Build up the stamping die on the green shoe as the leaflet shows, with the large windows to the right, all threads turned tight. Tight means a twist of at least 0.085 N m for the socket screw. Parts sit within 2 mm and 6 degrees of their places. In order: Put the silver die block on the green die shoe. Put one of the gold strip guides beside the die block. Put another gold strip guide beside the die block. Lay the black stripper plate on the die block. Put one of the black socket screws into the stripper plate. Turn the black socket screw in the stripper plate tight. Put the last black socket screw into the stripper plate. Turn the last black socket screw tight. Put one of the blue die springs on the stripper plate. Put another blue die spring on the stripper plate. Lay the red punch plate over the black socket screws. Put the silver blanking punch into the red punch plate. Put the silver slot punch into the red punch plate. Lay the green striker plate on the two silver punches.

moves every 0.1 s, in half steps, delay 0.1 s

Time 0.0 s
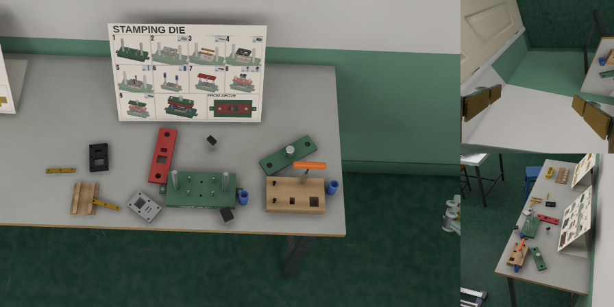C566 R642742329537565566407522531176e591586215

hold
B504500500
B516500500
B531500500
B544499500
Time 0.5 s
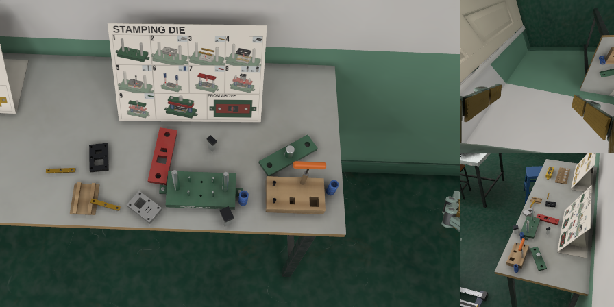C566 R642741331537565566407522531176e591586217

B551499500
B553499500
B550499500
B542500500
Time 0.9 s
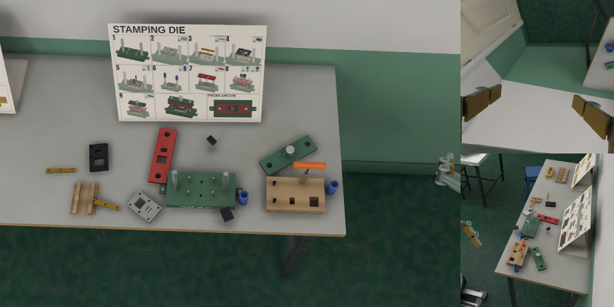C566 R643742355537565566407522531176e592586238

B529500500
B513500501
hold
hold
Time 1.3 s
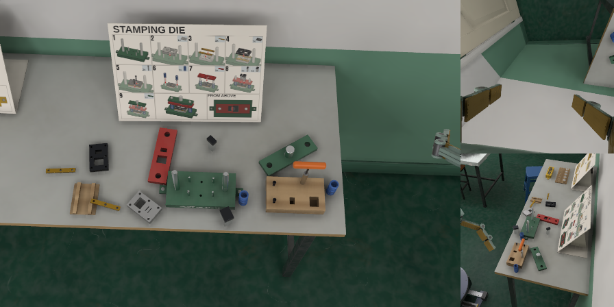C566 R643742366537566565407522531176e592586251

hold
hold
hold
hold
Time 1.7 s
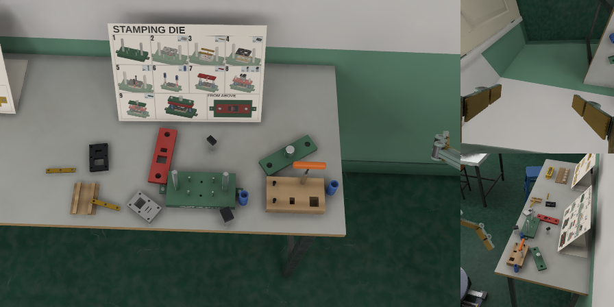C566 R643742365537565566407522531176e592586250

hold
hold
hold
R490504500497494497500
R476508498493488494460
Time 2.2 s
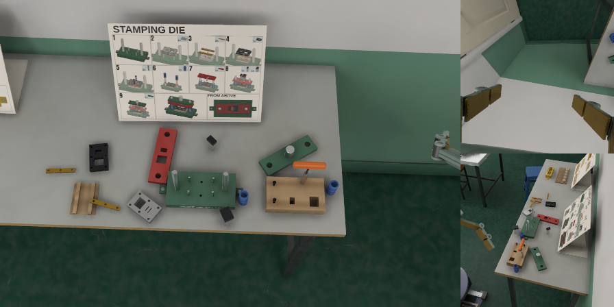C566 R643742365537565566407522530176e592586251

R453514499488478489460
R433518498483466484460
R414524497479456478500
R404528497477450476460
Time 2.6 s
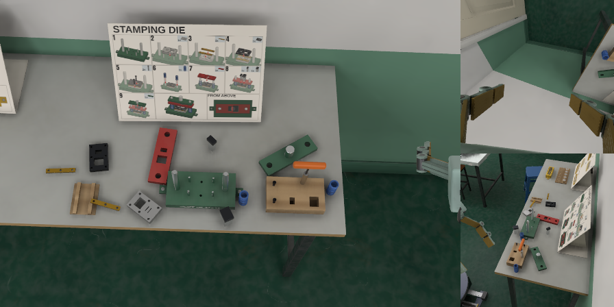C566 R631745365532568566407535509159e590586251

R398530497477446476460
R398528497479444478460
R400528496481444479460
R400528496481444479460
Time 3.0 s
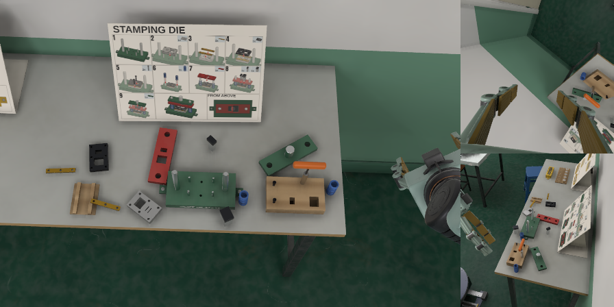C566 R611751364521574564420550468101e585586253

R400528498481442479500
R399528500482442479500
R400528498485442478500
R398526497487442478500
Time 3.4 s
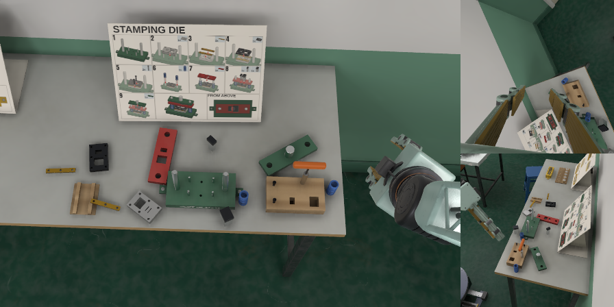C566 R590758364511580560450556434068e580587256

R398524497486440480500
R400526498486440480500
R400526498488440481500
R398526497490440481500
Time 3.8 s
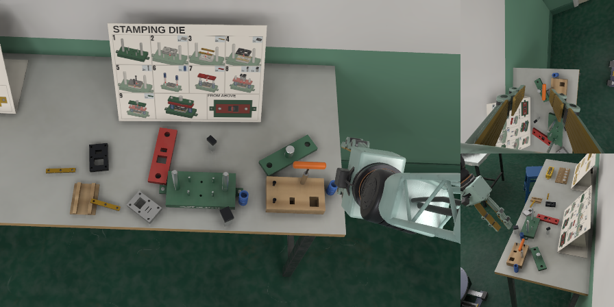C566 R570764363502584554493554416068e574589261

R398524497493440480500
R398526497493440480500
R396524497495440480500
R396524497494440482500
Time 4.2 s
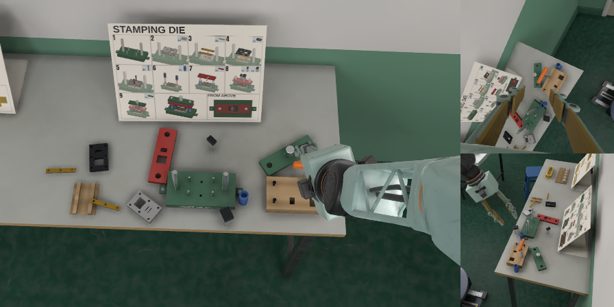C566 R550770363494588548538546420068e566591267

R394522496496440483500
R394522496497440481500
R392524494497440481500
R390524495499440481500
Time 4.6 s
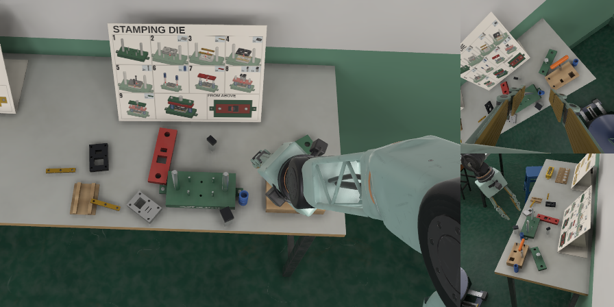C566 R530776362488591541575535444068e558595274

R394522494500442482500
R399522491502446484500
R397526491502446484500
R395528492501442486500
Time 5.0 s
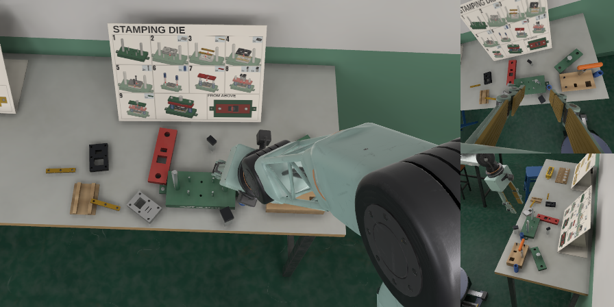C566 R513780362486593535594524475069e547600279

R393530490501440486500
R393530492503438486500
R391530491503438486500
R393528492505438487500
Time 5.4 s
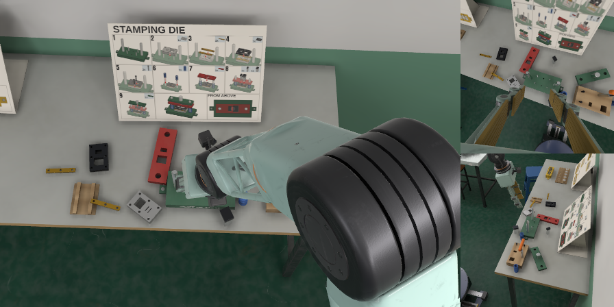C566 R489788362484594529597509523068e534606284

R397528493505438487500
R398530495505440487500
R408532496505446489500
R421534495504454493500
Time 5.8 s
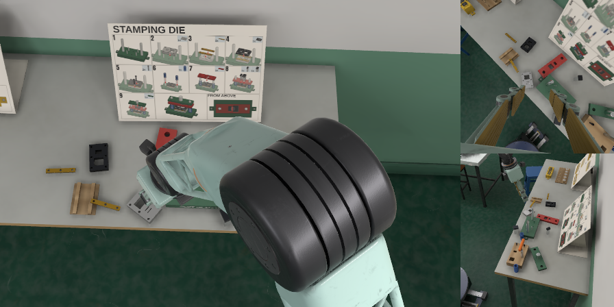C566 R468794361484596524578497563068e521613288

R443528496503466497500
R464522497500478498500
R484514498500490500500
hold
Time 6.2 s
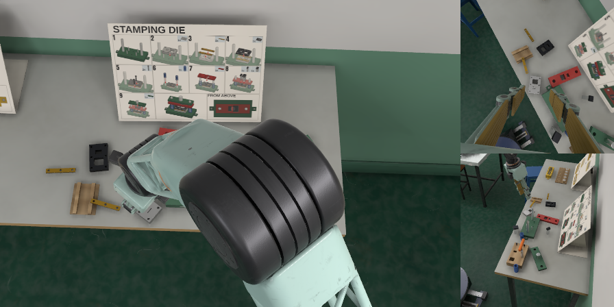C566 R457800360484596521561493579068e511620291

hold
hold
hold
R498512501498500500500
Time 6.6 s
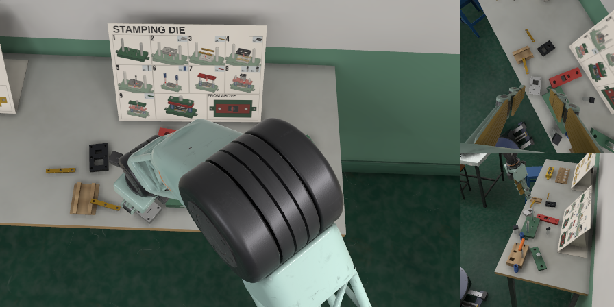C566 R457800360483596522561493579068e511620291

R495526505495500497500
R491552510490500491500
R489572512486500488500
R484592517484500488500
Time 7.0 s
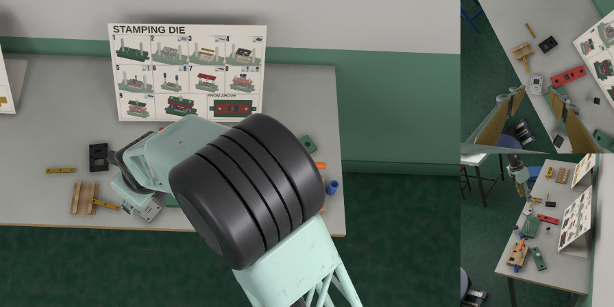C566 R456807362487598516561495579068e508625295

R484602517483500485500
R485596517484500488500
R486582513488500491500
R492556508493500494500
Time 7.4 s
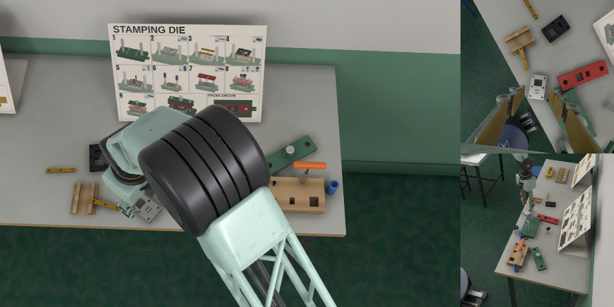C566 R452828365497600503561499580068e497644308

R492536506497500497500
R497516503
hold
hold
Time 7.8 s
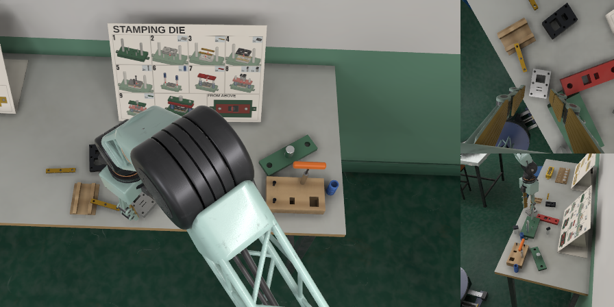C566 R451835366500600499561501580069e493654313

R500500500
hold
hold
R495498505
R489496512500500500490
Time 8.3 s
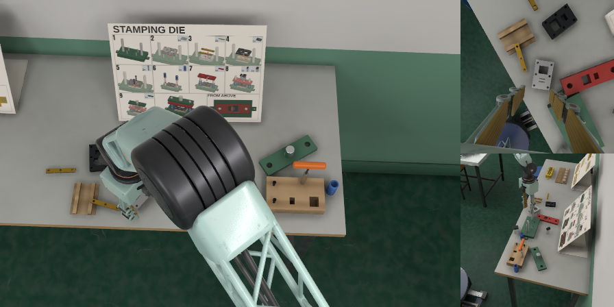C566 R451835366499600500561500580069e493653313

R481496520
R475498527
R472500530500502498500
R472500530
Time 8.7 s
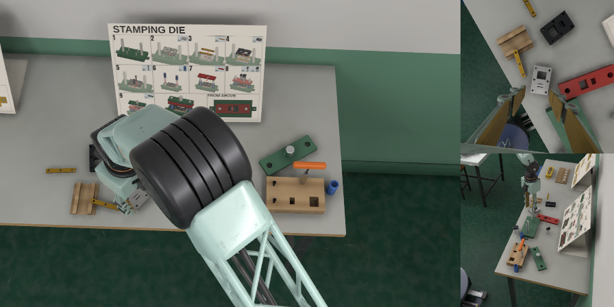C566 R448834370500600500561500580059e492656314

R476502523
R486506515
R494504507501500502500
hold
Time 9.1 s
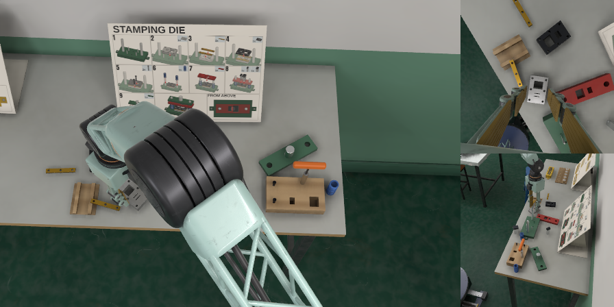C566 R443835375501600499561500579059e490660316

hold
hold
R498502500
R498506500
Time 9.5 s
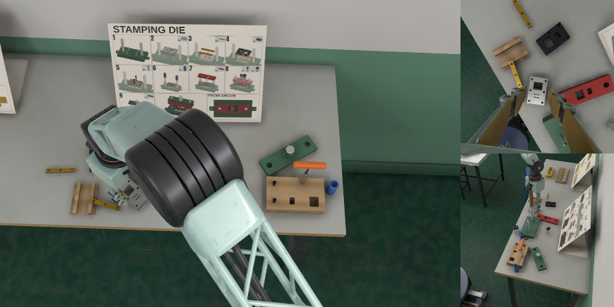C566 R443835376500600500561500579058e490660316

R500514500
R500518500
R500522500
R500522500
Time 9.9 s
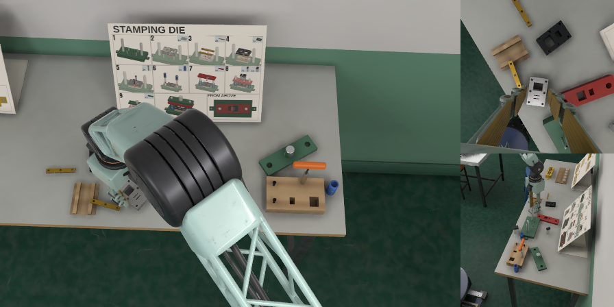C566 R443837376500600500561500579058e490661317

R500518500
R500512500
hold
hold
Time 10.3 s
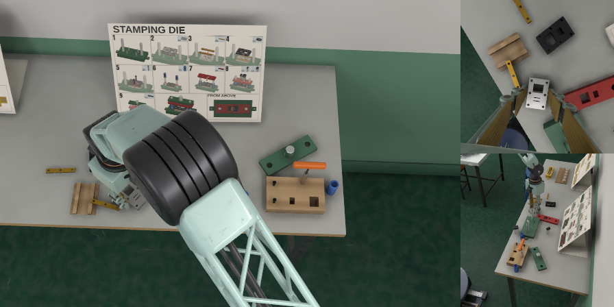C566 R443841376500600500561500579059e489664318

hold
R500500500500500500460
R500500502500500500460
R500500502500500500460
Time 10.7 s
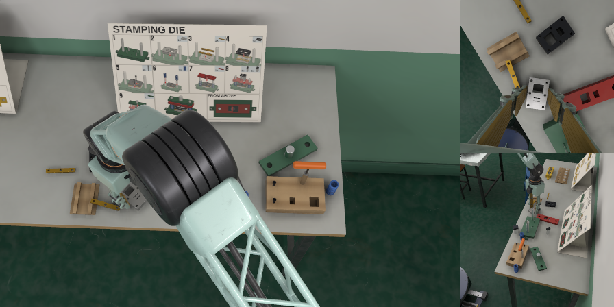C566 R443841376500600500561500579052e489664318

R500500500500500500490
R500500500500500500490
R500500500500500500490
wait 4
R500490500500504500500
R504478501500506500500
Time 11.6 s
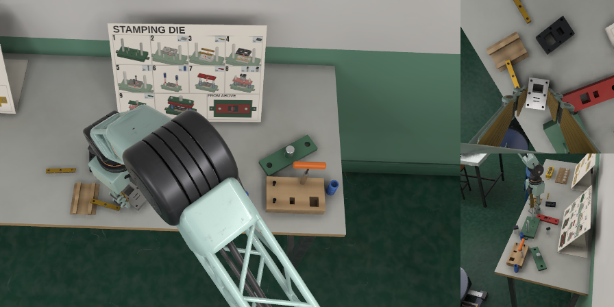C566 R443841376500600500562500579051e489664318

R510458500500514500500
R516444500500524500500
R524432502500536500500
R530428503498542500500
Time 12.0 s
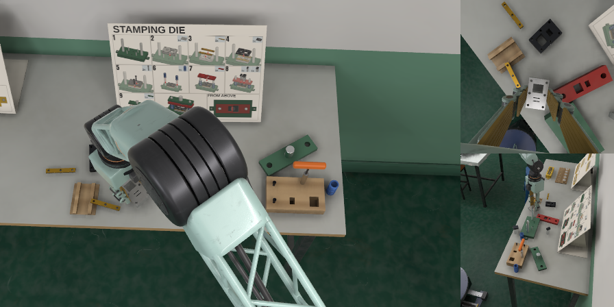C566 R445832376499600501572500569051e492658316

R532430504498546500500
R533434502499548498500
R531434501499548498500
R530432503499548498500
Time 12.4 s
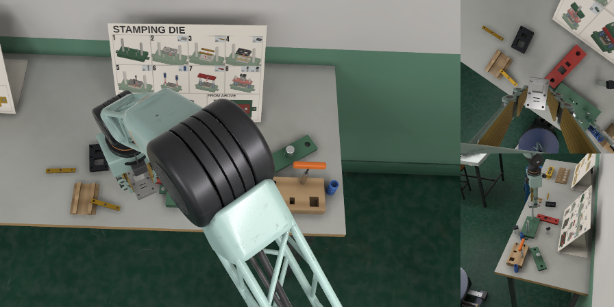C566 R452818376499600501592500540051e499647312

R532436504498548500500
R532440504498548500500
R533452502498548500500
R530462503499546498500
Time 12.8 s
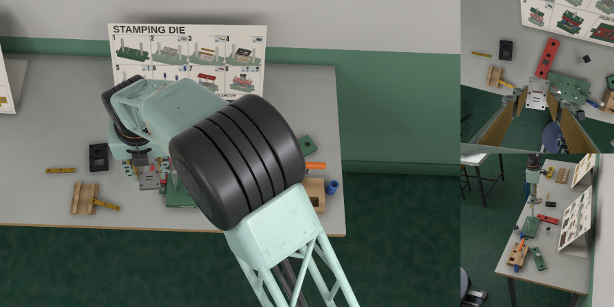C566 R459805377499600501600501505051e506637308

R532476504499546498500
R532484504499548498500
R533490502500548500500
R533492502500548500500
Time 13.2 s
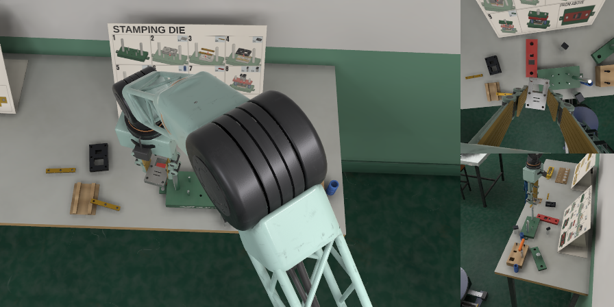C566 R466800377500600500595500469051e511633307

R533492502500546500500
R532492504499546498500
R532494504499548498500
R530494503498548500500
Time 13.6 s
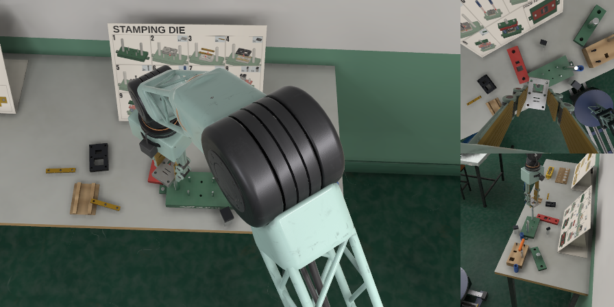C566 R473799378500600500578500438051e515630307

R530494503500548500500
R532494504500546498500
R533494502500546498500
R533496502500548500500
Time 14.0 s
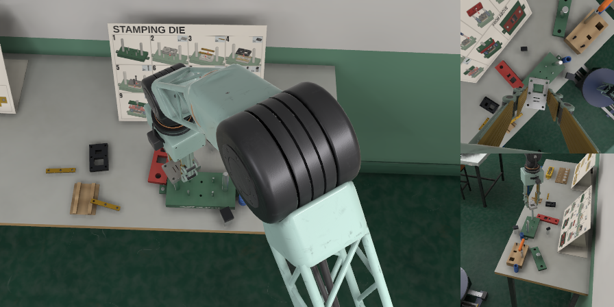C566 R479799378500600500551500414051e519629307

R531498501500546500500
R530506503498544500500
R528524503499540498500
R522544501500534498500
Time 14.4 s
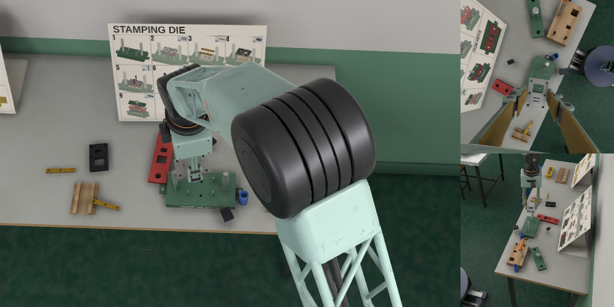C566 R486800379500600500519500402051e523628308

R516570502502526499500
R512586501500518500500
R508588500500512500500
R506576500502508500500
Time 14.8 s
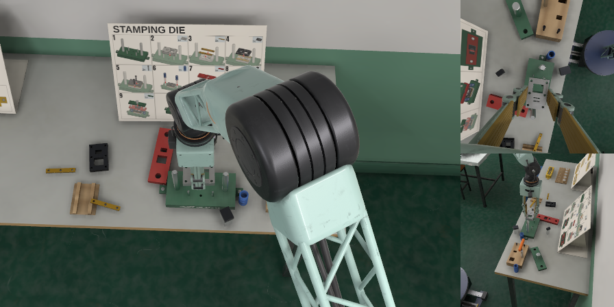C566 R489816379500600499501499400051e522635315

R504550499
R502530499502502500500
R500512500
hold
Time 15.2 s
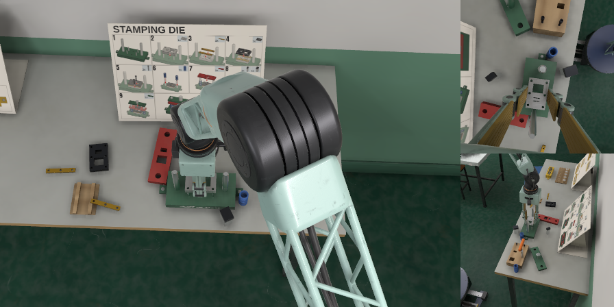C566 R490827379500600500498500400051e519643321

R500496500
hold
hold
hold
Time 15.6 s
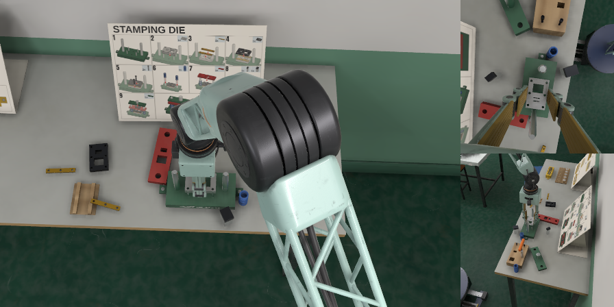C566 R490827379500600500498500400051e519643321

R500498500
R500500500
R500504500500502502500
R500508500
R502514500
R500520500
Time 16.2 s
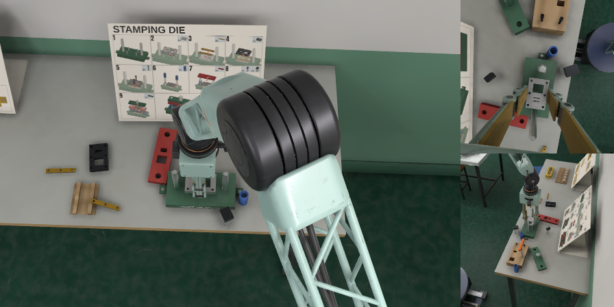C566 R490828379500600500497500400051e519644322

R500526500
R500526500
R500522500502500500500
R500514500
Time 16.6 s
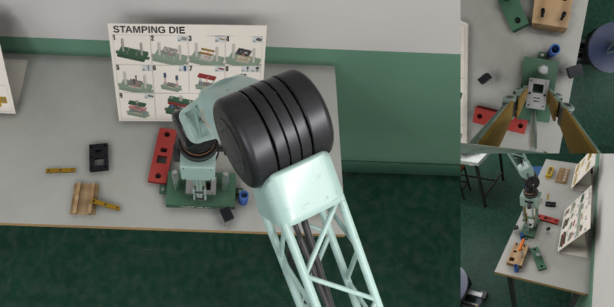C566 R490833379500600500497500400051e518648325

R500504500
hold
hold
hold
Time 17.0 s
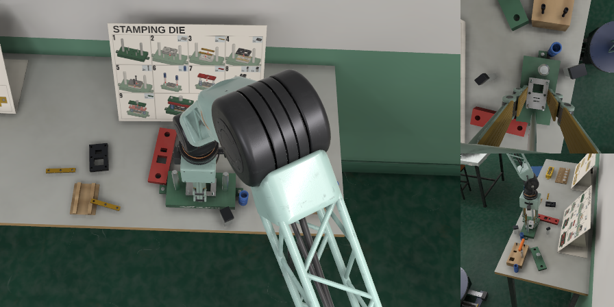C566 R490836379500600500497500400051e517649325

R500502500500500500512
hold
hold
R500500498
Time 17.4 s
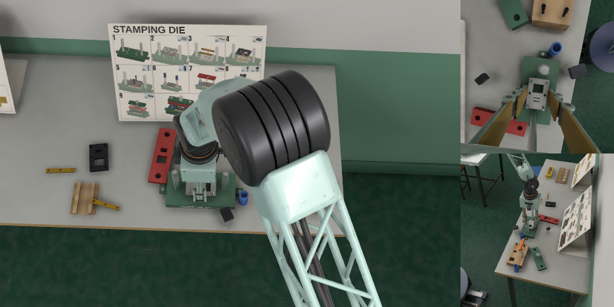C566 R490836379499600500497500400059e517649326

hold
hold
hold
R500488500
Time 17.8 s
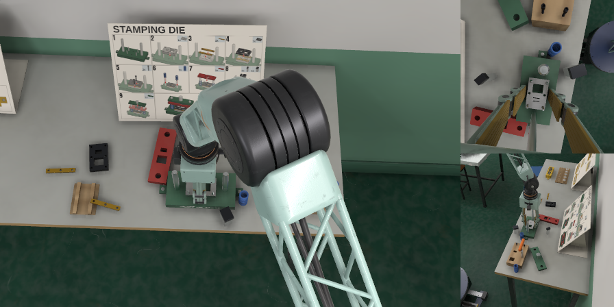C566 R490836379499600500497500400064e517649325

R500472500
R498446500
R494428499502500500460
R484408498503502503500
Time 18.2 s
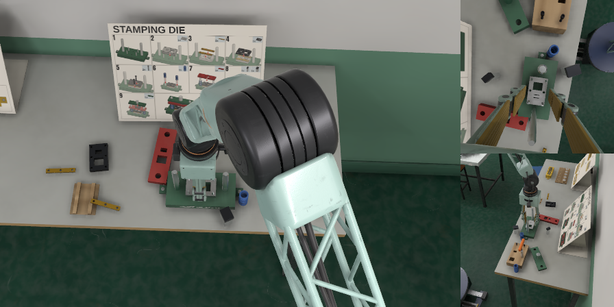C566 R490828379499600501497501400064e519645323

R475400494505502505500
R463400493507504506500
R451408490508504508500
R435432488506504508500
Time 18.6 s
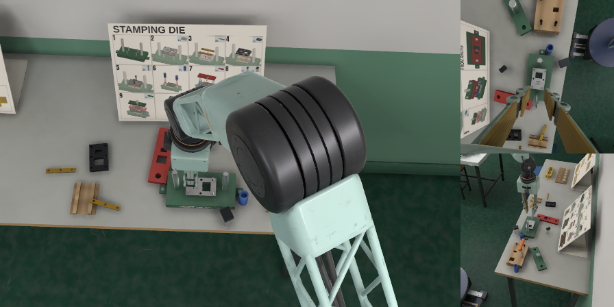C566 R484807378495600507495506400032e522631311

R425456486504506507500
R414494483500508508500
R410526482498508508500
R409554484496506507500
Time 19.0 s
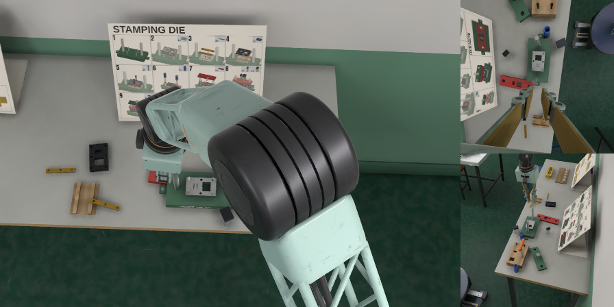C566 R467800375491599510490509401024e517625302

R412568482495506505500
R418572482495508505500
R416576481496508507500
R416576483498508508500
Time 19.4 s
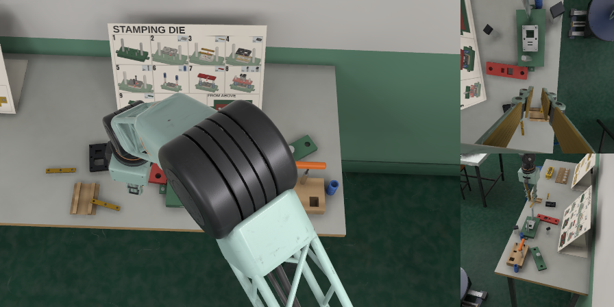C566 R449814371490599507484505401024e504637306

R418574484498508508500
R424568483498508508500
R437558487499506506500
R455542491500504506500
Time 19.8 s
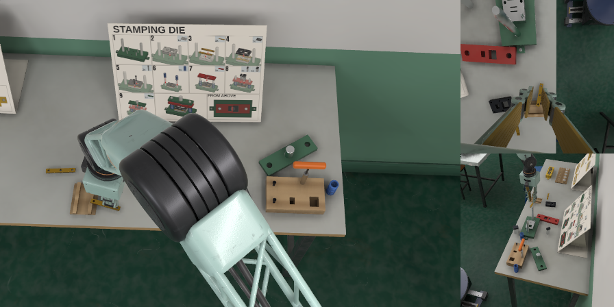C566 R434827369488599505478502402024e491650309

R470526495
R486512497
hold
R500502500500500502500
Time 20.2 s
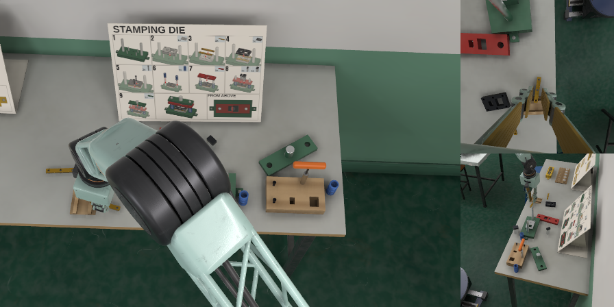C566 R426833367486599506476502403024e486656309

R502500500
hold
R500502500
R498506500
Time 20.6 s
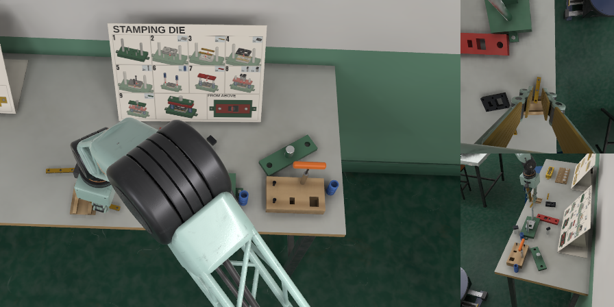C566 R427834367485599505476502403024e486656309

R498514501
R498520501
R498522501
R496522501
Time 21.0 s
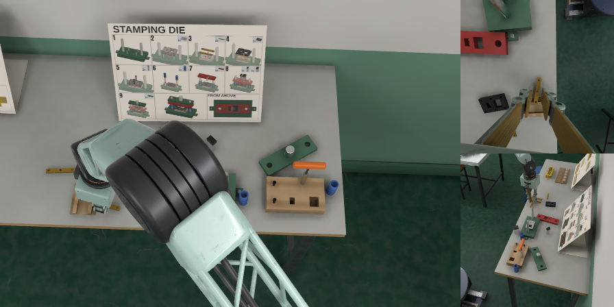C566 R426837368485599505476502403024e485658310

R498516501
R498512500
hold
hold
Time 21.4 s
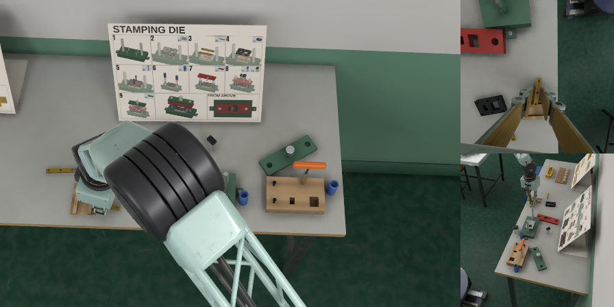C566 R426840368485599505476502403024e484661311

R500500500
R500500500500500502476
hold
hold
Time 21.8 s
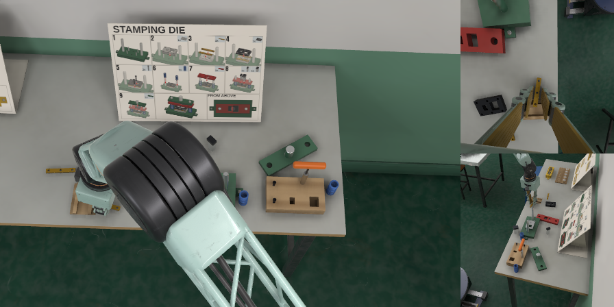C566 R425840368484599505476501403017e484661311

hold
hold
hold
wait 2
R502490500
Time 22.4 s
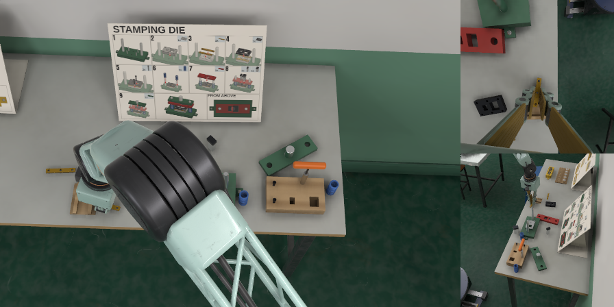C566 R426840368484599505476501403011e484661312

R508478502
R520460503500498498500
R536448505501496496500
R554440505501494496500
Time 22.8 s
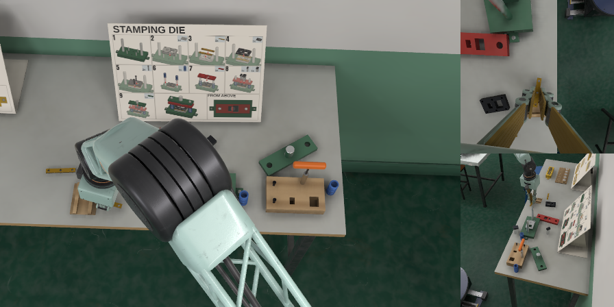C566 R428834368485599506477502403011e486657310

R566436508501494496500
R574434508500494494500
R578436509499492494500
R578436509500492494500
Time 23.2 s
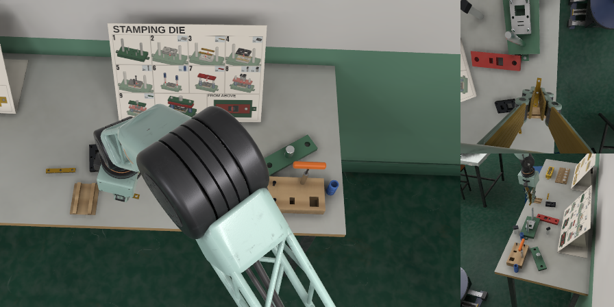C566 R443820369486599507482504402011e497644308

R578436511501492494500
R578438511502492492500
R580440510502494492500
R582446510502494492500
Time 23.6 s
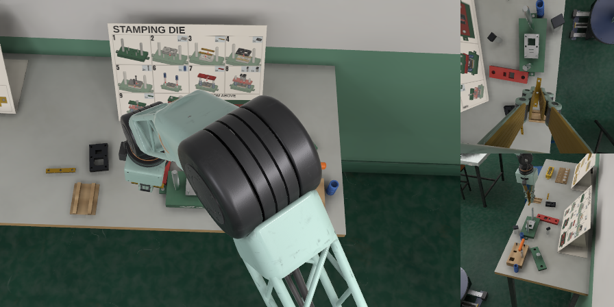C566 R460807371488599508488507401011e509632305

R586456509500494492500
R584476510499492489500
R580498510497494489500
R567526511497494489500
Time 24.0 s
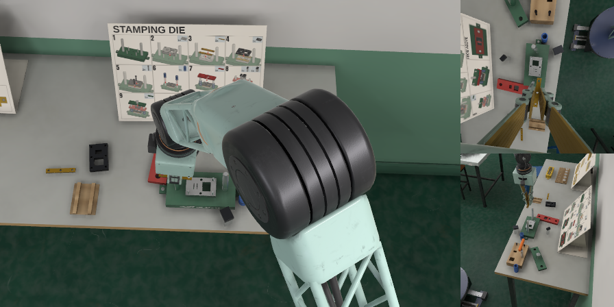C566 R478799373491599508494508401011e521623302

R554554507494496490500
R536580505492498490500
R524592502492498492500
R514588503493498494500
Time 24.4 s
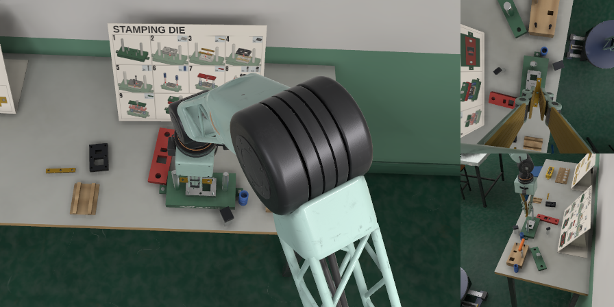C566 R488812374497600502497502400011e523629310

R510574502
R506552500500500498500
R504532499
R502514499
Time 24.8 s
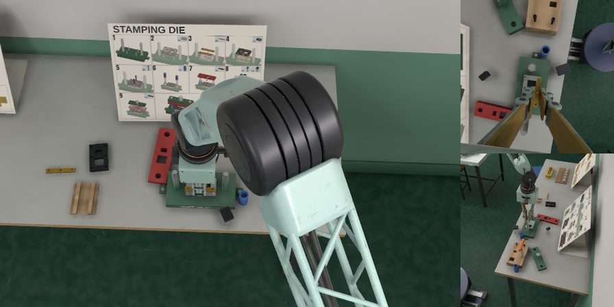C566 R490826374499600499497499400011e519641319

R500506500
hold
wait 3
R500502500
R500504500
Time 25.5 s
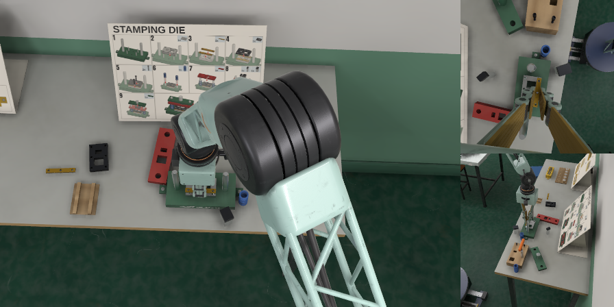C566 R490827374500600500497500400011e518642320

R500506500
R500508500
R498512500
R498514500
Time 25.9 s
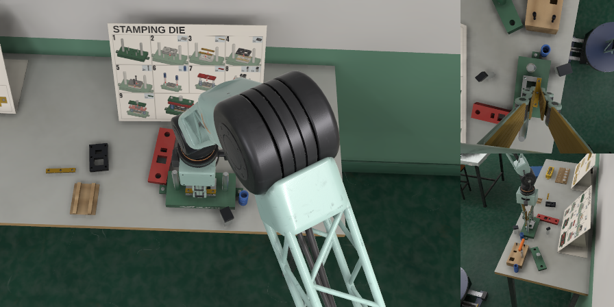C566 R490829374500600500497500400011e518643321

R500514500
R500512500
R500510500
R500506500
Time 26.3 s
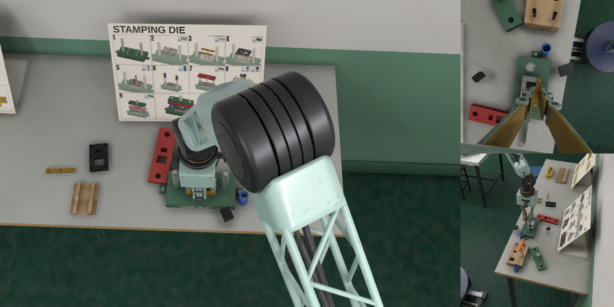C566 R490832374500600500497500400011e517645322

hold
hold
R500502500500500500510
hold
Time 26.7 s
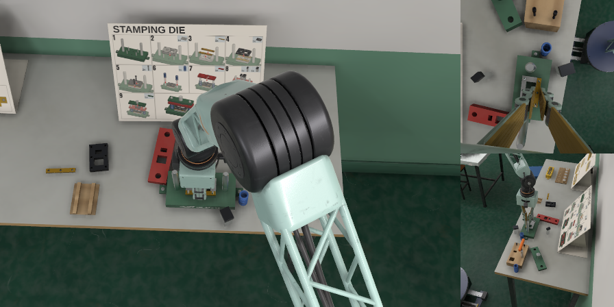C566 R490832374499600500497500400011e517645322

hold
hold
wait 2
R500488500
R500472500
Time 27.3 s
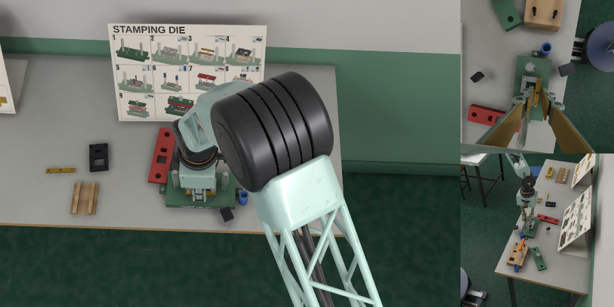C566 R490832374499600500497500400021e517645322

R498448500
R494428500502500500503
R483410504505500503500
R472402505509500506500
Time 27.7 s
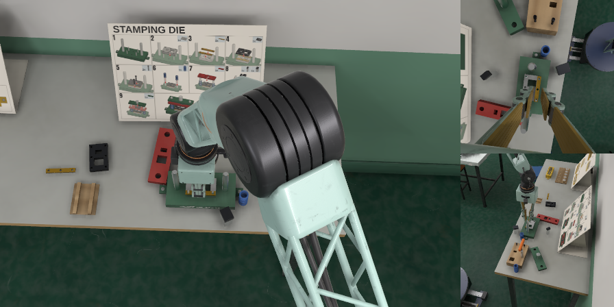C566 R489822374499600501497501400021e519638317

R457406508511498507500
R444414511515498508500
R431434514516498510500
R420454515516498512500
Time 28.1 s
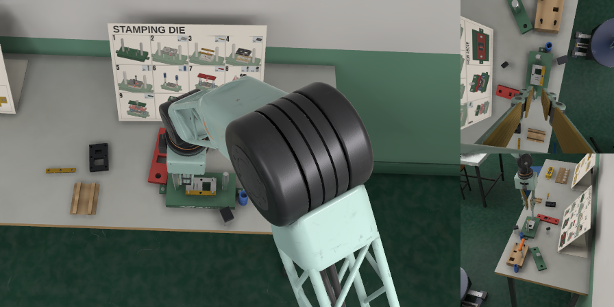C566 R481802376494599510498510401024e521625304

R409484519514498512500
R401512519514498512500
R398534520512498511500
R399542518510498511500
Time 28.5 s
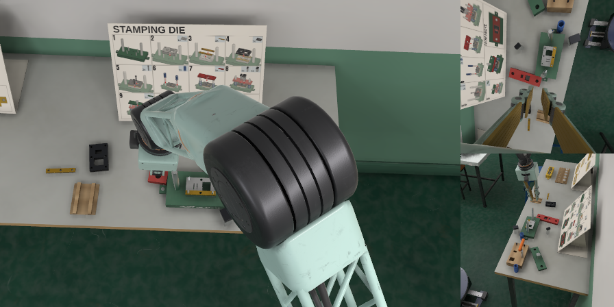C566 R462798380487597520498520402024e515625300

R401548517506496510500
R399550516
R401550519
R401552519499498504500
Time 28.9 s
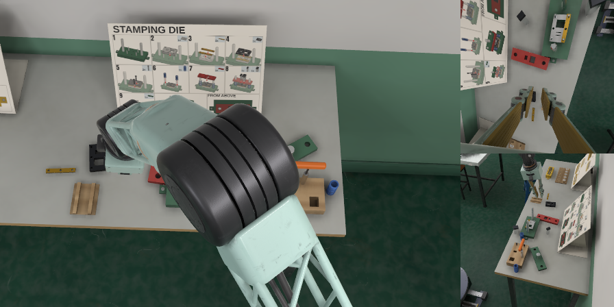C566 R441807384483596523499523403024e502636304

R401552517496496501500
R401552517492496498500
R401554517491496496500
R405556518489498493500
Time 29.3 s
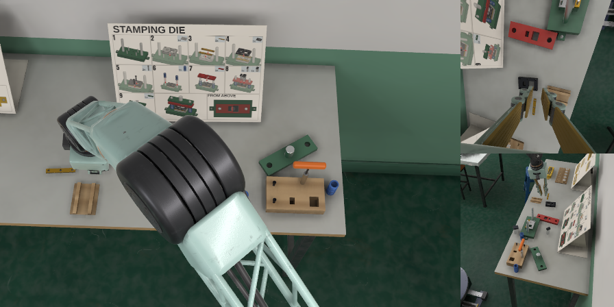C566 R422816388484597520500520402024e488653309

R414556516488498491500
R420556513488498491500
R431552512488498491500
R439550512490498491500
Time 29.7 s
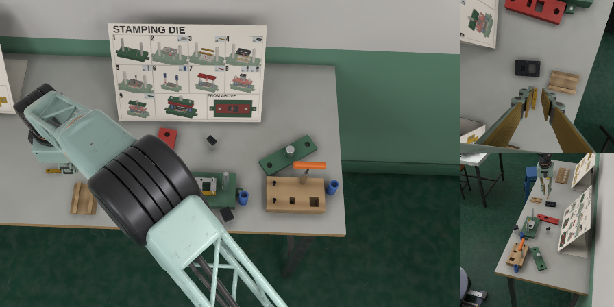C566 R401828392493599508503508400024e474678314

R454542509493498494500
R470532505495500497500
R487518503498500500500
R495508503
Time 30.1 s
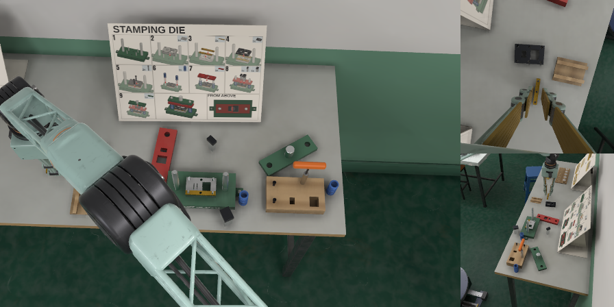C566 R391836393500600500504500400024e466702318

hold
hold
hold
R500502500
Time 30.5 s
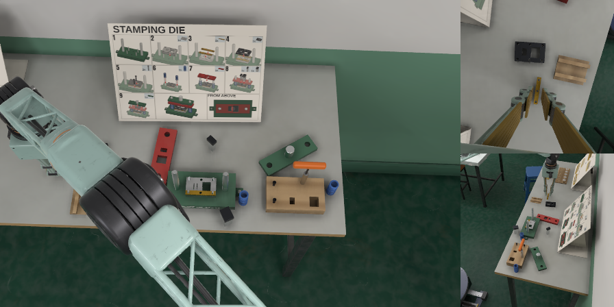C566 R390837394500600500505500400024e466703318

R500506500
R500512500
R500516500
R500518500
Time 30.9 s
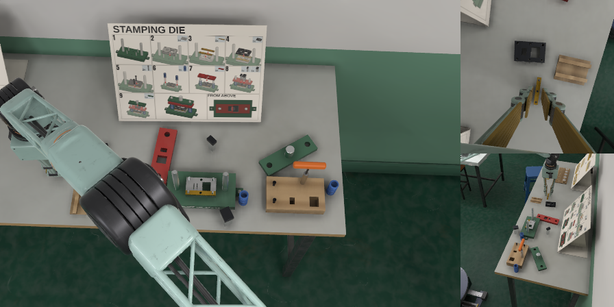C566 R390839394500600500505500400024e466704318

R500516500
hold
R500502500
R500500500500500500476
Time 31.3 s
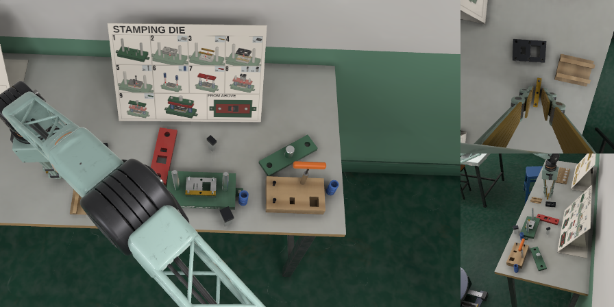C566 R390842394500600500505500400024e466706318

hold
hold
hold
hold
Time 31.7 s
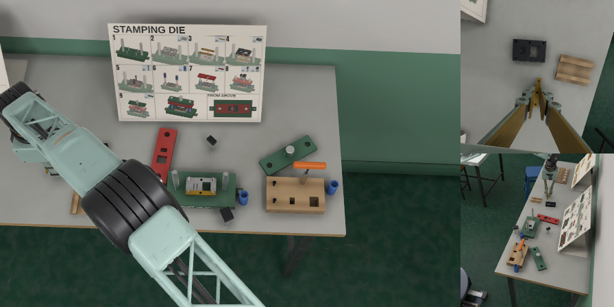C566 R390842394500600500505500400011e466706318

hold
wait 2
R506490500
R515480499
R532462498
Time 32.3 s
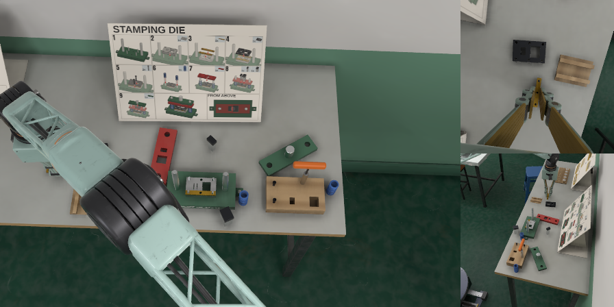C566 R391841394500600500505500400011e466705318

R548452496
R567440494498502500500
R580438493
R591442492497502497500
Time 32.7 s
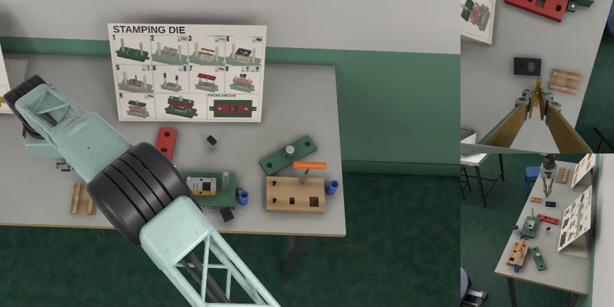C566 R403830393498600501504501400011e472688317

R595446493497502495500
R597452493497502495500
R598454493
R599454492497502497500
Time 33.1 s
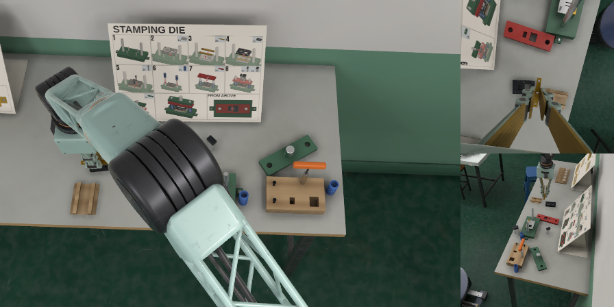C566 R423819391498600502503502400011e484667316

R599454492497504495500
R599456492
R598456493495502495500
R598456493
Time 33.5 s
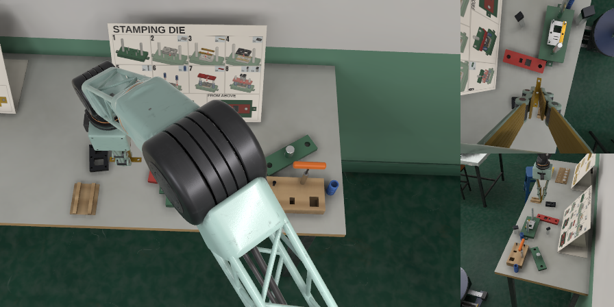C566 R444810388498600502501502400011e497651314

R600458494497502497500
R601460492
R601466492497502497500
R598478493497504495500
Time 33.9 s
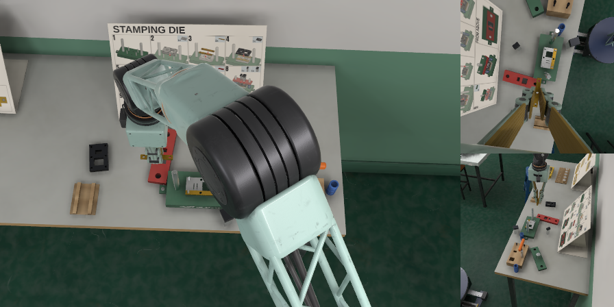C566 R465801386498600501499501400011e511638312

R592496496
R579522497
R563548497
R544578497499502498500
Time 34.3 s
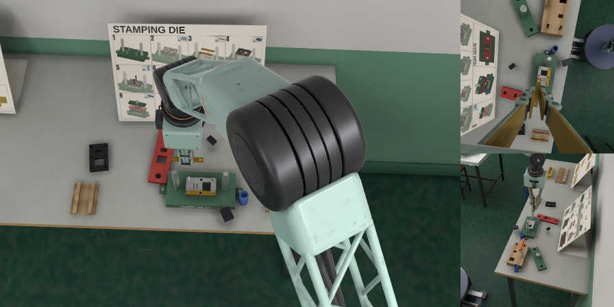C566 R484802385498600500498500400011e522631312

R529592499
R519594499
R513578499
R506556500
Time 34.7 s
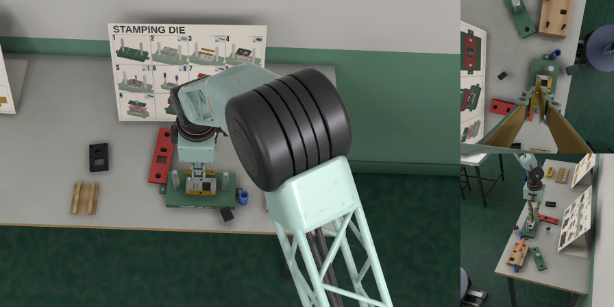C566 R490821384499600499497499400011e521641320

R502536500
R500516498
hold
hold
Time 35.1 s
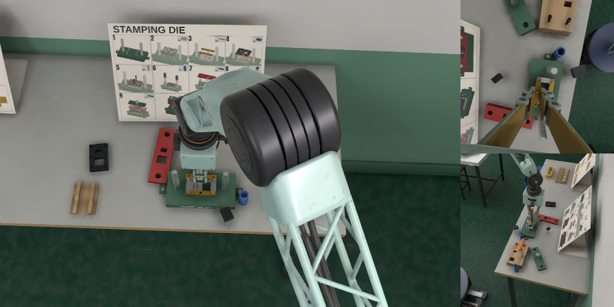C566 R490828384499600500497500400011e520646324

hold
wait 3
R500502500
R500504500
R500508500
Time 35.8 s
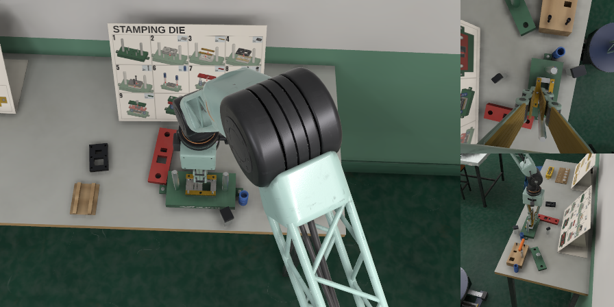C566 R490828384499600500497500400011e520646324

R500508500
R500512500
R500514500
R500516500
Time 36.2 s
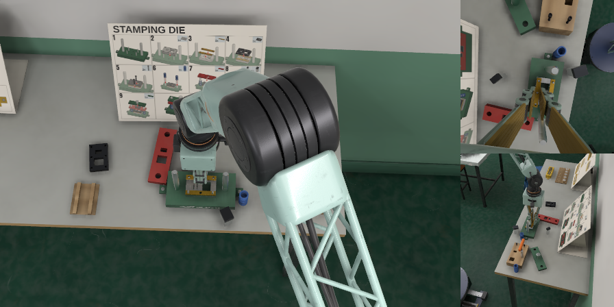C566 R490829384499600500497500400011e519647325

R500512500
R500508500
R500504500
R500502500
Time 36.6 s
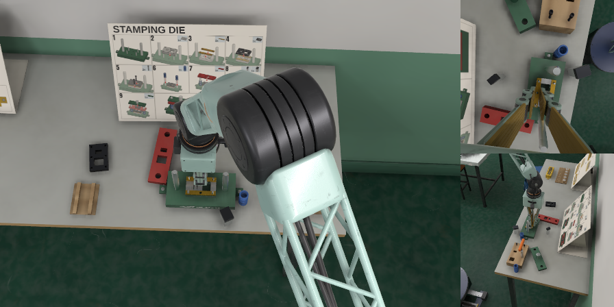C566 R490832384499600500497500400011e519649326

hold
hold
R500502500500500500510
hold
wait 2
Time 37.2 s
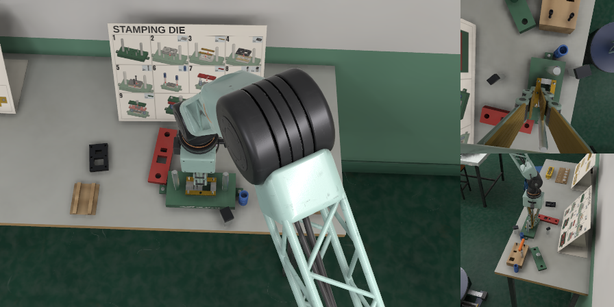C566 R490832384500600500497500400013e519649326

hold
hold
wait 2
R500488500
R500474500
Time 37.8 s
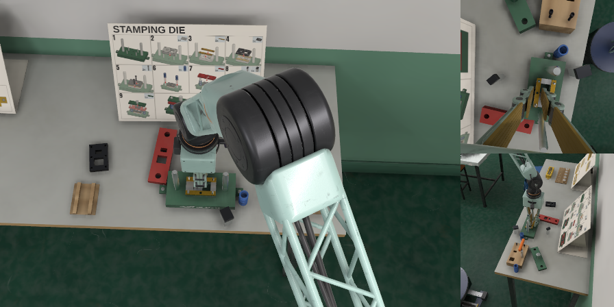C566 R490832384499600500497500400021e519649326

R496452501504496501500
R489434503505492503540
R481416503509488504540
R475408508511484505540
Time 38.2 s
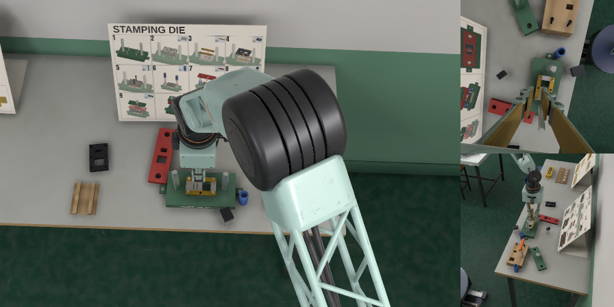C566 R489821384498600503501503400021e521642321

R467410508513478505540
R460416511515474506534
R450432512517468504500
R438450516519462505500
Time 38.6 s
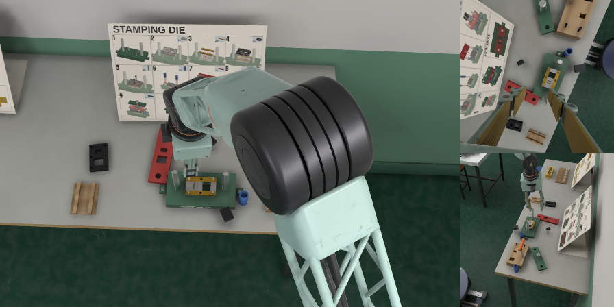C566 R481802387492599514518515403068e523629310

R427480519520454503500
R422504522522448501500
R416528522521446499500
R417540521517448496500
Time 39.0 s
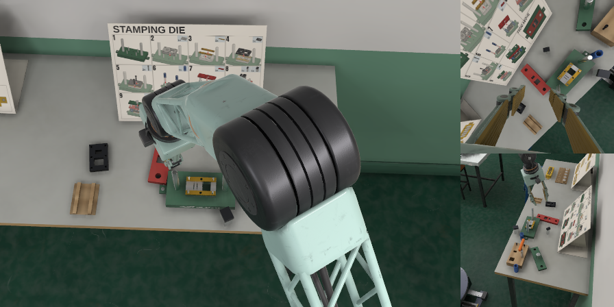C566 R465799391485596524550528418068e518627305

R417552521514448493500
R417560521511448490500
R417562521507448489500
R417562519503448486500
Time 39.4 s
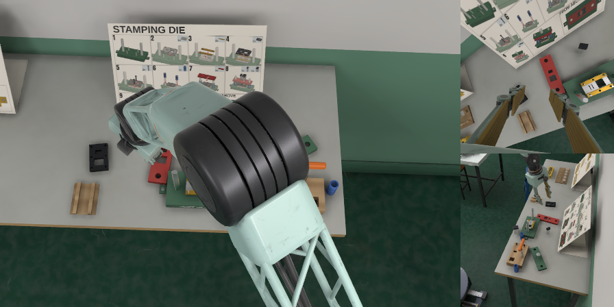C566 R448810396483595525579528446068e507638310

R419562519499448485500
R419562519494448482500
R423564518490450481500
R428564517488454483500
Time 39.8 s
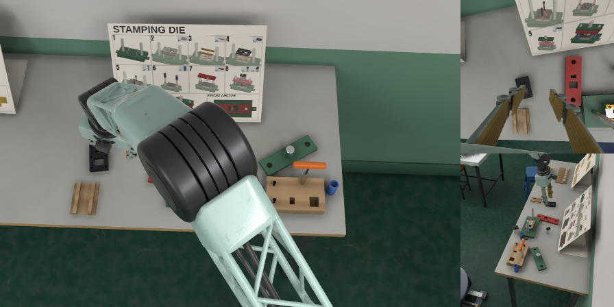C566 R431822400489598515597514480068e494657317

R438558516487460486500
R447552514486466488500
R463538509490476491500
R478524505495486495500
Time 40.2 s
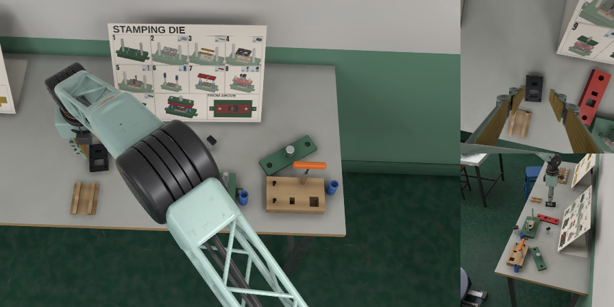C566 R418834403499600501600501508068e483682324

R491510502498494500500
hold
hold
hold
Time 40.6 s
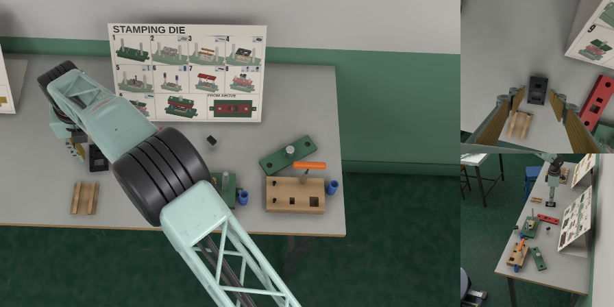C566 R416836404501600499599500512068e480691326

R500502500
R500508500
R500516500
R500520500
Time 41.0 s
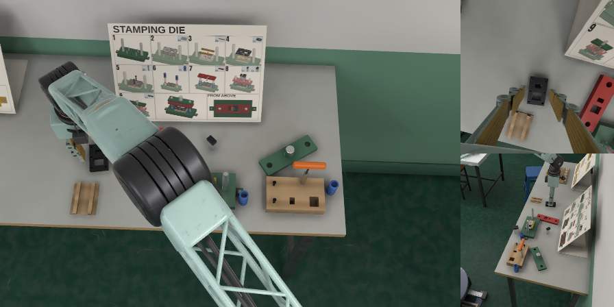C566 R416837404500600500599500512068e480691326

R500520500
R500516500502500500500
R500510502
R500506500
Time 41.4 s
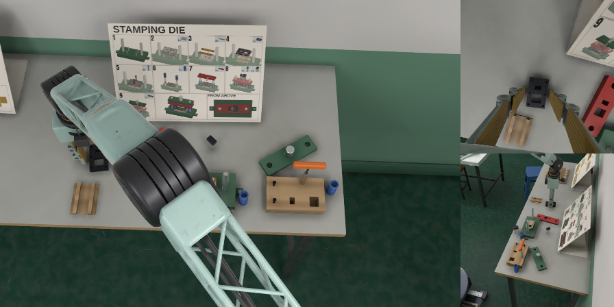C566 R416841404500600500599500512068e479693326

hold
R500500500500500500460
R500500500500500500460
R500500500500500500460
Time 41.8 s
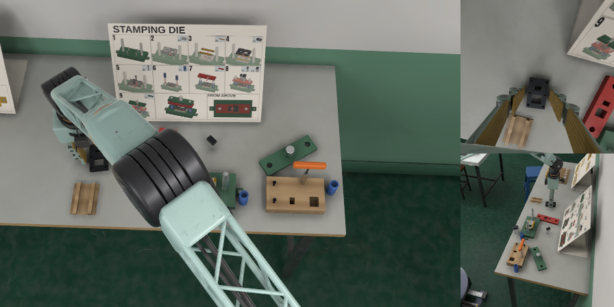C566 R416841404500600500599500512065e479693326

R500500500500500500460
R500500500500500500490
R500500500500500500490
R500500500500500500490
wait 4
R507490498500498500500
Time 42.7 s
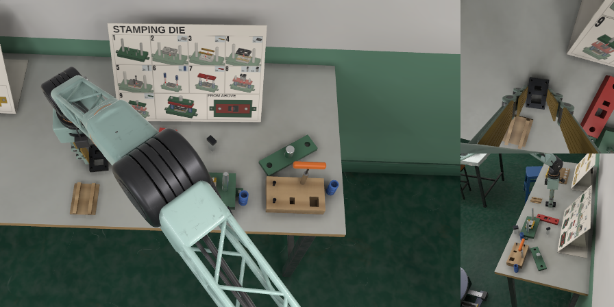C566 R416841404500600500599500512051e479693326

R516480496500492500500
R529460491500484500500
R542444488500476500500
R558432481498468500500
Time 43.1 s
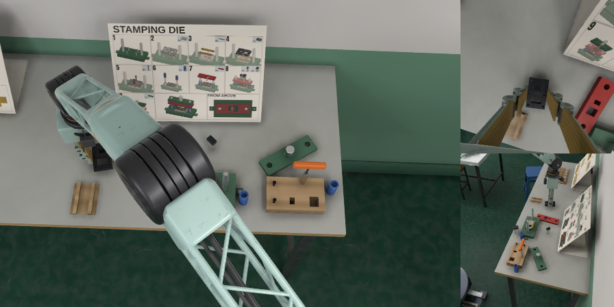C566 R421836402499600501598500521051e482687325

R569428478497464497500
R574428475497460497500
R578430476497458497500
R578432476497458497500
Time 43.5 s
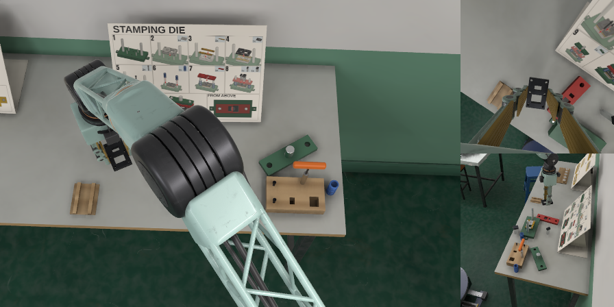C566 R435822397498600502588501547051e491667321

R580434475497458495500
R580436475497456495500
R580436475497456495500
R580444477497456495500
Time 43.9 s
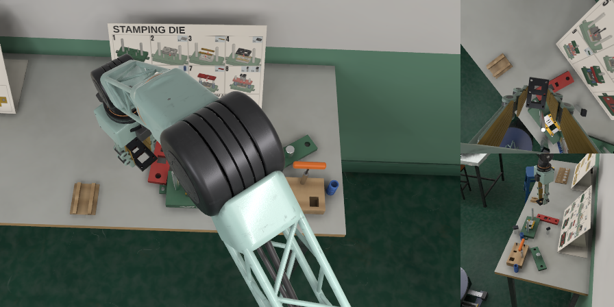C566 R452808391498600502568500573051e502649316

R582452475497456495500
R585464474497454497500
R585476474497454497500
R582492475497454497500
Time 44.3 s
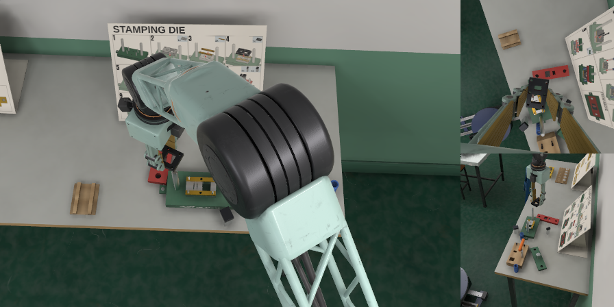C566 R470799386498600502540499592051e514635311

R580504477497456495500
R566524481497464495500
R553546484499472498500
R533576490499482498500
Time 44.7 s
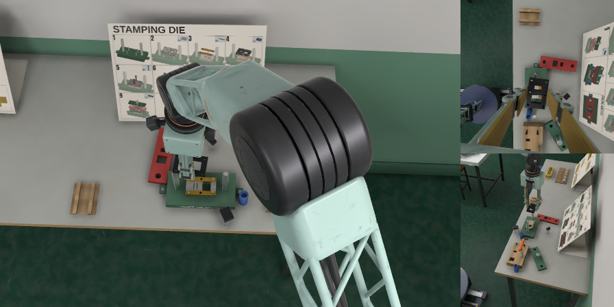C566 R484800381499600501514499599051e522629310

R522590493499488498500
R511588497500494498500
R509576498502496499500
R505552497
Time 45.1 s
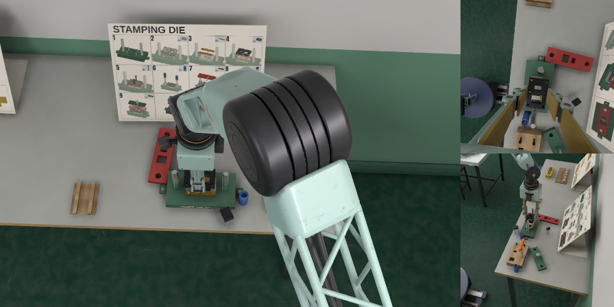C566 R490821379500600499503501600051e521638318

R500532498
R500510500
R500500502
hold
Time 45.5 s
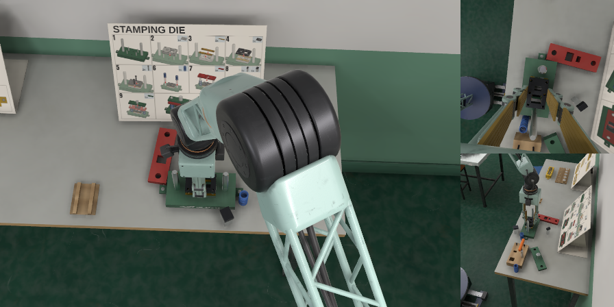C566 R490827379500600501503499600051e519643321

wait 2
R500500500
hold
R500502500
R500504500
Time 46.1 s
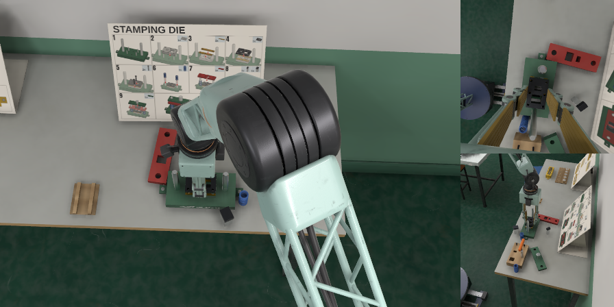C566 R490827379500600500503499600051e519643321

R500506500
R500508500
R500508498500500502500
R500510500
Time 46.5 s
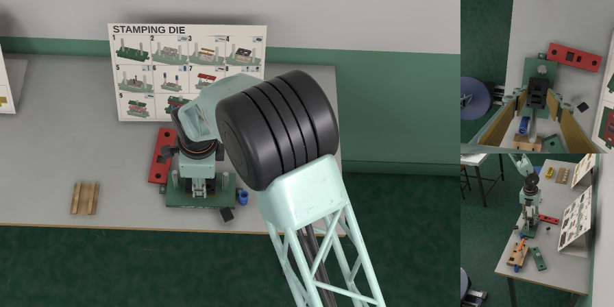C566 R490829379500600500503500600051e519645322

R500508500
R500504500
R500500500
hold
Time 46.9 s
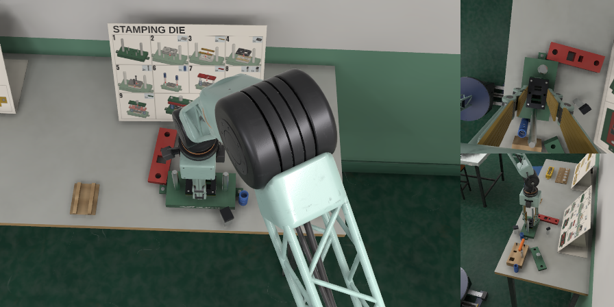C566 R490831379499600500503500600051e518646323

R500500500
hold
hold
hold
R500502500500500500512
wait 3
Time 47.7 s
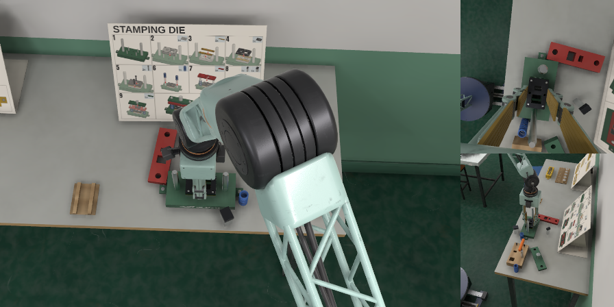C566 R490831379499600500503500600051e518646323

hold
hold
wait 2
R500488500
R502474500
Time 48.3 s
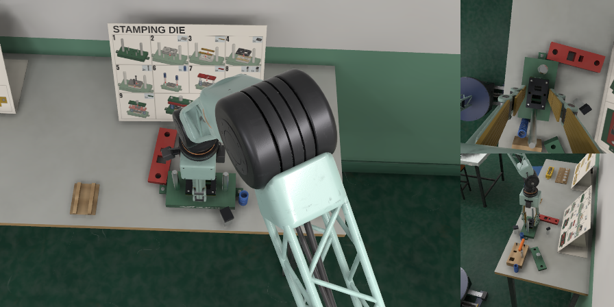C566 R490831379499600500503500600064e518646323

R506452500502498500500
R510434500504494501460
R518416500507488504500
R527408500509484504500
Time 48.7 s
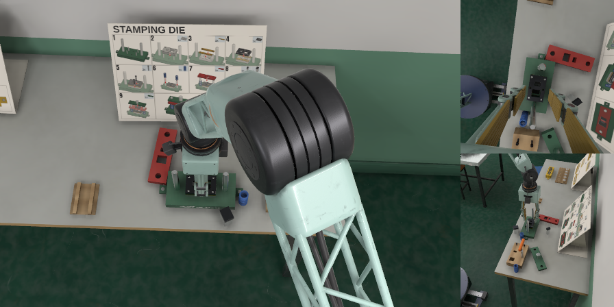C566 R492819379498600503500497600062e521639319

R538412503512478503500
R549424504514472501500
R563448505515464499500
R571472505513458497500
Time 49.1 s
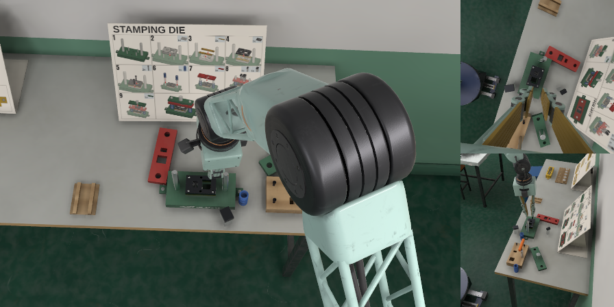C566 R501802380494599513481486597024e532623307

R577504505510454494500
R579530505508454492500
R579552505503456488500
R575564504497456487500
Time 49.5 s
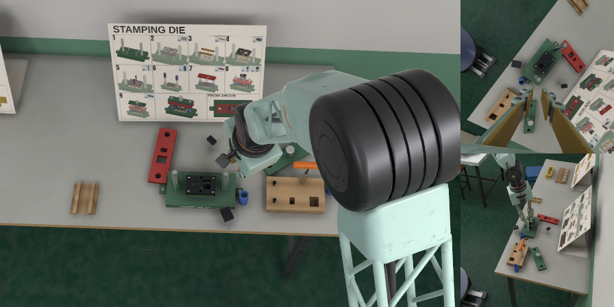C566 R517804380492598518450481584024e542619307

R573570504491456485500
R571572503489458487500
R565566504486462488500
R555556503484468490500
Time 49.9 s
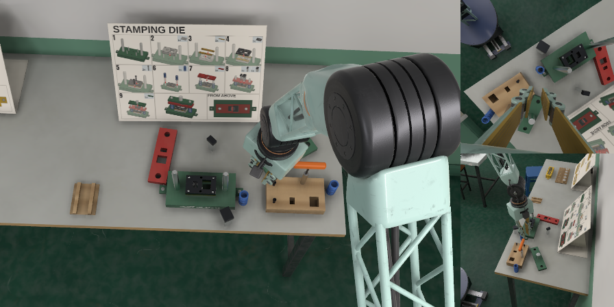C566 R532818381496599509424491564024e548628319

R539538501487478493500
R524524502491486494500
R512510501
hold
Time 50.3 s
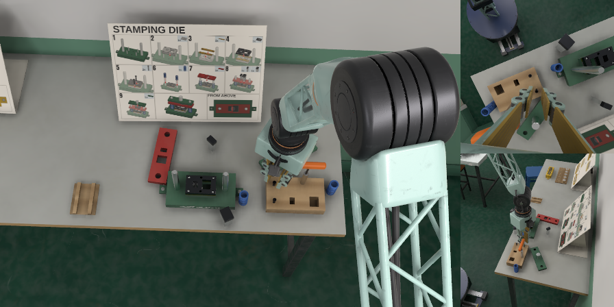C566 R540826381499600500415499552024e552637327

hold
hold
R500504500
R500506500
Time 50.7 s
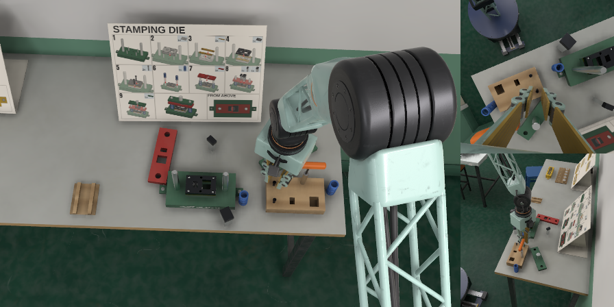C566 R540826381500600500415500552024e552637328

R500514500
R500518500
R500520500
R500516500
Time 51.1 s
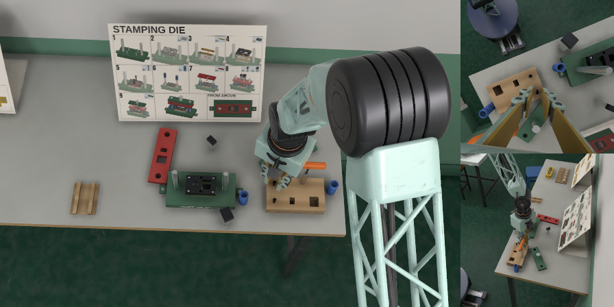C566 R540829381500600500415500552024e551639329

R500510500
hold
hold
R500500500500500500476
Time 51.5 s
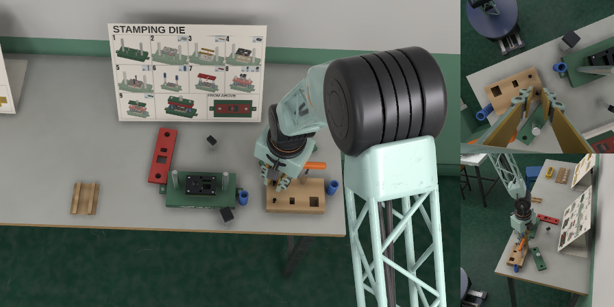C566 R540831381500600500415500552024e551641330

hold
hold
hold
hold
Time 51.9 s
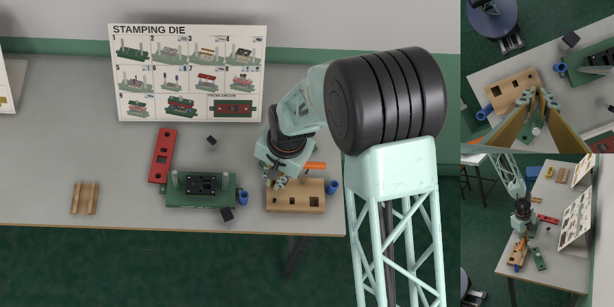C566 R540831381500600500415500552009e551641330

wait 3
R500488500
R500472500
R498448500
R494428500498498500500
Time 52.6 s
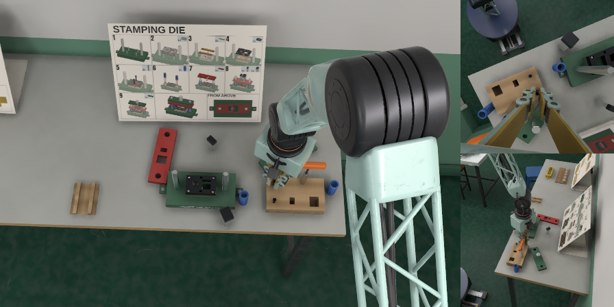C566 R540829381500600501415500552008e551639329

R488410499498494500500
R479402501498490500500
R461410501498482500500
R440422502498474500500
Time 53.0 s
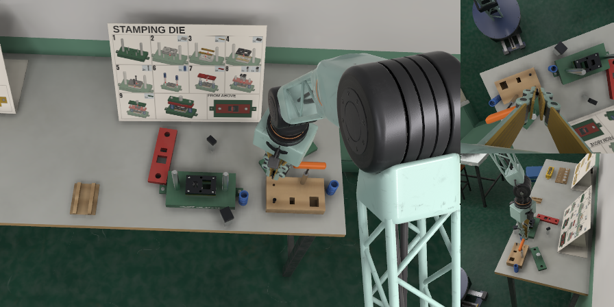C566 R538811381500600501413499549008e552627318

R419438505498466500500
R408448504498460500500
R402466505498458501500
R402482505498458501500
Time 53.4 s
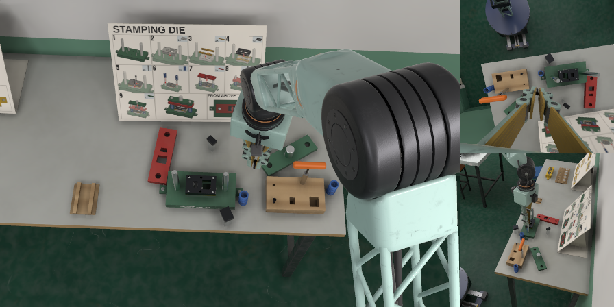C566 R522796382501600501404501527008e544621310

R406508504500460502500
R413536503501462504500
R425564504501468504500
R437578503501472504500
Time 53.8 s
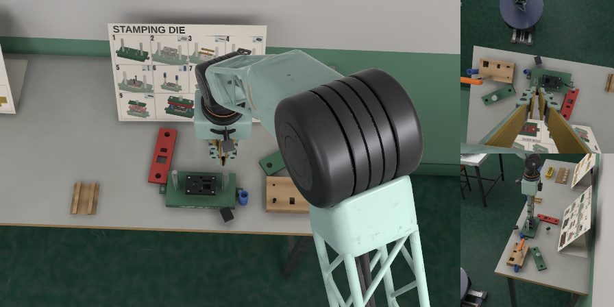C566 R502797383501600500400501497008e533625310

R450582502501478504500
R465574500501484502500
R480556499503492503500
R491536502503496503500
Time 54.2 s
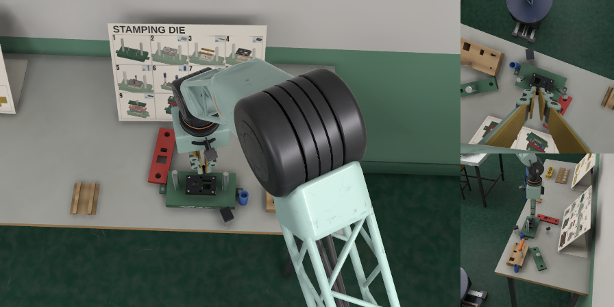C566 R491813384501600499402501481008e523637318

R498516500
hold
hold
hold
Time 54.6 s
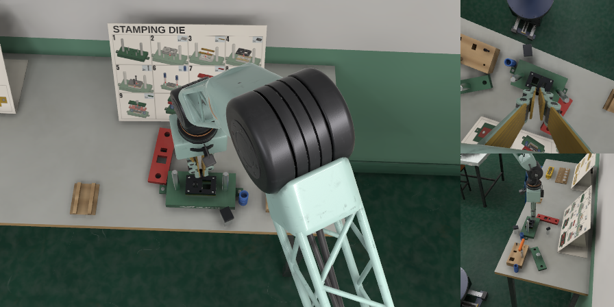C566 R490818384500600500402500479008e522639319

hold
R500502500
hold
R500504500
R500506500
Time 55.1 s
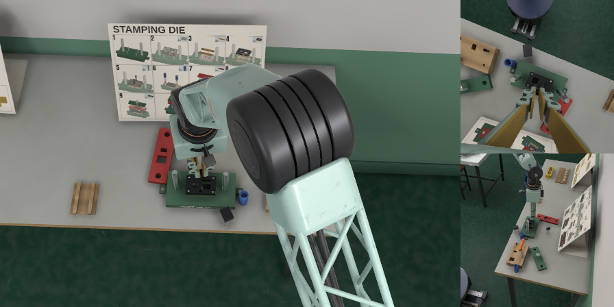C566 R490818384500600500402500479008e522639319

R500508502
R502508500
R502506500
R500504500
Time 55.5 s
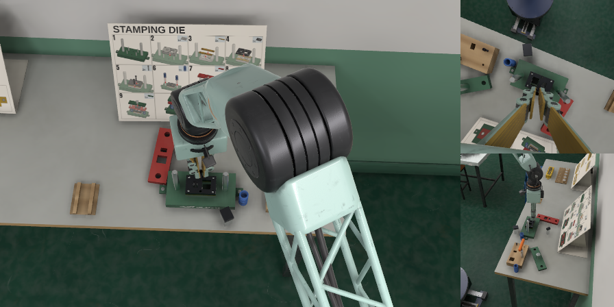C566 R490819384500600500402500479008e521640320

R498504500
hold
hold
hold
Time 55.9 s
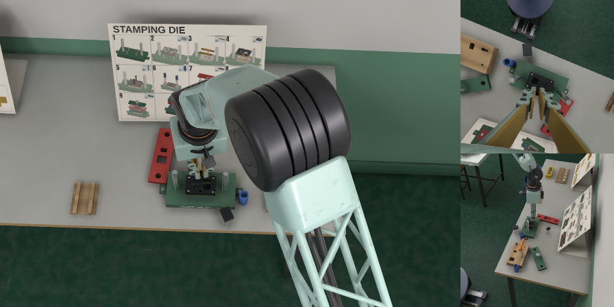C566 R490820384500600500402500479008e521641320

R500504500
R500510500
R500518500
R500522500
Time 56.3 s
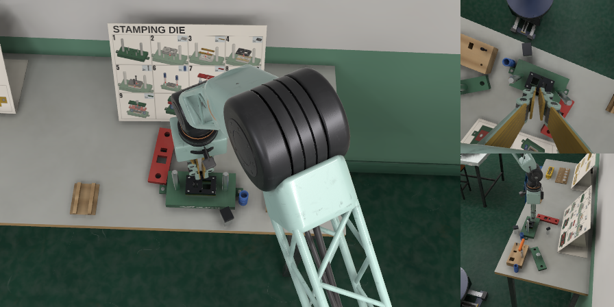C566 R490822384500600500402500479008e521642321

R500524500
R500524500
R500520500
R500514500
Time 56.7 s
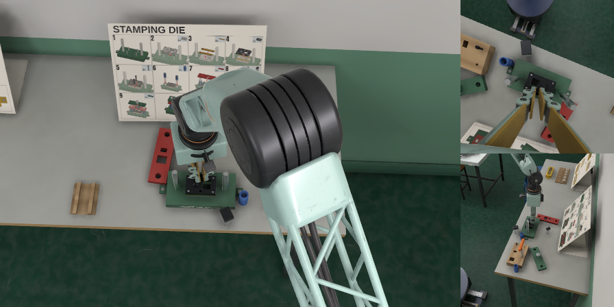C566 R490827384500600500402500479008e520645323

hold
R500504500
hold
hold
R500504500500534500500
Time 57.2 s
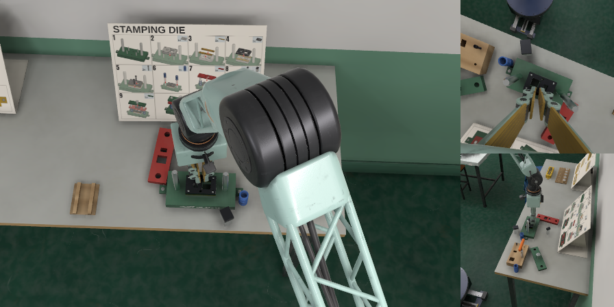C566 R490828384500600500402500479008e520646324

R500504500500570500500
R500504500500584500500
R500504500500584500500
R500504500500584500500
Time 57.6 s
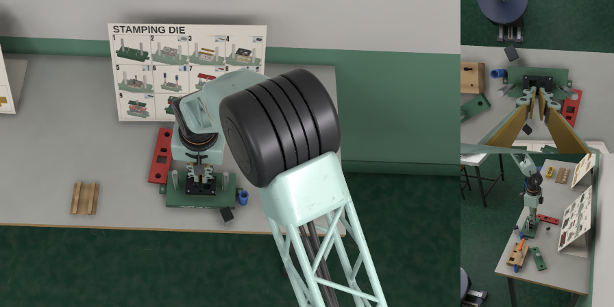C566 R490828384500600500401500512008e520646324

R500504500500584500500
R500504500500584500500
R500504498500584502500
R500504498500584502500
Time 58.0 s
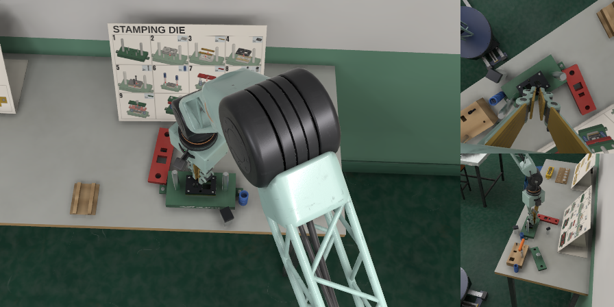C566 R490828384500600500432500573008e520646324

R502504499500584500500
R500504500499582498500
R500504498498582500500
R500504498500584502500
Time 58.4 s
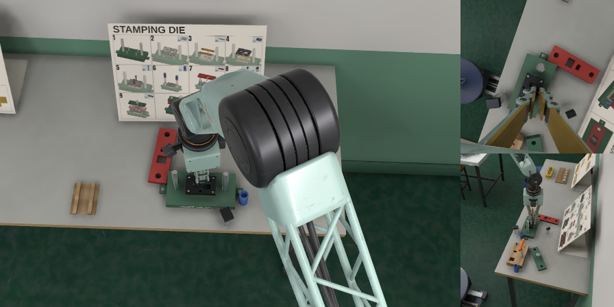C566 R490828384500600501487499599008e519646324

R502504499500584502500
R502504499498584500500
R500504498498584500500
R500504498500584500500
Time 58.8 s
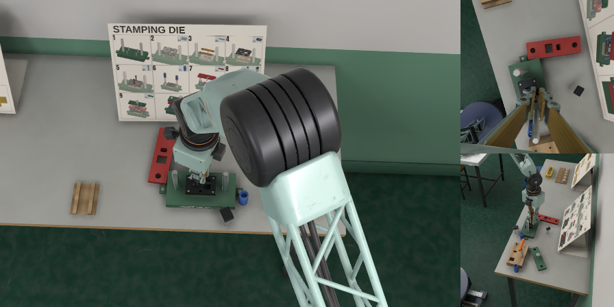C566 R490828384499600500547500588008e520646324

R500504498500584500500
R500504498498584500500
R500504498498584501500
R500504498500584502500
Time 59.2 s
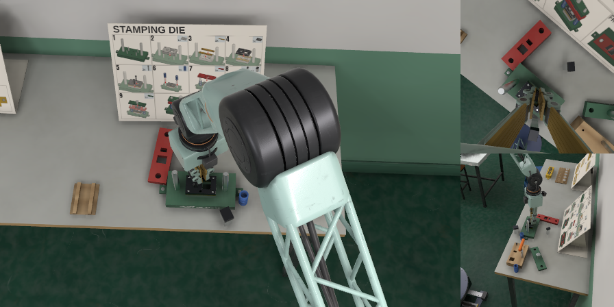C566 R490828384500600501590500544008e520646324

R500504498500584500500
R500504498498584500500
R500504498498584501500
R500504498500584502500
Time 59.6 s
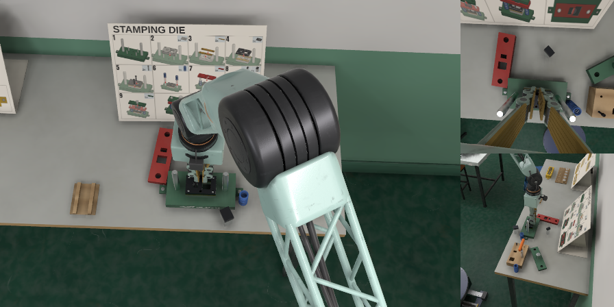C566 R490828384500600501600500491008e520646324

R500504498500584500500
R500504498498584500500
R500504498498584501500
R500502498500584502500
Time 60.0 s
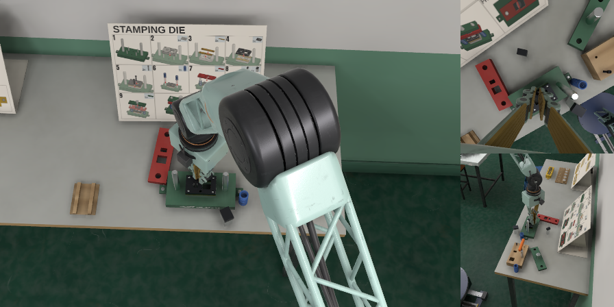C566 R490828384500600501570501429008e520646324

R500502498500584500500
R500502498498582500500
R500502498498582500500
R500502498500584500500
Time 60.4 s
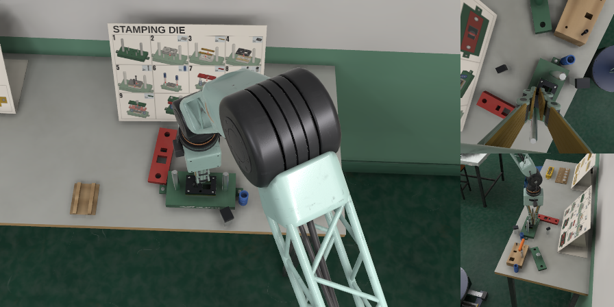C566 R490828384500600500515501401008e520646324

R500502498500584500500
R500502498500584502500
R500502498500584502500
R500502500500584500500
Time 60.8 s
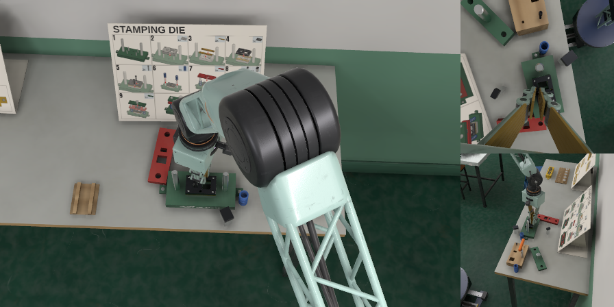C566 R490828384500600501455500411008e520646324

R500502500498564500500
R500502500498530500500
R500502500500508502500
hold
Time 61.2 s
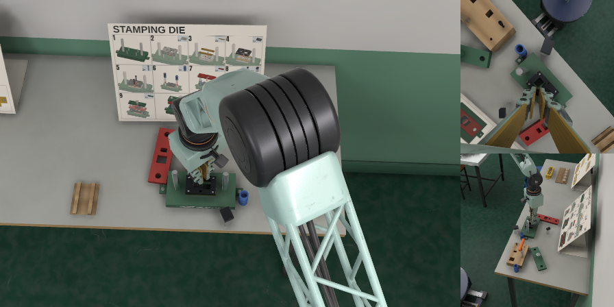C566 R490828384500600500421500439008e520646324

hold
R500502500500500500510
R500502500500500500507
hold
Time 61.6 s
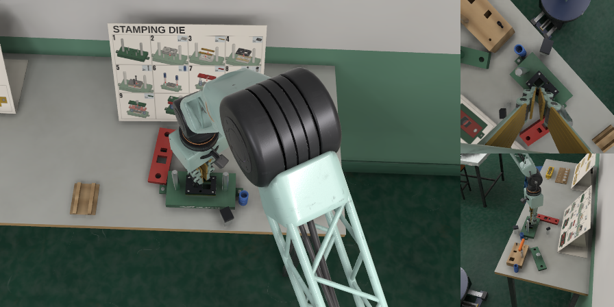C566 R490828384500600500420500440008e520646324

hold
hold
R500500500
R500500500500480500500
R500500500500448500500
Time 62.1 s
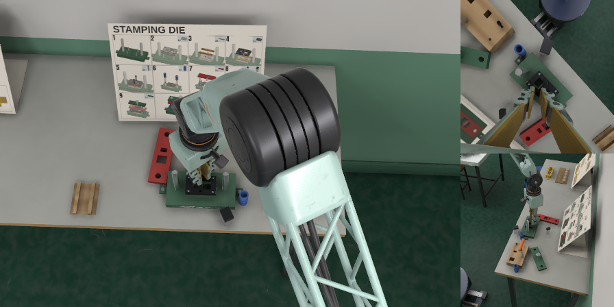C566 R490828384500600500420500440016e520646324

R500500500500426500500
R500500500500420500500
R500500500500420500500
R500500500500420500500
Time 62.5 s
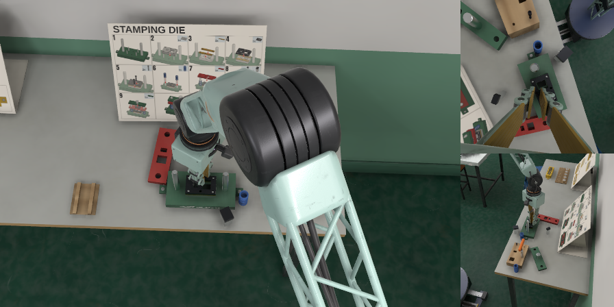C566 R490828384500600500457500410016e520646324

R500500500500420500500
R500500500500420500500
R500500500500420500500
R500500500500420500500
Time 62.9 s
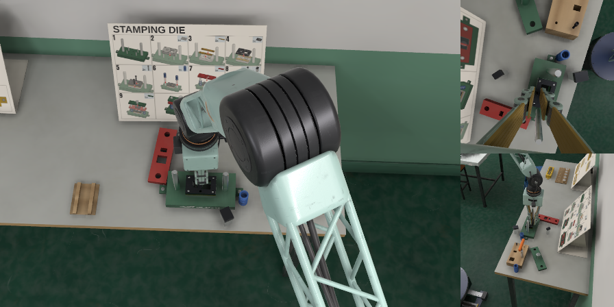C566 R490828384500600500515500401016e520646324

R500500500500420500500
R500500500500420500500
R500500500500420500500
R500500500502420500500
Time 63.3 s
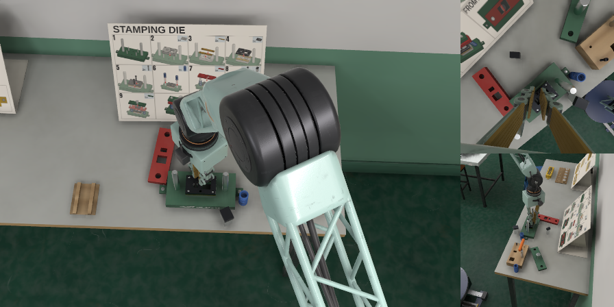C566 R490828384500600500569500427016e520646324

R500500500502420500500
R500500500500420500500
R500500500500420500500
R500500500500420500500
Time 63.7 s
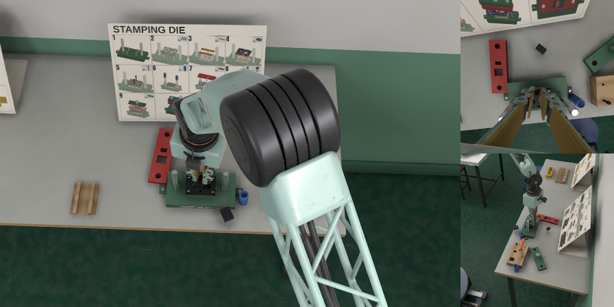C566 R490828384499600501596501472016e520646324

R500500500500420500500
R500500500500420498500
R500500500500420498500
R500498500500420500500
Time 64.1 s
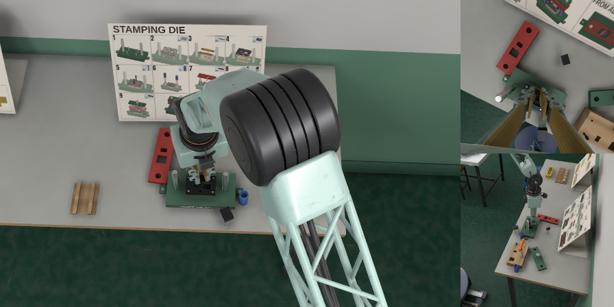C566 R490828384499600500595500532016e520646324

R500500500500420500500
R500500498500420500500
R500500500500420500500
R500500500500420500500
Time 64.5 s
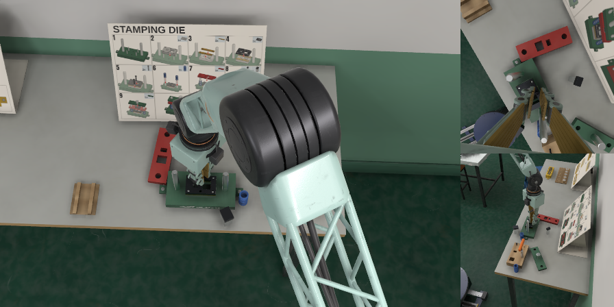C566 R490828384500600500554500584016e520646324

R500500500500420500500
R500500500500420500500
R500500500500420500500
R500500500500420500500
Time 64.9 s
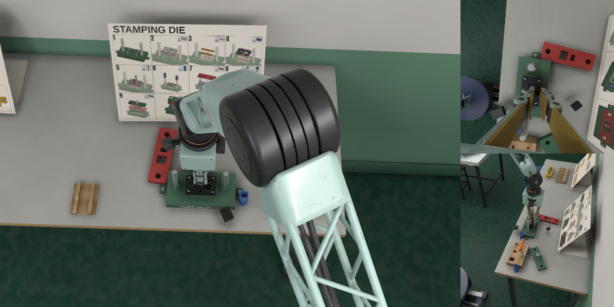C566 R490828384500600500496500600016e520646324

R500500500500420500500
R500500500500420500500
R500500500500420500500
R500500500500420500500
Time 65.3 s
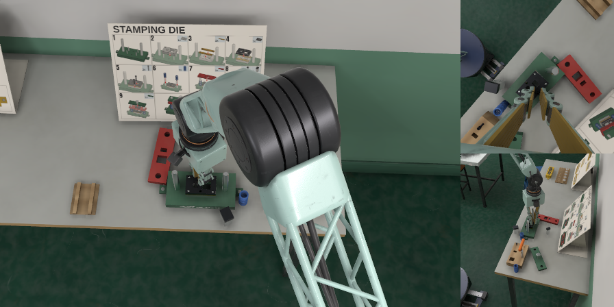C566 R490828384500600500440500580016e520646324

R500500500500420500500
R500500500500420500500
R500500500502420500500
R500500500502420500500
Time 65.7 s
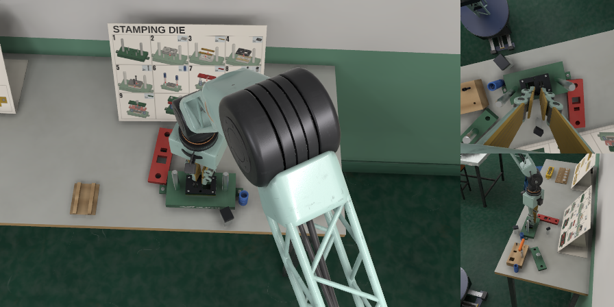C566 R490828384500600500408500539016e520646324

R500500500500420500500
R500500500500438500500
R500500500500470500500
hold
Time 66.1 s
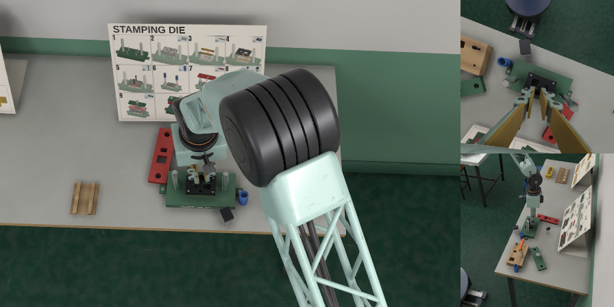C566 R490828384500600501403500477016e520646324

hold
R500500500500502500484
hold
hold
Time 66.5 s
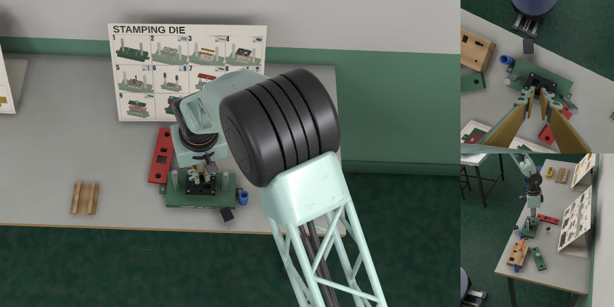C566 R490828384500600501403500474016e520646324

hold
hold
hold
R500500500500518500500
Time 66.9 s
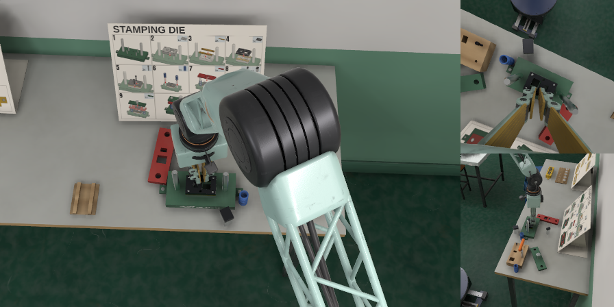C566 R490828384500600501403500474008e520646324

R500500500500550500500
R500500500500572500500
R500500500500580500500
R500500500500580502500
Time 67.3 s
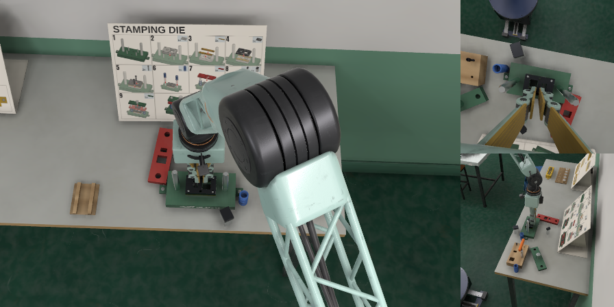C566 R490828384500600501400500506008e519646324

R500500500500580502500
R502500500498580500500
R500500500498580500500
R500500500500580500500
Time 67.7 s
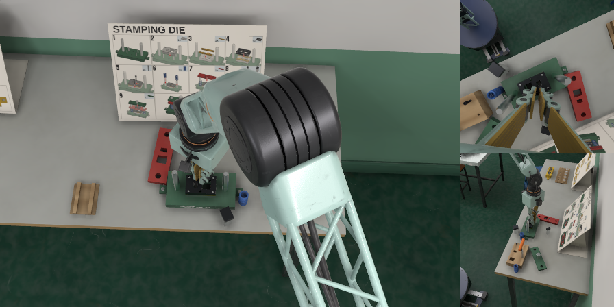C566 R490828384500600500421499562008e520646324

R502500500502580500500
R502500500500580500500
R502500499498580500500
R502500499498580500500
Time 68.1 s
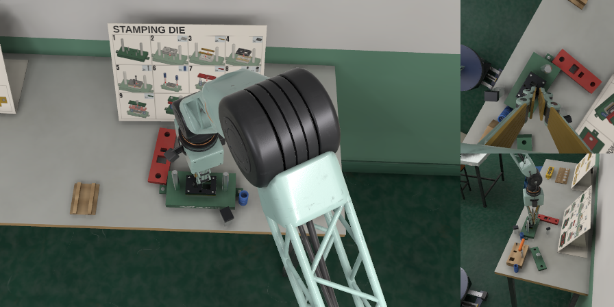C566 R490828384500600501470499595008e520646324

R502500499500580500500
R502500499500580500500
R502500499498580500500
R502500499498580500500
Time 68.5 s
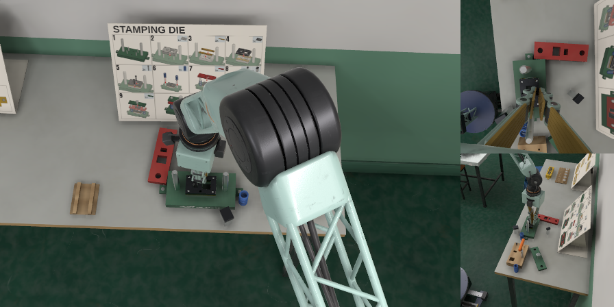C566 R490828384499600501530499595008e520646324

R502500499498580500500
R500500498500580500500
R500500498498580500500
R500500498498580500500
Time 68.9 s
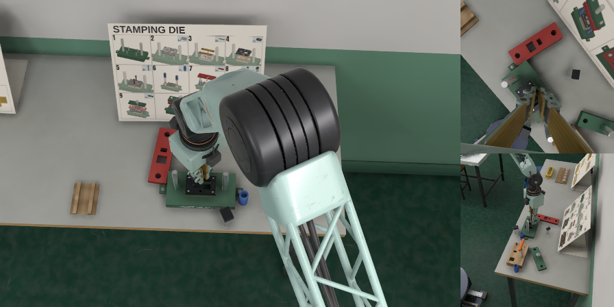C566 R490828384500600501579500562008e520646324

R502500499498580500500
R500500498500580500500
R500500498500580500500
R500500498500580500500
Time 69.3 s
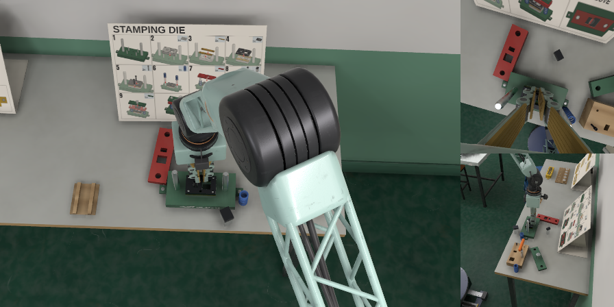C566 R490828384500600500599500513008e520646324

R500500498500580500500
R500500498500580500500
R500500498498580501500
R500500498500580502500
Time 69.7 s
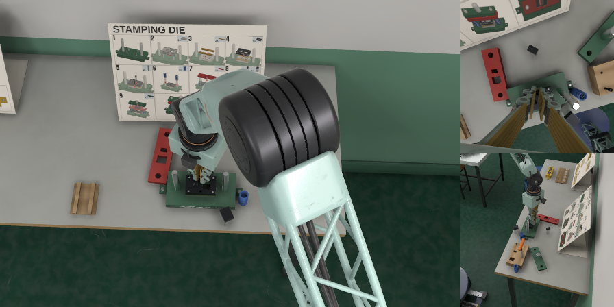C566 R490828384500600501586500448008e519646324

R500500498500580500500
R499500498500580498500
R499500498498580501500
R500500498497580503500
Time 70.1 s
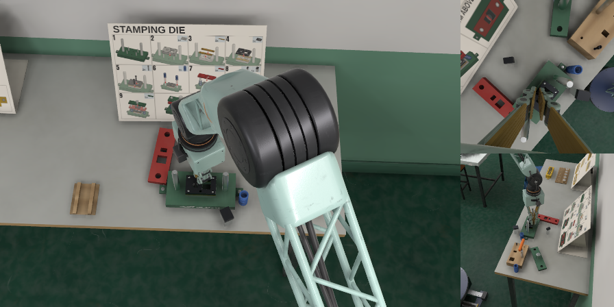C566 R490828384501600501541501409008e519646324

R500500498500582502500
R500500498500582498500
R498500500500580498500
R498500500498578501500
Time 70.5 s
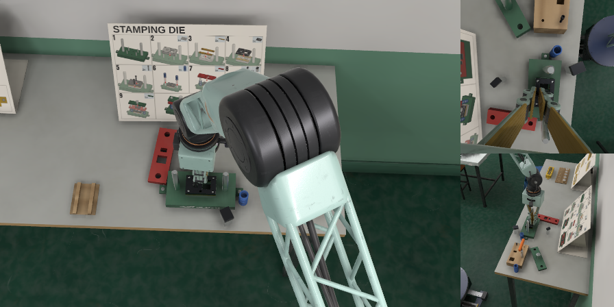C566 R490828384500600501481501402008e519646324

R498500500500580502500
R500500500500580502500
R500500500500562500500
R500500500500530500500
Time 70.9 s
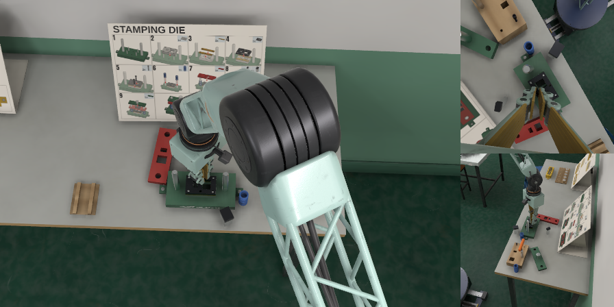C566 R490828384500600500429500430008e520646324

hold
hold
R500500500498500500510
R500500500500500500508
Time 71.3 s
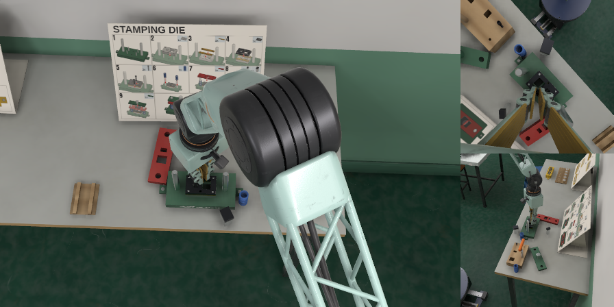C566 R490828384500600501420500440008e520646324

hold
hold
R500500500500494500500
R500500500500466500500
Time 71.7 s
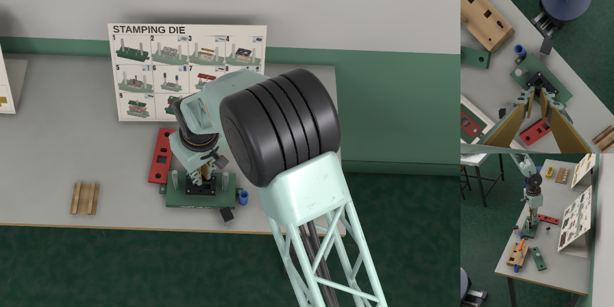C566 R490828384500600501420500440016e520646324

R500500500500436500500
R500500500500422500500
R500500500500420500500
R500500500500420500500
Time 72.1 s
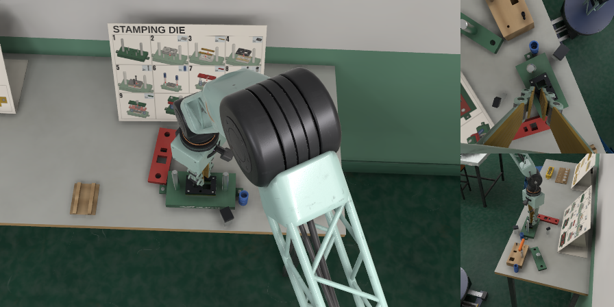C566 R490828384499600500449500414016e520646324

R500500500500418498500
R500500500500420498500
R500500500500420500500
R500500500500420500500
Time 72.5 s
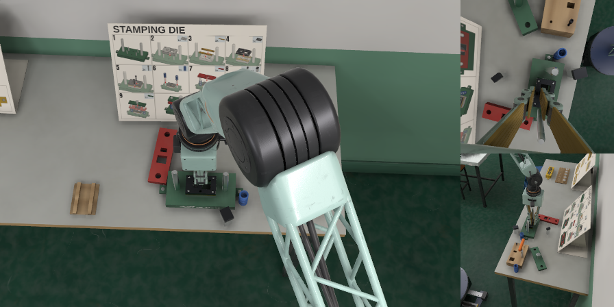C566 R490828384500600501508501400016e520646324

R500500500500420500500
R498500500500420500500
R500500500500420500500
R500500500500420500500
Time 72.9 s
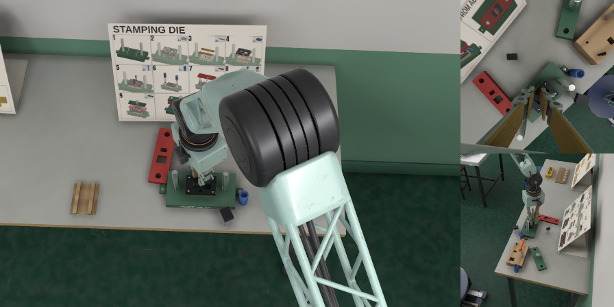C566 R490828384500600500563501422016e520646324

R500500500500420500500
R500500500500420500500
R500500500500420500500
R500500500500420500500
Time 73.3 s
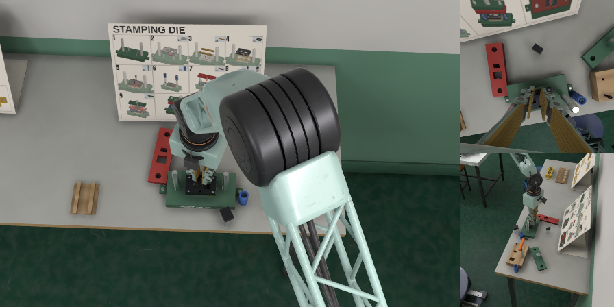C566 R490828384499600500596501472016e520646324

R500500500500420500500
R500500500500420500500
R500500500500420498500
R500500500500420498500
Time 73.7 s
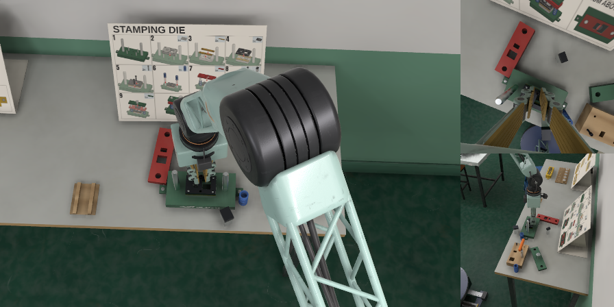C566 R490828384499600500595501531016e520646324

R500500500500420500500
R502498500500420500500
R500498500500420500500
R498500500500420500500
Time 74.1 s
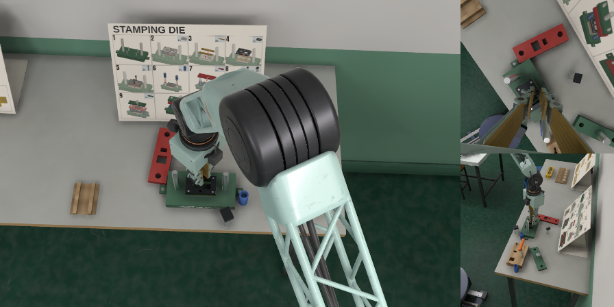C566 R490828384500600500560500580016e520646324

R500502500500420500500
R500500500500420500500
R500498500500420500500
R500500500500420500500
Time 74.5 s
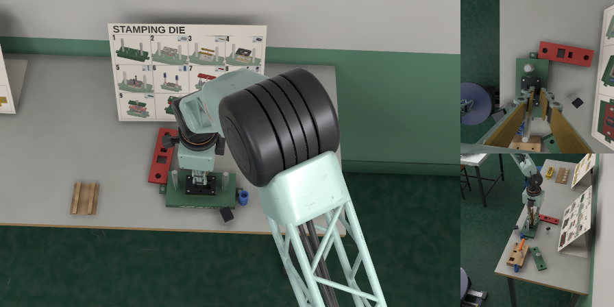C566 R490828384500600500504500600016e519646324

R500500500500420500500
R500500500500420500500
R500500500500420500500
R500500500500420500500
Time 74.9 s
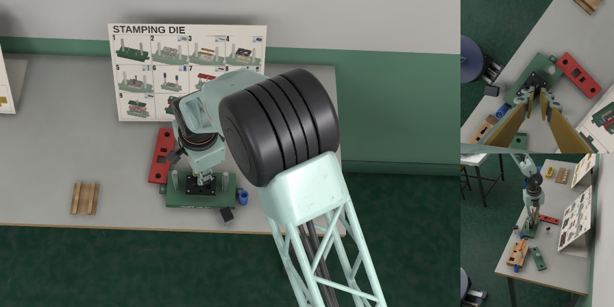C566 R490828384500600500446500584016e519646324

R500500500500420500500
R500500500500420500500
R500500500500420500500
R500500500500420500500
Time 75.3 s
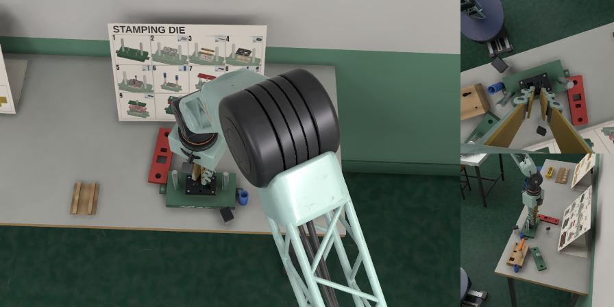C566 R490828384500600500408500539016e519646324

R500500500500420500500
R500500500500426500500
R500500500500454500500
hold
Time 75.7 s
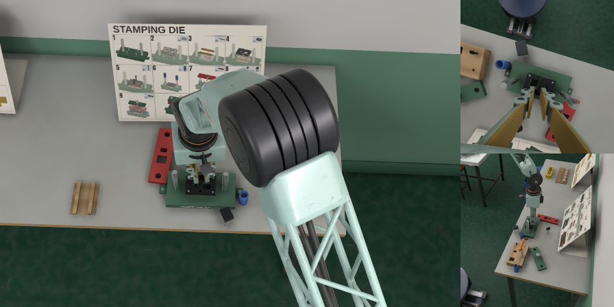C566 R490828384500600500402500481016e519646324

R500500500500498502500
R500500500500500502484
hold
hold
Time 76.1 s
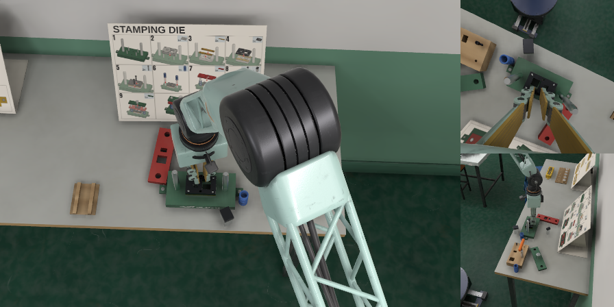C566 R490828384499600500404499474016e520646324

hold
hold
hold
R500500500500506500500
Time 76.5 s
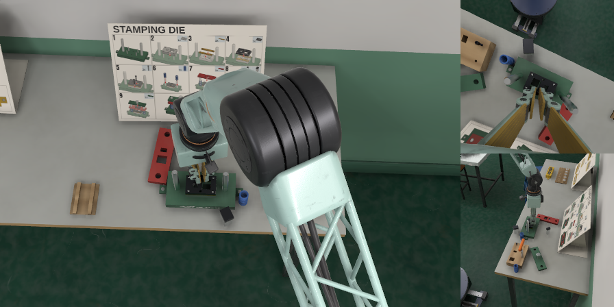C566 R490828384499600500403499474008e520646324

R500500500500534500500
R500500500500564500500
R500500500500578500500
R500500500500580500500
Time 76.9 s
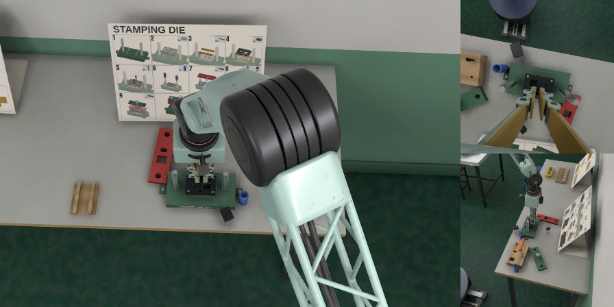C566 R490828384499600500400499506008e520646324

R500500500500580500500
R500500500498580500500
R500500500498580500500
R500500500500580500500
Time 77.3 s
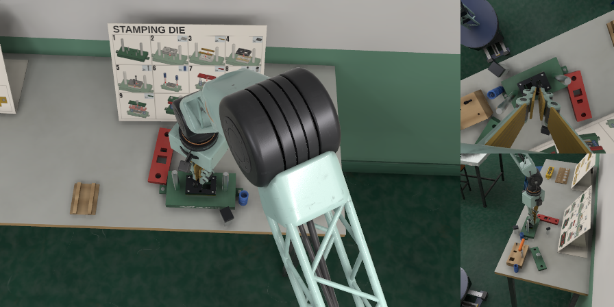C566 R490828384500600500421500562008e520646324

R500500498502580500500
R500500498500580500500
R500500500498580500500
R500500500498580500500
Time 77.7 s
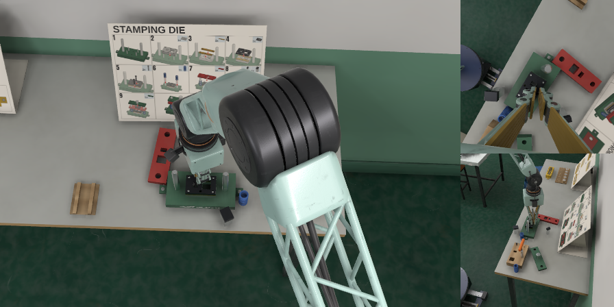C566 R490828384500600501463499593008e520646324

R502500499500580502500
R502500499500580502500
R500500498498580500500
R500500498499580498500
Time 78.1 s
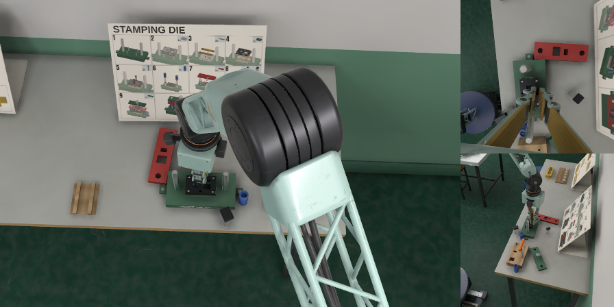C566 R490828384499600501530500595008e520646324

R500500498500580500500
R500500498500580502500
R500500498498580500500
R500500498498580500500
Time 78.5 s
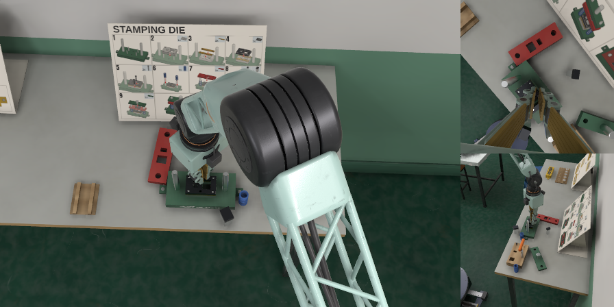C566 R490828384499600501579500562008e520646324

R500500498500580500500
R500500498500580502500
R500500498498580500500
R500500498498580500500
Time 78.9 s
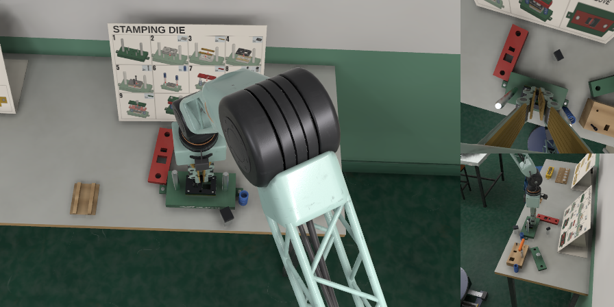C566 R490828384500600501600500506008e520646324

R500500498498580500500
R500500498500580502500
R500500498500580502500
R500500498500582500500
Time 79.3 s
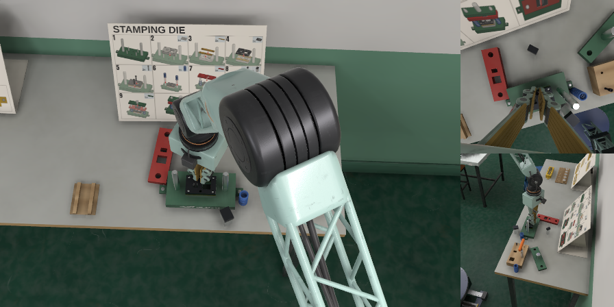C566 R490828384499600501586501448008e520646324

R500500498498580500500
R500500498498580500500
R500500498500580502500
R500500498500580500500
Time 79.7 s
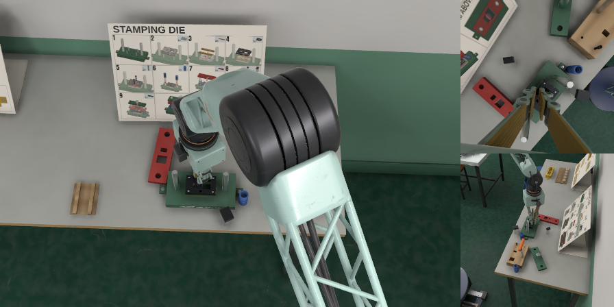C566 R490828384500600500541500409008e520646324

R500500498500580500500
R500500498498580500500
R500500498500580500500
R500500498500580502500
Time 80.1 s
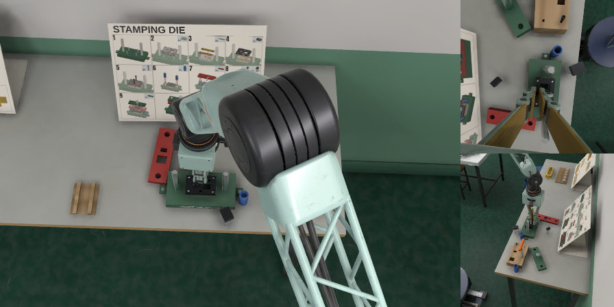C566 R490828384500600501482501402008e519646324

R500500498500580502500
R500500500498580500500
R500500500498576500500
R500500500500546500500
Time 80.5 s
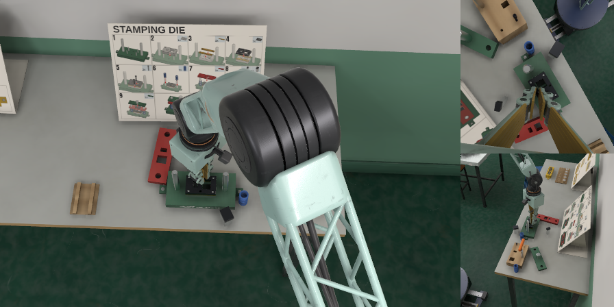C566 R490828384500600500429500429008e520646324

R500500498501516502500
hold
hold
R500500500498500500510
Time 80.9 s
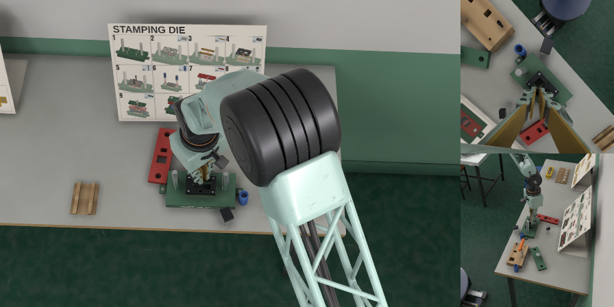C566 R490828384499600501420500440008e520646324

R500500500500500500508
hold
hold
hold
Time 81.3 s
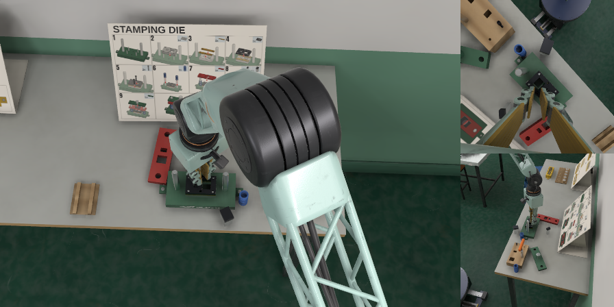C566 R490828384499600501420500440017e520646324

hold
R500500500500482500500
R500500500500450500500
R500500500500426500500
R500500500500420500500
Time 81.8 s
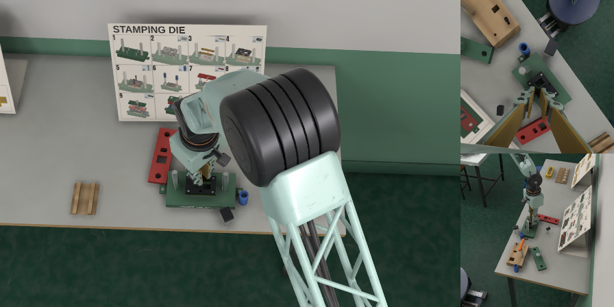C566 R490828384499600501431500427016e520646324

R500500500500420500500
R500500500500420498500
R500500500500418498500
R500500500500420500500
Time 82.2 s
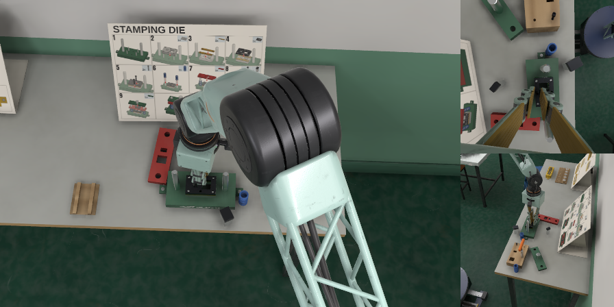C566 R490828384500600500485500401016e520646324

R500500500500420500500
R500500500500420500500
R498500500500420500500
R500500500500420500500
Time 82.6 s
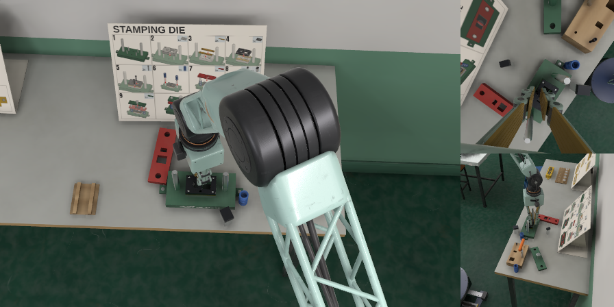C566 R490828384500600500537501407016e520646324

R500500500500420500500
R500500500500420500500
R500500500500420500500
R500500500500420500500
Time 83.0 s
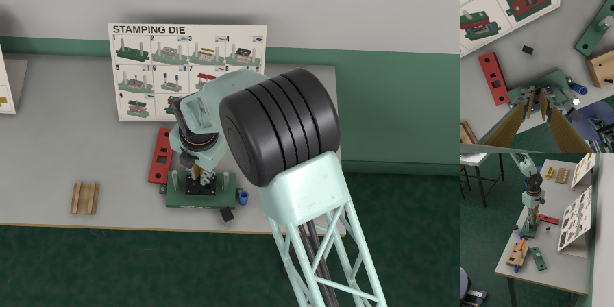C566 R490828384500600500584501445016e520646324

R500500500500420500500
R502500500500420500500
R500500500500420500500
R500498500500420500500
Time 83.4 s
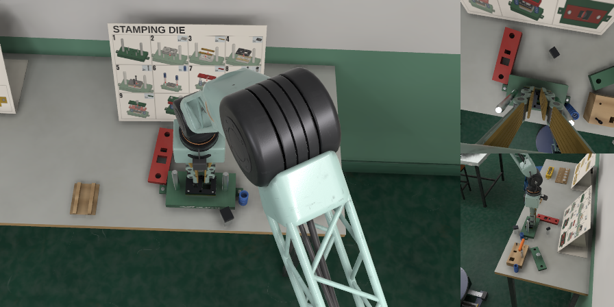C566 R490828384499600500600501502016e520646324

R500500500500420500500
R500500500500420500500
R500500500502420500500
R500500500502420500500
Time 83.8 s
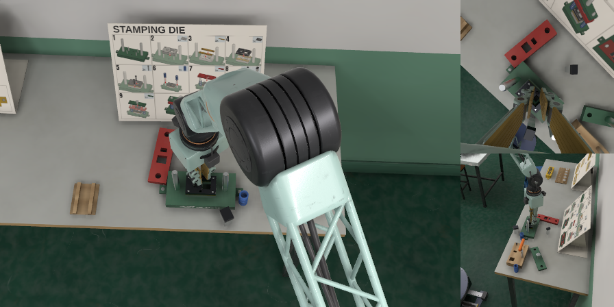C566 R490828384499600500577501564016e520646324

R500500498500420498500
R500500500500420498500
R500500500500420500500
R500500500500420500500
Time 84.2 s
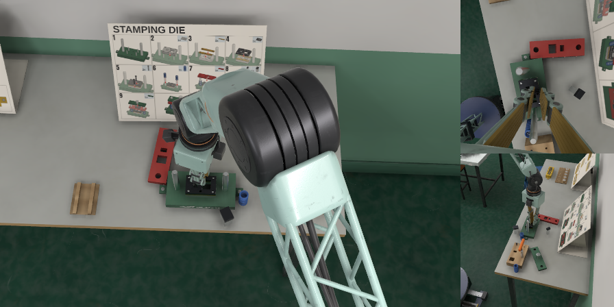C566 R490828384500600500526500597016e520646324

R500500500500420500500
R500500500500420500500
R502498500500420500500
R500500500500420500500
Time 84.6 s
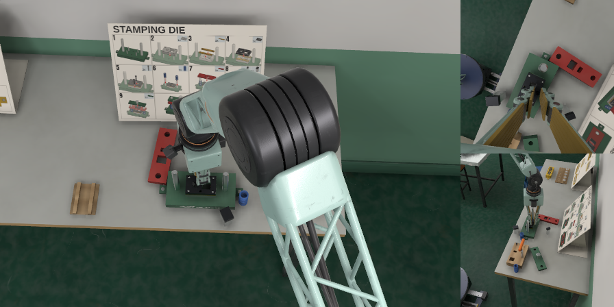C566 R490828384500600500467500594016e520646324

R498500500500420500500
R500500500500420500500
R500500500500420500500
R500500500500420500500
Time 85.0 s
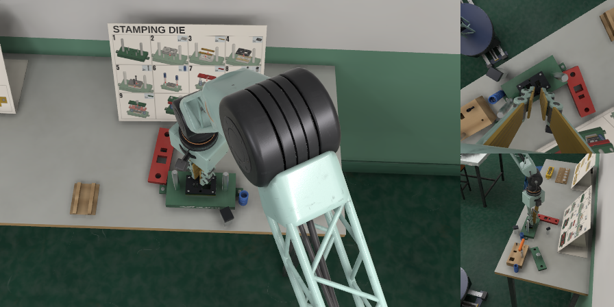C566 R490828384500600500419500558016e520646324

R500500500500420500500
R500500500500420500500
R500500500500420500500
R500500500500438500500
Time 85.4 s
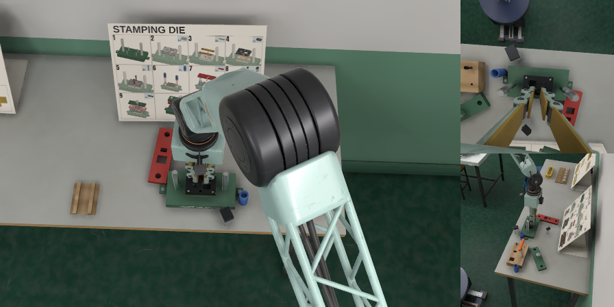C566 R490828384500600500400500502016e520646324

R500500500500470500500
hold
hold
R500500500500502500484
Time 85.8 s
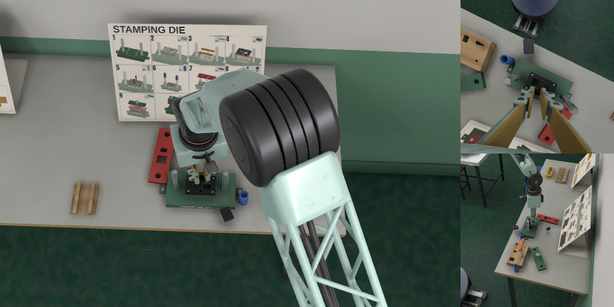C566 R490828384500600500404500473016e520646324

hold
hold
hold
hold
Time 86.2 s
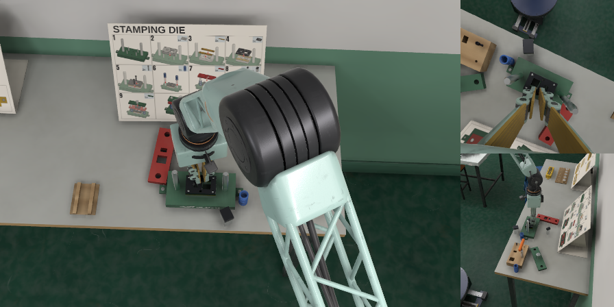C566 R490828384500600500403500474009e520646324

hold
R500500500500518500500
R500500500500550500500
R500500500500572500500
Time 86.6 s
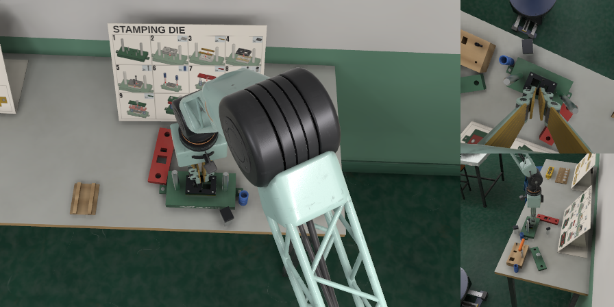C566 R490828384500600500403500475008e520646324

R500500500500580500500
R500500500500580500500
R500500500500580500500
R500500500500580500500
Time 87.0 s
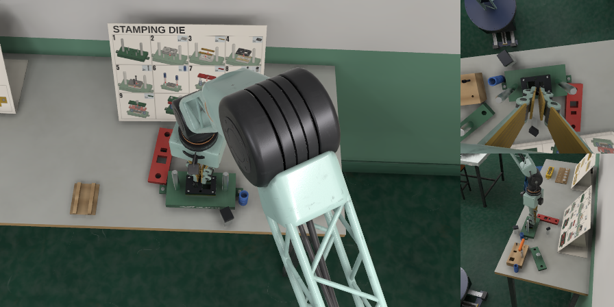C566 R490828384500600500406500535008e520646324

R502500500500580500500
R502500500500580500500
R502500500500580500500
R500500498500580500500
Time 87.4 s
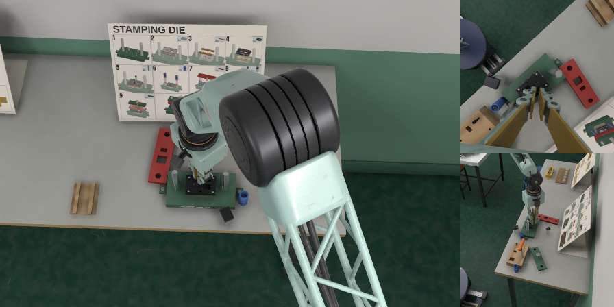C566 R490828384500600500443500582008e520646324

R502500499500580500500
R502500499500580500500
R502500499498580500500
R502500499498582500500
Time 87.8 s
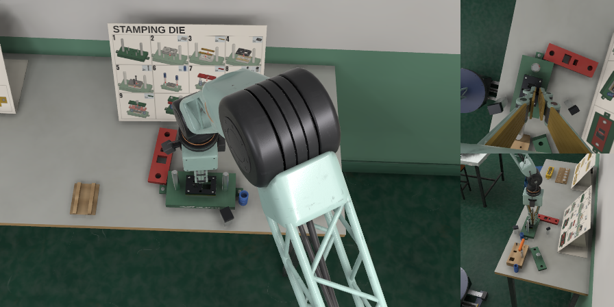C566 R490828384500600501492499600008e520646324

R502500499500580500500
R502500499500580500500
R502500499500580500500
R502500499498580500500
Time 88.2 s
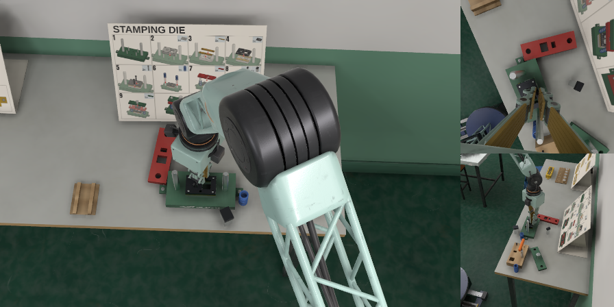C566 R490828384500600501557499582008e520646324

R500500498498580500500
R500500498498580500500
R500500498500580500500
R500500498500580500500
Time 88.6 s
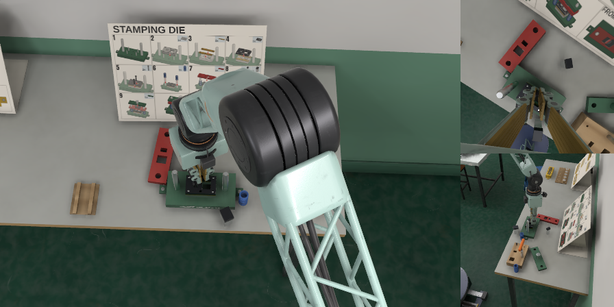C566 R490828384500600500594500535008e519646324

R500500498500580502500
R500500498498580501500
R500500498498580501500
R500500498500580500500
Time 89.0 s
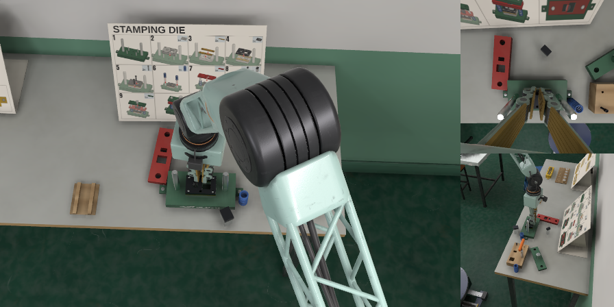C566 R490828384499600501597501476008e520646324

R500500498500580500500
R500500498500580500500
R500500498498580501500
R499500498498580500500
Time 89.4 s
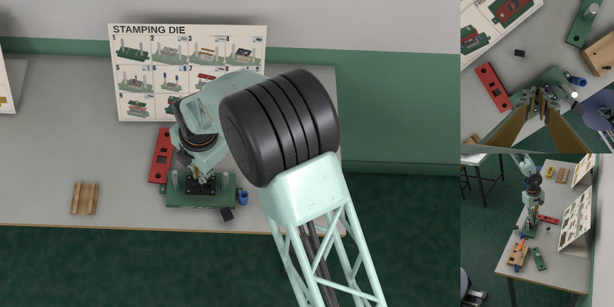C566 R490828384500600501566501425008e520646324

R500500498498580500500
R499500498500580502500
R500500498500580502500
R500500498500580500500
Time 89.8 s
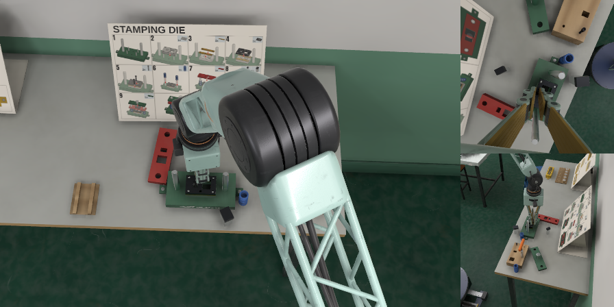C566 R490828384500600500519500402008e520646324

R500500500499578498500
R498500500500578500500
R498500500500580502500
R500500500500580502500
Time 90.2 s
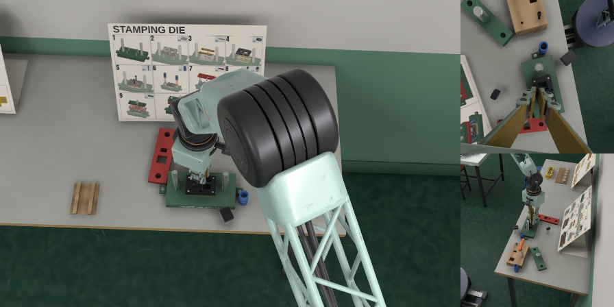C566 R490828384501600500453501412008e519646324

R500500500500562500500
R500500500500530500500
hold
hold
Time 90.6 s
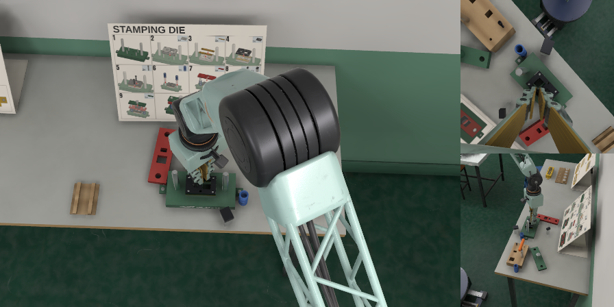C566 R490828384500600500420500440008e520646324

R500500500500500500510
R500500500500500500507
hold
hold
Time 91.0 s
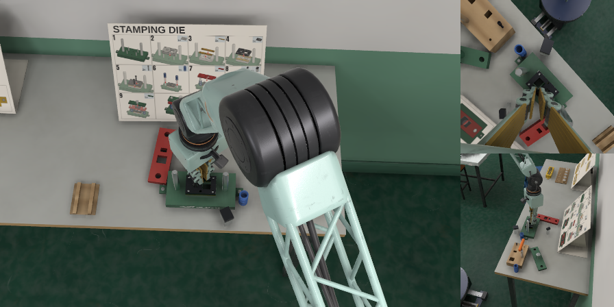C566 R490828384500600500420500440015e520646324

R500502500500494500500
R500500500500466500500
R500500500500436500500
R500500500500422500500
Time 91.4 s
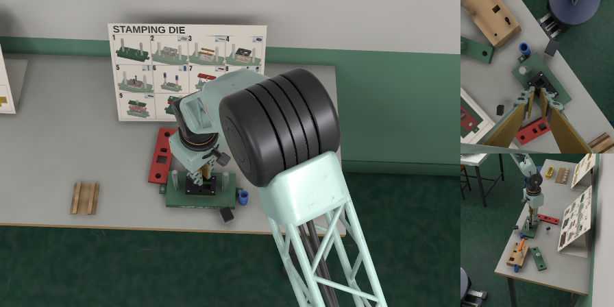C566 R490828384500600500432500427016e520646324

R500500500500420500500
R500500500500420500500
R500500500500420500500
R500500500500420500500
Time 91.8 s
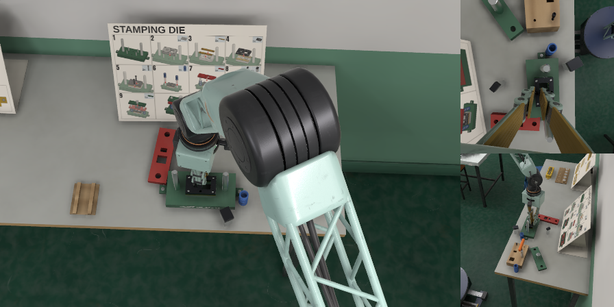C566 R490828384500600500485500401016e520646324

R500500500500420500500
R500500500500420500500
R500500500500420500500
R500500500500420500500
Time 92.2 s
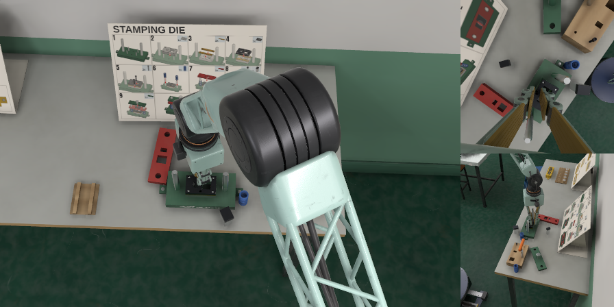C566 R490828384500600500544500410016e520646324

R500500500500420500500
R500500500500420500500
R500500500500420500500
R500500500500420500500
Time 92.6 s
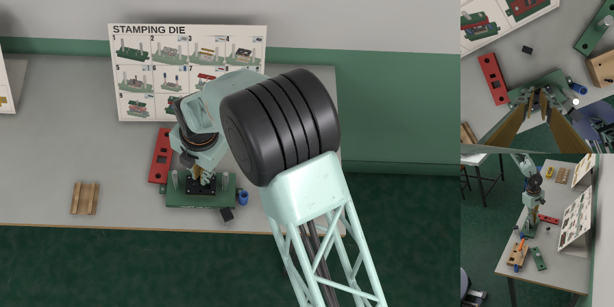C566 R490828384499600500587501451016e520646324

R500500500500420500500
R500500500500420500500
R500500500500418500500
R500500500500420500500
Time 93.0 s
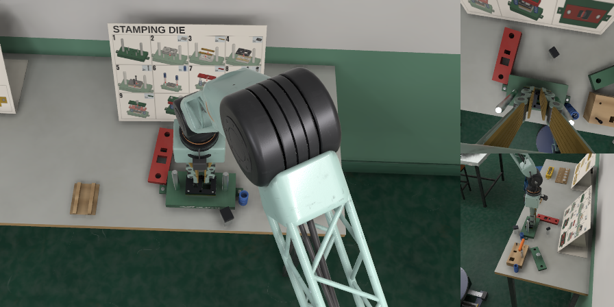C566 R490828384499600500600501509016e520646324

R500500500500420500500
R500500500502420500500
R500500500502420500500
R500498500500420498500
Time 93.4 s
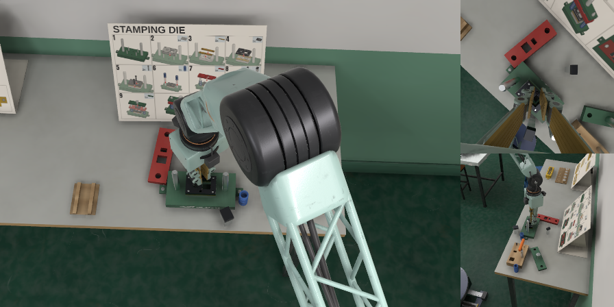C566 R490828384499600500576500564016e520646324

R500500500500420498500
R500500500500420500500
R500500500500420500500
R500500500500420500500
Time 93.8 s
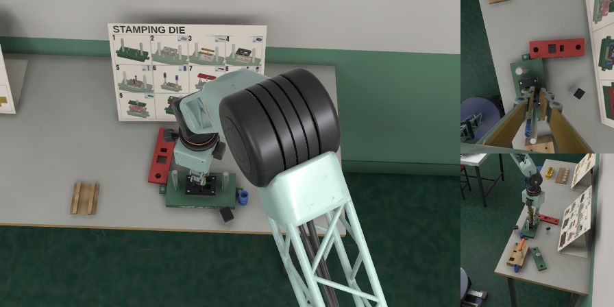C566 R490828384500600500526500596016e520646324

R500500498500420500500
R500500500500420500500
R500500500500420500500
R500500500500420500500
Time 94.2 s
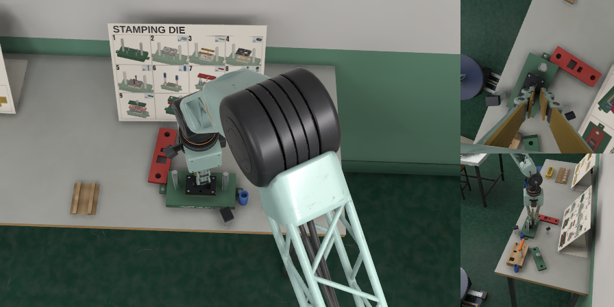C566 R490828384500600500467500594016e520646324

R500500500500420500500
R500500500500420500500
R500500500500420500500
R500500500500420500500
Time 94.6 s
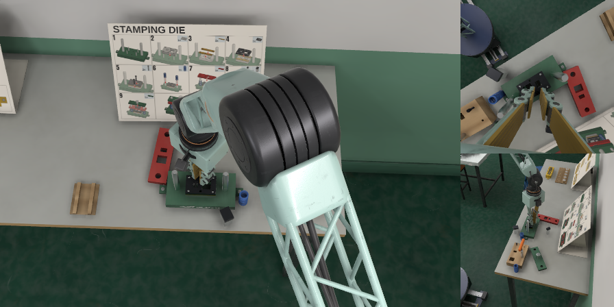C566 R490828384500600500419500559016e520646324

R500500500500420500500
R500500500500420500500
R500498500500420500500
R500500500500424500500
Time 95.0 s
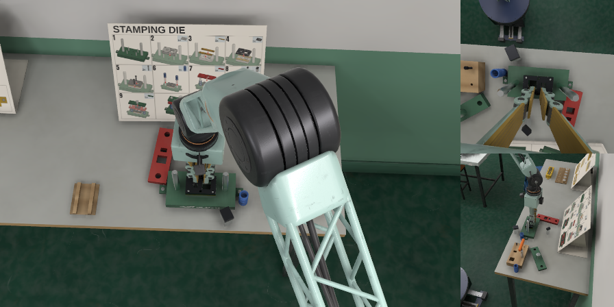C566 R490828384500600500400500502016e520646324

R500500500500452500500
hold
hold
R500500500500502500484
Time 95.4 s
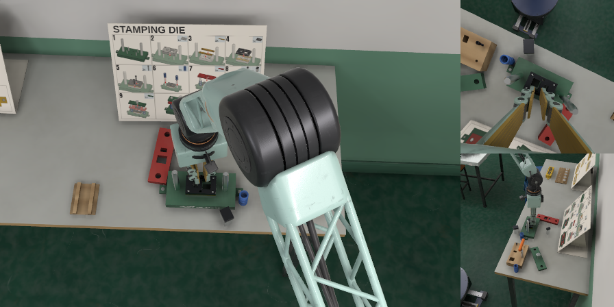C566 R490828384500600500404500473016e520646324

hold
hold
hold
hold
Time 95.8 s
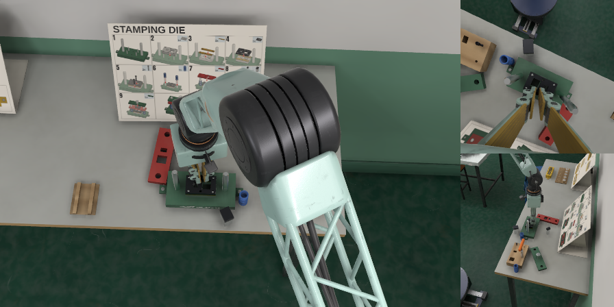C566 R490828384500600500403500474008e520646324

hold
R500500500500506500500
R500500500500534500500
R500500500500564500500
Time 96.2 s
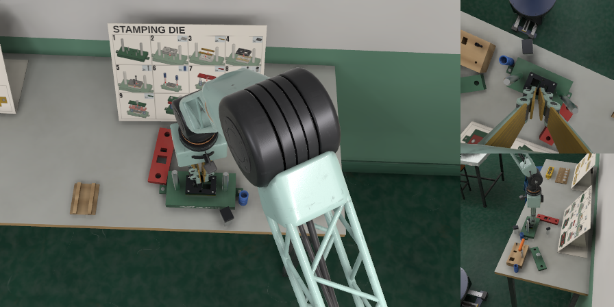C566 R490828384500600500402500479007e520646324

R500500500500578500500
R500500500500580500500
R500500500500580500500
R500500500500580500500
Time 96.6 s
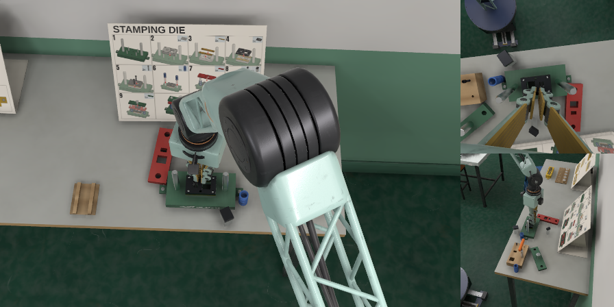C566 R490828384500600500407500536007e520646324

R502500500500580500500
R502500500500580500500
R502500500500580500500
R502500500500580500500
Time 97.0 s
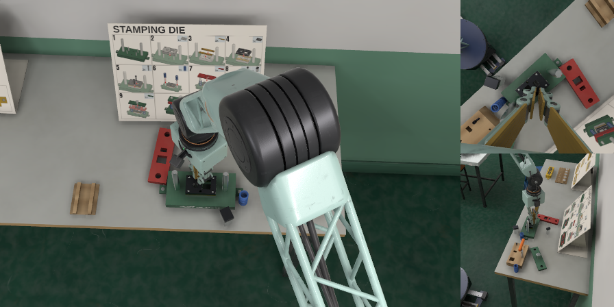C566 R490828384500600500443500582007e520646324

R502500499500580500500
R502500499500580500500
R502500499498580500500
R502500499498580500500
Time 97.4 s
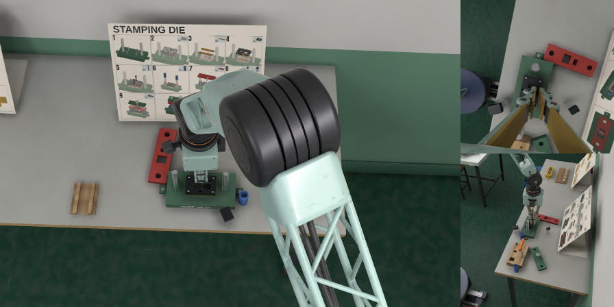C566 R490828384499600501493499600007e520646324

R502500499498580500500
R502500499500580500500
R502500499500580500500
R502500499498580500500
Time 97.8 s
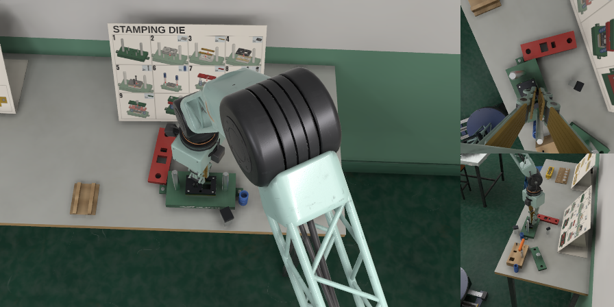C566 R490828384499600501557500582007e520646324

R502502499498580500500
R500502498498580500500
R500502498500580500500
R500502498498580500500
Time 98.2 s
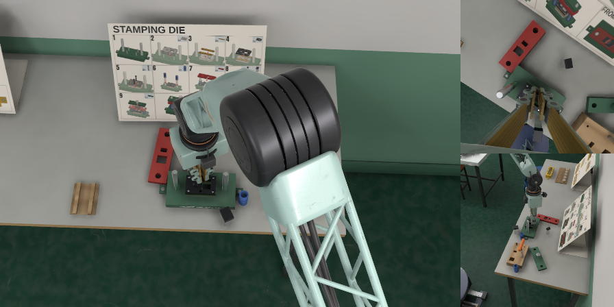C566 R490828384499600501594500535007e520646324

R500502498498580500500
R500502498500580500500
R501502496500580500500
R500502498500580502500
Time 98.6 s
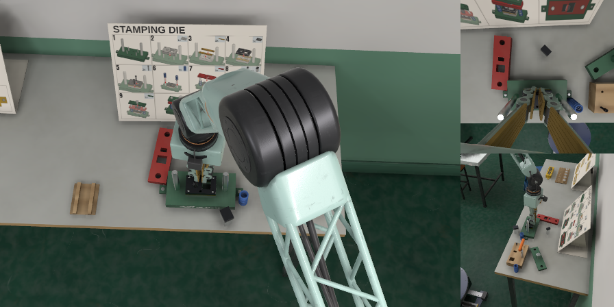C566 R490828384500600501597500475007e520646324

R500502498498580501500
R500502498498580500500
R500502498498578500500
R499502498500578500500
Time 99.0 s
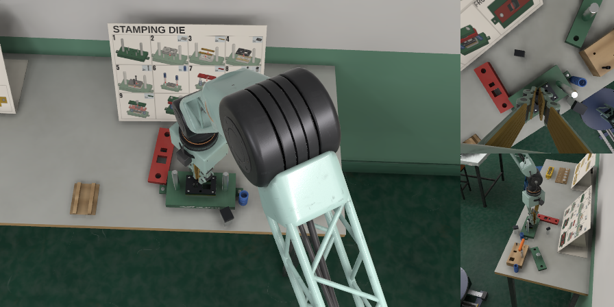C566 R490828384500600500566500425007e520646324

R499502498500580502500
R499502498500580500500
R500502498500580502500
R499502498500580502500
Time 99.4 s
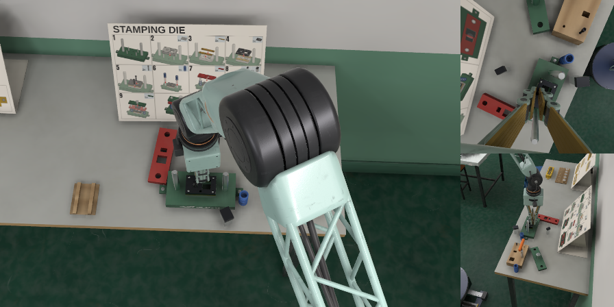C566 R490828384500600501512501401007e519646324

R500502500498580501500
R498502500498580500500
R498502500500580500500
R498502500502580500500
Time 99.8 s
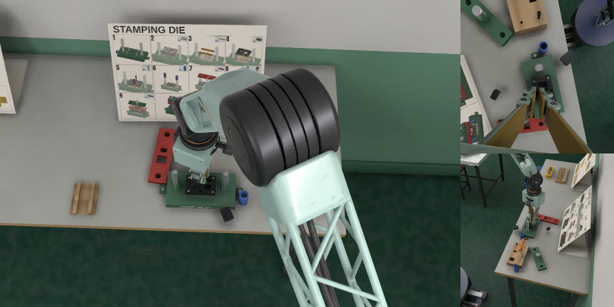C566 R490828384500600500453500412007e520646324

R500502500500574502500
R500502500498546501500
hold
R500502500500502498500
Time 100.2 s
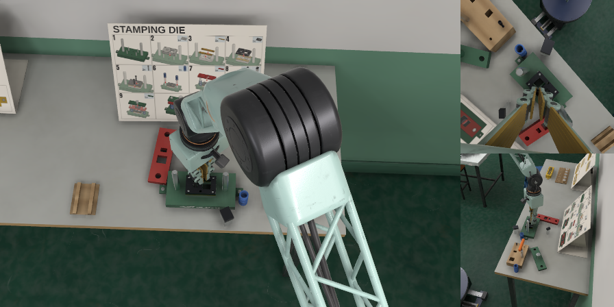C566 R490828384499600500420499440007e520646324

hold
R498502500500500500500
hold
R500502500
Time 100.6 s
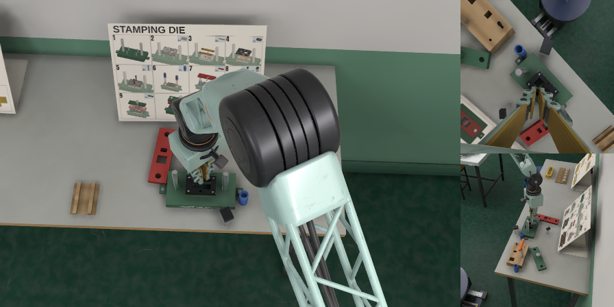C566 R490828384500600500420500440007e520646324

R500502500500498500510
R500502500500498500508
hold
hold
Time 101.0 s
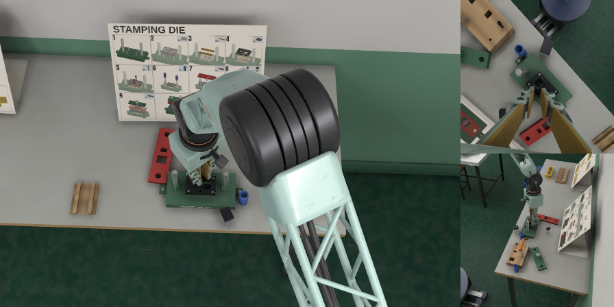C566 R490828384500600500420500440017e520646324

R500500500500494500500
R500500500500466500500
R500500500500436500500
R500500500500420500500
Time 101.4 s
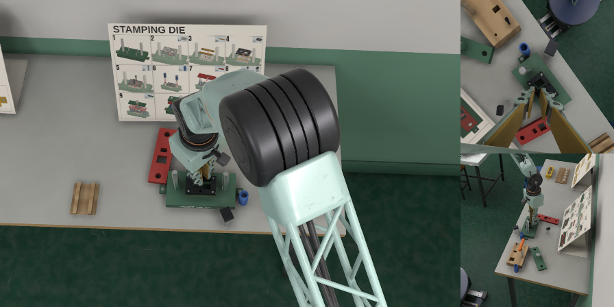C566 R490828384500600500432500427016e520646324

R500500500500418500500
R500500500500418500500
R500500500500418500500
R500500500500418500500
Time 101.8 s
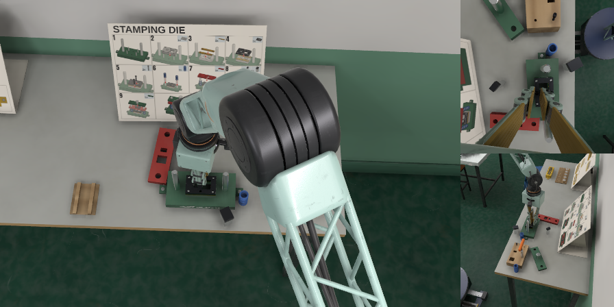C566 R490828384500600500486500401016e520646324

R500500500500418500500
R500500500500418500500
R500500500500418500500
R500498500500420500500
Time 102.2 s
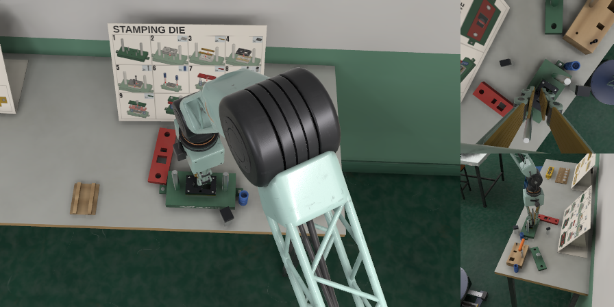C566 R490828384500600500546500411016e520646324

R500498500500420500500
R500500500500418500500
R500502500500418500500
R500500500500418500500
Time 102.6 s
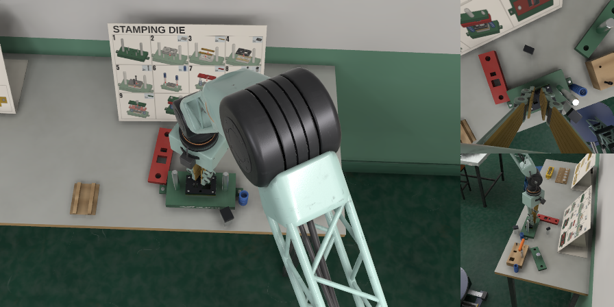C566 R490828384500600500589500454016e520646324

R500498500500418500500
R500500500500418500500
R500502500500418500500
R500500500500418500500
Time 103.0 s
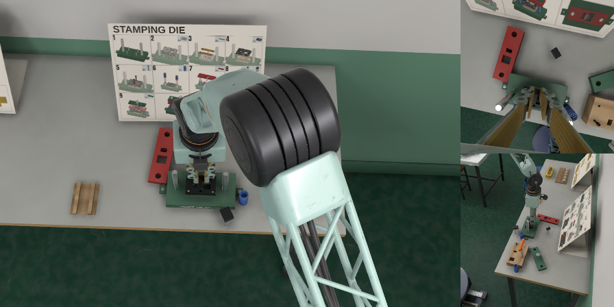C566 R490828384500600500599500514016e520646324

R500498500500420500500
R500500500500420500500
R500500500502418500500
R500500500502418500500
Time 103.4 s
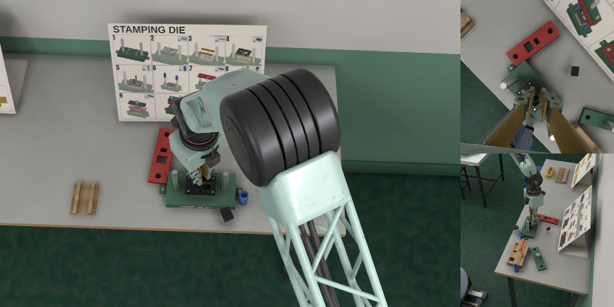C566 R490828384500600500573500569016e520646324

R500500500500418500500
R500500502500418498500
R500500500500420500500
R500498498500420500500
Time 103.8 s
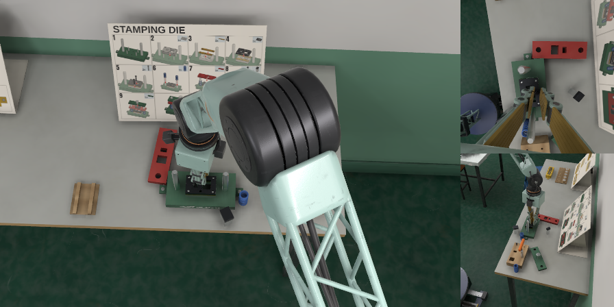C566 R490828384500600500520500598016e520646324

R500500500500418500500
R500500500500418500500
R500500500500418500500
R500500500500420500500
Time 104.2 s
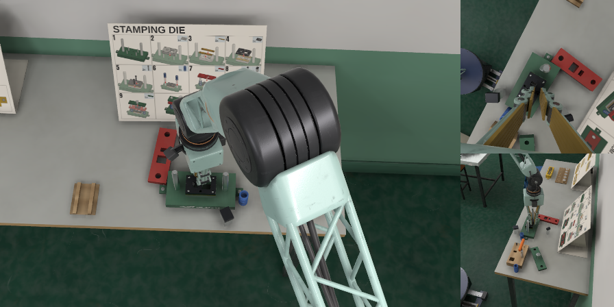C566 R490828384500600500460500591016e520646324

R500500500500446500500
hold
R500500500500498500500
R500500500500500500484
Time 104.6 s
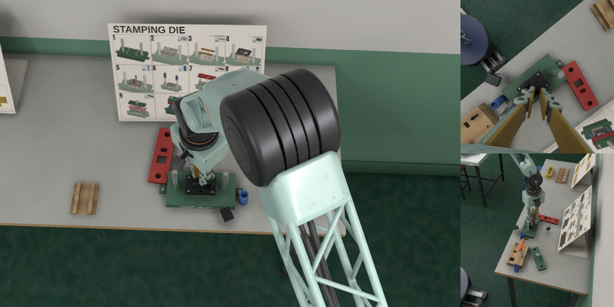C566 R490828384500600500433500574016e520646324

hold
hold
hold
R500500498500504500500
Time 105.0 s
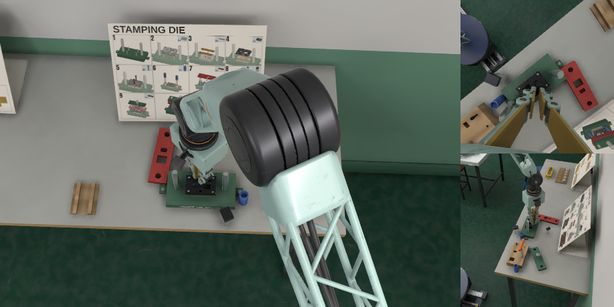C566 R490828384500600500433500574008e520646324

R500500498500528500500
R500500498500560500500
R500500498500578500500
R500500498500582500500
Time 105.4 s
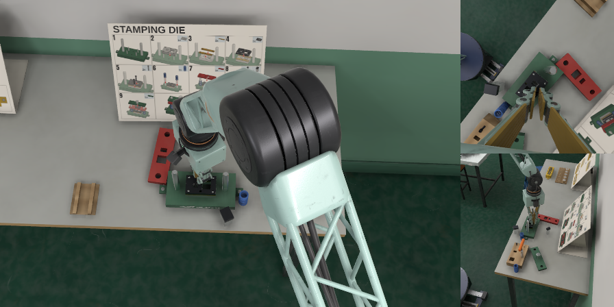C566 R490828384500600500457499590008e520646324

R500500498500582500500
R500500498500582500500
R500500498500582500500
R500500498498582501500
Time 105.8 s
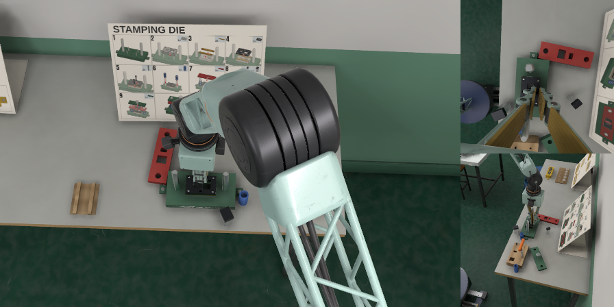C566 R490828384500600501516499599008e520646324

R500500498498584501500
R500500498500584500500
R500500498500582498500
R500500498498582500500
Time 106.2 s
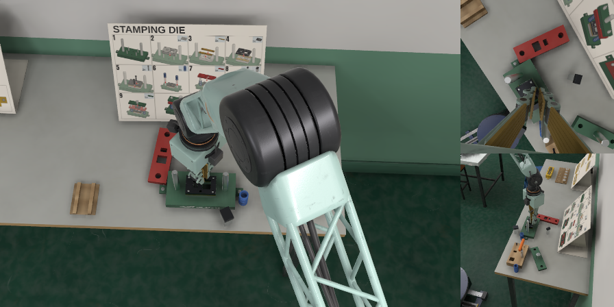C566 R490828384500600501570499571008e520646324

R500500498498582501500
R500500498500582502500
R500500498500582500500
R500500498500582500500
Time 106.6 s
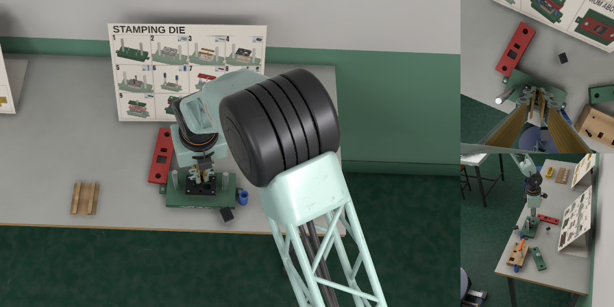C566 R490828384500600501598500518008e520646324

R500500500498582501500
R500500500500582502500
R500500500500582500500
R500500500498580500500
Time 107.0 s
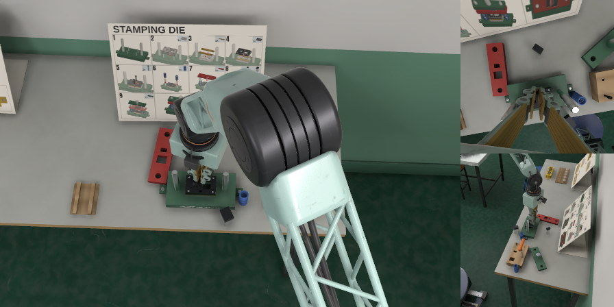C566 R490828384499600500591501458008e520646324

R500500500500580500500
R502500500500582502500
R500500500500584500500
R502500500498584500500
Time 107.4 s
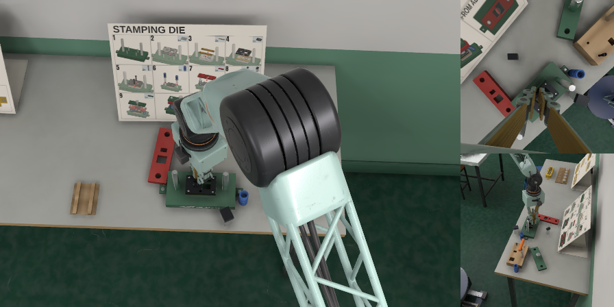C566 R490828384499600500551501414008e520646324

R500500498500582500500
R500500498502582500500
R500500498500582500500
R500500500498582500500
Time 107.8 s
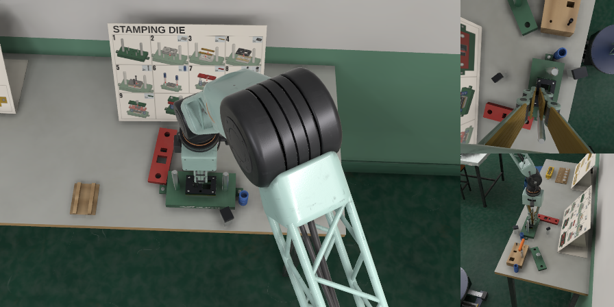C566 R490828384499600501492501400008e520646324

R500500500498580500500
R500500500500580500500
R500500500500582500500
R500500500500562500500
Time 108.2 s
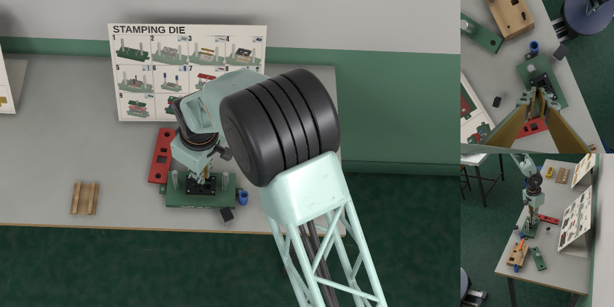C566 R490828384500600500437500422008e520646324

R500500500500528500500
hold
hold
R500500500500500500510
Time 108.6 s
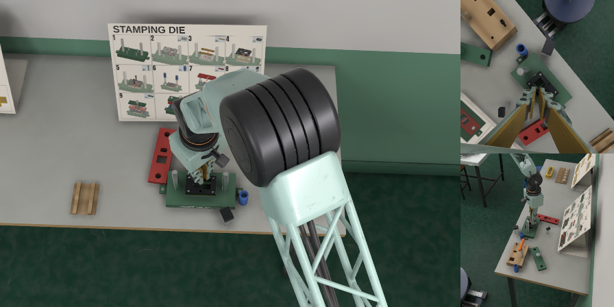C566 R490828384500600500423500437008e520646324

hold
hold
hold
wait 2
R500492498500496500500
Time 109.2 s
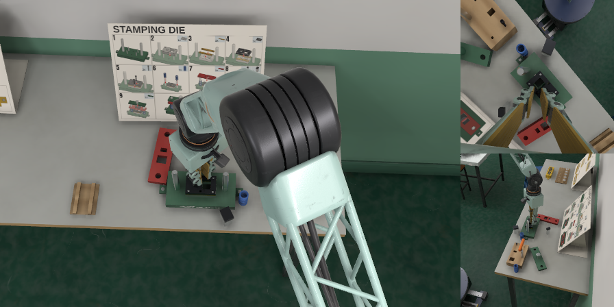C566 R490828384500600500423500437019e520646324

R502480499502490500505
R507462498504478501500
R513450497504466501500
R517440496506452501500
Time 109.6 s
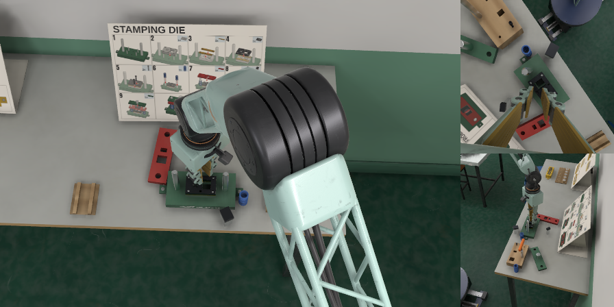C566 R491823384499600502431501428023e521642322

R520436495508442502500
R522436495508438500500
R524442496507436498500
R522454495507436496500
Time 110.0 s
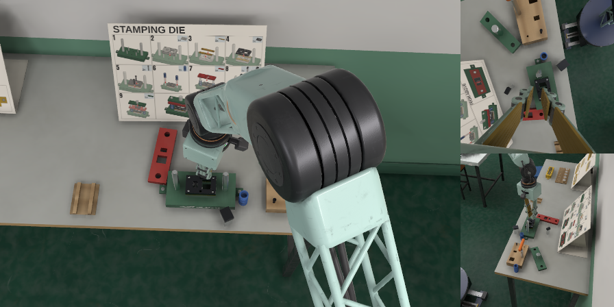C566 R496809382496600508467506406023e527631314

R522464495505436495500
R522476493505436495500
R522488493506436493500
R522496493508436494500
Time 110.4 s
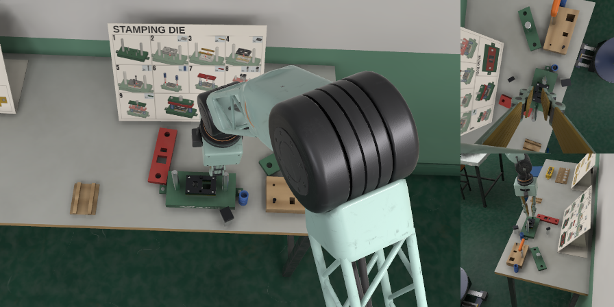C566 R501802381495599511515512402023e532623308

R522498493508436494500
R524500496508436492500
R522500493506436491500
R522500495506438491500
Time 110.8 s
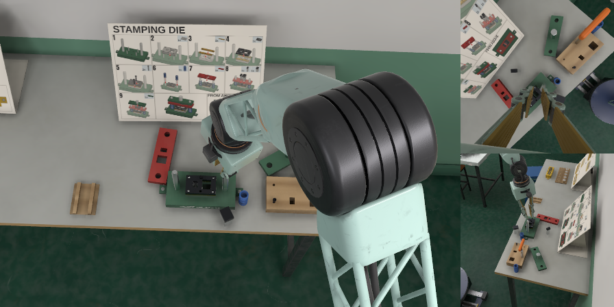C566 R505802380494599514555515418023e536621306

R522500493507438489500
R522502493507436489500
R522502493505436489500
R524504496505436489500
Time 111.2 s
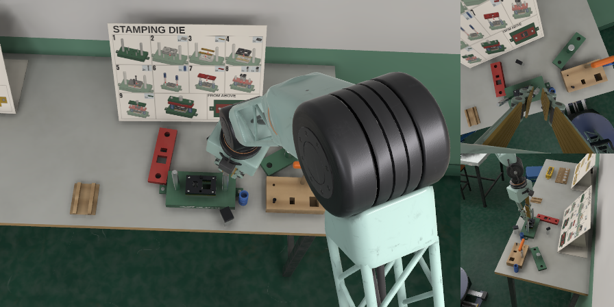C566 R510802378493598516590513459023e538619305

R522506495505438489500
R522506493505438489500
R522508493505436489500
R522510493503436488500
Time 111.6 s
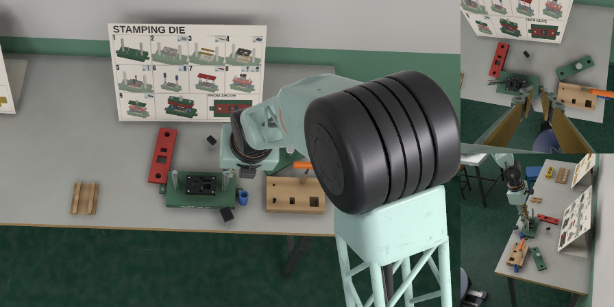C566 R515803377493598517600506505023e541619306

R522514493503436488500
R522516493503436488500
R522518493503438486500
R522520493503438486500
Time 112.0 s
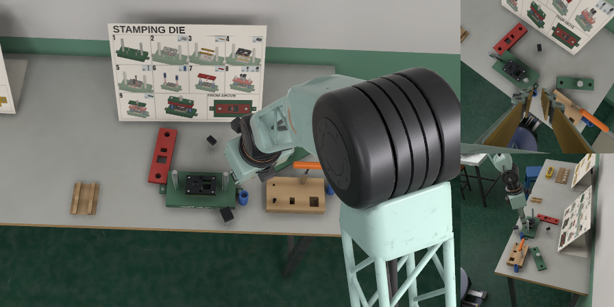C566 R519806375493598516589498546023e543619307

R522522493501436488500
R524522494501436488500
R524522496500436490500
R522520493499436489500
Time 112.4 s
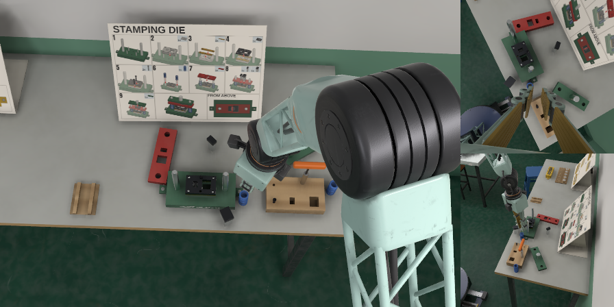C566 R524810374495599515557491582023e544622310

R522522493499438489500
R520522493499438489500
R522522493499436489500
R524520494498436491500
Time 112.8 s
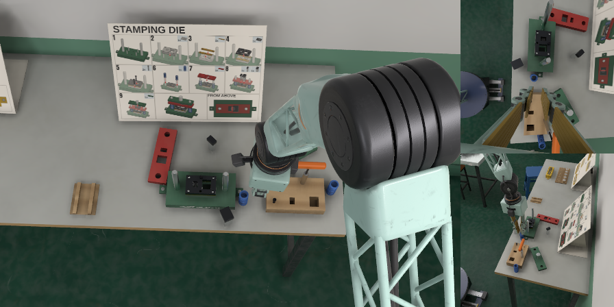C566 R528815372496599512512489599023e546624314

R522522493498436491500
R522522493496436491500
R522522493496436493500
R524522496494436492500
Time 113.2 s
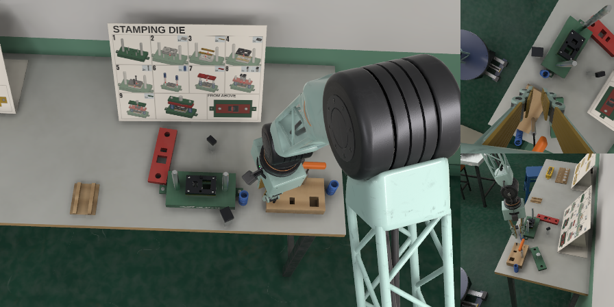C566 R534820371498600508458492591023e548627318

R522520493493438494500
R518520494493444494500
R518516494495452497500
R511512497497464497500
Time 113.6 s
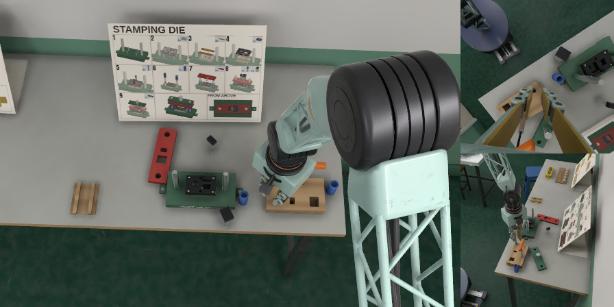C566 R538825369499600502423498564023e550631322

R507508498496478499500
hold
R502502500
hold
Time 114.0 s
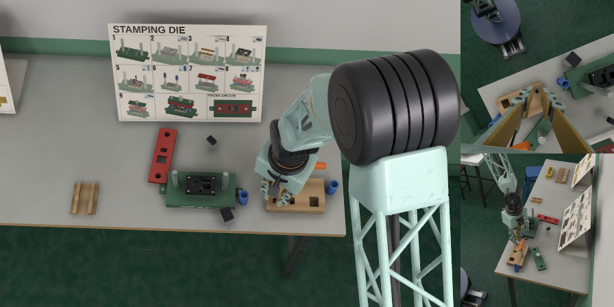C566 R540826369499600500415500552023e550633324

hold
R500502500
R500506500
R500514500
R500520500
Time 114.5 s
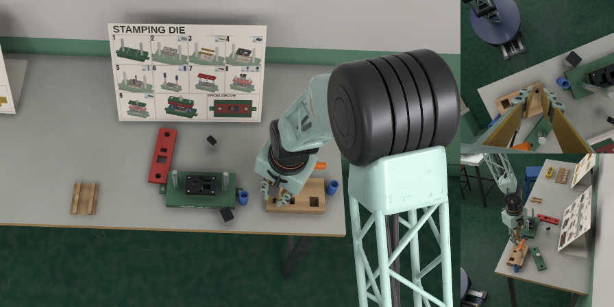C566 R540827369499600500415500553024e550633324

R500520500
R500516500
R500510500
hold
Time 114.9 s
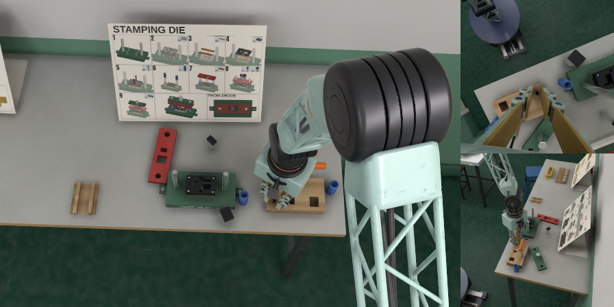C566 R540831369500600500415500553023e550636327

hold
R500500500500498498476
hold
R500500500500500500500
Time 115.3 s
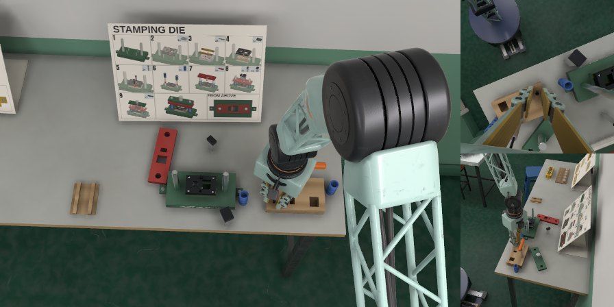C566 R540831369500600500415500552024e550637327

hold
hold
hold
hold
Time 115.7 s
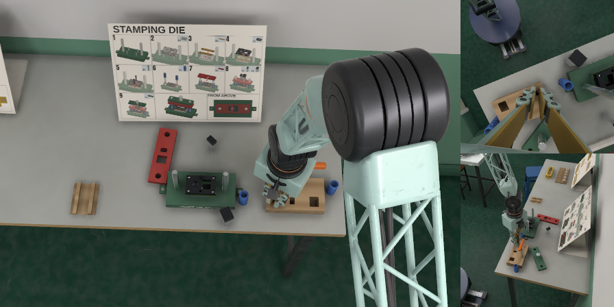C566 R540831369500600500415500552008e550637327

hold
R500488500
R500472500
R498448500
R494430500500498500500
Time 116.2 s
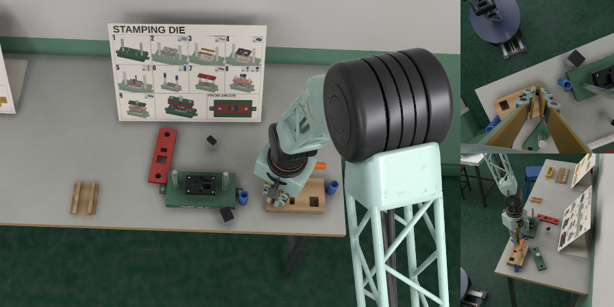C566 R540828369500600500415500552008e550635325

R479418501498490500500
R462418505498482500500
R436430507498472500500
R418444506498464500500
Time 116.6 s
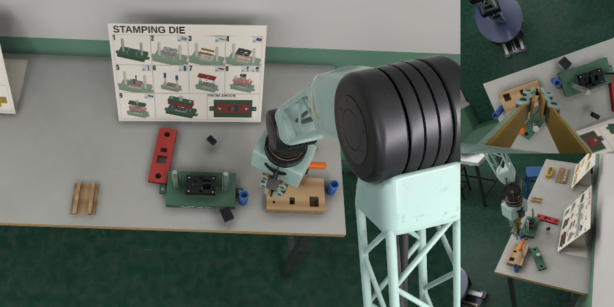C566 R537814369500600501412499548008e550624314

R403458509498456500500
R395468509498452501500
R393484508500452502500
R397502508499454504500
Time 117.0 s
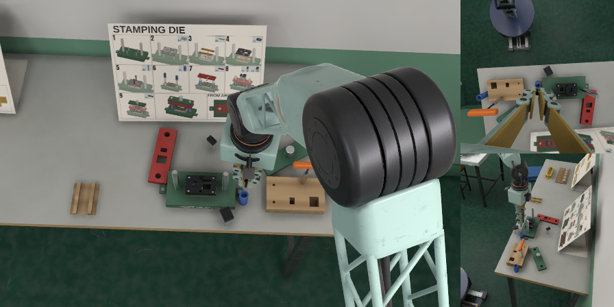C566 R519803371501600500402501522008e539621308

R405528509501458504500
R416550508501462504500
R435562505501472504500
R456564503501480504500
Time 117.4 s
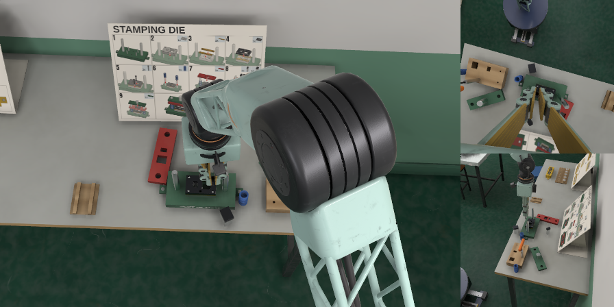C566 R498805373502600499401501490008e526628310

R477552502
R491536502501496502500
R498518500501498502500
hold
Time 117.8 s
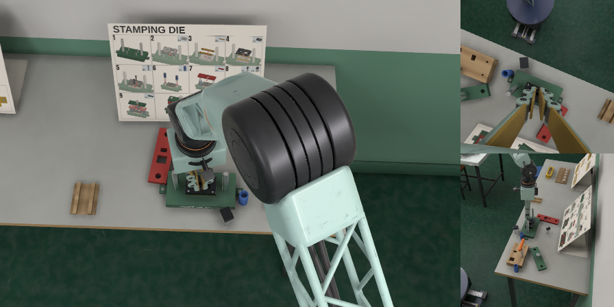C566 R490816374501600499403501477008e520635315

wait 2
R500502500
hold
R500502500
R500504500
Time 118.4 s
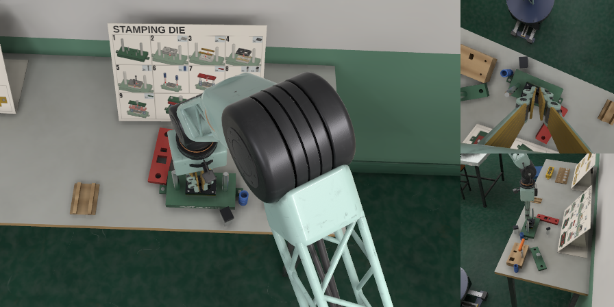C566 R490818374500600500403500477008e521636315

R500506500502500500500
R500508500
R500508498
R500508500
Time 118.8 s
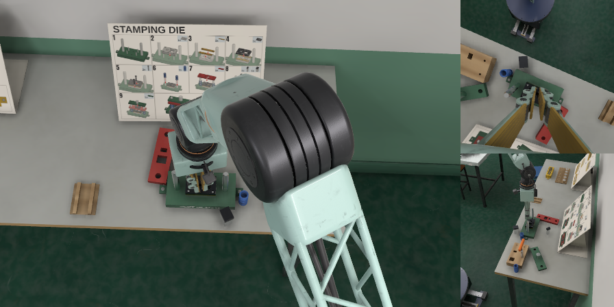C566 R490819374500600500403500477008e520636316

R500506500
hold
hold
hold
R500504500
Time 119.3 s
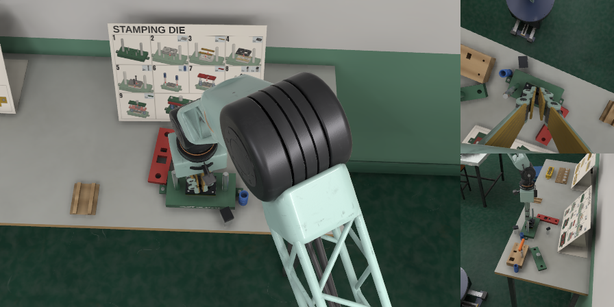C566 R490820374500600500403500477008e520637316

R500510500
R500518500
R500524500
R500526500
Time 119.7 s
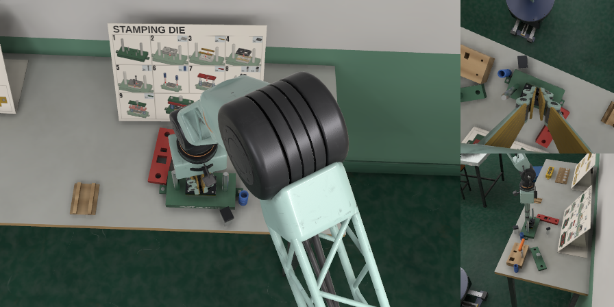C566 R490823374500600500403500477008e519638317

R500524500
R500518500
R500512500
R500506500
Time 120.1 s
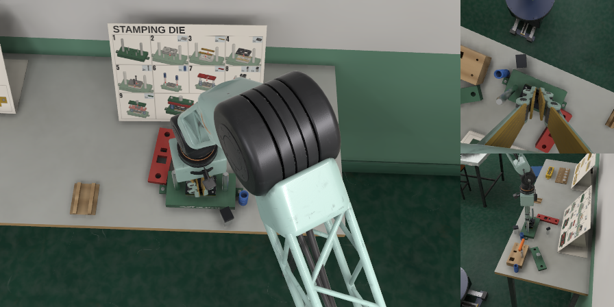C566 R490827374500600500403500477008e518642320

R500504500
hold
hold
R500504500500534500500
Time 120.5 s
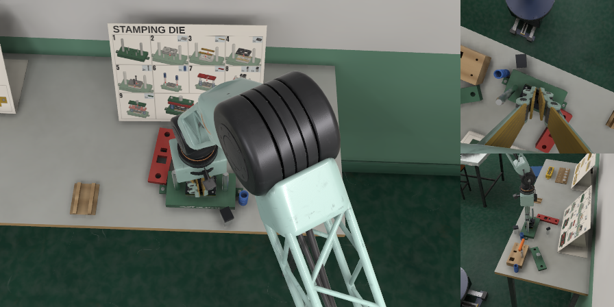C566 R490828374500600500403500477008e518642320

R500504500500570500500
R500504500500584500500
R500504500500584500500
R500504500500584500500
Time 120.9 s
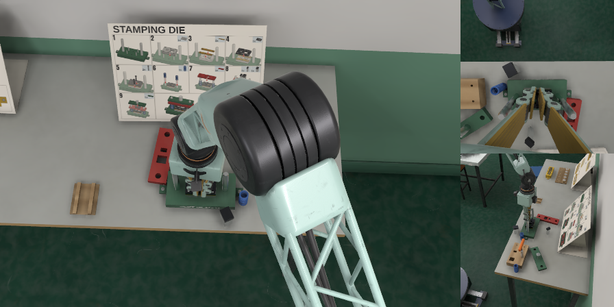C566 R490828374500600500403500525008e518642320

R500504500500584500500
R500504500500584500500
R500504500500584500500
R500504500500584502500
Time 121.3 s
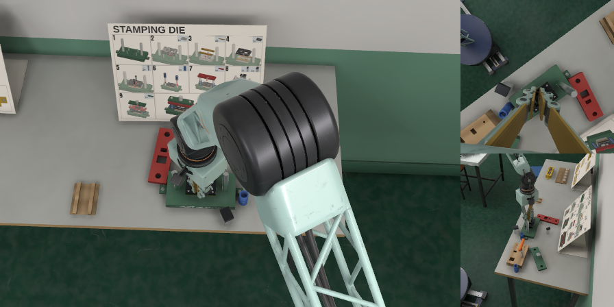C566 R490828374500600500436500577008e518642320

R500504500500584500500
R500504500500584500500
R500504498500584500500
R500504498500582502500
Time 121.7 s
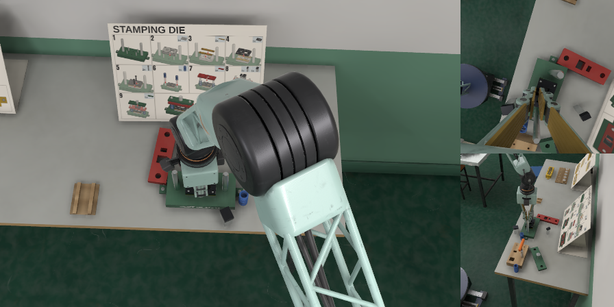C566 R490828374500600501493499600008e518642320

R500504498500582502500
R500504498498584500500
R500504498498584500500
R500504498498584500500
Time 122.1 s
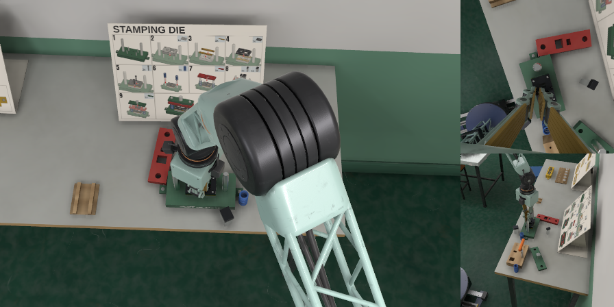C566 R490828374500600501552500585008e518642320

R500504498500584500500
R500504498500584500500
R500504498500584502500
R500504498498584501500
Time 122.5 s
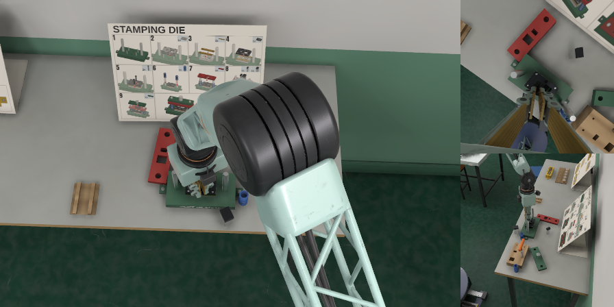C566 R490828374500600501592500539008e518642320

R500504498498584500500
R500504498498584500500
R500504498500584500500
R500504498500584502500
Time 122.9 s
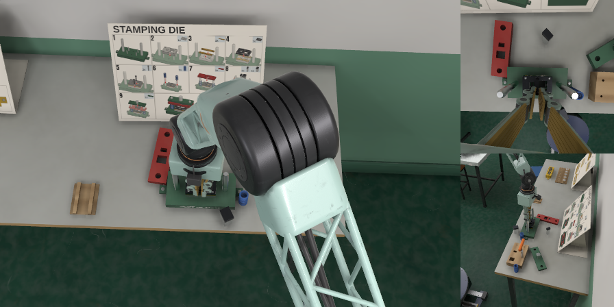C566 R490828374500600500599500485008e518642320

R500504498500584500500
R500504498500584500500
R499504498500584500500
R500504498500584502500
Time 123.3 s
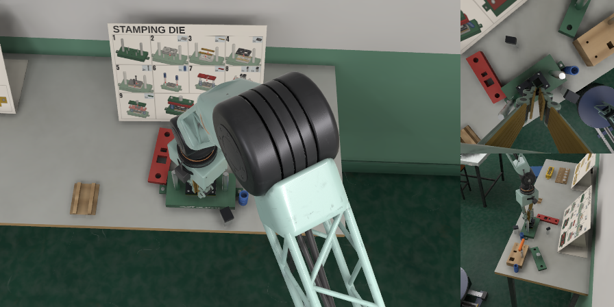C566 R490828374500600501566500425008e518642320

R500504498500584502500
R500504498500584502500
R499504498498584500500
R498504500498582500500
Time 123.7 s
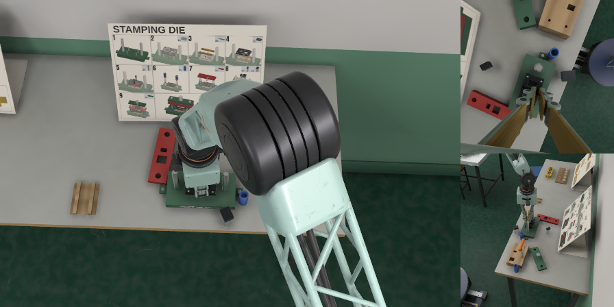C566 R490828374500600501509501400008e518642320

R500504500500582500500
R500504498500584502500
R500504500500584502500
R500504500500584500500
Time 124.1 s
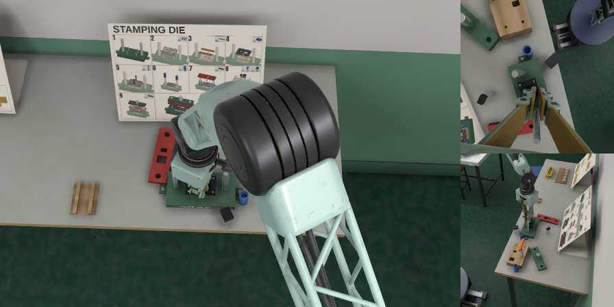C566 R490828374499600500450500413008e518642320

R498504500500566498500
R498504500500532500500
hold
hold
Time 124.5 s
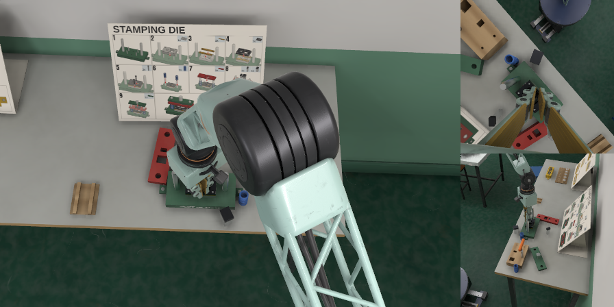C566 R490828374500600500422500438008e518642320

R500504500500500500510
R500504500500500500507
hold
hold
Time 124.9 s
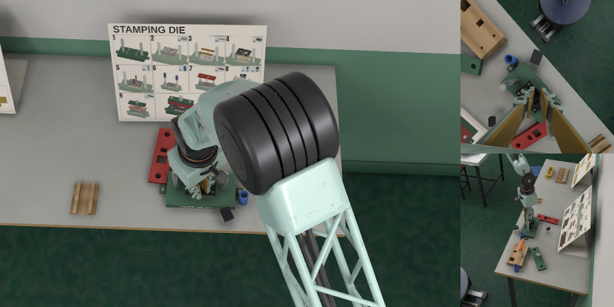C566 R490828374500600500422500438018e518642320

hold
hold
R500500500500494500500
R500500500500466500500
R500500500500436500500
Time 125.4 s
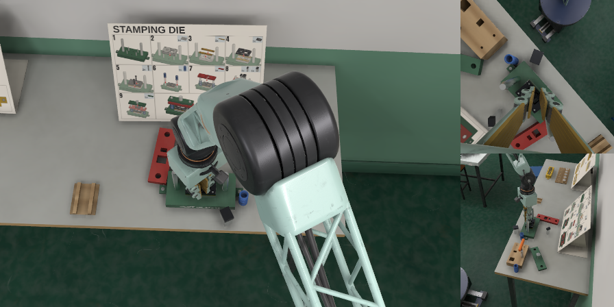C566 R490828374500600500423500436016e518642320

R500500500500422500500
R500500500500420500500
R500500500500420500500
R500500500500420500500
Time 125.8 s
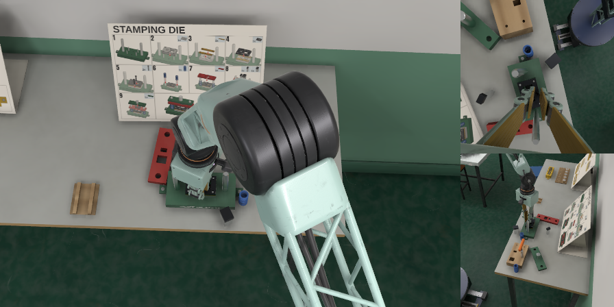C566 R490828374500600500458500409016e518642320

R500500500500420500500
R500500500500420500500
R500500500500420500500
R500500500500420500500
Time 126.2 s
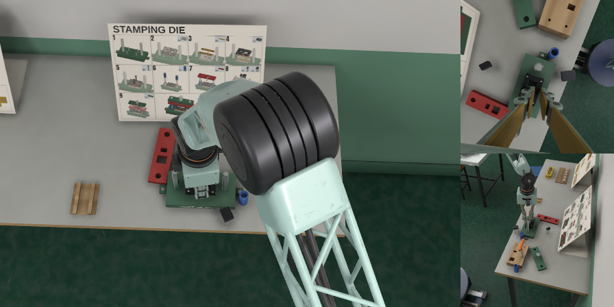C566 R490828374500600500525500403016e518642320

R500500500500420500500
R500500500500420500500
R500500500500420500500
R500500500500420500500
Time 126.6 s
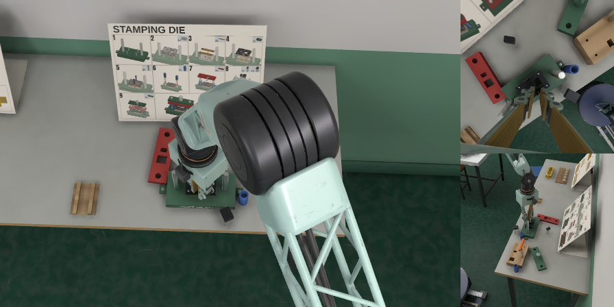C566 R490828374500600500575501434016e518642320

R500500500500420500500
R500500500500420500500
R500500500500418500500
R500500500500420500500
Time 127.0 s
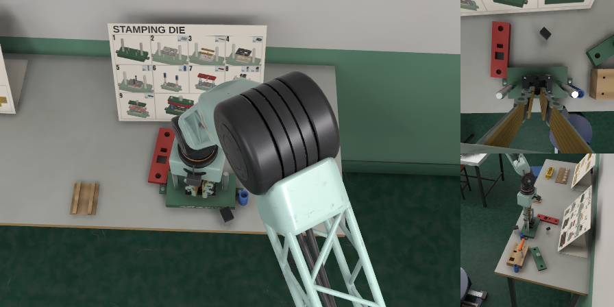C566 R490828374499600500598501481016e518642320

R500500500500420500500
R500500500500420500500
R500500500500420500500
R500500500502420500500
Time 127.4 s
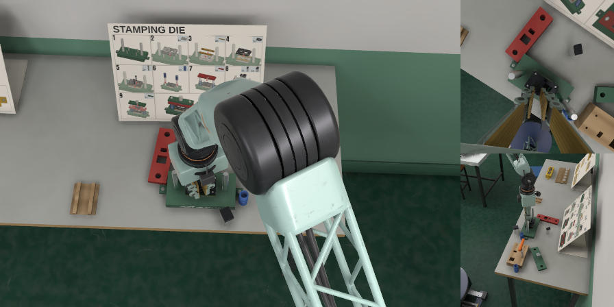C566 R490828374499600500588501548016e518642320

R500500500502420500500
R500498500500420500500
R500500500500420498500
R500500500500420498500
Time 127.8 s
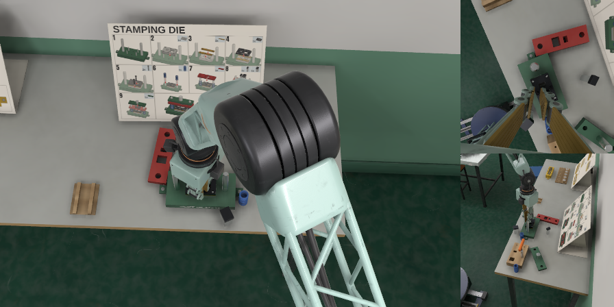C566 R490828374499600500545500589016e518642320

R500500500500420500500
R500500500500420500500
R500500500500420500500
R500500500500420500500
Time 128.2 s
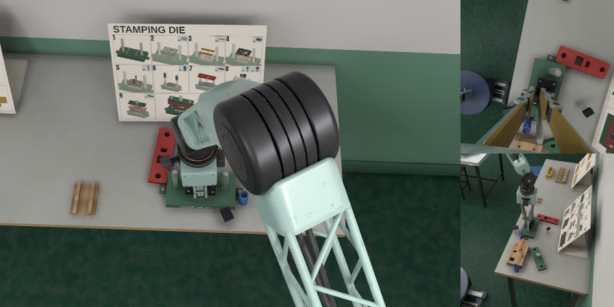C566 R490828374500600500486500599016e518642320

R500500500500420500500
R500500500500420500500
R500500500500420500500
R500500500500420500500
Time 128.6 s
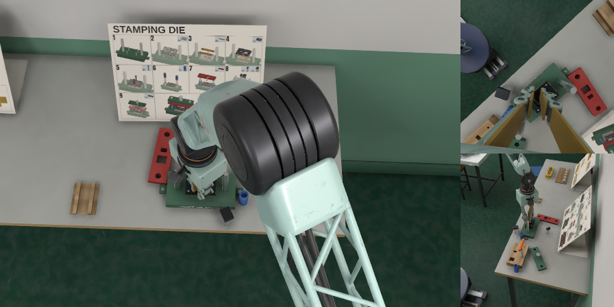C566 R490828374500600500432500574016e518642320

R500500500500420500500
R500500500500420500500
R500500500500420500500
R500500500500420500500
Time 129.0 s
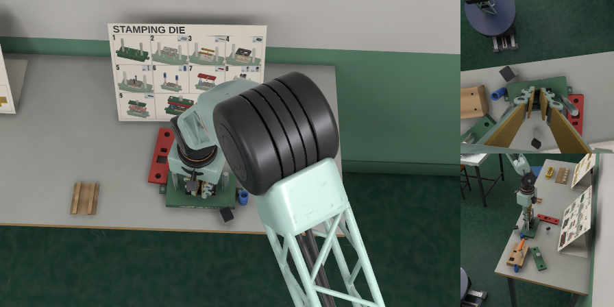C566 R490828374500600500402500522016e518642320

R500498500500426500500
R500498500500454500500
R500500500500484500500
hold
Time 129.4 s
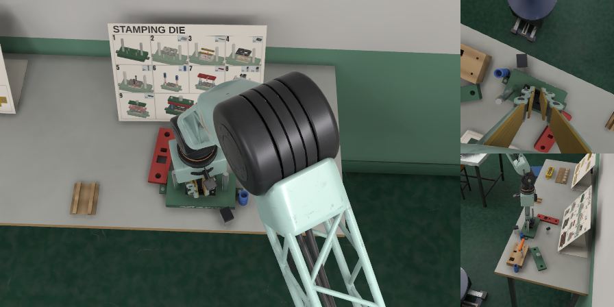C566 R490828374500600500404500472016e518642320

R500500500500500500484
hold
R500500500
hold
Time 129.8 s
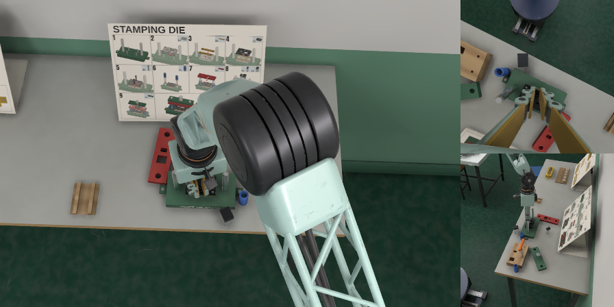C566 R490828374500600500404500471012e518642320

hold
hold
R500500500500506500500
R500500500500534500500
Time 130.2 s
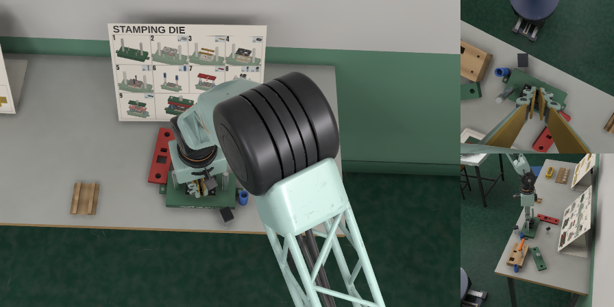C566 R490828374500600500404500472008e518642320

R500500500500564500500
R500500500500578500500
R500500500500580500500
R500500500500580500500
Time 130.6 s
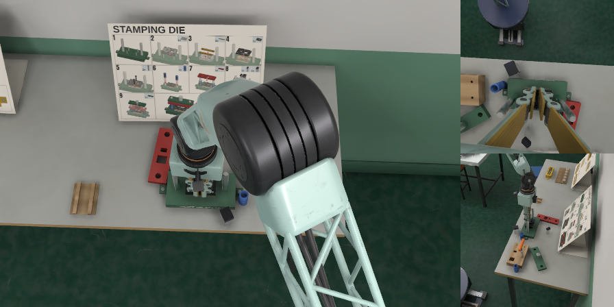C566 R490828374500600500402500518008e518642320

R500500500500580500500
R500500500500580500500
R500500500500580500500
R500500500500580500500
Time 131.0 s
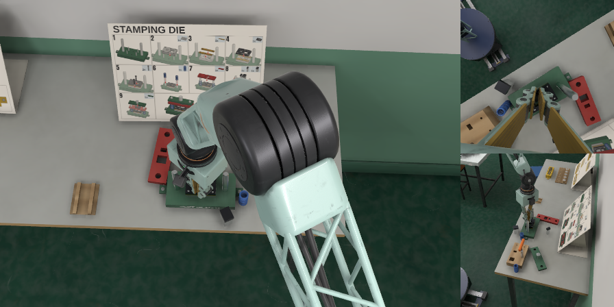C566 R490828374500600500430500571008e518642320

R502500500500580500500
R502500500500580500500
R502500499500580500500
R500500498500580500500
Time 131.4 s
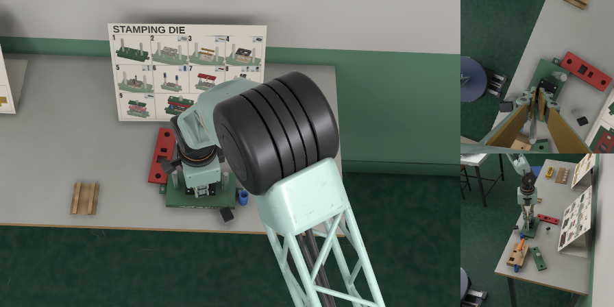C566 R490828374500600500482500598008e518642320

R500500498500580500500
R502500499500580500500
R502500499500580500500
R502500499500580500500
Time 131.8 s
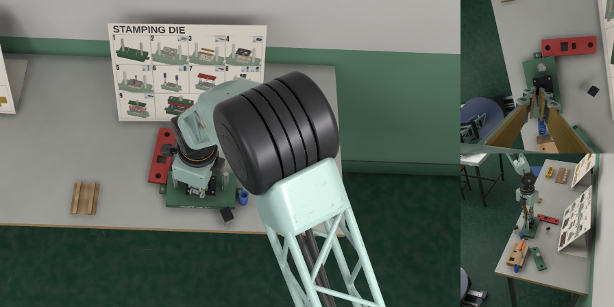C566 R490828374500600500541500591008e518642320

R500500498498580500500
R500500498498580500500
R500500498500580500500
R500500498500580500500
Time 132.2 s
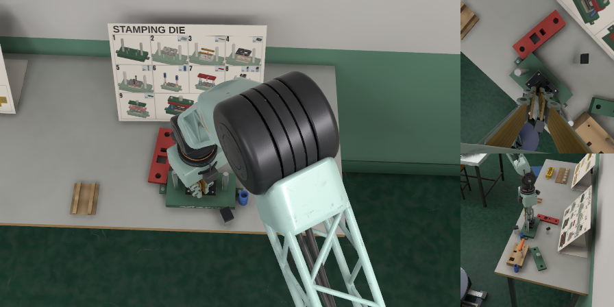C566 R490828374500600500586500551008e518642320

R500500498500580500500
R500500498498580500500
R500500498500580502500
R500500498500580502500
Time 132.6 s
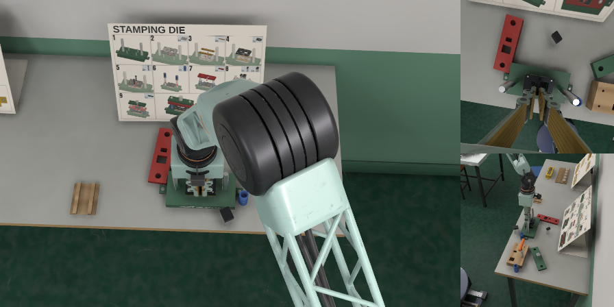C566 R490828374500600501600500493008e518642320

R500500498498580500500
R500500498498580500500
R500500498500580500500
R499500498500580500500
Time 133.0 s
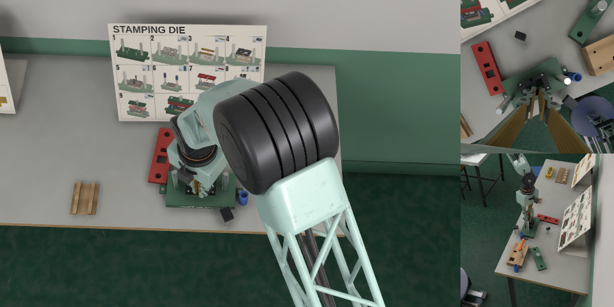C566 R490828374500600500578500438008e518642320

R499500498498580501500
R499500498500580502500
R500500498500580500500
R499500498500580498500
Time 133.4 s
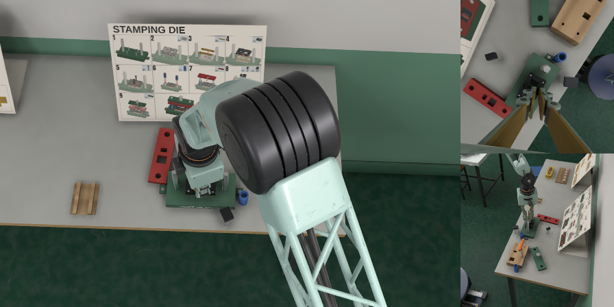C566 R490828374499600500536500407008e518642320

R499500498498580501500
R499500498499580504500
R500500500500580502500
R500500500500580498500
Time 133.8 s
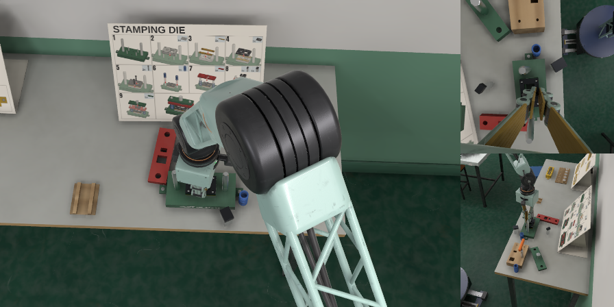C566 R490828374499600500469500405008e518642320

R498500500500580500500
R498500500500574502500
R498500500500546502500
hold
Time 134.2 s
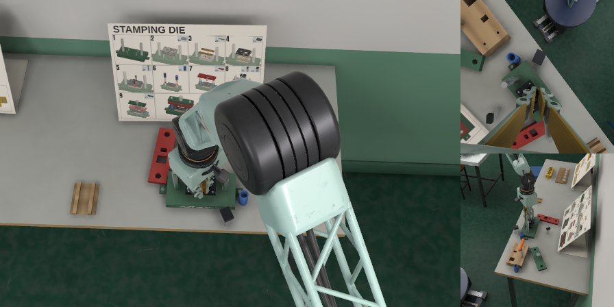C566 R490828374499600500423500436008e518642320

hold
hold
R500500500500500500510
R500500500500500500508
R500500500500498500500
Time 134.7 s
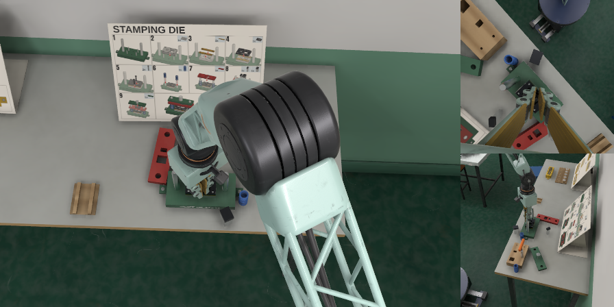C566 R490828374500600500421500439008e518642320

hold
hold
hold
R500500500500482500500
R500500500500450500500
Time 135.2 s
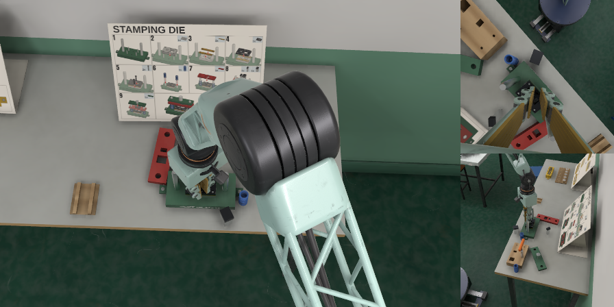C566 R490828374500600500422500438016e518642320

R500500500500426500500
R500500500500420500500
R500500500500420500500
R500500500500420500500
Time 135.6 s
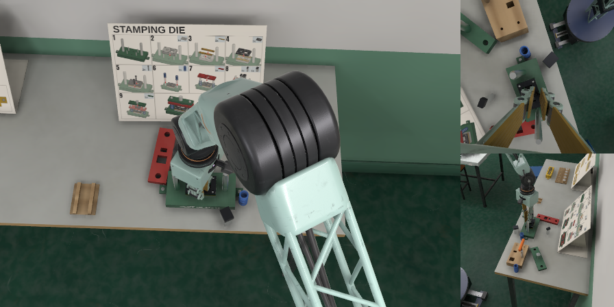C566 R490828374500600500458500409016e518642320

R500500500500420500500
R500500500500418500500
R500500500500418500500
R500500500500420500500
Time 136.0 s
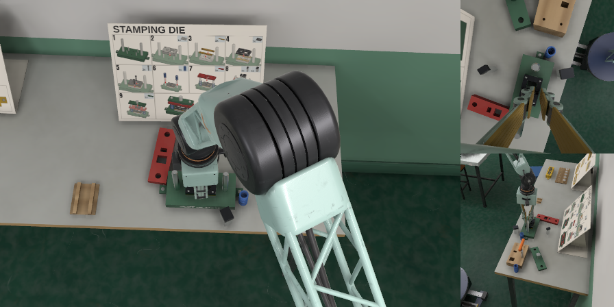C566 R490828374499600500518500402016e518642320

R500500500500422500500
R500500500500420500500
R500500500500420500500
R500500500500420500500
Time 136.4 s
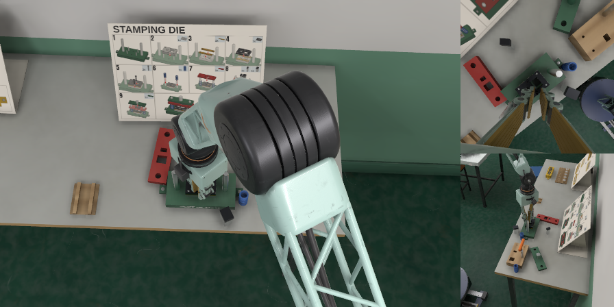C566 R490828374500600500571500429016e518642320

R500500500500420500500
R500500500500420500500
R500500500502420500500
R500500500502420500500
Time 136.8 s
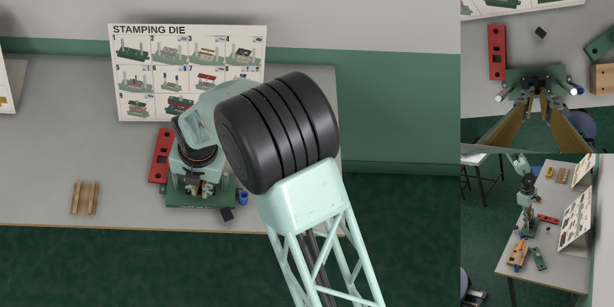C566 R490828374500600500598500482016e518642320

R500500500500420500500
R500500500500420500500
R500500500500420500500
R500498500500420500500
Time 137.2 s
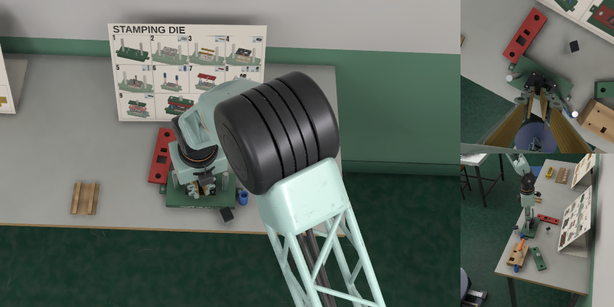C566 R490828374499600500591500541016e518642320

R500500500500420498500
R500500500500420498500
R500500500500420500500
R500500500500420500500
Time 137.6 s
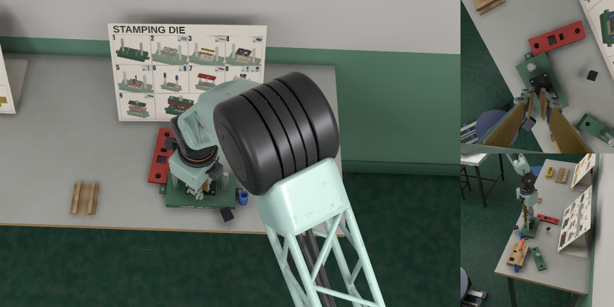C566 R490828374500600500552500585016e518642320

R500500500500420500500
R498500500500420500500
R500500500500420500500
R500500500500420500500
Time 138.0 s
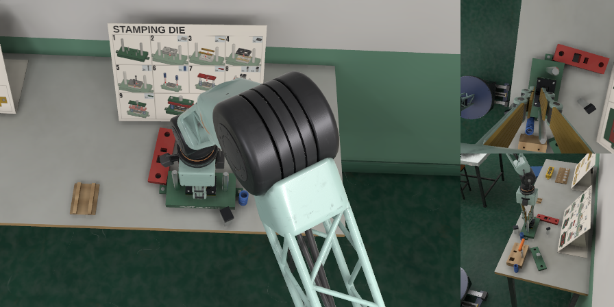C566 R490828374500600500494500600016e518642320

R500500500500420500500
R500500500500420500500
R500500500500420500500
R500500500500420500500
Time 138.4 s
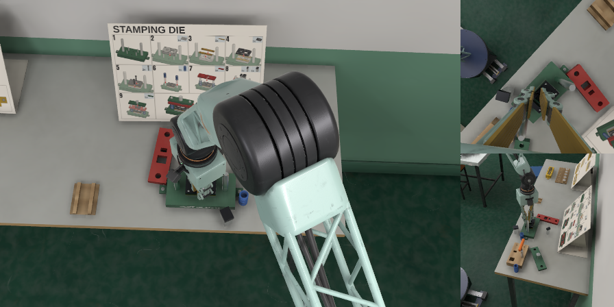C566 R490828374500600500438500579016e518642320

R500500500500420500500
R500500500500420500500
R500500500500420500500
R500500500500420500500
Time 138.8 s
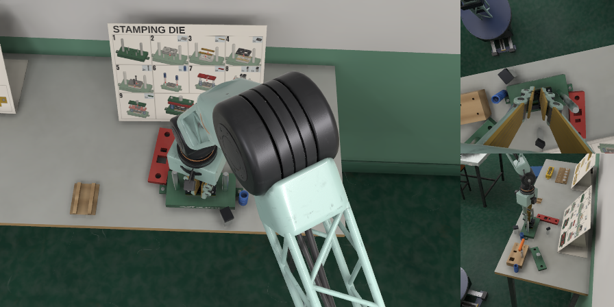C566 R490828374500600500404500530016e518642320

R500500500500420500500
R500500500500438500500
R500500500500470500500
hold
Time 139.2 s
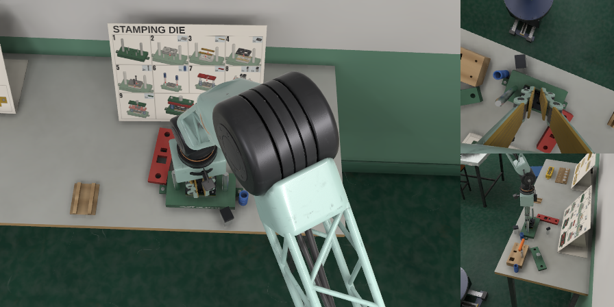C566 R490828374500600500403500475016e518642320

hold
R500500500500502500484
hold
hold
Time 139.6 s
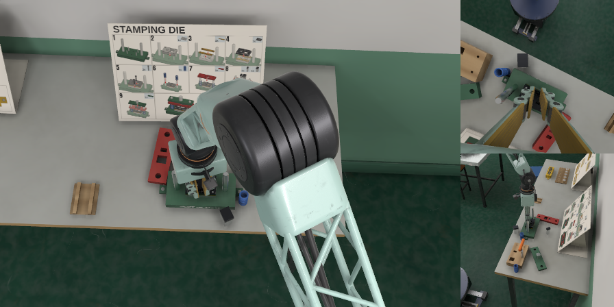C566 R490828374500600500404500472016e518642320

hold
hold
hold
R500500500500518500500
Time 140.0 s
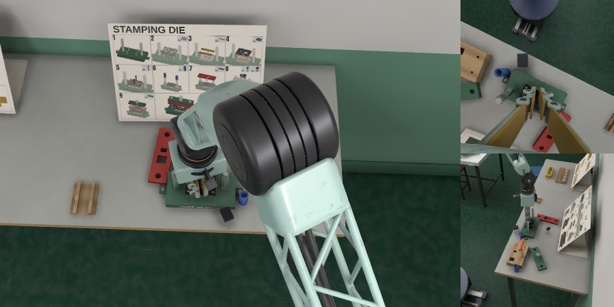C566 R490828374500600500404500472008e518642320

R500500500500550500500
R500500500500572500500
R500500500500578500500
R500500500500580500500
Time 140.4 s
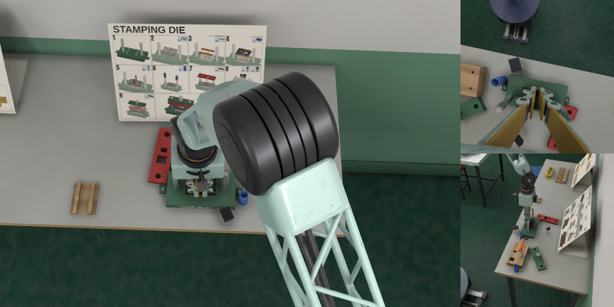C566 R490828374500600500400500503008e518642320

R500500500500580500500
R500500500500580500500
R500500500500580500500
R502500500500580500500
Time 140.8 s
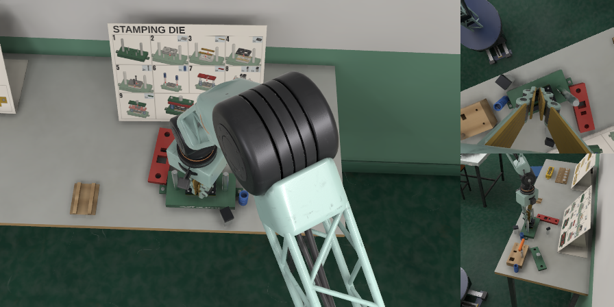C566 R490828374500600500420500559008e518642320

R502500500500580500500
R502500500500580500500
R502500500500580500500
R502500499500580500500
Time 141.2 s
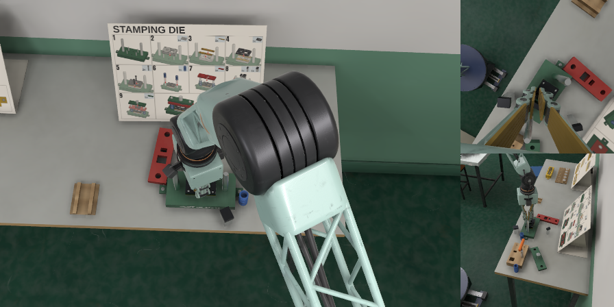C566 R490828374500600500468500595008e518642320

R502500499500582500500
R502500499500582500500
R502500499500580500500
R502500499500580500500
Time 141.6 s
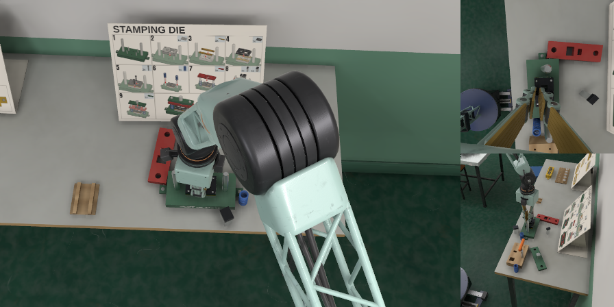C566 R490828374500600500520500598008e518642320

R502500499500580500500
R502500499498580500500
R500500498498580500500
R500500498500580500500
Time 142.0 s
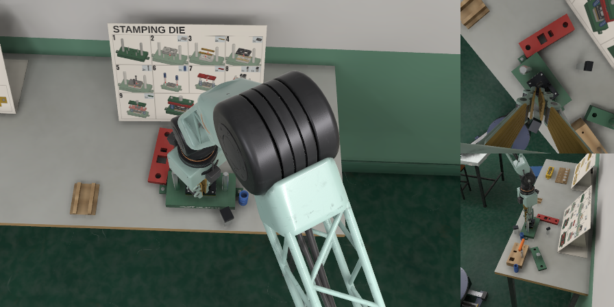C566 R490828374500600501573500569008e518642320

R500500498500580500500
R500500498498580500500
R500500498498578500500
R501500496500580500500
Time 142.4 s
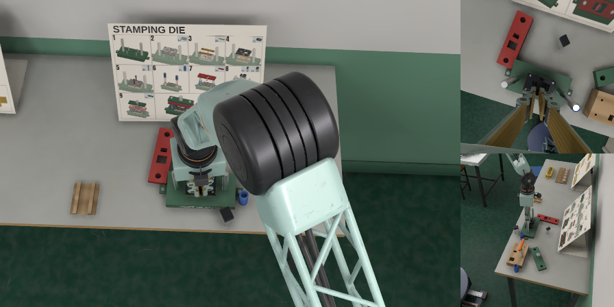C566 R490828374500600500600500508008e518643320

R500500498500580500500
R500500498498580501500
R500500498500580502500
R500500498500580500500
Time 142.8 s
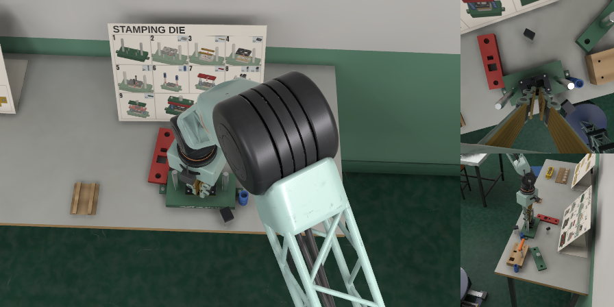C566 R490828374500600500587500450008e518643320

R499500498500580500500
R499500498498580501500
R499500498500580502500
R499500498500580500500
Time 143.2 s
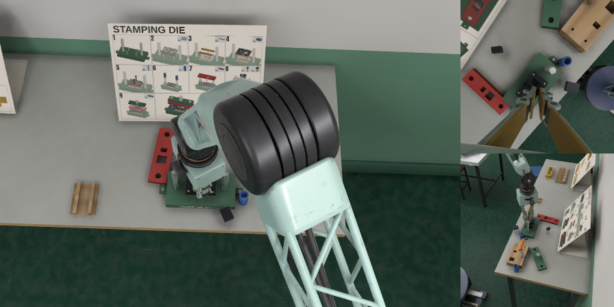C566 R490828374500600501543501410008e518642320

R499500498500580500500
R498500500498580501500
R498500500498580501500
R498500500500580500500
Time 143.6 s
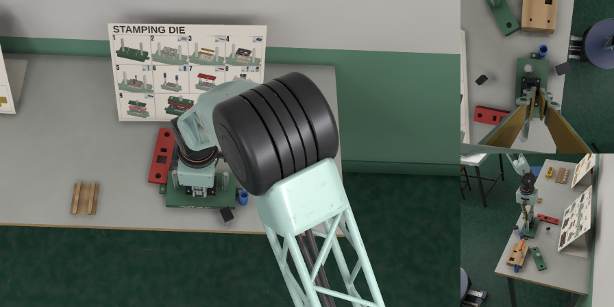C566 R490828374500600500484500401008e518642320

R498500500502580500500
R498500500501580502500
R498500500500562502500
R498500500498530500500
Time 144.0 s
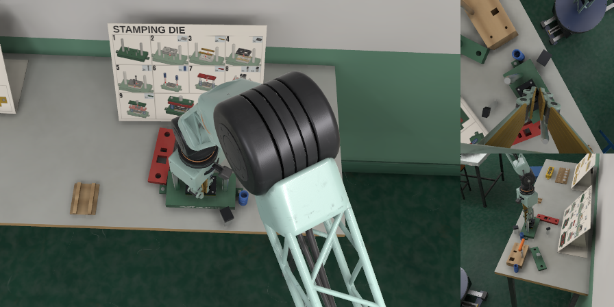C566 R490828374499600501431500428008e518642320

hold
R500500500500500500500
hold
hold
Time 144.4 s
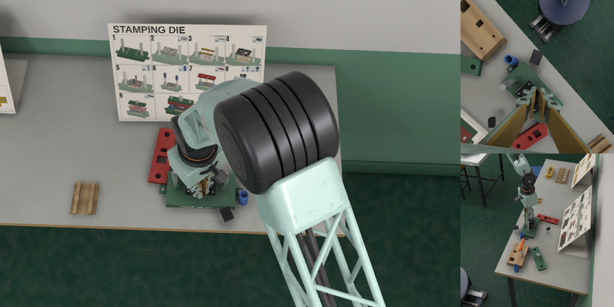C566 R490828374500600500421500438008e518643320

hold
R498498500500498500510
R498498500500498500508
R500500500500500500500
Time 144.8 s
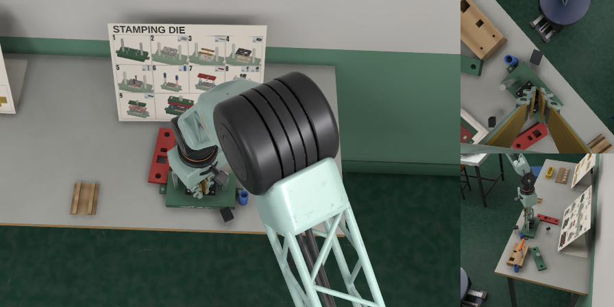C566 R490828374500600500422500438008e518642320

R500500500
R500500500500482500500
R500500500500450500500
R500500500500426500500
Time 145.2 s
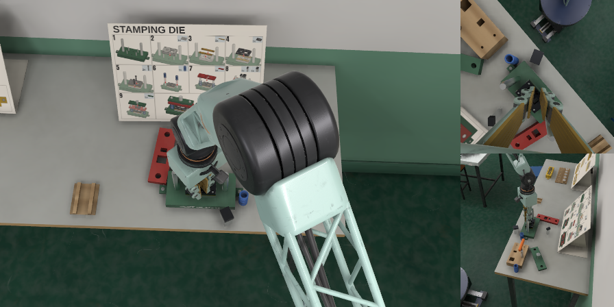C566 R490828374500600500422500437016e518642320

R500500500500420500500
R500500500500420500500
R500500500500420500500
R500500500500420500500
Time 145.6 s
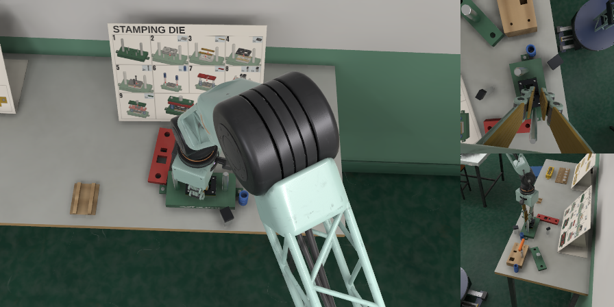C566 R490828374500600500472500404016e518642320

R500500500500420500500
R500500500500418500500
R500500500500420500500
R500500500500420500500
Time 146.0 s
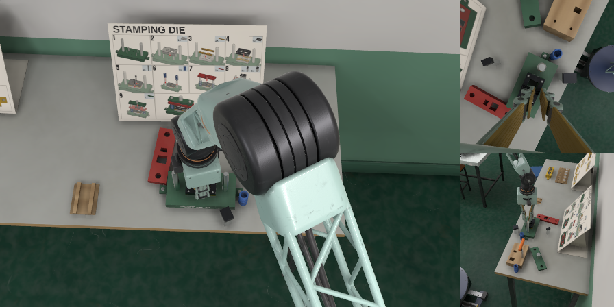C566 R490828374500600500532500405016e518642320

R500500500500420500500
R500500500500420500500
R500500500500420500500
R500500500500420500500
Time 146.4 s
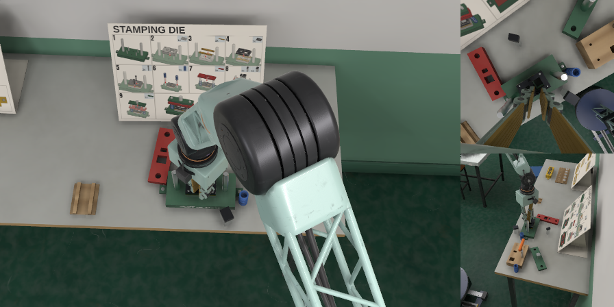C566 R490828374499600500580501440016e518642320

R500500500500420500500
R502500500500420500500
R502500500500420500500
R500500500500420500500
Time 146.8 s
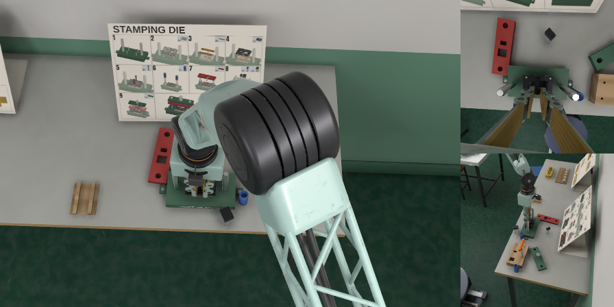C566 R490828374499600500599501489016e518642320

R500500500500420498500
R500500500500420498500
R498500500500420500500
R500500500500420500500
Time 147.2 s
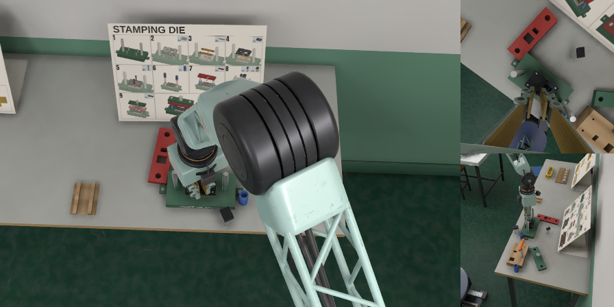C566 R490828374500600500584500554016e518642320

R500500500500420500500
R500500500500420500500
R500498500500420500500
R500500500500420500500
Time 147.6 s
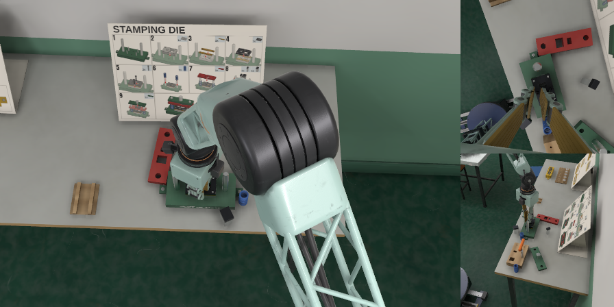C566 R490828374500600500539500592016e518642320

R500500500500420500500
R500500500500420500500
R500500500500420500500
R500500500500420500500
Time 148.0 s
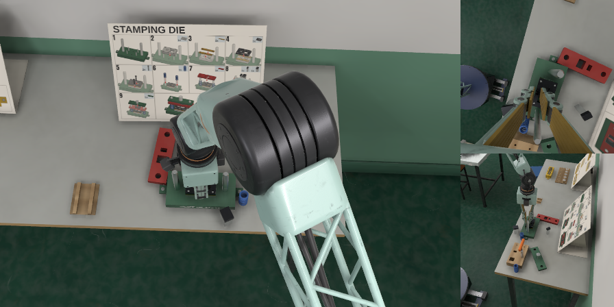C566 R490828374500600500479500598016e518642320

R500500500500420500500
R500500500500418502500
R500500500500418502500
R500500500500420500500
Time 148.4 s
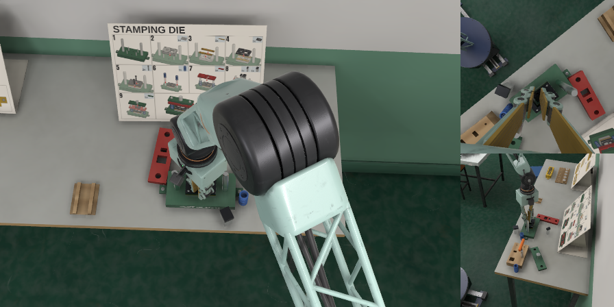C566 R490828374500600500427500568016e518642320

R500498500500420500500
R500500500500420500500
R500500500500420500500
R500500500500420500500
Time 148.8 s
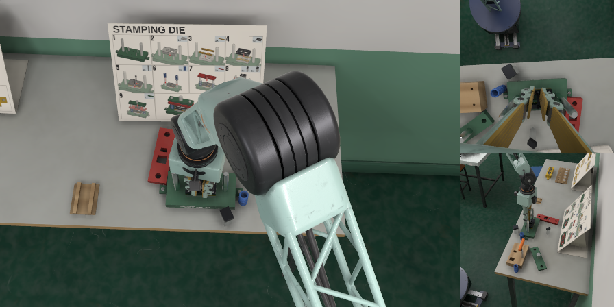C566 R490828374500600500401500515016e518642320

R500500500500438500500
R500500500500470500500
hold
hold
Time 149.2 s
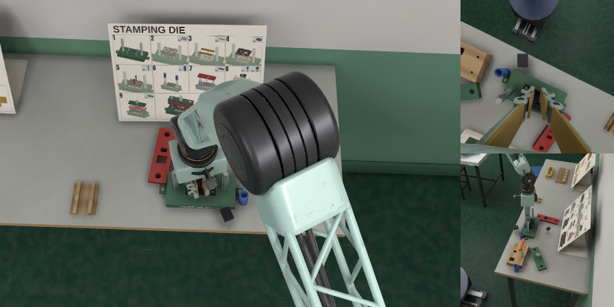C566 R490828374500600500404500471016e518642320

R500500502500502500484
hold
R500500500
hold
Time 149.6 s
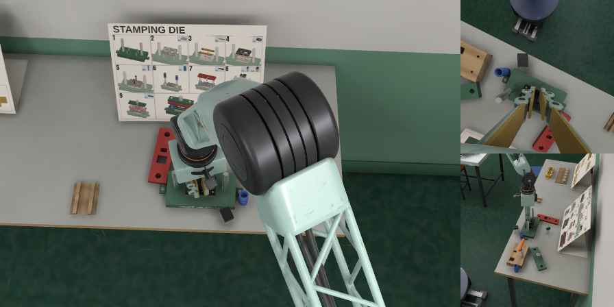C566 R490828374500600500404500472009e518642320

hold
hold
R500500500500518500500
R500500500500550500500
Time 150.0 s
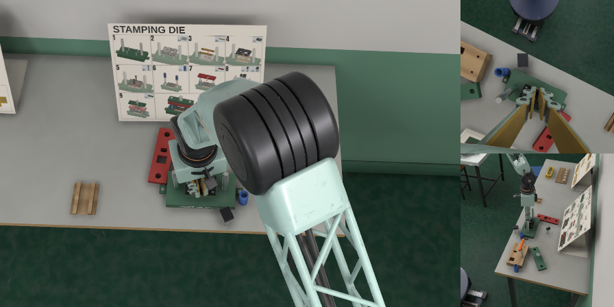C566 R490828374500600500404500472008e518642320

R500500500500572500500
R500500500500580500500
R500500500500580500500
R500500500500580500500
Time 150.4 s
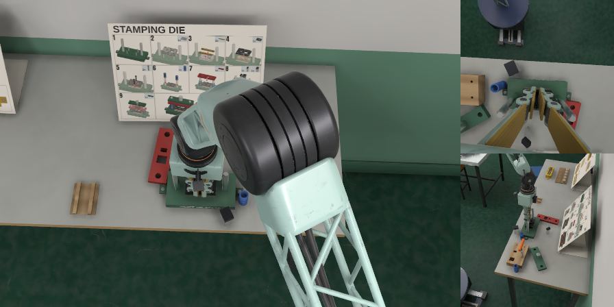C566 R490828374500600500402500518008e518642320

R500500500500580500500
R500500500500580500500
R500500500500580500500
R500500498500580500500
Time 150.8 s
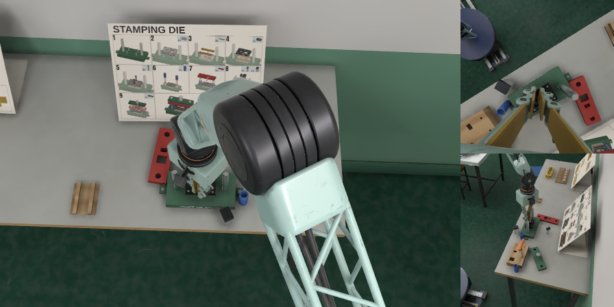C566 R490828374500600500429500571008e518642320

R500500498500580500500
R500500498500580500500
R500500500500580500500
R500500498500580500500
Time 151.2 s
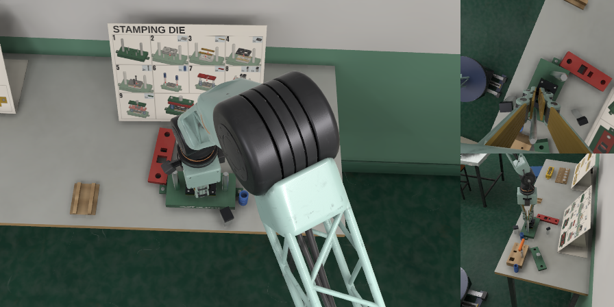C566 R490828374500600501482499598008e518642320

R500500498500580500500
R500500498498580501500
R500500498498580501500
R500500498500582500500
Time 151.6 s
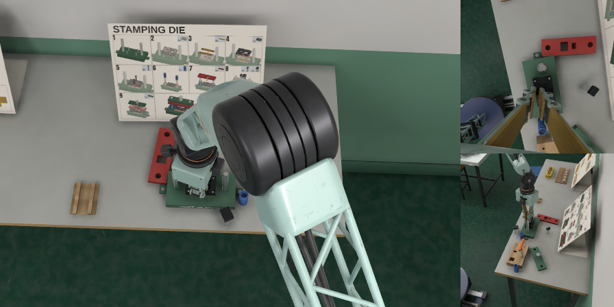C566 R490828374500600500541500591008e518642320

R500500498500582498500
R500500498498580500500
R500500498498580501500
R500500498500580502500
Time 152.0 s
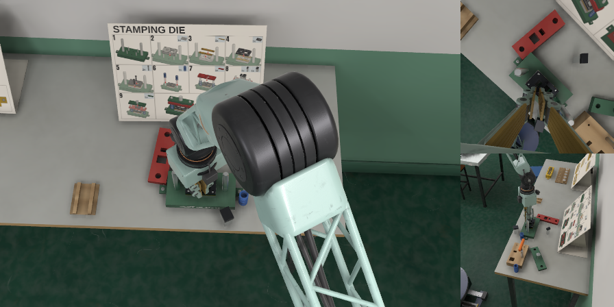C566 R490828374500600500586500551008e518642320

R500500498500580500500
R500500498500580500500
R500500498498580500500
R500500498500580502500
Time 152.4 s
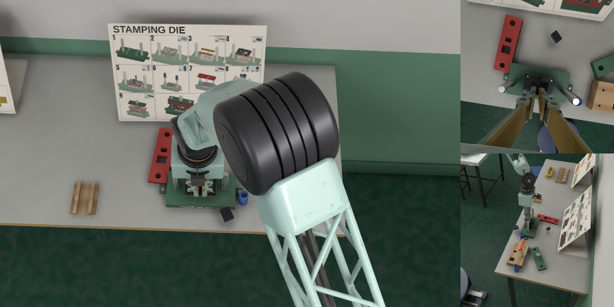C566 R490828374500600501600500493008e518642320

R500500498500580502500
R500500498500580500500
R500500498498580500500
R500500498498580501500
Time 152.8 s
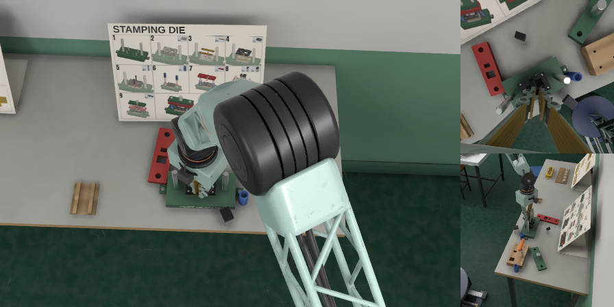C566 R490828374500600501578501437008e518642320

R500500498500580502500
R500500498500580500500
R500500498499580498500
R499500498498580501500
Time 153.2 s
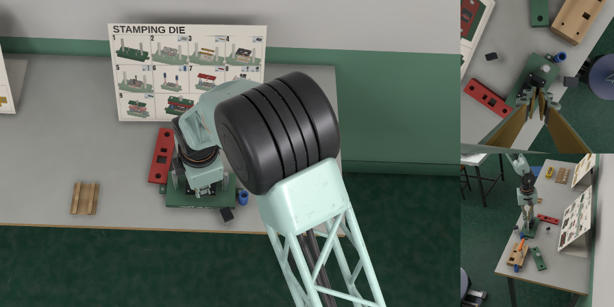C566 R490828374499600501535501406008e518642320

R499500498500580502500
R500500498500580500500
R500500500499580498500
R500502500498578501500
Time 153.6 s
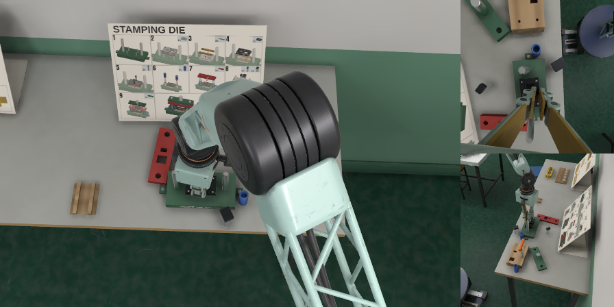C566 R490828374499600501476500403008e518642320

R498502500500580502500
R500502498502562500500
R500502500500530500500
hold
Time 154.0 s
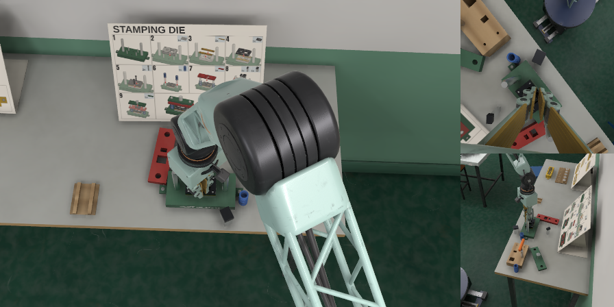C566 R490828374500600501424501436007e518642320

hold
hold
R500502500502498499510
R500502500500498500508
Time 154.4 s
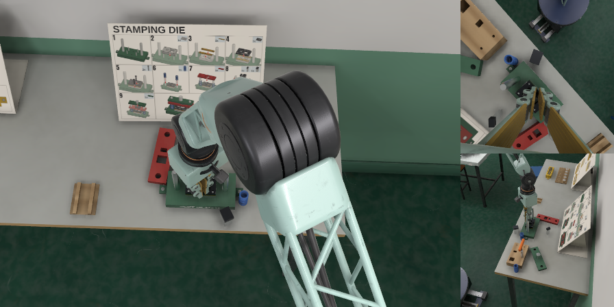C566 R490828374499600500421499438007e518642320

hold
hold
R498500500500482500500
R500500500500450500500
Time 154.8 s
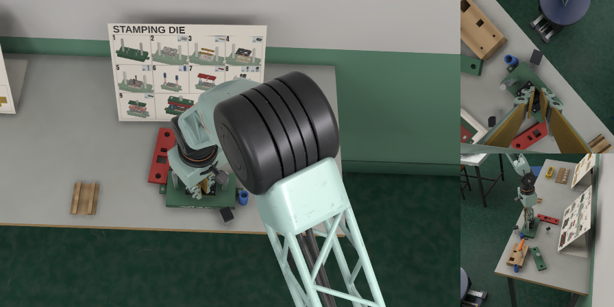C566 R490828374500600500422500438016e518642320

R500500500500426500500
R500500500500420500500
R498500500500420500500
R500500500500420500500
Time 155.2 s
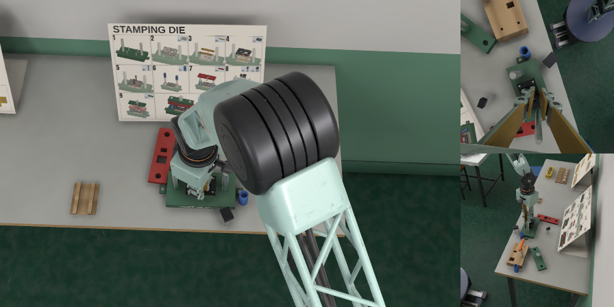C566 R490828374500600500458500409016e518642320

R500500500500420500500
R500500500500420500500
R500500500500418500500
R500500500500420500500
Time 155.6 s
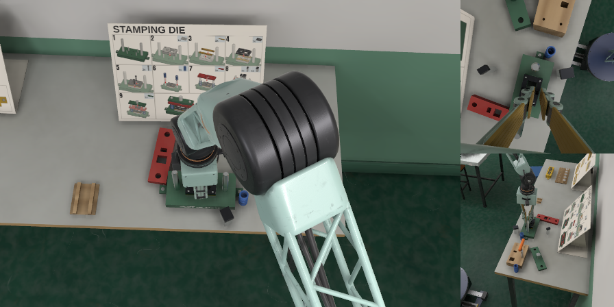C566 R490828374500600500517500402016e518642320

R500500500500420500500
R500500500500420500500
R500500500500420500500
R500500500500420500500
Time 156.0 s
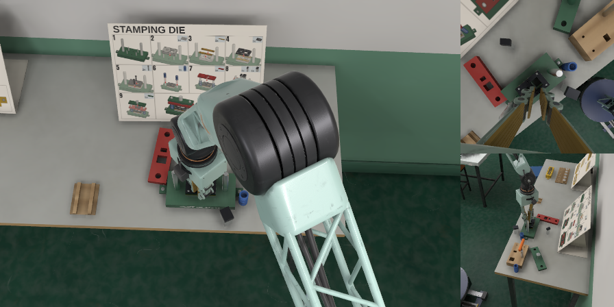C566 R490828374500600500565500424016e518642320

R500498500500420500500
R500498500500420500500
R500500500500420500500
R500502500500420500500
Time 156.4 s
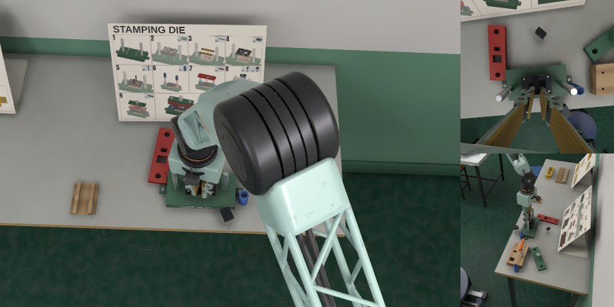C566 R490828374500600500598500482016e518642320

R500500500500420500500
R500500500500420500500
R500500500500420500500
R500500500500420500500
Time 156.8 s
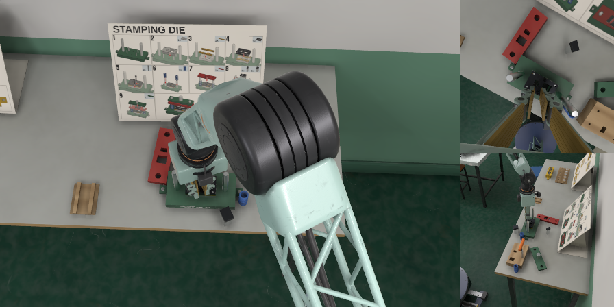C566 R490828374500600500591500541016e518642320

R500498500500420500500
R500500500500420500500
R500500500500420500500
R500500500500420500500
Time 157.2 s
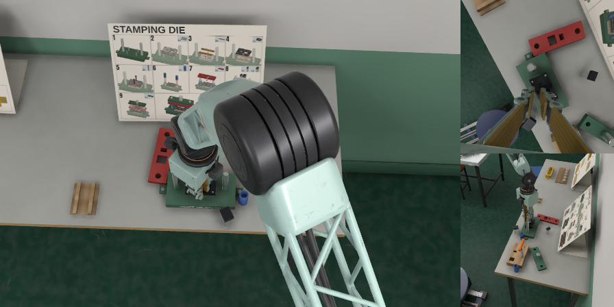C566 R490828374500600500558500581016e518642320

R500500500502420500500
R500500500502420500500
R500500500500420500500
R500500500500418500500
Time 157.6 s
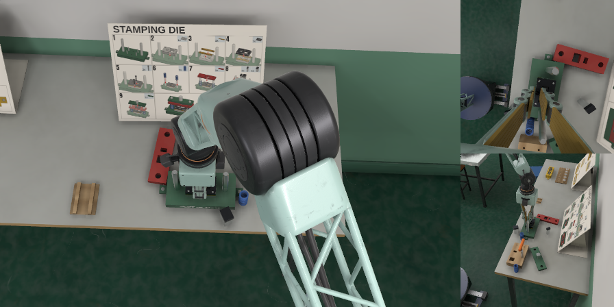C566 R490828374500600501494499600016e518642320

R500500500500420500500
R500500500500420500500
R500500500500420500500
R502500500500420500500
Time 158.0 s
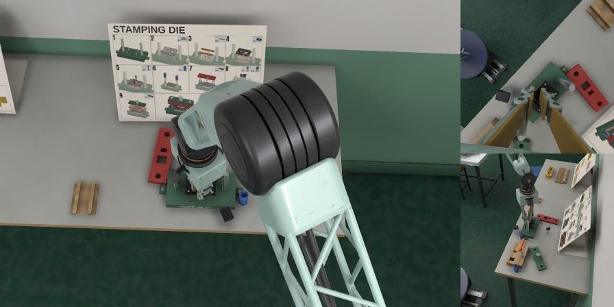C566 R490828374499600500438500578016e518642320

R502500500500420500500
R500500500500420500500
R498500500500420500500
R500498500500420500500
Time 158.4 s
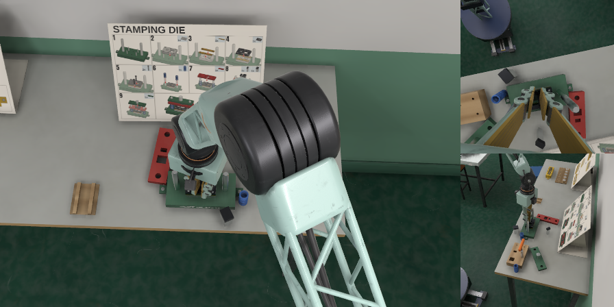C566 R490828374500600500404500529016e518642320

R500500500500420500500
R500500500500438500500
R500500500502470500500
hold
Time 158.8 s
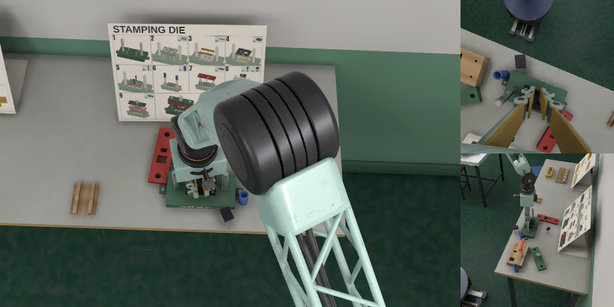C566 R490828374500600500402500478016e518642320

hold
R500500500498502500484
R500500500
R500500500500500500500
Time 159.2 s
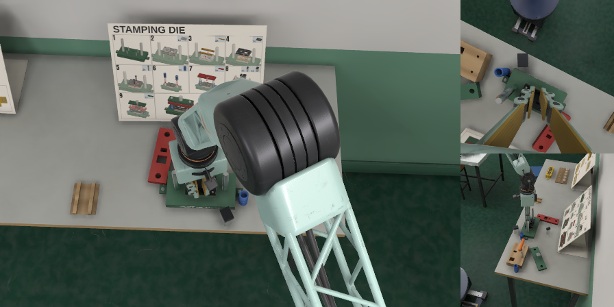C566 R490828374500600500404500472016e518642320

hold
R500500500
hold
R500500500500518500500
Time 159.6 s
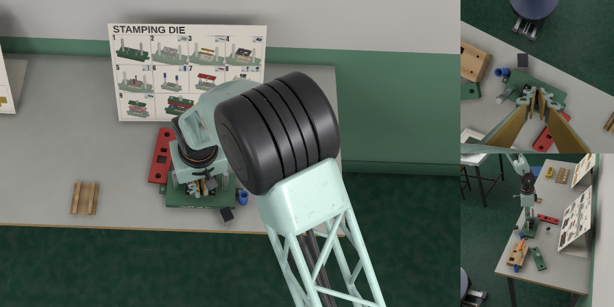C566 R490828374500600500404500472008e518642320

R500500500500550500500
R500500500500572500500
R500500500500580500500
R500500500500580500500
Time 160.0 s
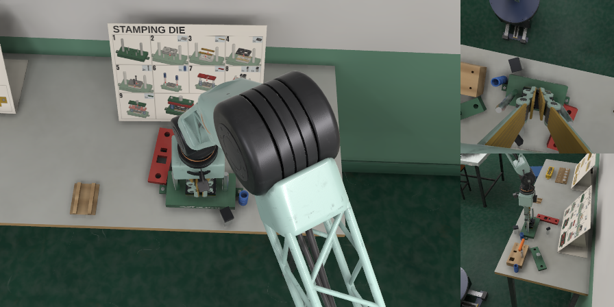C566 R490828374500600500400500503008e518642320

R500500500500580500500
R500500500500580500500
R500500500500580500500
R502500500500580500500
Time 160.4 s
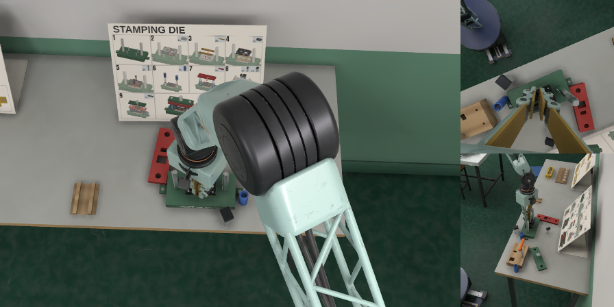C566 R490828374500600501415500553008e518642320

R502500500500580500500
R502500500500580500500
R502500500500580500500
R502500499500580500500
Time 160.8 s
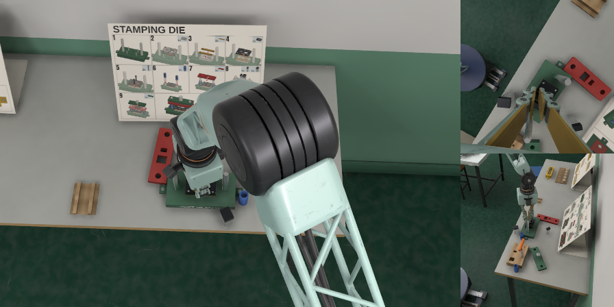C566 R490828374500600501468500595008e518642320

R502500499500580500500
R502500499500580500500
R502500499498580500500
R502500499498580500500
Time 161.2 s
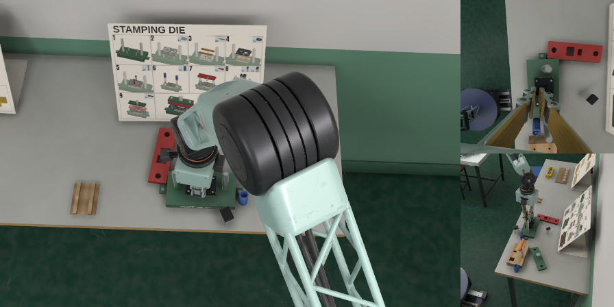C566 R490828374500600501527499596008e518642320

R502500499500580500500
R502500499500580500500
R500500498500580500500
R500500498498580500500
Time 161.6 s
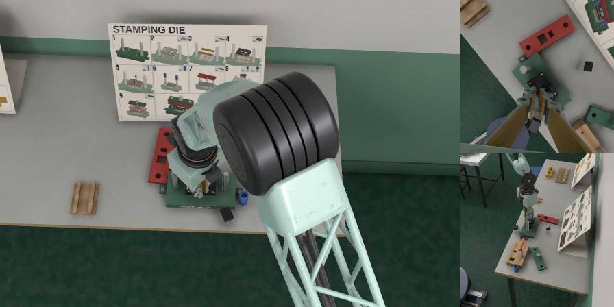C566 R490828374500600501577500564008e518642320

R500500498498580500500
R500500498498580501500
R500500498500580500500
R500500498500580500500
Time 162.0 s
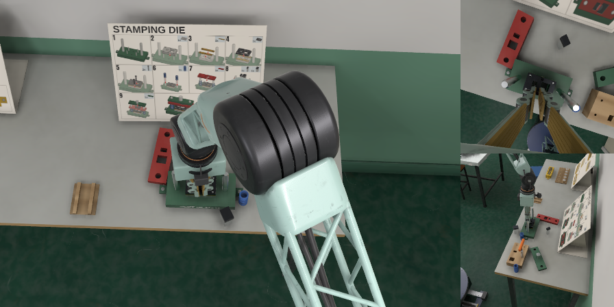C566 R490828374500600500600500508008e518642320

R500500498500580500500
R500500498498580501500
R500500498498580500500
R500500498500580500500
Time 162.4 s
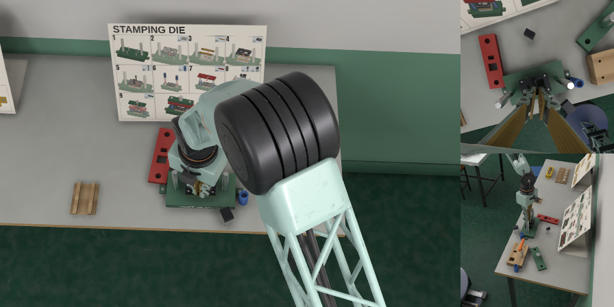C566 R490828374499600500587501450007e518642320

R500500498500580500500
R500500498500580502500
R500500498498580500500
R500502498500580498500
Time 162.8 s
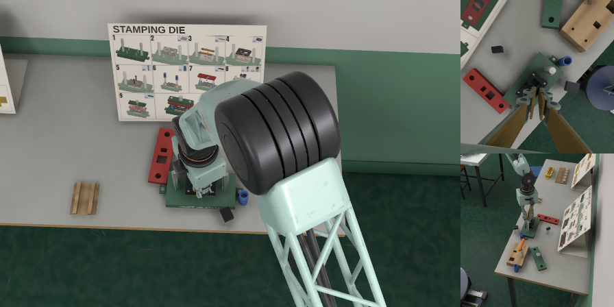C566 R490828374499600500543501410007e519642320

R500502498500580500500
R499502498499580504500
R500502498498580501500
R500502500499580498500
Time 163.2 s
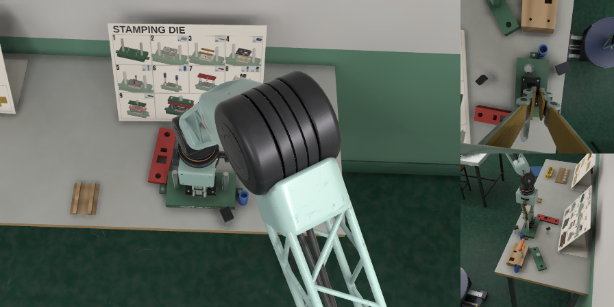C566 R490828374499600501491500400007e519642320

R500502500500578498500
R499502498501578502500
R498502500500562502500
R500502500498530500500
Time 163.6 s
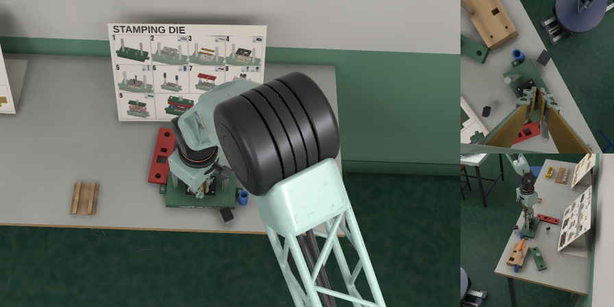C566 R490828374500600501437500423007e518642320

hold
hold
R500502500500498500510
R500502500498498500508
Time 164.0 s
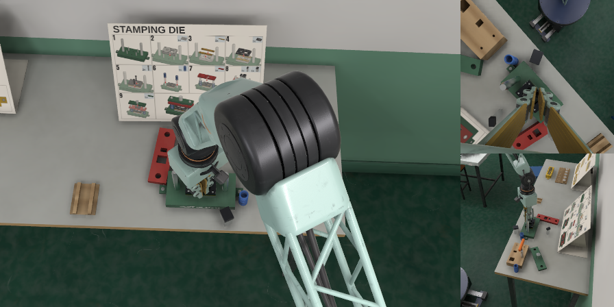C566 R490828374499600501421500438007e518642320

hold
hold
R500500500502494499500
R500500500502466500500
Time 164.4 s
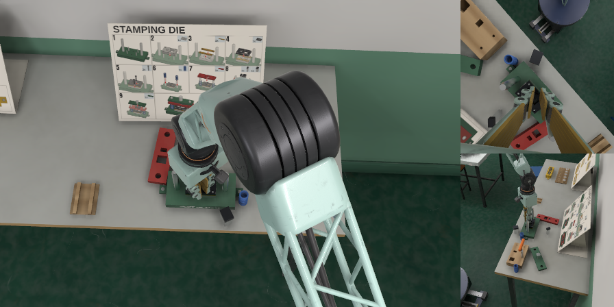C566 R490828374500600500422499438016e518643320

R498500500500434500500
R500500500500420500500
R500500500500418500500
R500500500500418500500
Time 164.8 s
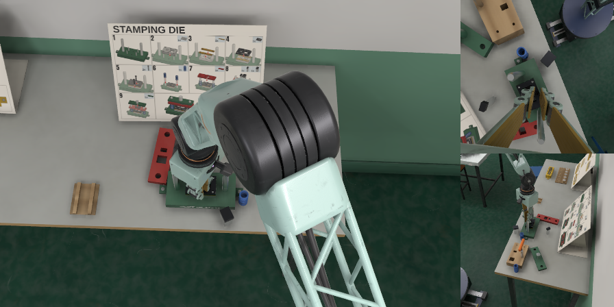C566 R490828374500600500452500412016e518642320

R500500500500418500500
R500500500500418500500
R500500500500418498500
R500500500500418498500
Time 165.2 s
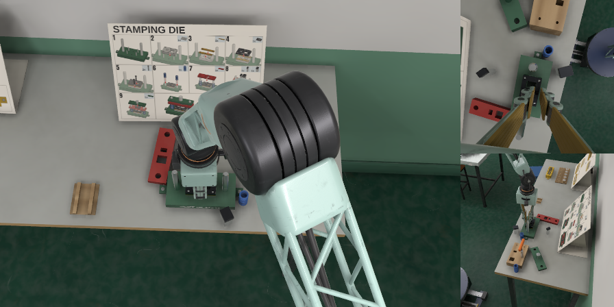C566 R490828374499600500512500401016e518642320

R500500500500420500500
R500500500500420500500
R500500500500418500500
R500498500500418500500
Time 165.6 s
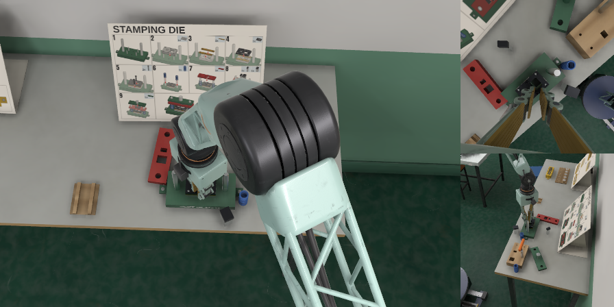C566 R490828374500600500567501426016e518642320

R500500500500418500500
R500500500500418500500
R500500500500418500500
R500500500500420500500
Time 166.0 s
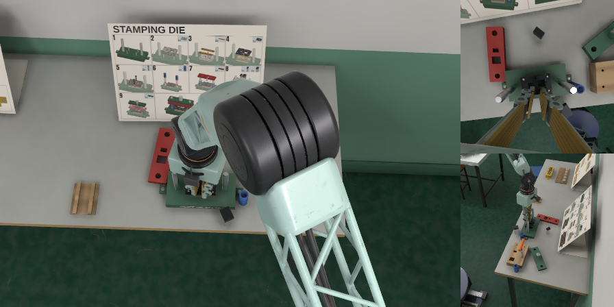C566 R490828374500600500598500479016e518642320

R500500500500420500500
R500500500500418500500
R500500500500418500500
R500500500500420498500
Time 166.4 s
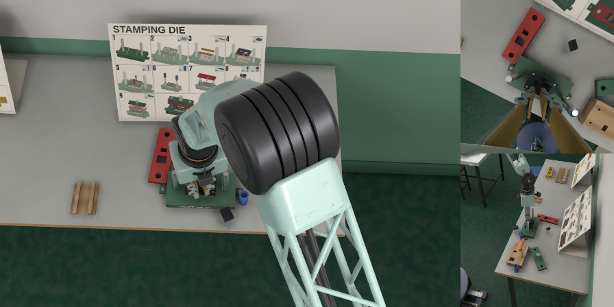C566 R490828374499600500592501539016e518642320

R500500500500418498500
R500500500500418500500
R500500500500418500500
R500500500500420500500
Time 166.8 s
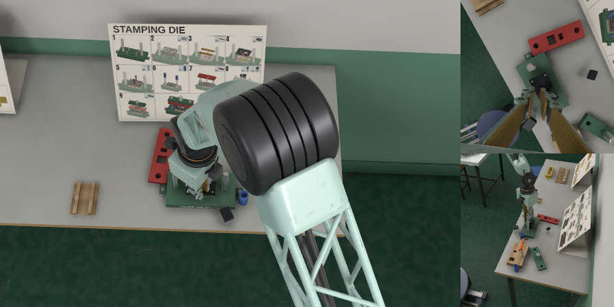C566 R490828374500600500553500585016e518642320

R500498500500420500500
R500500502500418500500
R500500500500418500500
R500500500500420500500
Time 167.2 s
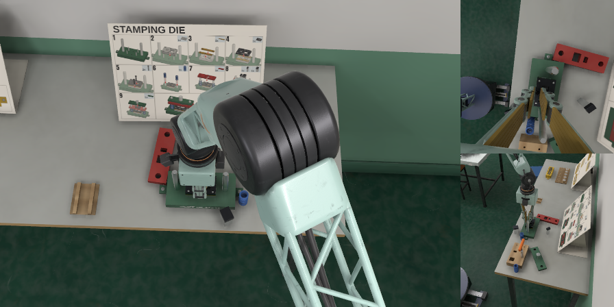C566 R490828374500600500495500600016e518642320

R500500500500420500500
R500500500500420500500
R500500500500446500500
R500500500500478500500
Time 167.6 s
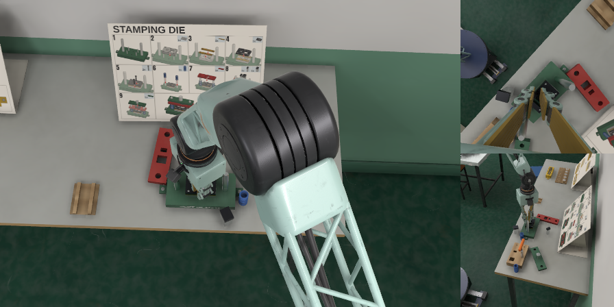C566 R490828374500600500439500579016e518642320

hold
R500500500500500500484
hold
hold
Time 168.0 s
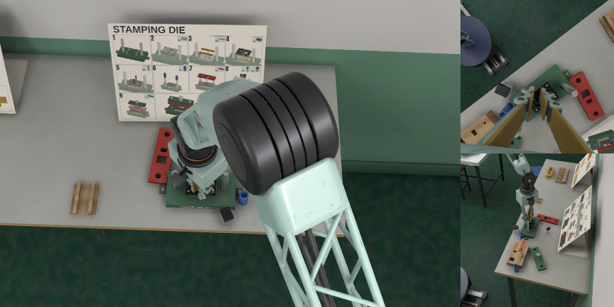C566 R490828374500600500431500572015e518642320

hold
R500500498500504500500
R500500498500528500500
R500500500500560500500
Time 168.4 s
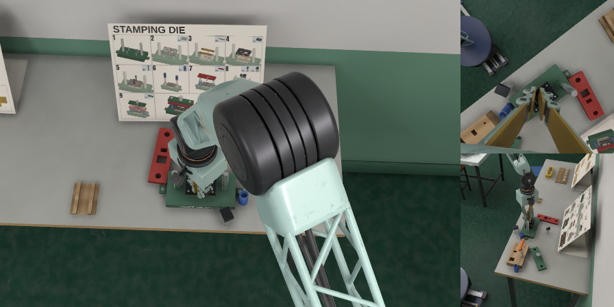C566 R490828374500600500432500573008e518642320

R500500500500578500500
R500500498500582500500
R500500498500582500500
R500500498500580500500
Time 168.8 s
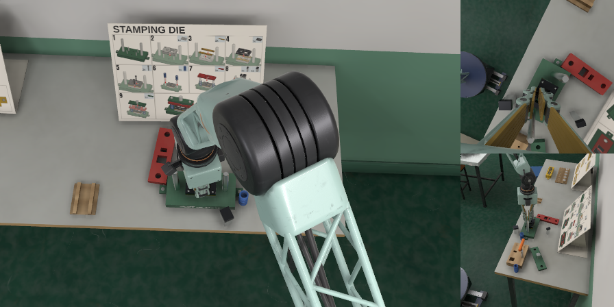C566 R490828374500600500477500597008e518642320

R500500498500580500500
R500500498500580502500
R500500498500582502500
R500500498500582500500
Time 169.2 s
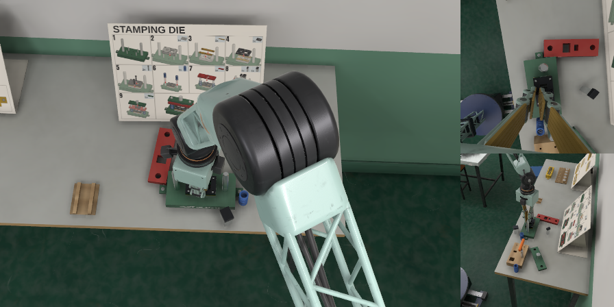C566 R490828374500600500529500596008e518642320

R500500498499580498500
R500500498498580500500
R500500498498580501500
R500500498500582502500
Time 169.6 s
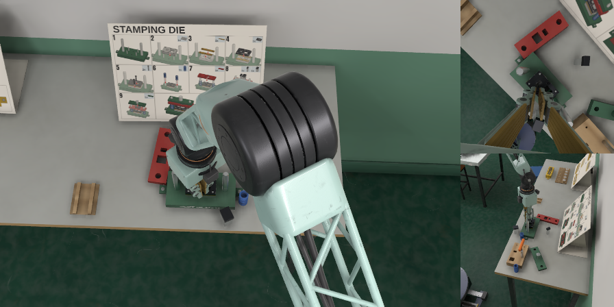C566 R490828374500600501583499555008e518642320

R500500498500582500500
R500500498500580500500
R500500498498580500500
R500500500498582501500
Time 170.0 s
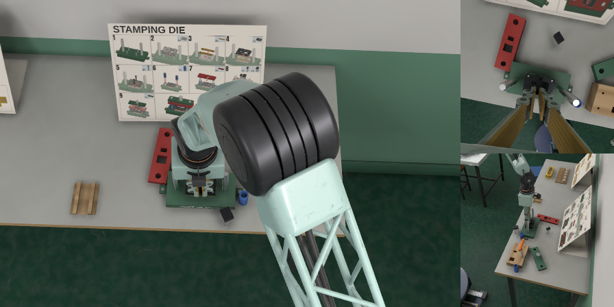C566 R490828374500600501600500505008e518642320

R500500500500582502500
R500500500500580500500
R500500500500580498500
R500500500500582500500
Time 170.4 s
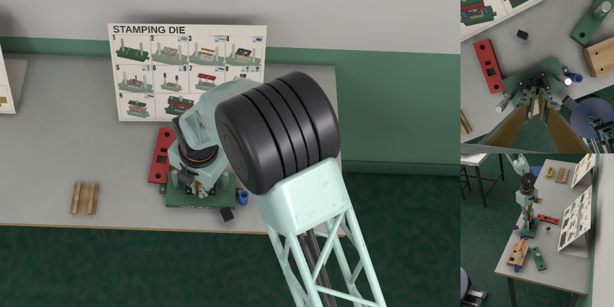C566 R490828374499600500581501441007e518642320

R500500500500582502500
R502500500500582502500
R500500500498582500500
R500500498500582500500
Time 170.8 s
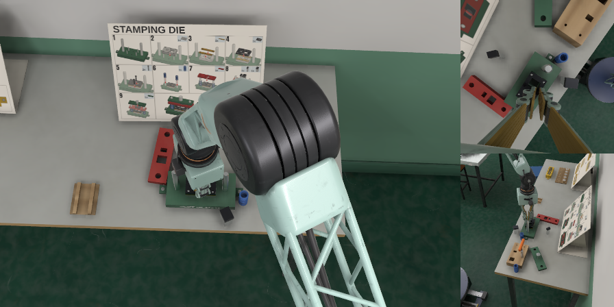C566 R490828374500600500532500405008e518642320

R500500498500582500500
R500500498500582500500
R500500498498582500500
R500500498500580500500
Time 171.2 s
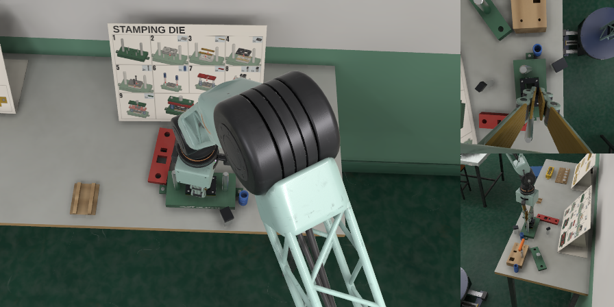C566 R490828374500600500472500404008e518642320

R500500498500582500500
R500500500500562500500
R500500500498528500500
R500500500498506500500
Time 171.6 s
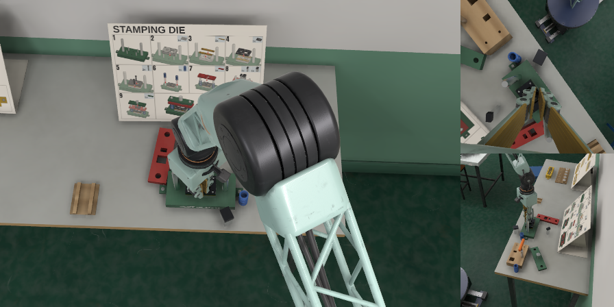C566 R490828374500600501426501433008e518642320

hold
R500500500502500500510
hold
hold
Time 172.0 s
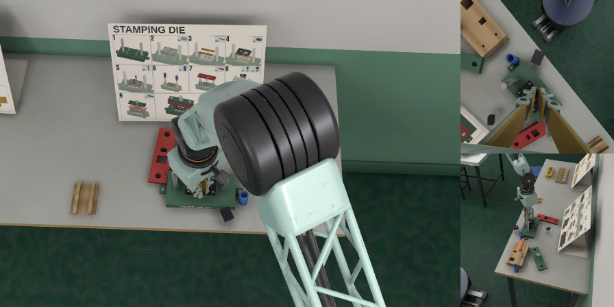C566 R490828374500600501424500435008e518642320

hold
hold
hold
R500488500
R500474500
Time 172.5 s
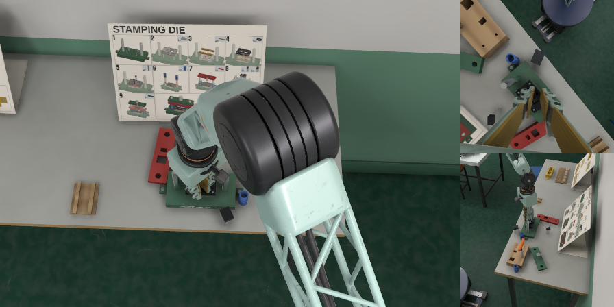C566 R490828374500600500424500435019e518642320

R502450499503494503500
R504432499505488503525
R509420498509476504500
R513420497514466503500
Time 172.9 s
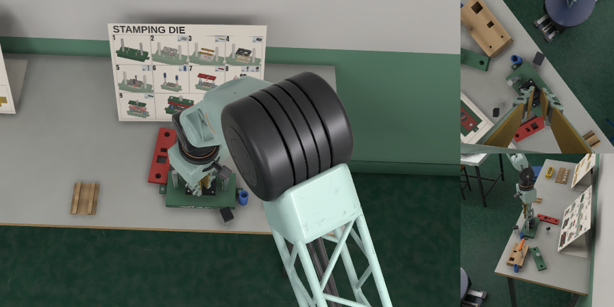C566 R491818374498600503427501432018e521635315

R520436495516454502500
R522450495516446502500
R524468496515440498500
R526480496516440496500
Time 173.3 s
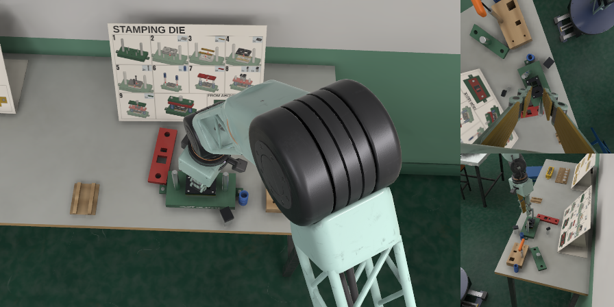C566 R494804373493599514452509412039e528622304

R522490495516440494500
R524498496516438492500
R524500494517440490500
R526502494517442490500
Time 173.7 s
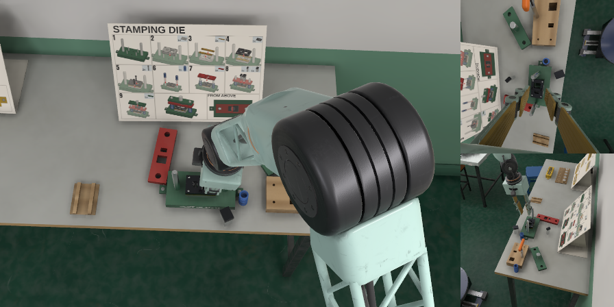C566 R499801372489597522497522402044e533617300

R524502494517442488500
R524504496517444488500
R522504495516446485500
R524506496516448485500
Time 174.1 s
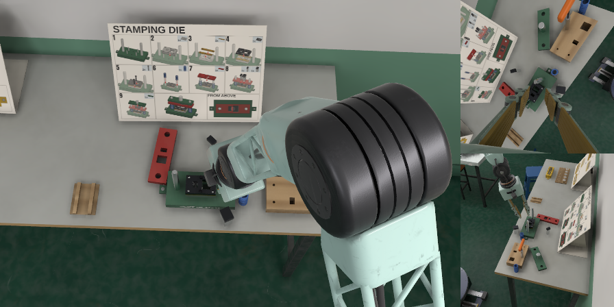C566 R504802370487595530540532414044e536615299

R526504496516448483500
R526504496519446482500
R526504494519444480500
R526506496519446480500
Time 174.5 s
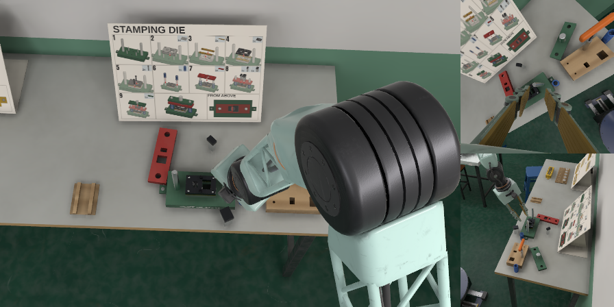C566 R509803369485592536574535442044e538615300

R524510494520446478500
R526518494520444476500
R526530496519444474500
R526548496515446473500
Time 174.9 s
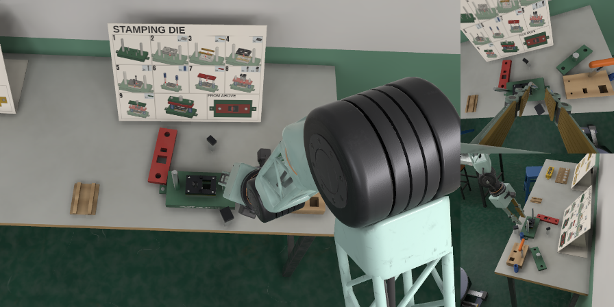C566 R514805368483589542595527483044e540616302

R524562494513450472500
R522570493510456476500
R516560496507464479500
R511542497505476487500
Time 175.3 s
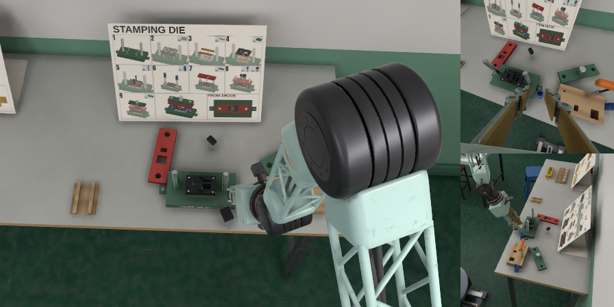C566 R519817367483588544597508522044e539626313

R505522497502488492500
R502510499501496496500
hold
hold
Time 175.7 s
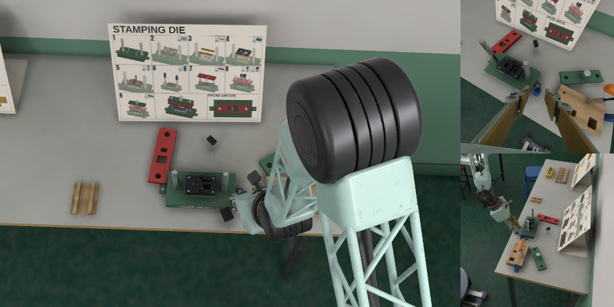C566 R521823366484588544594500534044e538631319

hold
R500504502
R499508506
R498518510
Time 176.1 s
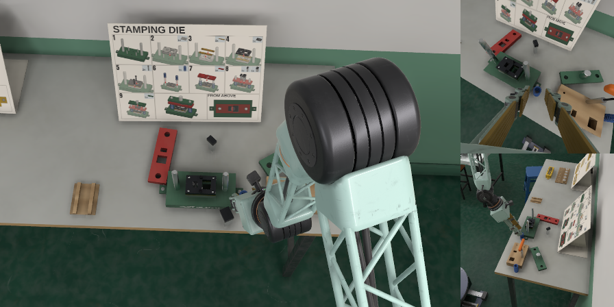C566 R521824366484588544594500533044e538632319

R497524512
R495528513
R495526513
R496522509
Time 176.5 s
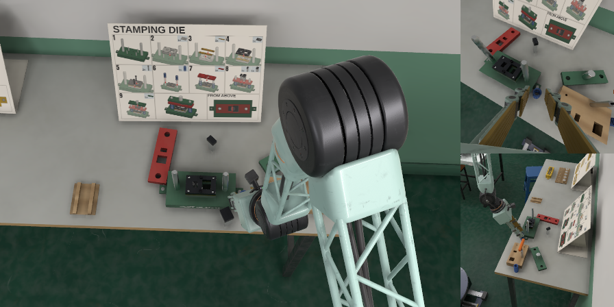C566 R520829369484588544594500533044e537636322

R498516508
hold
R500502502
R500500500500500500460
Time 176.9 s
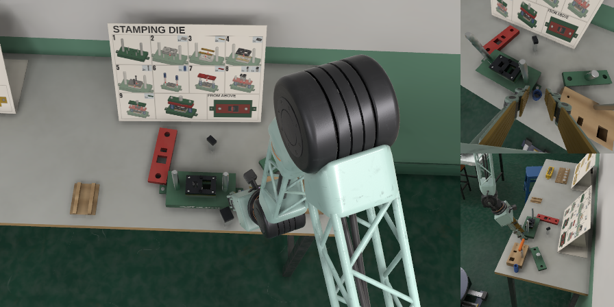C566 R520832371484588544594500533044e536639325

R500500500500500500460
R500500500500500500460
R500500500500500500460
hold
hold
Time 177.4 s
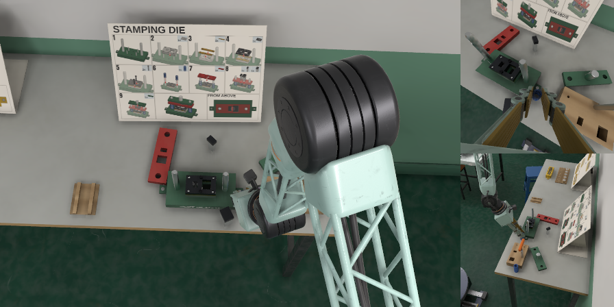C566 R520832371484588544594500533024e536639325

hold
hold
R500488500
R500474500
R500448500
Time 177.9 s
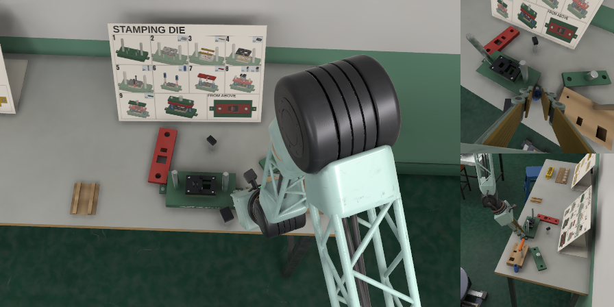C566 R520830371484588544594500533024e536639325

R498428501
R496408501502500500500
R493396504504500501500
R488392507506498501500
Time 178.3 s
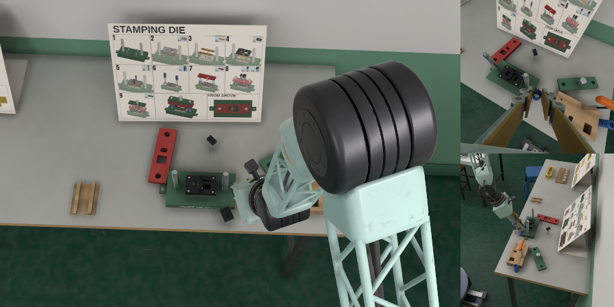C566 R519814371484588546594500533024e539626314

R481398512505496503500
R467420519501496502500
R459446523498496500500
R457482524497494497500
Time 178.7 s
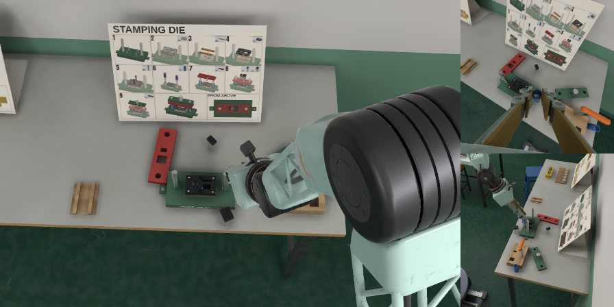C566 R514794374482587547594500535024e544611297

R462508519496496499500
R476524515498498501500
R488524507500498500500
R496514501500498500500
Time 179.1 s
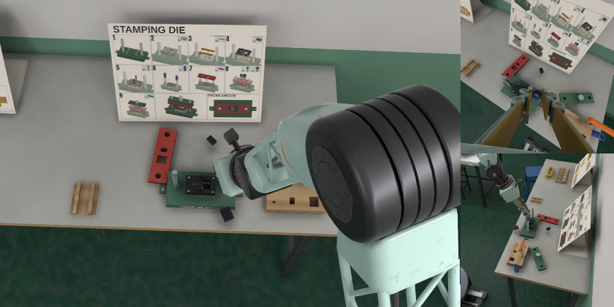C566 R507796378483589543593500537024e540612297

hold
hold
hold
hold
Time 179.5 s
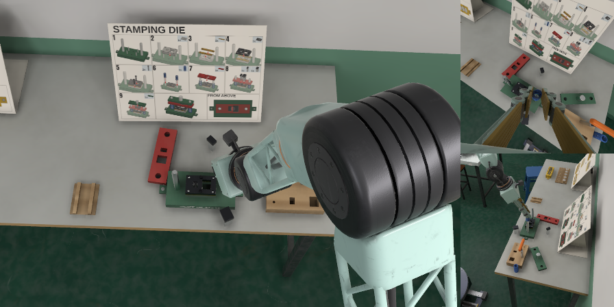C566 R507797377482589543592500538024e539614299

hold
R500502500
R500506500
R500510500
R500514500
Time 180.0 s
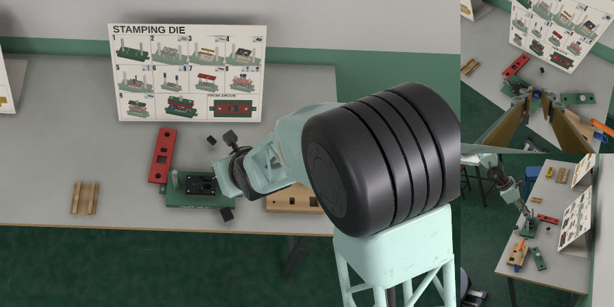C566 R507798377482589543592500538024e539614299

R500522500
R500532500
R500540500
R500544500
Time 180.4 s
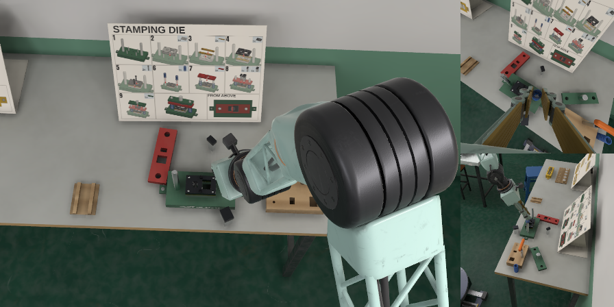C566 R507803377482589543592500538024e538617303

R500548500
R500548500
R500548500
R500548500
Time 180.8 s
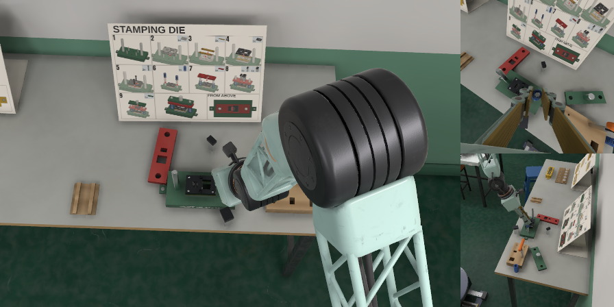C566 R507811378482588543592500538024e535625310

R500548500
R500542500
R500534500
R500524500
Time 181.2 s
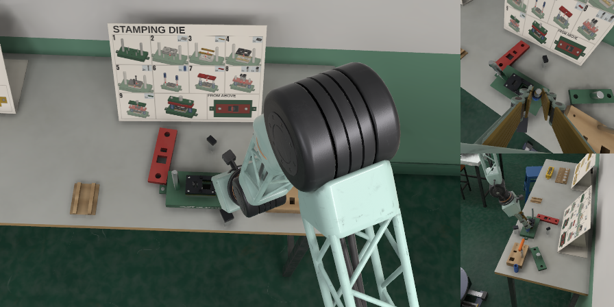C566 R507823378482588543592500538024e532633317

R500516500
R500506500
hold
hold
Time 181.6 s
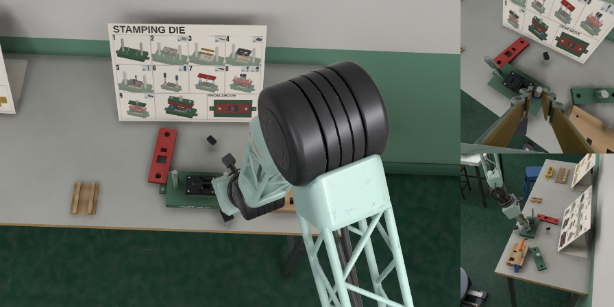C566 R507826378482588543592500538024e531636320

R500502500500500500512
hold
hold
hold
hold
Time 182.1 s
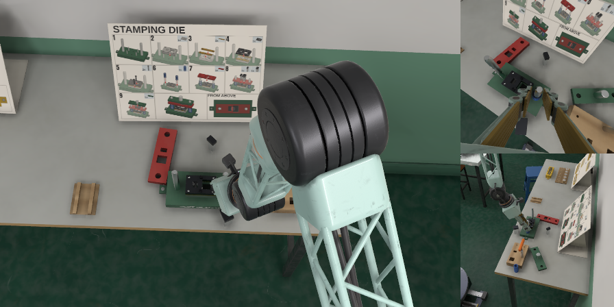C566 R507827378482588543592500538036e530636320

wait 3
R500486500
R500472500
R502446499502500500500
R502426500504500501500
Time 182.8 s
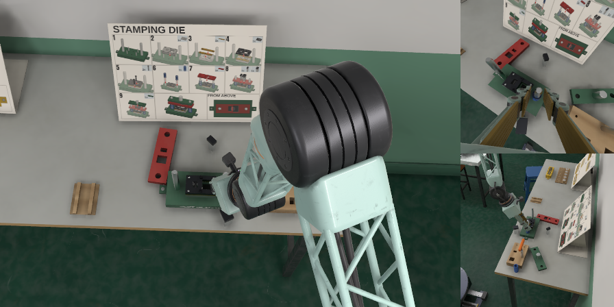C566 R507824378482588543592500538036e531634318

R506406500505500503500
R511398499507502504497
R527404500509504504497
R543420500509506504497
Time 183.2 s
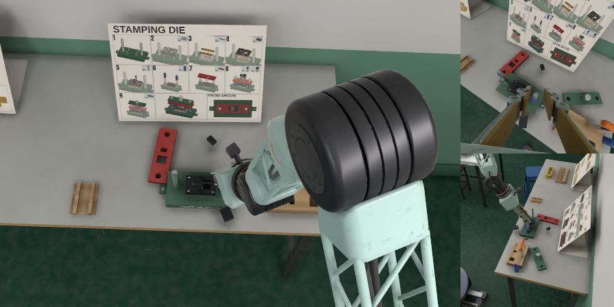C566 R508805377481586547593500538036e537619305

R570448499509510504500
R589468497510514502500
R602488496508516502500
R610498496506518501500
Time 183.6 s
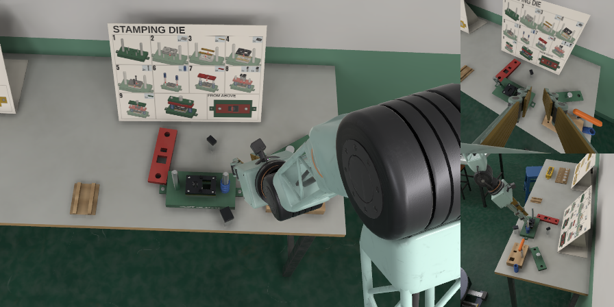C566 R522792377482582554595500531033e548610297

R614504495504518499500
R614504495506520500500
R614502495506520499500
R614504495507520498500
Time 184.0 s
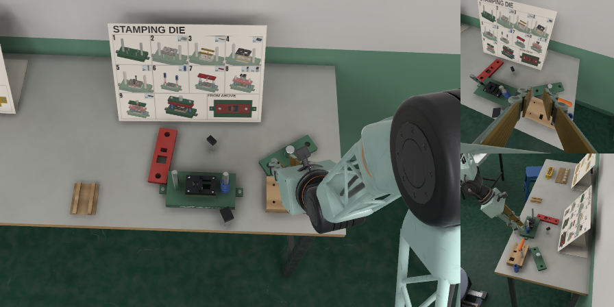C566 R545792375487579560598501519033e561609299

R612508497507520498500
R604516497505520497500
R589536497501518496500
R569556496497516495500
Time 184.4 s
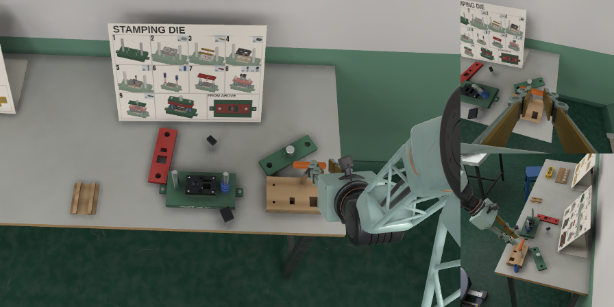C566 R569793374494577564600502507033e574611303

R546584499493512496500
R527600498490508498500
R515600499488504497500
R509584498490502498500
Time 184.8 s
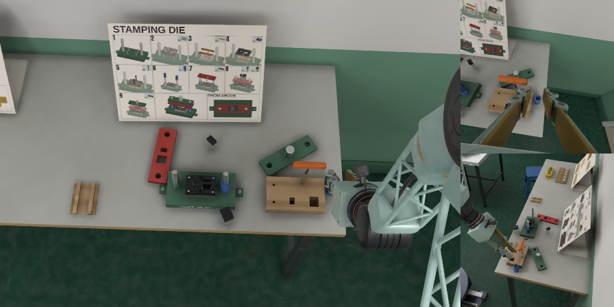C566 R579809373499579561600501499033e580624318

R507560498492502498500
R504538499
R500518498
hold
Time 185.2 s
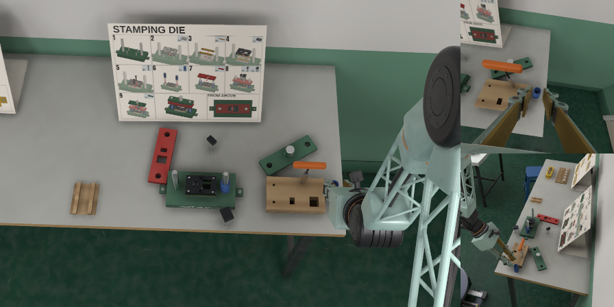C566 R581823373501582557600501498033e580635329

R500500500498500500500
hold
R500500500
hold
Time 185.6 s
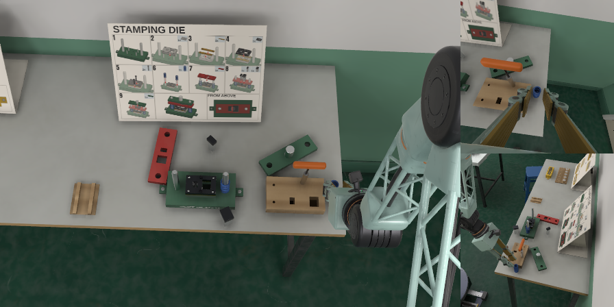C566 R581823373501583556600500498033e580635329

R500504502
R500508506
R499516512
R500524516
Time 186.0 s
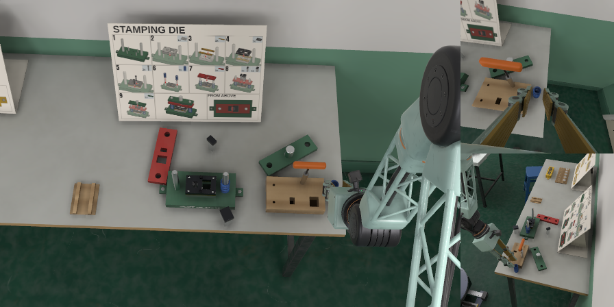C566 R581825374501583556600500498033e580636330

R500528518
R500528516
R501522515
R500516510
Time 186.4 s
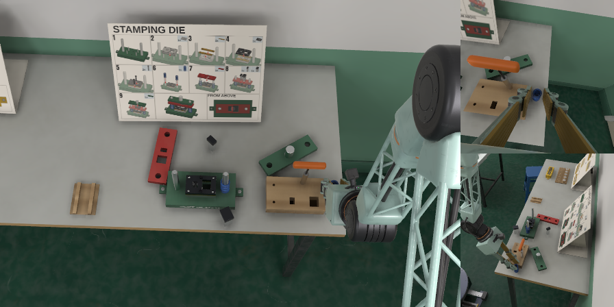C566 R581830377501583556600500498033e580642334

R501506504
hold
R500500500500500500467
hold
hold
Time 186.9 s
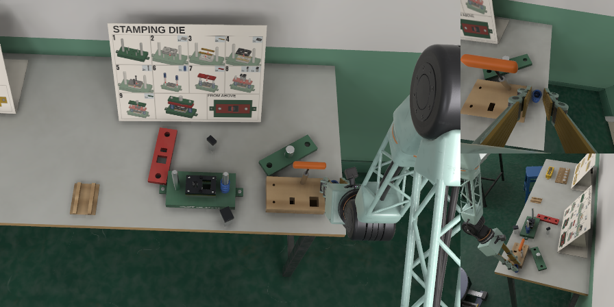C566 R581832379501583556600500498033e580644336

hold
hold
hold
hold
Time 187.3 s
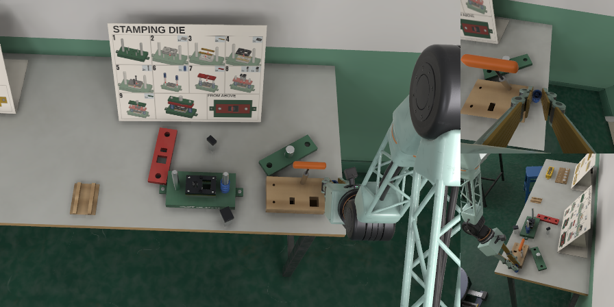C566 R581832379501583556600500498024e580644336

hold
R500488500
R500472500
R500448498
R500426500
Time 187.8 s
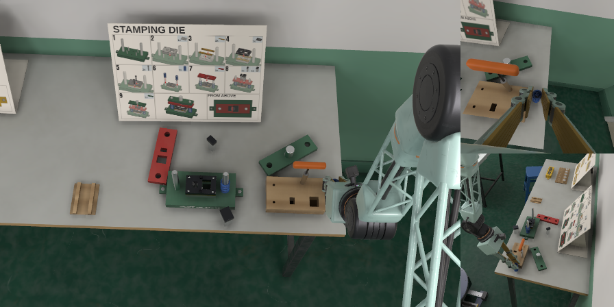C566 R581828378501583556600500498024e580641334

R498406500500500500500
R496394501502500500500
R491390502504498499500
R487390501508498500500
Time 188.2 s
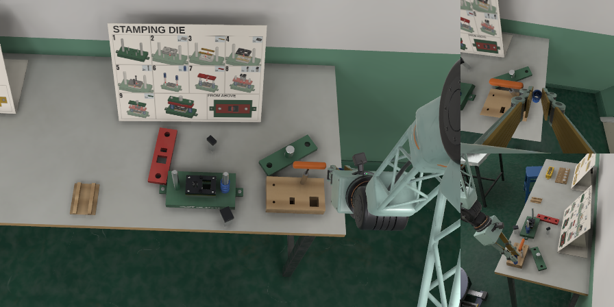C566 R580807378501582557600500498024e580623318

R479396501510496500500
R469406501512494501500
R451428500510492500500
R432452500506490501500
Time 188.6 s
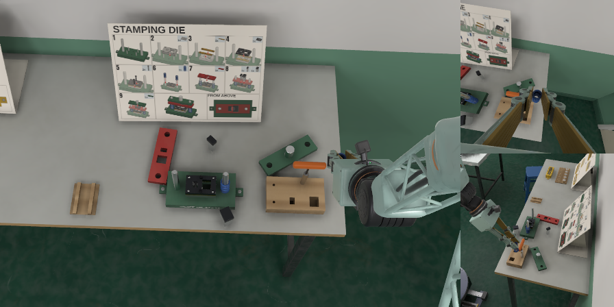C566 R575786378499578562600500502024e577607297

R413480501502486500500
R399498500498482501500
R391510500496480501500
R389514497496480501500
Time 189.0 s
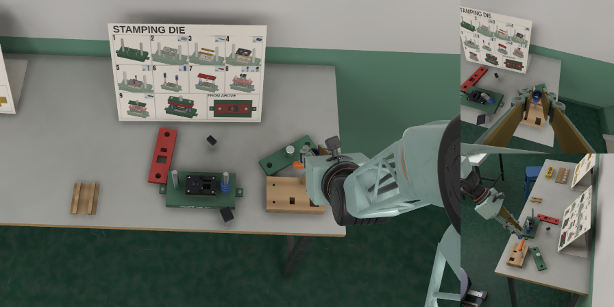C566 R556782379494578562599499511024e567603291

R387514499497480503500
R389516497495480503500
R389516497495480503500
R389518499496480501500
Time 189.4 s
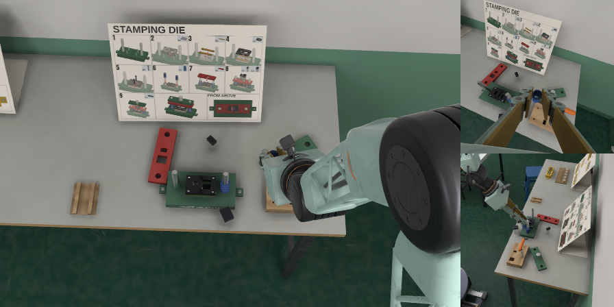C566 R532785378487580558597499524024e555606292

R389518499498480501500
R389518499498480501500
R389516497497482503500
R389518497497482503500
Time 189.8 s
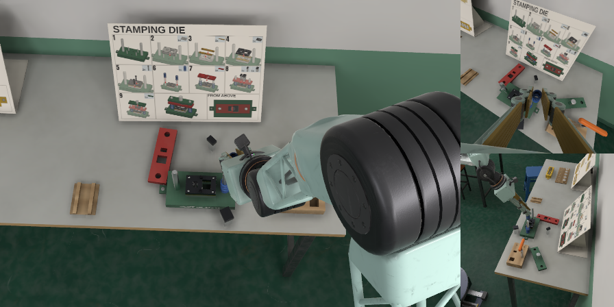C566 R511789378481581555594498535024e543609294

R391518500500482502500
R393520498500484502500
R403522499498486501500
R418522500498488501500
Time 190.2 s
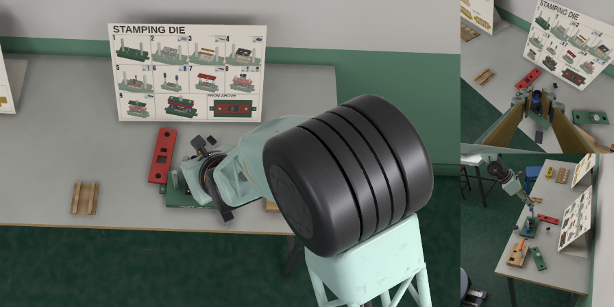C566 R485793378475583550589499546024e530614295

R445520499499490504500
R467516500
R487508501500496502500
hold
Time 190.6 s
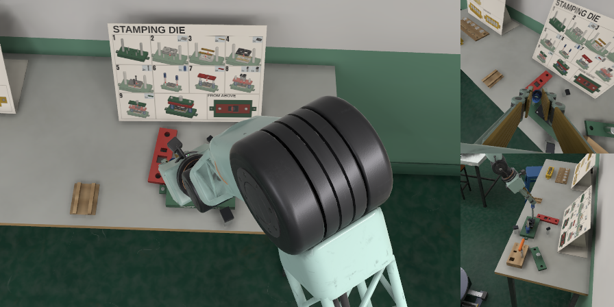C566 R475797378472583548586500551024e523618297

hold
hold
R500500500
hold
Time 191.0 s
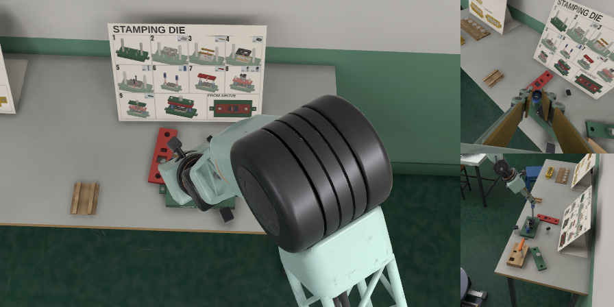C566 R474797378471583548586500551024e523619297

R500502500
R500506500
R500510502502500500500
R500514500
R500522500
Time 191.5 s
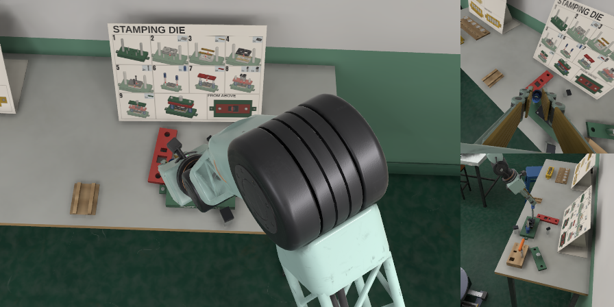C566 R474799378471583548586500551024e522620298

R500530500
R500540502
R500546500
R500548500
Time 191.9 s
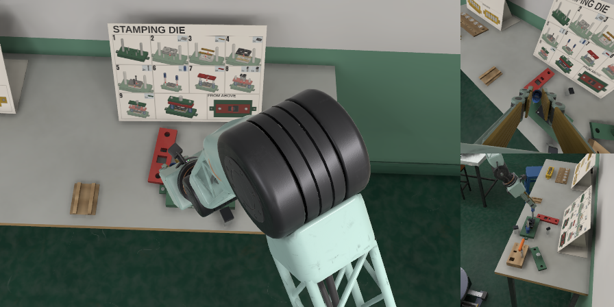C566 R474806378471583548586500551024e520624302

R500548500
R500550500
R500550500
R500546500
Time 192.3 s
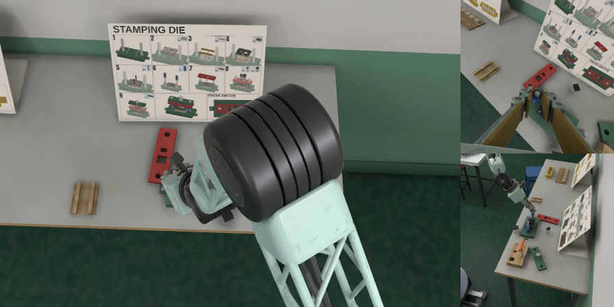C566 R474817378471583548586500551024e516632309

R500540500
R500534500
R500526500
R500514500
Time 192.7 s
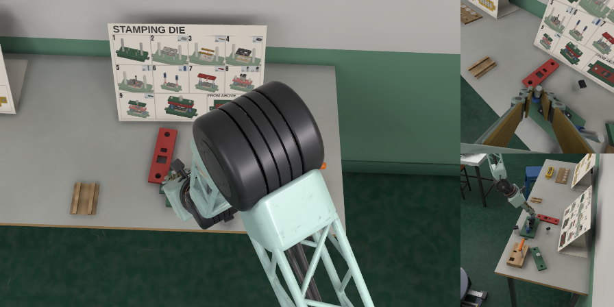C566 R474825378471583548586500551024e512639314

R500506500
R500504500
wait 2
R500502500500500500512
hold
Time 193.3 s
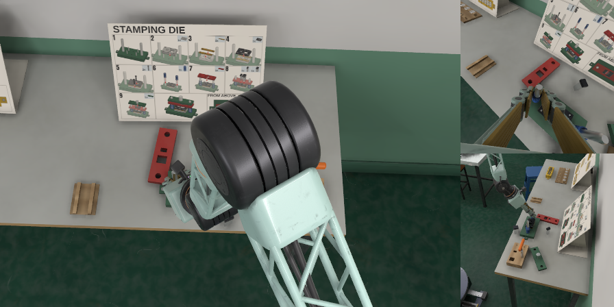C566 R474826378471583548586500551024e512641316

hold
R500500500
hold
hold
hold
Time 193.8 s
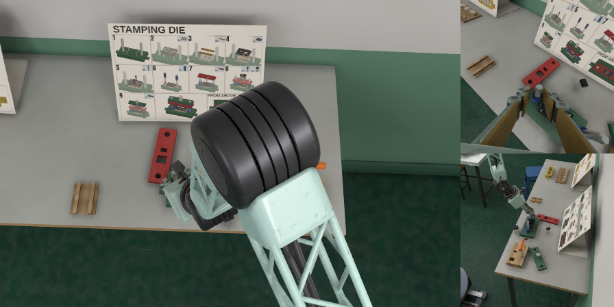C566 R474826378471583548586500551036e512641316

R500488500
R500474500
R500452502
R499434504500502502500
R496418507499504504500
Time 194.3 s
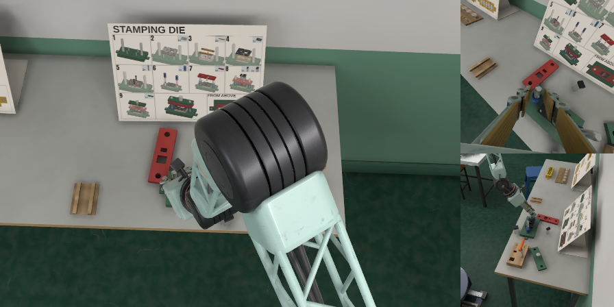C566 R474821379471583549586500551036e514637313

R495414511499506506534
R491436520493512504500
R486468530483518502500
R480512540473524500500
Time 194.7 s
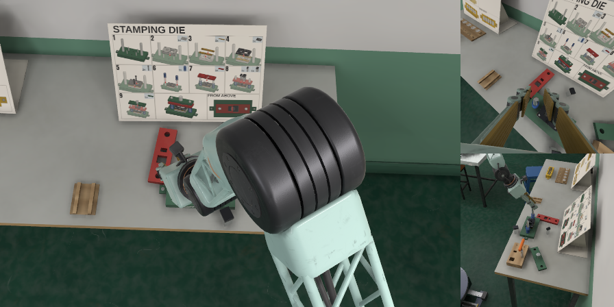C566 R474806380470582549588503548037e520625303

R478542546466528496500
R478560546465530493500
R479562544467530494500
R481566545469530492500
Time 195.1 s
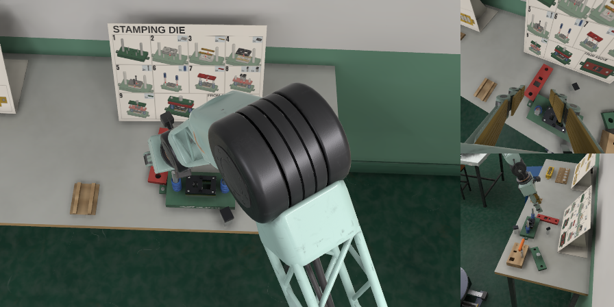C566 R469811390481593532596510526070e516632310

R478572546469532490500
R476576546470532488500
R481568543474530487500
R485556535482526491500
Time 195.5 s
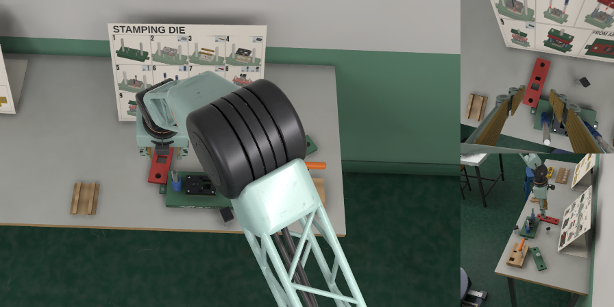C566 R464826400494599511600506500070e509653324

R488538522489518495500
R495522511497510497500
hold
R498502500
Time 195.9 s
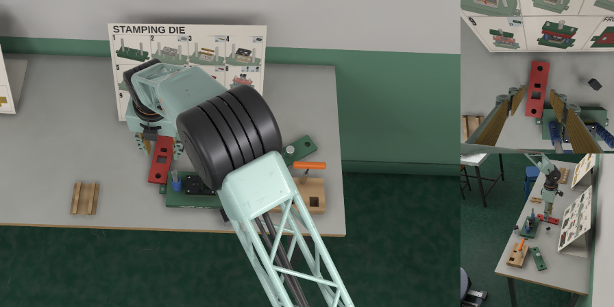C566 R462835405500600499599499485070e505669332

R500498500
hold
R500500500
R500502502
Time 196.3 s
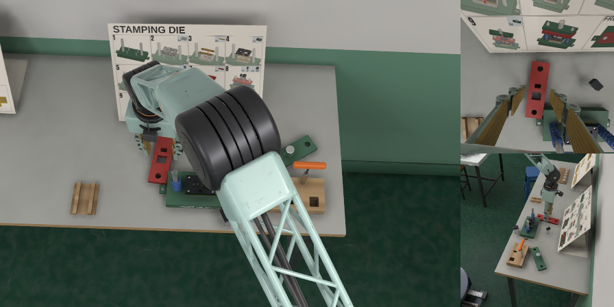C566 R462835405500600500599500485070e505669332

R500508502
R500514502
R500518500
R500522500
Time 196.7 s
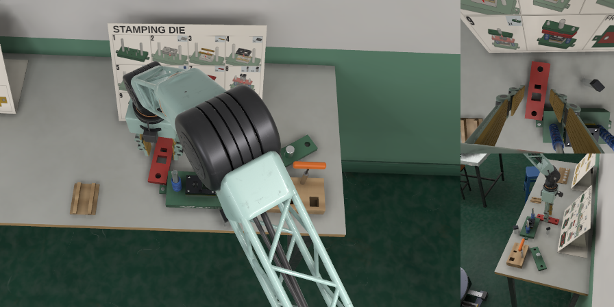C566 R462837406500600501599500485070e504670332

R500520500
R500514500
R500508498
hold
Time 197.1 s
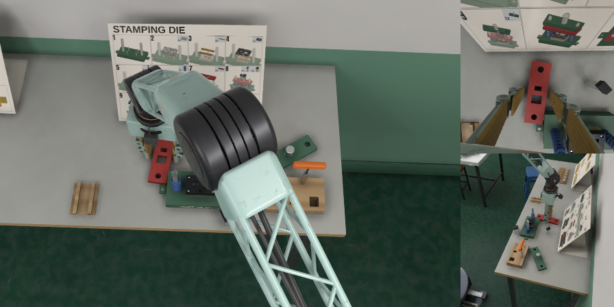C566 R462841406500600500599500485070e504673333

hold
hold
R500500502498500500460
R500500502498500500460
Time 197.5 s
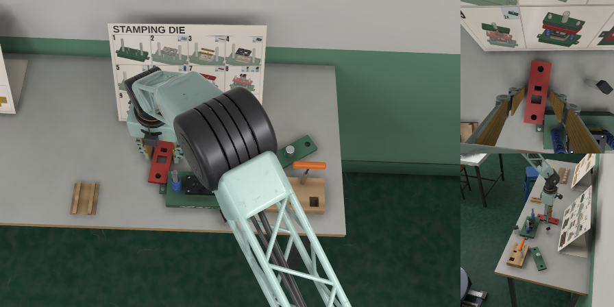C566 R462841406500600501599500485070e504673333

R500500500500500500460
hold
R500500500500500500460
R500500500500500500490
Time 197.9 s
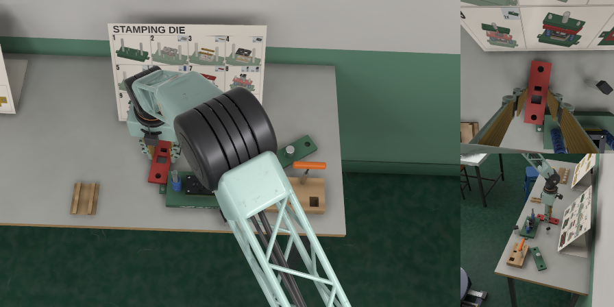C566 R462841406500600500599500485051e504673333

R500500500500500500490
R500500500500500500490
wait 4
R500488500
R500474500
R500444500500498500500
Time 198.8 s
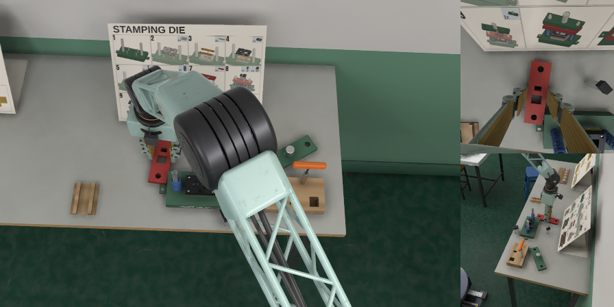C566 R462840406500600500599500485051e504673333

R502420499500496500500
R505400497500494500500
R505386495498490500500
R506382493498488500500
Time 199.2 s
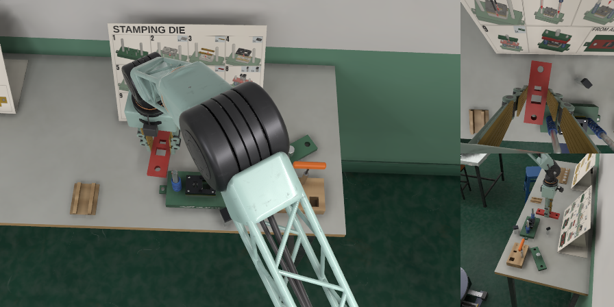C566 R463824405500600501599501489051e506663329

R508388492498484500500
R513406489498480500500
R516424485500474500500
R521452482500466500500
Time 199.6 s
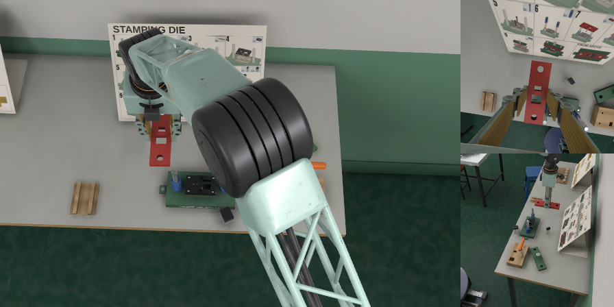C566 R464804403499600500600501500051e511648322

R524472479499458498500
R527492476499454498500
R528498472499452498500
R530500472498452500500
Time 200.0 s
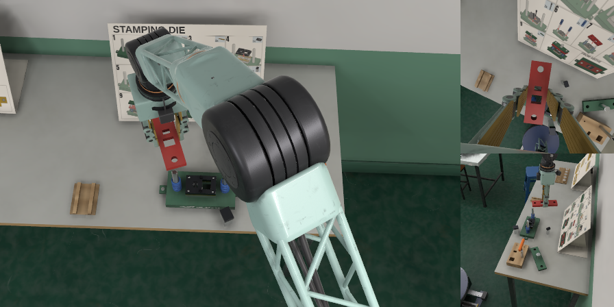C566 R470799398500600501594500534051e515641317

R530502472498452500500
R531502475498452500500
R531500473499452498500
R530500472499452498500
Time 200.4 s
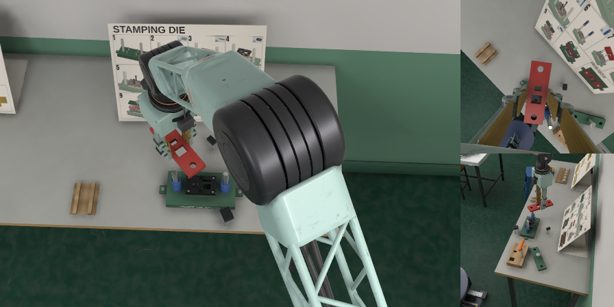C566 R475800393499600501578500563051e518637315

R530502472499452498500
R530500472498452500500
R529502474498452500500
R530504472498452500500
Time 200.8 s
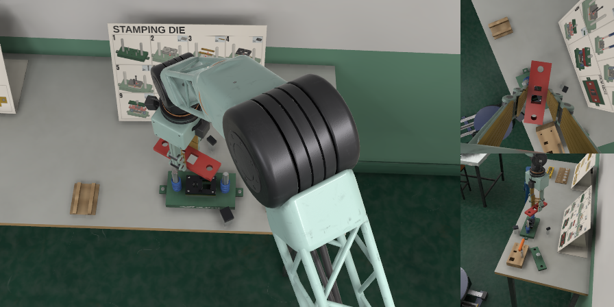C566 R482802386499600500546500589051e521633313

R529508474499454498500
R527508476499458498500
R521510481498464500500
R516508485498474500500
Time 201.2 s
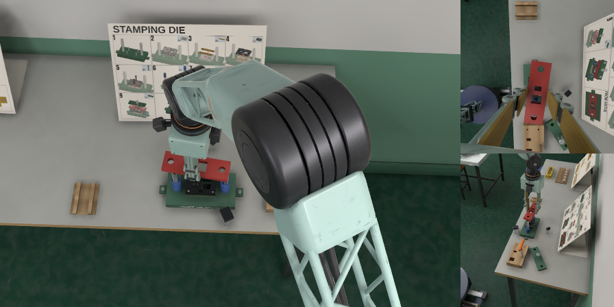C566 R488805381500600500513500599051e523631312

R510506492500484500500
R505500495
hold
hold
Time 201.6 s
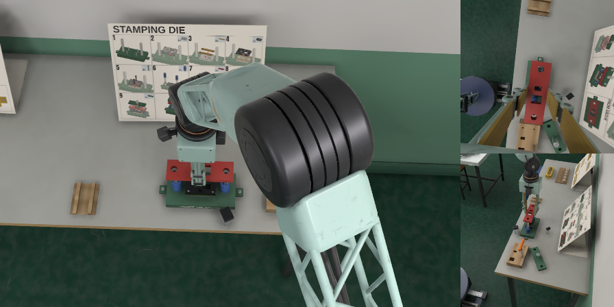C566 R490807379500600500503500600051e524631312

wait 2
R500496500
R500498500
R500500500
R500502498
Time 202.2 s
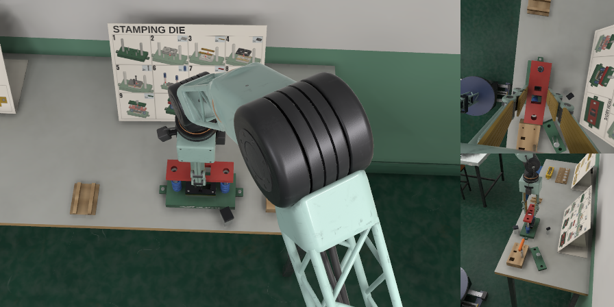C566 R490807379500600500503500600051e524631312

R500504498
R500512500
R500518500
R500526500
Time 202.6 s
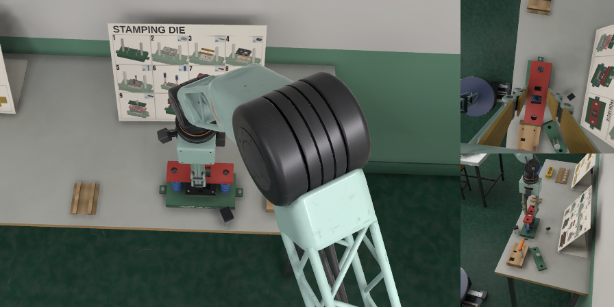C566 R490809379500600500503500600051e523632313

R500530500
R500532500
R500530500
R500524500
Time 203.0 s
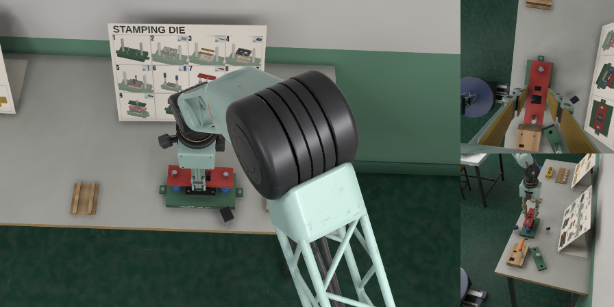C566 R490816379500600500503500600051e522637317

R500516500
R500504500
R500498500
hold
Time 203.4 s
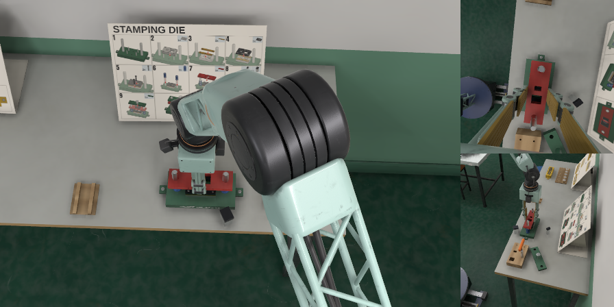C566 R490821379500600500503500600051e520640319

hold
hold
R500502500500500500512
hold
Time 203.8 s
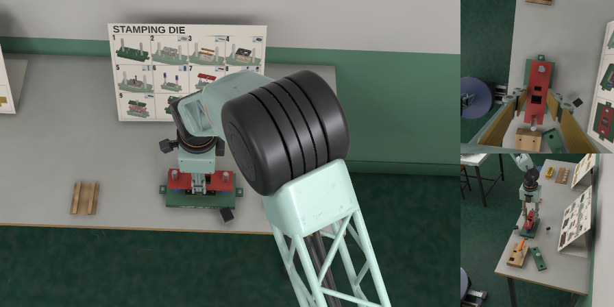C566 R490821379500600500503500600051e520640319

hold
hold
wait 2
R500490498500498500500
R503478495500496500478
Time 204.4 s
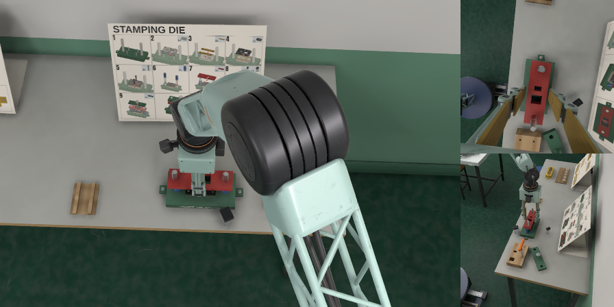C566 R490821379500600500503500600064e520640319

R512462484500490500500
R521452474500484500500
R531446458498474500500
R540448446498466500500
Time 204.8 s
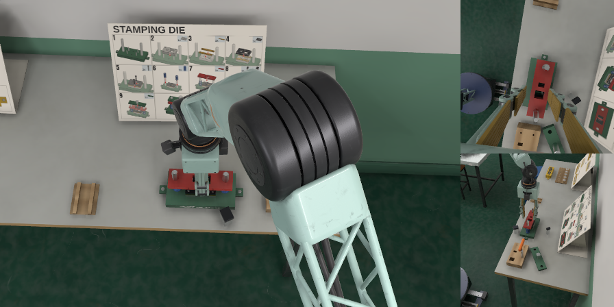C566 R491816377500600501498499600061e523633314

R546466439498462500500
R546488439499464498500
R538524448497468497500
R529550458497474497500
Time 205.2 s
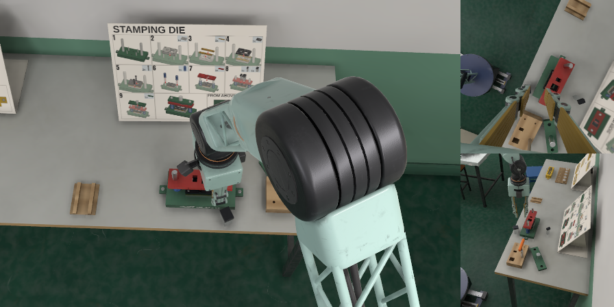C566 R501807364499600502470498595042e529623306

R521568474497484497500
R512566486496492499500
R506550493498496500500
R502532499
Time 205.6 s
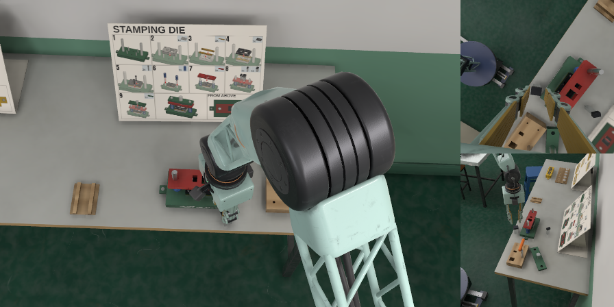C566 R506819357500600500457500590042e528628311

R500514498
hold
hold
hold
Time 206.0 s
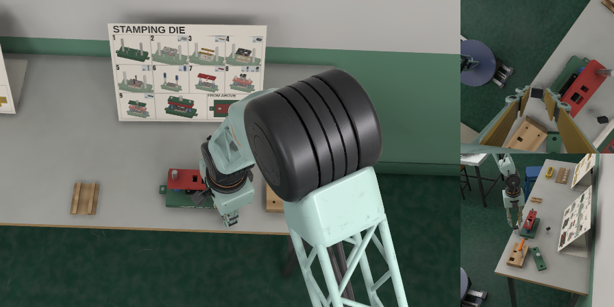C566 R506824357500600500456500590042e527631314

R500504500
R500508500
R500514500500502500500
R500520500
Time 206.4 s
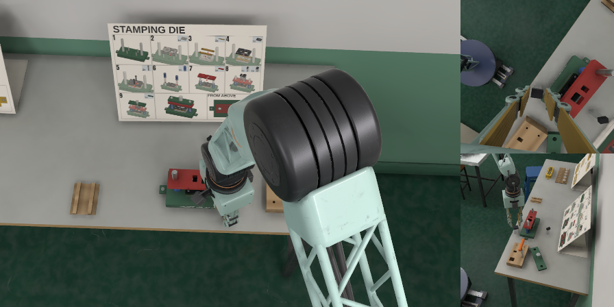C566 R506824357500600500457500590042e526632314

R500522500
R500518502
R500510502
R500504500
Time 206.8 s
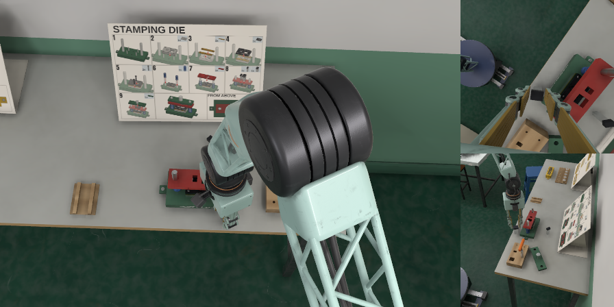C566 R506828357500600500457500590042e525635317

hold
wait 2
R500500500500500500460
R500500500500500500460
R500500500500500500460
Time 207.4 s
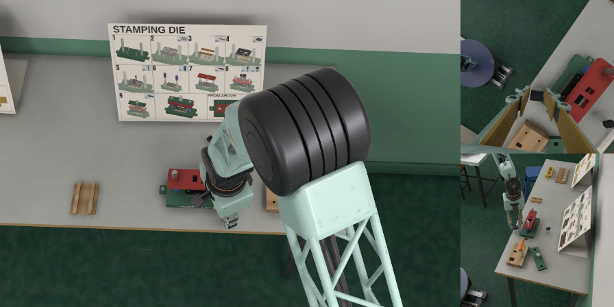C566 R506829357500600500457500590042e525635317

hold
R500500500500500500465
hold
hold
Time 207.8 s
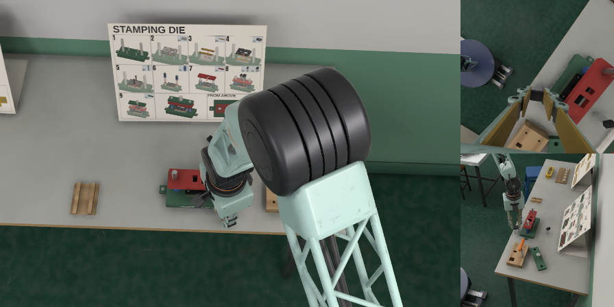C566 R506829357500600500457500590034e525635317

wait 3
R500490500
R498476501
R497452505500504500500
R493430511500506500500
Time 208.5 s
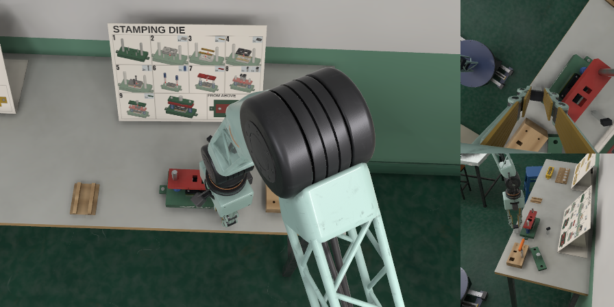C566 R506826357500600500458500591034e526634316

R490414516498510500500
R484408523498514500500
R480416530500518500500
R474428537500524500500
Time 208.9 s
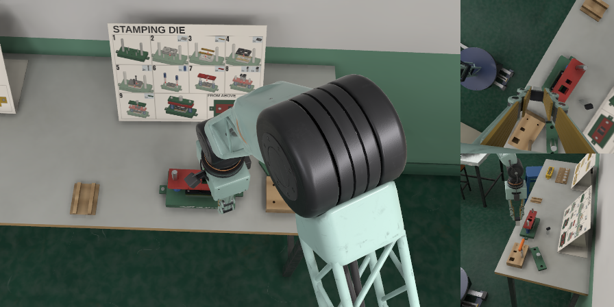C566 R503808361500600500466500594034e529624307

R468456548500530500500
R463482557500534500500
R463508559502534500500
R465520551504530501500
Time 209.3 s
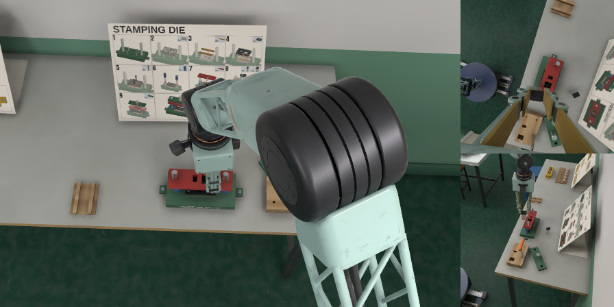C566 R497800372500600499488501599034e529623306

R474522537504522501500
R485516521504514501500
R494506509
hold
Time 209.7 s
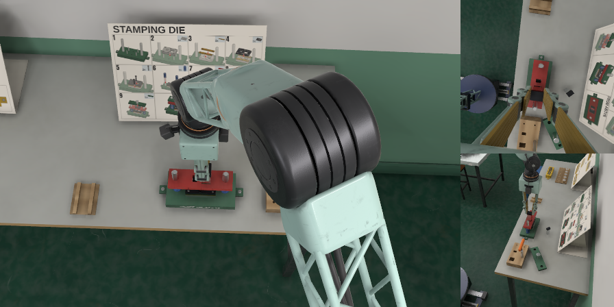C566 R492804379500600499503501600034e525629311

hold
hold
hold
hold
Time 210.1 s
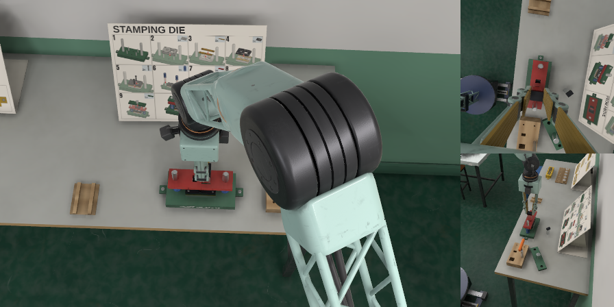C566 R492804379500600500503500600034e525629311

R500500500
hold
R500502500
R500504500
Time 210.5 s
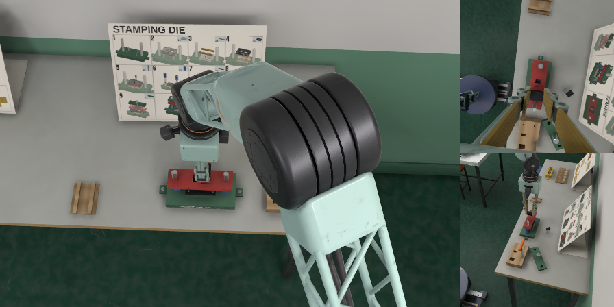C566 R492805379500600500503500600034e525629311

R500506500
R502506500
R500504500
R500502500
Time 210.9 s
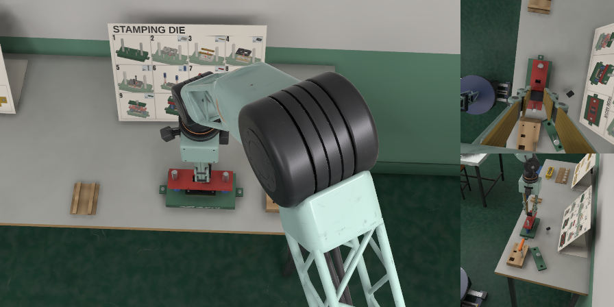C566 R492806379500600500503500600034e525630312

R500500500
R500500500
hold
hold
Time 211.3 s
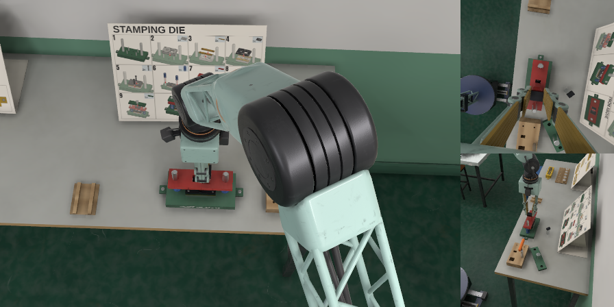C566 R492807379500600500503500600034e525631312

hold
R500502500
R500508500
R500518500
R500526500
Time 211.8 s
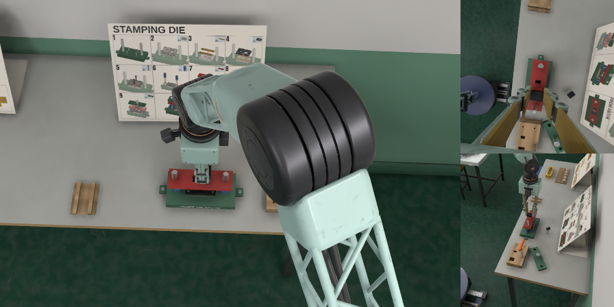C566 R492808379500600500503500600034e525631313

R500534500
R500534500
R500528500
R500518500
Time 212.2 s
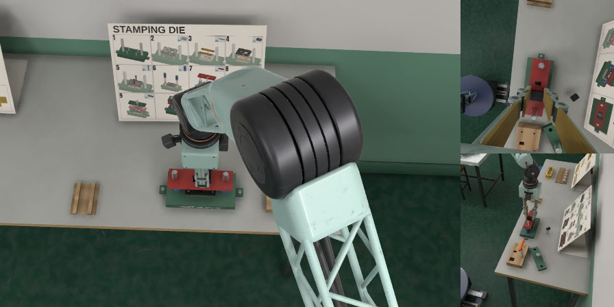C566 R492815379500600500503500600034e523635316

R500510500
R500504500
hold
hold
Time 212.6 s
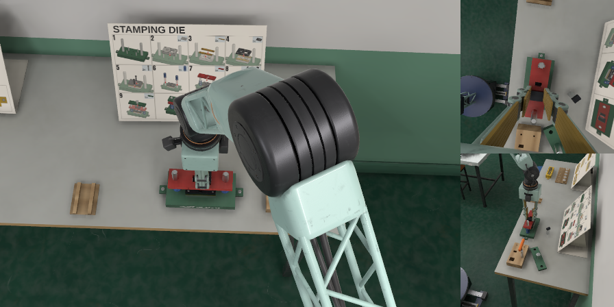C566 R492818379500600500503500600034e522637318

R500502500500500500511
hold
hold
hold
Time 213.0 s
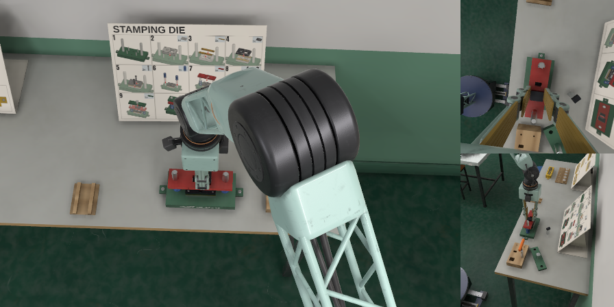C566 R492818379500600500503500600043e522637318

hold
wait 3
R500488500
R501474502502498500500
R501460511507492504500
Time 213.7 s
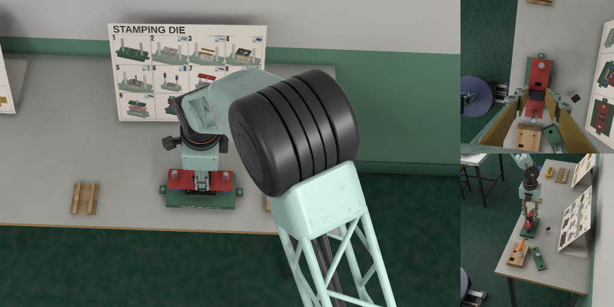C566 R492816379500600500503500600045e522637317

R502454523513484507497
R506458543519472507500
R508474558523462506500
R507504570520454501500
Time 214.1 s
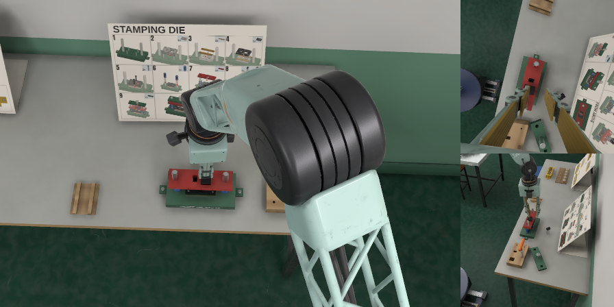C566 R493808386495599511487488598042e527630313

R510530577515448498500
R509552581504446491500
R512558577495448486500
R508554566487456486500
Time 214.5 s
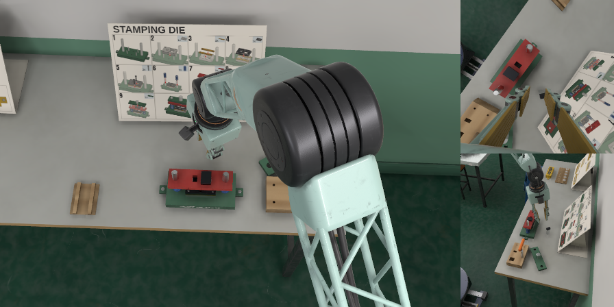C566 R495814402494599514451485586042e529637320

R508546551483464487500
R506530534486476490500
R503518521491486496500
R502506507
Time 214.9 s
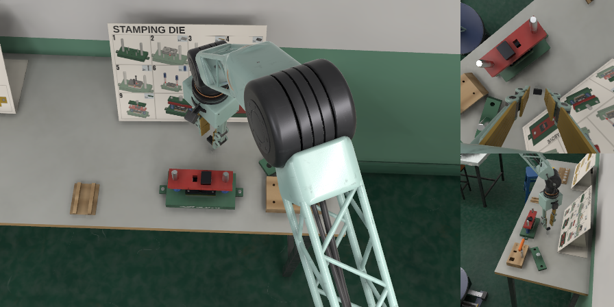C566 R497823412500600500431500572042e528654333

R501502502
hold
R500500500502500499500
hold
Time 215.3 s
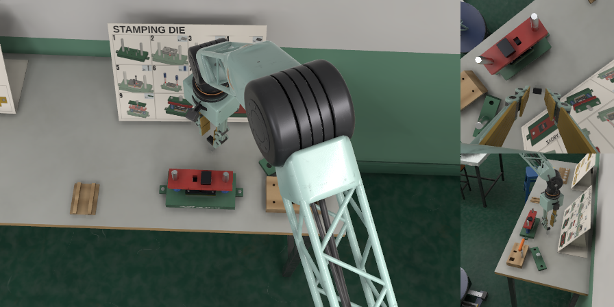C566 R497823412500600500430500571042e528656335

hold
R500504502
R500508502
R500516500
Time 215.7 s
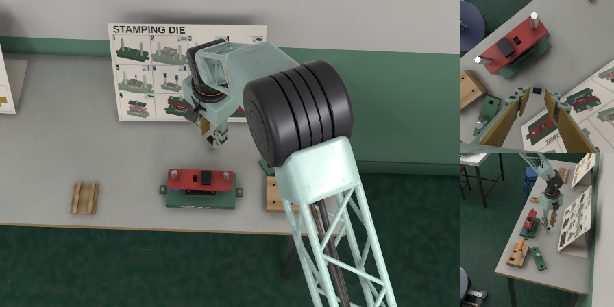C566 R497824412500600500430500571042e527656334

R500520500500502500500
R500522500
R500520500
R500512500
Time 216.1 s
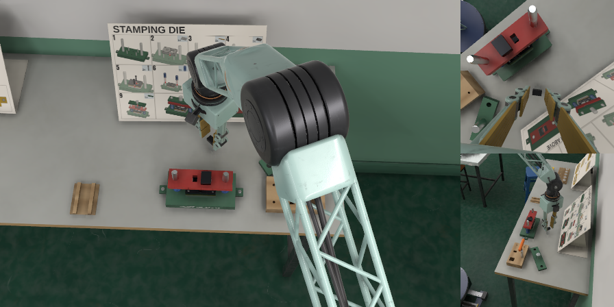C566 R497828412500600500430500572042e527658336

hold
hold
R500500500500500500460
R500500500500500500460
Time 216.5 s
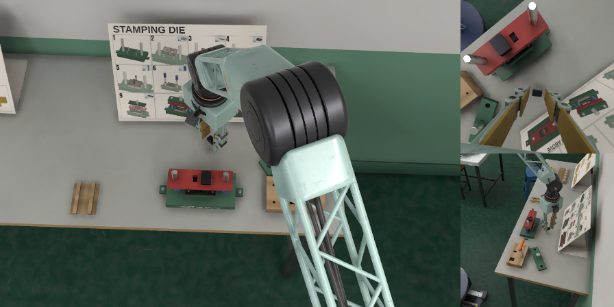C566 R497829412500600500430500572042e526659336

R500500500500500500460
R500500500500500500464
hold
hold
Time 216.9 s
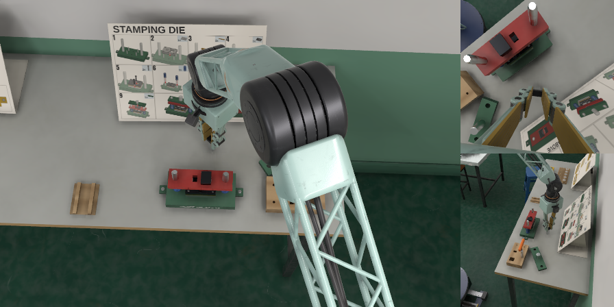C566 R497829412500600500430500572025e526659336

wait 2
R499492496502504500500
R497480489502508500500
R493460478500514500500
R490446467498522500500
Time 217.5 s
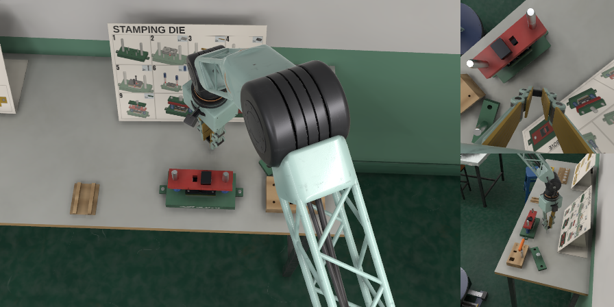C566 R496826411500600501433499575025e526657335

R486432455498530500500
R484426447498536500500
R483424444496538499500
R483424444496538499500
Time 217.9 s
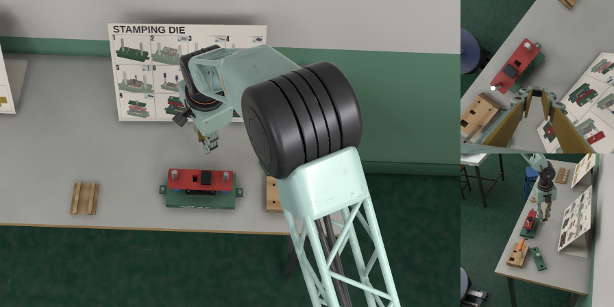C566 R493812401499600502453498588025e526644326

R483430444494538499500
R481440442496538499500
R483466442496538499500
R485490445496538499500
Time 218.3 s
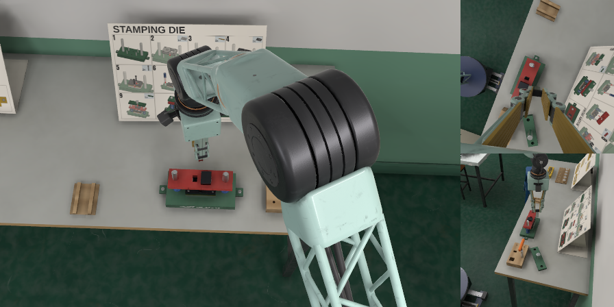C566 R489798389500600502480498598025e526631314

R484514455496532501500
R488530464496524499500
R495532480498514500500
R497526489
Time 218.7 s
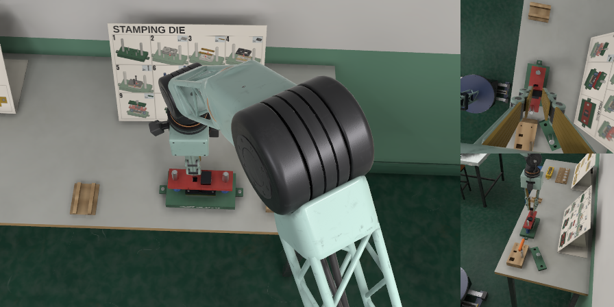C566 R486802380501600500502500600025e523629310

R499512496500502502500
hold
hold
hold
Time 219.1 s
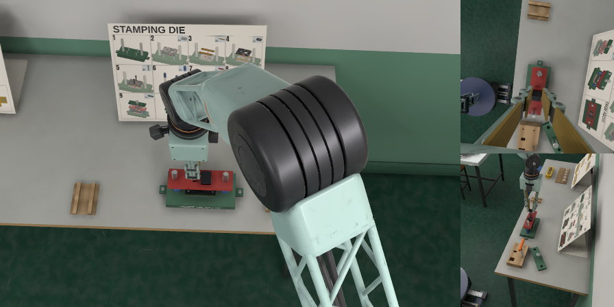C566 R486804379500600500503500600025e522631311

R500500500
hold
R500500500
R500502500
hold
R500504500
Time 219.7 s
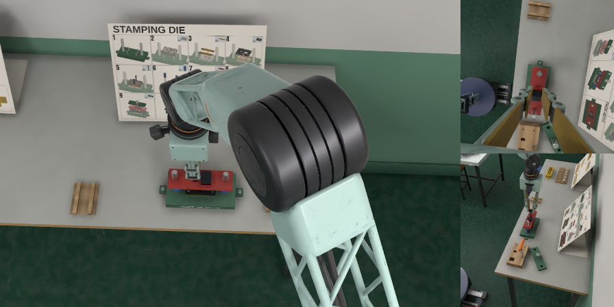C566 R486805379500600500503500600025e522631311

R500506500
R500508500
R500506500
R500504500
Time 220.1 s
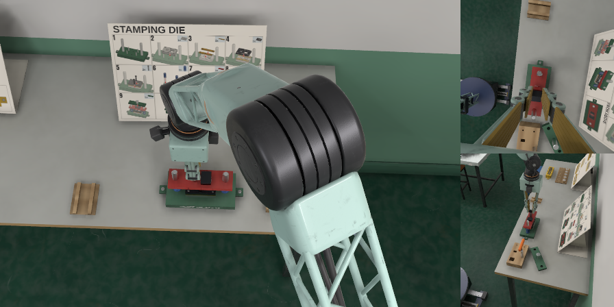C566 R486806379500600500503500600025e522631312

R500504500
hold
hold
hold
R500504500
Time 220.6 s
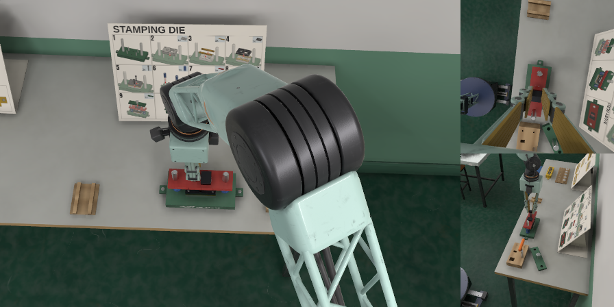C566 R486807379500600500503500600025e522632312

R500510500
R500520500
R500528500
R500534500
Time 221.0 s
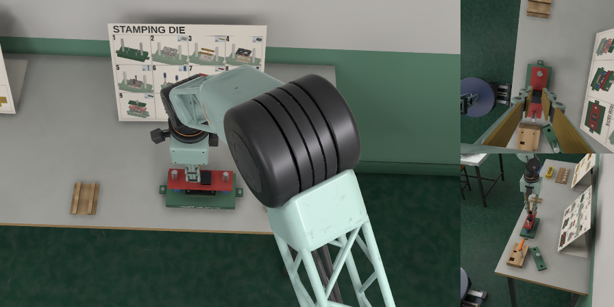C566 R486810379500600500503500600025e521633313

R500536500
R500528500
R500522500
R500510500
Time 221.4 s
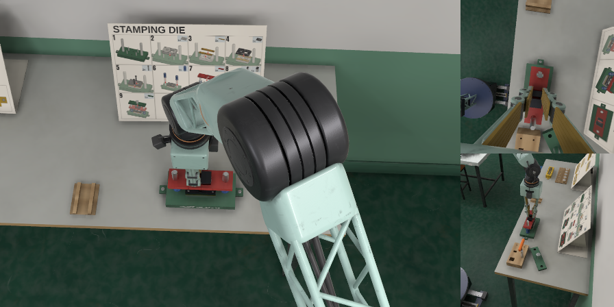C566 R486817379500600500503500600025e519638316

R500504500
hold
hold
R500502500500500500511
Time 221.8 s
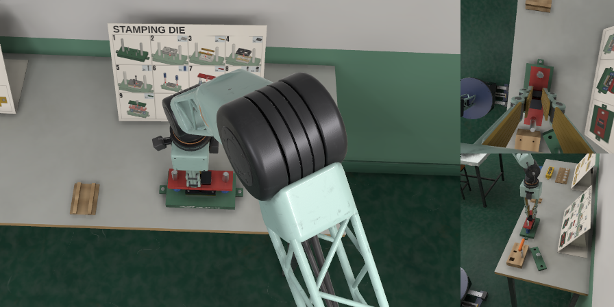C566 R486818379500600500503500600025e519638317

hold
hold
hold
hold
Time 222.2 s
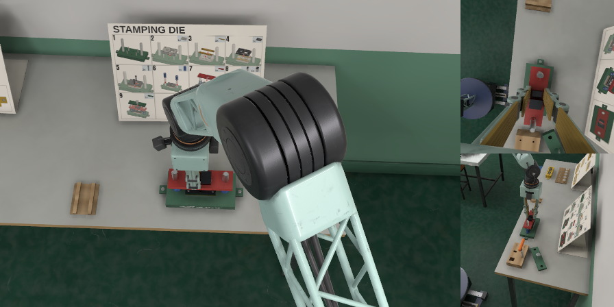C566 R486818379500600500503500600036e519639317

hold
R500488500
R501474502
R513456505506496501500
R528446513511492505534
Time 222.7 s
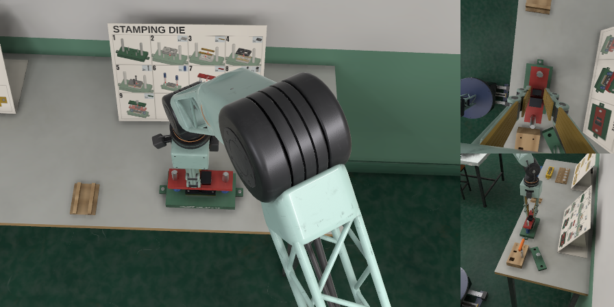C566 R487814380500600501503499600036e520637316

R549438520517488508500
R565440530519486507500
R578454536521482505500
R587468540520478503500
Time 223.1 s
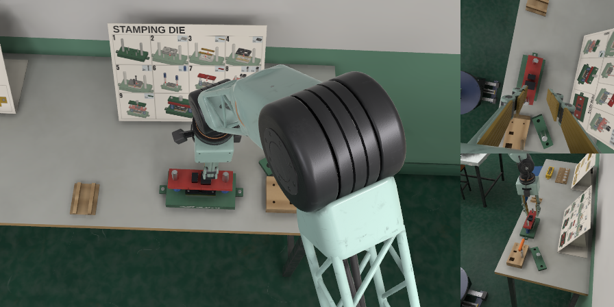C566 R498802385494599514494486599062e530625309

R595482542517478498500
R597490542512478495500
R597498542506478491500
R601500543501476488500
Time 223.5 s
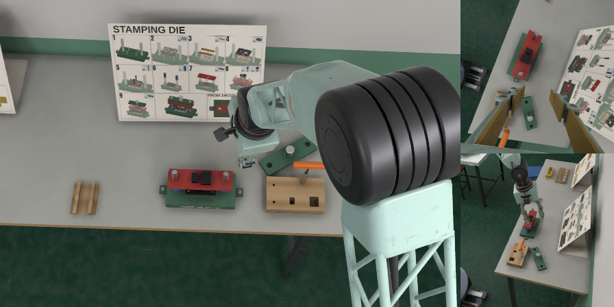C566 R518798393491597523477476594070e544620308

R599502543493476486500
R595506542487478486500
R585520538484482488500
R572538532484484490500
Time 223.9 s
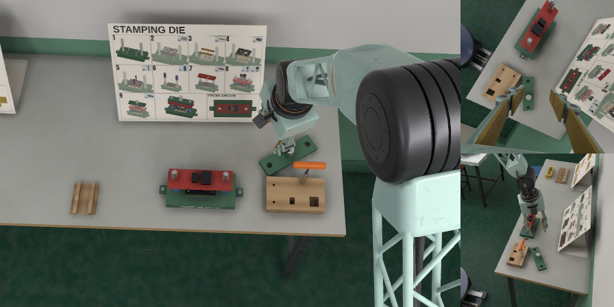C566 R539799401495599515459484590070e555623315

R554560524486488490500
R537582515487492493500
R522598510491494494500
R517602506495496497500
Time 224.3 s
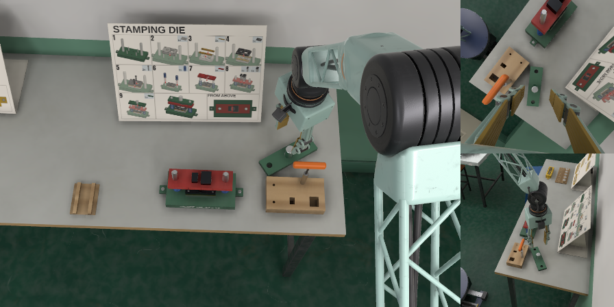C566 R550813406498600503451496587070e561635327

R511596505497498497500
R510582502499498498500
R504558501
R502534500
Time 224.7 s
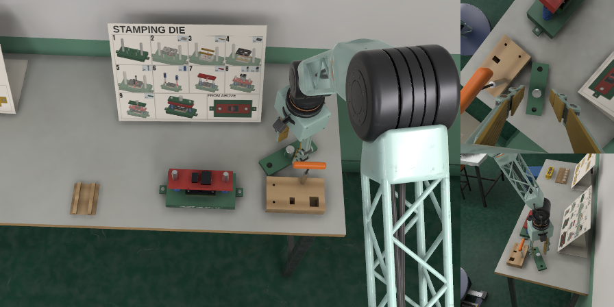C566 R552832407500600499448501586070e561650339

R500514500
R500506500
R500500500500500500500
R500500500
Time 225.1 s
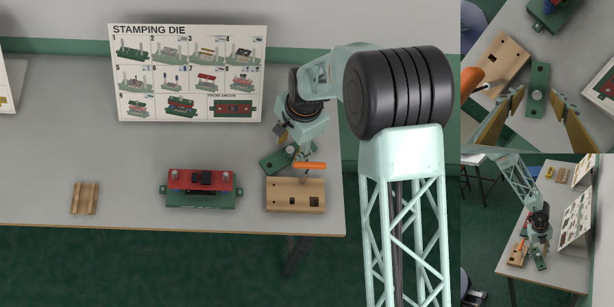C566 R552835407500600500448500586070e561653341

hold
hold
R500502500
R500506500
R500512500
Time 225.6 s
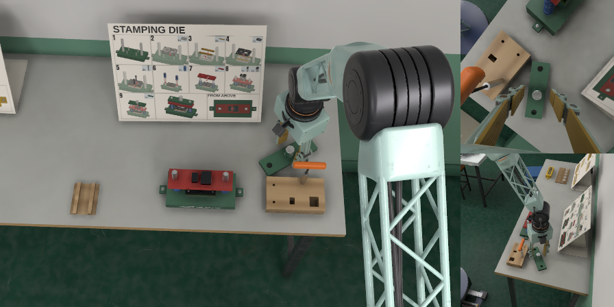C566 R552835407500600500448500586070e561653341

R500518500
R500520500
R500518500
R500514500
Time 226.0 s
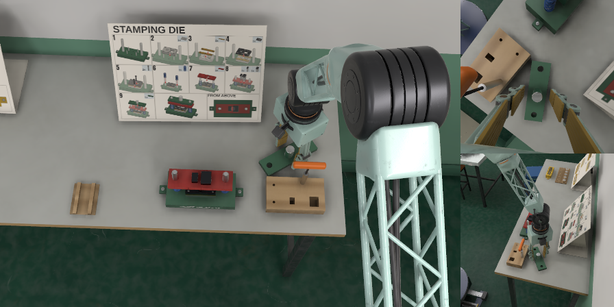C566 R552839407500600500448500586070e560656343

R500510500
R500506500
hold
R500502500500500500460
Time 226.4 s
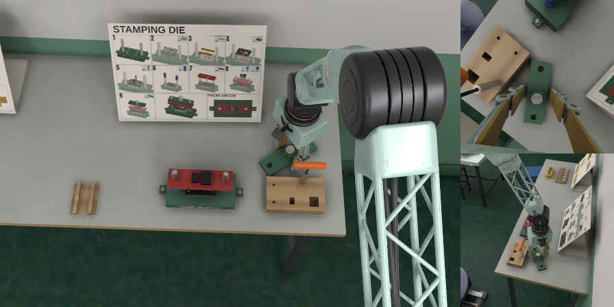C566 R552841407500600500448500586070e560657344

R500500500500500500460
R500500500500500500460
R500500500500500500460
R500500500500500500460
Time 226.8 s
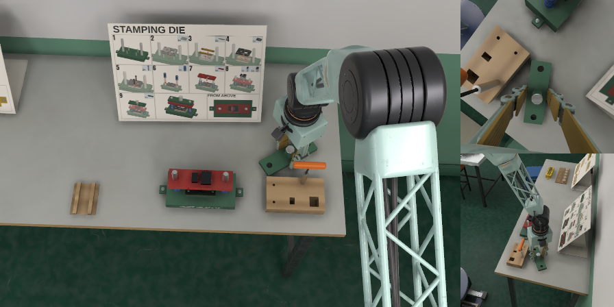C566 R552841407500600500448500586056e560657344

R500500500500500500490
R500500500500500500490
R500500500500500500490
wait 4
R500488500
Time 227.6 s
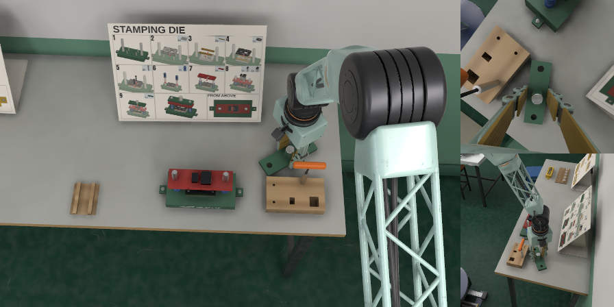C566 R552841407500600500448500586051e560657344

R498474500
R494444499500502500500
R487420495500504500500
R472400487500508500500
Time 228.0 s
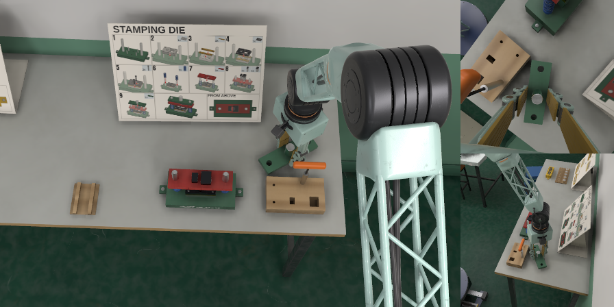C566 R551835407500600500449500586051e560654342

R459400482500510500500
R443406473498514500500
R432416469498516500500
R424422465498518500500
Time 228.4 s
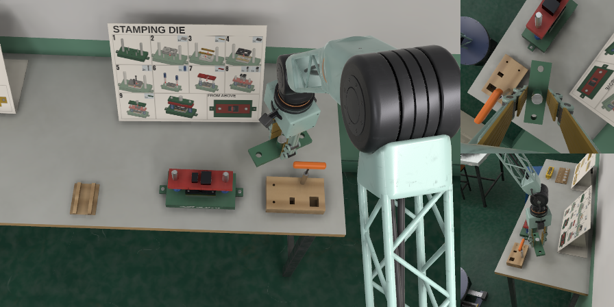C566 R544818403500600501456499590051e556640331

R422426464500520500500
R419438461498522501500
R415452460498522501500
R409470459498522501500
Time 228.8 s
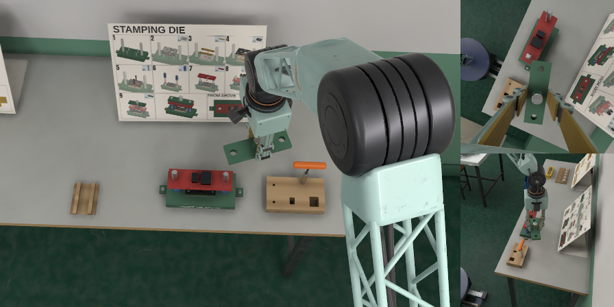C566 R525802394501600501472500596051e547630320

R404488456500524502500
R402502455500524502500
R404508456500524502500
R415514460500520502500
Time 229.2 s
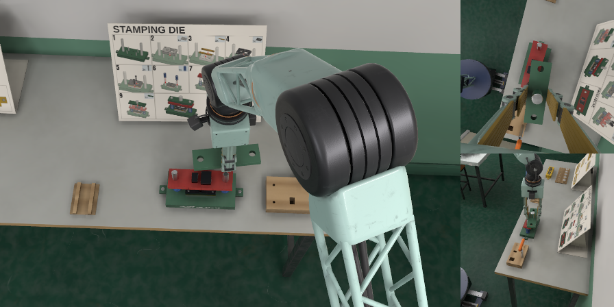C566 R504801385501600500490500600051e535628314

R432516467500516502500
R454514476497512503500
R472510487497508503500
R489502495
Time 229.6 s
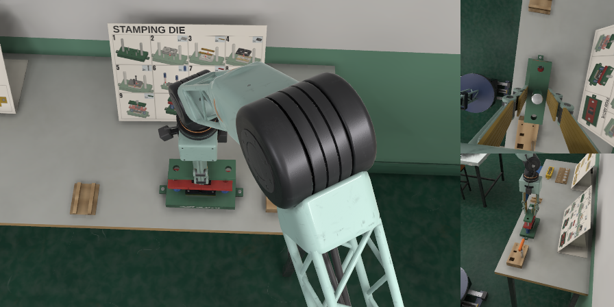C566 R491806379501600500502500600051e525630312

hold
hold
R502494500
hold
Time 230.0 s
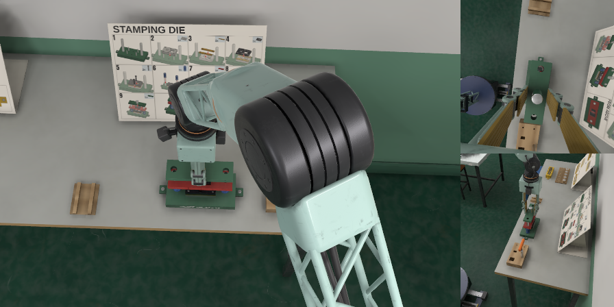C566 R490806379500600500503500600051e524631312

hold
R500494500
R500496500
R500500500
R502504499
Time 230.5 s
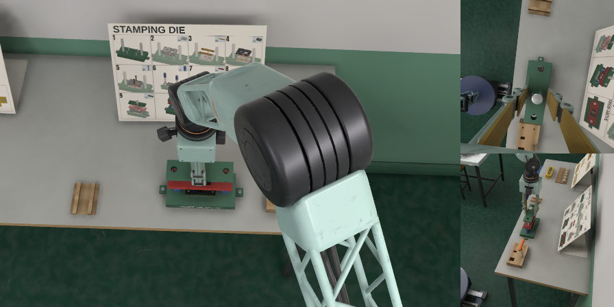C566 R490807379500600500503500600051e524631312

R502508499
R500514500502500500500
R500518500
R500522500
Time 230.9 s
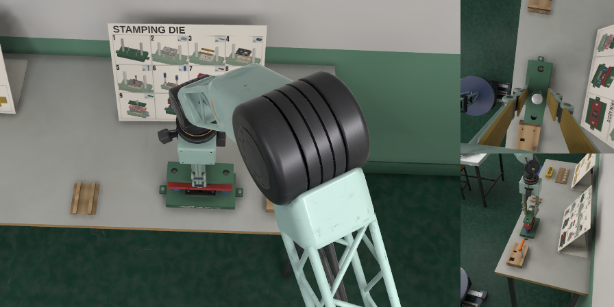C566 R490810379500600500503500600051e523633314

R500516500
R500506500
R500498500
hold
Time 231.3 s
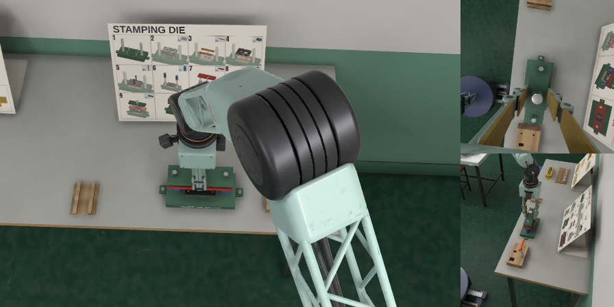C566 R490815379500600500502500600051e522635316

hold
R500502500500500500513
hold
hold
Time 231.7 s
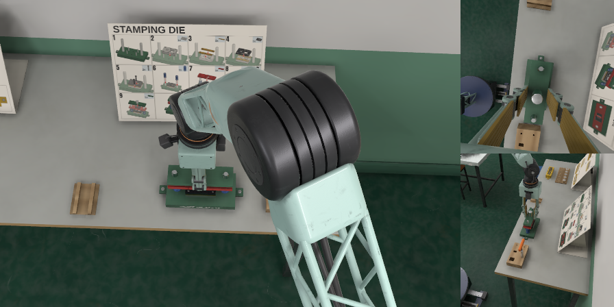C566 R490815379500600500503500600051e522636316

hold
hold
R500500500
hold
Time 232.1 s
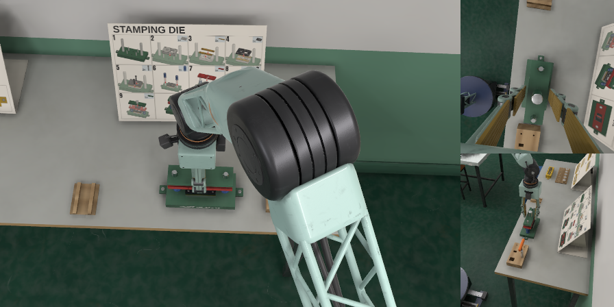C566 R490815379500600500503500600064e522636316

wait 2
R502490499502500500500
R503476495504500501500
R505452489509500504500
R506434485513500507500
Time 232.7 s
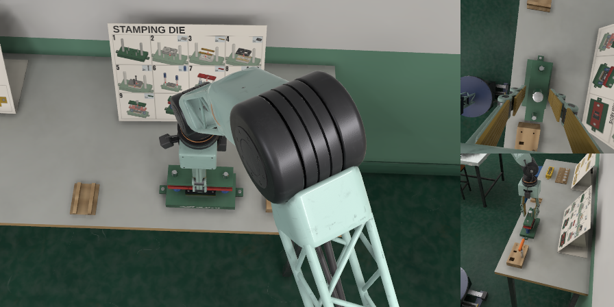C566 R491811379499600503503497600064e523633314

R510414484518500511500
R511404482520500511500
R511400480520500511500
R509404480520500511500
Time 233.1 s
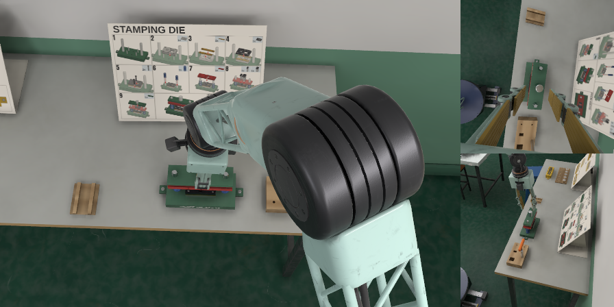C566 R492793375491598517503483599064e530618300

R509414482518500509500
R508426485515500508500
R504448491509500506500
R505468495505500503500
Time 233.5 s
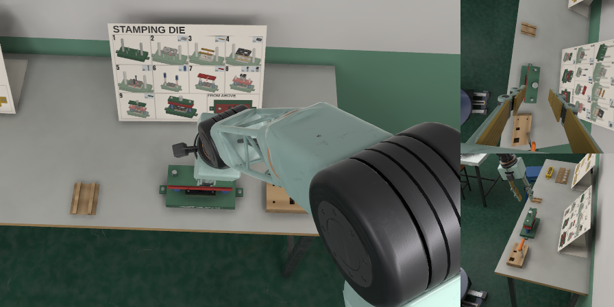C566 R494775371485594530505470595064e539603282

R500486498
R500496500500500500500
R500500502
hold
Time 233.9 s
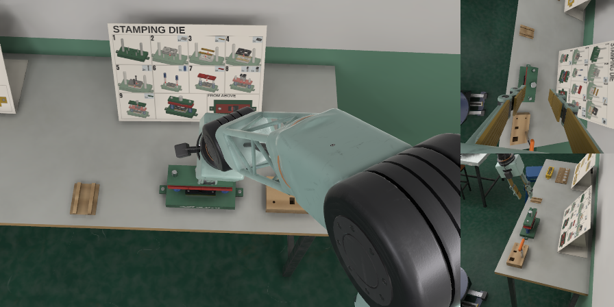C566 R495772371484593532505468595064e541601278

hold
hold
hold
hold
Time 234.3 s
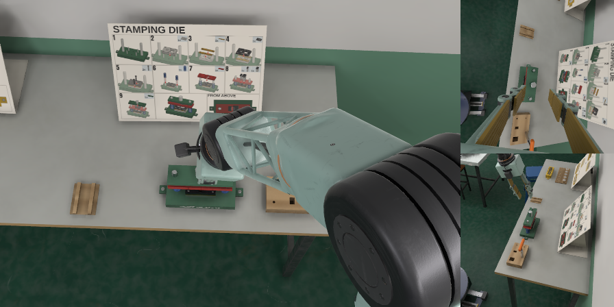C566 R495772371484593532505469595064e541601278

hold
hold
hold
hold
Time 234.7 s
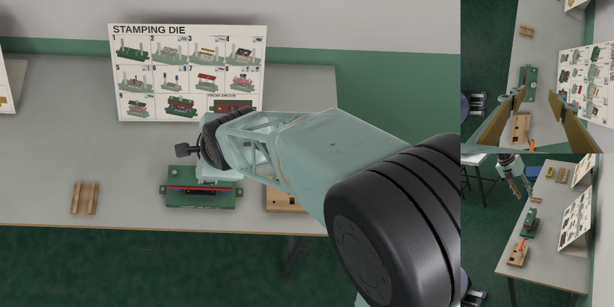C566 R495772371484593532505469595064e541601278

done
